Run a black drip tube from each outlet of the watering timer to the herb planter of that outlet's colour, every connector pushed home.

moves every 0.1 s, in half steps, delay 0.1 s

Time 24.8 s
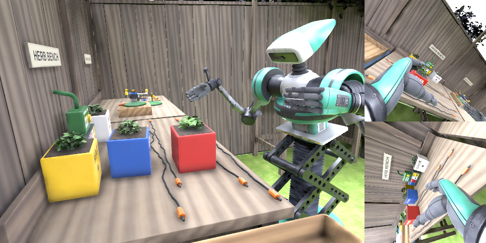C515 R518543579485492402410542511096t515488623i521606624m504606625r487607622l472604602e608598632 L588530433438504578577523560096t515512623i521394624m504394625r487393622l472396602e680600445

hold
R502492501 L502492501
R504476502499500502500e505476507 L504476502499500502500e496482503
R504460502e512452513 L504460502e496464507
R504446502e511438514 L505446503e499450506
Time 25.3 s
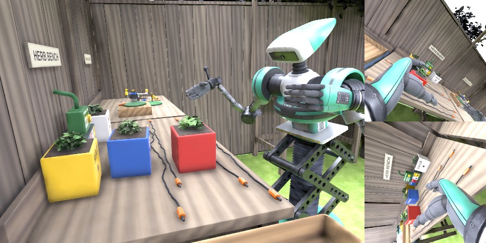C515 R518539579485491402409541511096t515488623i521606624m504606625r487607622l472604602e608596633 L589527433438504578576524560096t515512623i521394624m504394625r487393622l472396602e680599445

R504444502e505438516 L504446502e500446500
R500450500e506442514 L500450500e502450501
R496462498e508448511 L496460498e502454505
R496464498e509450509 L498464499e504456506
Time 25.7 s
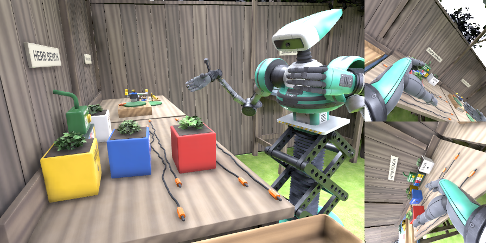C515 R519527579485491402409541510096t515488623i521606624m504606625r487607622l472604602e610580636 L589514434438504578576524560096t515512623i521394624m504394625r487393622l472396602e679585446

R498464499e508450511 L498464499e504456506
R500472500501500498500e512452508 L498470499e504460509
R498486499e514464507 L496486498501500498500e504470513
R498498499
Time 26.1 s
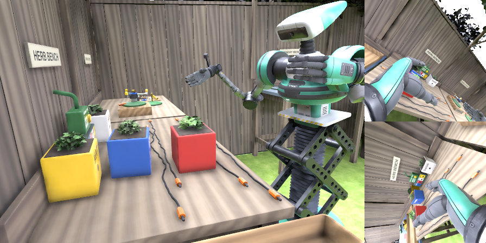C515 R518521579485491402409541510096t515488623i521606624m504606625r487607622l472604602e611572638 L589508433438504578576524560096t515512623i521394624m504394625r487393622l472396602e680578447

hold
hold
hold
hold
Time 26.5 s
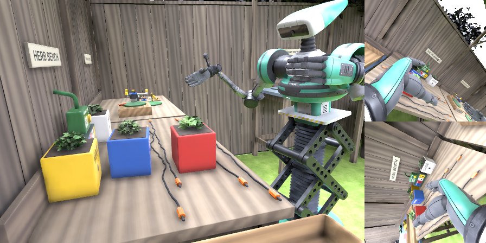C515 R518522578485492402410542510096t515488623i521606624m504606625r487607622l472604602e613570638 L588509433438504578577523560096t515512623i521394624m504394625r487393622l472396602e680577448

R501494498 L502498501
R503488490492498498500
R503474477482492495500e487496500
R506456461471488492500e477492502
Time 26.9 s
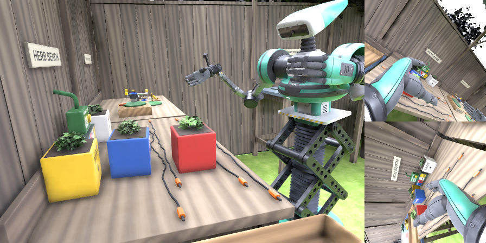C515 R519520577486488402410543508096t515488623i521606624m504606625r487607622l472604602e612570638 L588509433438504578577523560096t515512623i521394624m504394625r487393622l472396602e680577448

R511440447461482485500e469490500
R516426441450476479500e462490496
R521414437443470471500e457486496
R526408435437464461500e451482495
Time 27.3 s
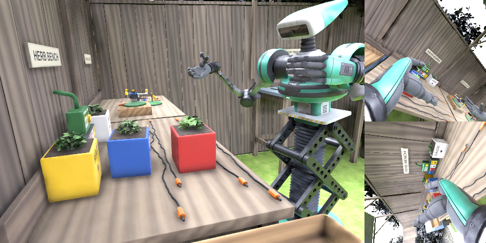C515 R522505566497459409417552479096t515488623i521606624m504606625r487607622l472604602e606568638 L588509433438504578577523560096t515512623i521394624m504394625r487393622l472396602e680577448

R528400436431456450500e448476496
R526402439430450438500e445470497
R522408444432446426500e443464498
R514420446435440416500e445460499
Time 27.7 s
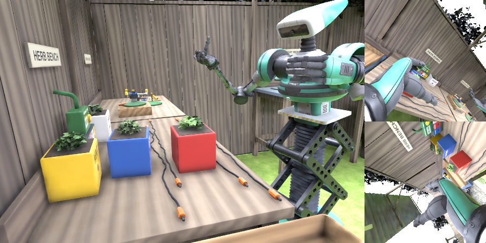C515 R527483553497420440455555430096t515488623i521606624m504606625r487607622l472604602e595563637 L588509433438504578577523560096t515512623i521394624m504394625r487393622l472396602e680576448

R503434450440438405500e447454498
R491452451447436395500e453448501
R480472450451436388500e456446503
R471492450456440384500
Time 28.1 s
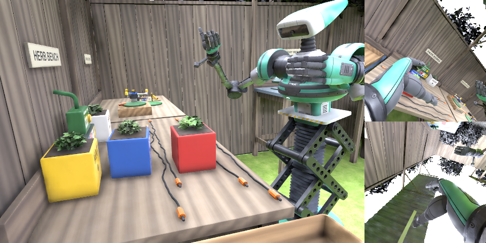C515 R525470544456417466526524407096t515488623i521606624m504606625r487607622l472604602e583553637 L588509433438504578577523560096t515512623i521394624m504394625r487393622l472396602e680577448

R466512452460446379500
R463530457464454376500
R461546467465462377500
R461560476464472379500e489442512
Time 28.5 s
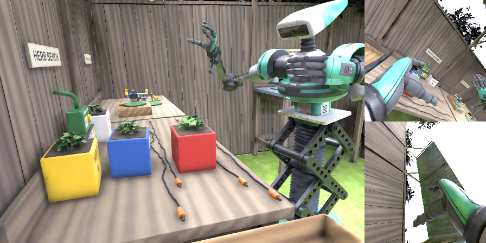C515 R515478533413477457548450428096t515488623i521606624m504606625r487607622l472604602e576539639 L588509433438504578577523560096t515512623i521394624m504394625r487393622l472396602e680577448

R460568486467482383500e495446515
R465572498468492390500e501452516
R471576508469500397500e505458516
R476572517469506406500e508462515
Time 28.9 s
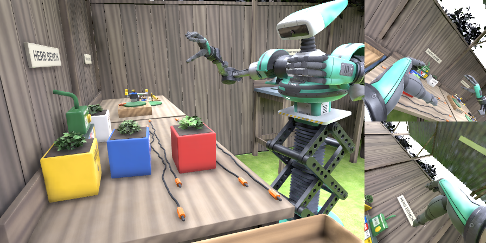C515 R508494531419531449502416446096t515488623i521606624m504606625r487607622l472604602e575531641 L588509433438504578577523560096t515512623i521394624m504394625r487393622l472396602e680577448

R480566521472512417500e507468513
R486558524476514427500e509474513
R490550524480514441500e510478512
R494540521485514454500e510484512
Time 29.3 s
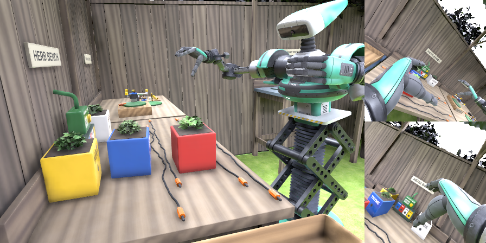C515 R505509535443562445448422465096t515488623i521606624m504606625r487607622l472604602e577524644 L588509433438504578577523560096t515512623i521394624m504394625r487393622l472396602e680577448

R495528518488512467500e507488508
R499520511493508479500
R499508506498504490500
hold
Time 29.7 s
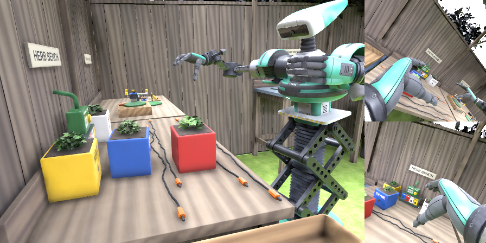C515 R504515538454569444430433476096t515488623i521606624m504606625r487607622l472604602e578521646 L588509433438504578577523560096t515512623i521394624m504394625r487393622l472396602e680577448

R500498500
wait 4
Ri499500500m500491500r500498500
Ri497500500m500470494r500475500l501490505
Ri495500500m501447474r501445484l504460505
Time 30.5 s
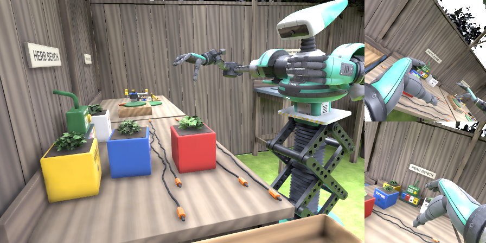C515 R504515539454569445430433475096t515488623i521606624m504605625r487606622l472604602e578521646 L588509433438504578577523560096t515512623i521394624m504394625r487393622l472396602e680577448

Ri495500500m502448453r502440459l507438484
Rm502468456r502460446l506447458
Rl503474457
Rm501499492l500496471
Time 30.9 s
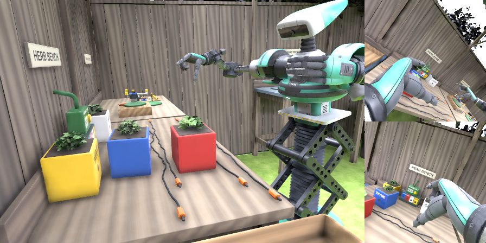C515 R504515539454569445430433475072t515488623i516605624m506545583r489542585l478543589e578521646 L588509433438504578577523560096t515512623i521394624m504394625r487393622l472396602e680577448

Rm500500498l500500492
Rr500500498l501500498
Rl501500498
Rl501500498 L494496504498500499500
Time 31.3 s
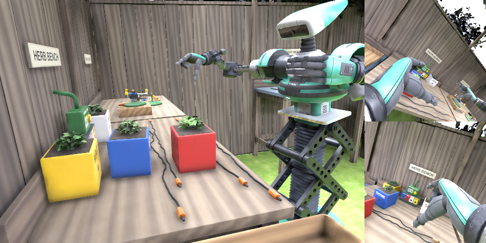C515 R504515539454569445430433475072t515488623i515605624m506544575r490540567l479538563e578521646 L588509433438504578577523560096t515512623i521394624m504394625r487393622l472396602e680577448

L481492511495500497500
Rl500500499 L467488521490502497500
L455486531487502495500e477480470
L445484537483502494500e471472463
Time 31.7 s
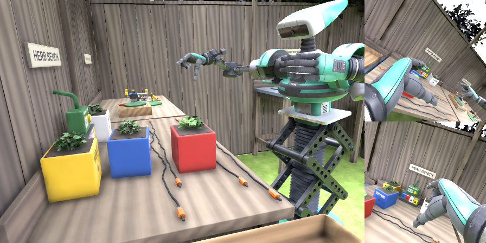C515 R504515539454569445430433475072t515488623i515605624m506544575r490540566l479539561e578521646 L583507436439509578578525558096t515512623i521394624m504394625r487393622l472396602e679575445

L439482545477502493500e471464456
L435484550472500493500e471454450
L434488552468496493500e475446447
L435492548463492493500e479438449
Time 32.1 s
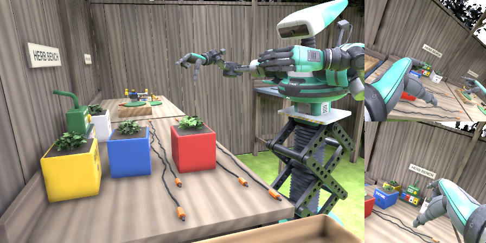C515 R504515539454569445430433475072t515488623i515605624m506544575r490540566l478539560e578521646 L570505446440527576580530552096t515512623i521394624m504394625r487393622l472396602e672567436

L440498544461490494500e482432451
L445504533460488495500e490426453
L453512519457486496500e497424456
L460516504456484498500e505422462
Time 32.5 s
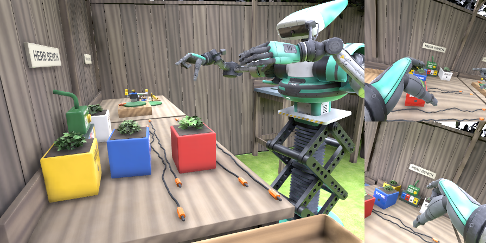C515 R504515539454569445430433475072t515488623i515605624m506544575r490540566l478539560e578521646 L557506454437549560578542548096t515512623i521394624m504394625r487393622l472396602e668553425

L468520488458482499500e515426470
L477520475460482500500e521428477
L487520464462482501500e527434482
L493518456466482501500e531442487
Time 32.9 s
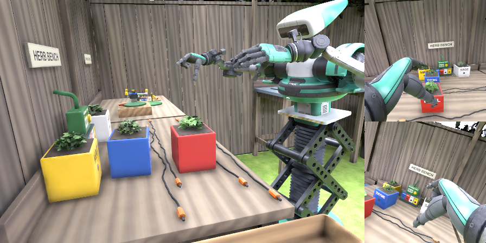C515 R504515539454569445430433475072t515488623i515605624m506544575r490540566l478539560e578521646 L550510450431565533572555542096t515512623i521394624m504394625r487393622l472396602e671537418

L500516451470484501500e531450491
L505514451475486501500e531458496
L506512456479488501500e528468498
L507506463484490501500e522476500
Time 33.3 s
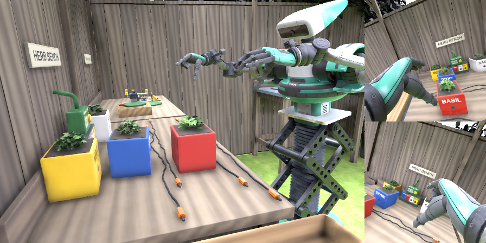C515 R504515538454569445430433475072t515488623i515605624m506544575r490540566l478539560e578521646 L550514439428569511567564538096t515512623i521394624m504394625r487393622l472396602e677526416

L508506471488492501500e520484501
L506504483
L504502493498498499500
hold
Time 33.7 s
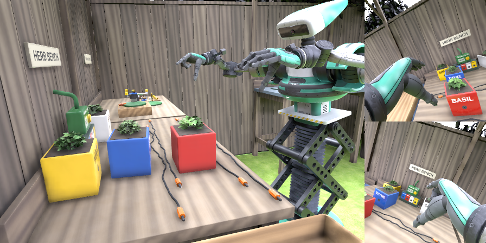C515 R504515539454569445430433475072t515488623i515605624m506544575r490540566l478539560e578521646 L551515433427569503565567536096t515512623i521394624m504394625r487393622l472396602e681522416

hold
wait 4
Li499500500m500504500
Li498500500m500524497r500516501l500505502
Li496500500m501551480r500543492l502529507
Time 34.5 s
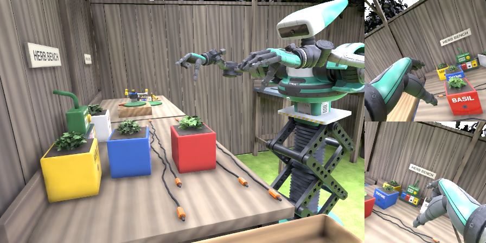C515 R504515539454569445430433475072t515488623i515605624m506544575r490540566l478539560e578521646 L551515433428569503565567536096t515512623i521394624m504396625r487393622l472396602e681522416

Li495500500m502556456r502563465l506558492
Lm502536456r503550448l507559464
Lm501514472r503524456l505535455
Ll501508466
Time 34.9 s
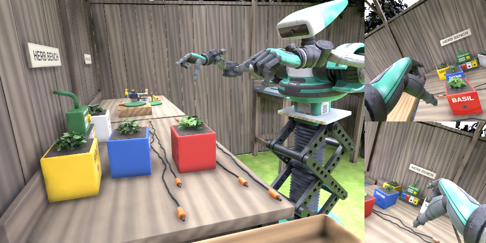C515 R504515539454569445430433475072t515488623i515605624m506544575r490540566l478539560e578521646 L551515433428569503565567536072t515512623i516396624m506455582r490460581l479460584e681522416

Lm500501495l500499486
Lr500499496l500500494
hold
hold
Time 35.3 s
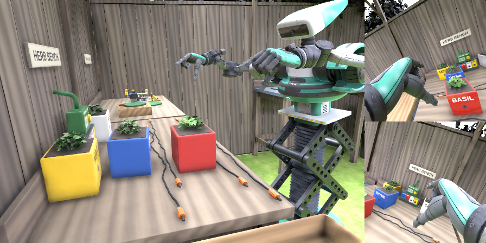C515 R504515539454569445430433475072t515488623i515605624m506544575r490540566l478539560e578521646 L551515433428569503565567536071t515512623i515396624m506456575r491460568l479461561e681522416

hold
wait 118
R498504490504494497500t500503501i500492502 L499476502495494502500
R496508480509486496500t500508502i500490502 L499452502489488504500
R494512472513478493500t500511501i500491501 L498434504485486504500
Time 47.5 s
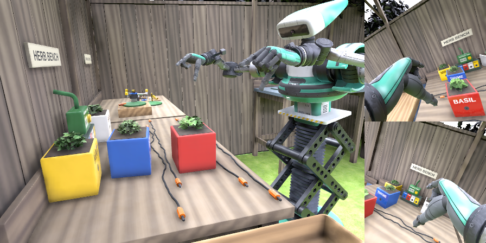C515 R504516537456571445430435472069t515489623i515601625m506544575r490540566l478539560e578521645 L551512433427568499563568537071t515512623i515396624m506456575r490460566l478461560e680522416

R495516466516474490500t500511500i500495500 L498430504483484503500
R495516462519472489500t500503500i500496500 L500440504485486504500
R494516459519472489500t500503500 L501456503489490504500
R494518459520472492500t500508501i500490501m500500499l501500499 L500476500495494502500
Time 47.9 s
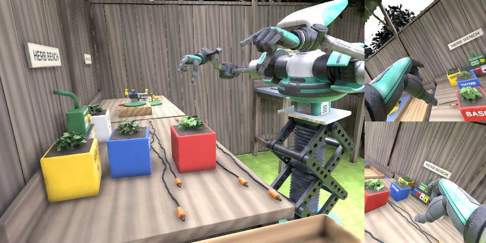C515 R503519530472580447433444451054t515499624i515593625m506544575r490540566l478539560e572522639 L551499433426566484558573535071t515512623i515396624m506456575r490460566l478461560e672522416

R496518460519470494500t500502500i500499500
R496518460521470495500t500506500i500493500
R495518457521472495500t500497499i500504499
R495518457521472497500m500500501
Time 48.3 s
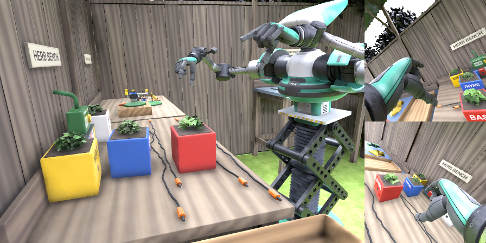C515 R502524521487588455443456430046t515505625i515587626m506544574r490540566l479539560e564524629 L551497433426565482557574535071t515512623i515396624m506456575r490460566l478461560e669522416

R497516458521470497500
R497516458521470499500
R496518460521472499500
R497518462520474501500
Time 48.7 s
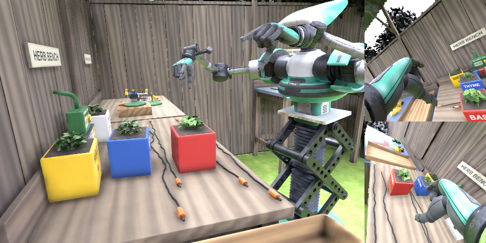C515 R502528513497595468460469414051t515502624i515591625m506544575r490540566l479539560e556523614 L551497433426565482557574535071t515512623i515396624m506456575r490460566l478461560e670522416

R497514465518476500500
R498510472515482501500
R500508482511488501500
R500504491
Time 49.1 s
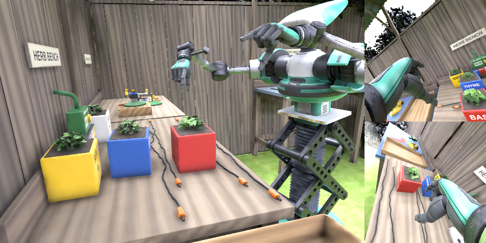C515 R501531506502598480474481405051t515502624i515591625m506544575r490540566l479539560e553520601 L551497433426565482557574535071t515512623i515396624m506456575r490460566l478461560e670522416

R499500497502498501500
hold
hold
hold
B504501502
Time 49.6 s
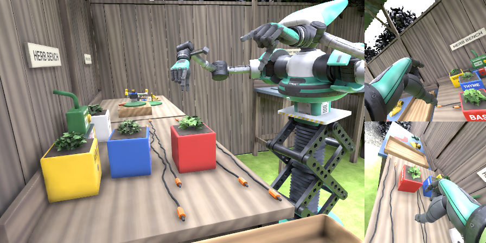C515 R501531506502598481476482405051t515502624i515591625m506544575r490540566l479539560e553520598 L551497433426565482557574535071t515512623i515396624m506456575r490460566l478461560e670522416

B510503506
B517505510
B523507513
B529509517
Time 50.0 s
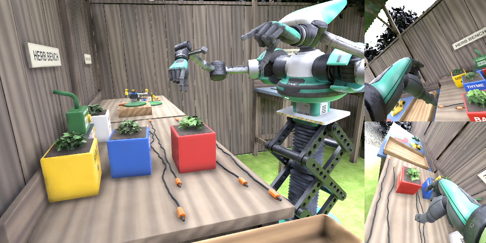C515 R498531500502598481478482404051t515502624i515591625m506544575r490540566l479539559e549520594 L550496428427565480556574536071t515512623i515396624m506456575r490460566l478461560e669522413

B533510519
B535511521
B536511521
B536511521
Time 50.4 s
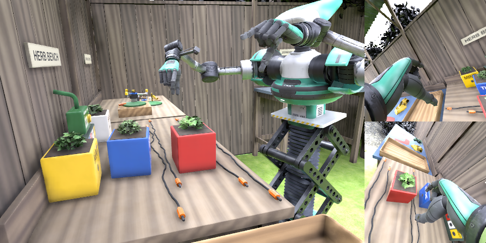C515 R489532480503598481483482403051t515502624i515591625m506544575r490540566l479539559e536520579 L545497412428565476554574540071t515512623i515396624m506456575r490460566l478461560e665522405

B534510520
B530510518
B526508515
B521506512
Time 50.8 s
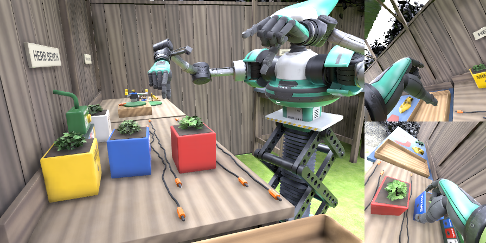C515 R482532460504598482489482402051t515502624i515591625m506544575r490540566l479539559e522520561 L542497395430565472552574543071t515512623i515396624m506456575r490460566l478461560e662522395

B514504509
R502498505 L502496505 B506502504
hold
hold
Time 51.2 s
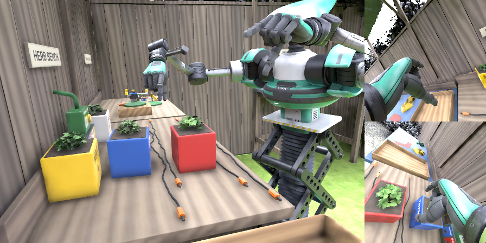C515 R480532453505598482491482402051t515502624i515591625m506544575r490540566l479539559e517520553 L541497389430566471551574544071t515512623i515396624m506456575r490460566l478461560e661522391

hold
hold
hold
hold
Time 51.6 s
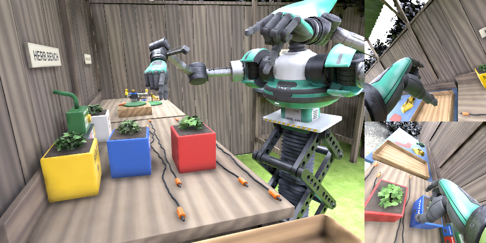C515 R480531454505598482491482402051t515502624i515591625m506544575r490540566l479539559e517520553 L541497390430565471551574544071t515512623i515396624m506456575r490460566l478461560e661522391

hold
hold
hold
R501506489504494502500
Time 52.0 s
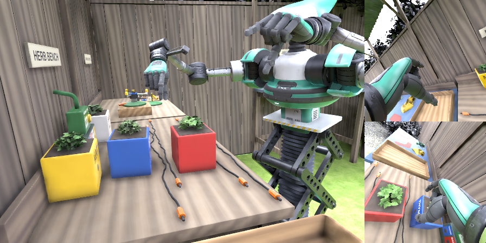C515 R481531454505598482491482402051t515502624i515591625m506544575r490540566l479539559e517520553 L541497390430565471551574544071t515512623i515396624m506456575r490460566l478461560e661522391

R502516479509486504500
R503522468514478507500
R502526461518474509500
R504532457517474511500
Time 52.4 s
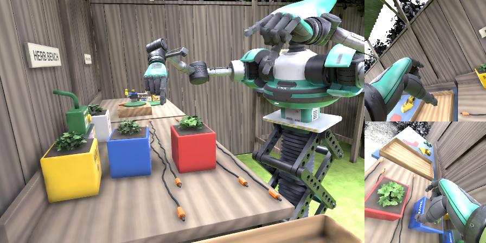C515 R481535449503599489503489401051t515502624i515591625m506544575r490540566l479539559e518518546 L541497390430565471551574544071t515512623i515396624m506456575r490460566l478461560e661522391

R505540460514474512500
R505552473512482508500
R503560486506490505500
R500558496
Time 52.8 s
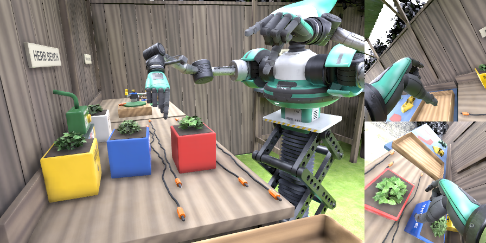C515 R481545442497600500519500402051t515502624i515591625m506544575r490540566l479539559e521516532 L541497390430565471551574544071t515512623i515396624m506456575r490460566l478461560e661522391

R500544500
R499524502
hold
hold
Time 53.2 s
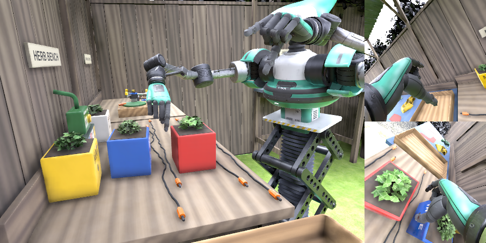C515 R481553442497600500520500402051t515502624i515591625m506544575r490540566l479539559e521521532 L541497390430565471551574544071t515512623i515396624m506456575r490460566l478461560e661522391

hold
R502498501
hold
R500510500
R500530500
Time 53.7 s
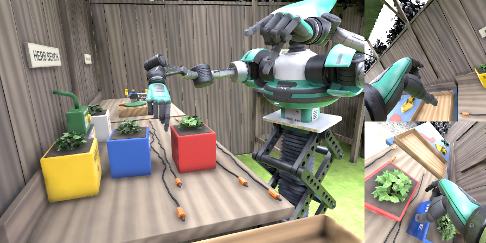C515 R481553442496600499520500402051t515502624i515591625m506544575r490540566l479539559e521521532 L541497390430565471551574544071t515512623i515396624m506456575r490460566l478461560e661522391

R501546498
R501552498
R503550499e500520509
R506548501e499518511
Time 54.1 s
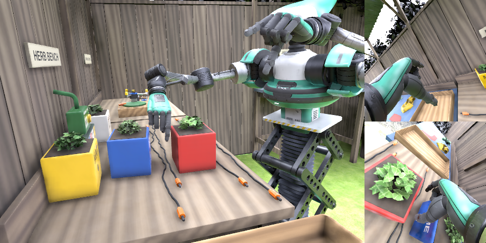C515 R481563441497600500520500402051t515502624i515591625m506544575r490540566l479539559e521525532 L541497390430565471551574544071t515512623i515396624m506456575r490460566l478461560e661522391

R512536504
R522518505
R530504506
R536500509
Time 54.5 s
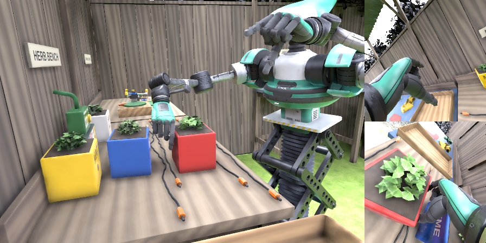C515 R485569442496600500520500402051t515502624i515591625m506544575r490540566l479539559e521529536 L541497390430565471551574544071t515512623i515396624m506456575r490460566l478461560e661522391

R538500510
R545498509
R546498510i502499501
R546498510t503500501
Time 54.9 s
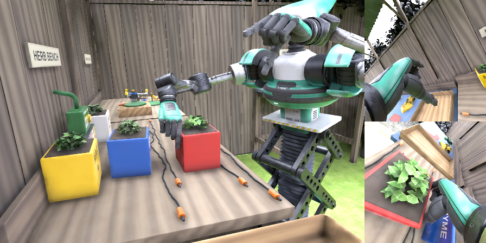C515 R491569444497600500519500402051t513502624i513592625m506544575r490540566l479539559e520531542 L541497390430565471551574544071t515512623i515396624m506456575r490460566l478461560e661522391

R538498508499498502500t504500501i503499501
hold
R513500500t505501501
Rt503505501i501495501m500500499
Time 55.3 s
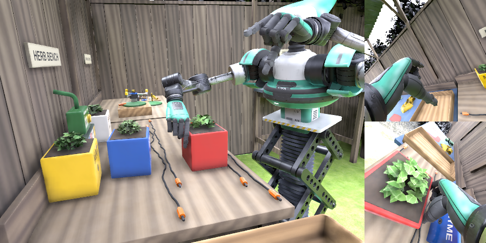C515 R496569445497600499520500402052t514501625i515592626m506544575r490540566l479539559e519532546 L541497390430565471551574544071t515512623i515396624m506456575r490460566l478461560e661522391

Rt501512501i500488501m500500497r500500498l500501498
R501486498t502529498i501472498r500500497l500500497
R494462499500500500500t504546491i504455490m500500497
R490432497500502500500t506552481i507452479m500500497r500500497l501500497
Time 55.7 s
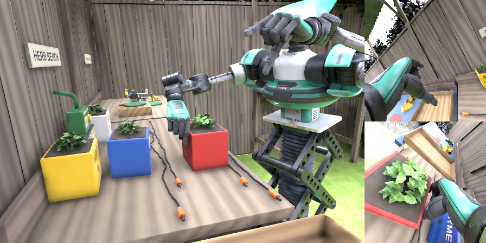C515 R496567445497600499520500402024t515519625i516573625m506544572r490540563l479539557e519532545 L541497390430565471551574544071t515512623i515396624m506456575r490460566l478461560e661522391

R487412495500506500500t504536483i505469482m500500497r500500497e496454487
R492412494498514499500t503519490i503486490m500500497l501501498e496454491
R497438496499520497500t499464502i497534498m500500505r500500505l500500504e496468498
R501474498t499468496i498527490
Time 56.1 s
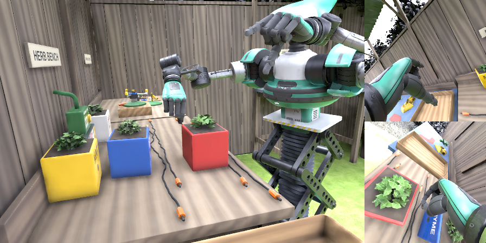C515 R494550444498600499513499401000t517543619i518552618m506544569r490540561l479540555e519524543 L541497390430565471551574544071t515512623i515396624m506456575r490460566l478461560e661522391

Rt499475488i499519490m500500505
hold
Rt501507491i501494498
Rt500508498i501495498
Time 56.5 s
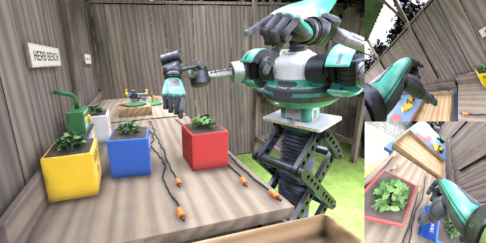C515 R494549444499600499510499400027t516516608i516573607m506544574r490540566l479539559e518523543 L541497390430565471551574544071t515512623i515396624m506456575r490460566l478461560e661522391

Rt501516497i503483493m500500497r500500498l500500498
Rt500501499i500499500m500499500r501500500l501500500
Rt500499499m500500501r500500501
R502494501500504500500t500496500i499507504m500500502r500500501l500500501
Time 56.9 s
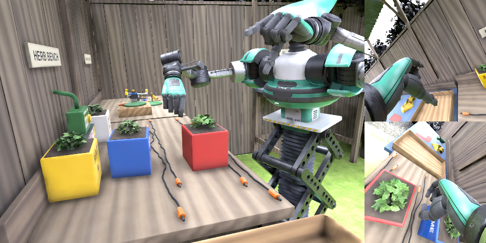C515 R494549444499600499510499400012t517526606i518564605m506543573r490540565l479539559e518523543 L541497390430565471551574544071t515512623i515396624m506456575r490460566l478461560e661522391

R504484500499514497500i499503501
R506474496500522496500
R509466496500528496500
R511462496500532496500
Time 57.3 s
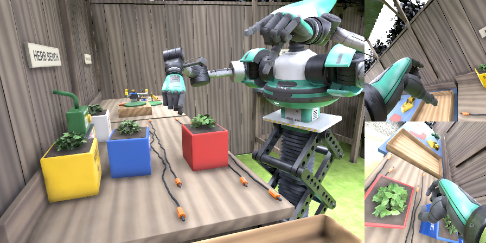C515 R495545443501600499498499400017t517524606i517569607m506543574r490540566l478539560e518521544 L541497390430565471551574544071t515512623i515396624m506456575r490460566l478461560e661522391

R511460496498536495500
R511460496498536495500
R511458496498536495500
R511458496498536495500
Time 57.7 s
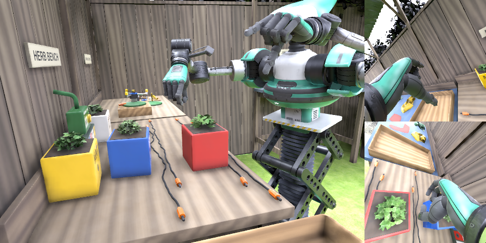C515 R498537442504600498472499404017t517524606i517569607m506543574r490540566l478539560e518518545 L541497390430565471551574544071t515512623i515396624m506456575r490460566l478461560e661522391

R511460496498536495500
R511462496498534495500e502468496
R511464496498532495500e503470495
R508468497500528496500
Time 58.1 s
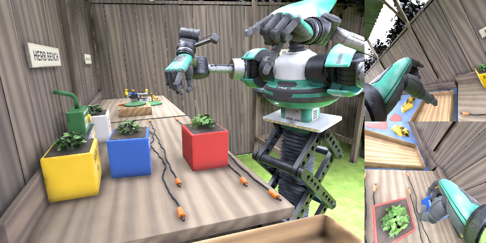C515 R500528442507600495448499414017t517524606i517569607m506543574r490540566l478539560e518512544 L541497390430565471551574544071t515512623i515396624m506456575r490460566l478461560e661522391

R505476498499520497500
R503484499499512497500
hold
R502498501500502500500
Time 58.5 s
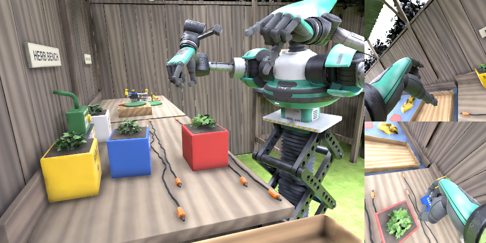C515 R501524441509599493438500422017t517524606i517569607m506543574r490540566l478539560e519509542 L541497390430565471551574544071t515512623i515396624m506456575r490460566l478461560e661522391

hold
hold
B501500501
B505501503
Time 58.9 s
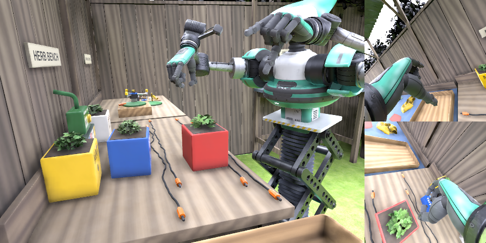C515 R501524441509599493437500422017t517524606i517569607m506543574r490540566l478539560e519508542 L541497390430565471551574544071t515512623i515396624m506456575r490460566l478461560e661522391

B512503506
B518504509
B523505513
B528506515
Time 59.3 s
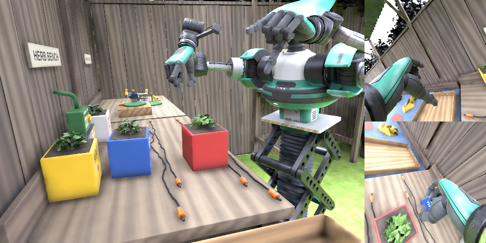C515 R499524435509599493439500421017t517524606i517569607m506543574r490540566l478539560e515508537 L540496384431565469550574545071t515512623i515396624m506456575r490460566l478461560e660522388

R498500499 B532507517
B535508519
B536509521
B538509521
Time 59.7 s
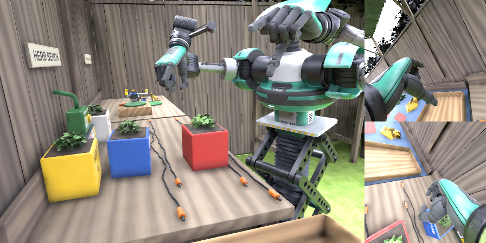C515 R493524417509599494443500418017t517524606i517569607m506543574r490540566l478539560e505508522 L537497369432565466548574547071t515512623i515396624m506456575r490460566l478461560e657522380

B538509520
B537508520
B535508519
B532507518
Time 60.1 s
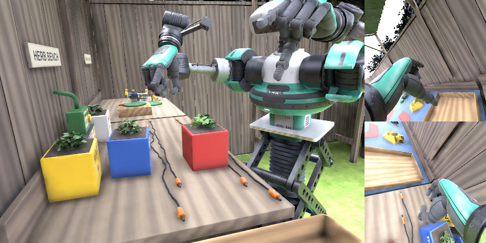C515 R488524397510599494448500414017t517524606i517569607m506543574r490540566l478539560e493508502 L535497351435565462545574550071t515512623i515396624m506456575r490460566l478461560e654522370

B528506516
B523505513
B518504510
B513503507
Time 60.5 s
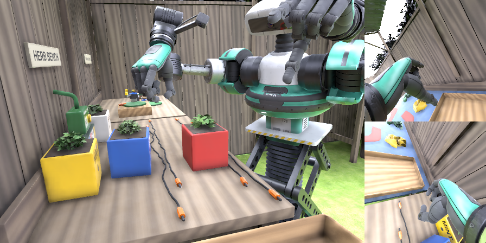C515 R485524382510599495452500412017t517524606i517569607m506543574r490540566l478539560e485508486 L534497339436565459542574552071t515512623i515396624m506456575r490460566l478461560e652522362

hold
hold
hold
hold
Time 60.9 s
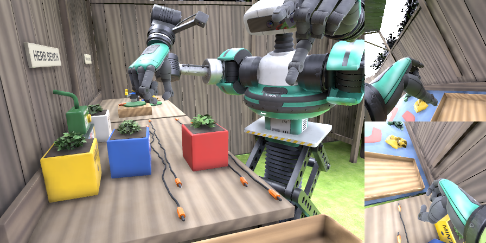C515 R485524379510599495453500412017t517524606i517569607m506543574r490540566l478539560e483508482 L534497336437565458542574553071t515512623i515396624m506456575r490460566l478461560e652522360

hold
hold
R503518499498510499500
R506536501496520498500
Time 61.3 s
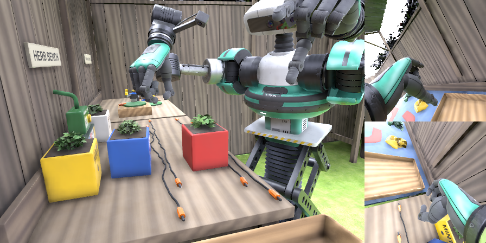C515 R485524379510599495452500412017t517524606i517569607m506543574r490540566l478539560e483508482 L534497337437565458542574553071t515512623i515396624m506456575r490460566l478461560e652522360

R508554502497528496500
R511564501497532496500
R512572499496536496500
R512572499496538496500
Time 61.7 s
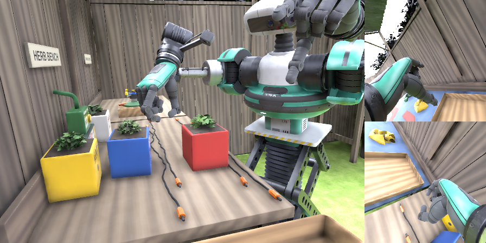C515 R487537379511599490435499424017t517524606i517569607m506543574r490540566l478539560e483513483 L534497337437565458542574553071t515512623i515396624m506456575r490460566l478461560e652522360

R511572501496538496500e502522496
R513566500496536496500
R515560501496536496500
R515558501495538497500
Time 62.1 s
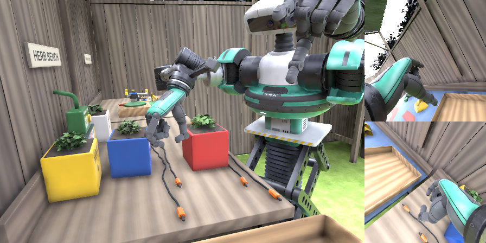C515 R490551379511598484416500445017t517524606i517569607m506543574r490540566l478539560e483519483 L534497337437565458542574552071t515512623i515396624m506456575r490460566l478461560e652522360

R513562500496538498500
R516568499496534498500
R511574501496528498500
R508576502496522498500e510530489
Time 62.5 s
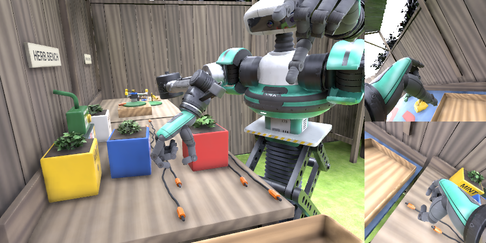C515 R493565379507597478405500469017t517524606i517569607m506543574r490540566l478539560e485525479 L534497337437565458542574553071t515512623i515396624m506456575r490460566l478461560e652522360

R504566500497518501500
R503550499497512501500
R502528501498506499500
hold
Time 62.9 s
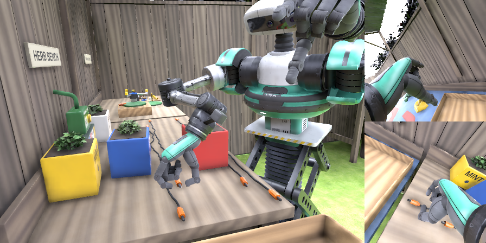C515 R493578379505597475402500480017t517524606i517569607m506543574r490540566l478539560e487531477 L534497337437565458542574553071t515512623i515396624m506456575r490460566l478461560e652522360

hold
hold
hold
R500518491502498501500
R499538484502494501500
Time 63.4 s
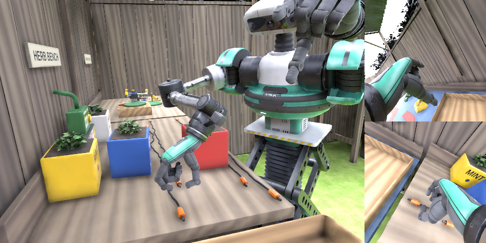C515 R493579379505597475402500480017t517524606i517569607m506543574r490540566l478539560e487532477 L534497337437565458542574553071t515512623i515396624m506456575r490460566l478461560e652522360

R500548482500494500500
R498544486500496500500
R499536493
R501530498499498502500e503508499
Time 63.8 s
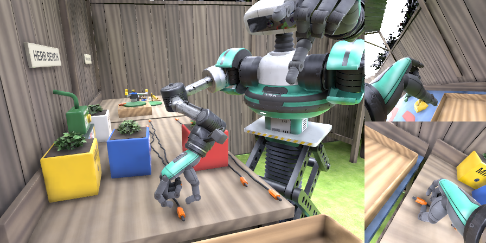C515 R493589375506597477403500477017t517524606i517569607m506543574r490540566l478539560e490536475 L534497337437565458542574553071t515512623i515396624m506456575r490460566l478461560e652522360

R500528500e502504501
R500522500
R500514500
hold
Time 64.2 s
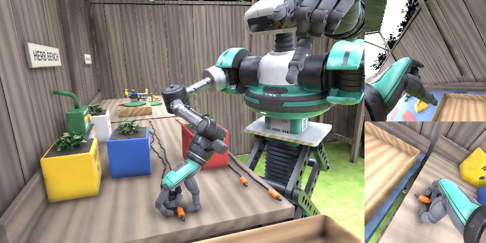C515 R493594375505597476403499476017t517524605i517569607m506543574r490540566l478539560e490537474 L534497337437565458542574552071t515512623i515396624m506456575r490460566l478461560e652522360

Rt500500501
hold
Rt500502501i500498500
R499506502t501504501i501495500
R499508502
Rt501504501i501495501
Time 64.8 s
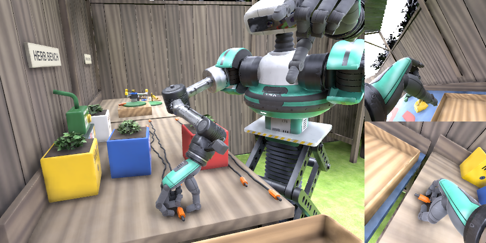C515 R493594375506597476403500476015t517525606i517567607m506543574r490540566l478539560e490538474 L535497337437565458542574552071t515512623i515396624m506456575r490460566l478461560e652522360

Ri500496501
Ri500495500
R497510501t500503501i500495500
Rt500503501i501495500
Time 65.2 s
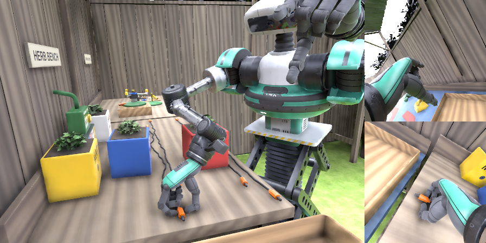C515 R493594375506597476403500476009t518528606i518562608m506543574r490540566l478539560e490538474 L535497337437565458542574552071t515512623i515396624m506456575r490460566l478461560e652522360

Rt500504501i501495500
Rt499504500i500495500
R497512501t500505498i501495497m500500499r500500499
Rt501517492i503485490m500500497r500500497l501500498
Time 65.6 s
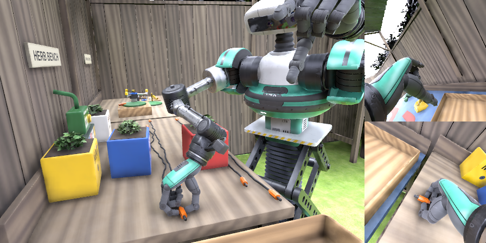C515 R493594375505597476403499476005t518530606i519558608m506543574r490540566l478539560e490538474 L535497337437565458542574552071t515512623i515396624m506456575r490460566l478461560e652522360

Rt503526484i506477481
Rt503527482i506475479m500500497r500500497l501501497
R500508500t503528483i506474480m500500497r500500497
Rt503527483m500500497r500500497l501500498
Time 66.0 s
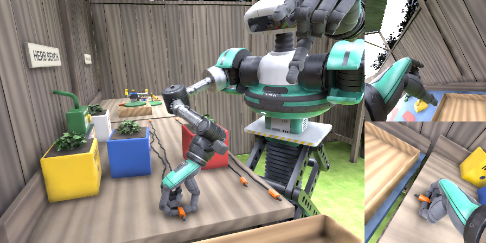C515 R493594375505597476403499476001t519534604i519557606m506544571r490540563l479539557e490538474 L535497337437565458542574553071t515512623i515396624m506456575r490460566l478461560e652522360

R499508502m500500497r500500497l500500498
R499508502501500498500m500500497r500500497l500500498
hold
Rm500500497r500501497l500501498
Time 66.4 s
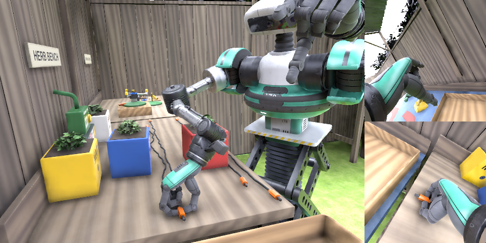C515 R493594375505597476403499476001t518535605i519558606m506544568r490540560l479540555e491538474 L535497337437565458542574552071t515512623i515396624m506456575r490460566l478461560e652522360

R499504502
R499482502
R499454502500500500500m500501498r499501499l500501498
R497424505495502502500t503524483
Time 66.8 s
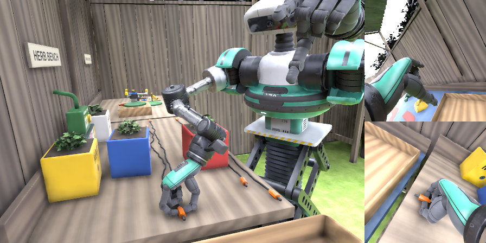C515 R493593375506597476403500476001t518535605i519558607m506544565r490541557l478541553e490537474 L534497337437565458542574553071t515512623i515396624m506456575r490460566l478461560e652522360

R495410511491504504500t502521487i505476484m500501498r500501498l500501498e481466515
R491400518487506507500t502517490i504479487m500501497r500501498l500501498e478460522
R489392521485508508500t502515491i504481488m500501498e478462527
R487390525483508507500t503518489i505478485r500502499e481464529
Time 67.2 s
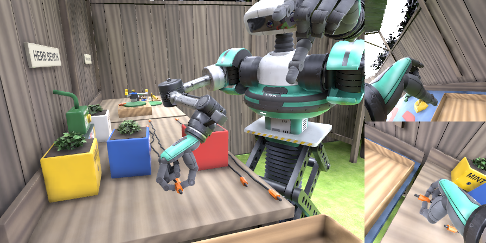C515 R492575377502595470402495479002t518535605i519558608m506545562r490542556l478542550e487531478 L534497337437565458542574553071t515512623i515396624m506456575r490460566l478461560e652522360

R487392525483508507500t502521486i505476482m500500501l500500501e483462525
R487392527483510507500t503524484i507474479r500501501
R486396533486512506500t503526482i507472477
R475404546487516504500
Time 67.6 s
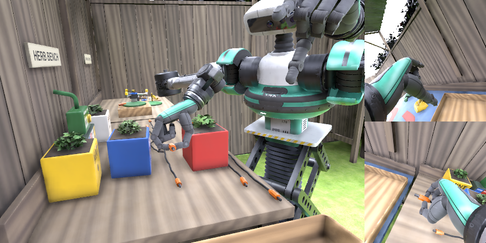C515 R489551382494591458402488486002t518535605i518558608m506545562r490543555l478542550e483523483 L534497337437565458542574553071t515512623i515396624m506456575r490460566l478461560e652523360

R462420562487520500500e486474546
R452444577488526496500e484480559
R446466589493532492500e486490564
R443486592495534488500e488502568
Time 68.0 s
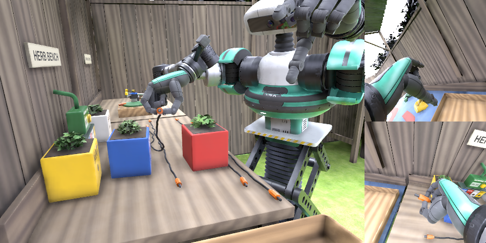C515 R481534394487586451401486502002t518535605i518558608m506545562r490543556l478542551e480518493 L534496337437565458542574552071t515512623i515396624m506456575r490460566l478461560e652522360

R443496592496536487500e492504565
R444502588496536485500e495504563
R450502582494536486500e498504557
R454500573492536485500e501502547
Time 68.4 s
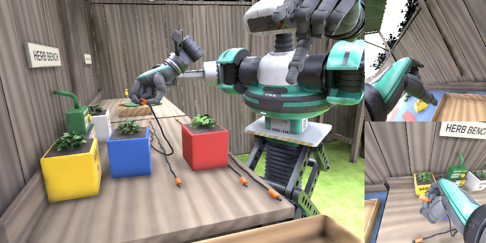C515 R469532414482585451404496528002t518535605i518558608m506545562r490543556l478542551e478518508 L534497337437565458542574553071t515512623i515396624m506456575r490460566l478461560e652522360

R460502567492536485500t503522486i506474480e502504541
R463500560491534487500t502518489i505477484m500501498r499501498l500500499e503502538
R465500556489534486500t501514492i504481487l500501498
R465500556489536486500t500510495i503484491m500500499l500500499
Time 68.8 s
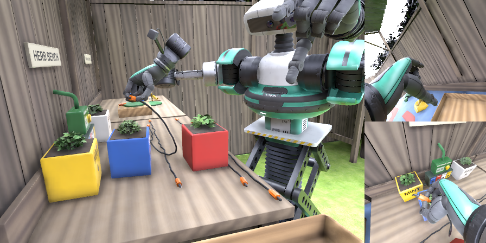C515 R460532428478584450415509552002t518535605i518558608m506546562r490543556l478542551e478519517 L534497337437565458542574553071t515512623i515396624m506456575r490460566l478461560e652522360

R468502555489536486500i503484490m500499501
R468500555489534486500t501511494r500500501l501499501
R466500554489534486500
R467504553489534486500
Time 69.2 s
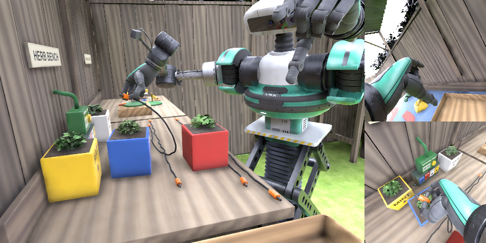C515 R453532440474582449433522570003t518534606i519558608m506545561r489544554l477542550e480520524 L534497337437565458542574553071t515512623i515396624m506456575r490460566l478461560e652522360

R469512552490532484500
R469524549490530479500
R469536547491526473500e510500534
R473550540491522469500e511500532
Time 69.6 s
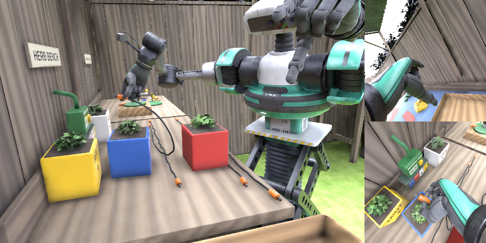C515 R446535451472582449455536582003t519534606i519558608m506545562r490544555l478542550e481520531 L534497337437565458542574553071t515512623i515396624m506456575r490460566l478461560e652522360

R474560534489518468500
R468566529490514470500
R461568523493510474500t501514493i503483489m500500501
R455556509497506483500t501517491i504481487
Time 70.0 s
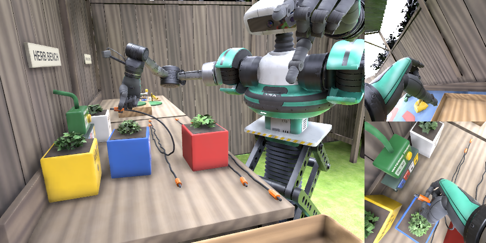C515 R440547459484583446477550584003t519534606i519558608m506545562r490544555l478542550e484521537 L534497337437565458542574553071t515512623i515396624m506456575r490460566l478461560e652522360

R451542495499504493500t502520488i505478484
R454530488t502522486i505476482
R462522490t503525483i507475479
R479512496t503527481i507473476
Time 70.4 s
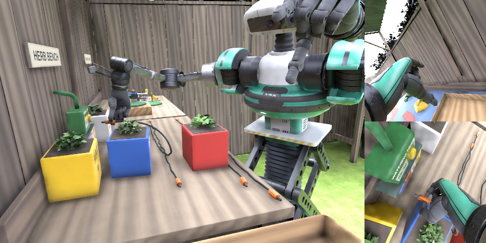C515 R430557459489583445484553583003t519534606i518557608m506545563r490544555l478542550e483524534 L534497337437565458542574553071t515512623i515396624m506456575r490460566l478461560e652522360

R494504499i507473477
Rt503525484i507474479
Rt502521487i506476482m500500499r500500499
Rt501517491i505479486m500501498r500501498l500501499
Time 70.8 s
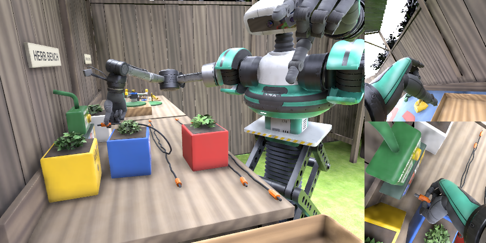C515 R427559458489583445484553583002t519535605i518558608m506545563r490544555l478542550e482525532 L534497337437565458542574552071t515512623i515396624m506456575r490460566l478461560e652522360

Rt501513493i504483489
R498508499500498500500t500511494i503485490r500500499
R493526496m500499501r500500501l501499501
R488540496499496502500
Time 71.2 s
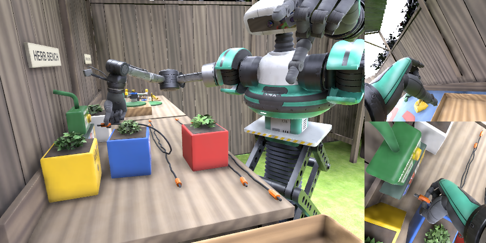C515 R427560458489583445483553583003t519534606i518558608m506546561r490544554l477543549e482525532 L534497337437565458542574553071t515512623i515396624m506456575r490460566l478461560e652522360

R487546495499496502500t500514493i503483489r500500501
R487546495499496502500
R488546496499496502500
R488542496t501517490i504481487m500500501
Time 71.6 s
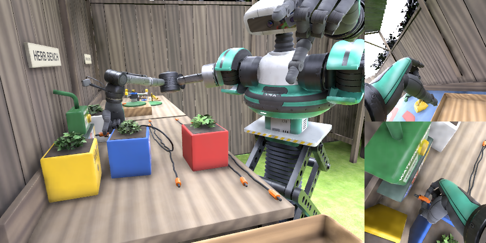C515 R424569457490583445481553583003t519533606i518557608m506545562r490544555l478542550e482528531 L534497337437565458542574553071t515512623i515396624m506456575r490460566l478461560e652522360

R491542496499498502500
R493538496t500513493i503485491
R496536500e500502500
R497524501
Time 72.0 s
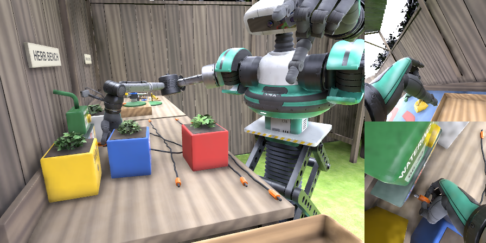C515 R422578456490582444479553582003t518533606i519557608m506545563r490544555l478542550e483530530 L534497337437565458542574553071t515512623i515396624m506456575r490460566l478461560e652522360

R497510501i503485490
hold
hold
hold
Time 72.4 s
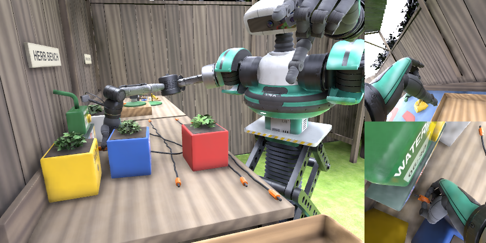C515 R422582456490582444479553582003t518533606i518557608m506545563r490544555l478542550e482530530 L534497337437565458542574553071t515512623i515396624m506456575r490460566l478461560e652522360

hold
hold
R502496501
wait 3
R491502500501500498500
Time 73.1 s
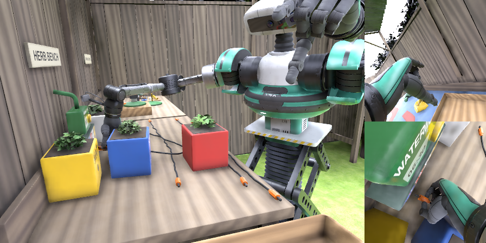C515 R422581456489582444479553582003t518533606i518557608m506545563r490544555l478542550e482530531 L534497337437565458542574553071t515512623i515396624m506456575r490460566l478461560e652522360

R485502499503502495500
R484500496503504495500
R487500495
R487498498500502500500
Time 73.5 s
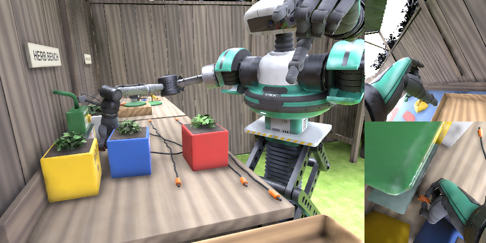C515 R419582456491583445482553583003t518533606i518557608m506545563r490544555l478542550e482531527 L534497337437565458542574553071t515512623i515396624m506456575r490460566l478461560e652522360

R490498497500502500500
R492498498500502500500t502514492i504484490
Rt503517490i504481487
Rt503520488i505479485
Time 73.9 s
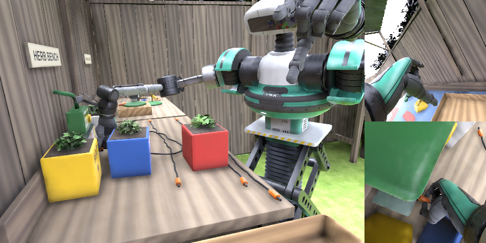C515 R418581455491583445483553583003t517533606i518557608m506545563r490544555l478542550e481531525 L535497337437565458542574552071t515512623i515396624m506456575r490460566l478461560e652522360

Rt504523485i506477482
R494500499t504526481i506474478
R486500497499504497500t505527481i507473477
R480498495500508496500
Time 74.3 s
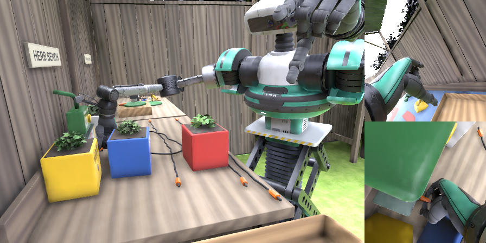C515 R418582455491583445483553583002t517534606i518557608m506545563r490544555l478542550e481531525 L535497337437565458542574552071t515512623i515396624m506456575r490460566l478461560e652522360

R480498495501510494500
R479498494503510495500
R477498493503510495500
R478500495500508496500
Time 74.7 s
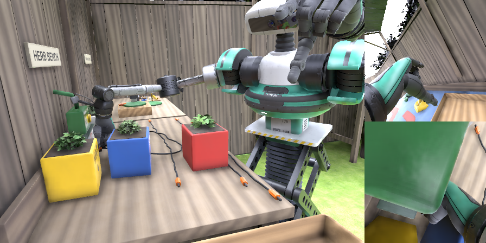C515 R416581455491584447491552585001t515536605i518559608m506545563r490544555l478542550e480531520 L535496337437565458542574552071t515512623i515396624m506456575r490460566l478461560e652522360

R479498496499508497500
R479498496499506497500
R479498496
R479500496
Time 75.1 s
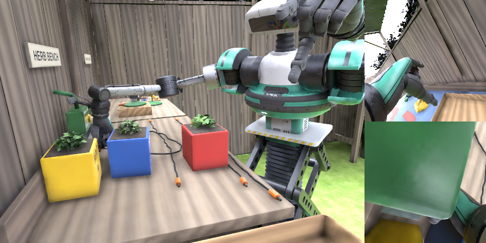C515 R415581454490585448497552585001t514537604i518559608m506545563r490544555l478542550e480531516 L535496337437565458542574552071t515512623i515396624m506456575r490460566l478461560e652522360

hold
R479498498
hold
hold
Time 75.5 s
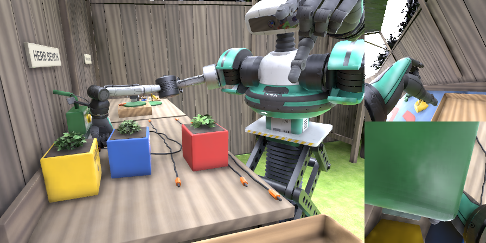C515 R414581454490585448497552585000t512537604i518560608m506545563r490544555l478542550e480531516 L535496337437565458542574552071t515512623i515396624m506456575r490460566l478461560e652522360

hold
R487500500498492504500
R492500503498486508500
R497502505497482510500
R499502506497484510500
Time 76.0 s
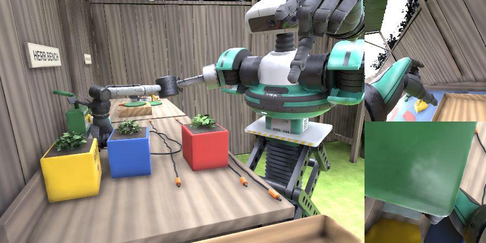C515 R415581454490584447492552585000t514537604i518560608m506545563r490544555l478542550e480531518 L535496337437565458542574552071t515512623i515396624m506456575r490460566l478461560e652522360

R501502507499488506500
R501502507498492504500
hold
R499502506500498500500
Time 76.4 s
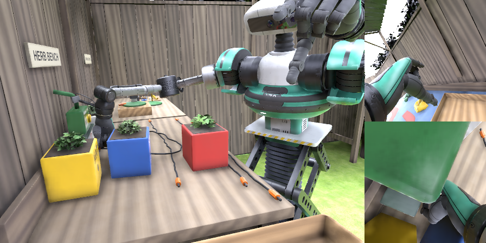C515 R415581454490583445481553583001t517536604i518559608m506545563r490544555l478542550e481531523 L534497336437565458542574553071t515512623i515396624m506456575r490460566l478461560e652522360

hold
Rt504525483
hold
R502502505
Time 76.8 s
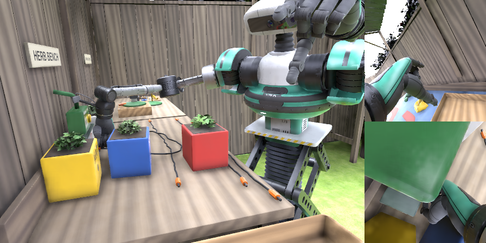C515 R415581454490583445481553583001t517536604i518559608m506545563r490544555l478542550e481531523 L534497336437565458542574553071t515512623i515396624m506456575r490460566l478461560e652522360

R504502506
hold
hold
R501500503t503519488i505477484
R499500502t501507497i502491496
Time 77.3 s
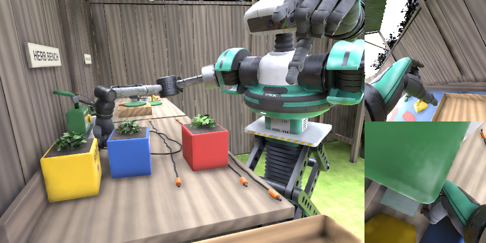C515 R415581454491583445481553583001t516536604i518559608m506545563r490544555l478542550e481531524 L534497337437565458542574553071t515512623i515396624m506456575r490460566l478461560e652522360

R499500502t500499500i500499500
R499498502t500499500i499501500
R505482512t500498499i499501499
R513462522501498503500t500498500i500502499
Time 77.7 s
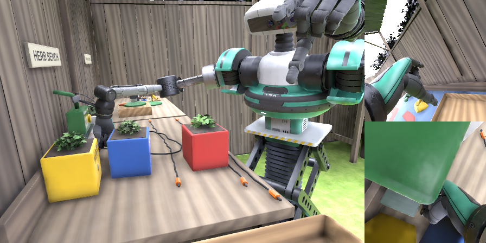C515 R415581455491583445481552583004t516534605i518561609m506545563r490544555l478542550e481531523 L534497337437565458542574553071t515512623i515396624m506456575r490460566l478461560e652522360

R520442523501500507500t500494500i500505498m500499502r500499501l500499501
R524430519503500513500t500491502i499508499m500499505r500496503l501497503
R524418505504502522500t501492502i499507500m500498507r500499505l500499504
R524412492506502532500t501496501m500499507r500497505l501498504
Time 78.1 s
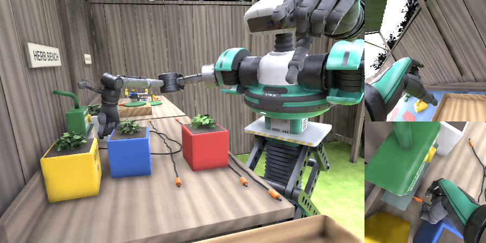C515 R419568459484583447477549584014t516527606i517567607m506544566r490541557l478540552e482528530 L534497337437565458542574552071t515512623i515396624m506456575r490460566l478461560e652522360

R525412486508502538500i500501500m500500506r500499506l501499505
R525412486508502538500r500499505l501499504
R528412485508502538500m500500503l500500503e496478498
R533414483508500538500r500500502l500500502
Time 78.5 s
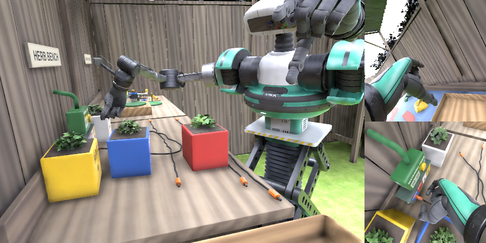C515 R424549457461579452467537587017t517525606i517569608m506544573r490540564l479539558e482524533 L534497337437565458542574553071t515512623i515396624m506456575r490460566l478461560e652522360

R546424476509494536500m500500501r500500502
R563436464509486531500
R581458455511478523500
R590478449512470517500
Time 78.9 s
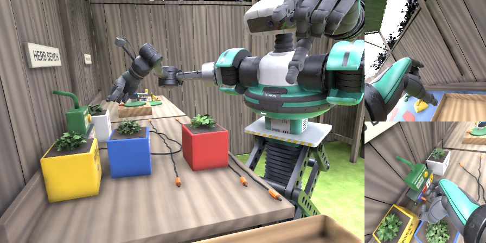C515 R434533451446570453453521586017t517525606i517569607m506543574r490540566l479539559e481521531 L534497337437565458542574553071t515512623i515396624m506456575r490460566l478461560e652522360

R594492447512466513500
R594498447511466510500e494500472
R594500447511466510500e493490470
R594500447509466509500e492480467
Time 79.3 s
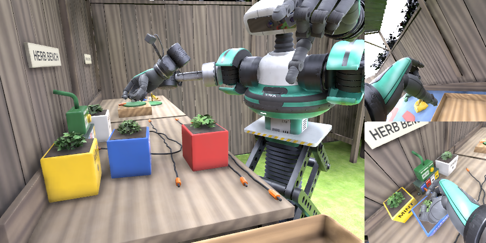C515 R455532439451569447432509573017t517525606i517569607m506543574r490540566l479539559e480522525 L534497337437565458542574553071t515512623i515396624m506456575r490460566l478461560e652522360

R596500447509464509500e493478461
R594502447509464509500e494478454
R588512450511466505500e497484449
R577524454515470501500e497492449
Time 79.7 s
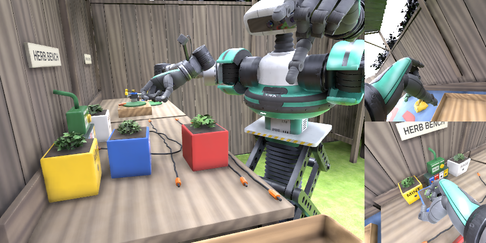C515 R475532427461570440416499554017t517525606i517569607m506543574r490540566l479539559e478517517 L534497337437565458542574553071t515512623i515396624m506456575r490460566l478461560e652522360

R561538463520474496500e500500455
R543548472521478493500e502506465
R527556482524484492500e502512474
R517560488525488490500e503514477
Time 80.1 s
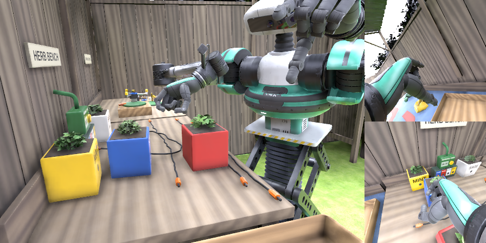C515 R488542420473579445407495537017t517525606i517569607m506543574r490540566l479539559e478517507 L534497337437565458542574553071t515512623i515396624m506456575r490460566l478461560e652522360

R512558490525490490500
R509560491525492490500
R509558491525492490500
R507560490525492490500e502502479
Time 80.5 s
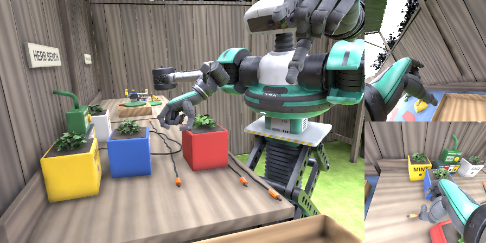C515 R491556419484591462404495529017t517525606i517569607m506543574r490540566l479539559e479521501 L534497337437565458542574553071t515512623i515396624m506456575r490460566l478461560e652522360

R507560490523492489500e503490477
R506558492523492489500e504494475
R509558491525492490500e504492470
R509558491524492492500e506496470
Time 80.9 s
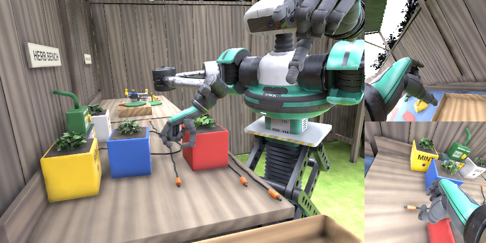C515 R493570417493597478403498522017t517525606i517569607m506543574r490540566l479539559e479520495 L534497337437565458542574553071t515512623i515396624m506456575r490460566l478461560e652523360

R506548492520492492500e506500474
R506540496515494492500
R503522499
R501504498503500499500
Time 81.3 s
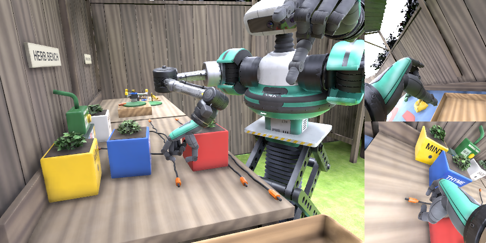C515 R494579416498599489402500518017t517525606i517569607m506543574r490540566l479539559e480521491 L534497337437565458542574553071t515512623i515396624m506456575r490460566l478461560e652523360

hold
hold
R495520493500498500500
R487540487
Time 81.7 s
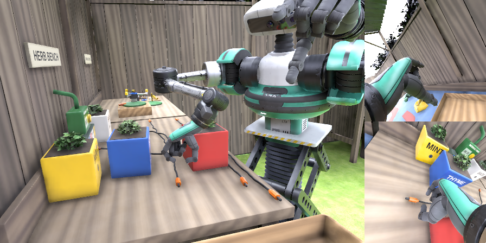C515 R494579416498599490402500518017t517525606i517569607m506543574r490540566l479539559e480521491 L534497337437565458542574553071t515512623i515396624m506456575r490460566l478461560e652523360

R487548487499498502500
R490546488499498502500
R495538493
R499530497
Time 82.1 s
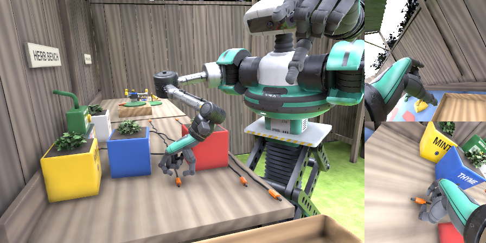C515 R492589413498599490401500517017t517525606i517569607m506543574r490540566l479539559e481525489 L534497337437565458542574553071t515512623i515396624m506456575r490460566l478461560e652523360

R500526500
R499524502e503506499
R500514500e501498498
hold
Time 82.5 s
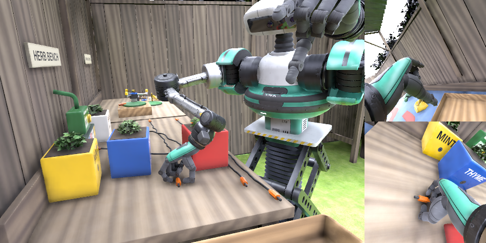C515 R491594413498599489401500517016t516525606i517569607m506543574r490540566l479539559e482527489 L534496337437565458542574552071t515512623i515396624m506456575r490460566l478461560e652522360

Rt501499501
R499504502
Rt501502501i500498500
R499506502t501504501i500496501
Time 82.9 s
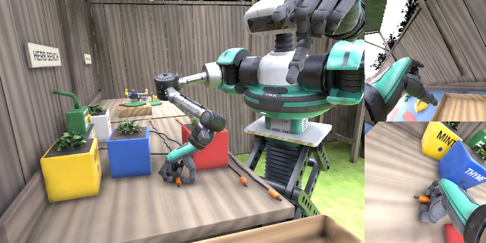C515 R492594413498599489401500517016t517525606i517569607m506543574r490540566l479539559e482527488 L534497337437565458542574553071t515512623i515396624m506456575r490460566l478461560e652522360

R500508500
Ri501495501
Ri501495500
Rt501503500i501495500
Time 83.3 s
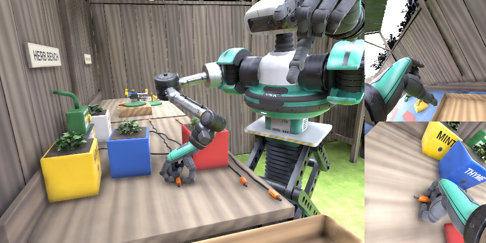C515 R492594413498599489401500517011t517528606i518565608m506543574r490540566l479539559e482527488 L535497337437565458542574552071t515512623i515396624m506456575r490460566l478461560e652522360

Ri500495500
Rt500503501i500495501
R499508502t500503501
R499510502t500499501i500500501
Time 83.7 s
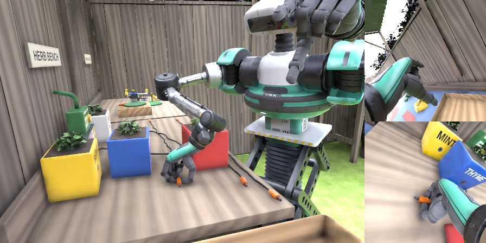C515 R491594413498599489401500517006t517530606i518559608m506543574r490540566l479539559e482527488 L535497337437565458542574552071t515512623i515396624m506456575r490460566l478461560e652522360

R501510503t501511495i502490494m500500498r500500498l500501499
Rt503522488i505481486m500500497r500500497l501501498
Rt504529482i506475480m500500497l501501497
Rt504526484i506477482m500500497r500500497
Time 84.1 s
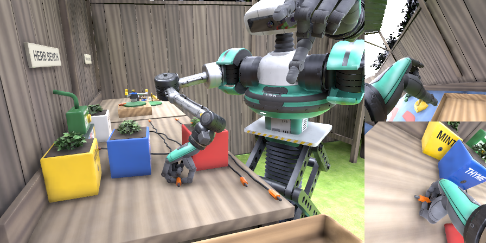C515 R492594413498599489401500517002t518533604i519558606m507543572r490540564l479540558e482527488 L535497337437565458542574553071t515512623i515396624m506456575r490460566l478461560e652522360

Rt504527484i506475482m500500497r500500497l500500498
Ri506475483m500500497r500500497l500500498
Rm500500497r500500497l500500498
R499502502 L495500502
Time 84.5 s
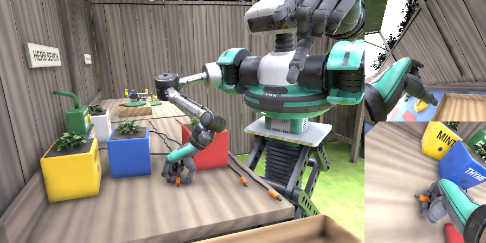C515 R492594413498599489401499517001t518535604i519558606m507544568r490540561l479540555e482527488 L535497337437565458542574552071t515512623i515396624m506456575r490460566l478461560e652522360

R499480502500500500500i506474482m500500497r500501497l500501498 L480502517503506499500
R499454502497500501500 L462506535506512496500
R497428505491500504500t504525482i507473479m500500497r500501498l500501498 L445508551507516495500
R497414510484502510500e488464528 L433508562509518496500
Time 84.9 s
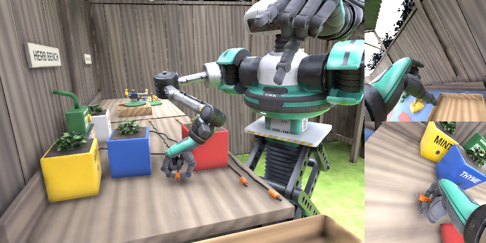C515 R491588413497599488401499517001t518535605i518559607m507544565r490541558l478541553e481525489 L529498342436567464546572552071t515512623i515396624m506456575r490460566l478461560e648523359

R495404515475504514500m500501498r500501499l500501498e488460537 L428510571512520495500
R491400518470504516500e488464546 L429512574510522494500
R490398520467504517500e491468549 L437512580510522494500e433500495
R491398518467504517500r499501499e495470546 L445512587510520494500e437498500
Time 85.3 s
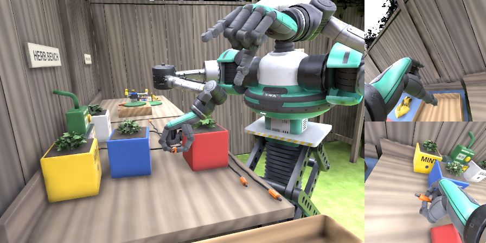C515 R490567416486594469402492520001t519535605i518559607m507544563r490542557l478542551e479518497 L514500358435573479557566549071t515512623i515396624m506456575r490460566l478461560e632525357

R491396518467506517500e496470543 L458510593510520494500e443498503
R490400520467506517500e499474542 L469510597510520494500e446500504
R483404529467508517500e500480549 L481512600508518493500e453500505
R471410539470514516500e501482556 L486508603508518493500e454496506
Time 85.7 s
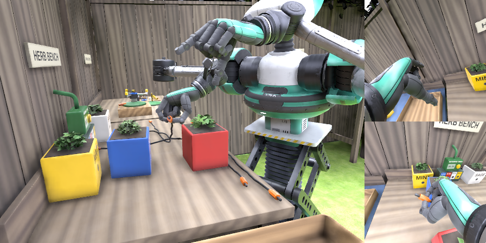C515 R487545419473581448405485527001t519536605i518559607m507545563r490542556l478542551e478512507 L506503378436577494567559545071t515512623i515396624m506456575r490460566l478461560e619525357

R456434556477520511500e505490565 L491508603508518493500e453496508
R442458571485526504500e507498575 L494508602507516495500e453496510
R434480579489530499500e512504578 L494508597507516495500
R431494579492534494500e514508574 L494506589505514494500
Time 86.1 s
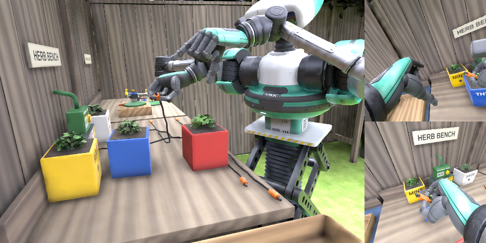C515 R476532432459570441411485544001t519536605i518559607m507545563r490542556l478542551e479509521 L504505401440580505575554539071t515512623i515396624m506456575r490460566l478461560e609524359

R435500577491536491500e517508560 L494506569504512496500
R439500572491536491500t502524483i507473478r500501500e516510553 L498506548504508497500
R445500564489534490500e517504542 L499502524
R451500558488534487500 L501498507501502498500
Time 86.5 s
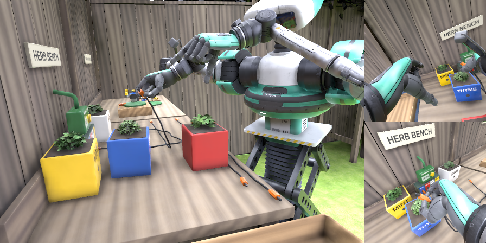C515 R462532448450569448425494566001t520536604i518559607m507545563r490543556l478542551e483511535 L503507414443581512579550535071t515512623i515396624m506456575r490460566l478461560e601523361

R452500554488534487500
R453506553489534486500
R455514549488532483500
R459524546490530479500
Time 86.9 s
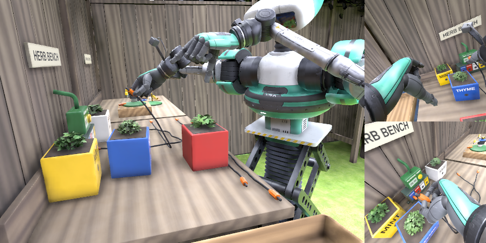C515 R451533460445570455443508582001t520536604i518559607m507545563r490543556l478542551e486512542 L503506415444582513580550534071t515512623i515396624m506456575r490460566l478461560e600523362

R461538541496526473500t501524484 L500500500
R467550535500522469500
R472562529504516466500
R476570521505510464500
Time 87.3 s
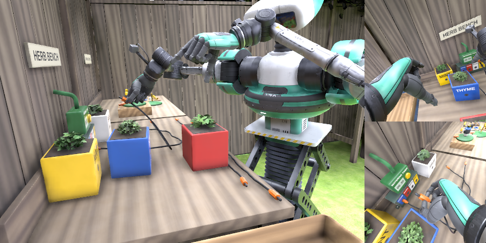C515 R444542469453580463462520590001t519536605i518559607m507545563r490543556l478542551e487513545 L503507415444582513580550534071t515512623i515396624m506456575r490460566l478461560e600523362

R481574515505506462500
R485576512505504462500
R486578511507502463500
R484578510507502463500
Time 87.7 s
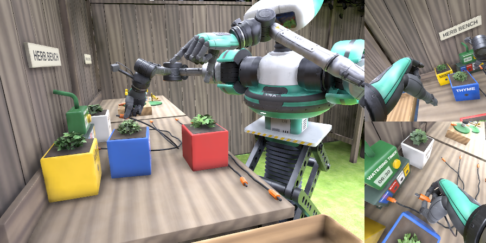C515 R441559472475591468473526593001t519536605i518559607m507545563r490543556l478542551e486516544 L503507415444582513580550534071t515512623i515396624m506456575r490460566l478461560e600523362

R476576508505502467500e486506470
R465572503505502473500
R457556496504500484500
R455542491501500494500
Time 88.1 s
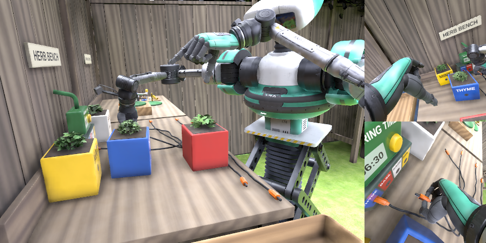C515 R435575474496596472481527594001t519536605i518559607m507545563r490543556l478542551e484518538 L503507415444582513580550534071t515512623i515396624m506456575r490460566l478461560e600523362

R457528492
R463522493
R480510495
R494502499
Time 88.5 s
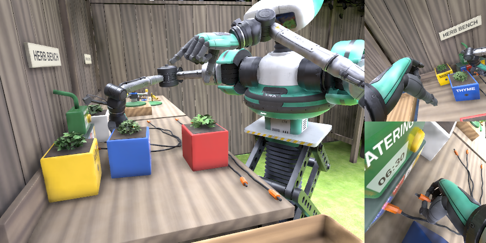C515 R427581472497596472481527594001t519536605i518559607m507545563r490543556l478542551e481520531 L503507415444582513580550534071t515512623i515396624m506456575r490460566l478461560e600523362

R500498500
Rt501524484i507472477
hold
R500500500 L500500500
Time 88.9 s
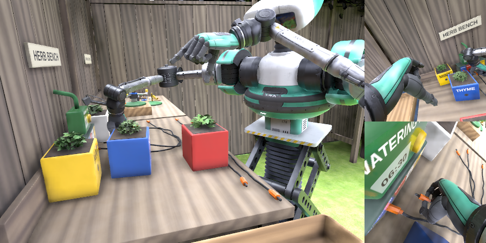C515 R427581472497596472481527594001t519536605i518559607m507545563r490543556l478542551e481520530 L503507415444582513580550534071t515512623i515396624m506456575r490460566l478461560e600523362

hold
hold
hold
hold
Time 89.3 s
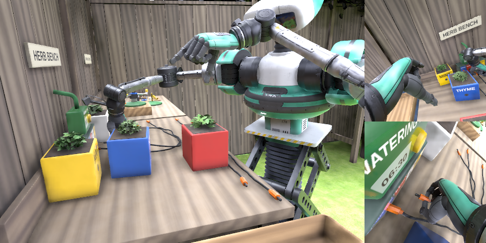C515 R426581472497596472481527594001t518536605i518559607m507545563r490543556l478542551e481520530 L503507415444582513580550534071t515512623i515396624m506456575r490460566l478461560e600523362

hold
hold
hold
R490500497498500504500
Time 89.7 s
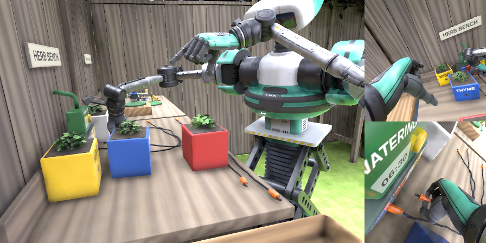C515 R427581472497596472481527594001t518536605i518559607m507545563r490543556l478542551e481520530 L503507415444582513580550534071t515512623i515396624m506456575r490460566l478461560e600523362

R479500492498500508500
R474502489498500513500
R474502489496500512500
R473502491497500510500
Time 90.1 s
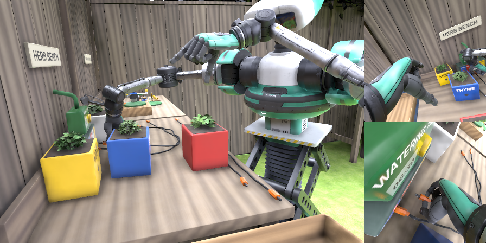C515 R422582470491595470479527594001t518536605i518559607m507545563r490543556l478542551e481520529 L503507415444582513580550534071t515512623i515396624m506456575r490460566l478461560e600523362

R475500492497502510500
R479500494
R480500495499502502500
R485498495500502500500t501523485i507472476
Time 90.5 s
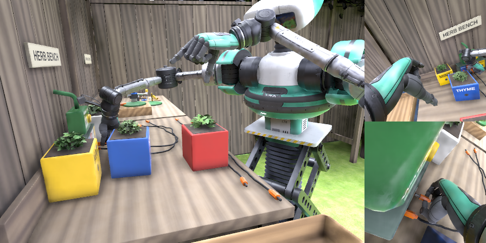C515 R416582468486594469479528594001t518536605i518559607m507545563r490543556l478542551e480521526 L503507415444582513580550534071t515512623i515396624m506456575r490460566l478461560e600523362

R487498495500504500500
R488496496
hold
hold
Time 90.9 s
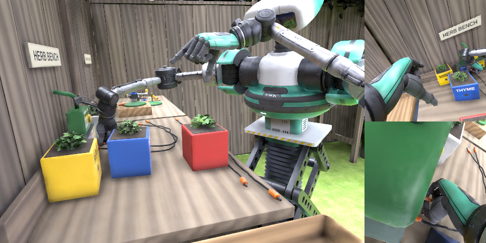C515 R414582468485594470481527594000t514537604i518559607m507545563r490543556l478542551e480521524 L503507415444582513580550534071t515512623i515396624m506456575r490460566l478461560e600523362

R500496496
hold
R498496495t506522487
R490496493500502500500
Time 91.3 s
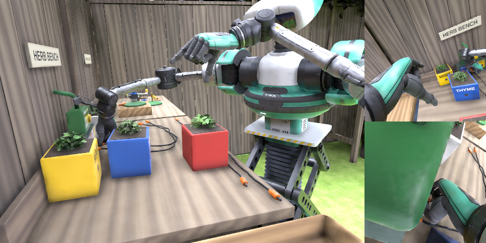C515 R414582468485594470481528594000t514537604i518559607m507545563r490543556l478542551e479521524 L503507415444582513580550534071t515512623i515396624m506456575r490460566l478461560e600523362

R483496489501508498500
R480496490501510498500
R479496489501510498500
R480496490499508497500
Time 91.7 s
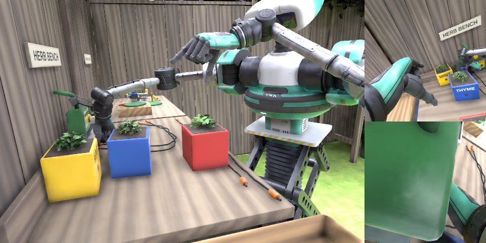C515 R412582467485595471487527595000t514536604i518559607m507545563r490543556l478542551e479522520 L504506415444582513580550534071t515512623i515396624m506456575r490460566l478461560e600523362

R482496491499508497500
R482498491500506500500t508524483i507473479
R480498490500504500500
R482498491500502500500
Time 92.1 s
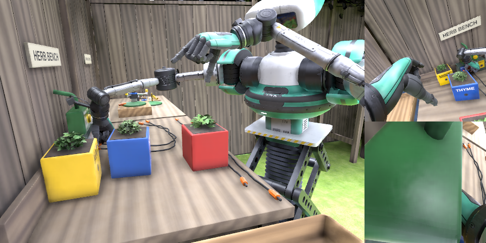C515 R411582467485595472494527596000t512537603i518560607m507545563r490543556l478542551e478522515 L504506415443582513580550534071t515512623i515396624m506456575r490460566l478461560e600523362

hold
R481498493t510522485
hold
hold
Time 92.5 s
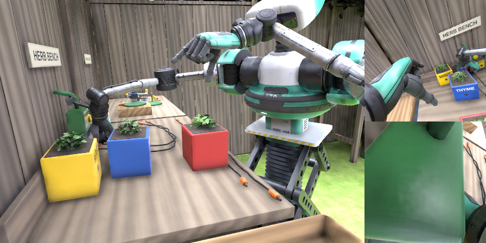C515 R410582466484595473495527596000t511538603i518560607m507545563r490543556l478542551e478522514 L504506415443581513580550534071t515512623i515396624m506456575r490460566l478461560e600523362

R481498493
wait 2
R488498496499490502500
R494498499498482504500
R497500501498480504500
R503500504498482504500
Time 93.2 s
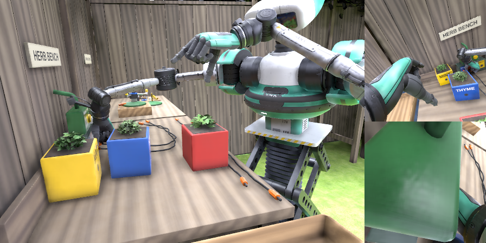C515 R411582466484595472489527596000t512538603i518560607m507545563r490543556l478542551e478522517 L504506415444582513580550534071t515512623i515396624m506456575r490460566l478461560e600523362

R504500502499484502500
R504498502499490502500
hold
R501498503500498500500
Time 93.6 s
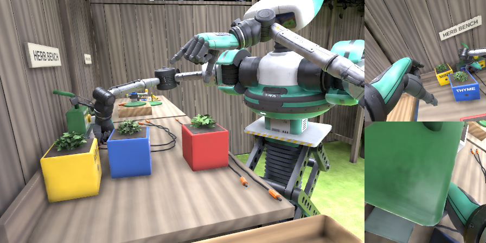C515 R412582467485594469479527594000t515537603i518560607m507545563r490543556l478542551e479522522 L503507414444582513580550534071t515512623i515396624m506456575r490460566l478461560e600523362

hold
hold
R503498504
R504498504
hold
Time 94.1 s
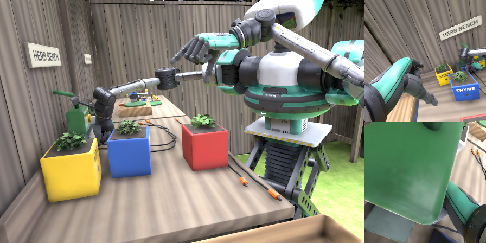C515 R412582467485594469478527594000t516537603i518560607m507545563r490543556l478542551e479522522 L503507414444582513580550534071t515512623i515396624m506456575r490460566l478461560e600523362

hold
hold
R502498501
hold
Rt504523485
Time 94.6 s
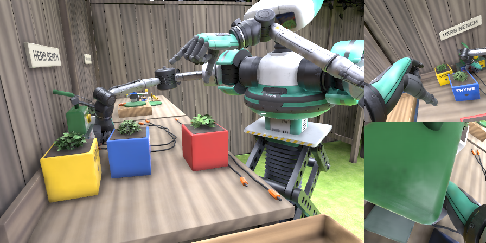C515 R412582467485594469478527594000t516537603i518560607m507545563r490543556l478542551e479522522 L503507415444582513580550534071t515512623i515396624m506456575r490460566l478461560e600523362

hold
Rt502515493i504481489
R504498504t501503499i501496499
R504498504t501499500i500501500
Rt501499499
R506494505t500498499i499501499
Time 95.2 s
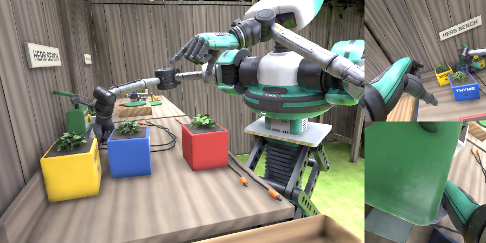C515 R412582467485594469478527594003t516535604i518562609m507545563r490543556l478542551e479522522 L503507415444582513580550534071t515512623i515396624m506456575r490460566l478461560e600523362

R512474513t500498500i500501499
R515452514500498500500t499492500i499506499m500499503r500499502l500499502
R518436513501496503500t500486502i499512499m500500506r500498504l500499503
R515424510500494509500t499484503i498516501m500500507r500498507l501498506
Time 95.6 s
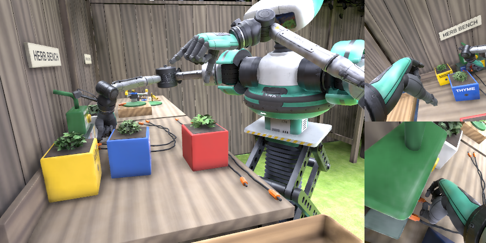C515 R414575469485594469477527593010t516530604i517565607m507544564r490542557l478541552e480520526 L503507415444582513580550534071t515512623i515396624m506456575r490460566l478461560e600523362

R509410500501488516500t499483510i498517510m500500506l500499504
R504396493503482521500t499485515i498517518m500499505
R501392489505482525500t500486516i499512515m500499504r500500502l500500502
R501392489505480525500t501490510i500506507r500500502e504472511
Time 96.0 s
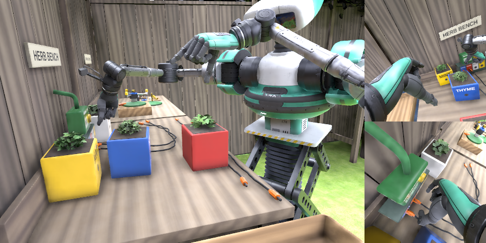C515 R416555469476592468464522591042t515509617i515589622m507543572r490541563l478540556e481516532 L503507415444582513580550534071t515512623i515396624m506456575r490460566l478461560e600523362

R500396487505478525500t502496504r500500502e505472512
R500404482506474523500t501498501l501500502
R498420477507472521500
R496442473509470518500t498499500r500499501
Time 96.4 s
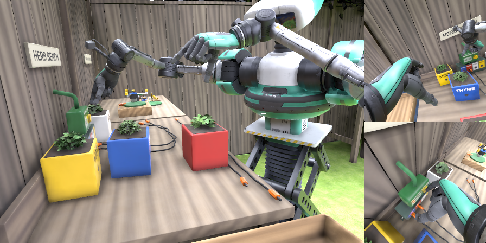C515 R415534466465588467446510584050t516503624i515591625m507543574r490541565l478540558e482511534 L503507415444582513580550534071t515512623i515396624m506456575r490460566l478461560e600523362

R494462468512468517500t499499500l500499501
R493478465513466513500t499500500
R494492463512466511500
R494498463512466511500
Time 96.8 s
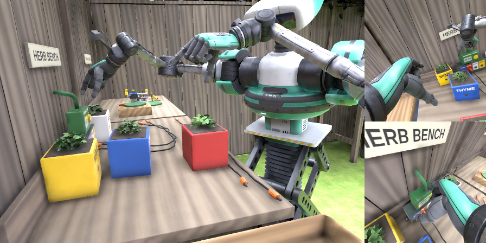C515 R414526459464587467427496569050t515502624i515591625m507543574r490540566l478539560e482510533 L503507415444582513580550534071t515512623i515396624m506456575r490460566l478461560e600523362

R494500463514466512500
R493498465513466509500
R491498464513466509500
R492500462512466511500
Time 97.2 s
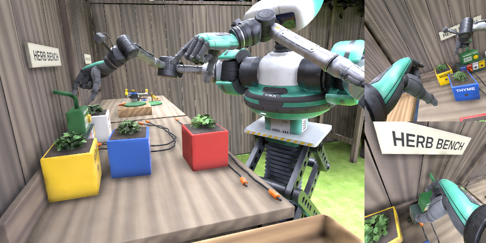C515 R412526450467588467412483544050t515502624i515591625m507543574r490540566l478539560e482510532 L503507415444582513580550534071t515512623i515396624m506456575r490460566l478461560e600523362

R495500462512466511500e498496495
R494502463512466508500e498494495
R493504465513466505500
R493510470513466500500
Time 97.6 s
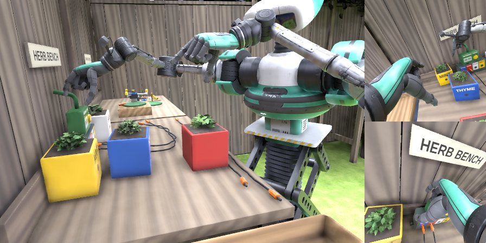C515 R411527443469589467406475522050t515502624i515591625m507543574r490540566l478539560e481509531 L503507415444582513580550534071t515512623i515396624m506456575r490460566l478461560e600523362

R493514474514466494500
R493520479515470488500
R494524481516472481500
R494528486517474479500
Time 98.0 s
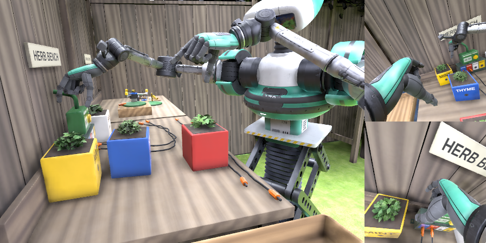C515 R410531437482594472402480496050t515502624i515591625m507543574r490540566l478539560e481509528 L503507415444582513580550534071t515512623i515396624m506456575r490460566l478461560e600523362

R495530488518476478500
R494538490515478479500
R496554494510484485500
R499564497506492492500
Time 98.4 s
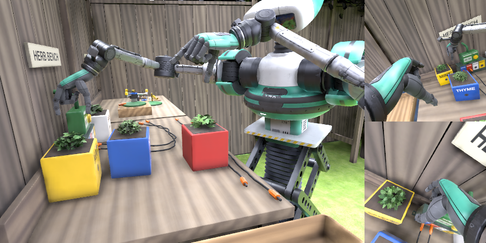C515 R409539435502598482402498478050t515502624i515591625m507543574r490540566l478539560e479509520 L503507415444582513580550534071t515512623i515396624m506456575r490460566l478461560e600523362

R500560500e498512499
R500542500
R500518500
R502506501
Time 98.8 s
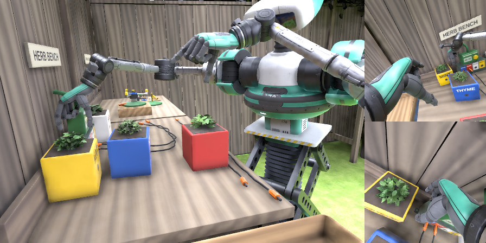C515 R409550435505599484403500476050t515502624i515591625m507543574r490540566l478539560e479512519 L503507415444582513580550534071t515512623i515396624m506456575r490460566l478461560e600523362

hold
hold
R500522500
R499544502
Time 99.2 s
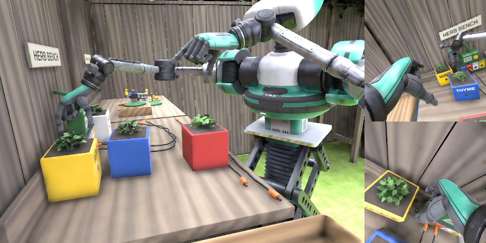C515 R409550435504599483403500476050t515502624i515591625m507543574r490540566l478539560e479512520 L503507415444582513580550534071t515512623i515396624m506456575r490460566l478461560e600523362

R499556502
R500554500
R500550496499500502500
R503540490
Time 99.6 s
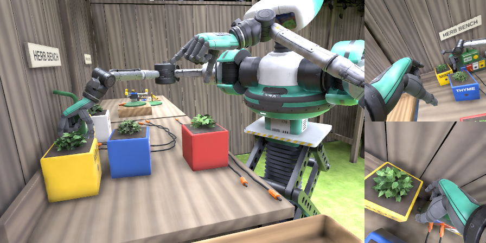C515 R409562435504599484403500476050t515502624i515591625m507543574r490540566l478539560e479516520 L503507415444582513580550534071t515512623i515396624m506456575r490460566l478461560e600523362

R506524479
R509506469
R510500462
R508498462e499492470
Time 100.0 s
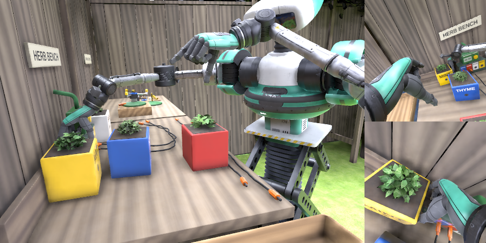C515 R410566430504599483403500476050t512502624i514591625m507543574r490540566l478539560e478518516 L503507415444582513580550534071t515512623i515396624m506456575r490460566l478461560e600523362

R512498454t504500501
R515498452t507500501i503501501
R513500462t508500501
Rt509500501i504501501
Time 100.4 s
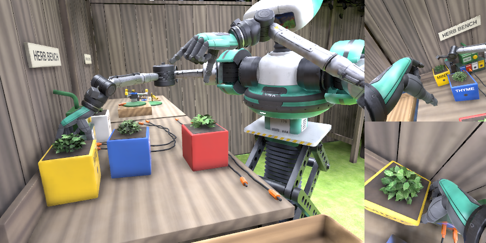C515 R411566424504598483403500477050t510502624i513592625m507543574r490540566l478539560e478517512 L503507415444582513580550534071t515512623i515396624m506456575r490460566l478461560e600523362

Rt510500500
Rt506504501i502496501l501500499
R504494493t504508501i501492501m500500499r500500499 L499500497500498500500t500497501i500503501
R502472501t503505501i500494501 L494508495501492498500t500492501i500508501
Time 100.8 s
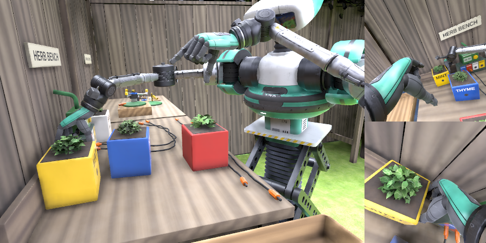C515 R411566423504598483403500476050t513503624i515591626m507543574r490540566l479539559e478517510 L503507415444582512580550534071t515512623i515396624m506456575r490460566l478461560e600523362

R500442509t502500500i500501500m500501500 L487516491503484495500t500489501i500512501
R507414513499496502500t502494499i500506499r500501500l500500501 L481522488504474491500t500488501i500510500
R521402511503490504500t501493499i500507499 L478528487506470487500t500490498
R547408504506480505500r500500501 L474530485506466487500t500489492i500506491
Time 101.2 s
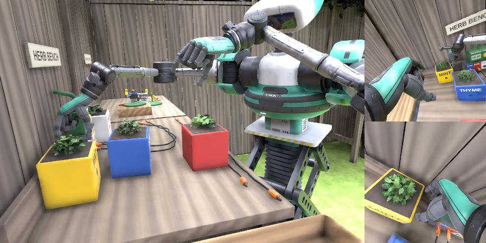C515 R413553424503599483403499474050t515503625i515591626m507544574r490540566l479539559e478514512 L500511412447584507576545547052t515500625i515410626m506456575r490460566l478461560e596522363

R570418495509472509500t500498500e504466527 L471530481505466487500t500488484i500510484
R583428490510468512500 L471532481506466487500t500490484i500511483
R588432490512466513500 L473532482508466488500t501491489i501509489
R586436489510466512500 L475530483508466488500t501489495i501510496e462486526
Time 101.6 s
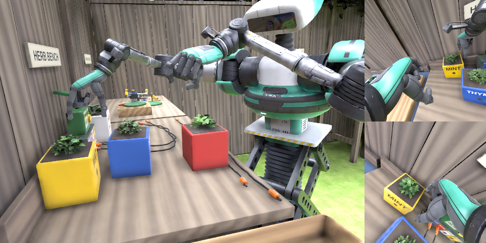C515 R427537424498599490411494455054t515500624i515594626m507544574r490540566l479539560e479508518 L494518408454589499566535567031t516485609i516422610m506456575r490460566l478461560e587521368

R579442490508468511500 L477526484507470490500t500493498i500506499m500500498r500500499l501500499e472476520
R564454494506476510500 L481522488504478493500t500499500i500502500m500500499r499500500l501500500e478476516
R545466496504482506500 L487514491503484495500t500499500i500502500e486482511
R524484496 L494508495502490496500m500500501e492490507
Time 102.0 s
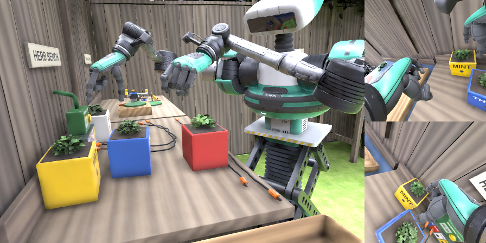C515 R443525422491599494424489436054t515500624i515594626m507544574r490540566l479539560e480504521 L489524405461592495553527581021t516479607i517429608m506456574r490460566l479461559e581517373

R508494497502496501500
Lt501493498i502508497m500500499r500500499l500500499
Lt502483494i503516492m500500497r500500497l500500498
Lt501500500i500499500m500500501r501500500l500499500
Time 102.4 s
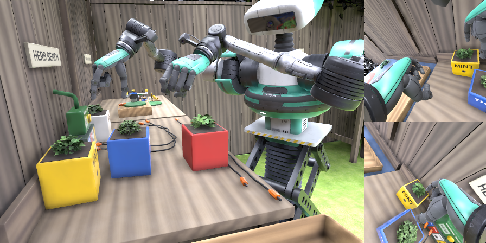C515 R444524422490599495425489435054t515500624i515594626m507544574r490540566l479539560e480503521 L489524405462592495551526582014t517474606i518434606m506457574r490460566l479461559e580516373

Lt500505502m500500501r500500501l500500501
Lm500500502
hold
R501500498
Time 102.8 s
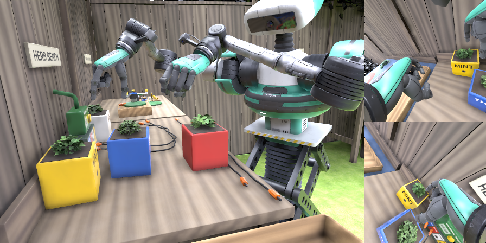C515 R444524422491599495425490435054t515500624i515594626m507544574r490540566l479539560e480503521 L489524405462592494552526582016t517475606i517431607m506457574r490460566l478461560e580516373

hold
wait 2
R500498500 B500499499
B498495494
B496488487
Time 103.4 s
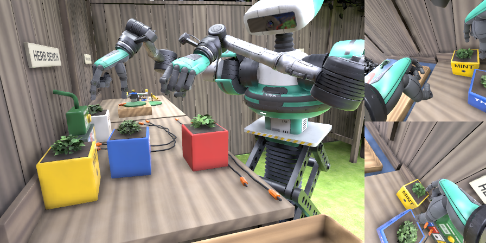C515 R444524422491599495425490435054t515500624i515594626m507544574r490540566l479539560e480503521 L489524405462592495552526582017t517476607i517431607m506457574r490460566l478461560e580516374

B494482479
B493476473
B491471466
R498500504498500499500 L498500504500500500500 B489466461
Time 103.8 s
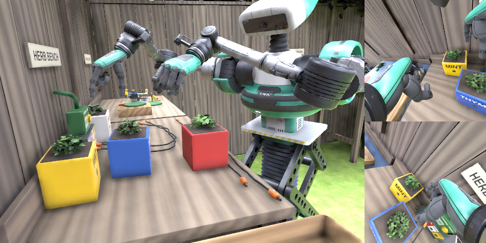C515 R438524437490599496421490439054t515500624i515594626m507544574r490540566l479539560e479503534 L482524418462592497556526579017t517476607i517431607m506457574r490460566l478461560e571516381

B487462455
B485458451
B484454447
B483452445
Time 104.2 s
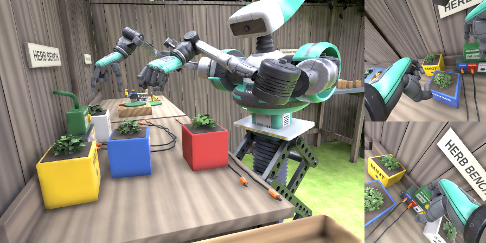C515 R427524473490599496414490450054t515500624i515594626m507544574r490540566l479539560e481503565 L468524448462592502566526571017t517476607i517431607m506457574r490460566l478461560e552516401

L501498503 B483451442
B482450441
B482449441
B482449442
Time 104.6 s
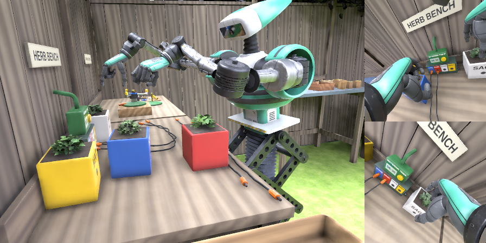C515 R420524524490599498407490466054t515500624i515594626m507544574r490540566l479539560e489504604 L456524492463592509577526558017t517476607i517431607m506457574r490460566l478461560e531516431

B483451442
B483453444
B484456448
B486459453
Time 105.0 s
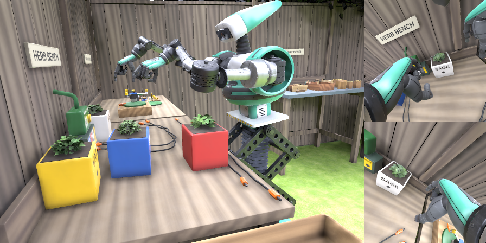C515 R422524575489599500402490482054t515500624i515594626m507544574r490540566l479539560e504504642 L452524537465592515586526544017t517476607i517431607m506457574r490460566l478461560e515516464

B488463457
B489467462
B491472468
B493478474
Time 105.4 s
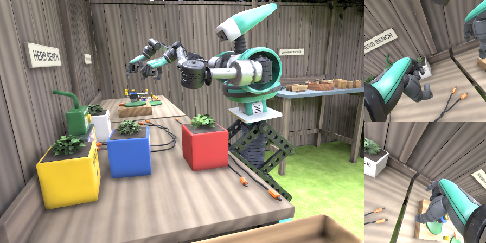C515 R430524613489599501401489495054t515500624i515594626m507544574r490540566l479539560e519504668 L455524572467592519591526533017t517476607i517431607m506457574r490460566l478461560e508516490

B495484481
B497490488
hold
hold
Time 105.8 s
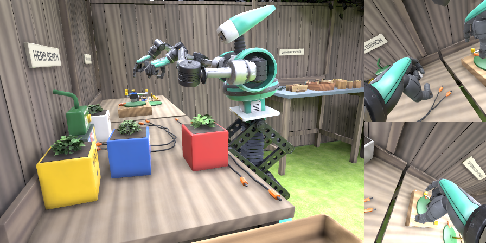C515 R435524630489599501401489501054t515500624i515594626m507544574r490540566l479539560e528504680 L458524587468592521593526527017t517476607i517431607m506457574r490460566l478461560e505516503

hold
hold
hold
hold
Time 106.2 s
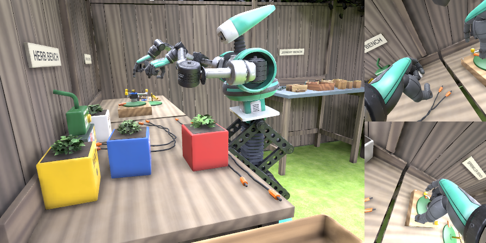C515 R435524629490599502401489501054t515500624i515594626m507544574r490540566l479539560e528503680 L457524587468592521593526527017t517476607i517431607m506457574r490460566l478461560e505516503

hold
hold
hold
R491494482503492504500 L494522499502492496500e500490500
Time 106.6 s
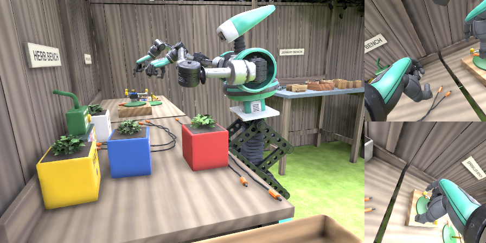C515 R435524629489599502401489501054t515500624i515594626m507544574r490540566l479539560e528503680 L457524587468592521593526527017t517476607i517431607m506457574r490460566l478461560e505516503

R480486463505482507500 L485548499501484494500e500494504
R471482445509474509500 L476572495503476490500e498514513
R466480434510470512500 L471586495504472488500e496532525
R464478428510468512500 L471592495504470488500e498538530
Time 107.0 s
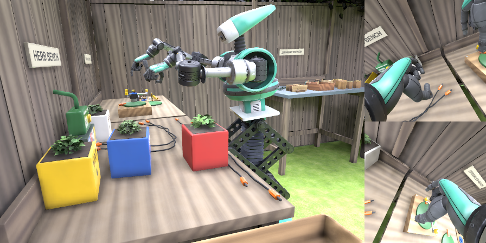C515 R431522623485599504402486489054t515500624i515594626m507544574r490540566l479539560e524502677 L455533586470593519590522537017t517476607i517431607m506457574r490460566l478461560e505516504

R462474429512468513500 L471588495504468488500e500538531
R464474428511466514500 L473584495505470489500e502536532
R467478427511466514500 L475584496505472489500e503536530
R471476429508466515500 L475576496504474491500
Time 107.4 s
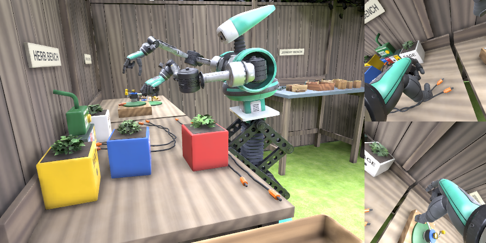C515 R421516606474596507410478461054t515500624i515594626m507544574r490540566l479539560e515500665 L448555585475596516580511559017t517476607i517431607m506457574r490460566l478461560e505526512

R475478429508466515500 L476574495504476491500
R481476430506466514500 L478570495506476492500
R488476431506466514500 L479566496505476494500
R494476432505466516500 L484556496504480496500e503508526
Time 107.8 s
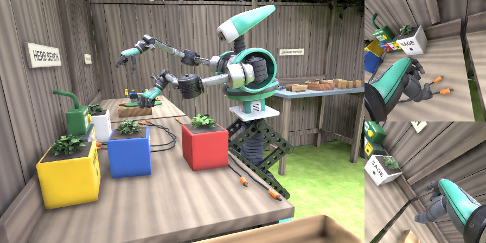C515 R416511590462592505426473439054t515500624i515594626m507544574r490540566l479539560e510500657 L442571584479597515568503573017t517476607i517431607m506457574r490460566l478461560e506533519

R498476432503466517500 L487542498503486495500e500492518
R505476433501466516500 L492522498502492496500e499492511
R512478432501466516500
R515478434500466518500e493502483
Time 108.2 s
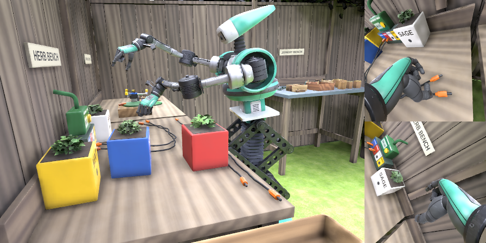C515 R415507577453588498444468424054t515500624i515594626m507544574r490540566l479539560e507500652 L440579584481597515561500579017t517476607i517431607m506457574r490460566l478461560e506532522

R520478434500466518500
R522476435498466517500
R521478437499466515500
R520480438499468515500
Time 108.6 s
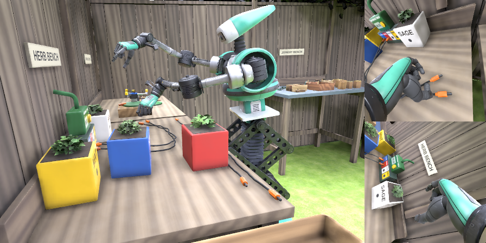C515 R418502563444581485469462413054t515500624i515594626m507544574r490540566l479539560e505501648 L440578584480597515561500579017t517476607i517431607m506457574r490460566l478461560e506532522

R517482444497472514500
R514484455498478513500
R511490470498484508500
R506494483498490504500
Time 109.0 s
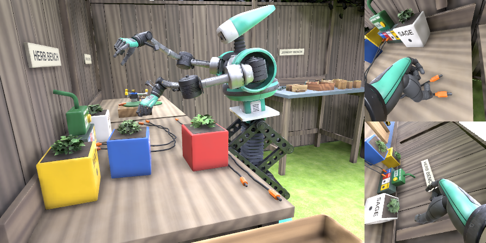C515 R422497550440575472492460409054t515500624i515594626m507544574r490540566l479539560e503504642 L440579584481597515561500579017t517476607i517431607m506457574r490460566l478461560e506532522

hold
hold
hold
hold
hold
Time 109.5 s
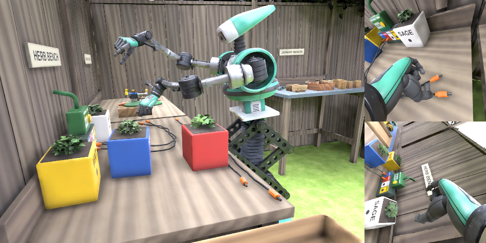C515 R422497548440574469497459409054t515500624i515594626m507544574r490540566l479539560e503504640 L440579584480597515561500579017t517476607i517431607m506457574r490460566l478461560e506532522

R502500501
hold
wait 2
R502498501 L490516502e501498507
L482534504e503502517
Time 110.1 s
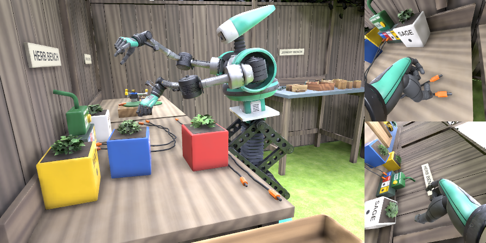C515 R423497548440574469497459409054t515500624i515594626m507544574r490540566l479539560e503504640 L440579584480597515561500579017t517476607i517431607m506457574r490460566l478461560e506532522

L479542505
L482540504499500502500
L488534501501500503500
L495528497
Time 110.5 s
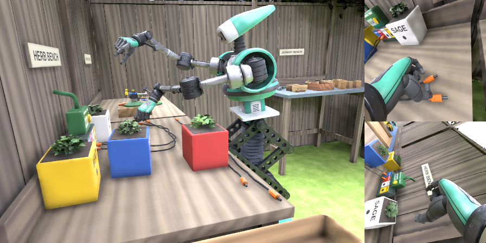C515 R423497548440574469497459409054t515500624i515594626m507544574r490540566l479539560e503504640 L435588585480597515561500579017t517476607i517431607m506457574r490460566l478461560e508535526

L494520490
R500500500 L493514487
L492520489t499500500
L495520493
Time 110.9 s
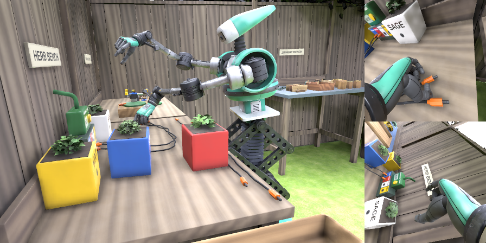C515 R423497548440574469497459409054t515500624i515594626m507544574r490540566l479539560e503504640 L434592583480597516561500579017t517476607i517431607m506457574r490460566l478461560e508536526

L497512496
hold
hold
hold
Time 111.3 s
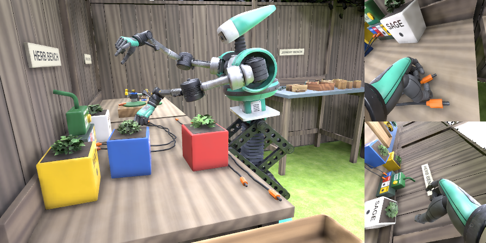C515 R423496549440574469497459409054t515500624i515594626m507544574r490540566l479539560e503505640 L434592583479597516561500579017t518475605i517431607m506457574r490460566l478461560e508537526

Lt500496501i500504501
hold
Li500504501
L499508497t500496501i501505501
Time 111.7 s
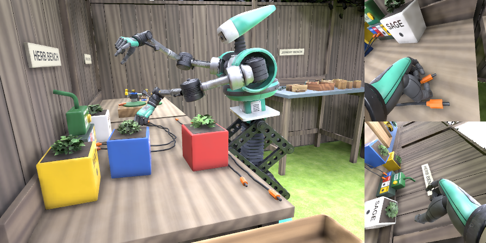C515 R423497548440574469497459409054t515500624i515594626m507544574r490540566l479539560e503505640 L434592583479597516561500579014t518474606i517434607m506457574r490460566l478461560e508537526

hold
L499510497i500505500
Lt499497500i500505500
Lt499497500i500505500
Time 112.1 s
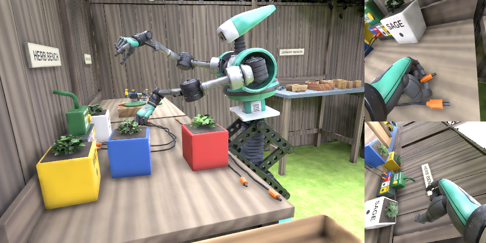C515 R423497548440574469497459409054t515500624i515594626m507544574r490540566l479539560e503505640 L434592583479597516561500579009t518472606i518439608m506457574r490460566l478461560e508537526

L499508497t499496500i500505500
Lt500496501i501505501
Lt500495499i501505498r500500499
L500510500t501484492i503515490m500500497r500500497l501499498
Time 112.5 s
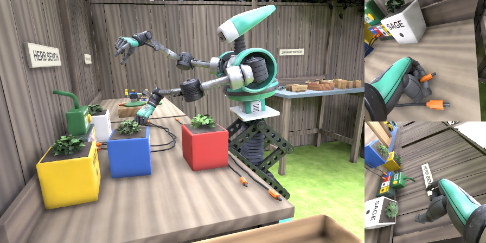C515 R423497548440574469497459409054t515500624i515594626m507544574r490540566l479539560e503505640 L434592582479597515561500579005t518469606i518442608m506457574r490460566l478461560e508537525

Lt503474483i506523480
Lt504473482i506525479m500500497r500500497l501500497
Lt504472482i506526480m500500497r500500497l501500498
Lt503473483i506526481m500500497l501500498
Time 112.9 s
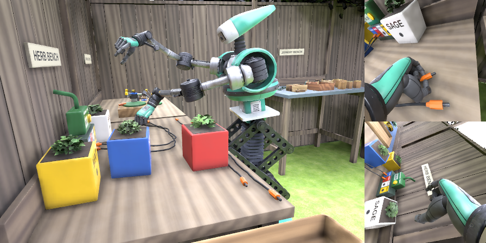C515 R423497548440574469497459409054t515500624i515594626m507544574r490540566l479539560e503505640 L433593583479597515561500579001t518466604i519443606m506457571r490460563l479460557e508537526

Lm500500497r500500497l500500498
Lm500500497l500500498
hold
R491502504500502496500t500503500i500498500 L501494498m500500497r500499497l500499498
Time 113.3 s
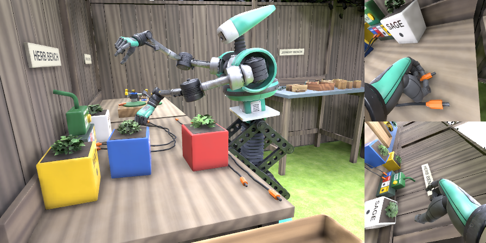C515 R423497548440574469497459409054t515500624i515594626m507544574r490540566l479539560e503505640 L433593583479597515561501579001t518465605i519442606m506457567r490460560l479460555e508537526

R478506516498508490500t500515501i500487501m500500498r500501498l500501498 L500470500500500500500
R464508527496512487500t500504500i500497500m500499500r500500499l500500499 L508444493503498499500t504475483i506526480m500500497l500499498
R457510537496516482500t500498500i500501500 L523432480509494496500t503479486i505524483m500500497r500499498l500499498
R463510542493518479500i500506499r500500501l500500501 L539430466516492490500t503483490i505520487r500499497l500499498
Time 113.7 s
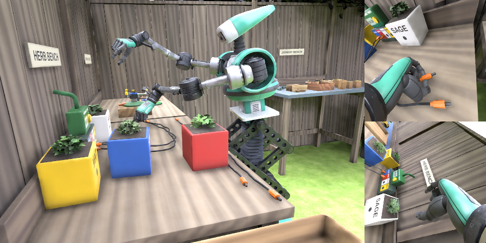C515 R417498553444578471488458410042t515508625i515587626m507544573r490540565l478539559e502504639 L435585582480597517560499580001t518465605i518442607m506457564r490459558l478459552e507535524

R478512545491520478500e504492513 L554432451521488486500t502485491i504519488m500499498r500499498l500499498e495486417
R502514550491520478500 L562432444522486482500t503482489i505521485m500498499r500499499e500482411
R532510552489520477500 L565432443523484480500t503479486i506524482r499498500e504474412
R554512549488520479500 L565432446525486481500t503476484i506526480m500499501e509474415
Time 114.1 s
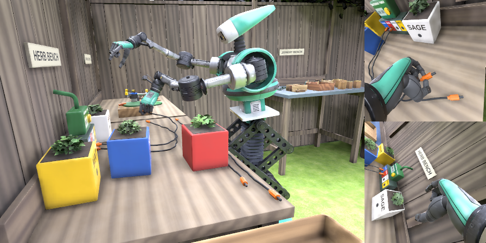C515 R415501563454585473468456416051t515502625i515591625m507543574r490540566l478539560e503503642 L446571572487595530552481583002t518465605i518442608m506455562r490458555l478458550e506532507

R561512544489518481500 L566432444524486483500t503474481i507527477e516466414
R555508537492514485500 L567432442524486483500t503474482e523450411
R543506526493510487500 L567432442526486484500e530442410
R526506515 L564436445526486484500e534462419
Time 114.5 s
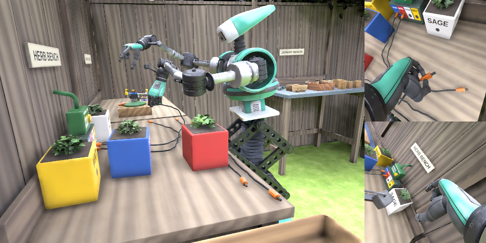C515 R428504572462588471451455425051t515502625i515592625m507543574r490540566l478539560e511505660 L462554559493588548538458582002t518465605i518442608m506455563r489457556l478458550e511521483

R511502505 L557440448523486485500e539470428
L549448455521488486500e539468439
L539458466516492490500
L528474480510496494500
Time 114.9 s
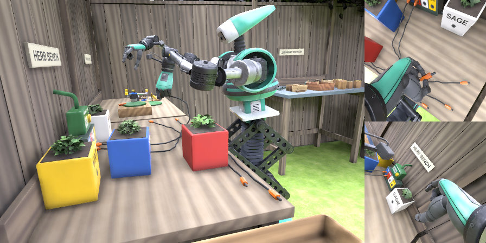C515 R429504573463588471451455426051t515502625i515592625m507543574r490540566l478539560e511505662 L472544551495581559528444578002t518465605i518442608m506455563r489457556l478458550e517516472

hold
R499500502 Lt503478486i506525481m500500499
L497500501499500497500t502482489i505522484m500500498r500499498l500499499
Lt502486492i504519488m500499498
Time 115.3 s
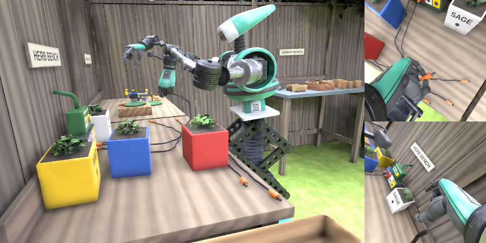C515 R429504573463588471451455426051t515502625i515592625m507543574r490540566l478539560e512505662 L474542549497579561526442577002t518465605i518442608m506455562r489456555l478458550e520515468

Lt501490495i503515491m500500499
Lr500500501l501500501
hold
Lt501488494m500500501l501501501 B501501501
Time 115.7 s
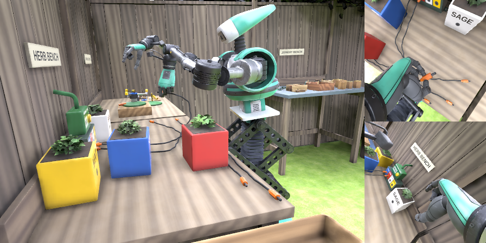C515 R430504573463588471451455426051t515502625i515592625m507543574r490540566l478539560e512505662 L474542549497579561526442577003t518466606i519442608m506454561r490456555l478457550e520515469

B504508508
L501500498 B509520521
B514533534
B518544544
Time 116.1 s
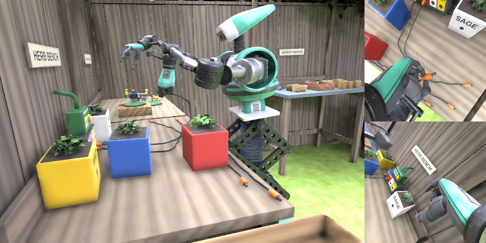C515 R428504563464588469454454424051t515502625i515592625m507543574r490540566l478539560e507505656 L473542541494580560523443579003t518466606i519442608m506454562r490456556l478458550e521515463

B520552551
B522557556
R504496500500502500500 B523558558
R504496502 B522556557
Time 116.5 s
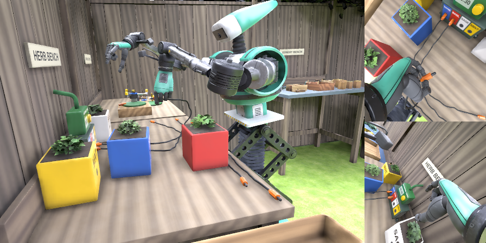C515 R423504513470588464466455417051t515502625i515592625m507543574r490540566l478539560e489505622 L471542498485579559510442581003t518466606i519442608m506454562r490456556l478458550e530515433

B520551552
B517544545
B514534535
B509522522
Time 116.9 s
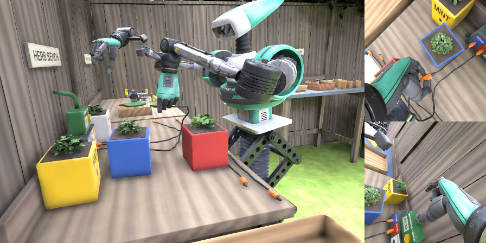C515 R427505464475589461479456413051t515502625i515592625m507543574r490540566l478539560e473505577 L477542457476579557497441581003t518466606i519442608m506454562r490456556l478458550e548515398

B504509509
hold
hold
B500501500
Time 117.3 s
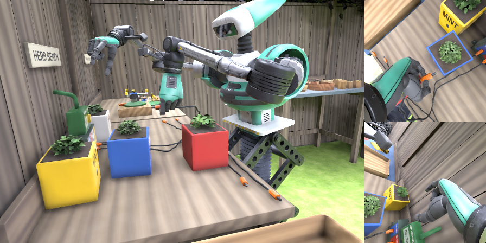C515 R428504460476588460480455413051t515502625i515592625m507543574r490540566l478539560e472504572 L478542454475579556496442581003t518466606i519442608m506454562r490456556l478458550e550515395

hold
hold
hold
hold
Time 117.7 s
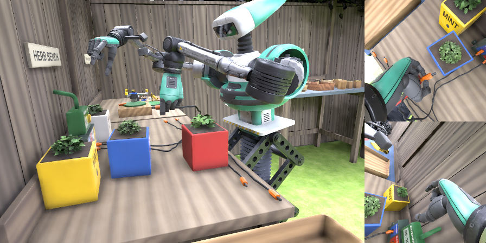C515 R428504459476588460480455413051t515502625i515592625m507543574r490540566l478539560e472505572 L478542453475579556496442581003t518466606i519442608m506454562r490456556l478458550e550515395

L500498504
R499500506499502497500 L495498493503498499500
R499504515496506494500 L477498470509496500500
R497508528495510488500 L478498460515494501500
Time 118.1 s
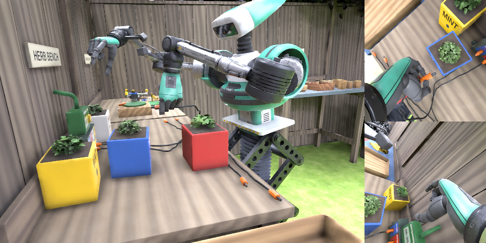C515 R428504461477588459479455413051t515502625i515592625m507543574r490540566l478539560e472505573 L477542453475578557495441580003t518466606i519442608m506454562r490456556l478458550e550515395

R495510542490516484500 L513496469520490501500t502487493i503516490m500501501r500501500
R494512553488518480500 L555494488521490502500t502486492i503517489
R495512558486520479500 L584496506517492502500t502488494i503515491
R497512559486520479500 L573506514513494502500t502487493i504516490
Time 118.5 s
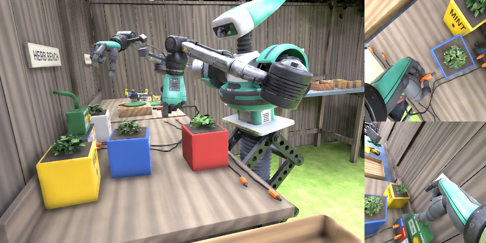C515 R426507470483588455463452421051t515502625i515592625m507543574r490540566l478539560e474507581 L482541448470569565491430570003t518466606i518442608m506455563r490457556l478458550e558518391

R495514560486520479500 L522522509507496499500t502483491i504519487
R492516556485518481500 L477532502505498498500
R490516551484518483500e526508551 L459532497t501487493i503516490m500499499r500499499
R492512543487516487500 L464522495t501488494i503515491r500499500
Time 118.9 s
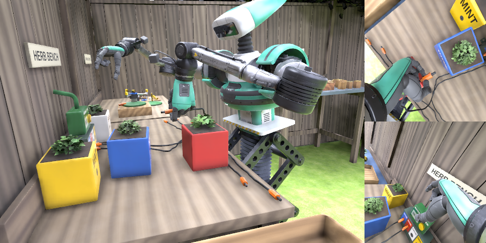C515 R426510482488584447445450433051t515502625i515592625m507543574r490540566l478539560e479511593 L485545449468566568489426566003t519466606i519442608m506455563r490457556l478458550e565521388

R497506532489512490500 L484510496
R500504522495506493500 L496502498m500500501
R501502512497502496500
hold
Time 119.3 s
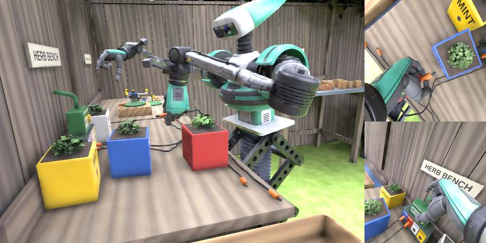C515 R425511488489581442437450441051t515502625i515592625m507543574r490540566l478539560e483512601 L481548449468566568489426566003t519466606i518442608m506454562r490456556l478458550e562522389

hold
hold
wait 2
L502498501
hold
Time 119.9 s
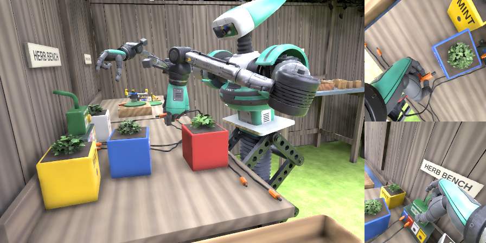C515 R425511488489581442437450441051t515502625i515592625m507543574r490540566l478539560e483513601 L481548449468566568489426566003t519466606i518442608m506454563r490456556l478458550e562522389

hold
L500498500
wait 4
L501522498499504502500e511500496
L499544497499506502500
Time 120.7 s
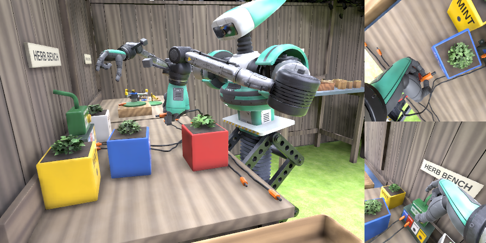C515 R425511488489581442437450441051t515502625i515592625m507543574r490540566l478539560e483513601 L481548449468566568489426566003t519466606i518442608m506454563r490456556l478458550e562522389

L497554496499506502500
L497554496500506504500
L497554496500506504500
L497554496501506503500
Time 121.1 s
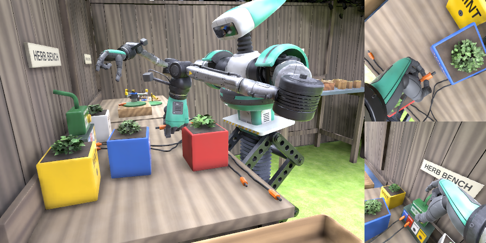C515 R425511488489581442437450441051t515502625i515592625m507543574r490540566l478539560e483512601 L480559448470565570494426567003t519466606i518442608m506454563r490456556l478458550e565525389

L496552498499504502500
L496552498499504502500t500486493i504516489
L496550498t499483491i504519486
L496546498499502502500t500480489i505521484
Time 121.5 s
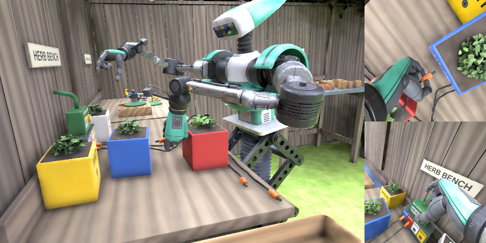C515 R425511488489581442437450441051t515502625i515592625m507543574r490540566l478539560e483512601 L479572447472565571497426567003t520467606i518442608m506454563r490456556l478458550e567531389

L497542501t500478487i506523482
L497536501t501475484i506525479
L498522499t501473481i507527476
Lt501473482
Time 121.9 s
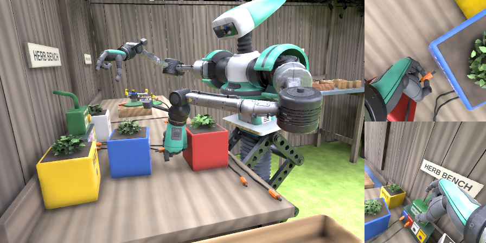C515 R425511488489581442437450441051t515502625i515592625m507543574r490540566l478539560e483512601 L479579447472565571498426567003t520466606i518443608m506454563r490456556l478458550e567533390

hold
Lt501474483
hold
R500502496502498501500
R501508480508492502500
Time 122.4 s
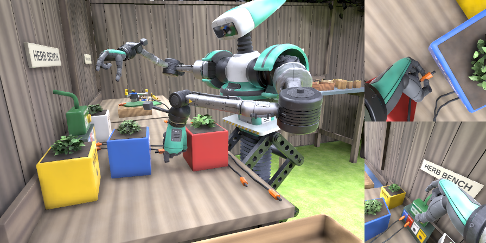C515 R425511488489581442437450441051t515502625i515592625m507543574r490540566l478539560e483512601 L479580447472565570498426567002t520465605i518442608m506454563r490456556l478458550e567533390

R502516465516486504500
R503520450521480506500
R503524441523476507500
R506528436525474508500
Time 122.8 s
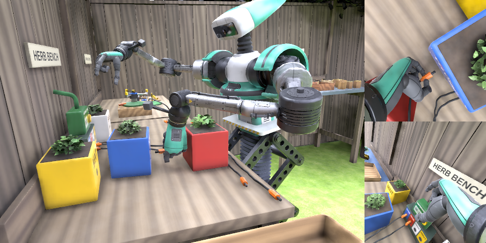C515 R425515480493587452446456428051t515502625i515592625m507543574r490540566l478539560e479512594 L479580447472565570498426567002t520465605i518442608m506454563r490456556l478458550e567533390

R506528436527474509500
R504528435526472511500
R504528435526472511500e484484420
R506530436525474513500
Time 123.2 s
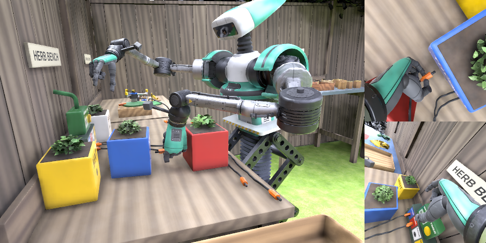C515 R426522467495595468466469412051t515502625i515592625m507543574r490540566l478539560e472511577 L479580447472565570498426567002t520465605i518442608m506454563r490456556l478458550e567533390

R506528438523474516500
R506530438522474518500
R505530437521474517500
R506530436521474517500
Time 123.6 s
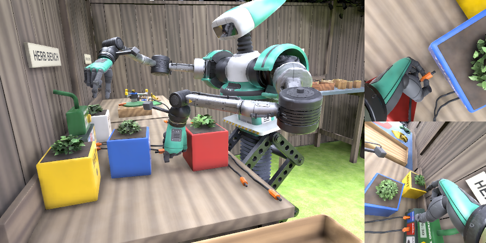C515 R427529454489598484487483402051t515502625i515592625m507543574r490540566l478539560e470508559 L479580447472565570498426567002t520465605i518442608m506454563r490456556l478458550e567533390

R506532438520474519500
R506538443520476519500
R506546452517480515500
R504554470509486509500
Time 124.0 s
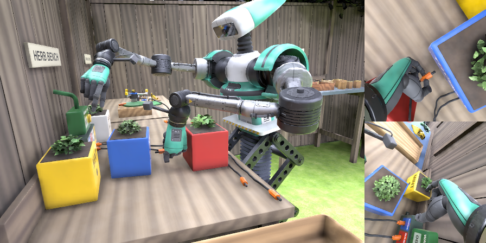C515 R427537441479598496507497400051t515502625i515592625m507543574r490540566l478539560e473507540 L479580447472565570498426567002t520465605i518442608m506454563r490456556l478458550e567533390

R501558489502494505500
R498554499e495520511
R499542502
R502520501500500500500
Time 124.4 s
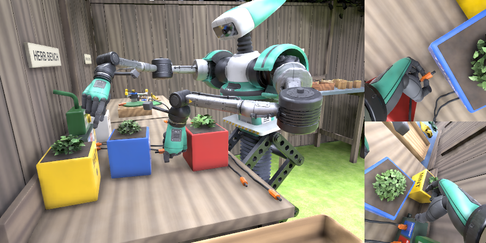C515 R427549439476597497511500401051t515502625i515592625m507543574r490540566l478539560e474512536 L479580447472565570498426567002t520465605i518442608m506454563r490456556l478458550e567533390

hold
hold
hold
R500520500
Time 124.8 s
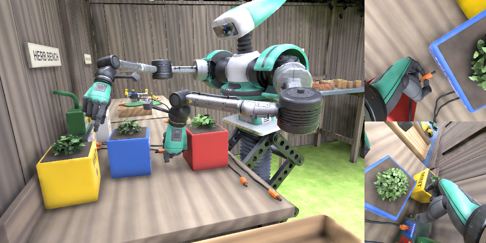C515 R427550439476597497511500401051t515502625i515592625m507543574r490540566l478539560e474512536 L479580447472565570498426567002t520465605i518442608m506454563r490456556l478458550e567533390

R498542499
R499554497
R501554498500498500500
R503550499
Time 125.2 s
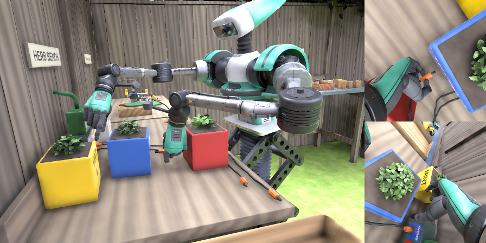C515 R427559438476597497511500401051t515502625i515592625m507543574r490540566l478539560e474516536 L479580447472565570498426567002t520465605i518442608m506454563r490456556l478458550e567533390

R504540502 Lt500474483i507528475
R511522501
R519510503
R521502504
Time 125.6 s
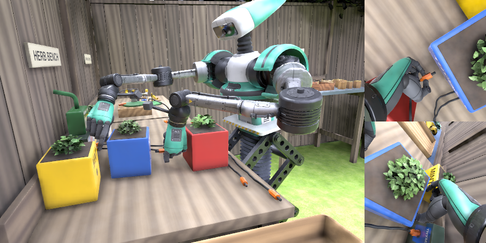C515 R429566438476597497512500401051t515502625i515591625m507543574r490540566l478539560e474521537 L479580447472565570498426567002t518465605i518442608m506454563r490456556l478458550e567533390

R518500505
R513500502
hold
hold
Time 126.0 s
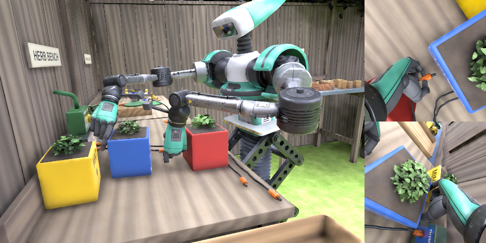C515 R431566439476597497512500401051t514502625i514592625m507543574r490540566l478539560e473521540 L478580447472565570498426567002t515465605i519442607m506454563r490456556l478458550e567533390

hold
Rt502500500
Ri502500501 Lt505478486i506526478
Lt504482490i505523482m500500499r500500499
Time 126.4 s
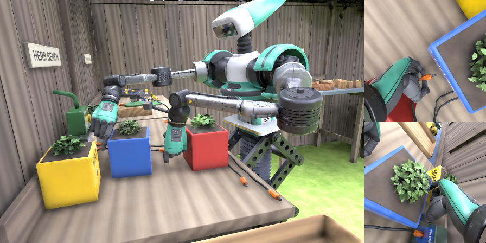C515 R431566439476597497512500401051t514502625i514592625m507543574r490540566l478539560e473521540 L478580447472565570498426567002t515465605i519442607m506454563r490456556l478458550e567533390

Rt502500499 Lt504486493i504520486m500500498r500499498l500499499
Rt501503500i501495500 L502498501499496506500t502490495i503517489
Rt501512501i501486501m500500498r500500498l501500498 L501498503501490512500i503516490r499500500
Rt502520500i502478500m500500497r500500497 L503498504501486516500t502489494m500500501r500501501l500501501
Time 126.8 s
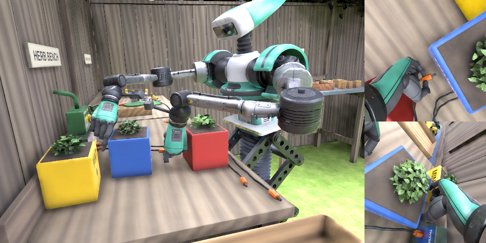C515 R432566439476597497512500401048t514503624i514591626m507543574r490540566l478539560e473521540 L478580447468564570498426567003t516466606i519443607m506454561r490456554l478457549e568534390

Rt501513500i501487500m500500497l501500497 L503498504500484518500
Rt501502500i501498500m500500497r500500497 L501498503500484518500
Rt500493500i500507500m500500497r500500497l501500497 L503498504500484518500t502486493i503516489e521496495
Rt500491500i500509500m500500497 L504500504500484518500t503483491i504519487
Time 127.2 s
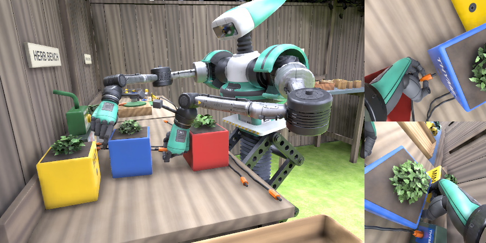C515 R432566439476597497512500401029t515516625i515578626m507543570r490540563l479539557e473521540 L477579447454559566500426567003t516467606i519443607m506454562r490457556l477458550e572534389

Rt500492500i500507500m500500497r500500497l500500498 L505504507499486515500t503480488i504521484
Rt500494500i500506500m500501498r500501498l500501499 L507506508499488515500t504477486i505523482
Rt501495500m500501500r500501499 L504502504500488518500t505475483i506525479
Ri501504500m500500502r500501501l500500501 L505500503t505473481i506526477
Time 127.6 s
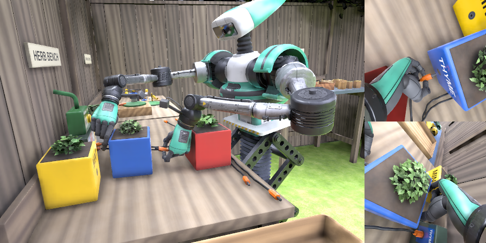C515 R432567439476597497512500401043t514507625i514587626m507544567r490541560l479540554e473521540 L477579447443554562501425567003t516466606i519443607m506454562r490457556l477458550e575534388

Rt501497500m500500503r500500502l500500502 L505500503498494508500
Rr500500503 L505500503
Rm500500502l500500502
Rm500500502
Ri500501500r500500501
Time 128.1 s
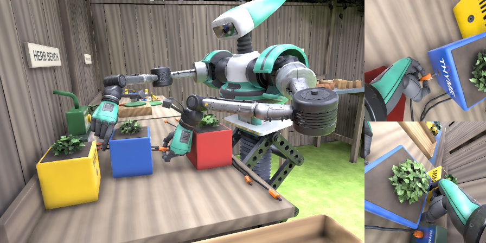C515 R432567439476597497512500401047t515504625i515589626m507544570r490541562l479540556e473521540 L477579447442554561501426567002t517466606i519442607m506454562r490457556l477458550e576534388

hold
Rm500500501l501499501
Rt501499500r500500501
hold
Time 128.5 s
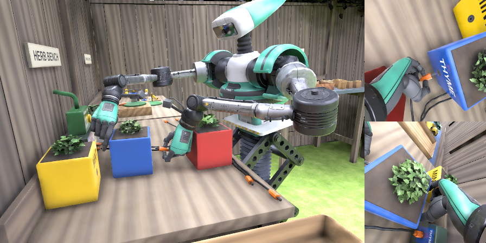C515 R432567439476597497512500401047t514504625i515589626m507544571r490541563l479540557e473521540 L477579447441554561501426567002t517465606i519442607m506454562r490457556l477458550e576534388

L503502504499498502500
Rt500502500i500499500 L503502504499500497500
Rt501506500i501495500m500500498r500500498l500501498 L503500504499502493500
Ri501494500m500500497r500500497 L503500504500502491500
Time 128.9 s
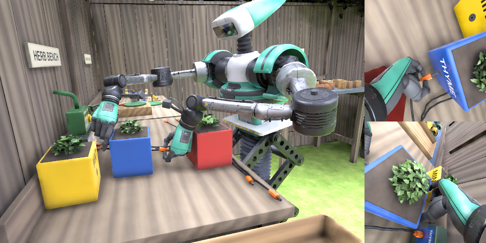C515 R432567439476597497512500401048t514504625i515589626m507544572r490541564l479539558e473521540 L477579447443555561500425567002t517465606i519442607m506454562r490457556l477458550e575534388

Rt501503500i500497500m500500497l500500497 L502500501502504487500t505477485i506524482
Rt501499500i500501500m500500497r499500497l500500498 L500500500500504487500t504481489i504521486m500500498r500499498l500499499
Rt501497500i500503500 L500498500500504487500t504485492i504518489
Ri500503500m499500500r500501500l500501500 L502498501500504487500t502488494i503515492m500500499
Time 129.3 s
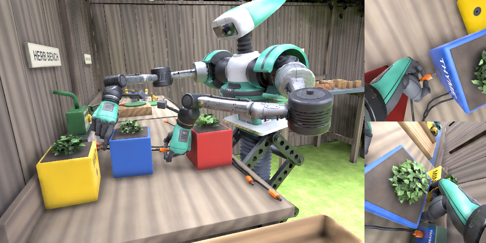C515 R432566439476597497512500401041t515508625i515585626m507544569r490541561l479539555e473521540 L478579448449559563495425566002t518466606i519442607m506454562r490457555l477458550e572534389

Rt500497500i500503500m500500502l500500501 L502498501503506486500m500500501r499500500l501500500
Rr500500502 L501500503503506486500
Rm500500502l501500502 L501500503500506487500
Rt501498500i500501500m500500502r500499502 L501500503500504487500t501487492i503514491m500500501r500500501l501501501
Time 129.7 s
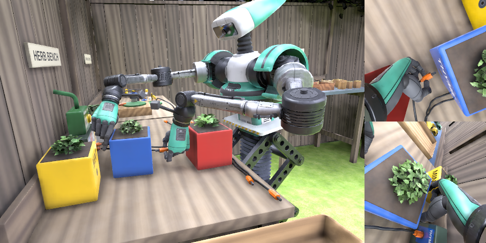C515 R432566439476597497512500401046t514505625i515589626m506544569r490541561l478540555e473521540 L478580448458563565490425565004t519467607i518443608m506454561r490456554l478457549e568534389

L502500501502504487500
Ri500501500
Rm500500501r500500501l500499501
hold
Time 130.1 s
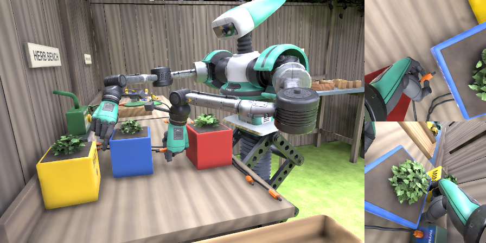C515 R432566439476597497512500401048t515504625i515590626m506544572r490540564l479539558e473521540 L479580449465565567486426565004t519467606i518443607m506454562r490456555l478458550e565534390

hold
L497498501499504502500
L494498499497508505500
L494498499498510508500
Rr500500501 L494500499499512506500
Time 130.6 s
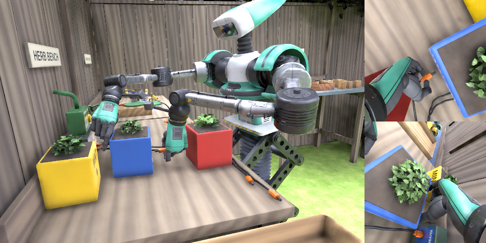C515 R432566439476597497512500401048t515504625i515590626m506544572r490540564l479539558e473521540 L478579449466565568490426567004t519467606i518443607m506454562r490456555l478458550e565534390

L493500501499512506500
L491500500499510506500
L487498498
L486498497500500500500
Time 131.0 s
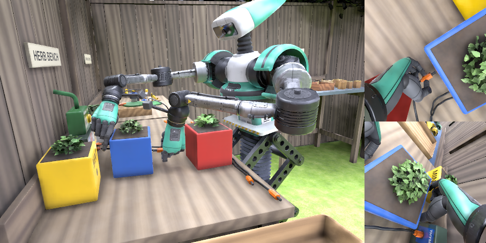C515 R432566439476597497512500401048t515504625i515590626m506544572r490540564l479539558e473521540 L476580448468564570499426567004t519467606i518443607m506454562r490456555l478458550e566534390

L485498499
L485498499501498498500t500485492i503515491
L487498498t501482489i504518488
Rm500500501 Lt502479487i505520486
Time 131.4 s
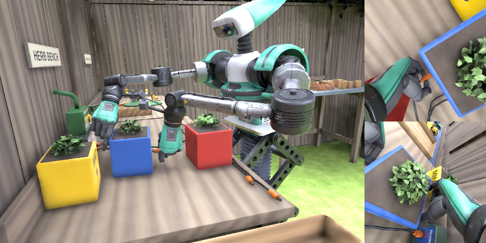C515 R432566439476597497512500401048t514504625i515590626m506544572r490540565l479539558e473521540 L474580448469564570497426567003t518467606i519442608m506454562r490456555l478458550e563534391

Lt502477485i505523483
Lt503475483i506525481
Lt503472480i506526478
R504502500 L492496498499496497500
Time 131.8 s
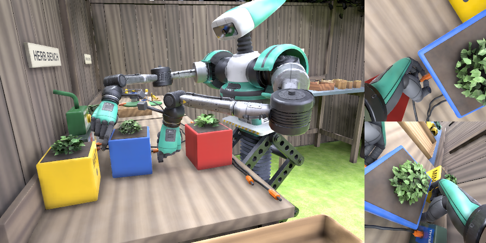C515 R432566439476597497512500401048t514504625i514590626m506544573r490540565l479539558e473521540 L473580448469564570497426567003t518466606i518442607m506454562r490456555l478458550e563535391

R507504499 L483494498499494493500t503473481i507527478
R509506500 L479494498499492493500e473490509
R511508501 L477494497501492494500
R513510500 L477494497501492494500
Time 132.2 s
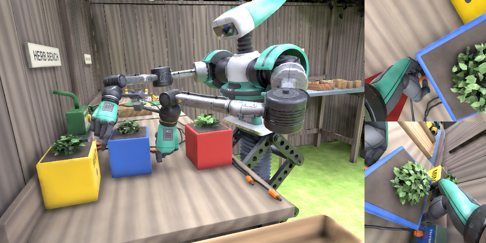C515 R431567439476597497512500401047t510504624i513590626m506544573r490540565l479539558e473521540 L471580448469566568490426567002t516464605i518441608m506454562r490456555l478458550e559534393

R516512499 L477492497501494494500
R521514499 L477492497500494496500
L478492495
L482492495500498500500
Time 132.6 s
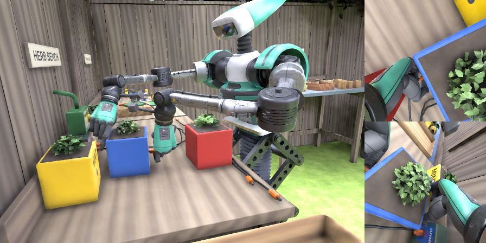C515 R431567440477597497510499401047t507505624i512591625m506544573r490540565l479539558e473521540 L468579448469567567483426565001t514463604i518441608m506454562r490456555l478458550e555533395

L487494495
hold
hold
hold
R520512496i503499500 L496494496498506508500
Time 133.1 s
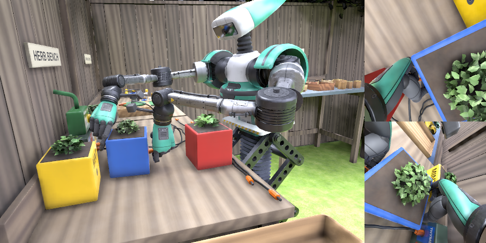C515 R431567440478597497510499400047t506505624i512591625m506544573r490540565l479539558e473521540 L468579448469567567482426565001t514463604i518441608m506454562r490456555l478458550e555533395

R513508496t508496500i503501500l500500501 L501496494499512515500
R505504494t508495500i503503500m500500501r500500501l500500502 L504496496498514517500
R496500494t507494500m500500502r500500502e501492494 L507498495497514514500
R493498496t507494500i504504500 L506498496499510511500
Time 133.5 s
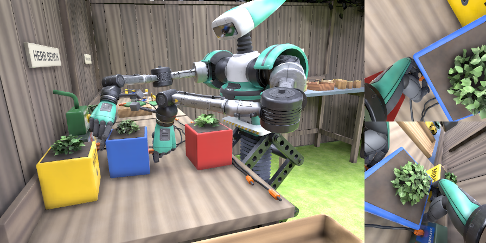C515 R430567439478597497511500401048t510504624i512591625m506544573r490540565l479539559e473521539 L469579448468566568492426567001t516464604i518441608m506454562r490456555l478458550e558534393

R492496498t505496500i503503500 L506498496501506507500
Rt502498500 L505498498
R498498499t499500500 L505498498499502502500
Ri499499500
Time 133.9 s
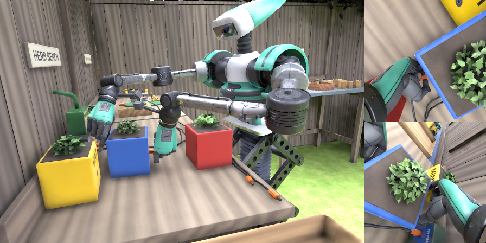C515 R429566439476597497512500401056t516498624i516595625m506544575r490540566l479539560e473520538 L470579448468564570499426567001t518464604i518441608m506454562r490456555l478458550e561534392

Rt499501500
hold
hold
R494474499t500505500i500495499 Lt501484490i504519488
R489444499t500508496i500489490 Lt500497499i501504499
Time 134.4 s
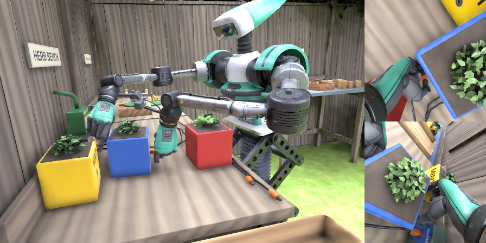C515 R429566438476597497512500401055t515499624i515594625m506544575r490540566l479539560e473520538 L470579447468564570499426568001t518464604i518441608m506454562r490456555l478458550e561534392

R496416500500504500500t500512489i500487485 Lt500501500i500499500
R504408500501510498500t501512483i501489484 L503496499t500502500
R516422499500522496500t501509486i502490491 L510484489t500502500i499499499
R525448499499532493500t501510492i502490497 L520470479t500502499i500499499
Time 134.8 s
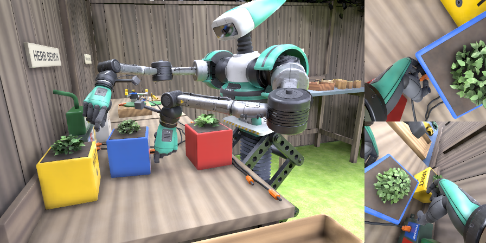C515 R428551438476597498509500400035t516512615i515579611m506544575r490540566l479539560e474513536 L470579447468564570499426568005t517466605i518438609m506454562r490456555l478458550e561534392

R530464499498538490500t500506498i500498498m500500499r500500499e498468517 L527458469t500507501i499494499m500501503r500502502l500501502
R531468500498538490500t501515496i502488495m500500497r500500498l500500498e500464513 L528450462t500508501i499492500m500501506r500501504l501502505
R531468500497538492500t500502500i500498500m500500499r499500500l501500500 L528436454r500502507l500501504
R530468499497538492500t500501500m500500501 L527426446t500504501i500497500m500500506r500500505l501501506
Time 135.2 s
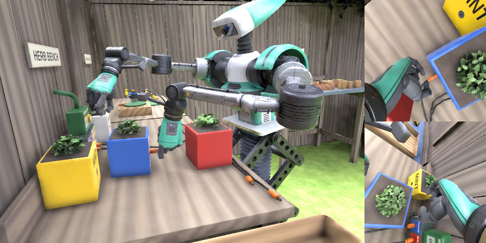C515 R434542438482598502483499401020t517522607i517571606m506544574r490540566l479539559e473506539 L475571441468564569500427568013t517472606i517433608m506455565r490458557l478459552e567530389

R530468499498538490500t500497501r500500501l500500501 L526420444m500500505r500501503
R530468499497538492500t501506498i501493498m500500499r500500499l500500499 L524418443m500501505r500500502l501501504
R530468499496538491500t501501500i500501500m499500500r501500500l500501500 L523418440m500501504r500500502l500500502e529468492
R529468501496538491500t500499500m500500501l501500500 L525418441501500498500r500500502e525466495
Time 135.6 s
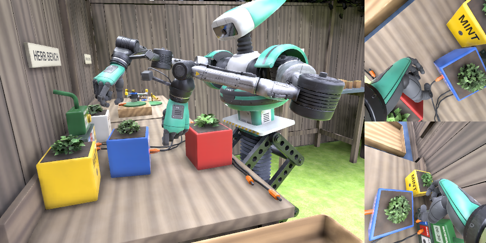C515 R440535438489599504456499410016t517525606i517568607m506544574r490540566l479539559e474500540 L481554429468564570500427568018t517476607i517430608m506456572r490459563l479461558e575524386

R529468501495536493500m500500501r500500501l500500501 L525418441l500500501
R531468500495536493500 L525420441r500501501
R530472499495536493500 L522424446r500501501
R525472499496532494500 L520430452
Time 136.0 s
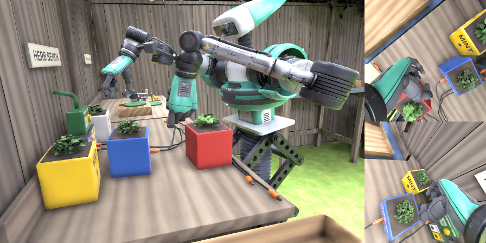C515 R447529439496600502434499425018t517524606i517570608m506544574r490540566l479539560e476494539 L486537416468564570499426567018t517476607i517430608m506457574r490459565l478461560e580518385

R520478501496526496500 L515446461r500501501
R515484501497518496500 L512462472
R508492502499510497500 L506480487
L502494496
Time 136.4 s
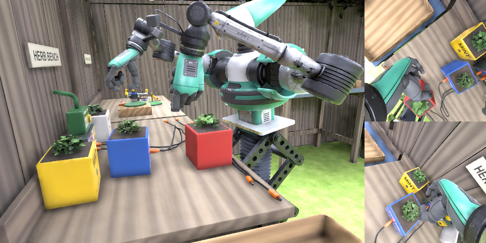C515 R451524438500600500420500440018t517524606i517570608m506544574r490540566l478539560e478491538 L490525408468564570500426567018t517476607i517430608m506457574r490460566l478461560e581515385

hold
hold
hold
hold
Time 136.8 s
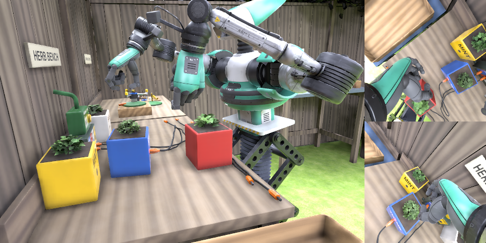C515 R452524438501600500419500441018t517524606i517570608m506544574r490540566l478539560e478490537 L490524407468564570499426567018t517476607i517430608m506457574r490460566l478461560e581515385

B499500504
B495500514
B490500528
B485499542
B480499554
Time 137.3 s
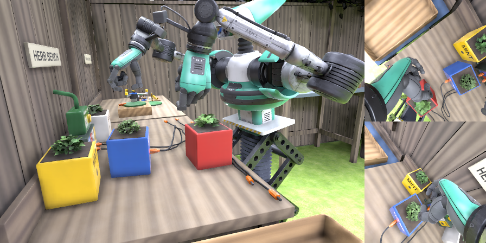C515 R456524434501600500422501438018t517524606i517570608m506544574r490540566l478539560e479491534 L496525405466564569496426567018t517476607i517430608m506457574r490460566l478461560e588515386

B476499563
B474499570
B474498574
B474498574
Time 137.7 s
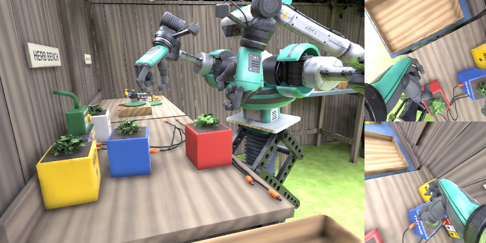C515 R481524418501600500434500425018t517524606i517570608m506544574r490540566l478539560e485490521 L526524396454564561485426566018t517476607i517430608m506457574r490460566l478461560e619515395

B475498570
B477499564
B480499555
B484500543
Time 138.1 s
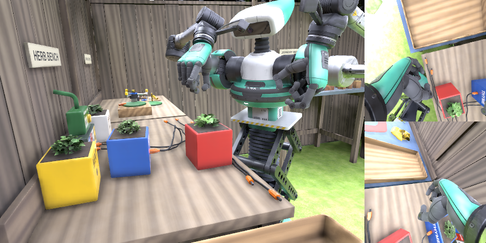C515 R513524406500600500451500413018t517524606i517570608m506544574r490540566l478539560e495490507 L561524394442564550471426561018t517476607i517430608m506457574r490460566l478461560e652515412

B489500530
B495500515
hold
hold
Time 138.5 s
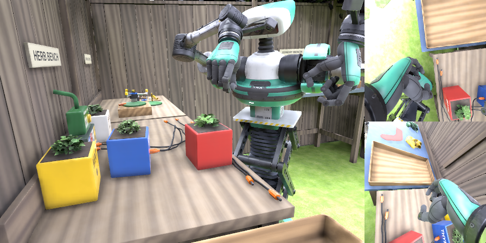C515 R528524403500600500460500408018t517524606i517570608m506544574r490540566l478539560e501490501 L577524395437564544466426558018t517476607i517430608m506457574r490460566l478461560e666515422

R504518502499508497500 L505484489 B500500500
R513532509497518496500 L518468482
R520546514496528496500 L528460476
R521556515494534495500 L529460470
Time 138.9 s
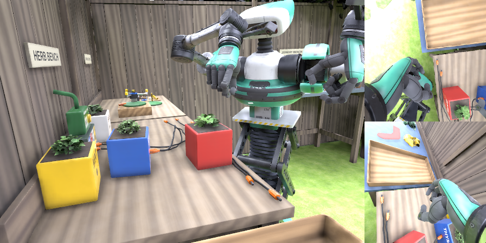C515 R529528403502600499454500411018t517524606i517570608m506544574r490540566l478539560e500491501 L578521393438564545466426558018t517476607i517430608m506457574r490460566l478461560e666514421

R521564515494536495500 L524470470
R521566515495536493500e506512487 L519482476
R522564513495536493500 L511492488
R521560515494534495500
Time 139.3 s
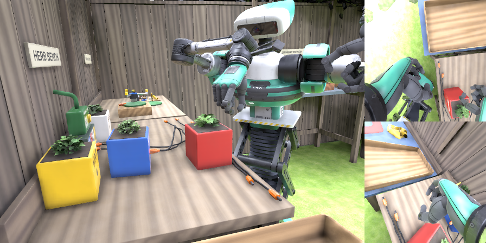C515 R534541406506600494433499426018t517524606i517570608m506544574r490540566l478539560e500495500 L584515387437564545466426558018t517476607i517430608m506457574r490460566l478461560e664512421

R521558515494532495500 L502500501
R520558514496532496500
R518554513495532497500
R521552513495530497500e517518484
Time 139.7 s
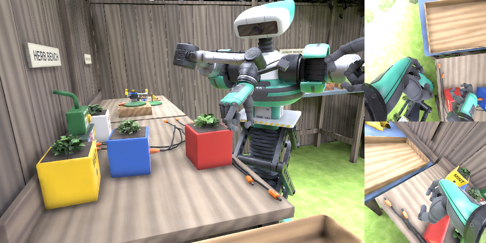C515 R538553409507599488417499445018t517524606i517570608m506544574r490540566l478539560e503499496 L584514387437564545466426558018t517476607i517430608m506457574r490460566l478461560e665512421

R521550513493528496500e520514483
R518550513495528497500e520520483
R516548513495528497500
R516548513495526497500
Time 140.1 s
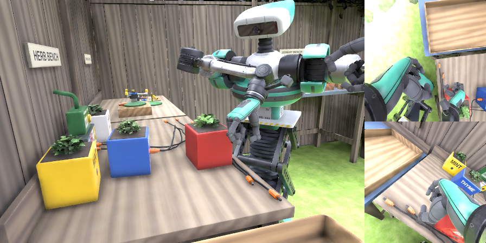C515 R542565412506598482407499464018t517524606i517570608m506544574r490540566l478539560e507503493 L584514387437564545466426558018t517476607i517430608m506457574r490460566l478461560e664512421

R519546512494526499500
R517546511494526499500e522540484
R515540510495522497500e514548489
R512530508496516498500e510548494
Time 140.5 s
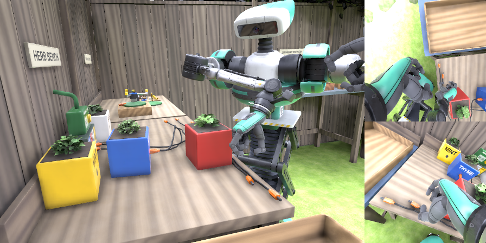C515 R545575414503597477401499483018t517524606i517570608m506544574r490540566l478539560e511511489 L584515387437564545466426558018t517476607i517430608m506457574r490460566l478461560e664512421

R504516504498510499500e506530496
hold
hold
hold
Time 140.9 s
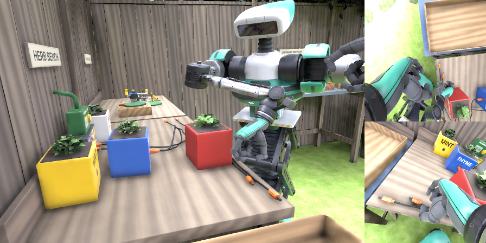C515 R547579415502597475400500491018t517524606i517570608m506544574r490540566l478539560e512517488 L584515387437564545466426558018t517476607i517430608m506457574r490460566l478461560e665512421

R495520493e499522502
R489540486e504544502
R488548485e505552503
R490544488e504546504
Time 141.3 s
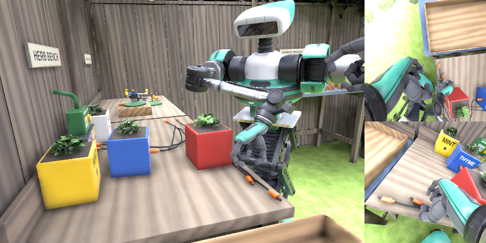C515 R546584413503597475400500491018t517524606i517570608m506544574r490540566l478539560e513524488 L584514387437564545466426558018t517476607i517430608m506457574r490460566l478461560e665512421

R491538496e502538505
R489526499e499528506
R485514499e494520508
R479506498500500500500e489516508
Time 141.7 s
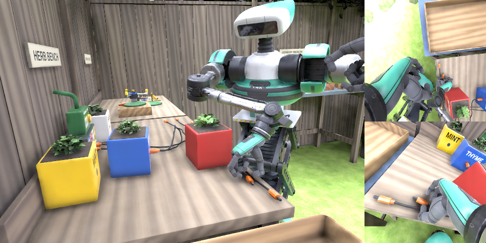C515 R544591412502597475400500491018t517524606i517570608m506544574r490540566l478539560e513530489 L584514387437564545466426558018t517476607i517430608m506457574r490460566l478461560e665512421

R474502498
R474504498
R480510499
R488518501t500501500
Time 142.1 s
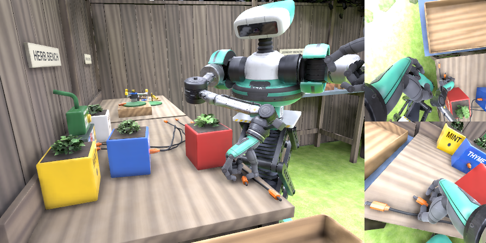C515 R539592411503597475400500491018t517524606i517570608m506544574r490540566l478539560e511532491 L584515387437564545466426558018t517476607i517430608m506457574r490460566l478461560e664512421

R496514500
hold
hold
R496508500501500503500
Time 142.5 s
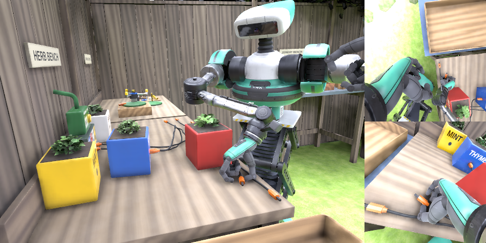C515 R538594411503597475400501491018t518523606i517570608m506544574r490540566l478539560e510533492 L584514387437564544466426558018t517476607i517430608m506457574r490460566l478461560e665512421

Rt499503500i500497500
Rt499501500i500495500
R497510501
Rt499501500i500495500
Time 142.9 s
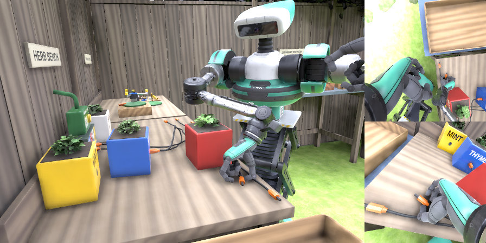C515 R538594411503597475400501491017t518523607i517568608m506544574r490540566l478539560e510533492 L584514387437564545466426558018t517476607i517430608m506457574r490460566l478461560e664512421

Ri501495500
Ri501495500
Ri501495500
Ri500495500
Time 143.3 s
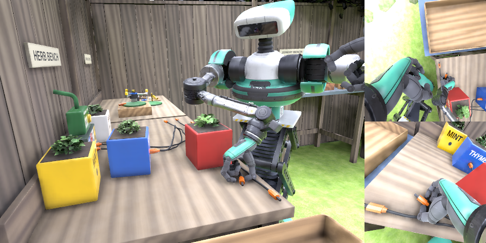C515 R538594411503597475400501491014t518523607i518562608m506543574r490540566l478539560e510533492 L584514387437564545466426558018t517476607i517430608m506457574r490460566l478461560e664512421

Ri500495500
Ri500495500
Ri501495500
Ri501495500
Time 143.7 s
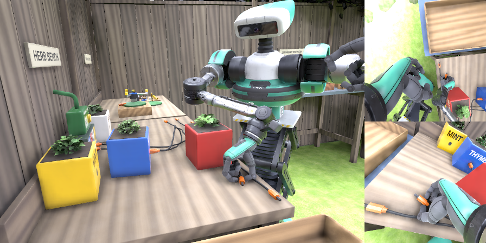C515 R538594411503597475400501491012t518523607i519556608m506543574r490540566l478539560e510533492 L584514387437564545466426558018t517476607i517430608m506457574r490460566l478461560e664512421

Ri501495499
Ri500499499
Rt500514496i502489493m500500498r500500498l501500498
Rt501525489i504480484m500500497r500500497l501500497
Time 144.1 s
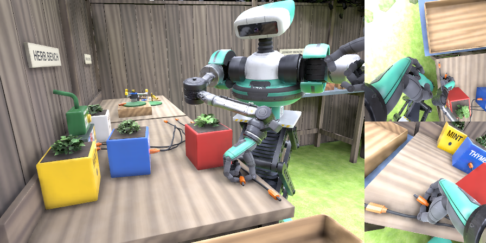C515 R538594411503597475400501491010t518523607i519552608m506543574r490540566l478539560e510533492 L584514387437564545466426558018t517476607i517430608m506457574r490460566l478461560e664512421

Rt503533483i506475477m500500497
R494510499t503532482i507475477m500500497r500500497l501500497
Rt503531481i507473475m500500497r500500497
Rm500500497l500500498
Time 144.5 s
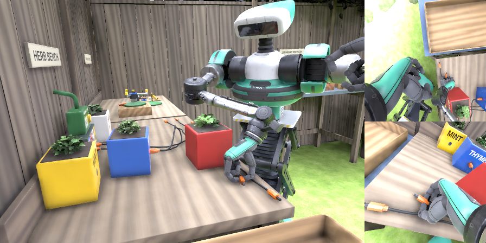C515 R538594411503597475400501491004t519530607i519553608m506544571r490540563l479539557e510533492 L585514387437564544466426558018t517476607i517430608m506457574r490460566l478461560e665512421

Rt503528480i508470473m500500497r500500497l500500498
hold
Rm500500497r500500497l500501498
hold
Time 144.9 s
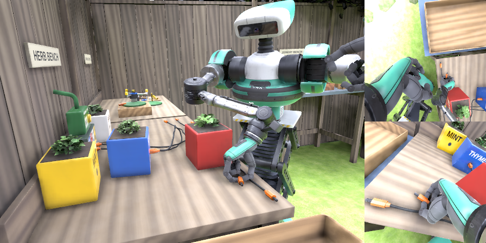C515 R538594411502597475400500491002t519533606i519556608m506544567r490540560l479539554e510533492 L584514387437564545466426558018t517476607i517430608m506457574r490460566l478461560e664512421

Rm500500497r500501498l500501498
R496504500 L496500498498502499500
R497482501 L493500496492506498500
R499454502501498498500m500501499r499501499l500501499 L487500495484510496500
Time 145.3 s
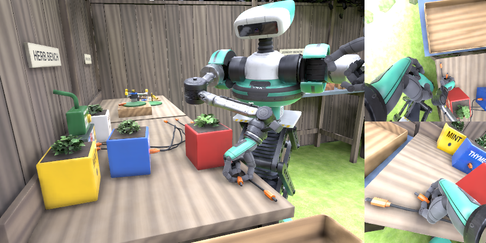C515 R538593411502597475400500491002t519534606i518557608m506544564r490541558l479540552e510533492 L584514387438565544466427559018t517476607i517430608m506457574r490460566l478461560e664512421

R495428506499500497500t502524483i508468475 L481498497476516495500
R487414513t501519486i507470478m500501498r500501498l500501498e474460507 L480498499472520493500
R477404520501504498500t500515490i506473482m500501498r500501498e469454513 L479498498470522494500
R469398522502506496500t500514491i506474483l500501499e467454517 L477498497468522493500
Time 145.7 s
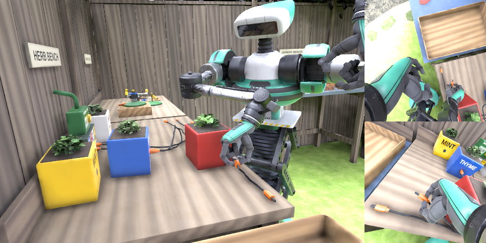C515 R536578413503597474400501491002t519535606i518558610m506545562r490541556l478542551e506527493 L581515386446575539472440575018t517476607i517430608m506457574r490460566l478461560e662511420

R461400523500508496500t501517489i507472480r500502499e465442520 L477498497468520493500
R453404526500508496500t501520486i507470476m500500501e462420526 L477500497468520493500
R440412530501510494500t502523483i508469472r500501500e460418536 L479500498468522493500
R426426532502514492500t502525481i509467469e459428546 L479500498467522495500
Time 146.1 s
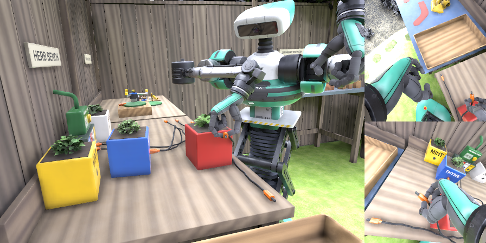C515 R527557418505596474400504497002t519534606i518557610m506545562r490543555l478542550e499514497 L576515384456585528482462591018t517476607i517430608m506457574r490460566l478461560e661511420

R410446533501518489500t502525482e455456554 L479498498467520495500
R401466533500520487500t501523485e453482557 L479500498468520497500
R393486534500522487500l500499501e457498554 L479502498467522499500
R392494533500524487500 L479502498469522500500
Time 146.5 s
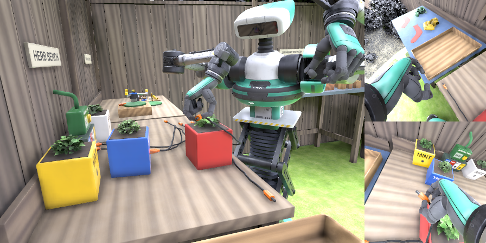C515 R508547425509596473401512510001t520536604i518559610m506545562r490543555l478542550e489504508 L572515383462592512496485599018t517476607i517430608m506457574r490460566l478461560e661511420

R394500536498524486500 L480502499468520502500
R396502542496526487500 L480502499469520504500
R401500551494528486500 L481502497468522506500
R406500558495532484500e469510570 L481502497467522508500
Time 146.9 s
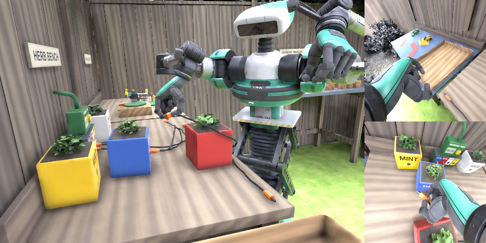C515 R485547433514594468407523528001t520536604i518559610m506545562r490543555l478541551e481507521 L567516382461592496512509599018t517476607i517430608m506457574r490460566l478461560e665512421

R417500563493532483500e473508571 L483502498468522511500
R428500567490532484500t501521488i509466470e477508573 L482502500470522512500
R438502570489532486500t501521487e481510573 L483502498470522512500
R446502571489534486500t500517490i508468473l501501499e486510573 L483504498470522512500
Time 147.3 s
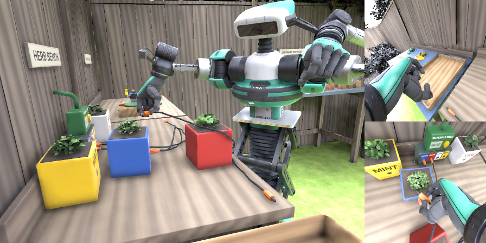C515 R468547447516590458420537547001t520536604i518559610m506545562r490543555l478541551e475509536 L563516381453586481526534591018t517476607i517430608m506457574r490460566l478461560e671515424

R451500571490534484500t500513493i507471478m500501498r499501499 L483504498470520512500
R451502571490532484500t499509496i506474482l500501499 L483506498470520512500
R451500571488532485500t499508496i506475483m500500499 L484504496472520511500
R452502572488532485500t498508496i505477484m500499501 L485504495475520510500
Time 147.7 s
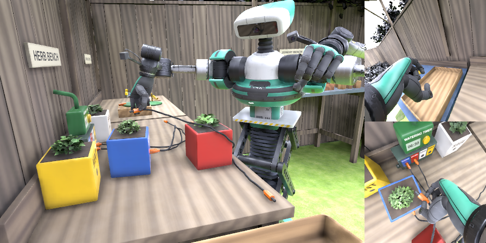C515 R457547461514584447439549562003t520534605i518557611m506546561r490544554l478543550e473511551 L559517379443577471535555576018t517476607i517430608m506457574r490460566l478461560e676517427

R453510571488532485500t499510495r500500501l501499501 L488502496479516507500
R453522566488532485500 L492502498484510505500
R455542558487532487500 L496500500491506504500
R457560550486532488500t499512494i505477482m500500501
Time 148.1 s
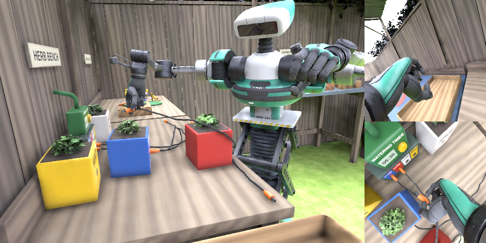C515 R447550475509576436461562568003t520533606i518557611m506545562r490544555l478542551e474514567 L556517379436569466539567563018t517476607i517430608m506457574r490460566l478461560e678519429

R461580541485532490500t499510495i505478484 L500500500
R461592534486530493500t499512494i505477482
R459590524487526495500t500515492i506475479
R454578515488520496500t500518490i507472476
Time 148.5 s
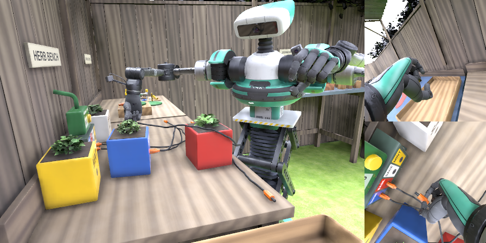C515 R438567483498569427481571568003t519533606i518557611m506545563r490544556l478542551e477517577 L556517379435569466539567563018t517476607i517430608m506457574r490460566l478461560e679519429

R452558503494512499500t501521488i508471473
R452540494t501523486i508469470
R456530489500502500500t502525484i509468467
R464524491
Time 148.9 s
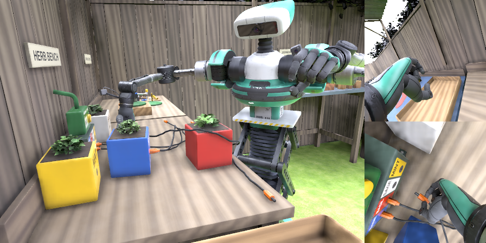C515 R428579483493566425487574566002t519534605i518557610m506545563r490544556l478542551e476520576 L556517379435569466539567563018t517476607i517430608m506457574r490460566l478461560e679519429

R479514496500500500500i509467467
Rt502522487i509467469
Rt501519490i508468473
Rt501515493i507471477m500501498r500500499l500501499
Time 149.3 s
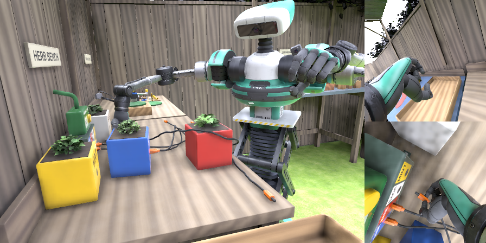C515 R424582482493566425488574566002t519535605i518558610m506545563r490544556l478542551e475522572 L556517379435569466539567563018t517476607i517430608m506457574r490460566l478461560e679519429

R500498500t500510496i506474481r500501498
Rt500507497i505477484r500500499
R498498499m500499500
hold
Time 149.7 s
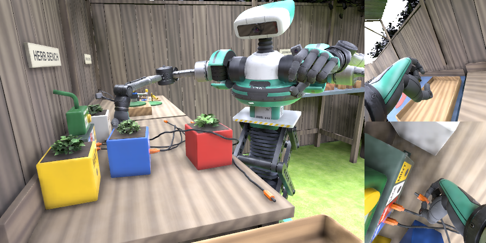C515 R424582482493566425488574566004t519533606i518557610m506546561r490544554l477543550e475522572 L556517379435569466539567563018t517476607i517430608m506457574r490460566l478461560e679519429

R501498498t500510495m500499501r500500501l501499501
hold
hold
hold
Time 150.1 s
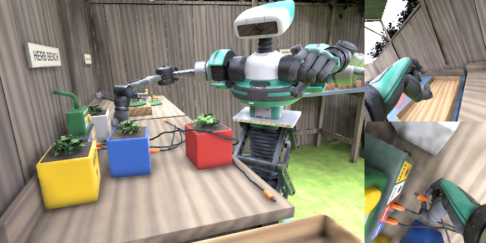C515 R424581482493566425488574566003t519533606i518557610m506545562r490544555l478542551e475522572 L556517379435569466539567563018t517476607i517430608m506457574r490460566l478461560e679519429

R489498499499494502500
R481498497499488506500
R478498495499484506500
R478496495499484506500
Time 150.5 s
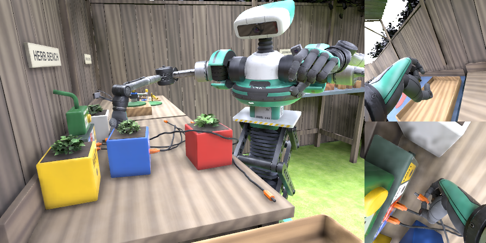C515 R422581481496565424482574565003t519533606i518557610m506545562r490544555l478542551e475522571 L556517379435569466539567563018t517476607i517430608m506457574r490460566l478461560e679519429

R478496495497486505500
R479496496497488505500
R487498498500492504500t500512494i505477482m500500501
Rt500510495i505478483
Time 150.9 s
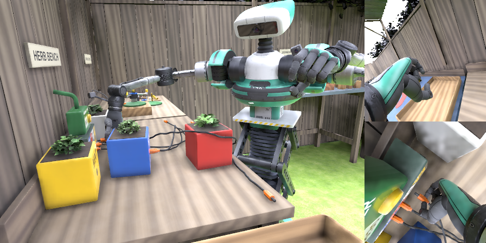C515 R417581480501564423473574562003t519533606i518557610m506545562r490544555l478542551e475522569 L556517379435569466539567563018t517476607i517430608m506457574r490460566l478461560e679519429

hold
hold
hold
R489500499
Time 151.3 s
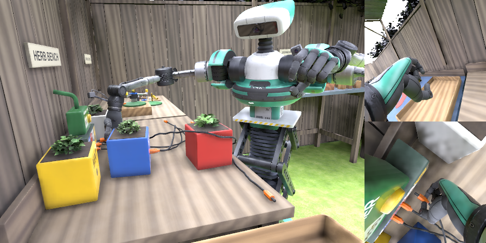C515 R417581480501565424472573562003t519533606i518557610m506545563r490544555l478542551e475522569 L556517379435569466539567563018t517476607i517430608m506457574r490460566l478461560e679519429

R479500496e498498486
R478500495498500499500e496496482
R482500495t501514493i506476481
R489500499501502498500t501512494i506477482
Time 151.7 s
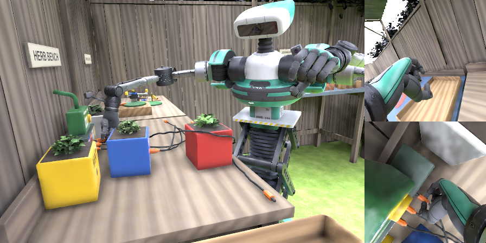C515 R414581480501564423472574561003t519533606i518557610m506545563r490544555l478542551e474522567 L556517378435569467539567563018t517476607i517430608m506457574r490460566l478461560e679519429

hold
Rt501515493i506475480
Rt502518490i507473476
Rt502521488i508471473
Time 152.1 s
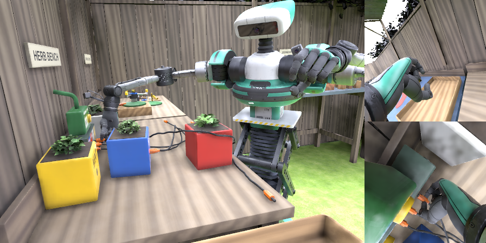C515 R413581480501564424473574562003t519533606i518556610m506545563r490544555l478542551e474522565 L557517379435569466539567563018t517476607i517430608m506457574r490460566l478461560e679519429

R492500498t503524485i509469469
R484498496500504496500t503526484i509468467
R478498495501506494500
R479498494502508492500t504524486
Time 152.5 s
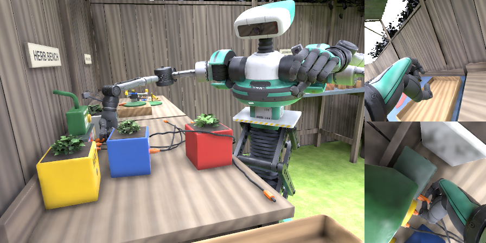C515 R412581479501565424476574563002t518534605i518558610m506545563r490544555l478542551e474522564 L557517379435569466539567563018t517476607i517430608m506457574r490460566l478461560e679519429

R478496495502508492500
R476496495501508494500t505524484i509466471
R473498495500506496500
R473498495500506496500
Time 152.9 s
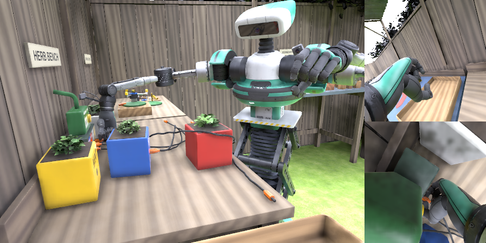C515 R410581478501566425484574565001t515536604i518559610m506545563r490544555l478542551e473523558 L557517379435568466539568563018t517476607i517430608m506457574r490460566l478461560e679519429

R479498496500504496500
hold
R479498501
R478498500
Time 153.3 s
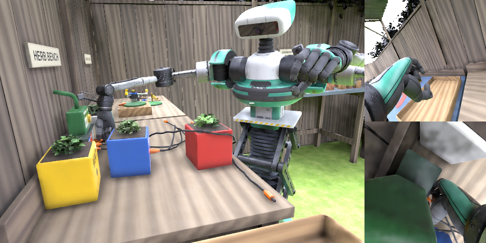C515 R410581478501566425487574566000t514537603i518560610m506545563r490544555l478542551e473523556 L557517379435568466539568563018t517476607i517430608m506457574r490460566l478461560e679519429

R478498500
R478498500
R478498500t508521486i510465469
hold
hold
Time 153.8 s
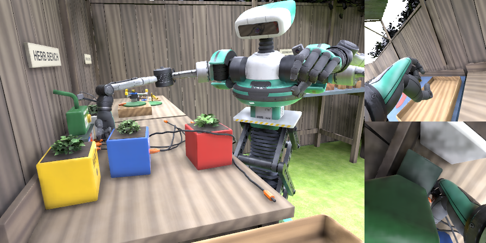C515 R409581477501566425487574566000t513538603i518560610m506545563r490544555l478542551e473523555 L557517379435568466539568563018t517476607i517430608m506457574r490460566l478461560e679519429

R485498504498494508500
R490500506495488513500
R494500508495486513500
R497502510495488513500
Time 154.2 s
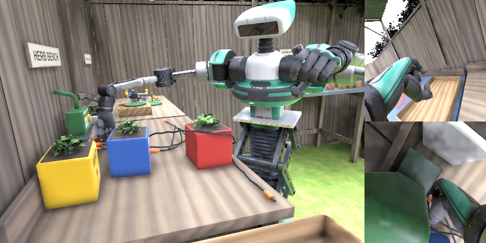C515 R410581478501565424480575563000t515537603i518560610m506545563r490544555l478542551e473523558 L557517378435569467539567563018t517476607i517430608m506457574r490460566l478461560e679519429

R497502510497490510500
R500502509499492506500
hold
hold
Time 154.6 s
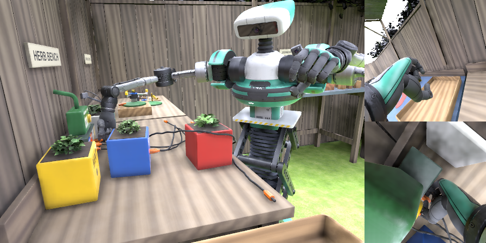C515 R410581478501564423471574561000t517537603i518559610m506545563r490544555l478542551e473523563 L556517378435569467539567563018t517476607i517430608m506457574r490460566l478461560e678519429

hold
R500500509
hold
hold
R502500510
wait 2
R498500504t502517490i507471479 L495502502504494496500t499502500i499498500
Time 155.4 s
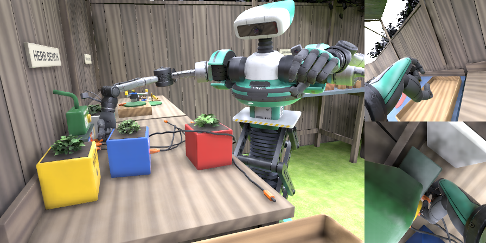C515 R411581478502564423471574561000t518537603i518559610m506545563r490544555l478542551e474523563 L556517378436569467539567563018t517476607i517430608m506457574r490460566l478461560e679519429

R497500501t500506497i502488495 L486506502510486494500t498508500i499492499
R497500501t500499500i500500501 L478512500513480491500t497513507i498487507e454500472
R498496504t501499500i500501499 L472514497515476488500t498515513i498483515e445498468
R504486515t501498500i500501499 L470514496516474486500t499515516i499485516
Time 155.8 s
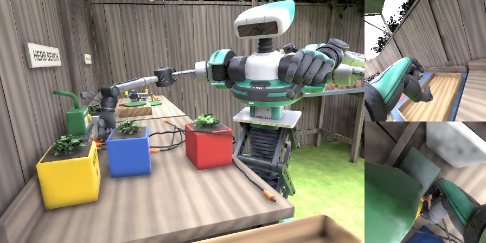C515 R410580478502564423471574561002t517536604i517560612m506545563r490544555l478542551e474523563 L554519378441573466536561570028t516483608i516423609m506457574r490460566l478461560e673520425

R508470529498500499500t501498499i500501498 L470518498518472487500t501510511
R509448536t500494500i500505498m500499502r500499501l500499501 L470516498518472487500t501504505
R511432532t499489502i499510497m500499506r500497503 L471516499518472487500t501502501
R506414519t499491503i499508498m500498507r500499505l501498505 L470516496519472489500t501501500
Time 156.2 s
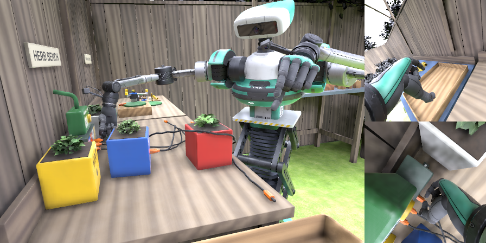C515 R411575483501563423471574560006t518533603i517563610m506545563r490543556l478542551e474521569 L548523378456583466526548584050t515498624i515408625m506457574r490460566l478461560e658520419

R504402506t499495502i499503499m500499507r500497505l501499504 L470518494519472489500t500501500
R501394498i500500499m500500506r500499507l501498504 L470518494521474490500t499500500
R502394496l501498503 L470518496520474492500t499500500
R501398498l501499503 L474516498520474492500
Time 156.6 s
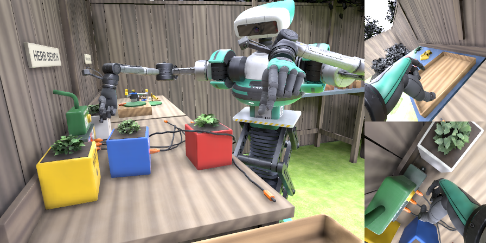C515 R412555485501563423471574560017t517524606i517570608m506543572r490540562l478539555e475516571 L542527377469591472512533594051t516498624i515408625m506457574r490460566l478461560e642519415

R500408500r500500502e496472480 L477514497517476493500
R500426500m500500501 L482510495512482495500
R502446501l500501501 L486508497509488496500
R503472499 L494504499505494498500
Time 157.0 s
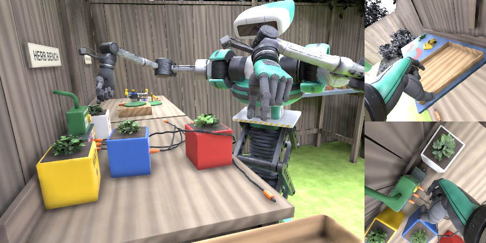C515 R412535485502564423471574560018t517524606i517570608m506543574r490540566l479538558e474511567 L537531377478595479497520598051t515498624i515408625m506457574r490460566l478461560e629518415

hold
R500500500l500500501
hold
hold
hold
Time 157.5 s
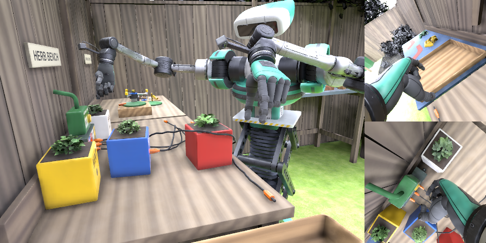C515 R412532485502564423471574560018t517524606i517570608m506543574r490540566l479539560e474510566 L536531377479596481494518598051t515498624i515408625m506457574r490460566l478461560e626518415

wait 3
B498499500
B493496500
R501500503 B486492500
B478488500
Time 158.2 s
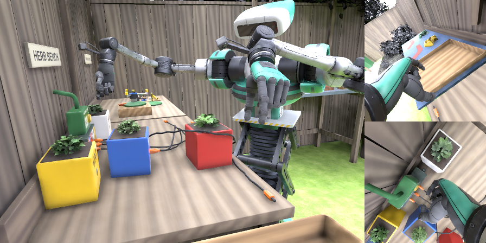C515 R413532486502564423471574561018t517524606i517570608m506543574r490540566l479539560e474510567 L536532378479596482494518598051t515498624i515408625m506457574r490460566l478461560e627518417

B471484499
B465480499
B460477499
B456475499
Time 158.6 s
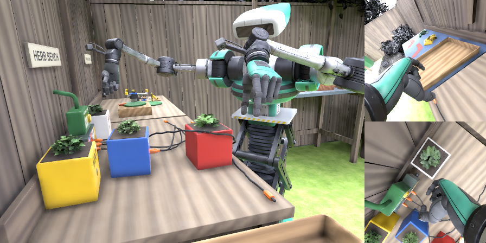C515 R414532502502564423471574561018t517524606i517570608m506543574r490540566l479539560e476510581 L538531394479596481495518598051t515498624i515408625m506457574r490460566l478461560e628518430

B452473498
B450472498
B449471498
B448471499
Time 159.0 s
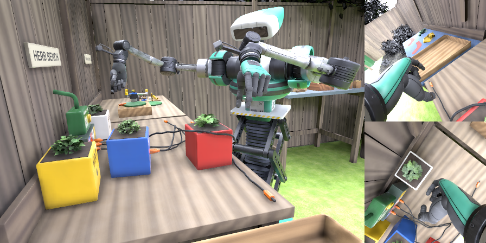C515 R417532527501564423471574561018t517524606i517570608m506543574r490540566l479539560e479510604 L540531418479596481495518598051t515498624i515408625m506457574r490460566l478461560e630518453

B449472499
B452473499
B455474498
B459477498
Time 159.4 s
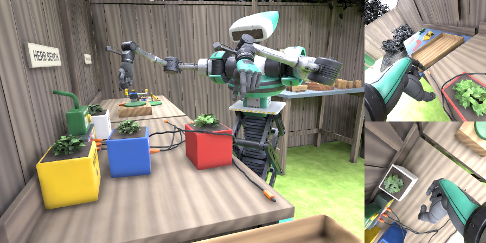C515 R420532555501563423472574561018t517524606i517570608m506543574r490540566l479539560e483510635 L543531445479596481496518598051t515498624i515408625m506457574r490460566l478461560e633518482

B464480499
B470483499
B477487499
B484491499
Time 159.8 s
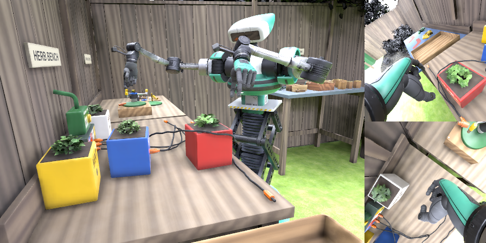C515 R422532570501563423472574561018t517524606i517570608m506543574r490540566l479539560e484510648 L544531460479596481496518598051t515498624i515408625m506457574r490460566l478461560e635518495

B491495500
hold
hold
hold
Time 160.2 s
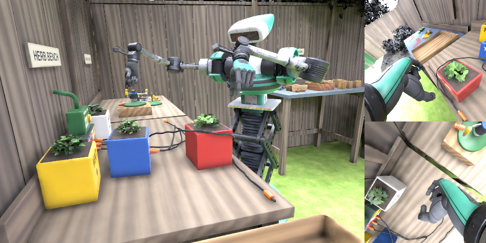C515 R422532574501563423472574561018t517524606i517570608m506543574r490540566l479539560e485510653 L545531463479596481496518598051t515498624i515408625m506457574r490460566l478461560e635518500

hold
hold
L484500483503496499500
L465506458507490499500
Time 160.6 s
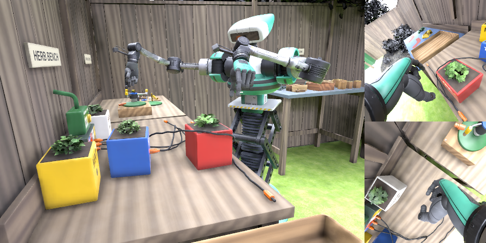C515 R423532574500563423472574561018t517524606i517570608m506543574r490540566l479539560e485510653 L543531462479596482495517598051t515498624i515408625m506457574r490460566l478461560e634518500

L447512440512484499500
L446514442514480498500
L477518488516478499500
L514524538516476499500
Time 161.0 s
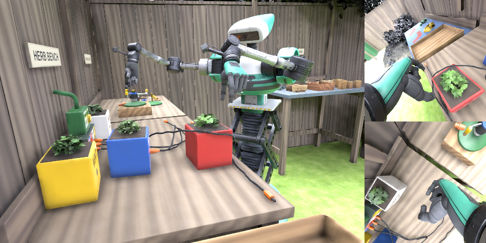C515 R422532573500564423472574561018t517524606i517570608m506543574r490540566l479539560e485510653 L534534452482598489484508598051t515498624i515408625m506457574r490460566l478461560e620515504

L528542547512482499500e516520495
L522556531507490499500
L511560514504496500500
L503550504
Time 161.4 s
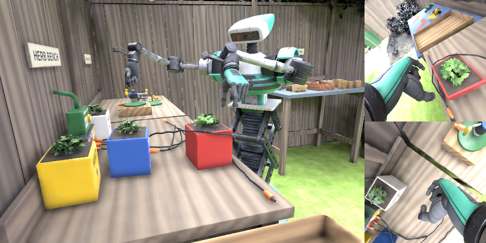C515 R423532573501563423472574561018t517524606i517570608m506543574r490540566l479539560e485510653 L539545460483598495473500596051t515498624i515408625m506457574r490460566l478461560e622521503

L498526499
L500508500
hold
hold
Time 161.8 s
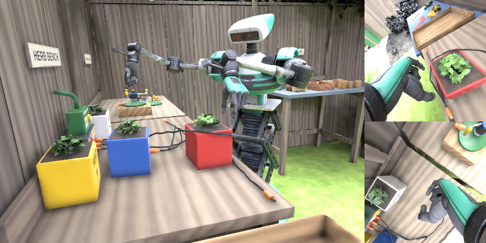C515 R422532573501564423472574561018t517524606i517570608m506543574r490540566l479539560e485510653 L539549460483598495473500596051t515498624i515408625m506457574r490460566l478461560e622523503

L500518500
L500538500
L502550501
L502550501
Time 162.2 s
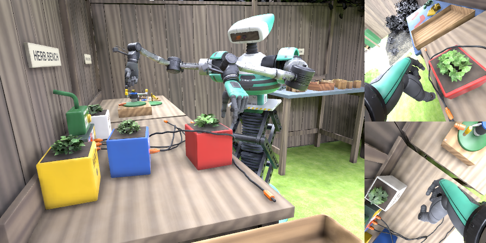C515 R422532573501564423472574561018t517524606i517570608m506543574r490540566l479539560e485510653 L539554460483598495473500596051t515498624i515408625m506457574r490460566l478461560e623525504

L502550501
L498544499e502512501
L487530498
L479512494
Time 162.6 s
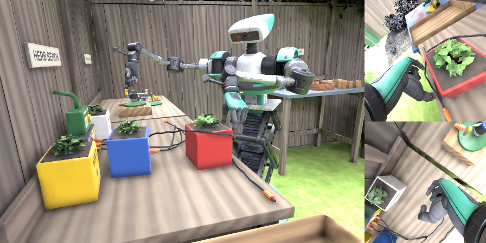C515 R423532573501564423472574561018t517524606i517570608m506543574r490540566l479539560e485510653 L538564460483598495473500596051t515498624i515408625m506457574r490460566l478461560e624529504

L470502494
L466500492
L464500491
L460498491
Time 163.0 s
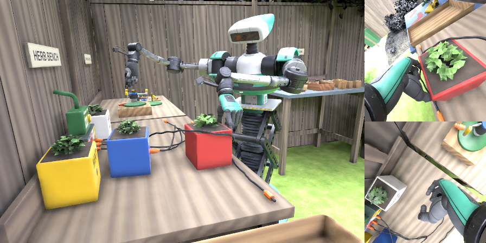C515 R423532573500563423472574561018t517524606i517570608m506543574r490540566l479539560e485510653 L533565459484599495472500596051t511498624i513408625m506457574r490460566l478461560e617528506

L457500492t505500501i503500501
L457500492t507500501i504500501
L470500496
Lt508500501
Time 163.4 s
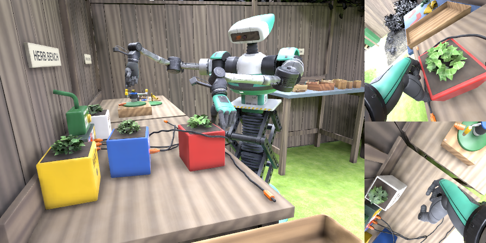C515 R423532573500564423472574561018t517524606i517570608m506543574r490540566l479539560e485510653 L526565457484599495472500596051t511498624i513408625m506457574r490460566l478461560e609527510

Lt507500501i504501501
Lt507501500
Lt503496500i501505500m500500499
Lt500486500i500515500m500500497r500499498l501500498
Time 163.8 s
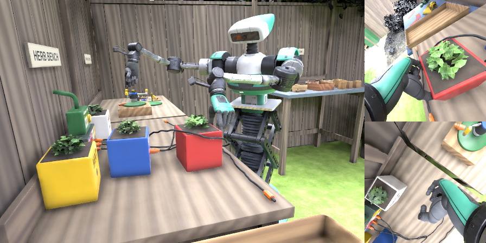C515 R423532573500564423472574561018t517524606i517570608m506543574r490540566l479539560e485510653 L525565457483598495473500596051t516498625i516408626m506457574r490460566l478461560e608526510

L496498500500500500500t501474499i501526499r500500497
Lt501476498i501523498m500500497l501500497
L499494502t502481497i502518497m500500497r500500497
L504472504t503473491i503526490m500500497r500500497l501500497
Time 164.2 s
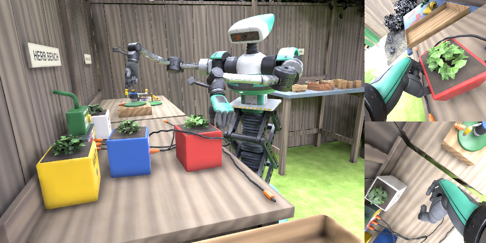C515 R423532573500564423472574561018t517524606i517570608m506543574r490540566l479539560e485510653 L525565457483599495472500596017t515475624i516431625m506457571r490460563l479461557e608526511

L512444504t505465484i505534483m500500497r500500497
L517424506500508500500t504472486i504526485m500500497r500500497l500500498
L519426512499516497500t503483491i502514492m500500497r500499497l500500498
L516458513500526496500t498539505i496465502m500500507r500500506l500500505e534484481
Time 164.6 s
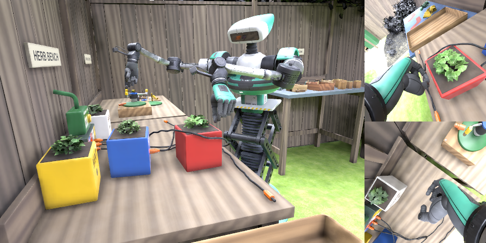C515 R422532573501563423472574561018t517524606i517570608m506543574r490540566l479539560e485510653 L528551458484599496478501598000t517457618i519448618m506456566r490460559l479461554e612522508

L508492511500528496500t498535500i496471493
L502506505t498527491i495478489r500500506l500500505
Lt500505484i499498488
Lt501494488i501507495
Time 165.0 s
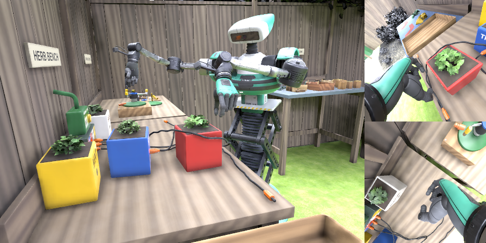C515 R423532573501564423472574561018t517524606i517570608m506543574r490540566l479539560e485510653 L529551460485599497490501600032t515486615i516423610m506457574r490460566l479461559e616522506

Lt501490494i501504499
Lt501486496i502511496m500500498r500499499l500500499
Lt500500499i500501500m499500500r499500500l501500500
Lt500501500i500501500m500500501l501500500
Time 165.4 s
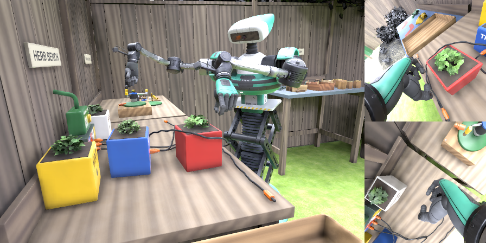C515 R422532573501564423472574561018t517524606i517570608m506543574r490540566l479539560e485510653 L529551460485599497490501600015t517475606i518432606m506456574r490460565l479461559e616522506

Lt500503501m500500501r500500501l500500501
L499496497500494500500t500499500
L498490495499484502500t500495498i500506498m500500499r500500499l500500499
L498476495496484507500t501484495i502515494m500500497r500500497l500500497
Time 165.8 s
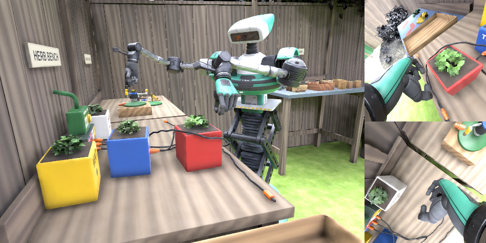C515 R423532573501564423472574561018t517524606i517570608m506543574r490540566l479539560e485510653 L529550459485599497487501599018t517477606i517431607m506457574r490460566l479461560e615521506

L499464497490490511500t500499501i500499501m500499500r499500500l501500500
L504458502482502513500t500503502m500500501r500500501l500500501
L505458507479516514500
L506460510478526513500
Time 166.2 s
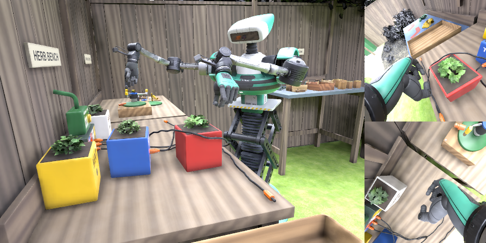C515 R422532573501563423472574561018t517524606i517570608m506543574r490540566l479539560e485510653 L529543459477597488483509598014t517473606i517432607m506456574r490460566l479461559e616520505

L506462510477530511500
L505466512479530507500
L505472512481532506500
L506478514483534503500e552498490
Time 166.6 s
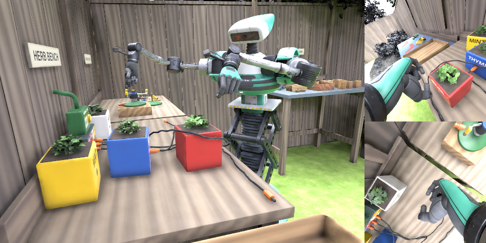C515 R423532573501563423472574561018t517524606i517570608m506543574r490540566l479539560e485510653 L529535461467592478503525597017t517475607i517431608m506457574r490460566l478461560e628521502

L508484515483534498500e547496492
L507488517485534495500e543498495
L508496520487534491500e538500497
L508498520488534489500e535498497
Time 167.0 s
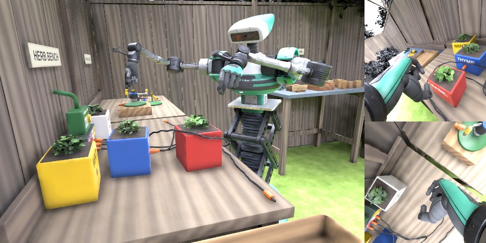C515 R423532573501564423472574561018t517524606i517570608m506543574r490540566l479539560e485510653 L531532464463590476528536589017t517475607i517431608m506457574r490460566l478461560e638521500

L508500520488534489500e532498498
L508500520488534489500e534498499
L508500520488534489500
L508500520488534489500
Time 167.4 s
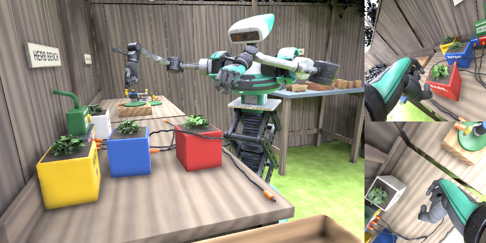C515 R422532573501564423472574561018t517524606i517570608m506543574r490540566l479539560e485510653 L532532468464590476552541575017t517475607i517431608m506457574r490460566l478461560e645521500

L506498519488534489500
L507502517489532490500
L508508520489532490500
L507522517493532487500
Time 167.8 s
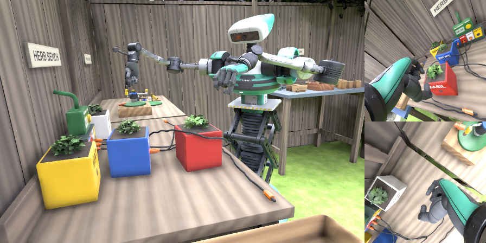C515 R422532573501563423472574561018t517524606i517570608m506543574r490540566l479539560e485510653 L534532472465591476571542556017t517475607i517431608m506457574r490460566l478461560e651520500

L506534514496530485500
L504550511500528482500
L502564510504524479500
L501572507506520479500e489506499
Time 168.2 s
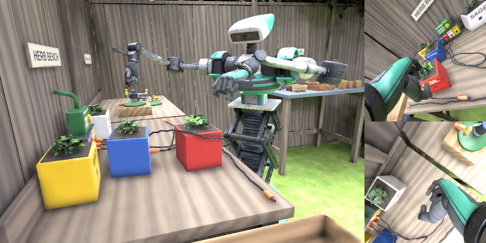C515 R423532573501564423472574561018t517524606i517570608m506543574r490540566l479539560e485510653 L535541475472594480586534538017t517475607i517431608m506457574r490460566l478461560e653521500

L502576505506516479500e485506499
L501578503508514479500
L499578502510512480500
L499578502510512480500
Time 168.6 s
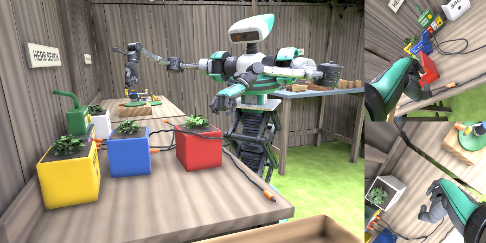C515 R422532573500563423472574561018t517524606i517570608m506543574r490540566l479539560e485510653 L535558476485598488594518528017t517475607i517431608m506457574r490460566l478461560e650523500

L499578502508512479500
L501568503507510481500
L499552502507508486500
L499532502504506491500
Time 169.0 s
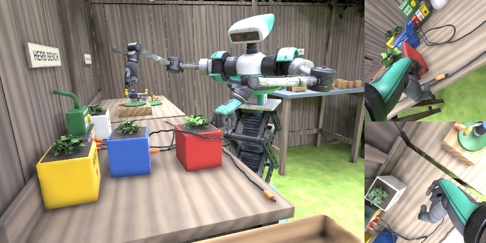C515 R422532573501564423472574561018t517524606i517570608m506543574r490540566l479539560e485510653 L536573477498600495598502521017t517475607i517431608m506457574r490460566l478461560e644527500

hold
L502500501
hold
L500500500
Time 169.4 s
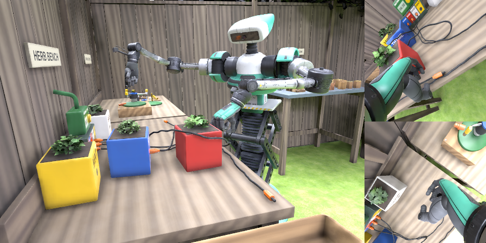C515 R422532573501564423472574561018t517524606i517570608m506543574r490540566l479539560e485510653 L536576477501600497598500519017t517475607i517431608m506457574r490460566l478461560e642529501

L495514506
L487534513497502501500e490506502
L483546516497504501500
L484546514497504501500
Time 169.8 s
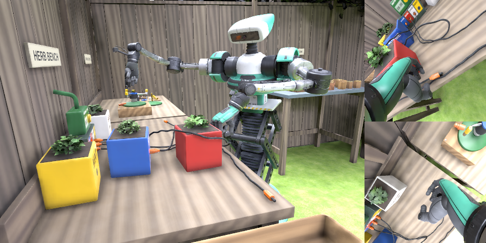C515 R422532573501564423472574561018t517524606i517570608m506543574r490540566l479539560e485510653 L534581479501600496598500518017t517475607i517431608m506457574r490460566l478461560e641529501

L490542511
L496534504
L499530502498500499500
L500526500
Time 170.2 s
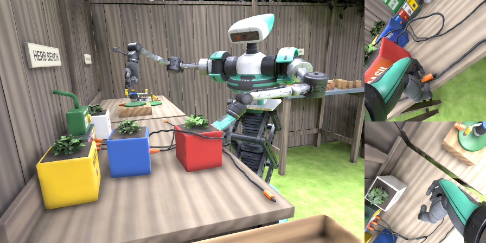C515 R422532573501564423472574561018t517524606i517570608m506543574r490540566l479539560e485510653 L532589480501600495599500517017t517475607i517431608m506457574r490460566l478461560e638533502

L502516501
L502508501
hold
hold
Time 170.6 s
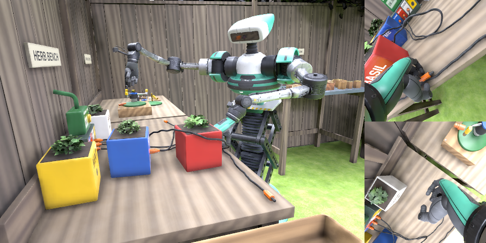C515 R423532573501563423472574561018t517524606i517570608m506543574r490540566l479539560e485510653 L532592480501600494599500517017t517475607i517431607m506457574r490460566l478461560e638534502

hold
hold
L502496501t500495500i500504501
L502492501
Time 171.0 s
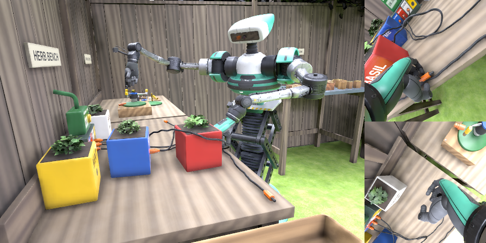C515 R423532573501564423472574561018t517524606i517570608m506543574r490540566l479539560e485510653 L532592480501600494599500517017t517475607i517431607m506457574r490460566l478461560e638534502

L502492501t501495500i501505500
Li501506500
hold
L500498500t500499500i500505500
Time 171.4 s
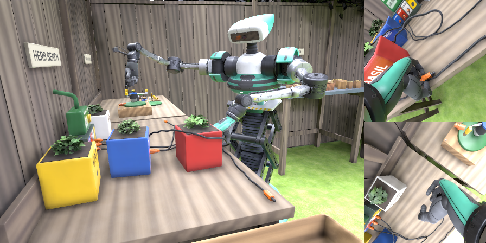C515 R422532573501564423472574561018t517524606i517570608m506543574r490540566l479539560e485510653 L532591480501600494599500517008t518470607i518437608m506457574r490460566l478461560e638534502

Lt500498500i501505500
Lt500498500i501506500
Li500501499
Lt501489494i502510493m500500499r500500499l501500499
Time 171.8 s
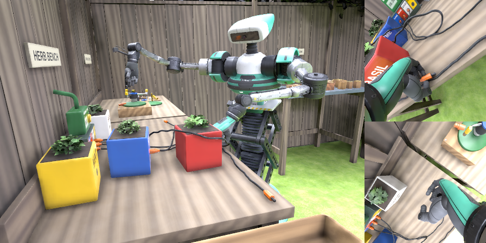C515 R422532573501564423472574561018t517524606i517570608m506543574r490540566l479539560e485510653 L532591480501600494599500517005t518469607i519442609m506457574r490460566l478461560e638534502

R500496500 L500496500t503478486i504519485m500500497r500500497l501500497
R500482500 L500476500t504471480i506526479
R502466501 L500454500i505525481m500500497r500500497
R502452501 L502432496500498504500i506526481m500500497r500500497l501500498
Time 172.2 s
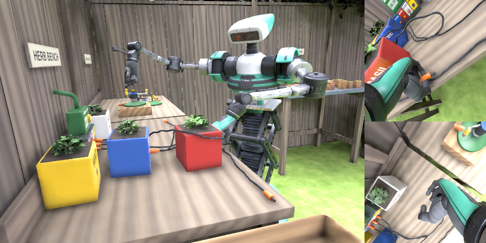C515 R422530573501564423472574561018t517524606i517570608m506543574r490540566l479539560e485510653 L532588480501600494599500517001t518466605i519443606m506456571r490460563l479461557e638533502

R503448499 L504416496500496509500m500500497l501499498e520468492
R500456500 L506404492500494513500t503475482i505521483m500499498r500500497l501499498e529466492
R500468500 L506394492500492518500t502478485i504520486m500500497r500500497l500500498e530468493
R500482500 L507392490500492518500t502481487i504517488m500500497l500500498e531468496
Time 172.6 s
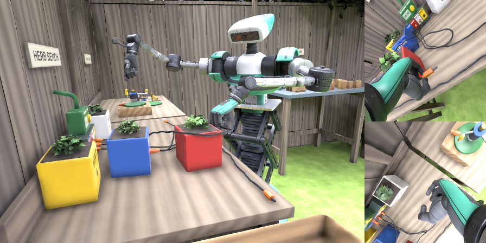C515 R422520574501564423472574561018t517524606i517570608m506543574r490540566l479539560e485507649 L533569479493600494598508520000t519460605i520450606m506456566r490460560l479460555e642527500

L507392490498492517500t501483489i503516489m500500497r500499497l500500498
L507392490497492519500t501485491i503513491l500499498
L507394490499492520500t501484490i503515490m500499498r500499498l500499498
L508392488500492518500t502481487i504517487r500499498
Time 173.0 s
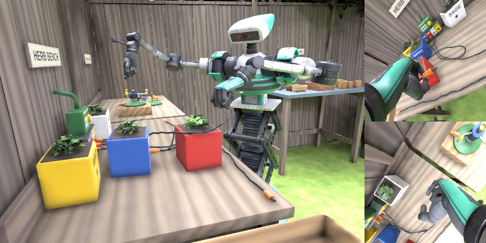C515 R422519573500564423472574561018t517524606i517570608m506543574r490540566l479539560e485506648 L534546477480598492594522526000t519460606i520450607m506455563r490459557l479460552e648521500

L506414492500494513500t503478483i505520483l500499499
L502456496t503475480i505522480r499498499
L500490500t504473477i506524477
Lt504472476i507525476
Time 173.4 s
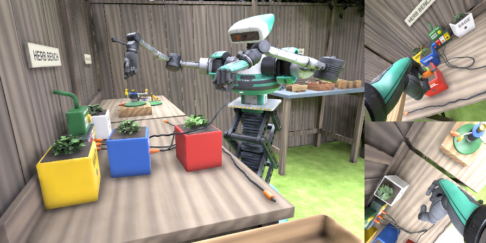C515 R423519573500564423472574561018t517524606i517570608m506543574r490540566l479539560e485506648 L535532476472596491591529529000t519459606i520450607m506455562r490458556l478458551e650517500

Lr500499500
hold
Li507526475
hold
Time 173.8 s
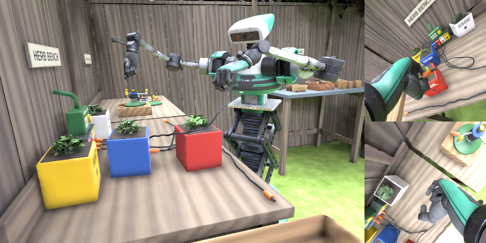C515 R422519573500564423472574561018t517524606i517570608m506543574r490540566l479539560e485506648 L535532476473596491591529529000t519458606i519450607m506455562r490457556l478458551e650517500

L505492494
L513478482
L518468473
L522464471
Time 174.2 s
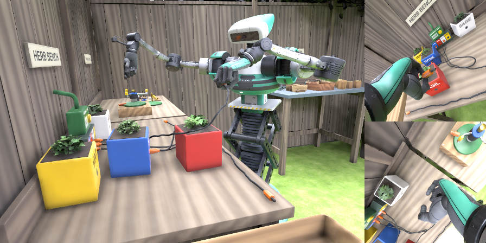C515 R422519573500564423472574561018t517524606i517570608m506543574r490540566l479539560e485506648 L536529473473596491591529529000t519458606i519450607m506455562r490457556l478458551e651517500

L522464471
L522466469
L519466471
L518470473
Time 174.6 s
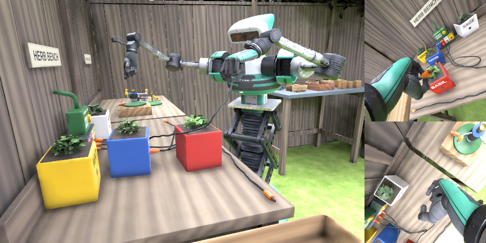C515 R422519573500564423472574561018t517524606i517570608m506543574r490540566l479539560e485506648 L541521467472596491591529529000t519458606i519450607m506455562r490457556l478458551e651515500

L513478482
hold
hold
L500500500
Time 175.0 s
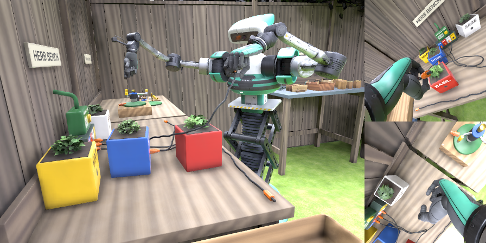C515 R422519573500564423472574561018t517524606i517570608m506543574r490540566l479539560e485506648 L543518464472596491591529529000t519458606i519450607m506455562r490457556l478458551e651513500

hold
hold
B501501498
B503501496
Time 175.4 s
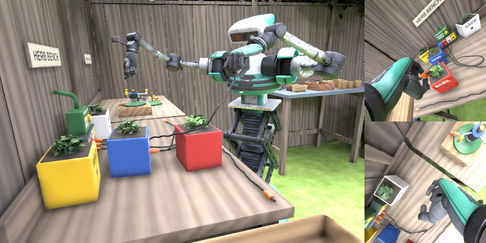C515 R422519573500564423472574561018t517524606i517570608m506543574r490540566l479539560e485506648 L543518464472596491591529529000t519458606i519450607m506455562r490457556l478458551e651513500

B504502494
B505502493
B506503491
B507504490
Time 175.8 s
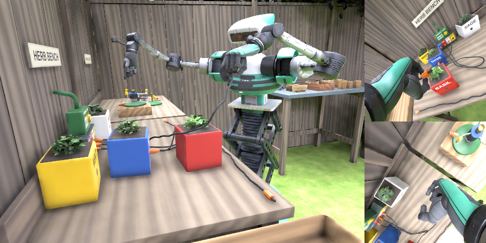C515 R421519575499564423473574561018t517524606i517570608m506543574r490540566l479539560e485506648 L540518463472596491592529527000t519458606i519450607m506455562r490457556l478458551e649513497

B508504488
B509504487
B509504487
B509505487
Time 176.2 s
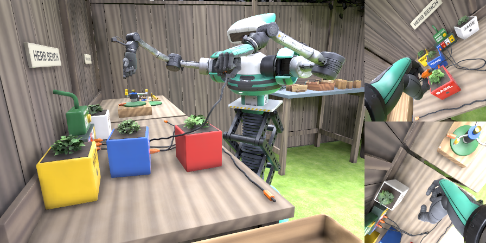C515 R419519578496564423475574562018t517524606i517570608m506543574r490540566l479539560e485506649 L534518462472596492593529524000t519458606i519450607m506455562r490457556l478458551e644513492

B509505486
B509505486
B509504487
B509504487
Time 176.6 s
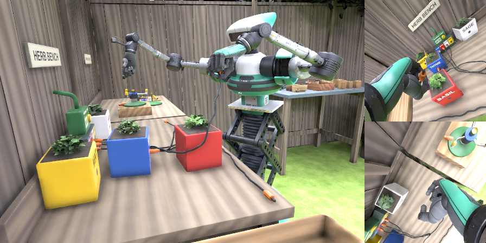C515 R417519582493564423478574563018t517524606i517570608m506543574r490540566l479539560e486506650 L526518460472596494594529519000t519458606i519450607m506455562r490457556l478458551e637513485

B508504488
B507504489
Lt502482486i504517487m500500501r500500501l500500501 B506503491
Lt501484488i503514489m500499499r500499499l500499499 B505502493
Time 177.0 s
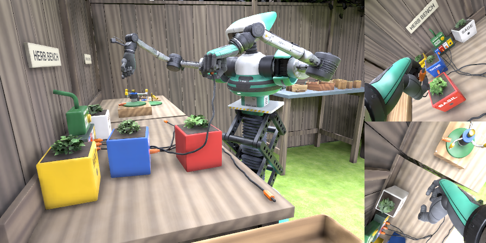C515 R415519584490564423480574564018t517524606i517570608m506543574r490540566l479539560e487506650 L520518460472596495594529517000t519458606i519450607m506455562r490457556l478458551e633513482

Lt501488491i503510492m500499497r500499498l500499498 B504502494
Lt500490492i502509493 B503502496
Lt501490492r499499498l500499498
Lt500493494i502505495m500499498r499499498 B501500499
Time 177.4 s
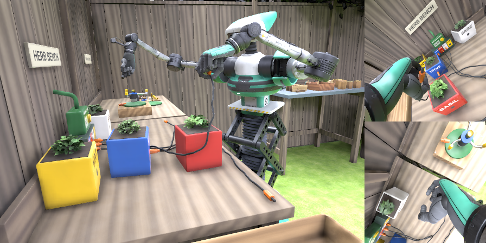C515 R414519585489564424481574564018t517524606i517570608m506543574r490540566l479539560e487506650 L518518459472596495595529515000t519459606i519450607m506454560r490456554l478457549e630513479

Lt499498498i501501499m500499498l500499499 B501500498
Lt498502499i499498500m500500501r500499500l500500501 B503501496
Lt499502500i497497501m500501504r500501503l501502503 B504502494
Lm500502506r500502504l502503504 B506503492
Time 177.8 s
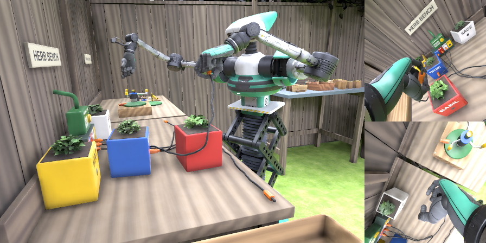C515 R414519587489563424482574564018t517524606i517570608m506543574r490540566l479539560e487506651 L516518460471596495595529514000t518461605i521448607m506454559r490456554l477457549e629513479

Lm500502506r500502505l502502504 B507503490
Lt502487492i502512492m500501505r500501504l501501504 B508504489
Lt504476482i505521483r500500502l500500502 B508504488
Lt505472477i506525477m500500501r500500499l500500499 B508505487
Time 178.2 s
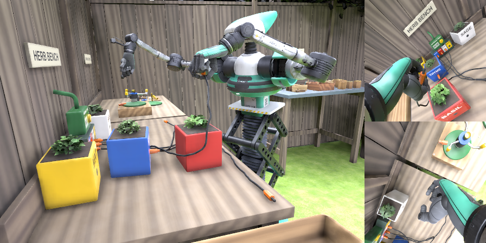C515 R412519589486564424484574565018t517524606i517570608m506543574r490540566l479539560e487506651 L511518459471596496595529512000t518460605i520449605m506455565r490458559l479459554e625513475

Lt505473478i507524478m500500499r500499497l500499498 B509504486
Lt505473478i507524478m500500498 B510505486
Lt505473477i507525477r500499498l500499499 B510505487
Lm500500499 B509505487
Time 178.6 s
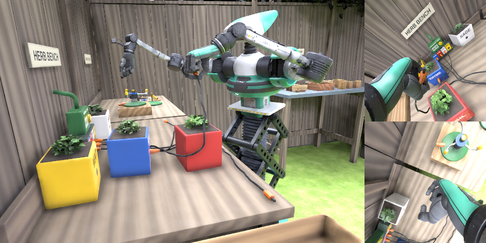C515 R411519593483563425486574566018t517524606i517570608m506543574r490540566l479539560e488506651 L504518459471596497595529508000t518459605i519449607m506455564r490457557l478459552e618513470

Lm500500499l500500499 B508504487
Lt505473476i507526476 B507503488
Lt504475478i506523479m500499498r500499498l500499498 B507503490
Lt503479482i505519483m500499497 B506503492
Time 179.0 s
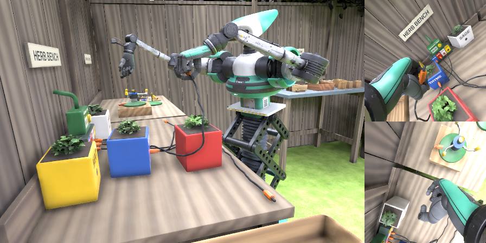C515 R409519596480563425489574566018t517524606i517570608m506543574r490540566l479539560e489506652 L497518459471596498596529504000t518458606i519449607m506455562r490457556l478458551e611513465

Lt504476479i506524479r500499498 B505502493
Lt505474476i507526476m500500499 B503501495
Lt505473476m500500501r499500500l501500501 B502501497
Lm500501502r500500501l501501501
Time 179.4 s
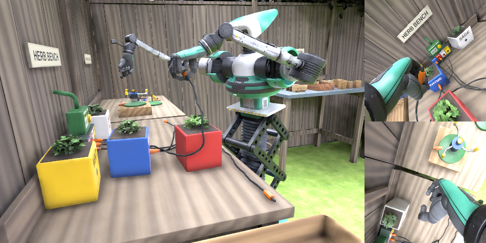C515 R408519597479564426490574566018t517524606i517570608m506543574r490540566l479539560e489506652 L494518459471596499596529502000t518458606i519449607m506454560r490456554l478457549e608513464

B502501498
Lt505475477i507524478m500500501 B504502495
Lt504479481i506520482m500499498r500499498l500499499 B506503491
Lt503482485i505517486l500499498 B507504489
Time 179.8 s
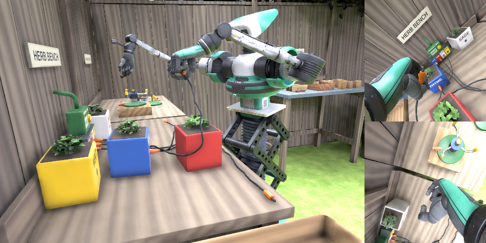C515 R408518599478563426490574566018t517524606i517570608m506543574r490540566l479539560e489506652 L492518459471596499596529501000t518458606i519449607m506455562r490456555l478458550e607513463

Lt502486489i504513490m500499498 B508504488
Lt501490492i503512492m500499498r499499498l500499498 B508504488
Lt502483487i504517487m500500501r499500499l500500501 B508504488
Lt505474477i507524477m500501502r500500501 B507503490
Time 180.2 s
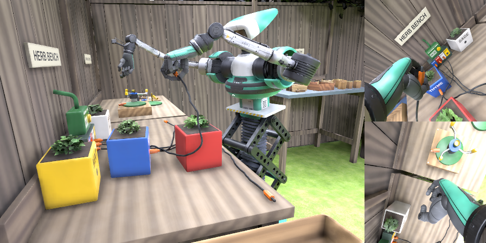C515 R407519602476564427493574567018t517524606i517570608m506543574r490540566l479539560e490506653 L486518459471596500596529498000t518459606i519450607m506454559r490456554l478457548e601513459

Lt505473476i507525476m500501503l501501502 B505502493
Lr500500502
Lt504475479i506522480m500499500r500500499
Lt505474476i507525476m500500499
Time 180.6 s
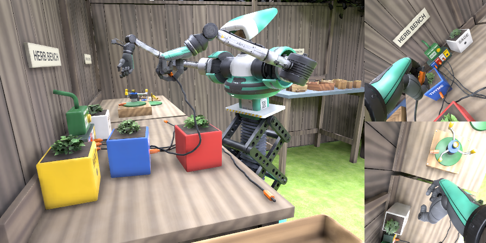C515 R406519603475564427494574567018t517524606i517570608m506543574r490540566l479539560e490506653 L483518460471596501596529496000t518458606i519449607m506454562r490456555l478458550e597513457

Lt505473476m500501500r500500499
Li507526476m500501501r500500501
hold
Lt505473476l500500501
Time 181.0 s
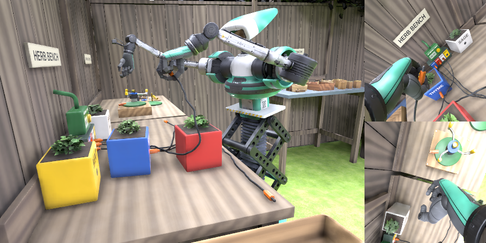C515 R406519603475564427494574567018t517524606i517570608m506543574r490540566l479539560e490506653 L483518460471596501596529496000t518458606i519449607m506455561r490456555l478458550e597513457

Lm500500501
L502498501t505473476i507527475
hold
hold
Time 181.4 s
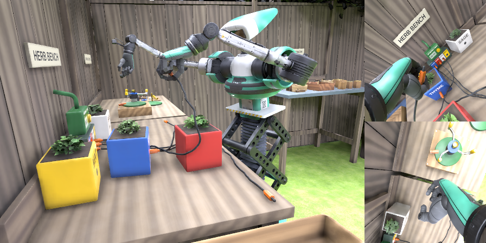C515 R406519604475564427494574567018t517524606i517570608m506543574r490540566l479539560e490506653 L483518460471596501596529496000t518458606i519449607m506455562r490456556l478458551e597513457

hold
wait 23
L495506520504494497500
L489512539510486494500
L486514549511482492500
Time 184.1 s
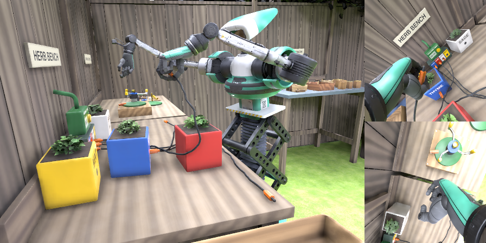C515 R406519603475564427494574567018t517524606i517570608m506543574r490540566l479539560e490506653 L483518461472596501596528498000t518458606i519449607m506455562r490456556l478458551e597513457

L486512551511482492500
L486514551511482492500
L486514551513482493500
L485516553513482491500
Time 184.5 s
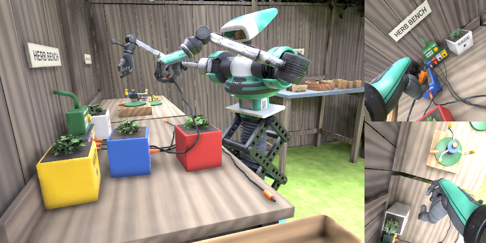C515 R406519604475564427494574567018t517524606i517570608m506543574r490540566l479539560e490506653 L480522472477597506597522513000t518458606i519449607m506455562r490456556l478458551e592513459

L483520556512482490500t503478482i505521483m500500499r500500499l500500499e469490513
L484522559511484492500t503482485i505518486m500499498r499499498l500499498
L486522560510484494500t502487489i503513490m500499497
L486526560508486493500t501490492i503510493r500499498l500499498
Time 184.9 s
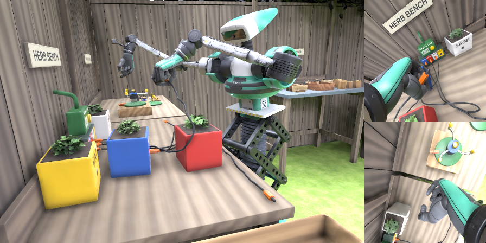C515 R406519603474564427494574567018t517524606i517570608m506543574r490540566l479539560e490506653 L477526484482598512595514527000t518458606i519449607m506455562r490456555l477457550e586511461

L486526560507490495500t501491493i503508494m500499498r500499498
L486530558506492496500t500496496i501503497m500499498l500499499
L488530559504492497500t500501499i501499500m500499499
L488530559504494497500t500502499i501498500m500501503r500500502l501501502e471502517
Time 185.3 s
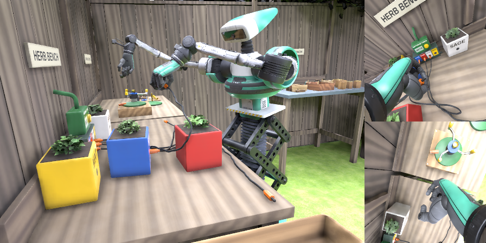C515 R406519603475564427494574567018t517524606i517570608m506543574r490540566l479539560e490506653 L474532497485597516593508536000t518459605i519449606m506454559r490456553l477456548e579513465

L489532557504494497500i500498501m500502505r500501504l502503504e474502516
L489532557504494497500m500502507r500502505l502503505
L489532557504494497500t501489493i502510493m500501506r500502505l501502504
L488532559504496497500t504478485i505520484m500500503r500501502
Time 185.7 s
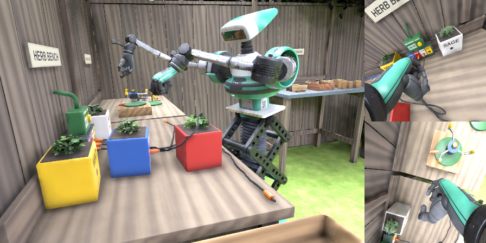C515 R406519604475564427494574567018t517524606i517570608m506543574r490540566l479539560e490506653 L471539509486597518591505541000t518461605i520447607m506456563r490457557l478459551e573514469

L489532557504496497500t505474479i507523478m500500499r500500499l501500500
L488532555504494497500t504478483i506520483m500500497r500499497l500499498
L489534553t503482487i505517487
L490536551503496499500t502486490i504513490m500500497r500499497l500499498e474508525
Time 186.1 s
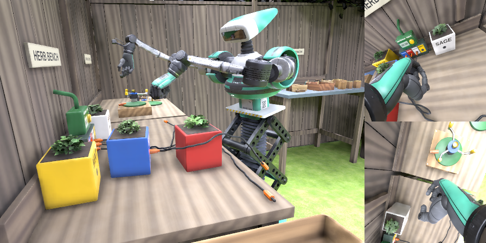C515 R406519603474564427494574567018t517524606i517570608m506543574r490540566l479539560e490506653 L469546522488597520590502544000t518458604i519449606m507456565r490458558l479459553e566516474

L489536548503496499500t502491493i503509493m500499497l500499498
L491534545t501496496i502505496r500499498
L494536544503498499500t500500499i501500499m500499497r499499498l500499498
L494536539t499503501i500497501m500499499l500499499
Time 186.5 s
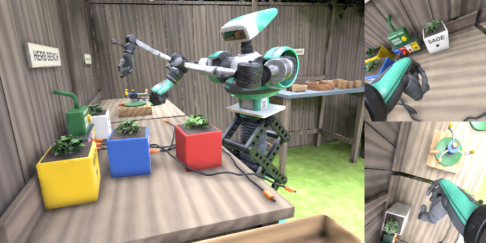C515 R406519603475564427494574567018t517524606i517570608m506543574r490540566l479539560e490506653 L466555533488597521588501547000t518459603i521449606m507455561r490457555l478458550e560520481

L493538537t499503501m500500502r500500502l501501502
L492536534m500501505r500501504l501502504
L495536533t502490494i502510494m500502506r500502505l501502504
L495538531t500503502i499497502m500502512r500503510l501503509
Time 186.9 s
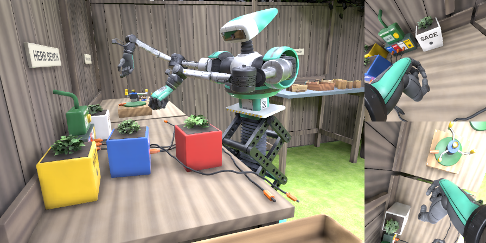C515 R406519603475564427494574567018t517524606i517570608m506543574r490540566l479539560e490506653 L465562540488597522588500547000t517462604i520446607m507455562r490457556l478458551e557523485

L495538531t500501502i500498502e487510522
L495536531
L494536530t500499501
L494538530t500498501
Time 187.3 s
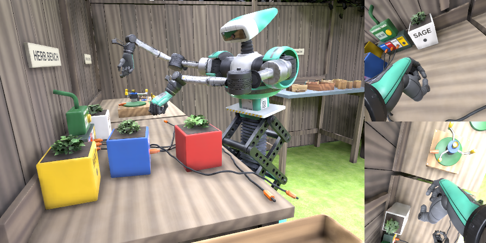C515 R406519603474564427494574567018t517524606i517570608m506543574r490540566l479539560e490506653 L463570547488597522588500547000t518462605i519445608m507457574r490460566l479461560e555525489

L494538530i500501500
L494536530t500497500
L495536531t501492495i501508495m500500499r500500499l500499499
L498536521t503481486i504517486m500500497r500500497l500500497
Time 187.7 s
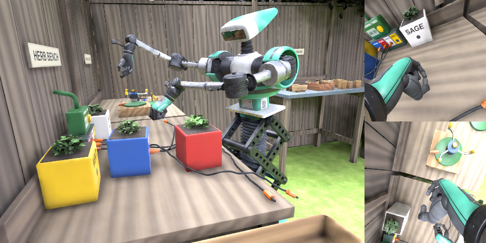C515 R406519603475564427494574567018t517524606i517570608m506543574r490540566l479539560e490506653 L462578554488597522588500547000t518460606i519446608m507457574r490460566l479461560e552530495

L501536512t504479483i505520483l501500497
L504532502t503483487i504515488m500500497r500500497l501499497e501508503
L505528494t502488491i503511492m500500497r500500497l501499497
L505524489t501492494i501507495m500500497r500500497
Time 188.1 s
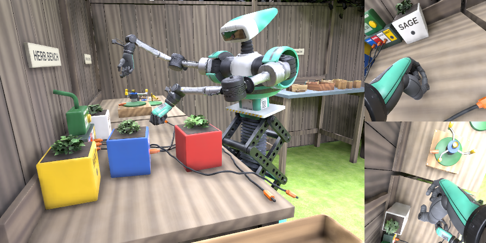C515 R406519604475564427494574567018t517524606i517570608m506543574r490540566l479539560e490506653 L462586557488597522588500547000t518458605i519448606m507457571r490460563l479461557e551533498

L506522492t500497497i501503498m500500497r500500497l500500498
L504514497t500502500i500498501m500500497r500499497l500500498
Lt500503500i500497501m500500497l500500498
Ll500499498
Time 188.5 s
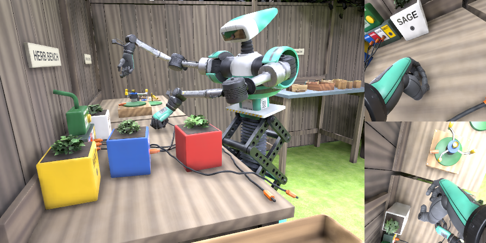C515 R406519603475564427494574567018t517524606i517570608m506543574r490540566l479539560e490506653 L463591555488597522588500547000t518459605i520448606m507457567r490460560l479460554e553535497

Lt501496498i501504498m500499500r500499500l500499500
L501494498t502490494i502510494r500499501
L501476498t500497498i500503498m500500503r500500502l500500502
L501456498t499511503i498487502r500502503l500500503
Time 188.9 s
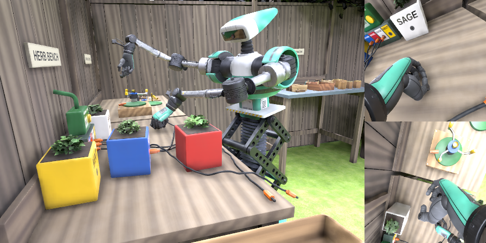C515 R406519604475564427494574567018t517524606i517570608m506543574r490540566l479539560e490506653 L463590555488597522588500547000t518459604i519447606m507456566r490459559l478459553e553535497

L504440491497504496500t498521502i497477502m500503505r500503504l500501504
L510436480496508494500t499522503i497478502m500502504r500502504l500500503
L522448462493516487500m499499505r500500502e512462463
L531462442488524483500t500506500r500500502l500500502e518462455
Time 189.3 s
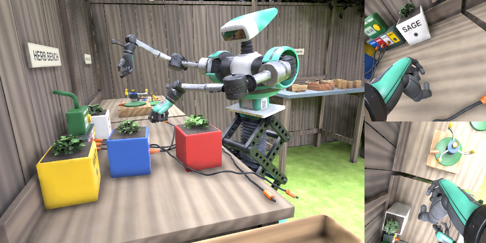C515 R406519604475563427494574567018t517524606i517570608m506543574r490540566l479539560e490506653 L464579553491597521589499545018t516476607i517428608m507458571r490461563l478460557e553530494

L536470433486530479500r500499502l501501502e522466455
L537472431486530479500t500500499i500501499
L538472434486530479500i500501500
L538472434484530478500i500501500
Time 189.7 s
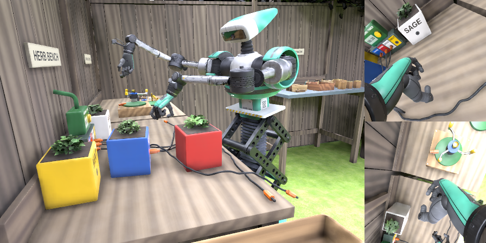C515 R406519603475564427494574567018t517524606i517570608m506543574r490540566l479539560e490506653 L472572540507599512596490527027t517482607i516424608m506456574r490461565l479460559e558523484

L539474435481530479500t500499500i500501500
L539474435482528482500
L539474432482528482500
L539472432480530481500e522470478
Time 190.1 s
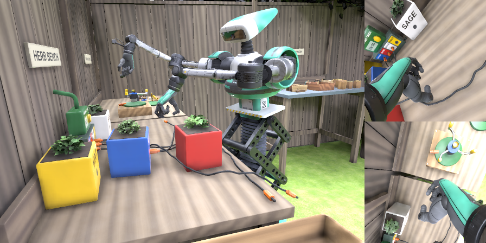C515 R406519604475564427494574567018t517524606i517570608m506543574r490540566l479539560e490506653 L482566523523597494597477506025t517481606i516425608m506456574r490460566l479461559e564517476

L539474435479530483500e525470477
L540474437480528486500e527474478
L538476438480528486500
L535476444482526487500
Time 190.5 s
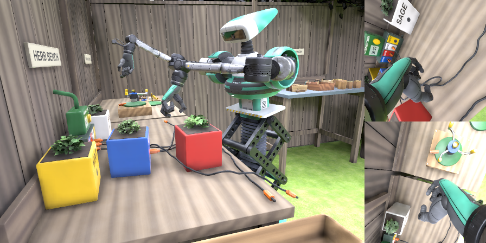C515 R406519604475564427494574567018t517524606i517570608m506543574r490540566l479539560e490506653 L489561510530592476594467491025t517481606i516425608m506456574r490460566l479461559e569512472

L529484456486520488500
L521488468490514493500
L511494483494508495500
L503496495
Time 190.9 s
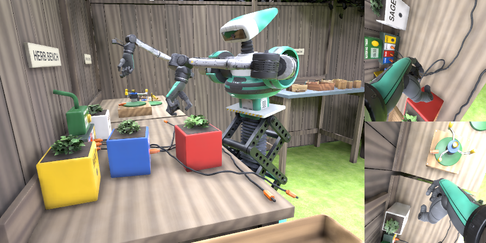C515 R406519603475564427494574567018t517524606i517570608m506543574r490540566l479539560e490506653 L495557500532587462589459481025t517481606i516425608m506456574r490460566l479461559e573510469

hold
hold
B499501501
B492504510
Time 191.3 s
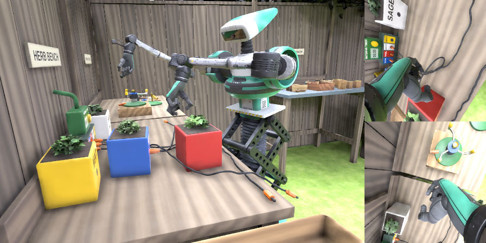C515 R406519604475564427494574567018t517524606i517570608m506543574r490540566l479539560e490506653 L496556499533586460588457480025t517481606i516425608m506456574r490460566l479461559e573509469

B478511525
B465517540
B458520547
B459519546
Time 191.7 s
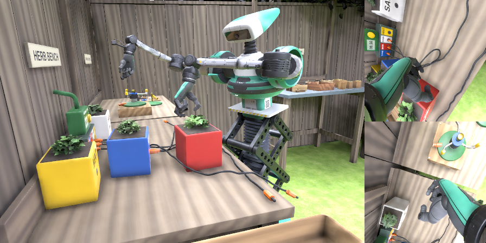C515 R412520592480564426490574566018t517524606i517570608m506543574r490540566l479539560e495506647 L509557494536585463589457486025t517481606i516425608m506456574r490460566l479461559e589509469

B467515536
B482508520
hold
hold
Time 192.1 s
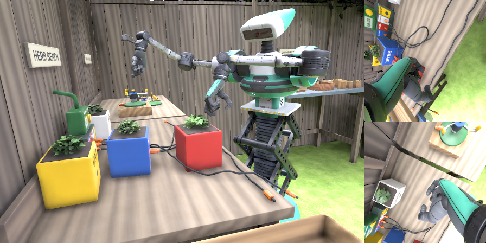C515 R432517575487563424482574565018t517524606i517570608m506543574r490540566l479539560e504506638 L537556488538586467591458496025t517481606i516425608m506456574r490460566l479461559e617509471

hold
hold
hold
hold
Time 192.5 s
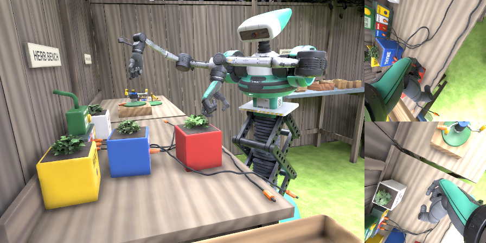C515 R428519575488564424483574565018t517524606i517570608m506543574r490540566l479539560e503506638 L534557487539586467590457496025t517481606i516425608m506456574r490460566l479461559e616509471

hold
hold
hold
L504502497
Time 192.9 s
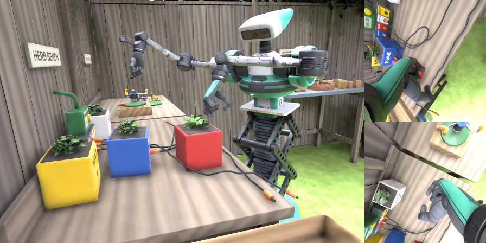C515 R429519575487564424483574565018t517524606i517570608m506543574r490540566l479539560e503506638 L535556488539586467590457496025t517481606i516425608m506456574r490460566l479461559e616509471

L516512486495508497500
L530526472487516494500
L540538460484522492500
L549546451481526488500
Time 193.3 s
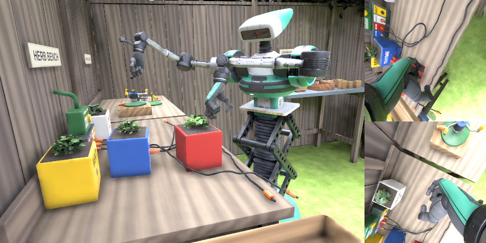C515 R429519575487563424483574565018t517524606i517570608m506543574r490540566l479539560e503506638 L538559484539583461589455493025t517481606i516425608m506456574r490460566l479461559e619510470

L555552445479528487500
L556552443477530488500
L555552445477530488500e552506486
L556550447479528489500
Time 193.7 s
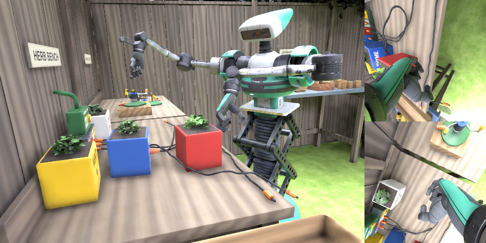C515 R429519575487564424483574565018t517524606i517570608m506543574r490540566l479539560e503506638 L548569472535573441583446483025t517481606i516425608m506456574r490460566l479461559e629514466

L553548448480526490500
L552548450479526492500
L552548450479526492500
L549548451479526492500
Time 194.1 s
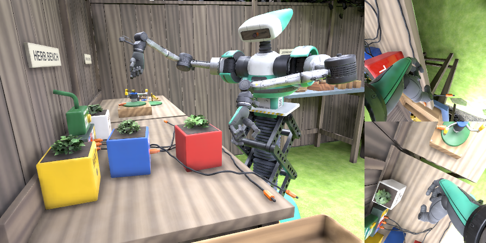C515 R429519575487564424483574565018t517524606i517570608m506543574r490540566l479539560e503506638 L559580460526559424574437477025t517481606i516425608m506456574r490460566l479461559e641516464

L549546451479526492500
L548544453479524492500e551508501
L548544453480524495500e552506504
L547544452480524495500
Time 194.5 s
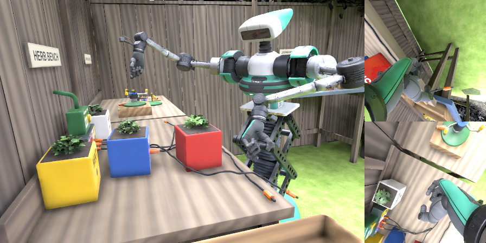C515 R429519575487564424483574565018t517524606i517570608m506543574r490540566l479539560e503506638 L569589448514545412565429474025t517481606i516425608m506456574r490460566l479461559e652519464

L540542446485520495500
L531538442488516496500
L519530440492510498500
L508524444
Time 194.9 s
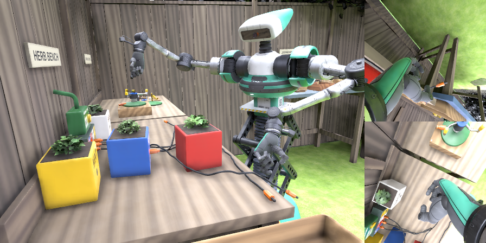C515 R429519575487564424483574565018t517524606i517570608m506543574r490540566l479539560e503506638 L577598436502534406559424474025t517481606i516425608m506456574r490460566l479461559e661521465

L501518449
L499514457
L501508476
hold
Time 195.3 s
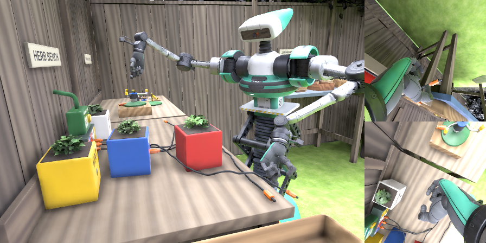C515 R429519575487564424483574565018t517524606i517570608m506543574r490540566l479539560e503506638 L578602425501532405558423474025t517481606i516425608m506456574r490460566l479461559e661522465

L500498500
hold
Lt500498500i500503500
L499500493504502497500t500496500i500505500
L499500484509506496500
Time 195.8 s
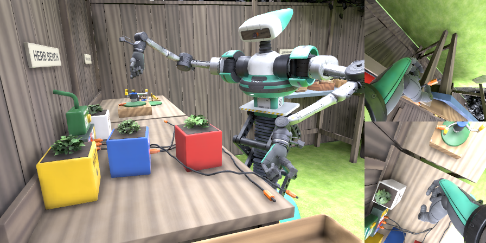C515 R429519575487564424483574565018t517524606i517570608m506543574r490540566l479539560e503506638 L578602424501533406558423474024t517480606i516427608m506456574r490460566l479461559e661522465

L499500479511508492500i500503500
L499498479511508492500i500501500
L496500480510508494500t500499500
L497500479510506494500t500498500i500504499e490486497
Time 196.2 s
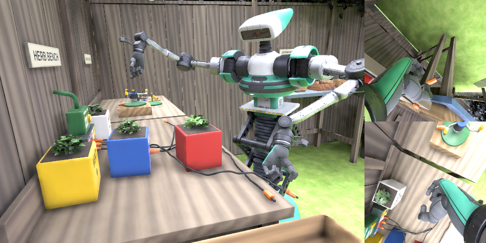C515 R429519575487564424483574565018t517524606i517570608m506543574r490540566l479539560e503506638 L578603420498539408553422466019t517477606i517430608m506456574r490460566l479461559e660521465

L499504475509504496500t500499500i500501500e486490497
L498508472e487496498
L499512475i500498500
L500510478i500499500
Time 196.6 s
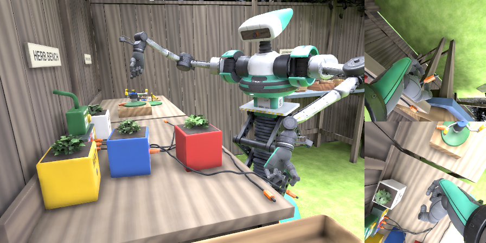C515 R429519575487563424483574565018t517524606i517570608m506543574r490540566l479539560e503506638 L577604415496544410549423460017t517475606i517432607m506456574r490460566l479461559e658519464

L500506487
L500502496
hold
L500498500
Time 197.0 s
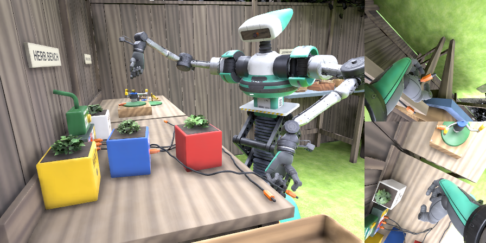C515 R429519575487564424483574565018t517524606i517570608m506543574r490540566l479539560e503506638 L577606412496544410549423460017t517475606i517431607m506456574r490460566l479461559e656520464

Lt501498500i500503500
Lt501495500i500505500
L499500497
Li500505500
L501500498i501505500
Lt500499500i501505500
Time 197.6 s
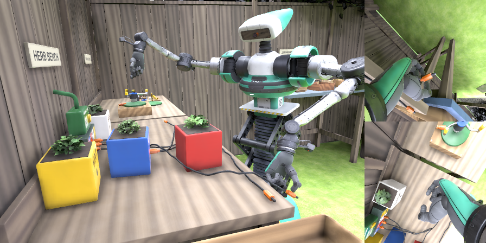C515 R429519575487564424483574565018t517524606i517570608m506543574r490540566l479539560e503506638 L577606412496544410549423460010t518471606i517435608m506456574r490460566l479461559e656520464

Lt500498500i501505500
Lt500497500i500505500
Lt500496500i500505500
Lt501496498i501505497
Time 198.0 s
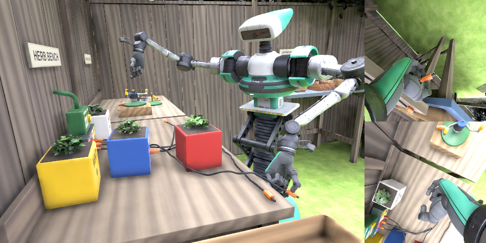C515 R429519575487564424483574565018t517524606i517570608m506543574r490540566l479539560e503506638 L577606412496544410549423460006t517469606i518440608m506456574r490460566l479461559e656520464

Lt502484491i503515489m500500498r500499498l500500498
L500496500t504474483i506523481m500500497r500500497
L496480500504496506500t504472481i506525480l500500497
L490460497509492513500t504472481i505526480m500500497r500500497
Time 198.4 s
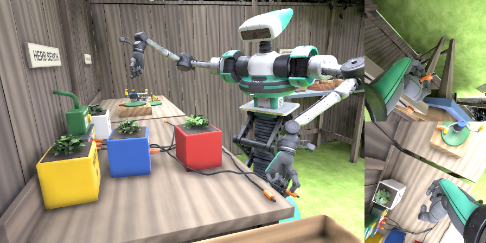C515 R429519575487564424483574565018t517524606i517570608m506543574r490540566l479539560e503506638 L577605412496544410549423460002t518466605i520442607m506456572r490460564l479460558e656520464

L488446496512488517500m500500497r500500497l501499498
L488442496511486519500m500500497l501499498
L487438495512484520500i507527479m500500497r500500497l500499498
L487438495512484520500
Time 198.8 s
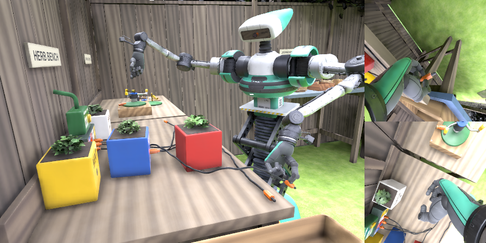C515 R429519575487564424483574565018t517524606i517570608m506543574r490540566l479539560e503506638 L574596411497550414561432459001t518465605i518441607m506456569r491460561l479460555e660517464

L484436501514486521500i507528478m500500497r500499497l500500498
L484432505516484522500
L480426512517484524500m500500497l500499498e518482505
L479424519519484525500m500499498r499499499e518480505
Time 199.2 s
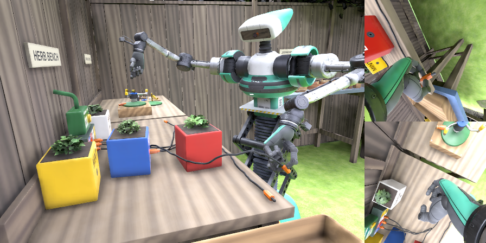C515 R429519575487564424483574565018t517524606i517570608m506543574r490540566l479539560e503506638 L571582412498559419575447460001t518465605i518441608m506456565r491459558l479459553e664514465

L478420522521484524500e513480505
L478420525521484524500
L478418525521484526500m500499499r500499499l500500499
L479422528523484525500
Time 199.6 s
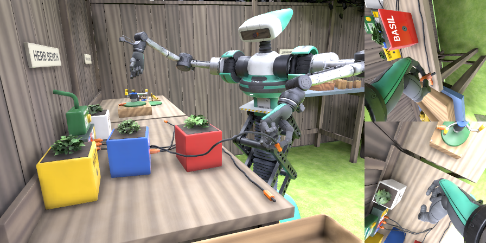C515 R429518575487563424483574565018t517524606i517570608m506543574r490540566l479539560e503506638 L567565417495570429587468463001t518465605i518441608m506455563r490459557l478458552e667510466

L476420526523484525500
L473422527523484525500
L466426532523486525500
L461432537526486524500
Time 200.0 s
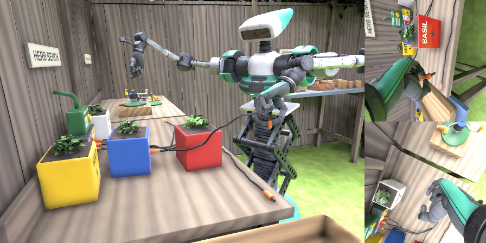C515 R429519575487564424483574565018t517524606i517570608m506543574r490540566l479539560e503506638 L561549423489580441595491470002t518465605i518441608m506454563r490458556l478458551e669508467

L455436540526488524500e484484496
L451440540526490524500e480480495
L444444544529492523500
L439446545529492523500
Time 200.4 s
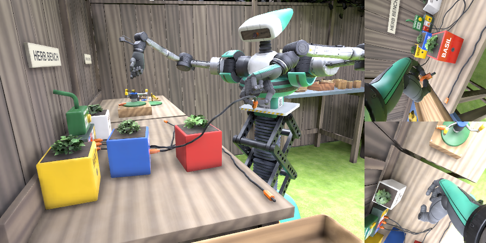C515 R429519575487564424483574565018t517524606i517570608m506543574r490540566l479539560e503506638 L552536432478587456597513479002t518465605i518441608m506454563r490458556l478458551e666505466

L438448547529492523500
L438450547529492523500
L444454545527492522500
L448458541523492521500e473488500
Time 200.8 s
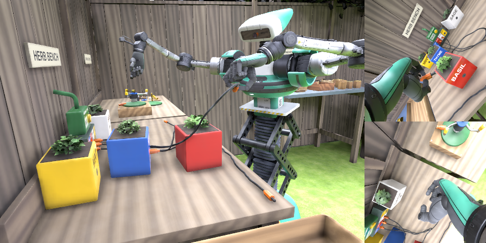C515 R429519575487564424483574565018t517524606i517570608m506543574r490540566l479539560e503506638 L538525443466590474594533489002t518464605i518441608m506454563r490458556l478458551e659503465

L460466531519494516500t503475482i507528477r500499500e479486501
L470474523514496512500
L485488512
L496494504501500503500
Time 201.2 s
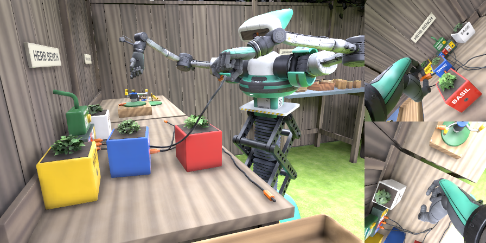C515 R429519575487564424483574565018t517524606i517570608m506543574r490540566l479539560e503506638 L529517451456589486590544499002t518465605i518441608m506454563r490457556l478458551e654501465

L503498499499500502500
hold
L500500500
hold
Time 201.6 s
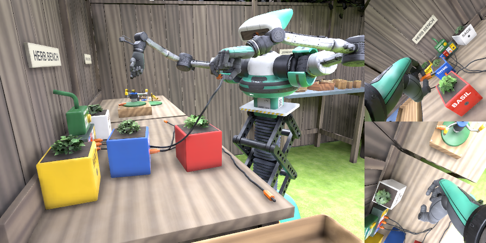C515 R429519575487564424483574565018t517524606i517570608m506543574r490540566l479539560e503506638 L528516451455588486589546500002t518465605i518441608m506454563r490457556l478458551e654501465

hold
hold
hold
hold
R503498495503492504500 L501492503504492502500
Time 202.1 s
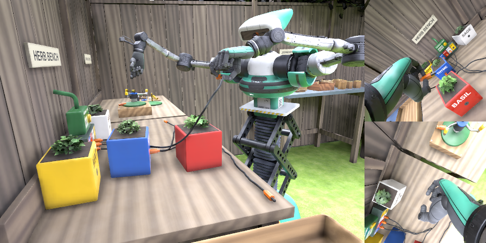C515 R429519575487564424483574565018t517524606i517570608m506543574r490540566l479539560e503506638 L528517451455588486589545500002t518465605i518441608m506454563r490457556l478458551e654501465

R504496488507484508500 L501486507508484502500
R505492482510476512500 L501480512511478501500
R505492480511470514500 L500476513513474500500
R506492479512468515500 L499474515515470501500
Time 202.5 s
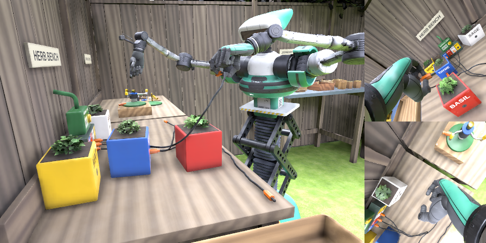C515 R430518572493567426469569565018t517524606i517570608m506543574r490540566l479539560e503506637 L528514453456589486588546514002t518465605i518441608m506454563r490457556l478458551e654499466

R507492477512468515500 L501472516516468504500
R507492477512468517500 L501472516516468504500
R507492477512468517500 L500470513516468504500e492474507
R507492477514468516500 L500470513515468505500e485472508
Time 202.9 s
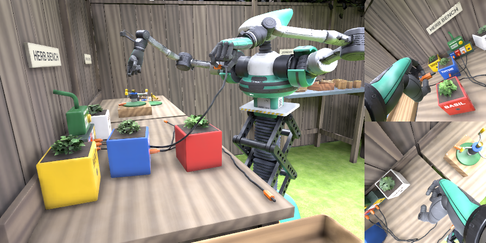C515 R432517568502573432446558561018t517524606i517570608m506543574r490540566l479539560e502505635 L528508456457590487581544539002t518465605i518441608m506454563r490457556l478458551e653495467

R507492477514468516500 L501472516515468505500e485474508
R508492475512468515500 L501474516515468505500
R508492475512468515500 L502472514514468507500
R507492477512468515500 L502472514513468509500
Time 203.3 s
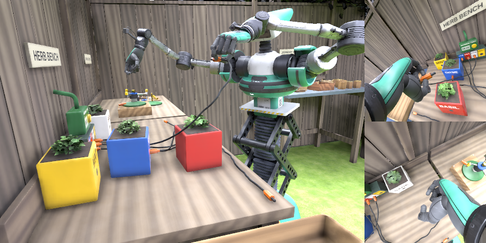C515 R433515563509580441427545551018t517524606i517570608m506543574r490540566l479539560e502504633 L528502459456589488567542561002t518465605i518441608m506454563r490457556l478458551e650489468

R507492477512468517500 L501472516513468509500
R508490475512468517500 L501472516512468511500
R510492476512468515500 L501474516511468510500
R510492476510468516500 L502476514510468512500
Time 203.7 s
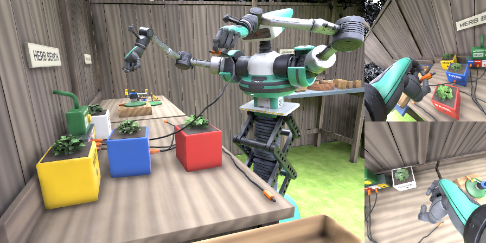C515 R435514558512587452412531535018t517524606i517570608m506543574r490540566l479539560e502503631 L529497463452587486547539579002t518464605i518441608m506454563r490457556l478458551e646485470

R508492475507466517500 L502474514510468512500e477474515
R509492478506466519500e502496505 L501474516510470512500e476472517
R509492478504468518500 L502476514509472509500
R509492478500468518500 L502482510507480508500t503475483i507528476
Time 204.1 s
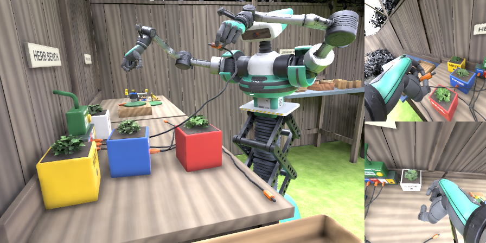C515 R437513553511591460402517513018t517524606i517570608m506543574r490540566l479539560e502503631 L529491465449584481525535590002t518464605i518441608m506454563r490457556l478458551e641480473

R510494476498466517500 L501488507506486505500
R510492476495466518500 L501494503504492502500
R509494478493468519500
R510496480491468518500 L502498501
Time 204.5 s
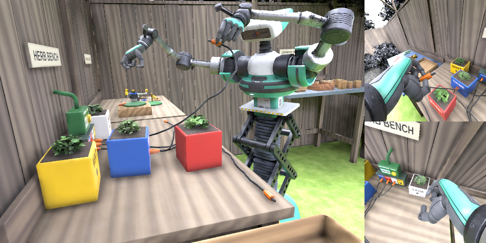C515 R439511548509592461401504488018t517524606i517570608m506543574r490540566l479539560e502504633 L529489467448583480516532593002t518465605i518441608m506454563r490457556l478458551e638478475

R510492480491468518500
R510494480491468518500
R509494478488468519500 L500500500
R508494479489468517500
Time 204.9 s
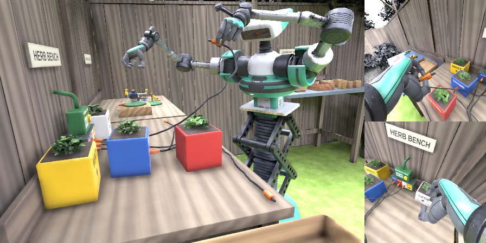C515 R441510543506590457407490465018t517524606i517570608m506543574r490540566l479539560e502507637 L529489467448583480516532593002t518465605i518441608m506454563r490457556l478458551e638478475

R508494479489466517500
R508494479489466517500
R508494479489468517500e503504508
R508494479489468517500e501504503
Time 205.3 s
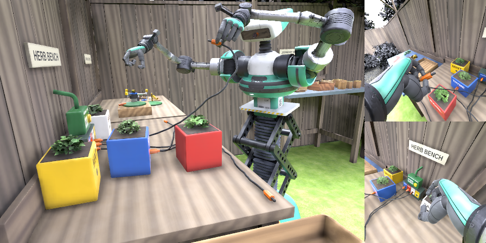C515 R442509539506587452421475445018t517524606i517570608m506543574r490540566l479539560e503510638 L529489467448583480516533593002t518465605i518441608m506454563r490457556l478458551e638478475

R510494480489468517500
R511494479489468517500
R508494479489468517500
R508496479489468517500
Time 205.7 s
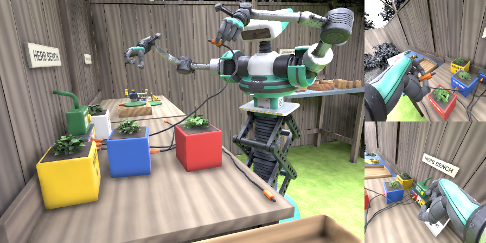C515 R444508534507584447440461430018t517524606i517570608m506543574r490540566l479539560e502511638 L529489467448583480516533593002t518465605i518441608m506454563r490457556l478458551e638478475

R506496483490472515500
R505496485492478512500
R504496491494484508500
R503498495497490505500
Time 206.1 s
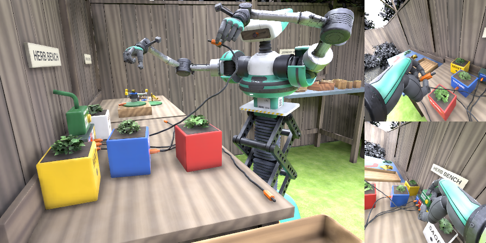C515 R445507530509582443458451424018t517524606i517570608m506543574r490540566l479539560e501514634 L529489467448583480516533593002t518465605i518441608m506454563r490457556l478458551e638478475

hold
R502500501500500500500
R502500501
hold
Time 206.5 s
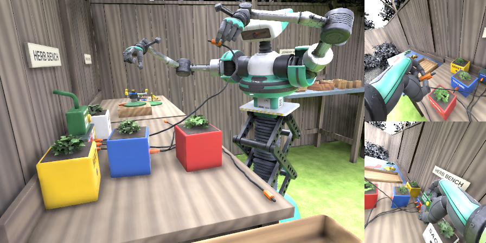C515 R446507530509581442461450423018t517524606i517570608m506543574r490540566l479539560e501514632 L529489467448583480516533593002t518465605i518441608m506454563r490457556l478458551e638478475

hold
B503500495
B508500485
B514500474
B519500465
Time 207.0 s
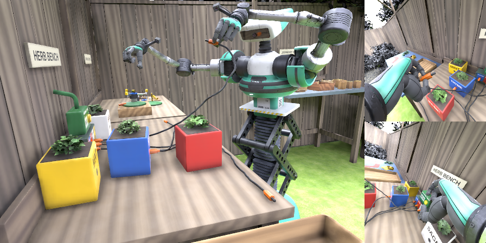C515 R443506534507581442459450424018t517524606i517570608m506543574r490540566l479539560e501514634 L525489468447583481518533593002t518465605i518441608m506454563r490457556l478458551e635478473

Lt502475484i507528475 B524499456
B529499448
B532499441
B535498435
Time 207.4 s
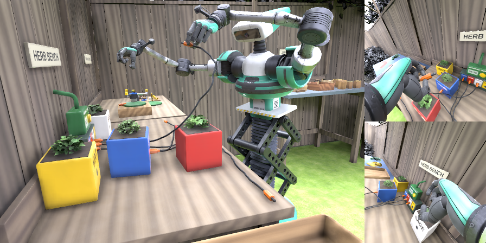C515 R429506551499581442449450431018t517524606i517570608m506543574r490540566l479539560e500514642 L501489475445583489531533589002t517465605i518441608m506454563r490457556l478458551e613478466

B537497431
B538498430
B538498429
B538498430
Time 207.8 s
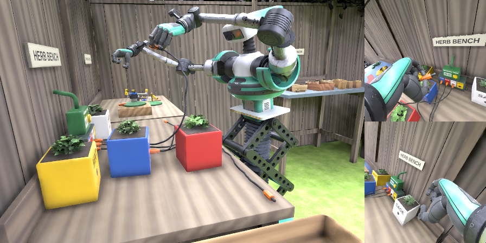C515 R413507581488581443435450443018t517524606i517570608m506543574r490540566l479539560e502514655 L468489492444583500549532581002t516465605i518441608m506454563r490457556l478458551e577478460

B536498433
B534498438
B531498443
B527499450
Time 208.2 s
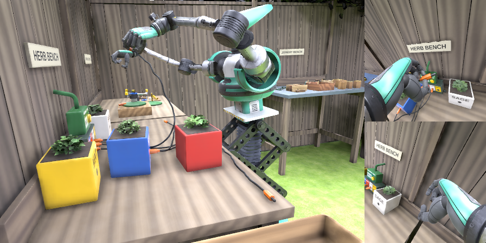C515 R404507612477581447425450456018t517524606i517570608m506543574r490540566l479539560e506514667 L440489514445583511563532570002t516465605i518441608m506454563r490457556l478458551e540478462

B522500458
B517500468
B512500478
B506500489
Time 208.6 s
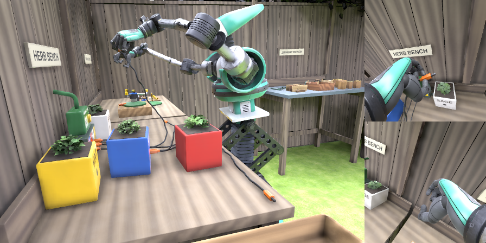C515 R402507631471581450421450465018t517524606i517570608m506543574r490540566l479539560e510514675 L426489529447583517571532562002t516465605i518441608m506454563r490457556l478458551e517478466

hold
hold
hold
hold
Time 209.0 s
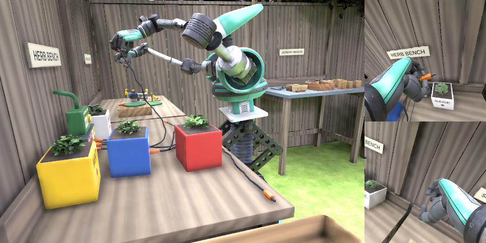C515 R402506633470581450421450466018t517524606i517570608m506543574r490540566l479539560e510514676 L426489531447583518572533562002t516465605i518441608m506454563r490457556l478458551e514478467

hold
hold
hold
hold
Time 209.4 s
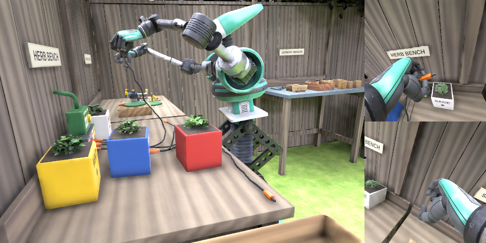C515 R402507633470581450420450466018t517524606i517570608m506543574r490540566l479539560e510514676 L425489531447583518572532562002t516465605i518441608m506454563r490457556l478458551e514478467

L497516501504494496500
L489536504508486488500
L481556506513482484500
L478566509514478480500
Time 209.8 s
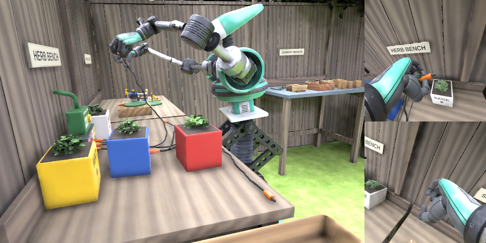C515 R402506632470581450421450466018t517524606i517570608m506543574r490540566l479539560e510514676 L424494531450585518569526567002t516465605i518441608m506454563r490457556l478458551e512479469

L476570508515474479500e468516533
L479570507515474479500e470516534
L481572506517474479500e470520532
L481574506517474479500e471524530
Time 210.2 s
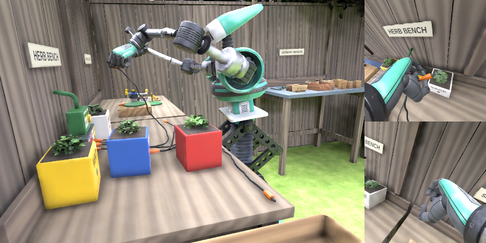C515 R402507633470581450420450466018t517524606i517570608m506543574r490540566l479539560e510514676 L419510533461590521558507581002t516465605i518441608m506454563r490457556l478458551e505483476

L486574506519474480500e474528525
L492572507521474481500e477532520
L501574507521476481500e480534512
L507572508522476484500t505475484e483534507
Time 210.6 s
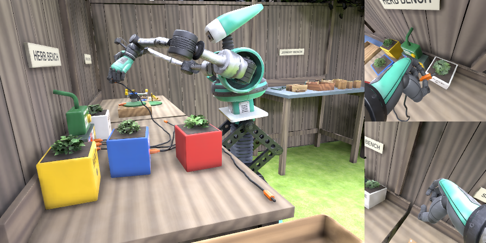C515 R402507633470581450420450466018t517524606i517570608m506543574r490540566l479539560e510514676 L417526535470591527541487590002t516465605i518441608m506454563r490457556l478458551e499489481

L514574507522474484500e488532501
L521576508523474485500
L525574508524474488500
L531574509526476488500
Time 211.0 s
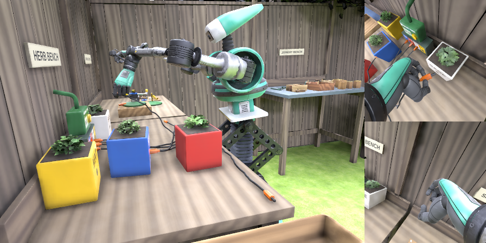C515 R402507633470581450420450466018t517524606i517570608m506543574r490540566l479539560e510514676 L420542537474589537521467592002t517465605i519441608m506454563r490457556l478458551e497496481

L538574508526476488500
L543574508526476488500
L543574508525474490500e508538471
L540574509525474490500e513536469
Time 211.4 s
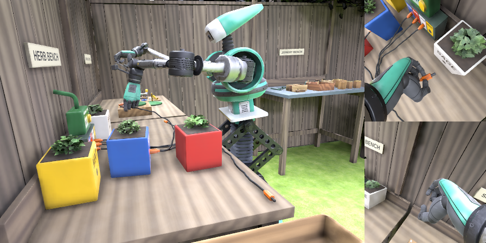C515 R402507632470581450420450466018t517524606i517570608m506543574r490540566l479539560e510514676 L428558540473583549501449586002t517465605i519441607m506454563r490457556l478458551e497505476

L528574507525478490500e510538476
L513570502521482493500
L487560495512488495500
L464540491
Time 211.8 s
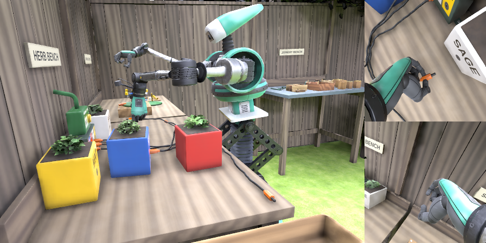C515 R402507632470581450420450466018t517524606i517570608m506543574r490540566l479539560e510514676 L432574541469576557484437576002t517465605i519441607m506454563r490457556l478458551e499514471

L458530490
L464524491500500500500
L479512494
hold
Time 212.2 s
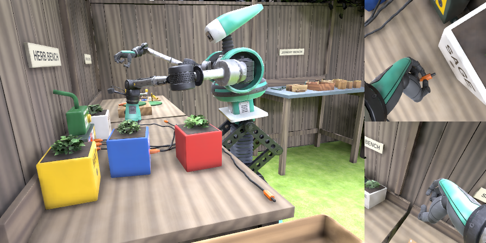C515 R402507633470581450420450466018t517524606i517570608m506543574r490540566l479539560e510514676 L424580539469576558483436575002t517465605i519441607m506454563r490457556l478458551e497518474

L500498500
hold
L498498499
L487498498501498503500
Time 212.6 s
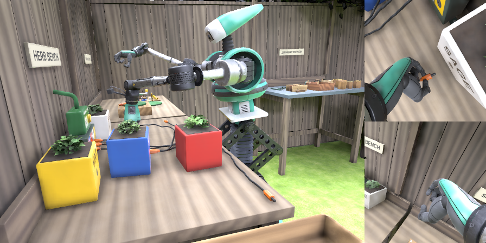C515 R402507633470581450420450466018t517524606i517570608m506543574r490540566l479539560e510514676 L424580539469576558483436575002t517465605i519441607m506454563r490457556l478458551e497518475

L476496495501494503500
L470496494499494502500
L470494494498494504500
L472496493500494504500
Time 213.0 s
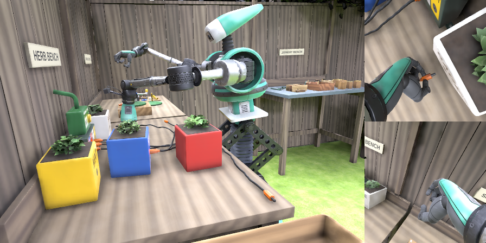C515 R402507632470581450420450466018t517524606i517570608m506543574r490540566l479539560e510514676 L418579538466575556481436574002t517465605i519441607m506454563r490457556l478458551e496519477

L474496494501494503500
L479498494500494500500
L482498495e491494518
L484498496500498500500
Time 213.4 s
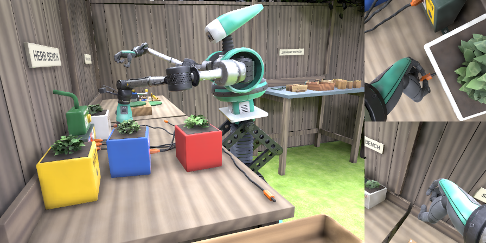C515 R402507632470581450420450466018t517524606i517570608m506543574r490540566l479539560e510514676 L413579537463575555479435573002t517465605i519441607m506454563r490457556l478458551e494519480

L484496496500498500500
hold
L494498499500498500500
hold
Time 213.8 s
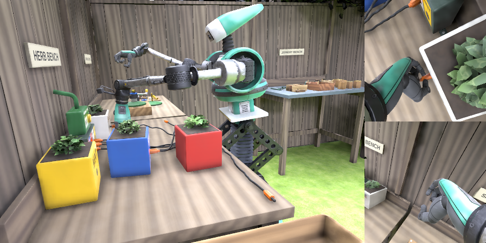C515 R402506633470581450421450466018t517524606i517570608m506543574r490540566l479539560e510514676 L411579536463575555478436573002t517465605i518441607m506454563r490457556l478458551e494518483

hold
L493498496500500500500
L480496495501498498500
L470496494500494496500
L471496495501492494500
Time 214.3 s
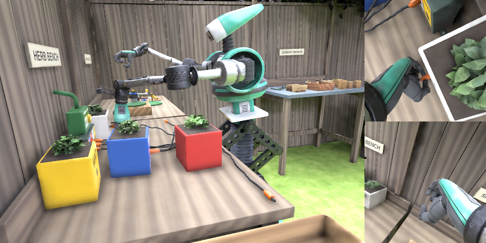C515 R402506633470581450421450466018t517524606i517570608m506543574r490540566l479539560e510514676 L410579536463575555476436573002t516465605i518441607m506454563r490457556l478458551e493519484

L474496494501490494500
L479496496501492494500
L476496495502492496500
L474496494502494496500t507474481i507528478
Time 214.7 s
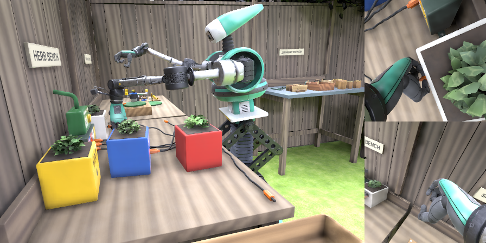C515 R402506633470581450421450466018t517524606i517570608m506543574r490540566l479539560e510514676 L406579536464577553468437571002t515464605i518441608m506454563r490457556l478458551e491519491

L473496491501494498500
hold
L479498492500498500500
hold
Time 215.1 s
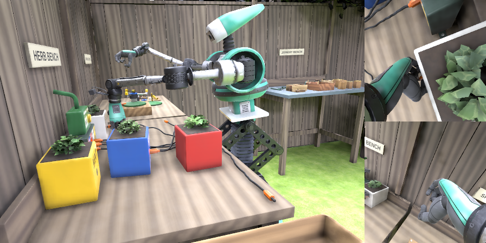C515 R403506633470581450421449466018t517524606i517570608m506543574r490540566l479539560e510514676 L405579536464577552464437569000t512462604i518439608m506454563r490457556l478458551e490520495

L479498492
L478498491
hold
Lt509477483
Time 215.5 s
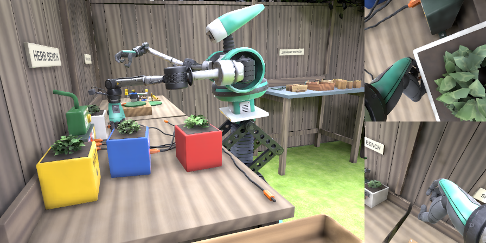C515 R403506633470581450421449466018t517524606i517570608m506543574r490540566l479539560e510514676 L405579536464577552463437568000t512461604i518438608m506454563r490457556l478458551e490520496

hold
hold
L479498492500500500500
L477496493501498498500
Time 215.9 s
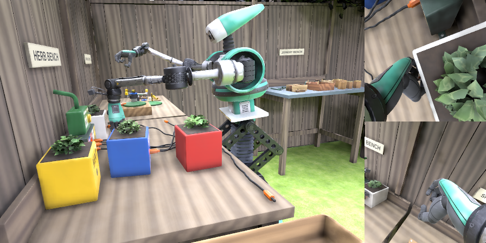C515 R403506633470581450421450466018t517524606i517570608m506543574r490540566l479539560e510514676 L405579536464577552463437568000t511461604i518438608m506454563r490457556l478458551e490520497

L476496495500496500500
L481498497498498504500
L480498495498502508500
L479500492498504508500
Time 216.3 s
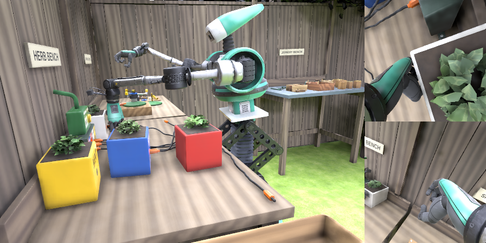C515 R403506632470581450421450466018t517524606i517570608m506543574r490540566l479539560e510514676 L403579536463578551462437568000t510460604i518438608m506454563r490457556l478458551e490520499

L480500490500506504500
L479500489499508502500
L479498489499506497500
L479496489500504496500
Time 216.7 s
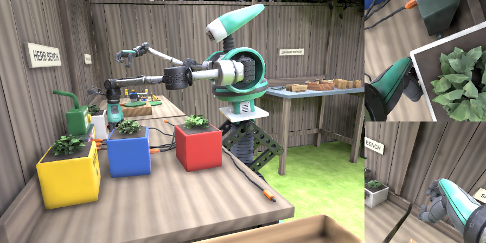C515 R403506633470581450421449466018t517524606i517570608m506543574r490540566l479539560e510514676 L403579535463577552466436569000t509460604i518438608m506454563r490457556l478458551e490520497

L479494489502502496500
L479492492502498496500
L479492492500496500500
L479496492498498504500
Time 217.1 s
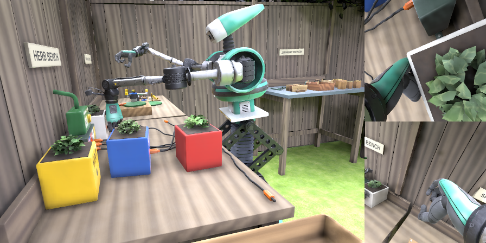C515 R403506633470581450421450466018t517524606i517570608m506543574r490540566l479539560e510514676 L403579535466578553463437569000t509460604i518437608m506454563r490457556l478458551e489520501

L479496492497500505500
hold
hold
hold
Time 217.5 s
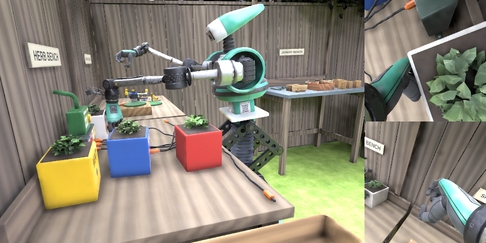C515 R403506633470581450421449466018t517524606i517570608m506543574r490540566l479539560e510514676 L402579535464577552464437569000t509460604i518437608m506454563r490457556l478458551e489520500

L490498493499508506500
L499500493499514511500
L504500496497516510500
L509500496497516510500
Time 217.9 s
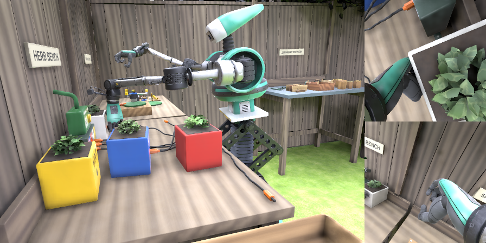C515 R402506633470581450421450466018t517524606i517570608m506543574r490540566l479539560e510514676 L403579535463576553471436571000t511461604i518438608m506454563r490457556l478458551e490520493

L511500496498512508500
L511500496499508506500
hold
hold
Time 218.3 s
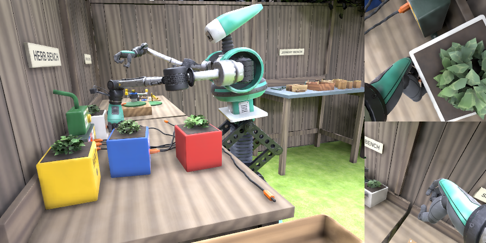C515 R401507633470581450420450466018t517524606i517570608m506543574r490540566l479539560e510514676 L404579535463575555479435573000t514462605i518439608m506454563r490457556l478458551e492520488

hold
L504500500
hold
hold
R511508483501502498500 Lt504483490i504522488
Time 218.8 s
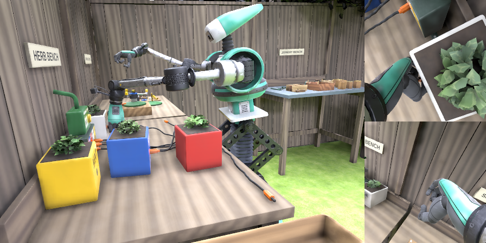C515 R402507632470581450420450466018t517524606i517570608m506543574r490540566l479539560e510514676 L404579535463574555480435574000t514462605i518438608m506454563r490457556l478458551e492520488

R522520466502504496500 L502498501t501496498i501506498
R533530452504504496500 Lt500501500i500499500
R539536441505506494500 L502496501
R541540436504506491500 L513482493t500501499i499498499
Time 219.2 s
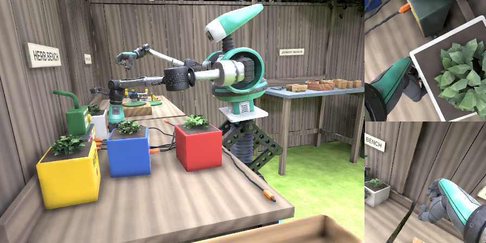C515 R406511626471583452419452467018t517524606i517570608m506543574r490540566l479539560e514515678 L404579535463575555480435574002t514464605i518438609m506454563r490457556l478458551e492520488

R542540434504506491500 L522466482t500502499i499498499
R540536437504506493500 L527448473t500508501i499494499m500501503r500501502l500501501
R537532445504506493500 L525438468t501511502i499493500m500502507r500502504l501503503
R528526458503504495500 L515424461t502509501i499496500m500502507r500501503l501502505e520464461
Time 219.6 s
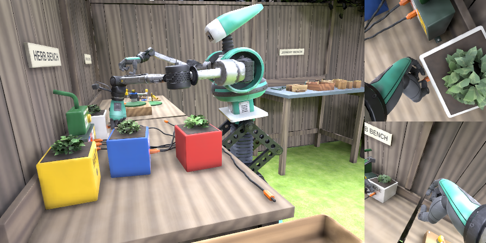C515 R414519613474586456414458470018t517524606i517570608m506543574r490540566l479539560e517516681 L408572532462574555480435574007t514466605i517435608m506455563r490457556l478459551e494517481

R520520470503502495500 L507414454t503505501i500499500m500501507r500501506e518458469
R510510485 L505406451m500500505l500500502e514462476
L503404450m500500504r500501505l500499503e513460482
L502404447
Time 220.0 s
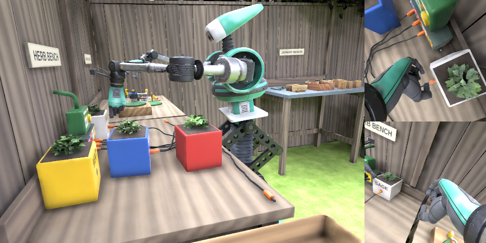C515 R419524606476588458412462471018t517524606i517570608m506543574r490540566l479539560e518516681 L411554522462574555480435574017t516475606i517430608m506457572r490459563l479461556e498509474

L503404450l500500503
L502410452r500500501
L502418456
L502436465
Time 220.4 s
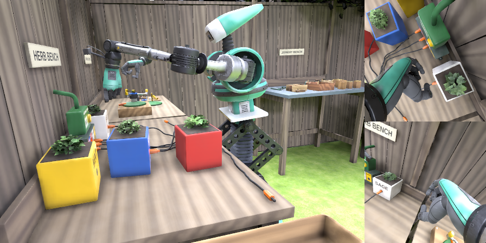C515 R419524606476588458412462471018t517524606i517570608m506543574r490540566l479539560e518516681 L411534511463574556480435574017t517475607i517430608m506457574r490460565l478461559e500501471

L501454476
L499476488
L499492497
hold
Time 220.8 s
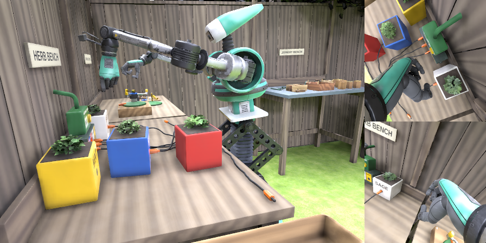C515 R419524606476588458412462471018t517524606i517570608m506543574r490540566l479539560e518516681 L411524506463574556480435574017t517475607i517430608m506457574r490460566l478461559e501498472

hold
B500501500
B498504501
R501500498 B496509502
B493514503
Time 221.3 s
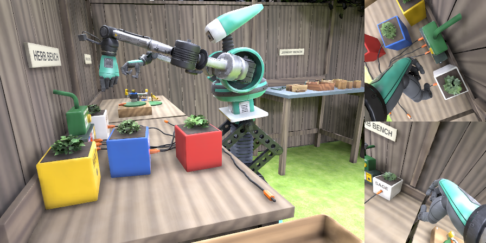C515 R419524605476587458412462470018t517524606i517570608m506543574r490540566l479539560e518516679 L412524505463575555480435574017t517475607i517430608m506457574r490460566l478461559e502497470

B491519503
B489524504
B487528505
B485532506
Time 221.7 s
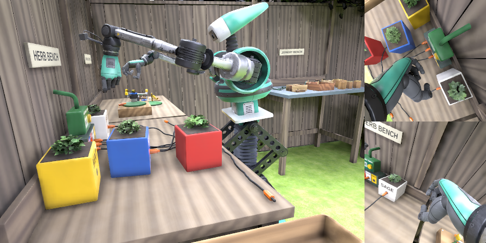C515 R423524596476587458413462470018t517524606i517570608m506543574r490540566l479539560e521516672 L416524496462574555480435574017t517475607i517430608m506457574r490460566l478461559e506497463

B483536507
B482539507
B480542508
B479545509
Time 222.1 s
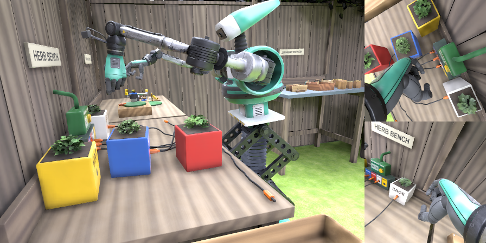C515 R430524579477588457413462468018t517524606i517570608m506543574r490540566l479539560e526516657 L425524479461574554478435573017t517475607i517430608m506457574r490460566l478461559e516497447

B478548509
B477550509
B476552509
B475553510
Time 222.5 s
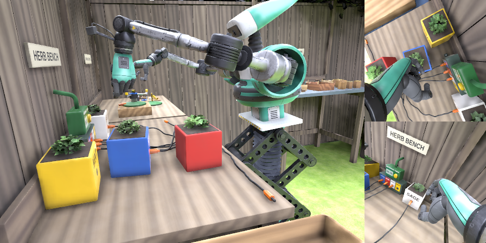C515 R440524556478588457414462466018t517524606i517570608m506543574r490540566l479539560e535516636 L438524455460574553476435572017t517475607i517430608m506457574r490460566l478461559e530497426

B475554510
B474554510
B474554510
B475553510
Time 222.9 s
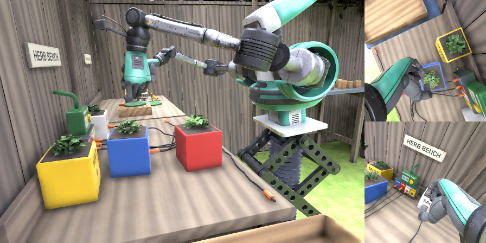C515 R455524526480588456415462463018t517524606i517570608m506543574r490540566l479539560e548516607 L456524426458574552474435572017t517475607i517430608m506457574r490460566l478461559e551497397

B476552510
B476551510
B477549509
B478547509
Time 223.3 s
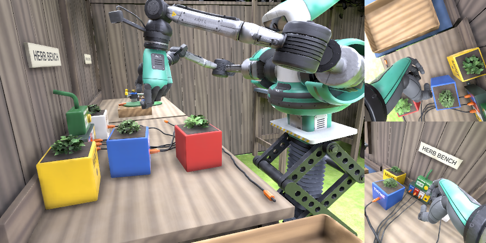C515 R466524504481588456416462461018t517524606i517570608m506543574r490540566l479539560e555516590 L470524404457574551472435571017t517475607i517430608m506457574r490460566l478461559e563497380

B479544508
B481542508
B482538507
L499500502 B484534507
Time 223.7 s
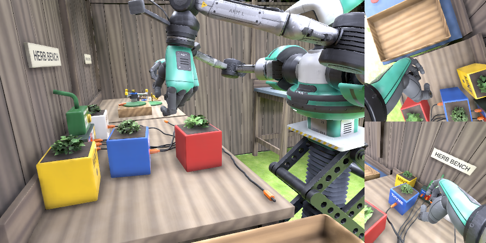C515 R478524483482588455417462459018t517524606i517570608m506543574r490540566l479539560e565516571 L485524382455574550470435570017t517475607i517430608m506457574r490460566l478461559e578497362

B486530506
B488526505
B490522504
B492517503
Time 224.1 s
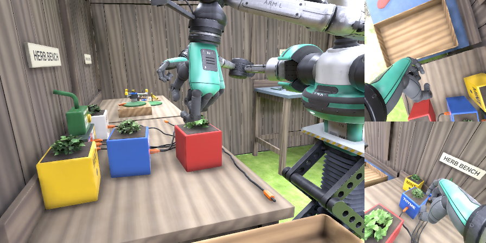C515 R487524468483588455418462457018t517524606i517570608m506543574r490540566l479539560e572516558 L495524368454574549469435570017t517475607i517430608m506457574r490460566l478461559e589498349

B494513502
B496508501
hold
hold
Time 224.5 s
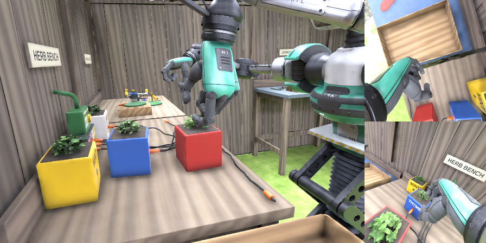C515 R491524462483588455419462456018t517524606i517570608m506543574r490540566l479539560e575516552 L500524362454574549469435569017t517475607i517430608m506457574r490460566l478461559e594498343

hold
hold
hold
R503500495
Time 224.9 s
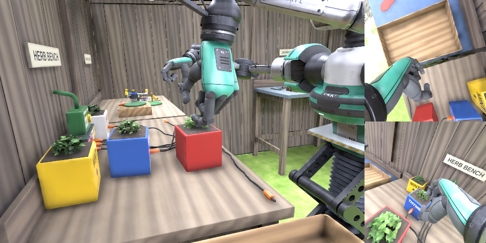C515 R490524462483588455418462457018t517524606i517570608m506543574r490540566l479539560e575516552 L499524362454574549469435569017t517475607i517430608m506457574r490460566l478461559e594498343

R509512478502502496500
R518526455505506494500
R525538432506508492500
R531546415507508490500
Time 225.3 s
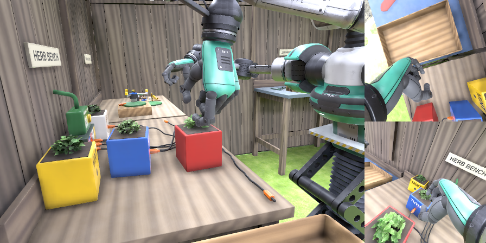C515 R492527457484589456417464457018t517524606i517570608m506543574r490540566l479539560e573516551 L500524362454574549469435569017t517475607i517430608m506457574r490460566l478461559e594498343

R535550408508510488500
R539548410508510488500e457502447
R547544412508510488500
R555540413508510488500
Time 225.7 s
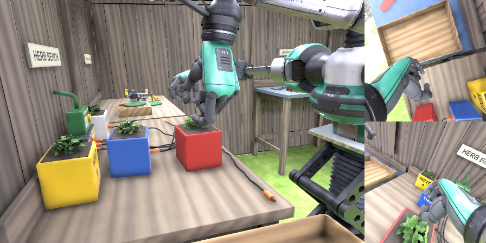C515 R500537439489592462411474461018t517524606i517570608m506543574r490540566l479539560e565518541 L499524362454574549468435569017t517475607i517430608m506457574r490460566l478461559e594497343

R566532417508510488500
R575526421507508490500
R582516430506506492500e472494439
R589510435504506491500e476490441
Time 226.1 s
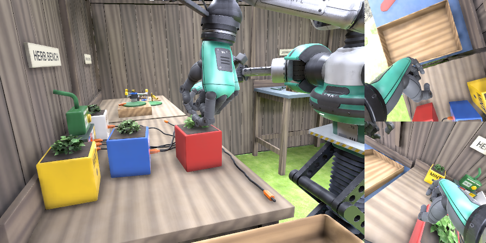C515 R513545421495595468407484467018t517524606i517570608m506543574r490540566l479539560e557519528 L499524362454574549468435569017t517475607i517430608m506457574r490460566l478461559e594497343

R592504441504506493500e480490438
R595502445504506493500e481492435
R591512447504506493500e484496429
R585526451504504493500e488504431
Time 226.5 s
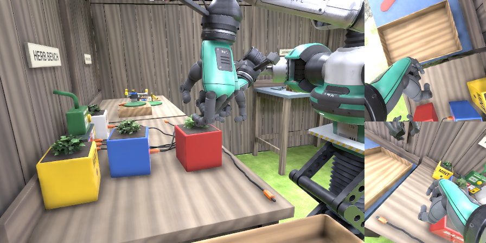C515 R533546409498596471405490471018t517524606i517570608m506543574r490540566l479539560e552517515 L499524362454574549469435569017t517475607i517430608m506457574r490460566l478461559e594497343

R569544456504504493500e492512440
R554560464504504493500
R536570473503504495500
R526576479503502495500
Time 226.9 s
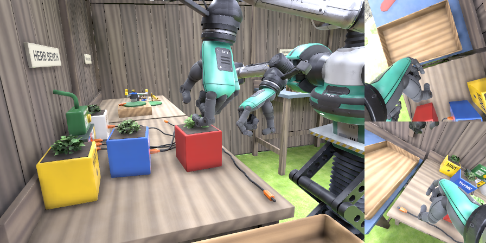C515 R548555399502596474404495474018t517524606i517570608m506543574r490540566l479539560e550519501 L499524362454574549469435569017t517475607i517430608m506457574r490460566l478461559e594497343

R518576482502502496500
R515572483502502496500e504530479
R513562487e505524482
R512548490501502498500e505520487
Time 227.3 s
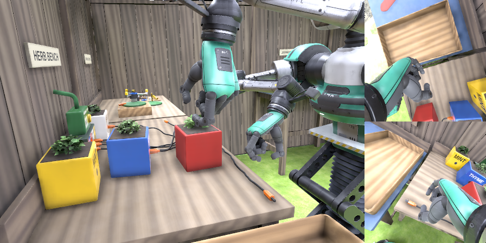C515 R552572395505597475403499476018t517524606i517570608m506543574r490540566l479539560e551527496 L499524362454574549468435569017t517475607i517430608m506457574r490460566l478461559e594497343

R504526496
hold
hold
hold
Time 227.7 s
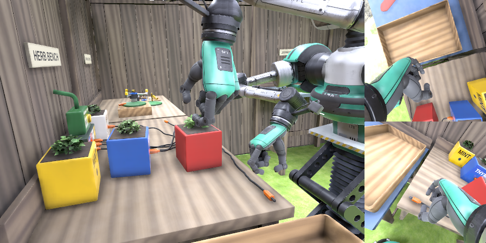C515 R554578394506597476403500477018t517524606i517570608m506543574r490540566l479539560e551530494 L499524362454574549469435569017t517475607i517430608m506457574r490460566l478461559e594497343

hold
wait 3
R495518493
R490540484500502500500
R491548482
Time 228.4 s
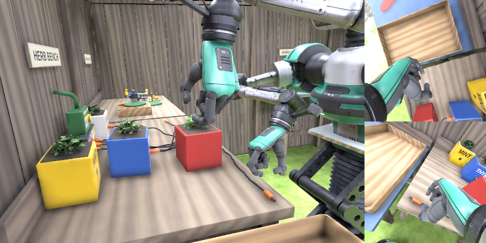C515 R553581393505597476403500477018t517524606i517570608m506543574r490540566l479539560e552530493 L500524362454574549469435569017t517475607i517430608m506457574r490460566l478461559e594497343

R492546485
R496540491498500499500
R499532497e502510496
R500528500500500500500
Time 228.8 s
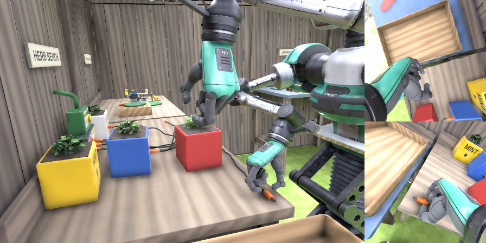C515 R552590390506597475403500477018t517524606i517570608m506543574r490540566l479539560e553535491 L499524362454574549468435569017t517475607i517430608m506457574r490460566l478461559e594497343

R500524500
R500514500
hold
Ri500499500
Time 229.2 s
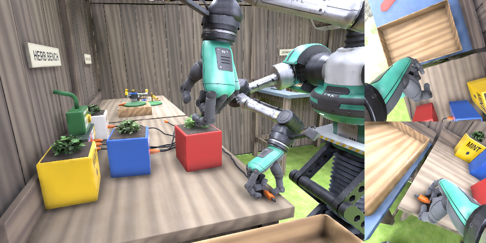C515 R551594390506597475403500477017t517525606i517570607m506543574r490540566l479539560e553537490 L500524362454574549469435569017t517475607i517430608m506457574r490460566l478461559e594498343

Rt500500501
Rt500502501i500498500
Rt501504501i501495501
R502508501
Ri501495500
R500510500t500503500i500495500
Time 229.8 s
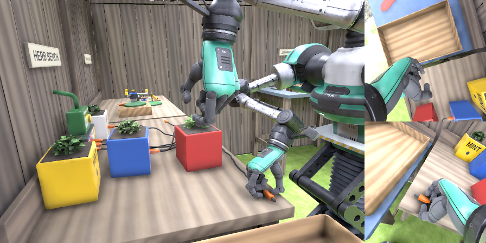C515 R552593390506597475403500477013t517526606i518566608m506543574r490540566l479539560e553537490 L500524362454574549469435569017t517475607i517430608m506457574r490460566l478461559e594498343

Ri500495500
Rt500503501i500495500
Rt500503501i501496501
Rt500504501i501496501
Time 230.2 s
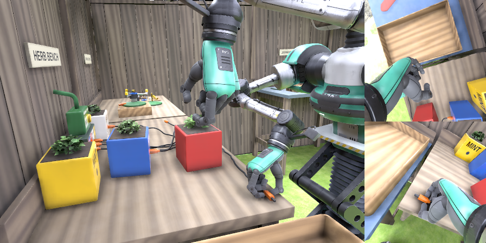C515 R551594390506597475403500477008t518529605i518561607m506543574r490540566l479539560e553537490 L500524362454574549469435569017t517475607i517430608m506457574r490460566l478461559e594498343

Rt500504501i501496501
Rt500505499i500495498m500500499
Rt501516492i502485490m500500497r500500498l500500498
Rt503526484i505477481r500500497l501500497
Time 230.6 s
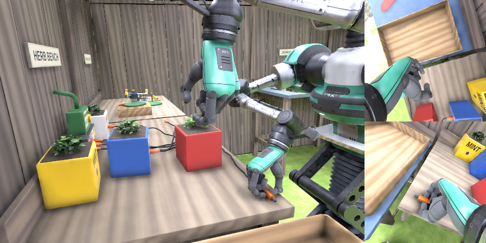C515 R551593390506597475403500477005t518531606i519558608m506543574r490540566l479539560e553537490 L500524362454574549469435569017t517475607i517430608m506457574r490460566l478461559e594498343

Rt504527482i506475479m500500497
Rt504528483i505474480m500500497r500500497l501501497
Rt504527483m500500497r500500497
Ri506474481m500500497l500500498
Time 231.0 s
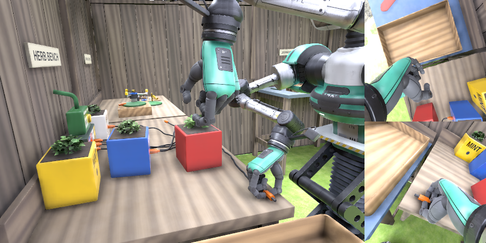C515 R552594390506597475403500477001t518535604i519558606m507544570r490540562l479540556e553537490 L500524362454574549469435569017t517475607i517430608m506457574r490460566l478461559e594498343

Rm500500497r500500497l500500498
hold
R499502502m500500497r500501497l500501498
R499482502
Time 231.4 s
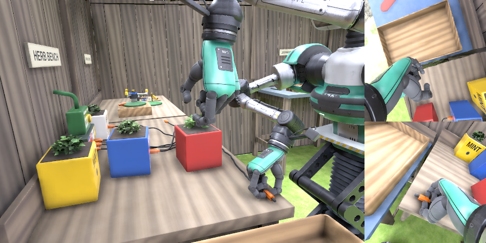C515 R552594390506597475403500477001t518535605i519558606m507544567r490540560l479540554e553537490 L500524362454574549469435569017t517475607i517430608m506457574r490460566l478461559e594498343

R501454503m500500497l500501498
R500426504496500503500t503525483i506474481m500501498r500501498
R496412512492502507500t502521486i505477484m500501498l500501498e489462517
R493402519491504509500t502517490i504480488m500501497r500501497l500501498e489456526
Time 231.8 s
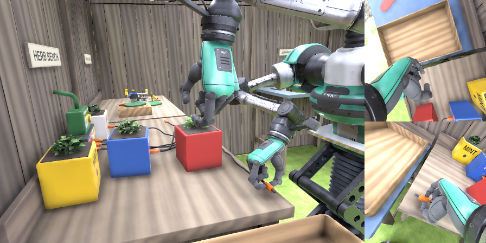C515 R551585390505597475403499477001t518535605i518558607m507544564r490541557l478541552e552534491 L499524362454574549469435569017t517475607i517430608m506457574r490460566l478461559e594498343

R489396521490504511500t501513493i503484491e491456527
R485394526487504512500t502516491i504481489m500501499r499501499l500501499e494458535
R478398529487504512500t502519488i504478485r499502500e495460540
R469400536489506512500t503522485i505476482m500500501l500500501e498460544
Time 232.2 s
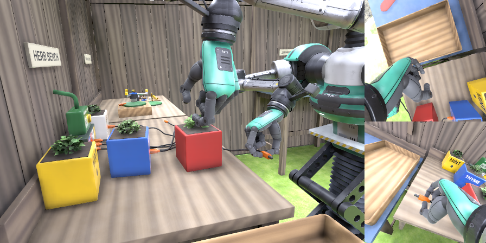C515 R549564394497594467402490481002t518534606i519558608m507545561r490542555l478542550e550525498 L499524362454574549469435569017t517475607i517430608m506457574r490460566l478461559e594497343

R461408543492508512500t503522486e501464547
R451418549493508510500e504468554
R444426553495508511500i505477483
R442428558495510511500t502518490i504480487m500501499r500501499l500500499
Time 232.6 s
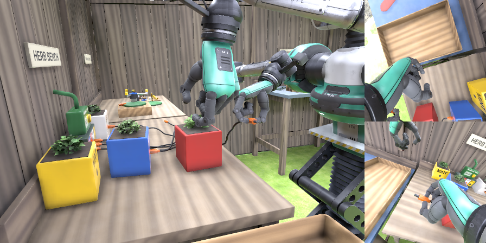C515 R540544403487591461403480487002t518534606i519558608m507545562r490543555l478542551e551517508 L500524362454574549469435569017t517475607i517430608m506457574r490460566l478461559e594497343

R447430565496510509500t502513493i503484490
R463428573496512509500t502512494i503485491
R483428579495512511500m500500501l501500500e524474564
R503430582495512511500t501514492i503484490r500499501l501500501e529472566
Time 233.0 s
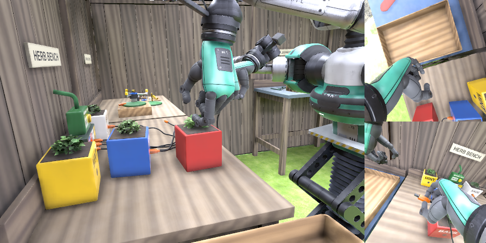C515 R529529417477588459404473495003t518534606i519558608m507546561r490544555l477542550e554513521 L499524362454574549469435569017t517475607i517430608m506457574r490460566l478461559e594498343

R520432581497512510500t501513493i503485491m500499501e531474563
R528436577498510508500t501514492i503484490
R529444571498508508500t502517490i504482488
R525458557497508505500t502520488i504479485
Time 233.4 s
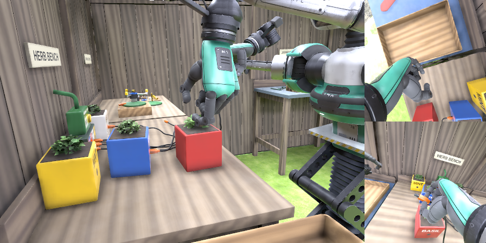C515 R532514434467585458406466504003t518534606i519558608m507545562r490543556l478542551e561507535 L499524362454574549469435569017t517475607i517430608m506457574r490460566l478461559e594497343

R518470540498506504500t503523485i505477482
R508482520t503525483i506475480
Rt502522486i505478483
R500500500t502517490i504481487m500501499r500501498l500501499
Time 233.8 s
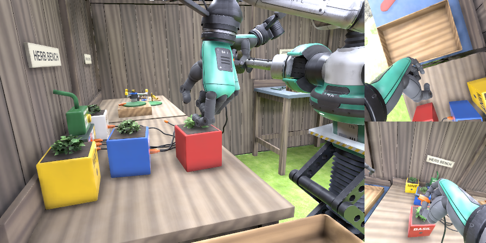C515 R535507443463583458408462508002t518534606i518557608m507545562r490543556l478542551e566506541 L499524362454574549469435569017t517475607i517430608m506457574r490460566l478461559e594497343

Rt501513493i503485491
Rt501512493i503486491r500501499
Rr500500501l500499501
hold
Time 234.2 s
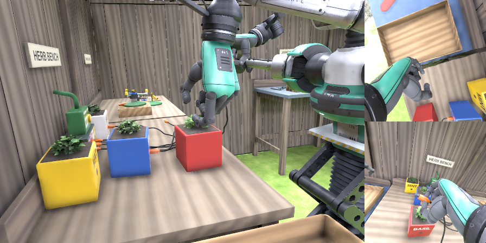C515 R535507443463583458408463508003t518534606i518558608m507546561r490544554l478543550e566506541 L499524362454574549469435569017t517475607i517430608m506457574r490460566l478461559e594497343

Ri503485491m500499501l501499501
hold
hold
hold
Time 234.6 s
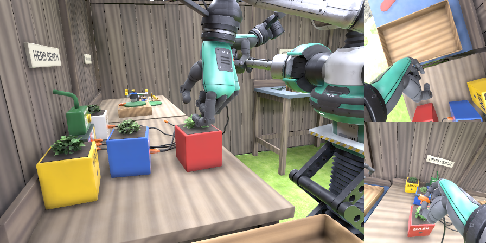C515 R535507443463583458408463508003t518534606i519558608m507545562r490544556l478542551e566506541 L499524362454574549469435569017t517475607i517430608m506457574r490460566l478461559e594497343

hold
hold
hold
hold
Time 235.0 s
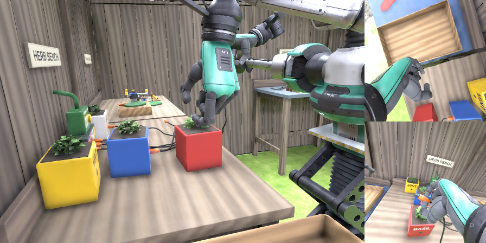C515 R535507443463583458408463508003t518534606i519558608m507545562r490544556l478542551e565506541 L499524362454574549469435569017t517475607i517430608m506457574r490460566l478461559e594497343

R486486479504496497500
R470472458505492494500
R455462437508488488500
R447454427511486488500t501514493i503484490e465468427
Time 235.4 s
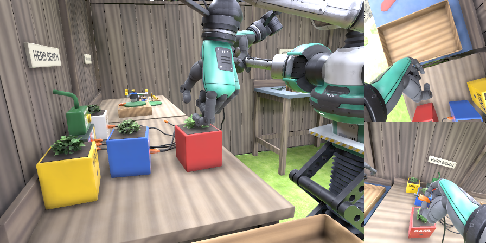C515 R532504439466585459407465505003t518534606i519558608m507545562r490544556l478542551e562504537 L500524362454574548469435569017t517475607i517430608m506457574r490460566l478461559e594497343

R446454424510484489500e472464423
R453456429509486491500t502517490i504481487
R463464445508490493500t502520488i505479485
R472474461504492496500t503522486i506477483
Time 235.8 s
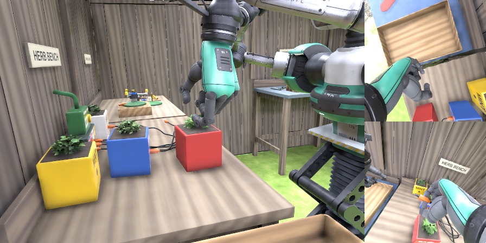C515 R522495424478590463404474492003t518534606i518558608m507545562r490544556l478542551e556497520 L499524362454574549468435569017t517475607i517430608m506457574r490460566l478461559e594497343

R486486479t503525483i506475480
R495494493t504527481i507473477
hold
Rt503523485i506476481
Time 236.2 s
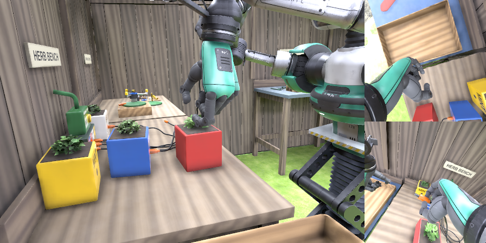C515 R518492418482591464404476488002t518534605i518558608m507545562r490544556l478542551e555495514 L499524362454574549468435569017t517475607i517430608m506457574r490460566l478461559e594497343

Rt502519489i505478485m500501498r499501498l500501499
Rt501515492i504482488
Rt500511494i503485491m500501499
Rm500500501r500499500
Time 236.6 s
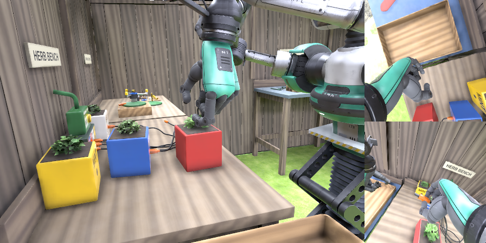C515 R518492418481591464404476488003t519534606i518558608m507546561r490544555l478543550e555495514 L499524362454574549469435569017t517475607i517430608m506457574r490460566l478461559e594497343

B501497501
B505491503
Rm500499501r500500501l501499501 B509482506
B514473508
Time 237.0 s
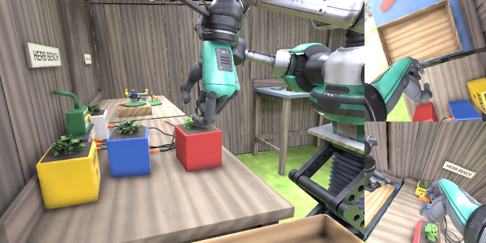C515 R518491418481591464404475488003t518534606i519558608m507546562r490543555l478543550e553495515 L499524362454574549468435569017t517475607i517430608m506457574r490460566l478461559e593497344

B519465511
B523458513
B526452516
B528447517
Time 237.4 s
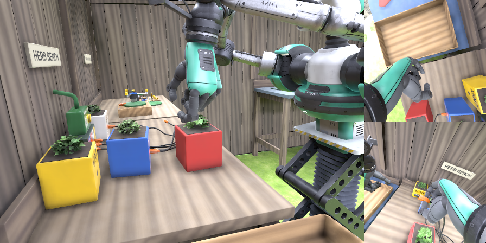C515 R507492427482591463404476485003t518534606i519558608m507545562r490543556l478542551e541495524 L491524370452574547466435568017t517475607i517430608m506457574r490460566l478461559e586497355

B530443519
B532440519
B533439520
B533439519
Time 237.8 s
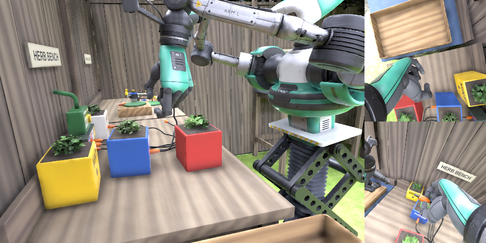C515 R491492440484591462405476480003t518534606i519558608m507545562r490543556l478542551e519495538 L477524382450574544463435566017t517475607i517430608m506457574r490460566l478461559e573497372

B532440519
B531443518
B528448517
B525453515
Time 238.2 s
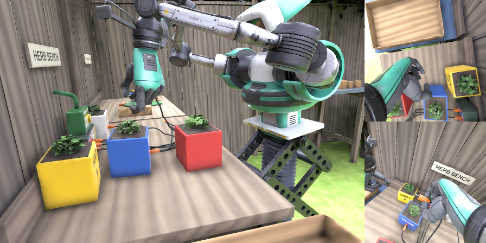C515 R471492453487591461406476475003t518534606i519558608m507545562r490543556l478542551e494495553 L461524395448574541459435564017t517475607i517430608m506457574r490460566l478461559e557497389

B521459513
R506498496502500501500 B518467511
B513475509
B509483506
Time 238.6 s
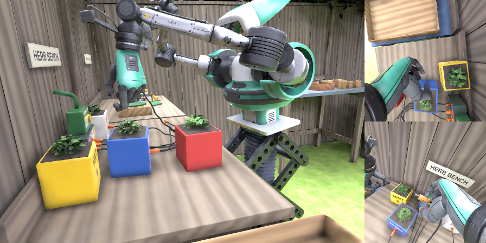C515 R457492462489591461407476471003t518534606i519558608m507545562r490543556l478542551e477495562 L450524403446575539456436563017t517475607i517430608m506457574r490460566l478461559e546497401

hold
hold
hold
hold
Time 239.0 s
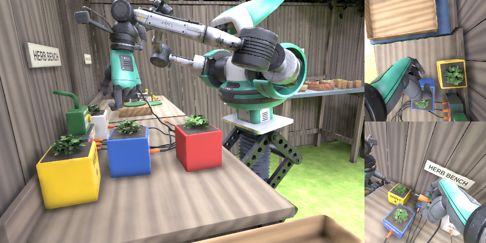C515 R454492463489591461408476470003t518534606i519558608m507545562r490543556l478542551e472495564 L447524404446575539455435562017t517475607i517430608m506457574r490460566l478461559e544497404

hold
R496500504
hold
hold
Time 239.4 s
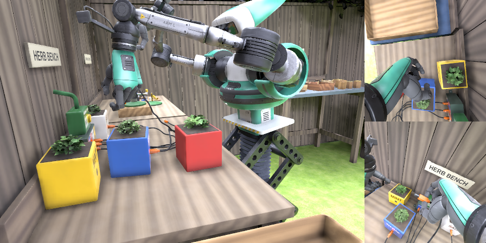C515 R455492463489591461408476470003t518534606i519558608m507545562r490543556l478542551e472495563 L448524404446574539456435562017t517475607i517430608m506457574r490460566l478461559e544497404

hold
R493514519501504498500
R479532541502506496500
R467548562502510496500
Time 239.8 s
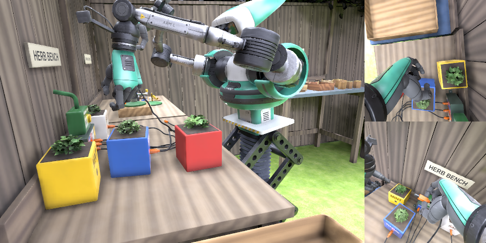C515 R454493464489592462407476471003t518534606i519558608m507545562r490543556l478542551e472496565 L448524404445574539456435562017t517475607i517430608m506457574r490460566l478461559e544497404

R463556573503512495500
R460562579503512495500
R460564579503514495500e514536579
R462564580502514492500t501512493e520530575
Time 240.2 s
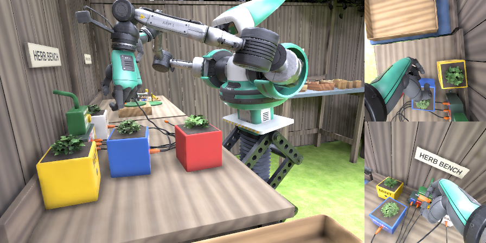C515 R447504479489592464405480478003t518534606i519558608m507545562r490543556l478542551e473504578 L448524404446574539456435562017t517475607i517430608m506457574r490460566l478461559e544497404

R463564578502516492500e523530570
R468570578503518490500e526528564
R474576574504522488500
R481578569502528487500
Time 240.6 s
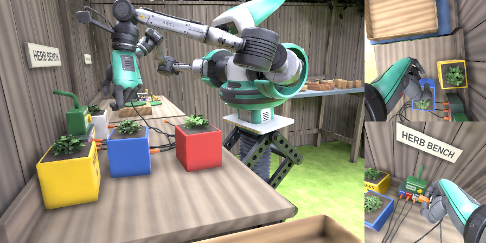C515 R439519495490593466402486489003t518534606i519558608m507545562r490543556l478542551e478510594 L448524404446574539456435562017t517475607i517430608m506457574r490460566l478461559e544497404

R491580563501532485500
R501578552502534483500
R508574542502534483500
R515570532499534484500t502515492i503483488
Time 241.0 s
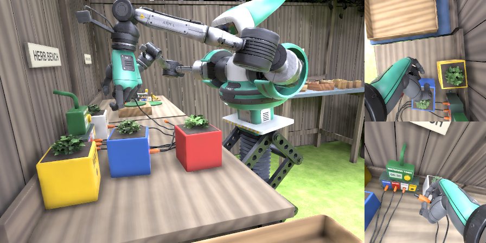C515 R437536509493594468401497512003t518534606i519558608m507545562r490543556l478542551e483515602 L448524404445574539456435562017t517475607i517430608m506457574r490460566l478461559e544497404

R516566526499534484500t502512493i503485490
R511560519499534484500e497508496
R504556511497534483500t501516492i504483489
R494550499497534483500t500512494i503486491
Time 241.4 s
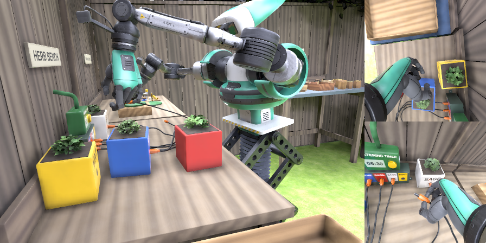C515 R440551515496595468407509536003t519533606i518558608m507545562r490543556l478542551e483518603 L448524404445574539456435562017t517475607i517430608m506457574r490460566l478461559e544497404

R484546487496534482500
R470536476495534484500
R461530467494534486500t501514492i503484489
R455524460491534487500t501517490i504482487
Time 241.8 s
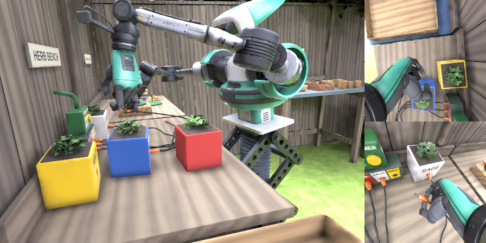C515 R435561512500594465423523560003t519533606i519558608m507545562r490543556l478542551e478523593 L448524404445574539456435562017t517475607i517430608m506457574r490460566l478461559e544497404

R456522458490534488500t501520488i504479485
R467522463490534488500t502523486i505477483
R480520468488534489500t503525483i506475480e488508458
R495520475487534491500t504528481i507474478e492508471
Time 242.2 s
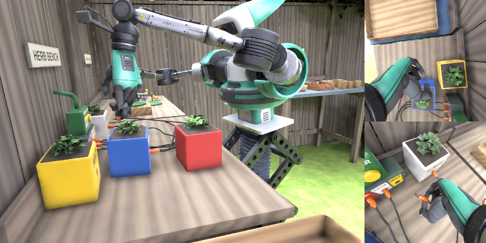C515 R428566504500591459441533574002t518534606i519557608m507545562r490543556l478542551e474525583 L448524404445574539456435562017t517475607i517430608m506457574r490460566l478461559e544497404

R508520479487534491500e496512480
R521522486487534491500t503525483i506475479
R528520489487532491500t503522487i506477483m500501499r500500499l500501499
R522528491487530491500t502518490i505480487m500501498r500501498
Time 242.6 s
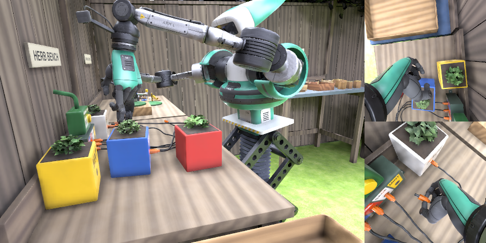C515 R428570499494587451464544582002t518534606i518558608m507545562r490543556l478542551e473528579 L448524404445574539456435562017t517475607i517430608m506457574r490460566l478461559e544497404

R508530488487528494500t501513493i503484490
R484532487491518496500t501512494i503485491
R463534488496508498500t501512493m500500501r500500501
R456528489
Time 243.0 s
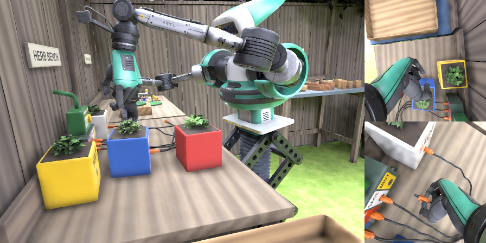C515 R430576496489583445482553583003t518534606i519558608m507546560r490544554l478543549e474532578 L448524404445574539456435562017t517475607i517430608m506457574r490460566l478461559e544497404

R462522490t502514492i503484490m500499502l500499501
R479512496500500500500t502517490i503482487r500499501
R494504499t502513493i503485490
Ri503486491
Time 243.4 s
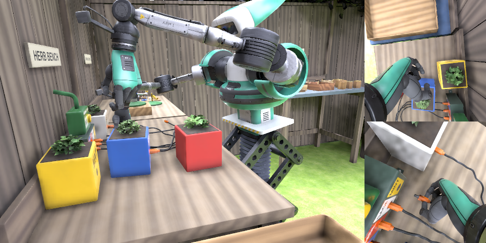C515 R422581494489583445483553583003t518533606i518557608m507545562r490544555l477542550e473533573 L448524404446574539456435562017t517475607i517430608m506457574r490460566l478461559e544497404

Rl501500500
hold
hold
hold
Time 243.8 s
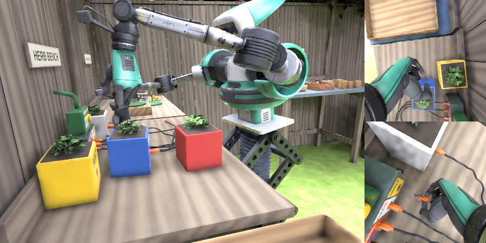C515 R422581494489583445483553583003t518533606i519558608m507545562r490543556l478542550e473533573 L448524404445574539456435562017t517475607i517430608m506457574r490460566l478461559e544497404

hold
hold
hold
hold
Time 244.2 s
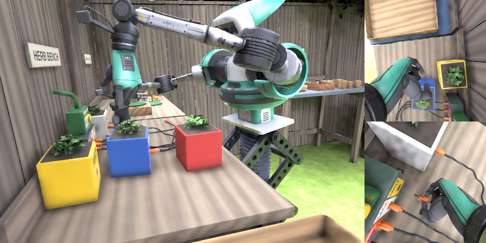C515 R422581494488583445483553583003t518533606i519558608m507545562r490543556l478542550e473533573 L448524404445574539456435562017t517475607i517430608m506457574r490460566l478461559e544497404

hold
hold
hold
hold
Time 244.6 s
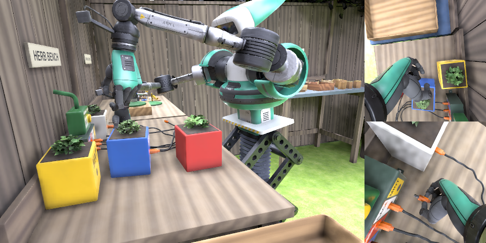C515 R422581494488583445483553583003t518533606i519558608m507545562r490543556l478542550e473533573 L448524404445574539456435562017t517475607i517430608m506457574r490460566l478461559e544497404

hold
hold
hold
hold
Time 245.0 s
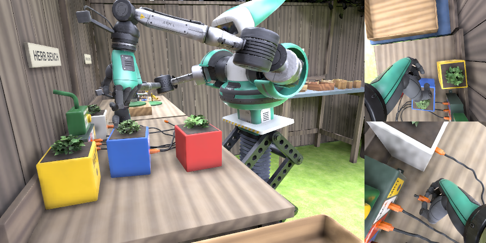C515 R422581494488583445483553583003t518533606i519558608m507545562r490543556l478542550e473533573 L448524404445574539456435562017t517475607i517430608m506457574r490460566l478461559e544497404

hold
hold
hold
hold
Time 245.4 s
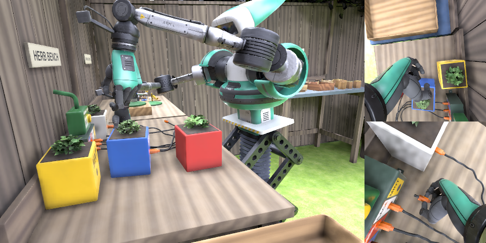C515 R422581494488583445483553583003t518533606i519558608m507545562r490543556l478542550e473533573 L448524404445574539456435562017t517475607i517430608m506457574r490460566l478461559e544497404

hold
hold
hold
hold
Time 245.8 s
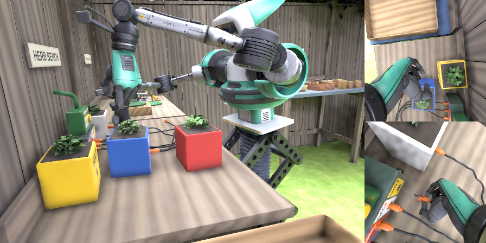C515 R422581494488583445483553583003t518533606i519558608m507545562r490543556l478542550e473533573 L448524404445574539456435562017t517475607i517430608m506457574r490460566l478461559e544497404

R487500498
R473500495
R468498493501502498500
R468498493
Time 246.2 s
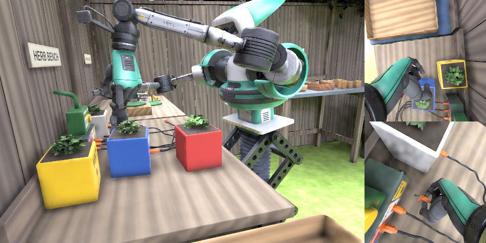C515 R417582494489583445484553583003t518533606i519558608m507545562r490543556l478542550e472533570 L448524404445574539456435562017t517475607i517430608m506457574r490460566l478461559e544497404

R470498494
R473500495500502500500e496488480
R479500494
R482498495500502500500
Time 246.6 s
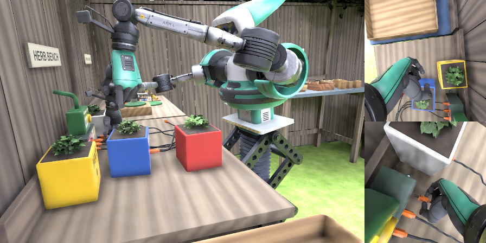C515 R412582493489583446485553584003t518533606i519558608m507545562r490543556l478542550e472532566 L448524404445574539456435562017t517475607i517430608m506457574r490460566l478461559e544497404

R487500495500502500500
R487498495501504498500
hold
R496498500t503516491i503483489
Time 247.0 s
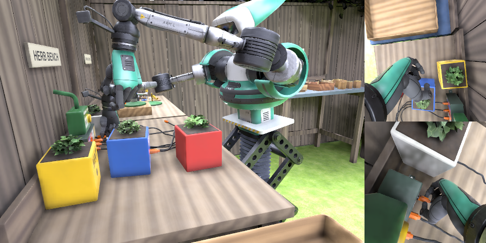C515 R409581492489584446487552584003t517534606i519558608m507545562r490543556l478542550e471531562 L448524404445574539456435562017t517475607i517430608m506457574r490460566l478461559e544497404

Rt504519488i504480486
R496500500t504522486i505478484
Rt505524484i505476481
R494498499t505527481i506474478
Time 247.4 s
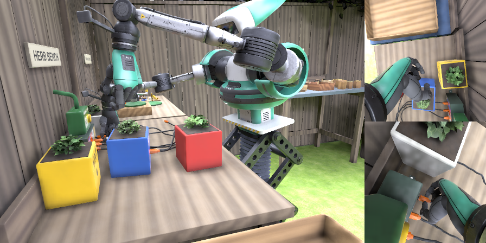C515 R409582492489584446487552584002t517534606i519558608m507545562r490543556l478542550e471531562 L448524404445574539456435562017t517475607i517430608m506457574r490460566l478461559e544497404

R484498496499504497500t506527481
R479498494500508496500i507473478
R481498493501510494500t506526482
R480496495502510496500
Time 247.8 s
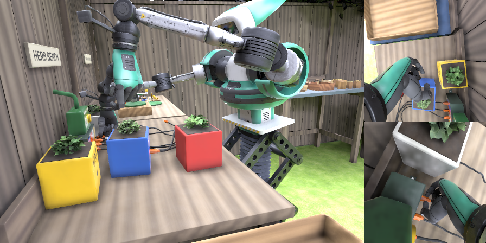C515 R408582491489584447492552585001t515536605i518559608m507545562r490543556l478542550e471530559 L448524404445574539456435562017t517475607i517430608m506457574r490460566l478461559e544497404

R478498495502510496500
R476498495500508496500
R480498495500506496500
R482498495501504498500
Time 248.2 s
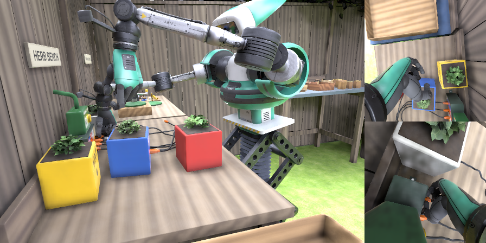C515 R406581491489585448499552585000t514537604i518559608m507545562r490543556l478542550e471529553 L448524404445574539456435562017t517475607i517430608m506457574r490460566l478461559e544497404

R481498497
R481498497
R479498496
hold
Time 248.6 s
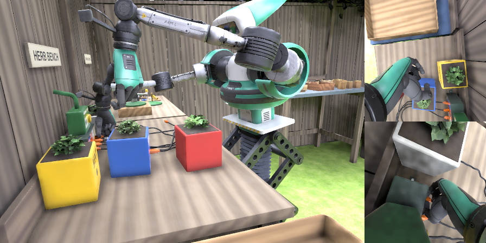C515 R406581490488585449501551586000t512537603i518560608m507545562r490543556l478542550e471529551 L449524404445574539456435562017t517475607i517430608m506457574r490460566l478461559e544497404

hold
R481498497498500499500
hold
R481498497500500500500
hold
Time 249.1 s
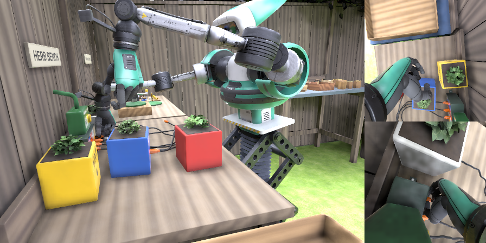C515 R406581490488585449501552586000t512538603i518560608m507545562r490543556l478542550e471529551 L449524404445574539456435562017t517475607i517430608m506457574r490460566l478461559e544497404

hold
R487498500497492505500
R492500503497484510500
R497500505497482510500
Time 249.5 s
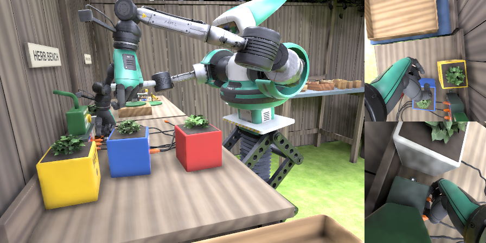C515 R406581490488585448499552585000t512538603i518560608m507545562r490543556l478542550e471529553 L449524404445574539456435562017t517475607i517430608m506457574r490460566l478461559e544497404

R501500507498484508500
R502500505499488506500
R502500505498492504500
hold
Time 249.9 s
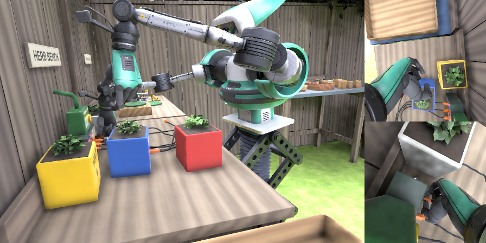C515 R406581490488583446486552584001t516537604i518560608m507545562r490543556l478542550e471530559 L448524404445574539456435562017t517475607i517430608m506457574r490460566l478461559e544497404

hold
Rt503519488i505477485 Lt500503500i500497500
Rt501507497i502491496 Lt499505500i499495500
Rt500499500i500500501
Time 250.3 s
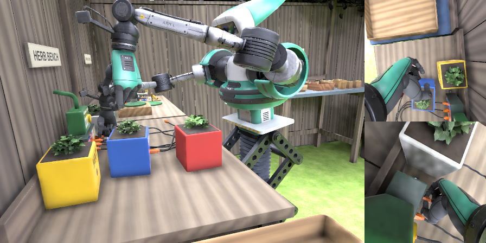C515 R407581491488583445485553583001t516536604i518559608m507545562r490543556l478542550e471531560 L448524404445574539456435562018t517476607i517430608m506457574r490460566l478461559e544497404

Ri500501500 Lt500503500
Rt500499499i499501499
Rt500498499i499502498
Rt500495500i499505499m500499502r500499501l500499501
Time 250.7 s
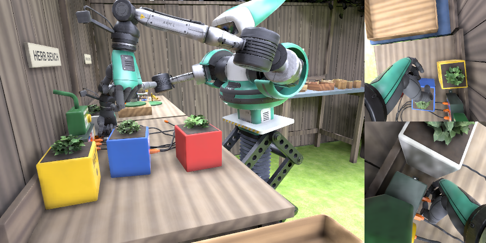C515 R407581491488583445485553583004t516534605i518562609m507545562r490543556l478542550e471531560 L448524404445574539456435562024t516480607i516426608m506457574r490460566l478461559e544497404

Rt501489502i499510499m500499506r500499502l501497503
R502500501500498500500t501488502i499507500m500498507r500498506l500499504
Rt501494501m500499507r500499504l501499503
R500500500t501500500m500500506r500498504l501500506
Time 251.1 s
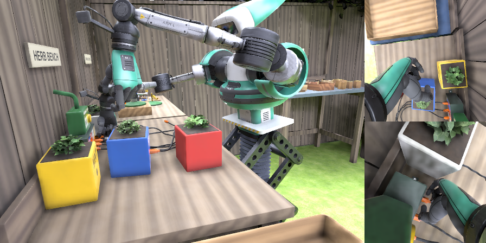C515 R407582491489583445484553583020t516522607i517570608m507543570r490541561l478540554e471531561 L448524404445574539456435562024t517480607i516426608m506457574r490460566l478461559e544497404

Rr500498503
R501496503i500499500m500501503r500498503
R508480511r500500502l500500502
R514462521r500500502
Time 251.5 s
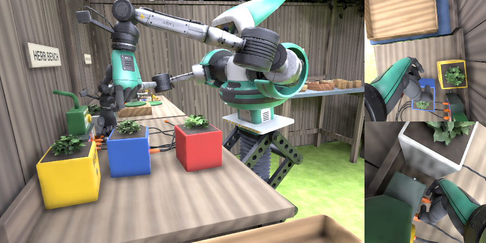C515 R407581492489583445484553583018t517524606i517570608m507544574r490539564l479539559e471531561 L448524404445574539456435562024t517480607i516426608m506457574r490460566l478461559e544497404

R516444526r500501501
R515432528r500501501
R512416521r500501501
R509404518e494458513
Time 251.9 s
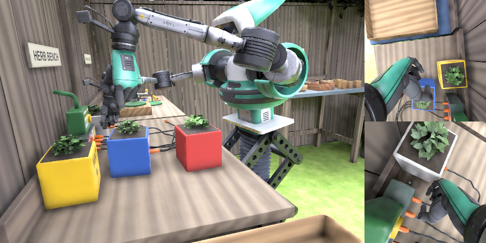C515 R410568497488583445484553583017t517524606i517569608m507544574r490540565l479539560e471528568 L448524404445574539456435562024t517480607i516426608m506457574r490460566l478461559e544497404

R506396523
R509406536
R517442564
R522482589
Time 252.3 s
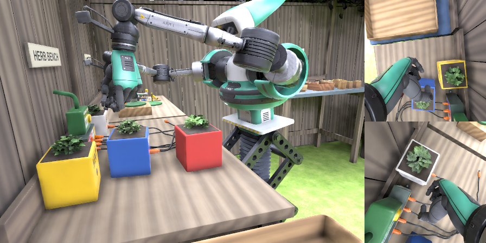C515 R413548506488583445484553584017t517524606i517569608m507544574r490540566l479539560e471519575 L448524404445574539456435562024t517481607i516426608m506457574r490460566l478461559e544497404

R522510598
R521520591
R519522570
R512516547
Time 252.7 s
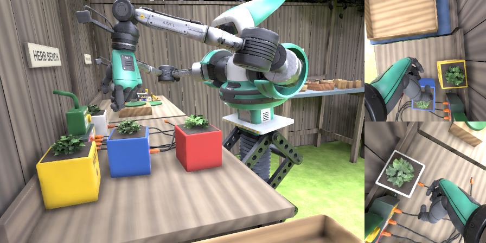C515 R417550523488583445484553583017t517524606i517569608m507544574r490540566l479539560e476522590 L448524404446574539456435562024t517481607i516426608m506457574r490460566l478461559e544497404

R506510523
Re504494509
R500500500
hold
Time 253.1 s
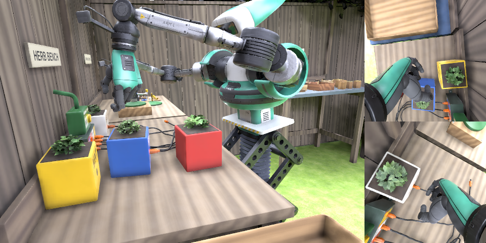C515 R418552527489583445484553583017t517524606i517569608m507544574r490540566l479539560e479522596 L448524404445574539456435562024t517481607i516426608m506457574r490460566l478461559e544497404

hold
hold
B498500500
B490500500
B480499500
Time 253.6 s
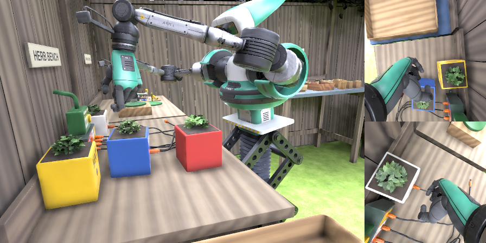C515 R418552528489583446484553584017t517524606i517569608m507544574r490540566l479539560e479521596 L448524404446574539455435562024t517481607i516426608m506457574r490460566l478461559e544497404

B469499499
B459499499
B450499499
B443499500
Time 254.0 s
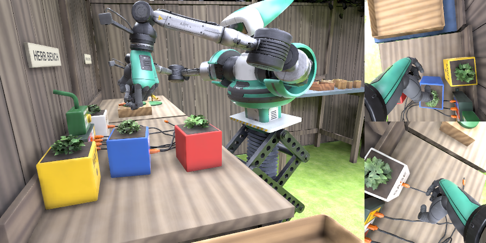C515 R431552534489583446484553584017t517524606i517569608m507544574r490540566l479539560e490521601 L461524411446574539456435562024t517481607i516426608m506457574r490460566l478461559e555497409

B438499500
B434498499
B432498499
B432498499
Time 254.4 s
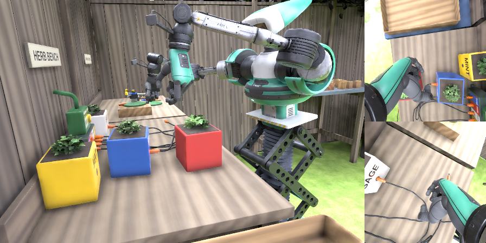C515 R456552546489583446484553584017t517524606i517569608m507544574r490540566l479539560e514521613 L485524422446574539456435562024t517481607i516426608m506457574r490460566l478461559e578497420

B433499499
B437499499
B442499499
B448498499
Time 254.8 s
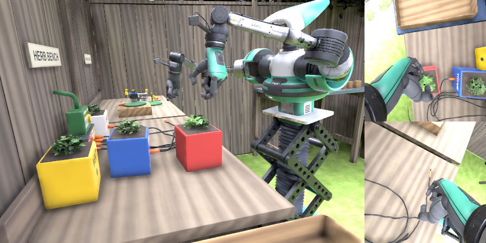C515 R485552560488583445484553584017t517524606i517569608m507544574r490540566l479539560e546521628 L514524436446574539456435562024t517481607i516426608m506457574r490460566l478461559e609497435

B456499499
B466499500
B476499500
B486499500
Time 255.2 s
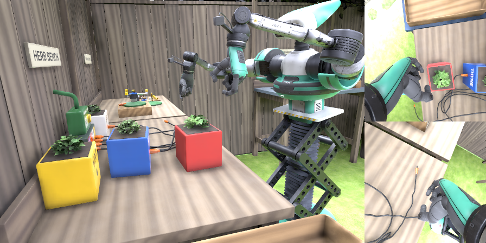C515 R498552567488583445484553584017t517524606i517569608m507544574r490540566l479539560e558521634 L527523443445574539456435562024t517481607i516426608m506457574r490460566l478461559e621497441

hold
hold
hold
hold
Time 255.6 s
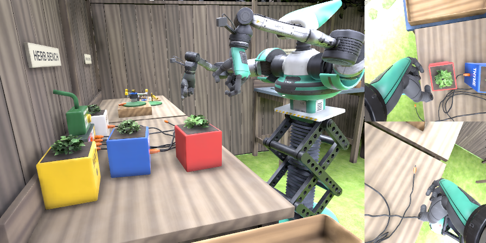C515 R499552567488583446485553584017t517524606i517569608m507544574r490540566l479539560e561521635 L528524443446574539456435562024t517481607i516426608m506457574r490460566l478461559e624497443

hold
L502502510495508502500
L498508517489516504500
L495514522486524506500
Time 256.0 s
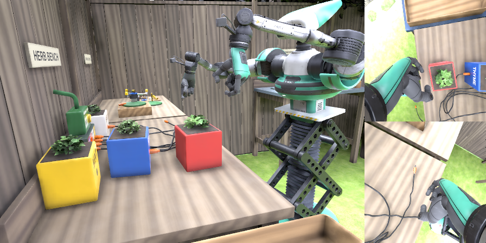C515 R499552568488583446485553584017t517524606i517569608m507544574r490540566l479539560e561521635 L528525445447575539459437566024t517481607i516426608m506457574r490460566l478461559e624497442

L495516527483530507500
L497516532482532509500
L497516532480532508500
L497516532480532508500
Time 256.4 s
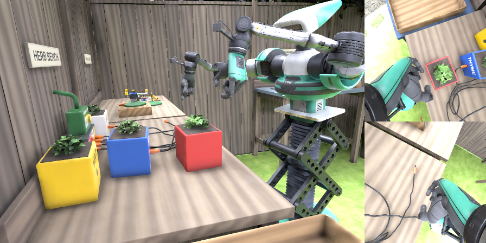C515 R499552567488583446485553584017t517524606i517569608m507544574r490540566l479539560e561521635 L527528451451577540478444580024t517481607i516426608m506457574r490460566l478461559e627499440

L495516531480534508500
L495516533482534509500
L497516532482532509500e511504492
L497516532479532510500e510498494
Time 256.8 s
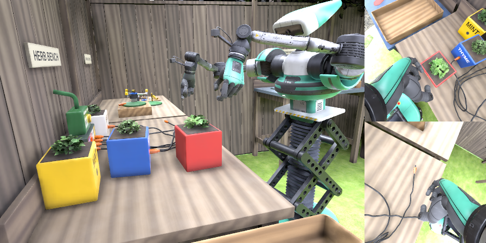C515 R499552568488583446485553584017t517524606i517569608m507544574r490540566l479539560e561521635 L526532458456580540502456590024t517481607i516426608m506457574r490460566l478461559e628501438

L497516532479532510500
L497516532482532509500
L495516531482532509500
L495516531480532508500
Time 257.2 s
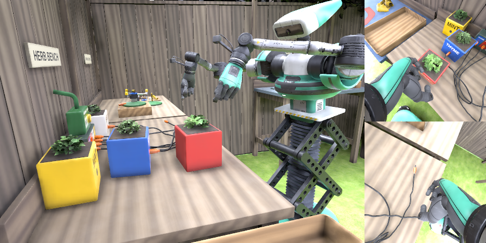C515 R499552568488583446485553584017t517524606i517569608m507544574r490540566l479539560e561521635 L526535464460583538527471592024t517481607i516426608m506457574r490460566l478461559e630501437

L496516534480532508500
L496516534482532509500
L497516532482532509500
L497516532480532508500
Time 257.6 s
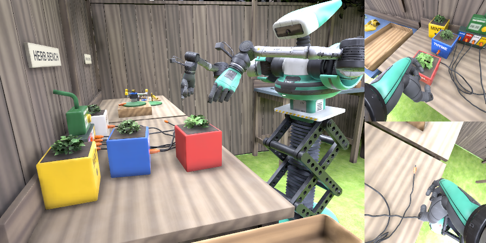C515 R499552568488583446485553584017t517524606i517569608m507544574r490540566l479539560e561521635 L525539471463586535550486586024t517481607i516426608m506457574r490460566l478461559e631503436

L497516532480532508500e504502497
L499516533480534508500e504502497
L500518531480534508500e504504497
L504520531482532509500
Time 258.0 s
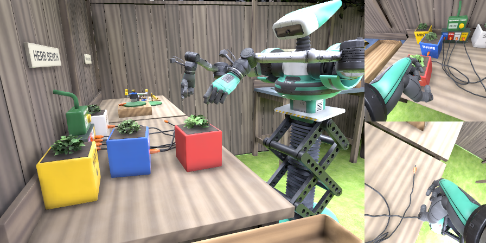C515 R499552568488583446485553584017t517524606i517569608m507544574r490540566l479539560e561521635 L524543478466589530569502572024t517481607i516426608m506457574r490460566l478461559e631504436

L508524529482532509500
L513526527481532506500
L518528527479532505500
L525534526480532504500
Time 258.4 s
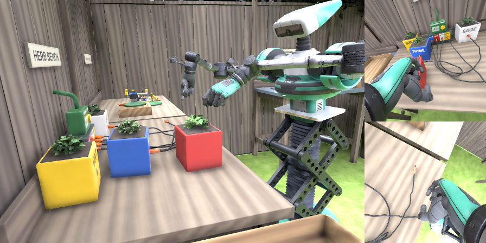C515 R499552568488583446485553584017t517524606i517569608m507544574r490540566l479539560e561521635 L526548484468591525584515552024t517481607i516426608m506457574r490460566l478461559e633506435

L531536522480534504500
L537538521481534502500e521504488
L540542518479532501500
L545546518479532501500
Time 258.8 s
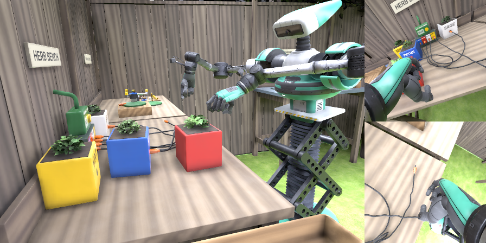C515 R499552568488583446485553584017t517524606i517569608m507544574r490540566l479539560e561521635 L533557488471594518593523527024t517481607i516426608m506457574r490460566l478461559e636508433

L550550516479532501500
L555550516479532498500
L557552515479532498500
L558552514479532498500e525506490
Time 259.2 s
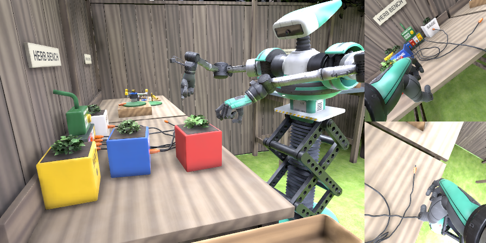C515 R499552568488583446485553584017t517524606i517569608m507544574r490540566l479539560e561521635 L544568491474596509597526500024t517481607i516425608m506457574r490460566l478461559e641511430

L558554514479532498500e522502491
L556552517479532498500
L552552522479532501500
L546552528479530503500
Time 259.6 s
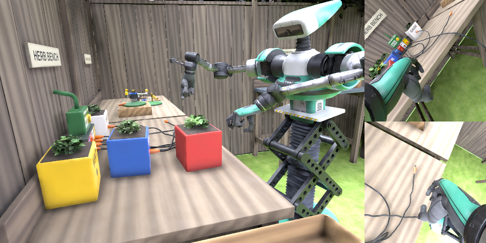C515 R499552568488583446485553584017t517524606i517569608m507544574r490540566l479539560e561522635 L556579494476597499594523474024t517481607i516425608m506457574r490460566l478461559e646513428

L544552533480528504500
L536552540479528505500
L530552547481528506500
L523550552480526508500e462530517
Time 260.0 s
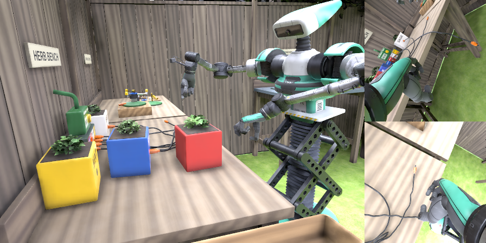C515 R499552568488583446485553584017t517524606i517569608m507544574r490540566l479539560e561522635 L564591501471595489585520451024t517481607i516425608m506457574r490460566l478461559e645518428

L520548555481524511500e456532520
L515548559482522513500e453540526
L511548564484522514500
L504544567484522514500
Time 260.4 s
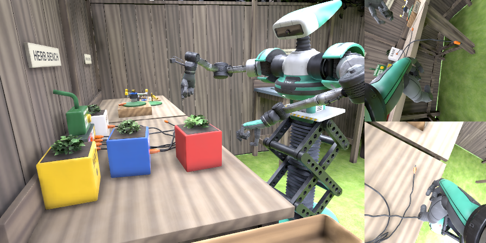C515 R499552568488583446485553584017t517524606i517569608m507544574r490540566l479539560e561522635 L567601513461590482573519434024t517481607i516425608m506457574r490460566l478461559e636525433

L501544570484520514500
L498542571486520515500e448546550
L495540572487518516500e452544554
L494538571487518516500e458544557
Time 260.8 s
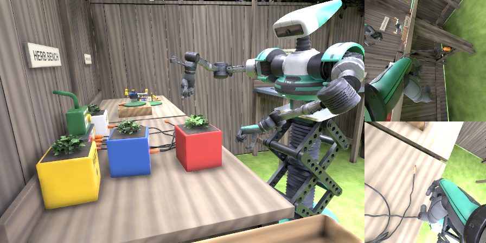C515 R499552568488583446485553584017t517524606i517569608m507544574r490540566l479539560e561521635 L566612530447582478559518421024t517481607i516425608m506457574r490460566l478461559e623538446

L494538571487518516500e464544558
L494540569487518516500e468544560
L494540571489518517500e470540563
L492538570489518517500e482544563
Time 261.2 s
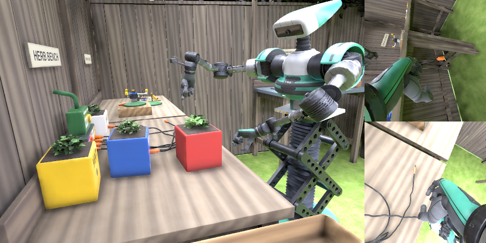C515 R499552568488583446485553584017t517524606i517569608m507544574r490540566l479539560e561522635 L564620545435573479546516413024t517481607i516425608m506457574r490460566l478461559e615547459

L492538570487518518500e500556558
L494538571487518516500e515566555
L495538567487518516500e523566552
L494532557491516513500e524556546
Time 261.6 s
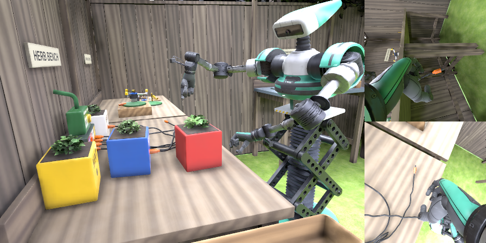C515 R499552568488583446485553584017t517524606i517569608m507544574r490540566l479539560e561521635 L562628560424562481533512406024t517481607i516425608m506457574r490460566l478461559e617560471

L495526545493512510500e522542536
L497514523495506506500
L501504507
hold
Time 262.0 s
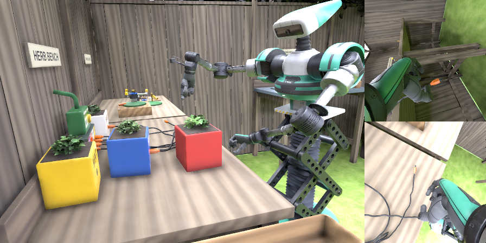C515 R499552568488583446485553584017t517524606i517569608m507544574r490540566l479539560e561521635 L561631566420557483527509404024t517481607i516425608m506457574r490460566l478461559e620566476

hold
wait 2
L498500499
hold
L498500499
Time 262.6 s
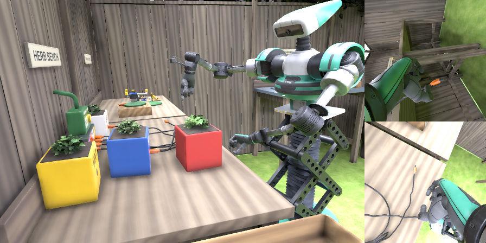C515 R499552568488583446485553584017t517524606i517569608m507544574r490540566l479539560e561521635 L562631566420558483527509404024t517481607i516425608m506457574r490460566l478461559e620566476

hold
hold
hold
L484510496500496500500t500496500i500505500e511512505
L470520494498494499500e518522513
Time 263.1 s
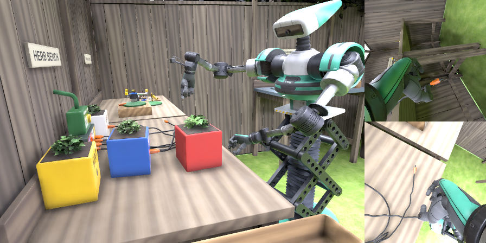C515 R499552568488583446485553584017t517524606i517569608m507544574r490540566l479539560e561521635 L561631566420558483527509404024t517481607i516425608m506457574r490460566l478461559e620566476

L464524491496494500500
L466524492496494500500t500498500i500502500
L471520492t500497499i501504499m500500499r500500499
L477516493500498500500t500501500i500501500m500500501r499500500
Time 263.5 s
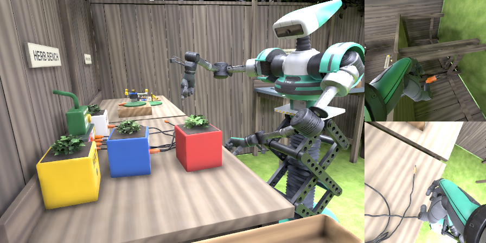C515 R499552568488583446485553584017t517524606i517569608m507544574r490540566l479539560e561521635 L554636564421557478532507405018t517477607i517430608m506457574r490460566l478461559e622569480

L479514492t500499499i500503499m500499500
L482512495t500501500i499498500m500500501r500500501
L490508497i500498500
hold
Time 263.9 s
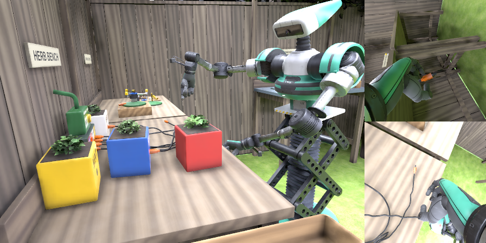C515 R499552568488583446485553584017t517524606i517569608m507544574r490540566l479539560e561521635 L549640563421557477533507406016t517476606i517432607m506456574r490460566l478461559e622569483

hold
L500498500
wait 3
L499498502
hold
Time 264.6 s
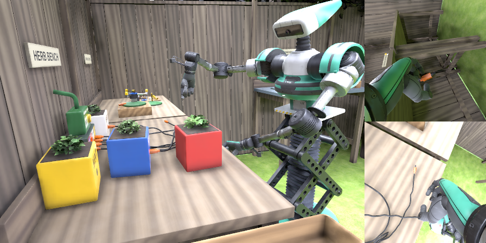C515 R499552568488583446485553584017t517524606i517569608m507544574r490540566l479539560e561521635 L549640562421557477533507406017t517476606i517430607m506457575r490460566l478461559e622569483

hold
hold
Lt501495500i500505500
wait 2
Li500505500
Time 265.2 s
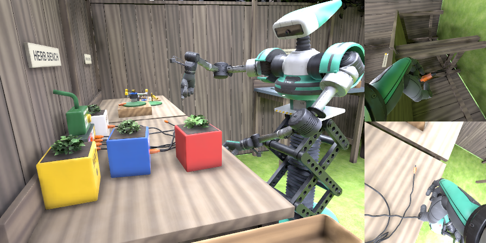C515 R499552568488583446485553584017t517524606i517569608m507544574r490540566l479539560e561521635 L549640563421557477533507406013t517473606i517434608m506457574r490460566l478461559e622569483

Lt500499500i501505500
Lt500499500i501505500
Lt500497500i501505500
Lt500496500i500505500
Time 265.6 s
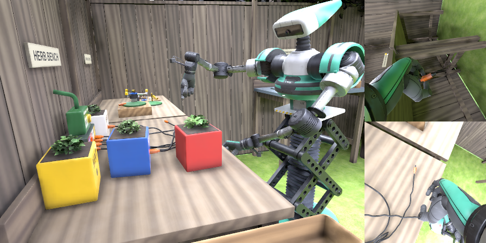C515 R499552568488583446485553584017t517524606i517569608m507544574r490540566l479539560e561521635 L549640563421557477533507406008t517470606i518439608m506457574r490460566l478461559e622569483

Lt500496500i500505500
Lt501495498i501505497m500500499r500500499
Lt502484491i503515489m500500497r500500497l501500498
Lt504474482i506523480
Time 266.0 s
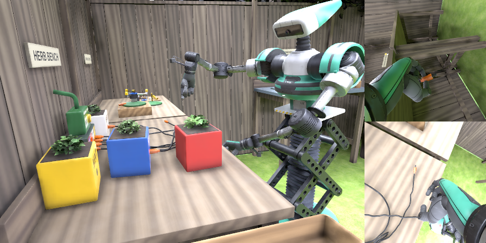C515 R499552568488583446485553584017t517524606i517569608m507544574r490540566l479539560e561521635 L549640563421557477533507406004t517468607i518442609m506457574r490460566l478461559e622569483

Lt504472481i506525480m500500497r500500497l501499497
Lt504472481i505527479m500500497r500500497
Lm500500497r500500497l501500498
Lm500500497r500500497l500500498
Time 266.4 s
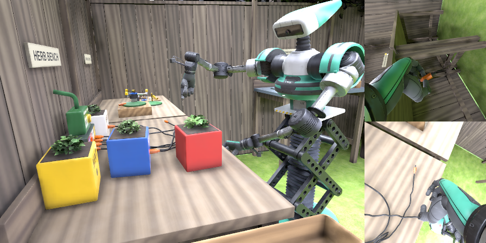C515 R499552568488583446485553584017t517524606i517569608m507544574r490540566l479539560e561521635 L549640563421557477533507406001t518465605i518442607m506457570r490460562l479460556e622569483

Lm500500497r500500497l500500498
hold
Li507528478m500500497r500499497l500499498
L504488491506500501500
L510472480513498500500
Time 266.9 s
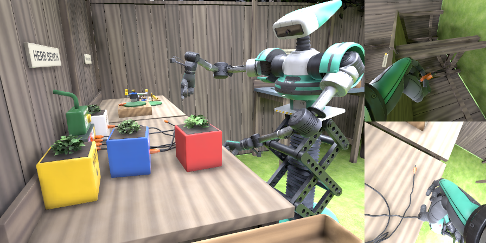C515 R499552568488583446485553584017t517524606i517569608m507544574r490540566l479539560e561521635 L549639563421557477533507406001t519465606i518441608m506457566r491459558l479459553e622569481

L514454462522498500500t503474481i507528477m500499498r499499499l500499498e514486436
L518438451530498502500e524482416
L522426444535498502500
L522420439538496501500m500499499r500499499
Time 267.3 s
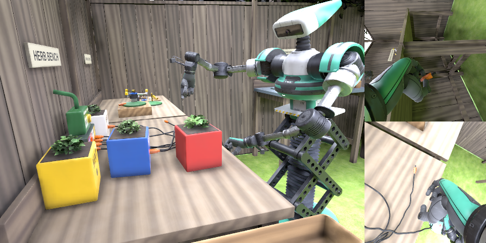C515 R499552568488583445485553584017t517524606i517569608m507544574r490540566l479539560e561521635 L552631556421560485533521408001t519465606i518441608m506456564r490458557l478458551e625567470

L519416440538494499500
L514414445538490499500e550476431
L505410451537488498500e543474446
L496406455537484498500e536476455
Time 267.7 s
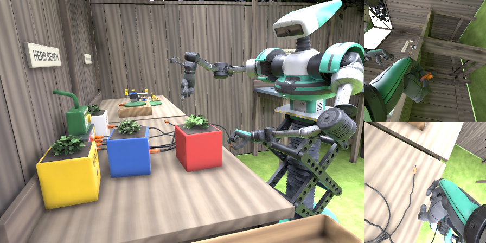C515 R499552567488583446485553584017t517524606i517569608m507544574r490540566l479539560e561521635 L556613544422562499537545419002t519465606i518441608m506455563r490458556l478458551e636562452

L489404463536482496500
L484404470532480494500
L478402473530478493500
L475402474529476492500e492478489
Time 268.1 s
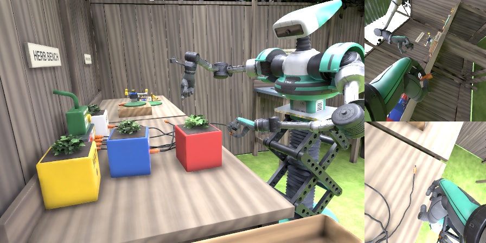C515 R499552568488583446485553584017t517524606i517569608m507544574r490540566l479539560e561521635 L554590536424565506550564441002t519465606i518441608m506455563r490458556l478458551e642557444

L475402478529474492500e482476491
L475402478529474492500e480478495
L475402478529476492500e479480498
L473402478529476492500e475480501
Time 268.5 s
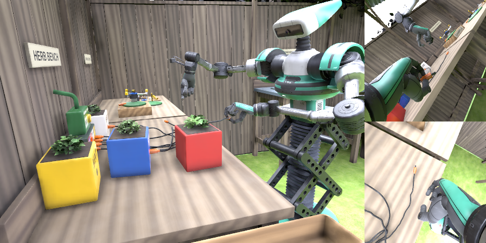C515 R499552568488583446485553584017t517524606i517569608m507544574r490540566l479539560e561521635 L549572531427568507561570463002t519465606i518441608m506455563r490458556l478458551e639553442

L473402478530476490500e471480504
L475402478530476490500e468478506
L475408478529476492500e464478509
L477412479526478493500
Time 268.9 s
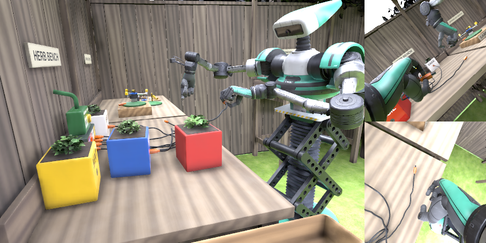C515 R499552568488583446485553584017t517524606i517569608m507544574r490540566l479539560e561521635 L544551527430571510570571491002t519465606i518441608m506455563r490458556l478458551e633548443

L482428482521482495500
L487444487515486496500
L493468492508492497500
L496486498503496499500
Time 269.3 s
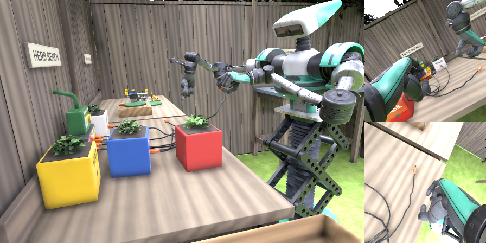C515 R499552568488583446485553584017t517524606i517569608m507544574r490540566l479539560e561521635 L540536523432572513573567512002t519465606i518441608m506455563r490458556l478458551e627545445

hold
L500500500
hold
hold
hold
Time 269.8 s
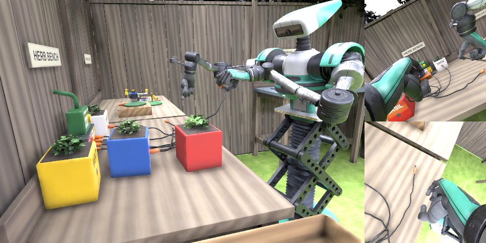C515 R499552568488583446485553584017t517524606i517569608m507544574r490540566l479539560e561521635 L540534523432572513573566514002t519465606i518441608m506455563r490458556l478458551e626544446

L501500498
hold
L500500500
Lt502474482i507528476r500499500
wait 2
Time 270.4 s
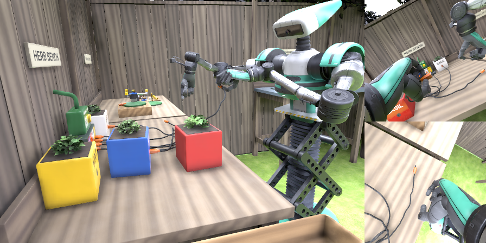C515 R499552568488583446485553584017t517524606i517569608m507544574r490540566l479539560e561521635 L540534523432572513573566514002t518465606i518441608m506455563r490457556l478458551e626544446

hold
hold
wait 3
B501500500
B504502499
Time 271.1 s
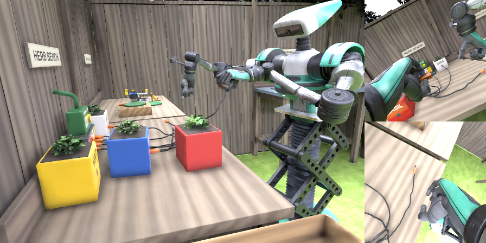C515 R499552568488583446485553584017t517524606i517569608m507544574r490540566l479539560e561521635 L540534523432572513573566514002t518465606i518441608m506455563r490457556l478458551e626544446

B508504498
B512505497
B516507496
B519509495
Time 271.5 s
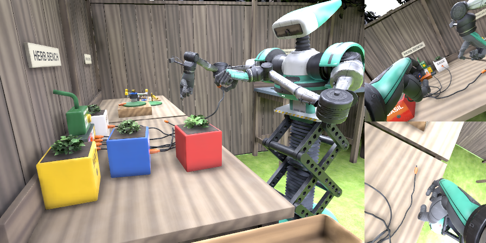C515 R497552566488583446485553584017t517524606i517569608m507544574r490540566l479539560e559521633 L538534521432572513573567513002t518465606i518441608m506455563r490457556l478458551e623544444

B523511494
B527512493
B530514492
B532515491
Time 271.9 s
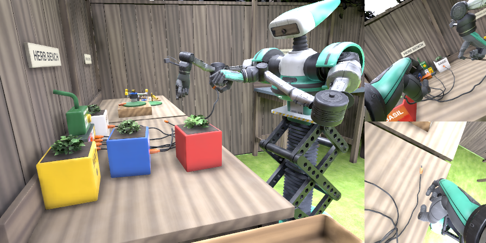C515 R491552561487583446487553584017t517524606i517569608m507544574r490540566l479539560e553521627 L530534515432572514574567512002t518465606i518441608m506455563r490457556l478458551e614544437

B535516490
B538517490
B540518490
B541519489
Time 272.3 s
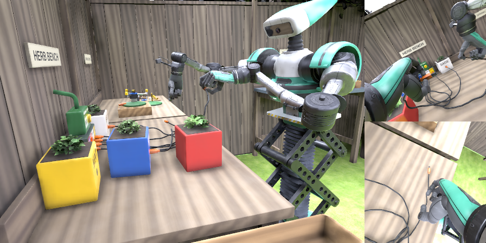C515 R480552554485583446489553584017t517524606i517569608m507544574r490540566l479539560e545521618 L518534507433572516574567510002t518465606i518441608m506455563r490457556l478458551e600544426

B541519489
B542519489
B542519489
L500500500 B542519489
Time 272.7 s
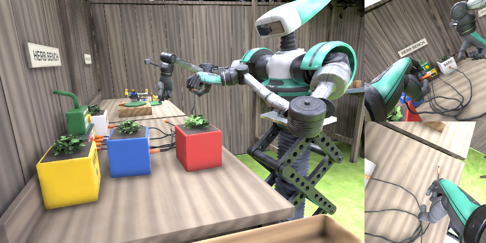C515 R467552545484583447492553585017t517524606i517569608m507544574r490540566l479539560e534521607 L504534496433572518574566508002t518465606i518441608m506455563r490457556l478458551e583544413

B542519489
B541518489
B539518489
B537517490
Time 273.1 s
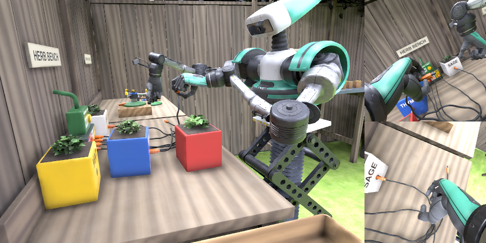C515 R453552536482583447495553585017t517524606i517569608m507544574r490540566l479539560e522521597 L488534487434572521575566505002t518465606i518441608m506455563r490457556l478458551e565544401

B534516491
B532514492
B529513492
B526512493
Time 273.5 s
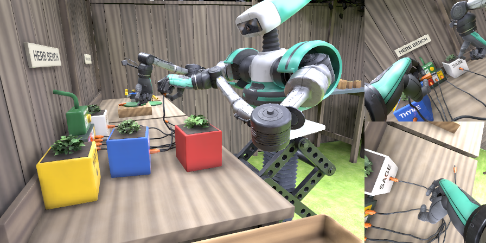C515 R442552530481583448497553585017t517524606i517569608m507544574r490540566l479539560e512521588 L476535479435572522575566503002t518465606i518441608m506455563r490457556l478458551e550544391

B522511494
B518509495
B515507496
B511505498
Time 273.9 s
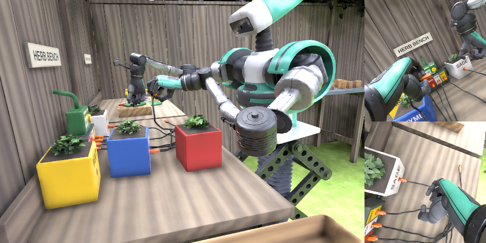C515 R434552526480583448499553585017t517524606i517569608m507544574r490540566l479539560e506521582 L467535475435572524575566502002t518465606i518441608m506455563r490457556l478458551e540544385

B506503499
hold
hold
hold
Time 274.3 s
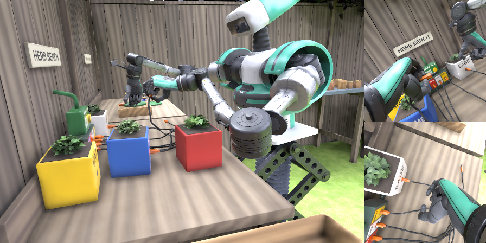C515 R432552524479583448499553585017t517524606i517569608m507544574r490540566l479539560e504521581 L464535473435572524575566501002t518465606i518441608m506455563r490457556l478458551e537544383

hold
hold
hold
hold
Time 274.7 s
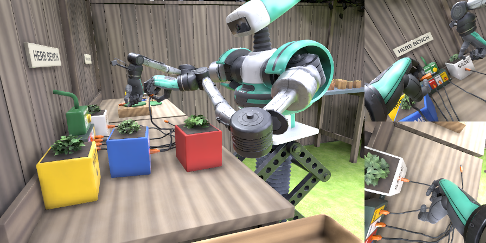C515 R432552524479583448499553585017t517524606i517569608m507544574r490540566l479539560e504521581 L465534473435572524575566501002t518465606i518441608m506455563r490457556l478458551e537544383

Lt502475483i507528475
hold
hold
hold
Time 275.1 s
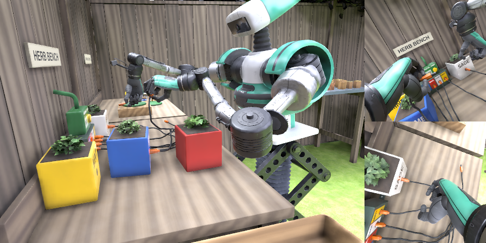C515 R432552524479583448499553585017t517524606i517569608m507544574r490540566l479539560e504521581 L465534473435572524575566501002t517465606i518441608m506455563r490457556l478458551e537544383

hold
hold
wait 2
R497492492505492503500 L504498484504500491500
R495486484510484507500 L508498466507498481500
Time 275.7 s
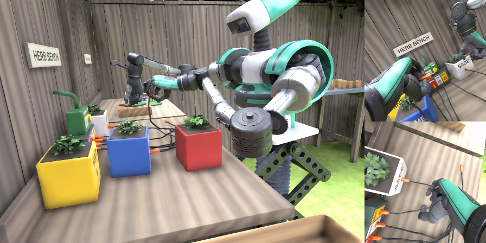C515 R432552524479583448499553585017t517524606i517569608m507544574r490540566l479539560e504521581 L465534473435572524575566501002t517465606i518441608m506455563r490457556l478458551e537544383

R493480474515478510500 L513498448511498474500
R490478470518474513500 L515498438513498469500
R488476470520472514500 L515498434515498465500
R488476470520470514500 L513498435515498465500e537474458
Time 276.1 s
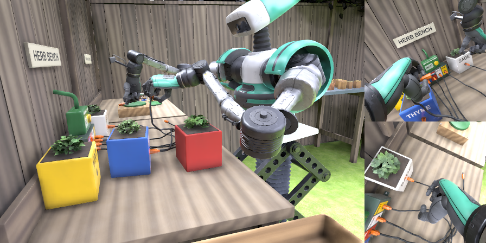C515 R430549520481587454482543588017t517524606i517569608m507544574r490540566l479539560e501520577 L467535464449581529585552507002t517465605i518441608m506455563r490457556l478458551e542542377

R489476468520470514500 L513498435515498465500
R489474468520470514500 L515500434514498462500
R489474468521472513500 L515500434514498462500
R488474470520472514500 L515500434515498465500
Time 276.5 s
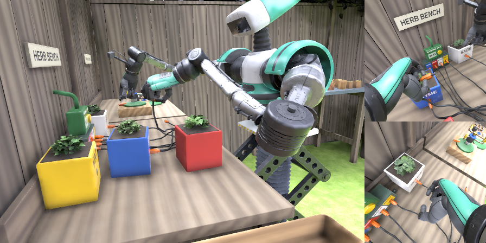C515 R428544514481591463459527587017t517524606i517569608m507544574r490540566l479539560e498518573 L471535450470587539596527513002t516464605i518441608m506455563r490457556l478458551e550538368

R489478468520470514500 L515500434515498465500
R489476468520470514500 L515500434514498462500
R491476469520470514500 L514500433514498462500
R493476470518470513500e496484491 L514502433515498465500
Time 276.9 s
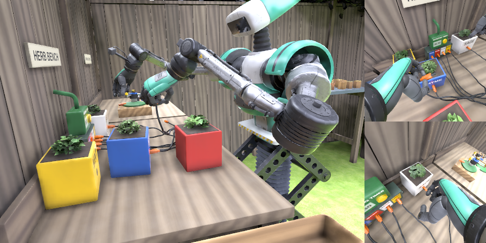C515 R425539507479594473439509579017t517524606i517569608m507544574r490540566l479539560e496516569 L475535436493587548599499516002t516464605i518441608m506455563r490457556l478458551e557534363

R497474470517470515500e499484497 L513504435515496465500
R502474470515470519500e500488500 L512506437515494465500
R505476471512470520500 L504508439513490464500
R511476474512470520500 L495514444513486466500
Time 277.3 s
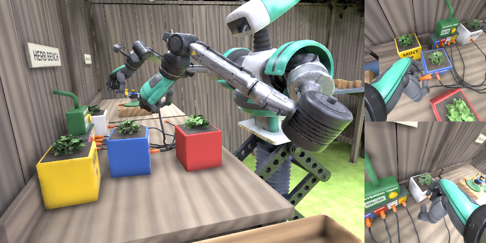C515 R424534501473594480423492563017t517524606i517569608m507544574r490540566l479539560e495513568 L479535422513580559595472517002t516464605i518441608m506455563r490457556l478458551e561532361

R515472474510470521500 L484518452511480470500
R520474474510470521500 L476522459508474475500
R525474477507470521500 L467524468505470478500
R530474477504470522500 L461528476501468480500
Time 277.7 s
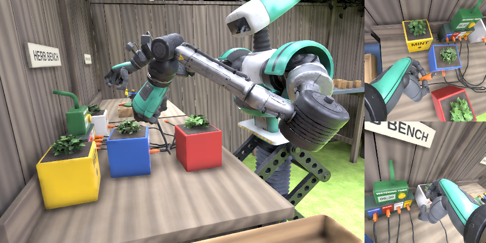C515 R427528495464591481413475543017t517524606i517569608m507544574r490540566l479539560e497512571 L476539412521570568583450525001t515464605i518441608m506455563r490457556l478458551e559532362

R531474478502470523500 L455530486498464486500
R533474479502470523500 L453530492497462487500
R535472480502470523500 L457530496498462490500t505475484i507529474e479498512
R535472480502470523500 L463530497498464490500
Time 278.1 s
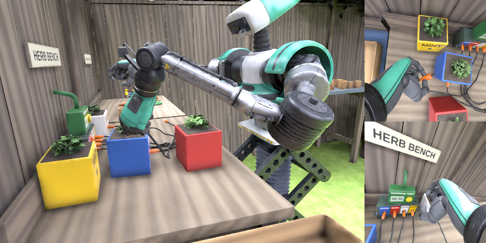C515 R433522490454585474412459522017t517524606i517569608m507544574r490540566l479539560e501513577 L466545408512567573567440544001t515464605i518441608m506455563r490457556l478458551e554533365

R535472480502470523500 L470530498498462490500
R533474479502470523500 L475530501499462488500
R530476479503472521500 L480530504501462489500
R529478483504474520500e521498524 L487530504503464490500
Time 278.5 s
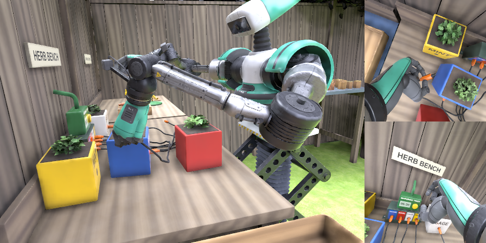C515 R441515484446575463419441500017t517524606i517569608m507544574r490540566l479539560e506514584 L458552408495567574544435562002t515464606i519441608m506455563r490457556l478458551e550534368

R523482485501480516500e516498517 L495532506503464490500
R519486489501486512500e512500515 L503530508504462491500
R509494496499492506500e508496506 L506530510504462491500
R503498499499496502500e504500504 L510530512505464489500
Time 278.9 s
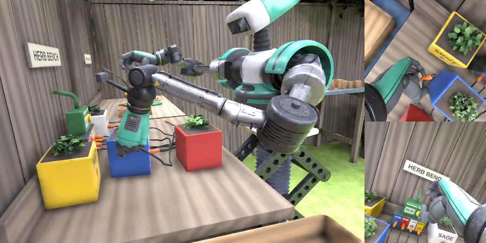C515 R445512481443570458426434489017t517524606i517569608m507544574r490540566l479539560e509513587 L456558409482566573524431568002t515465606i519441608m506455563r490457556l478458551e550536368

L512530513505464489500
L512532513507464490500t507475483i507528474
R500498500 L504538513506466492500
L495544515504470493500
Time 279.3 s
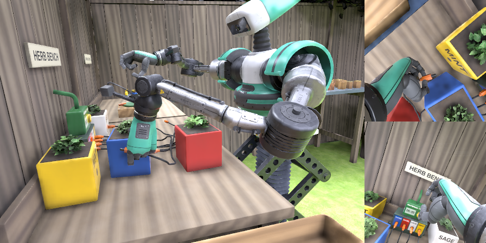C515 R445512481443570456427433488017t517524606i517569608m507544574r490540566l479539560e509513587 L458565412467565569500427568002t515465606i519441608m506455563r490457556l478458551e551539368

L478546516503482495500
L469548513502492496500e478510521
L466542510
L471532508
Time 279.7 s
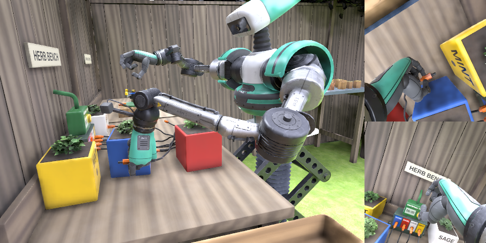C515 R445512481443570456427433488017t517524606i517569608m507544574r490540566l479539560e509513587 L454575414460565565487426566002t518465605i519441607m506455563r490457556l478458551e548543372

L484520505
hold
hold
hold
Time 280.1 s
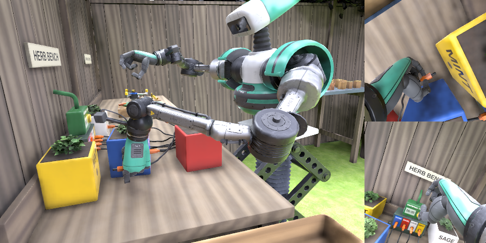C515 R445512481443570456427433488017t517524606i517569608m507544574r490540566l479539560e509513587 L450580416460565565487426566002t518465605i519441607m506455563r490457556l478458551e546544375

hold
hold
L502498501
hold
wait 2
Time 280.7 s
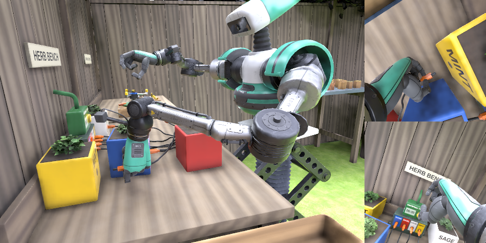C515 R445512481443570456427433488017t517524606i517569608m507544574r490540566l479539560e509513587 L450579416460565565487426566002t518465605i519441607m506455563r490457556l478458551e546544374

L482498495500498500500
L466498492501496498500
L460500491500496496500
L463500493500496496500
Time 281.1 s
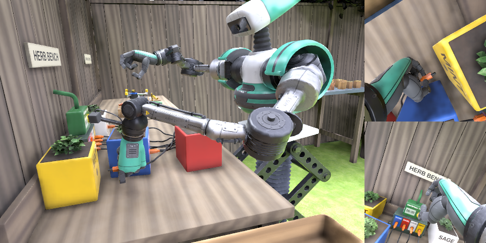C515 R445512481443570456427433488017t517524606i517569608m507544574r490540566l479539560e509513587 L445579415460565565485425565002t518465605i519441607m506455563r490457556l478458551e543543376

L478500495
L495498497500498500500
hold
hold
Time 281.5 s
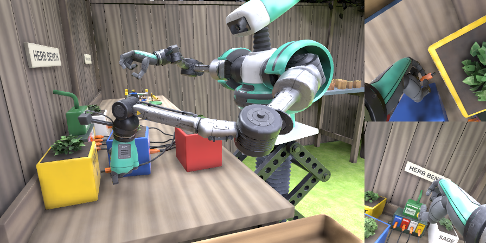C515 R445512481443570456427433488017t517524606i517569608m507544574r490540566l479539560e509513587 L442579414460565564482426564002t518465605i519441607m506455563r490457556l478458551e539542380

hold
L487502498
L479502496499500502500
L478500495
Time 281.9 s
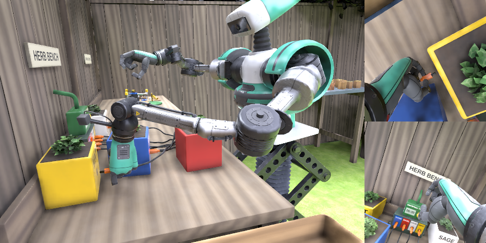C515 R445512481443570456427433488017t517524606i517569608m507544574r490540566l479539560e509513587 L440580413460565564483426564002t518465605i519441607m506455563r490457556l478458551e538542380

L483500494498498499500
L488498496
L494500499501498498500
Lt504475484i507528475
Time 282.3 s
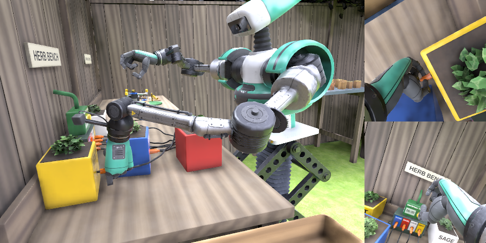C515 R446512481443570456427433488017t517524606i517569608m507544574r490540566l479539560e509513587 L438579413459566563482426565002t517465605i518441607m506455563r490457556l478458551e536541382

hold
L494500499
L484500496501496498500
L476500495501494494500
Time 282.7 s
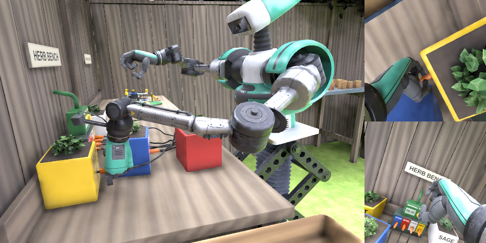C515 R446512481443570456427433488017t517524606i517569608m507544574r490540566l479539560e509513587 L437580413459565564481426564002t517465605i518441607m506455563r490457556l478458551e536541383

L478500495502492492500
L478498495502492492500
L475498496502494492500t507474482i507528479
L475498496501494494500
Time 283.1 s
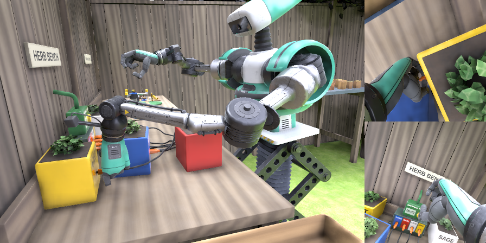C515 R446511481443570456427433488017t517524606i517569608m507544574r490540566l479539560e509513587 L435579412460567562473426562001t514464605i518441607m506455563r490457556l478458551e532539386

L477498497500494496500
L479500498502496496500
hold
L480500499500500500500
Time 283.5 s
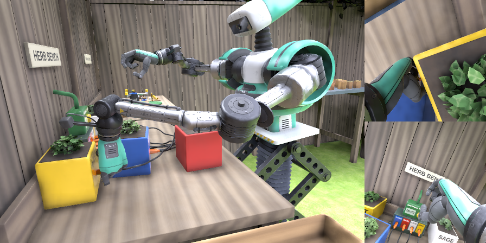C515 R447511481443570456427433488017t517524606i517569608m507544574r490540566l479539560e509513587 L434579412460568562468427560001t512463604i518440607m506455563r490457556l478458551e529538389

L479500498
hold
L479500498
hold
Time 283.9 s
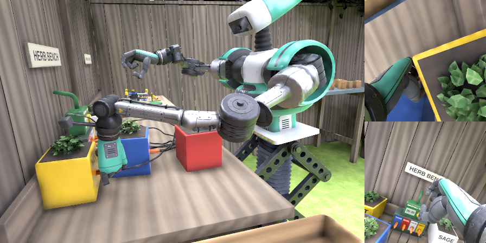C515 R446511481443570456427433488017t517524606i517569608m507544574r490540566l479539560e509513587 L434579412460568561468427560000t511463604i518440607m506455563r490457556l478458551e529537390

hold
L487502500499506506500
L493504501498512513500
L499504502497514514500
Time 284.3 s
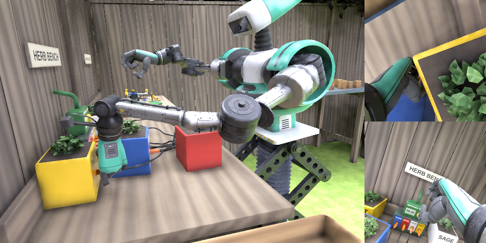C515 R446511481443570456427433488017t517524606i517569608m507544574r490540566l479539560e509513587 L434579412459567562471426561000t512463604i518440607m506455563r490457556l478458551e529538389

L504506502495514513500
L503506504497512510500
L503506504499508506500
L503504504
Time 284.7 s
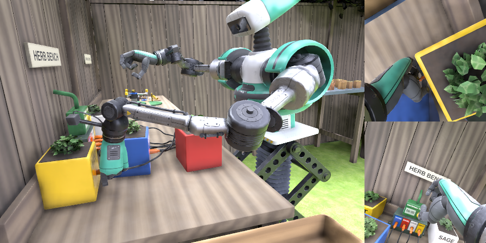C515 R445512481443570456427433488017t517524606i517569608m507544574r490540566l479539560e509513587 L434579412459565564483426565001t515464604i518440607m506455563r490457556l478458551e534541384

hold
hold
R498486495507494504500 L499502502t502486492i503516491
R495470488514486507500 L497500501500500500500t499500500i500501500
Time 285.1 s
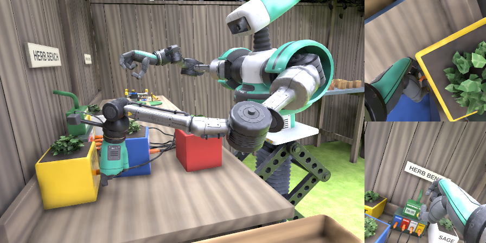C515 R445512481443570456427433488017t517524606i517569608m507544574r490540566l479539560e509513587 L435579412459565564484426565001t516464605i518440607m506455563r490457556l478458551e534541384

R488456483519480512500 Lt500501500i500499500
R487452478521476513500 L500498500t500502500i499499500
R483458471523474512500 L511486492t501502500i500499499
R480468465525474513500 L522472482t501503500i500499499
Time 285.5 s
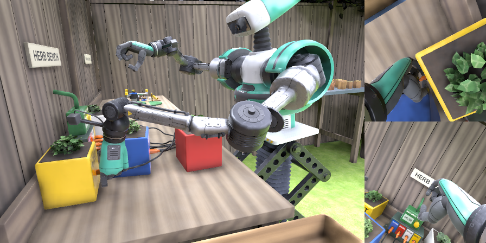C515 R443503477444572458436431467017t517524606i517569608m507544574r490540566l479539560e508510585 L435579412459565564484426565004t515466605i518438608m506455563r490457556l478458551e534541384

R478478460524472514500 L532458480t501509501i499492499m500501504r500502503l500501503
R476488454524470514500 L538450483t501509502m500501506r500503504
R473496451522472513500 L544438493i499494500r500502506l501502506
R471498450521472515500e477476461 L549426505m500500506l500501504
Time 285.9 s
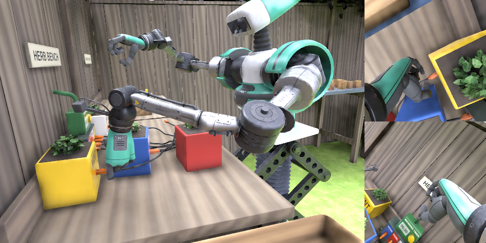C515 R438499468446574460452434443017t517524606i517569608m507544574r490540566l479539560e503506579 L442569408458565564484426565016t517474606i517431607m506456567r490459559l478459553e539540378

R471498450521472515500 L553418511m500500506r500500503l500500503
R472494453521472515500 L554418514r500500502l500500502e517474475
R475496452523470516500 L549422514r500500502
R474494453522470518500 L543430513501500498500r500500502
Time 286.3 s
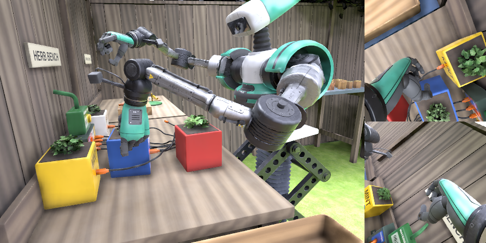C515 R431498457446575461473440424017t517524606i517569608m507544574r490540566l479539560e498501570 L453553410458565563484426565018t517476607i517430607m506456573r490460563l478460557e544536372

R474496453521472517500 L535444511r500500502l500500501
R473494455521472517500 L525460508r500500502
R475496456521472515500 L512478504
R478496460520474514500 Ll501501501
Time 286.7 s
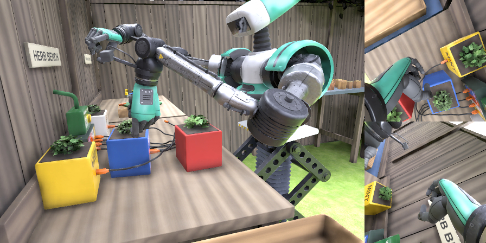C515 R425497446446575461499453411017t517524606i517569608m507544574r490540566l479539560e491500553 L460542412458565563484426565018t517476607i517430607m506456574r490460566l478460559e545532370

R483496467514480512500
R488496479509486509500 L502500501
R494496490505492507500
R499498497
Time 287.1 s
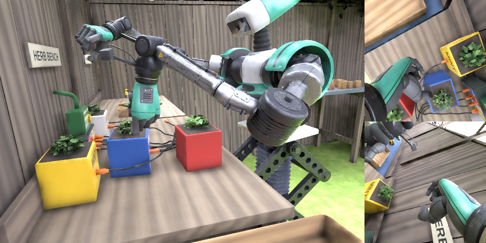C515 R422497441446574461512461409017t517524606i517569608m507544574r490540566l479539560e490500545 L460542412458565564484426565018t517476607i517430607m506456574r490460566l479461560e545532370

hold
hold
hold
B498497500
B495492500
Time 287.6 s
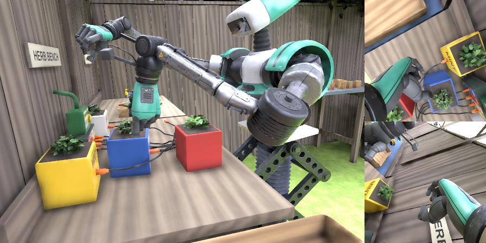C515 R422497441445574461513461409017t517524606i517569608m507544574r490540566l479539560e490500544 L460542412458565564484426565018t517476607i517430607m506456574r490460566l479461560e545532370

B492486500
B488480500
B485474500
B482470500
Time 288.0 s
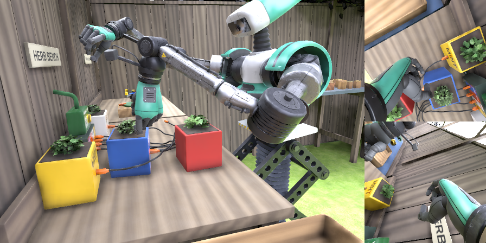C515 R424497446445574461513461409017t517524606i517569608m507544574r490540566l479539560e491500550 L461542417459565564484426565018t517476607i517430607m506456574r490460566l479461560e547532376

B480466500
B477462500
B475458500
B474455499
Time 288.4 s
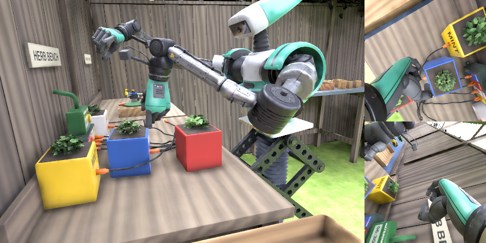C515 R429497462445574461513461409017t517524606i517569608m507544574r490540566l479539560e496500566 L466542433459565564484426565018t517476607i517430607m506456574r490460566l479461560e552532392

B472452499
B471451500
B471450500
B471450500
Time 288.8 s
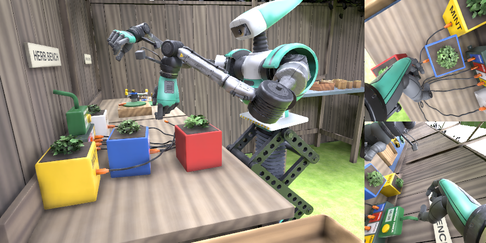C515 R435497485445574461513461409017t517524606i517569608m507544574r490540566l479539560e503500589 L473542456459565564484426565018t517476607i517430607m506456574r490460566l479461560e558532414

B471451500
B471452500
B473454500
B474456500
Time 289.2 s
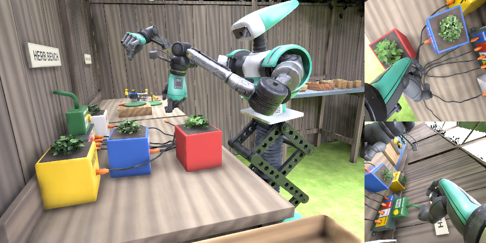C515 R442497509445574461513461409017t517524606i517569608m507544574r490540566l479539560e510500612 L480542480459565564484426565018t517476607i517430607m506456574r490460566l479461560e565532438

B476459500
B478463500
B481468500
B484472499
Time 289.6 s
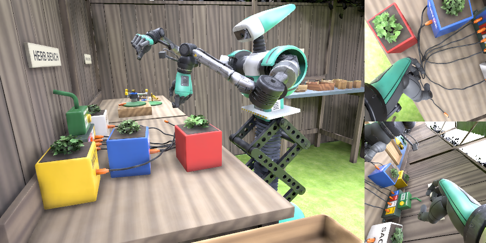C515 R449497531445574461513461409017t517524606i517569608m507544574r490540566l479539560e517500636 L486542502459565564484426565018t517476607i517430607m506456574r490460566l479461560e572532461

B487477499
B490483500
B493489500
B497495500
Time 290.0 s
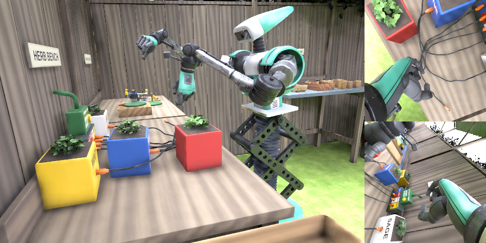C515 R451497541445574461512461409017t517524606i517569608m507544574r490540566l479539560e519500643 L489542512459565564484426565018t517476607i517430607m506456574r490460566l479461560e574532469

hold
hold
hold
hold
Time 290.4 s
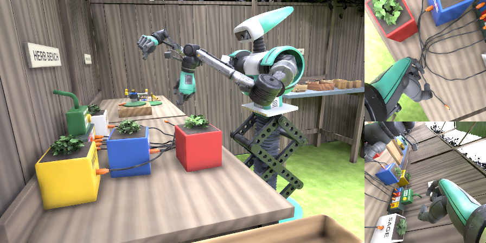C515 R452497541445574461512461409017t517524606i517569608m507544574r490540566l479539560e519500645 L489542512459565564484426565018t517476607i517430607m506456574r490460566l479461560e575532470

hold
hold
hold
hold
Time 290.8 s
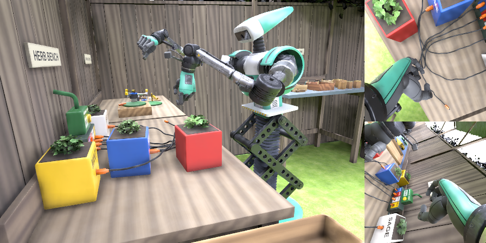C515 R452497542445574461512461409017t517524606i517569608m507544574r490540566l479539560e519500645 L489542513459565564484426565018t517476607i517430607m506456574r490460566l479461560e574532470

L497506514496508500500
L495512533490516502500
L491520549486522502500
L486524558481526502500
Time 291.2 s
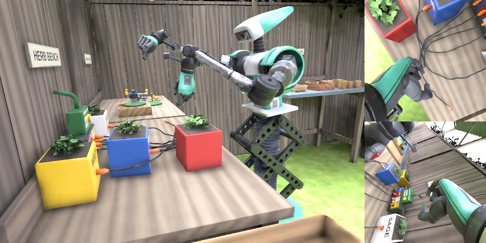C515 R452497541445574461512461409017t517524606i517569608m507544574r490540566l479539560e519500645 L489543515462567564488428568018t517476607i517430607m506456574r490460566l479461560e573532472

L486526563479530501500
L488526563479530501500
L488526563481530502500
L488526563480530504500
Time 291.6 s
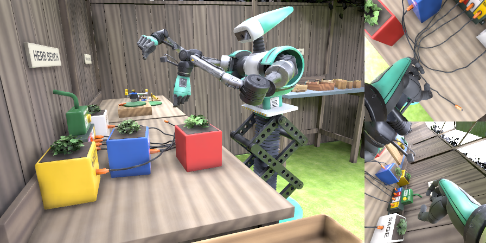C515 R452497542445574461512461409017t517524606i517569608m507544574r490540566l479539560e519500645 L487549528475576560504439579018t517476607i517430607m506456574r490460566l479461560e566532478

L488526563480530504500
L489526562482528504500
L488526559482528504500e475492532
L488524559483528507500
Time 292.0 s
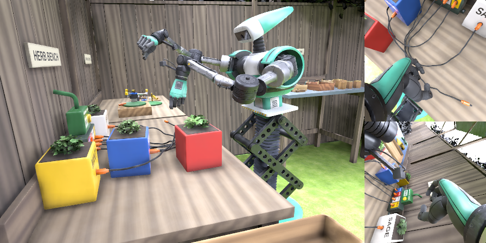C515 R452497542445574461512461409017t517524606i517569608m507544574r490540566l479539560e519500645 L484555541485583553523451584018t517476607i517430607m506456574r490460566l479461560e559532486

L491522558483526507500
L492524556486526506500
L491524554485524508500
L491522554487524509500
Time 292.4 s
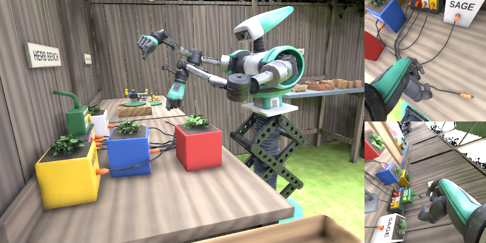C515 R452497542445574461512461409017t517524606i517569608m507544574r490540566l479539560e519500645 L482561554491589545542463583018t517476607i517430607m506456574r490460566l479461560e554531493

L492522552487524509500
L493522550488524510500
L494520548488522510500e487496525
L494520548490522511500
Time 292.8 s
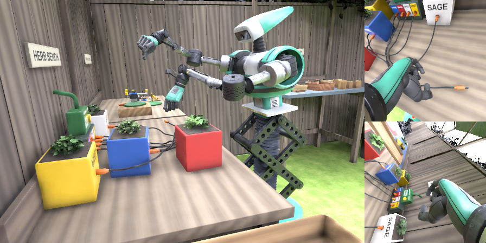C515 R452497542445574461512461409017t517524606i517569608m507544574r490540566l479539560e519500645 L480567566493593536561476576018t517476607i517430607m506456574r490460566l479461560e550532501

L493520546490522511500
L493520546488522510500
L495520546488522510500
L495520546490522511500
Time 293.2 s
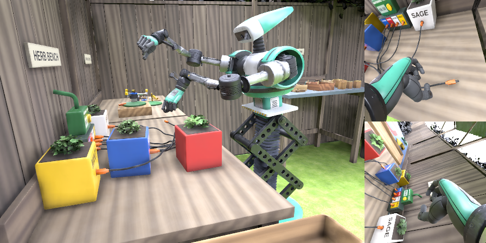C515 R452497542445574461512461409017t517524606i517569608m507544574r490540566l479539560e519500645 L479571574491595530572485568018t517476607i517430607m506456574r490460566l479461560e549532506

L495520546490522511500
L495520545491520509500
L495516538492516507500e495496524
L495512529492514507500
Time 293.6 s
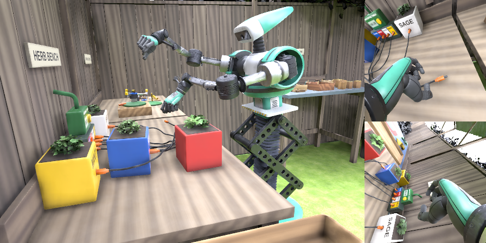C515 R452497542445574461512461409017t517524606i517569608m507544574r490540566l479539560e519500645 L477575584489596524583495556018t517476607i517430607m506456574r490460566l479461560e547533512

L498506517
hold
hold
L501498498
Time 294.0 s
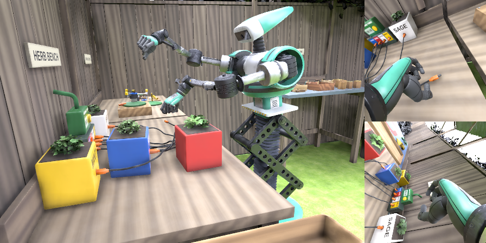C515 R452497542445574461512461409017t517524606i517569608m507544574r490540566l479539560e519500645 L477577588487597521586500551018t517476607i517430607m506456574r490460566l479461560e547532515

L498502499
L490518502
L481536506
L479546505502500501500
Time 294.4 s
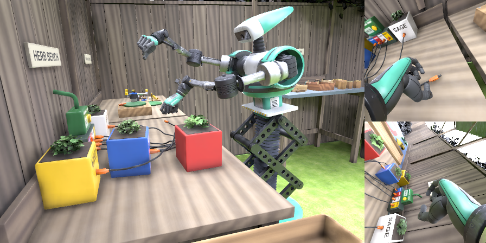C515 R452497542445574461512461409017t517524606i517569608m507544574r490540566l479539560e519500645 L476579588487597521586500551018t517476607i517430607m506456574r490460566l479461560e547533516

L482546504
L492538503
L497530501
L500528500
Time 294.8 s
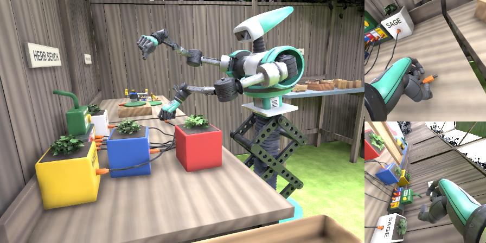C515 R452497542445574461512461409017t517524606i517569608m507544574r490540566l479539560e519500645 L472588589487597522586500551018t517476607i517430607m506456574r490460566l479461560e547537519

L500524500e501504503
L502512501
L501506498
hold
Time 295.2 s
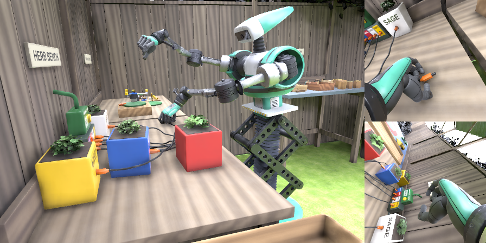C515 R452497542445574461512461409017t517524606i517569608m507544574r490540566l479539560e519500645 L472592589487597522586500551017t517475606i517430607m506456574r490460566l479461560e548538520

hold
L500506500t500496500i500504500
L500508500
Li500504501
Li500504501
Li500504501
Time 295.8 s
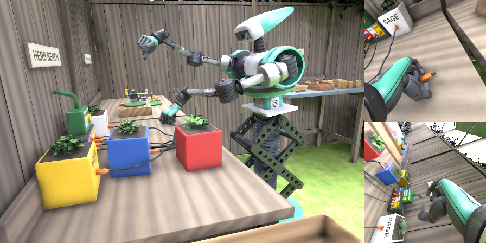C515 R452496542445574461512461409017t517524606i517569608m507544574r490540566l479539560e519500645 L472592589487597522586500551014t517473606i517433607m506456574r490460566l479461560e548538520

L498510499t500498501i500505501
Lt500497501i501505501
Lt500496501
Li501505500
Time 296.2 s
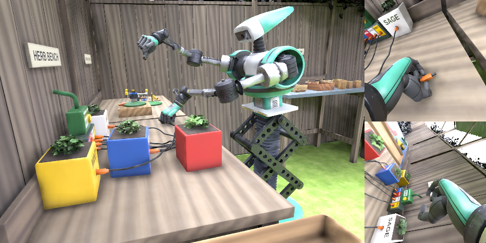C515 R452497542445574461513461409017t517524606i517569608m507544574r490540566l479539560e519500645 L472592589487597522586500551009t518471606i518438608m506456574r490460566l479461560e548538520

Lt500496500i500505500
L501510498i500503500
Lt501490496i502509495m500500499r500500498l500500499
Lt502479489i504519487m500500497r500500497l500500497
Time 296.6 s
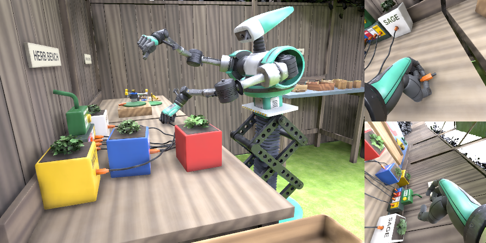C515 R452497542445574461512461409017t517524606i517569608m507544574r490540566l479539560e519500645 L472592589487597522586500551005t518469606i518441608m506456574r490460566l479461560e548538520

Lt504472481i506525479
Lt503473483i505525481m500500497r500500497
Lt504473482i506526481m500500497r500500497l501499497
Lt504473483m500500497
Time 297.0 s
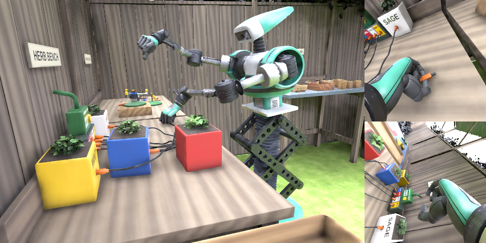C515 R452497542445574461512461409017t517524606i517569608m507544574r490540566l479539560e519500645 L472593589487597522586500551002t518466604i519442606m506456571r490460563l479461557e548538520

Li506526482m500500497r500500497
Lm500500497r500500497l500500498
Rt499495500i499506500 L499494497501500498500
Rt498489503i498511503 L499468497i506526481m500500497r500499497l500500498
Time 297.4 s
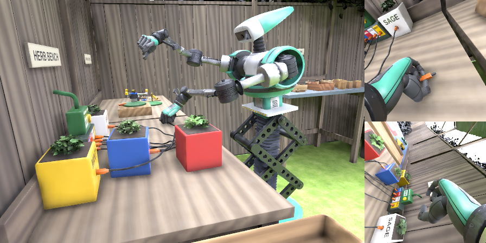C515 R452496542445574461512461409017t517524606i517569608m507544574r490540566l479539560e519500645 L472593589487597522586500551001t518465605i519442606m506456567r490460560l479460554e548538520

Rt497485511i498516511 L498444490504496497500t503475483m500500497l500499498
Rt499485515i499516517 L499430475508488493500t503479487i505523484r500499498
Rt500487514i500509513 L499430457511480488500t502483490i504520488m500500497r499499497l500499498
Rt503492508i501505506 L498432445513474484500t502487493i503516491m500499498e496470471
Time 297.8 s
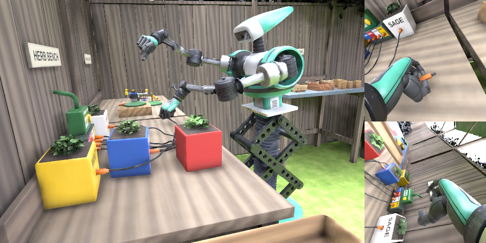C515 R452497542445574461512461409040t515510616i515586619m507544574r490540566l479539560e519500645 L472583587489596525584496554001t517465605i519442607m506456563r491459557l479459551e547535517

Rt501497503 L499436439514472480500t502484491i504519489r499499499l500499499e499470470
Rt500499501 L502434438516472481500t503481488i505521485r500498500e502474470
Rt500499500i500501500 L514434442516470481500t503478486i505523483m500500501
Rt499499500 L528436445516470481500t504476483i506525480
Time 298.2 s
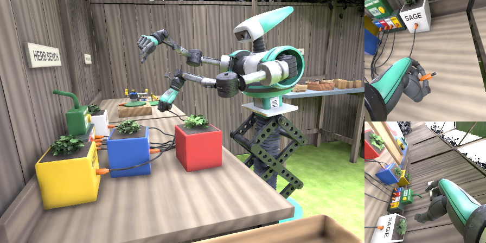C515 R452497542445574461512461409050t516502624i515591625m507544574r490540566l479539560e519500645 L472569575495594533570480568002t517466606i518442608m506455561r490458555l478458550e547530510

Rt499500500 L539438448518472482500t504473481i507527477l500500501e511478452
L554438451520472483500i507527478e516470441
L568436454519470485500t504474482e522476439
L579436459521472486500e529470434
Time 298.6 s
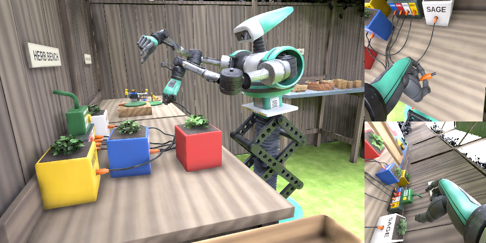C515 R452497542445574461512461409051t515502625i515592625m507544574r490540566l479539560e519500645 L481555564498589545551462577001t517465605i518442608m506455562r490457555l478458551e550525500

L583442464520474488500e535456430
L580446466518476487500e541442431
L568454472515478488500e543444441
L554466478512484490500e534462459
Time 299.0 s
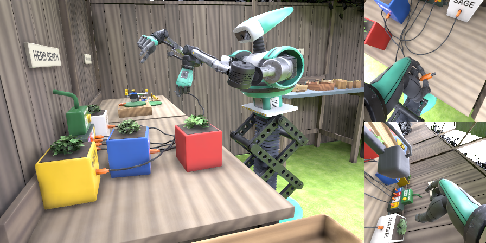C515 R452497542445574461513461409051t515502625i515592625m507544574r490540566l479539560e519500645 L497542556495582557531447579001t517465605i518442608m506455562r490457555l478458551e557516485

L533478488508490493500
L515492496
Lt504476484i506526479
Lt503479487i505523483m500499499l500500499
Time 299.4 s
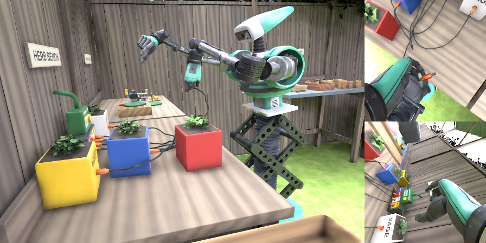C515 R452497542445574461512461409051t515502625i515592625m507544574r490540566l479539560e519500645 L505537553493579562522441578001t517465605i518442608m506455562r490457555l478458551e562512479

L500500500t503483490i505520486m500499498r499499498l500499498
Lt502487494i503517490
Lt502489494i503515491r500500499l501500500 B501504504
Lm500500501r500500501 B503515514
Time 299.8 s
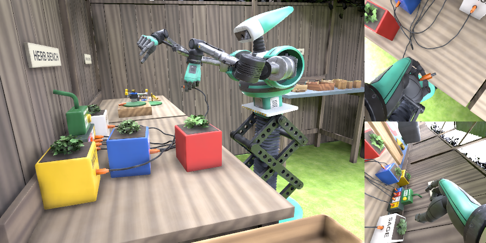C515 R452497542445574461512461409051t515502625i515592625m507544574r490540566l479539560e519500645 L505537553494579561522441578002t517465606i518442608m506454561r489456554l477457549e562512479

B505529528
B506542541
B507553552
B508559557
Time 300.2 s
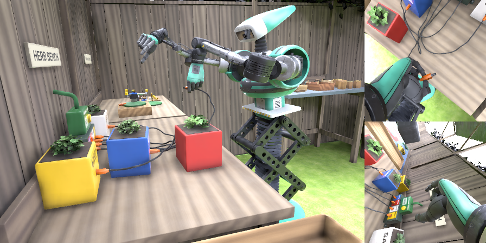C515 R456497520448574456519460410051t515502625i515592625m507544574r490540566l479539560e516500627 L508537536489579560516442580003t517466606i518442608m506454562r490456555l478458550e571512465

B508560559
B508557556
B507551551
B506542541
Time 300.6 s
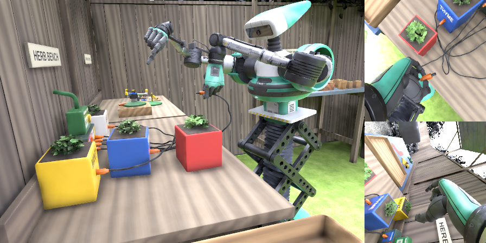C515 R473497466456574449534461414051t515502625i515592625m507544574r490540566l479539560e514500583 L522537490479578558503441581003t517466606i518442608m506454562r490456555l478458550e596512434

B504529529
Lt503486492i504517489m500501501r500501500l500500501 B503514514
Lt503483491i505519487
Lt503480488i505521484
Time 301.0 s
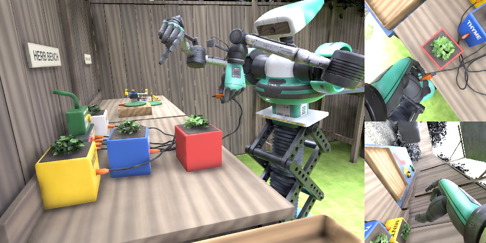C515 R487497439461574446542462418051t515502625i515592625m507544574r490540566l479539560e516500561 L533537468473578557495440580003t517466606i518442608m506454562r490456555l478458550e611512419

Lt503477486i506524482
Lt503479487i505522483
Lt503483491i504519488m500499498r500499499l500500499
Lt502487494i503515491
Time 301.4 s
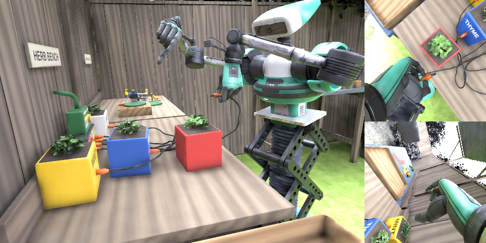C515 R485497443461574445542461418051t515502625i515592625m507544574r490540566l479539560e515500562 L532537471474579556495441581002t517466605i518442608m506455563r490457555l478458551e610512420

Lt502488494i503514491m500500499
Lm500500501l501500500
hold
hold
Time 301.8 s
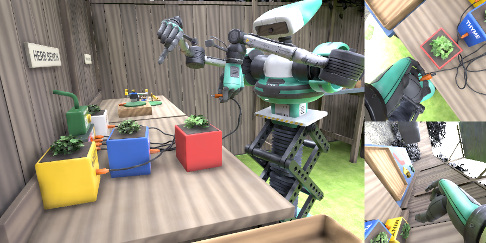C515 R486497442461574445542461418051t515502625i515592625m507544574r490540566l479539560e516500561 L532537470474579556495441581003t517466606i518442608m506455561r490456555l477458550e610512419

R502522496508502497500 L512520495504496500500
R501546498517504493500 L521544490509490500500
R501570498525506490500 L530564484511486501500
R501582498530506488500 L539576481513484500500t503485492i504517489r500500501l500500501
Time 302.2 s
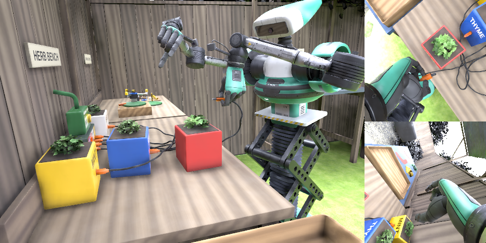C515 R486502442462578450540465415051t515502625i515592625m507544574r490540566l479539560e516500560 L534541469472577557493439579003t517466606i518442608m506454562r490456555l478458550e613515418

R502590496533506488500e509502469 L543584481515482501500t503486493i504516490
R500592496533508488500e511500461 L541586480515480501500t503483491i504518487
R500592496531508487500 L538586483515482501500t503480489i505521485
R499594497532506485500 L530584484513484502500
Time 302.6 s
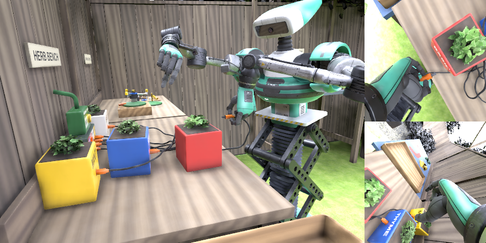C515 R486521442468590471533482407051t515502625i515592625m507544574r490540566l479539560e517501554 L541558465463570561483431570003t518466606i518442608m506454562r490456556l478458551e627524413

R498590499527506487500 L513574487508490502500t502483491i504518488
R501584498521504490500 L497560492504494500500t502488494i503514491r500500499
R500572500512502495500 L489548495
R499562502 L488536496e495506502
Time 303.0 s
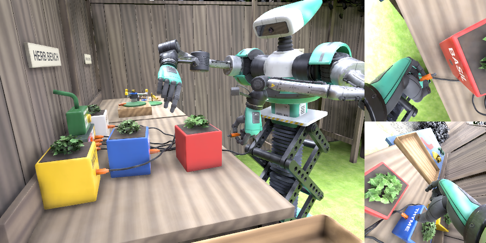C515 R486543442477597492528499404051t515502625i515592625m507544574r490540566l479539560e520507544 L544576462457565562478426563003t517466606i518442608m506454562r490456555l478458551e636532413

R499552502 L494520499
R500542500e496512507 L497506501
R500524500e498502504
hold
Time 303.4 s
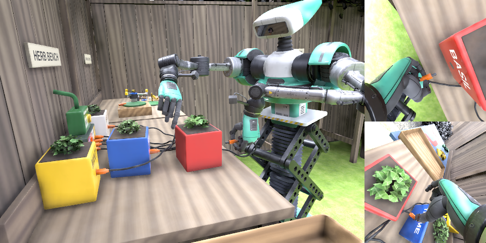C515 R486553442477597493528500404051t515502625i515592625m507544574r490540566l479539560e520511545 L543579462457566562478426563003t518466606i519442608m506454562r490456555l478458551e635532413

hold
hold
R500520500502500501500
R498542499
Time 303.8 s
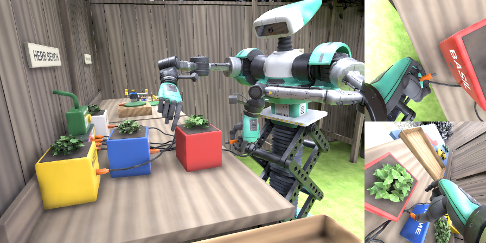C515 R486554442477597493528500404051t515502625i515592625m507544574r490540566l479539560e519511545 L543579462457566562478426563003t518466606i519442608m506454562r490456555l478458551e635532413

R498554499
R497554501
R499548502
R502540501
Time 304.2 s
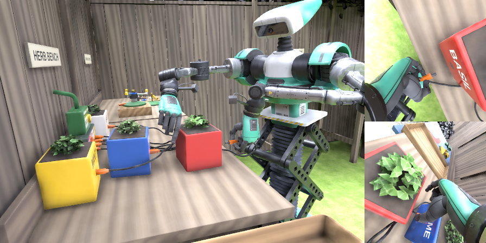C515 R486565442477597494528501404051t515502625i515592625m507544574r490540566l479539560e520515544 L543580462457566562478426563003t518466606i519442608m506454562r490456555l478458551e635532413

R510524503
R518510505
R520500505
R519498507
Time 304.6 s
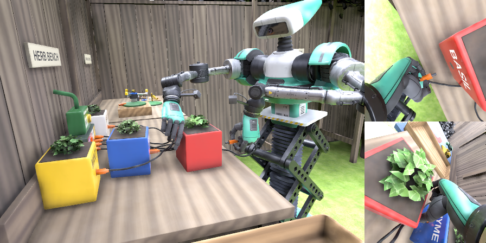C515 R488570443477597494528500404051t515502625i515592625m507544574r490540566l479539560e519518546 L543579462457566562478426563003t518466606i519442608m506454562r490456555l478458551e635532413

R513500505
hold
hold
Ri501499501
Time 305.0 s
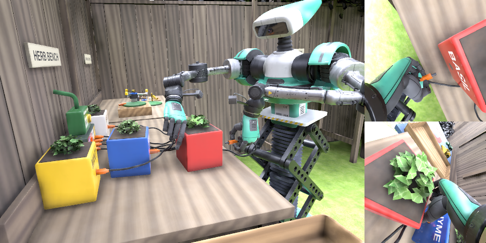C515 R489570443477597494527500404051t515502625i514592625m507544574r490540566l479539560e518518548 L542580462457566562478426563003t518466606i519442608m506454562r490456555l478458551e635532413

L500498500
Ri502499501 L488500496
L474500494499498502500
Rt501505501i502495501 L468500493498496504500
Rt501512501i501487501m500500497r500500498l500500498 L468498493
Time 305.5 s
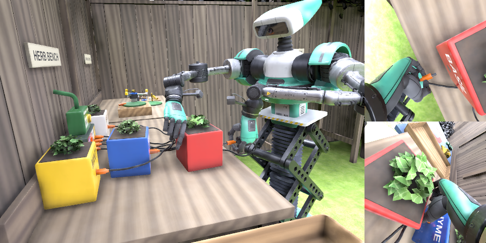C515 R489570443477597494527500404052t514502625i514593626m507544574r490540566l479539560e518518548 L540580461457566562478426563003t518466606i519442608m506454562r490456555l478458551e633532413

Rt501520500i501480500r500500497 L472498493499496502500
Rt501518499i501481500m500500497l501500497 L474498494
Rt501507499i501493499m500500497r500500497 L478500495500498500500
Rt501496500i501504500m500500497r500500497l501501498 L482500495501498498500
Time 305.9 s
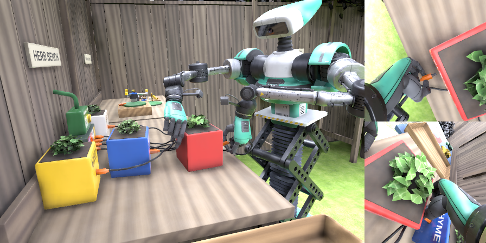C515 R490569443477597494527500404023t515521625i515574626m507544571r490540563l479539557e518518548 L533580459454565560477426563003t518466606i519442608m506454562r490456555l478458551e627533415

Rt500490500i500509500m500500497l500500498 L484498496
Rt499489500i500510500m500500497r500500497l500500498 L487498495500498500500t502486493i503516490r500500501
Rt500491500i500507500m500500497r500501498l500500498 L490498497t503483491i504518488
Rt501493500i501506500 L492498498500498500500t504480489i505521485
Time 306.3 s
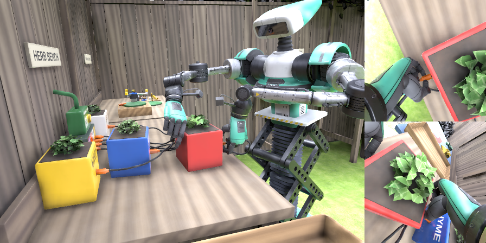C515 R489569444477597494527500404034t515513625i514582626m507544568r490540560l479540555e518518548 L530580459455566560476426562003t516466606i519442608m506454562r490456555l478458551e625533415

Rt501494500i501505500m500500501r499501500l500501500 Lt505478486i505523482
Rm500500503r499500502l500500501 Lt505475484i506525480
Rt502496500i501503500l500500502 Lt506473481i507526477
Rt502496500i501503500m500500503r500500503l500499502 L498498499t506473482i507526478
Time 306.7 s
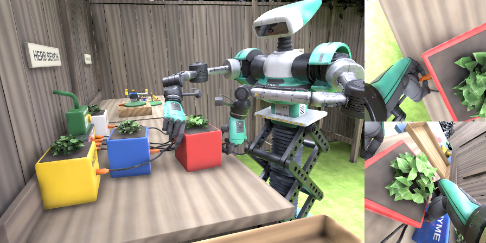C515 R489570443478597494527500404043t513507625i514587626m507544568r490541560l479540555e518518548 L529580458454566560475426562002t516466605i519442607m506454562r490456556l478458551e625533416

R513502500l500499502 L492498498502496496500
R515506501m500500502r500500502 L486498497501492494500
R515508501m500500502l501500501 L480496495502492492500
R520510501r500500501l501500501 L479496494502492492500
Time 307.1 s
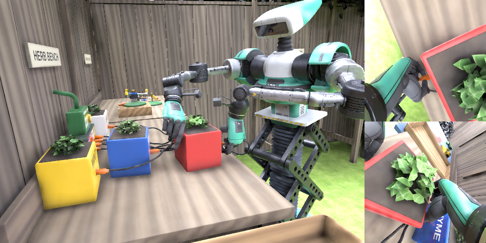C515 R489570444478597494527500404046t511505625i513589626m507544570r490541563l478539557e518518548 L529580458455566559471426561002t515465605i518442607m506454562r490456556l478458551e623533416

R520512501r500500501 L479496494501492494500
R524514501 L479494494500494496500
R527516500 L479494494502496496500
L478494491501496498500
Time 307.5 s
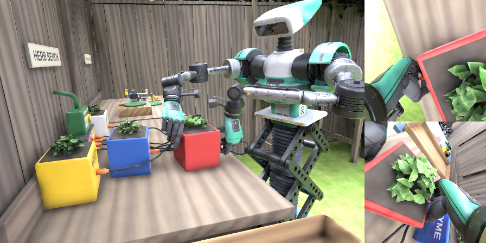C515 R488570444479598494526500403046t509506624i512590625m507544572r490541564l479539558e518518548 L526580458456568558464427558001t512464604i518441607m506454562r490456556l478458551e619533418

hold
hold
Rm500500501
L486494493
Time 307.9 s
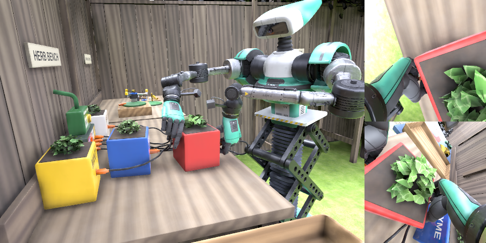C515 R488569444480598494525500403046t507506624i512590625m507544572r490541564l479539558e518518548 L525580458456569558462427557000t510463604i518441607m506454562r490456556l478458551e617533418

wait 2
R525516499 L489492495502494496500
R523514498 L495490497503490490500
R520508496 L496490498505488487500
R515502496 L496490498504488488500t511475482i507529478e481488506
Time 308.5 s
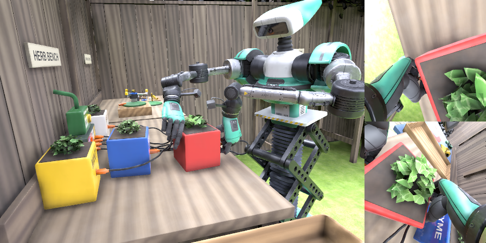C515 R489570444480598495526500403046t507506624i512590625m507544573r490541564l479539558e518519547 L526580458456570557457428555000t510463604i518441607m506454562r490456556l478458551e617533419

R513500497 L497492501502492492500
R513498497 L498494499501496494500
Rr500500501 L498494499
Ri502501500
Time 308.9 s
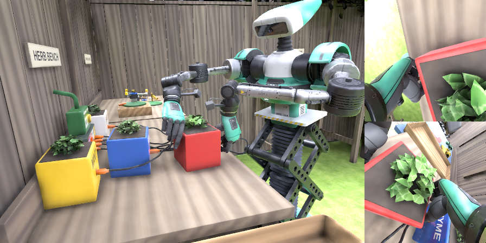C515 R488570444479598494527500404046t510505625i513589625m507544573r490541564l479539558e518518547 L526579459457572555448430550000t510463604i518441608m506454562r490456556l478458551e614532419

hold
hold
R516502499 L493496496
R518504500 L488496496
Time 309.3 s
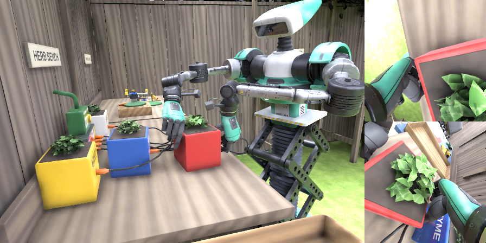C515 R488570444478597494527500404047t511505625i513589625m507544573r490541565l479539558e518518547 L526579459458572556448431550000t510462604i518441608m506454562r490456556l478458551e614532419

R520508501 L487496495
R522510500 L483496494
R525512499 L481494493499498502500
R525516499 L481494493
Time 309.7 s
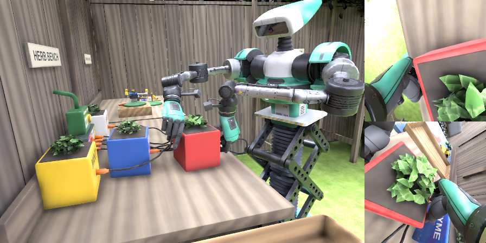C515 R488569444479598494526500403046t508505624i512590625m507544573r490541565l479539558e518518548 L525579458458572555447431550000t509462603i518441608m506454562r490456556l478458551e613532420

R527518500 L481494493
L482494491
R530518499
hold
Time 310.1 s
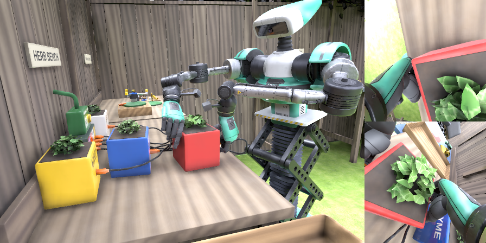C515 R488569444480598494526499403047t507506624i512591625m507544573r490541565l479539558e518519548 L525579458458572555447431549000t507461603i518441608m506454562r490456556l478458551e612532420

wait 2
R525516499 L489492495501498498500
R523514498 L493490496501494494500
R519508498e496492509 L496490500502492492500
R515502496 L497490501502492492500t514476483i507531476
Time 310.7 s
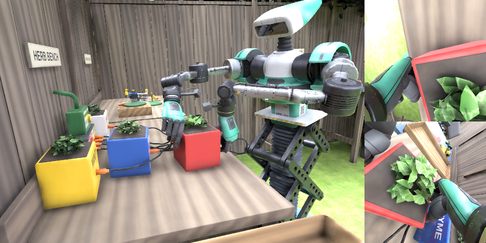C515 R489570444480598494526500403047t507506624i512590625m507544573r490541565l479539558e518519547 L525579458458573554444432548000t507461603i518440608m506454562r490456556l478458551e612532421

R513500497 L498490499503494495500
R513498497 L498492499502496496500
hold
hold
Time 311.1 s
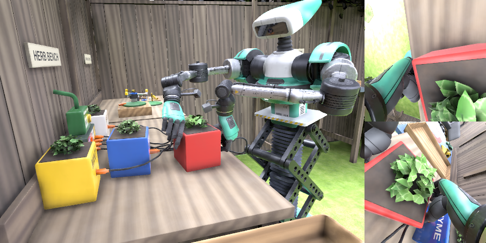C515 R488570444479598494527500404047t510505624i513590625m507544573r490541565l479539558e518518547 L526579459459574554438434543000t508460603i519440609m506454562r490456556l478458551e610532421

hold
R514502498 L493492496
R516506499 L489492495
R520508501 L485492495
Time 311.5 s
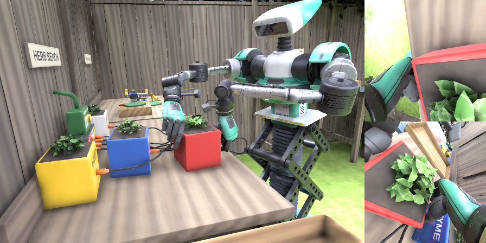C515 R488570444478597494527500404047t510505624i513590625m507544573r490541565l479539558e518518548 L525579459460574554438435543000t508460603i519440609m506454562r490456556l478458551e610531422

R522510500 L483494494
R525512499 L481494493
R527514500 L481494493
R529518501 L479492492
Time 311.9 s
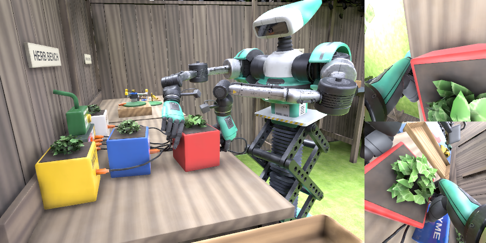C515 R488569444479598494526499403047t507505624i512590625m507544573r490541565l479539558e518518548 L524579458460574554438435543000t507459602i518439609m506454562r490456556l478458551e609531422

L479492492
R530520499
hold
hold
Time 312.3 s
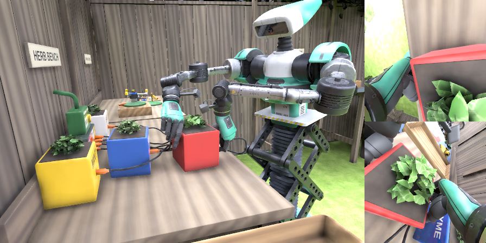C515 R488570444480598494525499403047t506506624i512591625m507544573r490541565l479539558e518518548 L523579458459574554438435543000t506458602i518439609m506454562r490456556l478458551e608531423

hold
R532518498 L482490495500496496500
R532520498 L481486497502492492500
L479490498500492500500
L479496498497496510500t515479484i507533474
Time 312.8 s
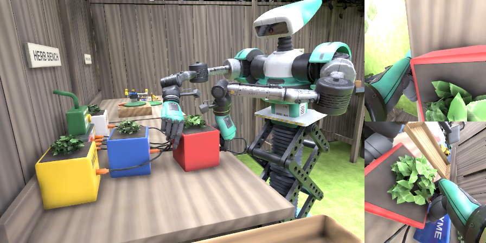C515 R488570444481598494525499403047t505506624i512591625m507544573r490541565l479539558e518518547 L523579459460575553434436540000t506458602i518438609m506454562r490456556l478458551e607531423

R534518499 L483500494495504513500
L486502488495512511500
L486500484497516505500
L489496481499516497500
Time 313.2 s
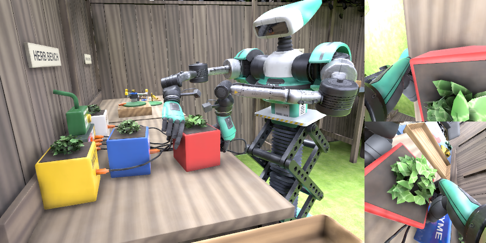C515 R489570444481598494526499403047t505505624i512591625m507544573r490541565l479539558e518518548 L522579459454572551440432542000t506457602i518438609m506454562r490456556l478458551e610532422

L488492480501514489500
L487488482503510486500
L484484487505502482500
L481482493505498482500
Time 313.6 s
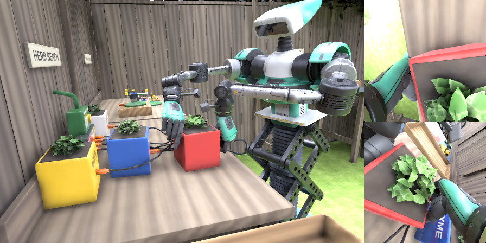C515 R489570444480598494524499403047t507505624i512591625m507544573r490541565l479539558e518518548 L523579458459573554442433546000t506458602i519438609m506454562r490456556l478458551e610532422

L479488496501498489500
L479494496499500497500
hold
hold
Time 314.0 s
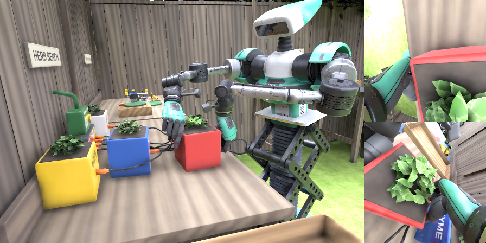C515 R489570444480598494525499403048t508505624i512590625m507544573r490541565l479539558e518518548 L523579458455573552440432542000t506457602i519438609m506454562r490456556l478458551e610532422

hold
hold
R518516496 L489492495e480484508
R510512494t507498500i503501500l500500501 L496492498
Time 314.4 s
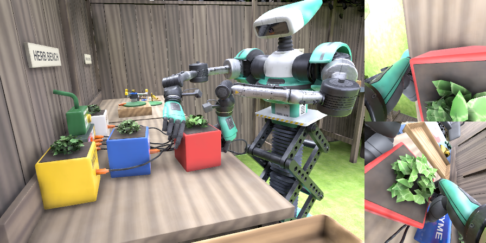C515 R489570444480598494525499403048t508505624i512590625m507544573r490541565l479539558e518518548 L524579458455573552440432542000t506457602i519438609m506454562r490456556l478458551e610532422

R500508491t506496500i503503500m500500501r500500501 L504492500
R489502490t505496500i503504500m500500502l500500502 L509492500
R486498493t503496500i502504500r500500501 L509492500
R488494496 L508494502
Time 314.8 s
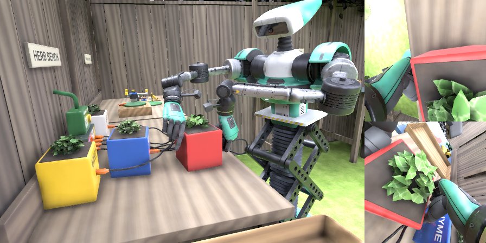C515 R488570443479598494528500404052t514501624i514593625m507544574r490541565l479539559e519519546 L525579459457573553439433543000t508458603i519438609m506454562r490456556l478458551e611531421

R496494500t500499500i500501500 L507494504
hold
hold
hold
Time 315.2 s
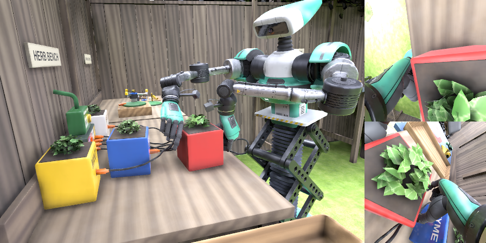C515 R487570442477597494528500404055t515499624i515595625m507544575r490541566l479539560e519518545 L526578459458573553439434543000t508458603i519438609m506454562r490456556l478458551e612531421

hold
hold
hold
R498502499
hold
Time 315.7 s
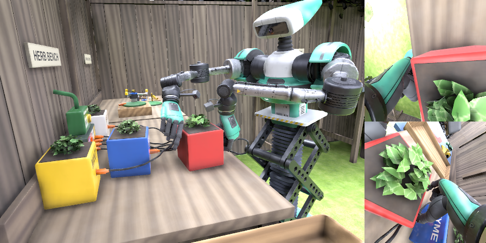C515 R487570442477597494528500404055t515499624i515595625m507544575r490541566l479539560e519518545 L527578459458573554439434543000t508458603i519438609m506454562r490456556l478458551e612531421

hold
hold
L501498503
L505498503
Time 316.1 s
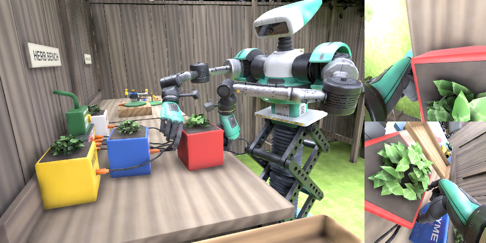C515 R486570442477597494528500404055t515499624i515595625m507544575r490541566l479539560e519518545 L527578459458574554439434543000t508458603i519438609m506454562r490456556l478458551e611531421

hold
L502496501
hold
hold
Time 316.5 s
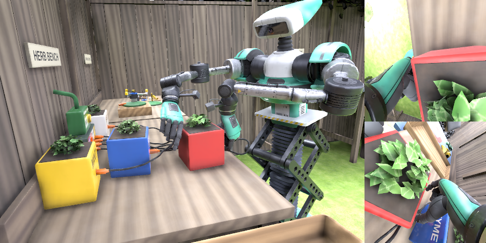C515 R487570442477597494528500404055t515499624i515595625m507544575r490541566l479539560e519518545 L528578459458573553439434543000t508458603i519438609m506454562r490456556l478458551e612531420

R495478502t500501500i500499500 L500498500500500500500i506532476m500501501
R488452501498498499500 L502498501t511485491i504526482m500501503r500501501l501501502
R492428503497498501500 Lt509503500i500508494m500502507r500502505
R495418511496498503500e494460517 L500496500t507515504i498494498m500501506r500502506l501503507
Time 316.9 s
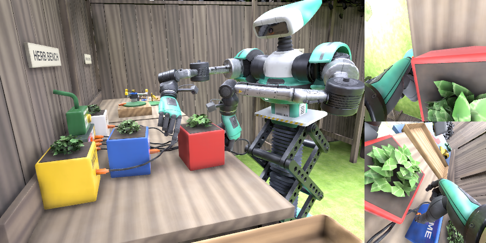C515 R485563442477597493529500404054t515500624i515594625m507544575r490541566l479539560e519517545 L528578459458573553439433543000t508459603i519439609m506455564r490457557l478458552e613531420

R492418534489498508500 Lt507516504i498491498m500502508l500502504
R489428562482496513500 L501494498t508516505i499490499m500500506r500501504l500501503
R485440580475496519500 L509480491t509514503i499494500r500500503l500500502
R484448586472496520500 L520466483t510511501i500499500
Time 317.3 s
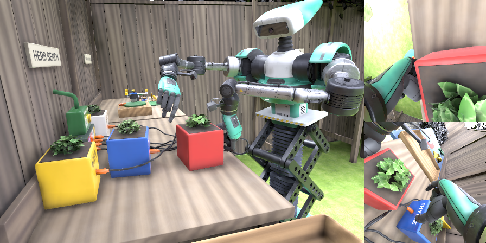C515 R483547451469594483531493405054t515500624i515594625m507544575r490541566l479539560e515510556 L529578459458573554439434544015t513473607i517430607m506457573r490459563l478461557e613531420

R484452586473494518500 L524456474496506498500t508508499r500500502
R485452584473494518500e502508615 L524452470489512499500l501500502
R485456580474494516500e511508604 L515456470483518498500r500501501
R486460572477494515500 L506464474477524497500t500499500
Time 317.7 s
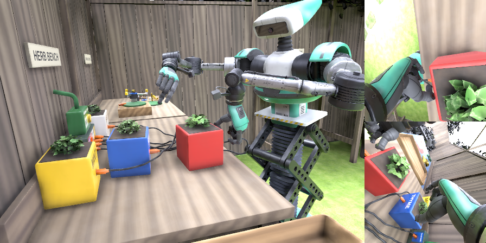C515 R480536468458583463536478409054t515500624i515594625m507544575r490541566l479539560e513511583 L534568454461576552442436551024t522482606i517430607m506456574r490459565l479461559e617527417

R487472556481496511500 L501470476475528496500t496495500r500500501
R491480540487498507500 L498468477475528496500t495494500
R495488520494498504500 L499468475475528496500t496495500e488464501
L502468474474528498500e494452499
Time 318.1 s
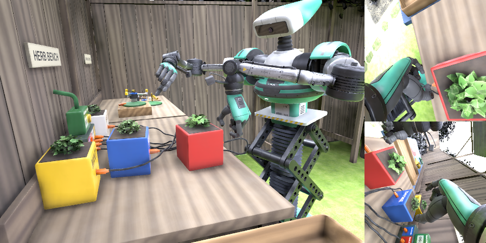C515 R477529479452574452541470414054t515500624i515594625m507544575r490541566l479539560e516514599 L534562448473586544453448572020t518478606i517430607m506456574r490460566l479461560e615521418

L501470476474528498500e498450499
L500468478476528499500e502446501
R502500501 L500468478474528498500e501456503
L501468476474528498500e504466502
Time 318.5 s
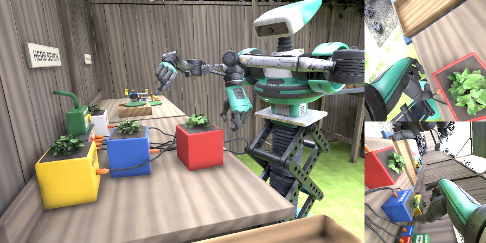C515 R477529479453574452541470414054t515500624i515594625m507544575r490541566l479539560e516514599 L535556443482593532470464588018t517476606i517430607m506456574r490459566l479461560e614511418

L502470479474528498500e505460503
L502470479476528499500e511460501
L501468476475528501500e513466500
L503470477476528504500
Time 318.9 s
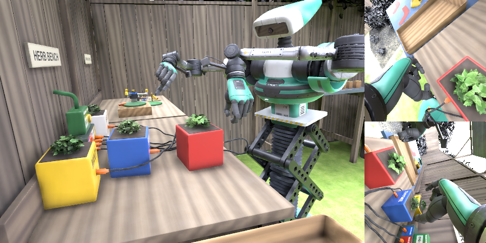C515 R477529479453574452541470414054t515500624i515594625m507544575r490541566l479539560e516514599 L535549437488598517489482598018t517476606i517430607m506456574r490459566l479461560e615502418

L503466477477528506500
L505470478477528506500
L505468476478528509500
L504470475479528512500
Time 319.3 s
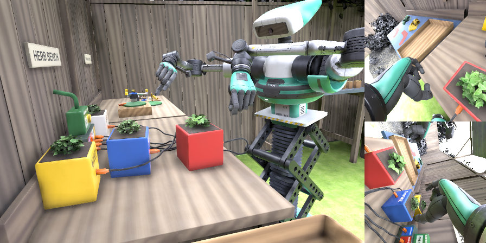C515 R477529479453574452541470414054t515500624i515594625m507544575r490541566l479539560e516514599 L536542431484599500513502599018t517476606i517430607m506456574r490459566l479461560e622498416

L504470475479528514500
L505470476481530515500
L507470477482528518500
L507472477483528521500
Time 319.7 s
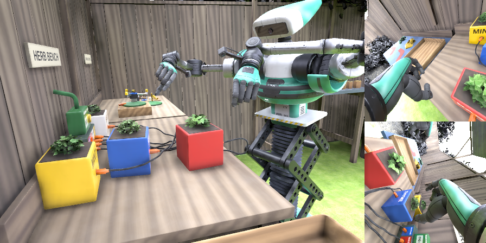C515 R477529479453574452541470414054t515500624i515594625m507544575r490541566l479539560e516514599 L536536426474596492531516594018t517476606i517430607m506456574r490459566l479461560e630498414

L505472476483528521500
L505472476484528519500
L505472476484528519500
L506472474486528520500
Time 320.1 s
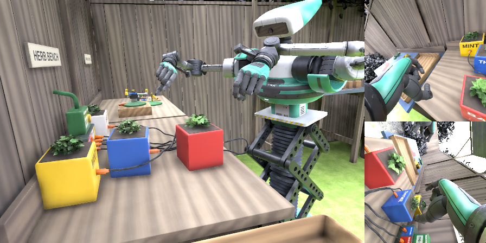C515 R477529479453574452541470414054t515500624i515594625m507544575r490541566l479539560e516514599 L536530420459590487545533583018t517476606i517430607m506456574r490459566l479461560e644502411

L506472474485528521500
L506472474483528521500
L505474476484528519500
L505474476486528520500
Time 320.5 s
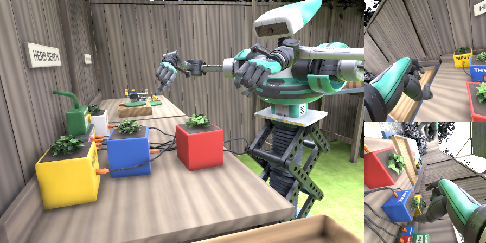C515 R477529479453574452541470414054t515500624i515594625m507544575r490541566l479539560e516514599 L537523414443581486555550567018t517476606i517430607m506456574r490459566l479461560e658507411

L505474476486528520500
L505476476487524518500
L503482481490520515500
L502488487493514510500
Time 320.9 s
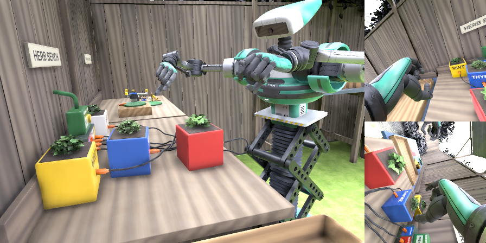C515 R477529479453574452541470414054t515500624i515594625m507544575r490541566l479539560e516514599 L538518409431572490559563550018t517476606i517430607m506456574r490459566l479461560e669511413

L501492494
L501496498499502502500
L500498500
hold
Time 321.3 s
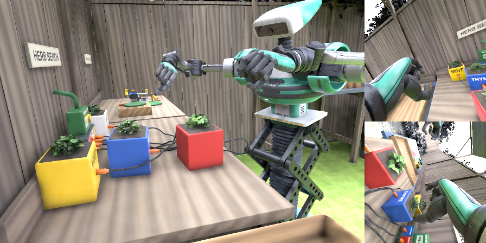C515 R477529479453574452541470414054t515500624i515594625m507544575r490541566l479539560e516514599 L538517408428569492559567546018t517476606i517430607m506456574r490459566l479461560e671512414

hold
hold
hold
R503498499
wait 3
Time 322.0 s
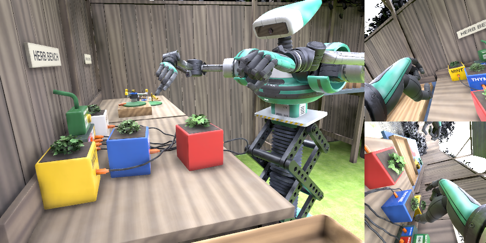C515 R478529479453574452541470414054t515500624i515594625m507544575r490541566l479539560e516514599 L538517408428569492559567546018t517476606i517430607m506456574r490459566l479461560e671512414

hold
hold
hold
hold
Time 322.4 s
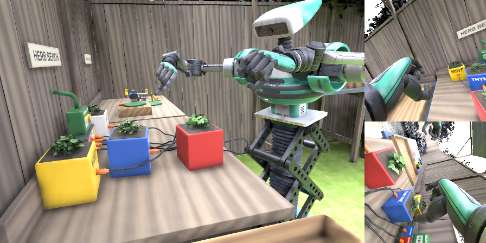C515 R478529479453574452541470414054t515500624i515594625m507544575r490541566l479539560e516514599 L538517408428569492559567546018t517476606i517430607m506456574r490459566l479461560e671512414

hold
hold
hold
hold
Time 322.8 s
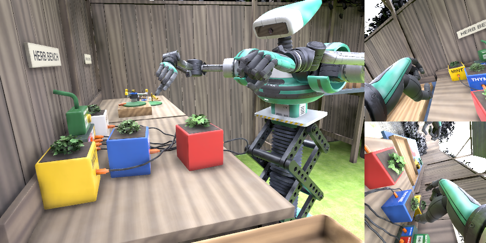C515 R478529479453574452541470414054t515500624i515594625m507544575r490541566l479539560e516514599 L538517408428569492559567546018t517476606i517430607m506456574r490459566l479461560e671512414

done
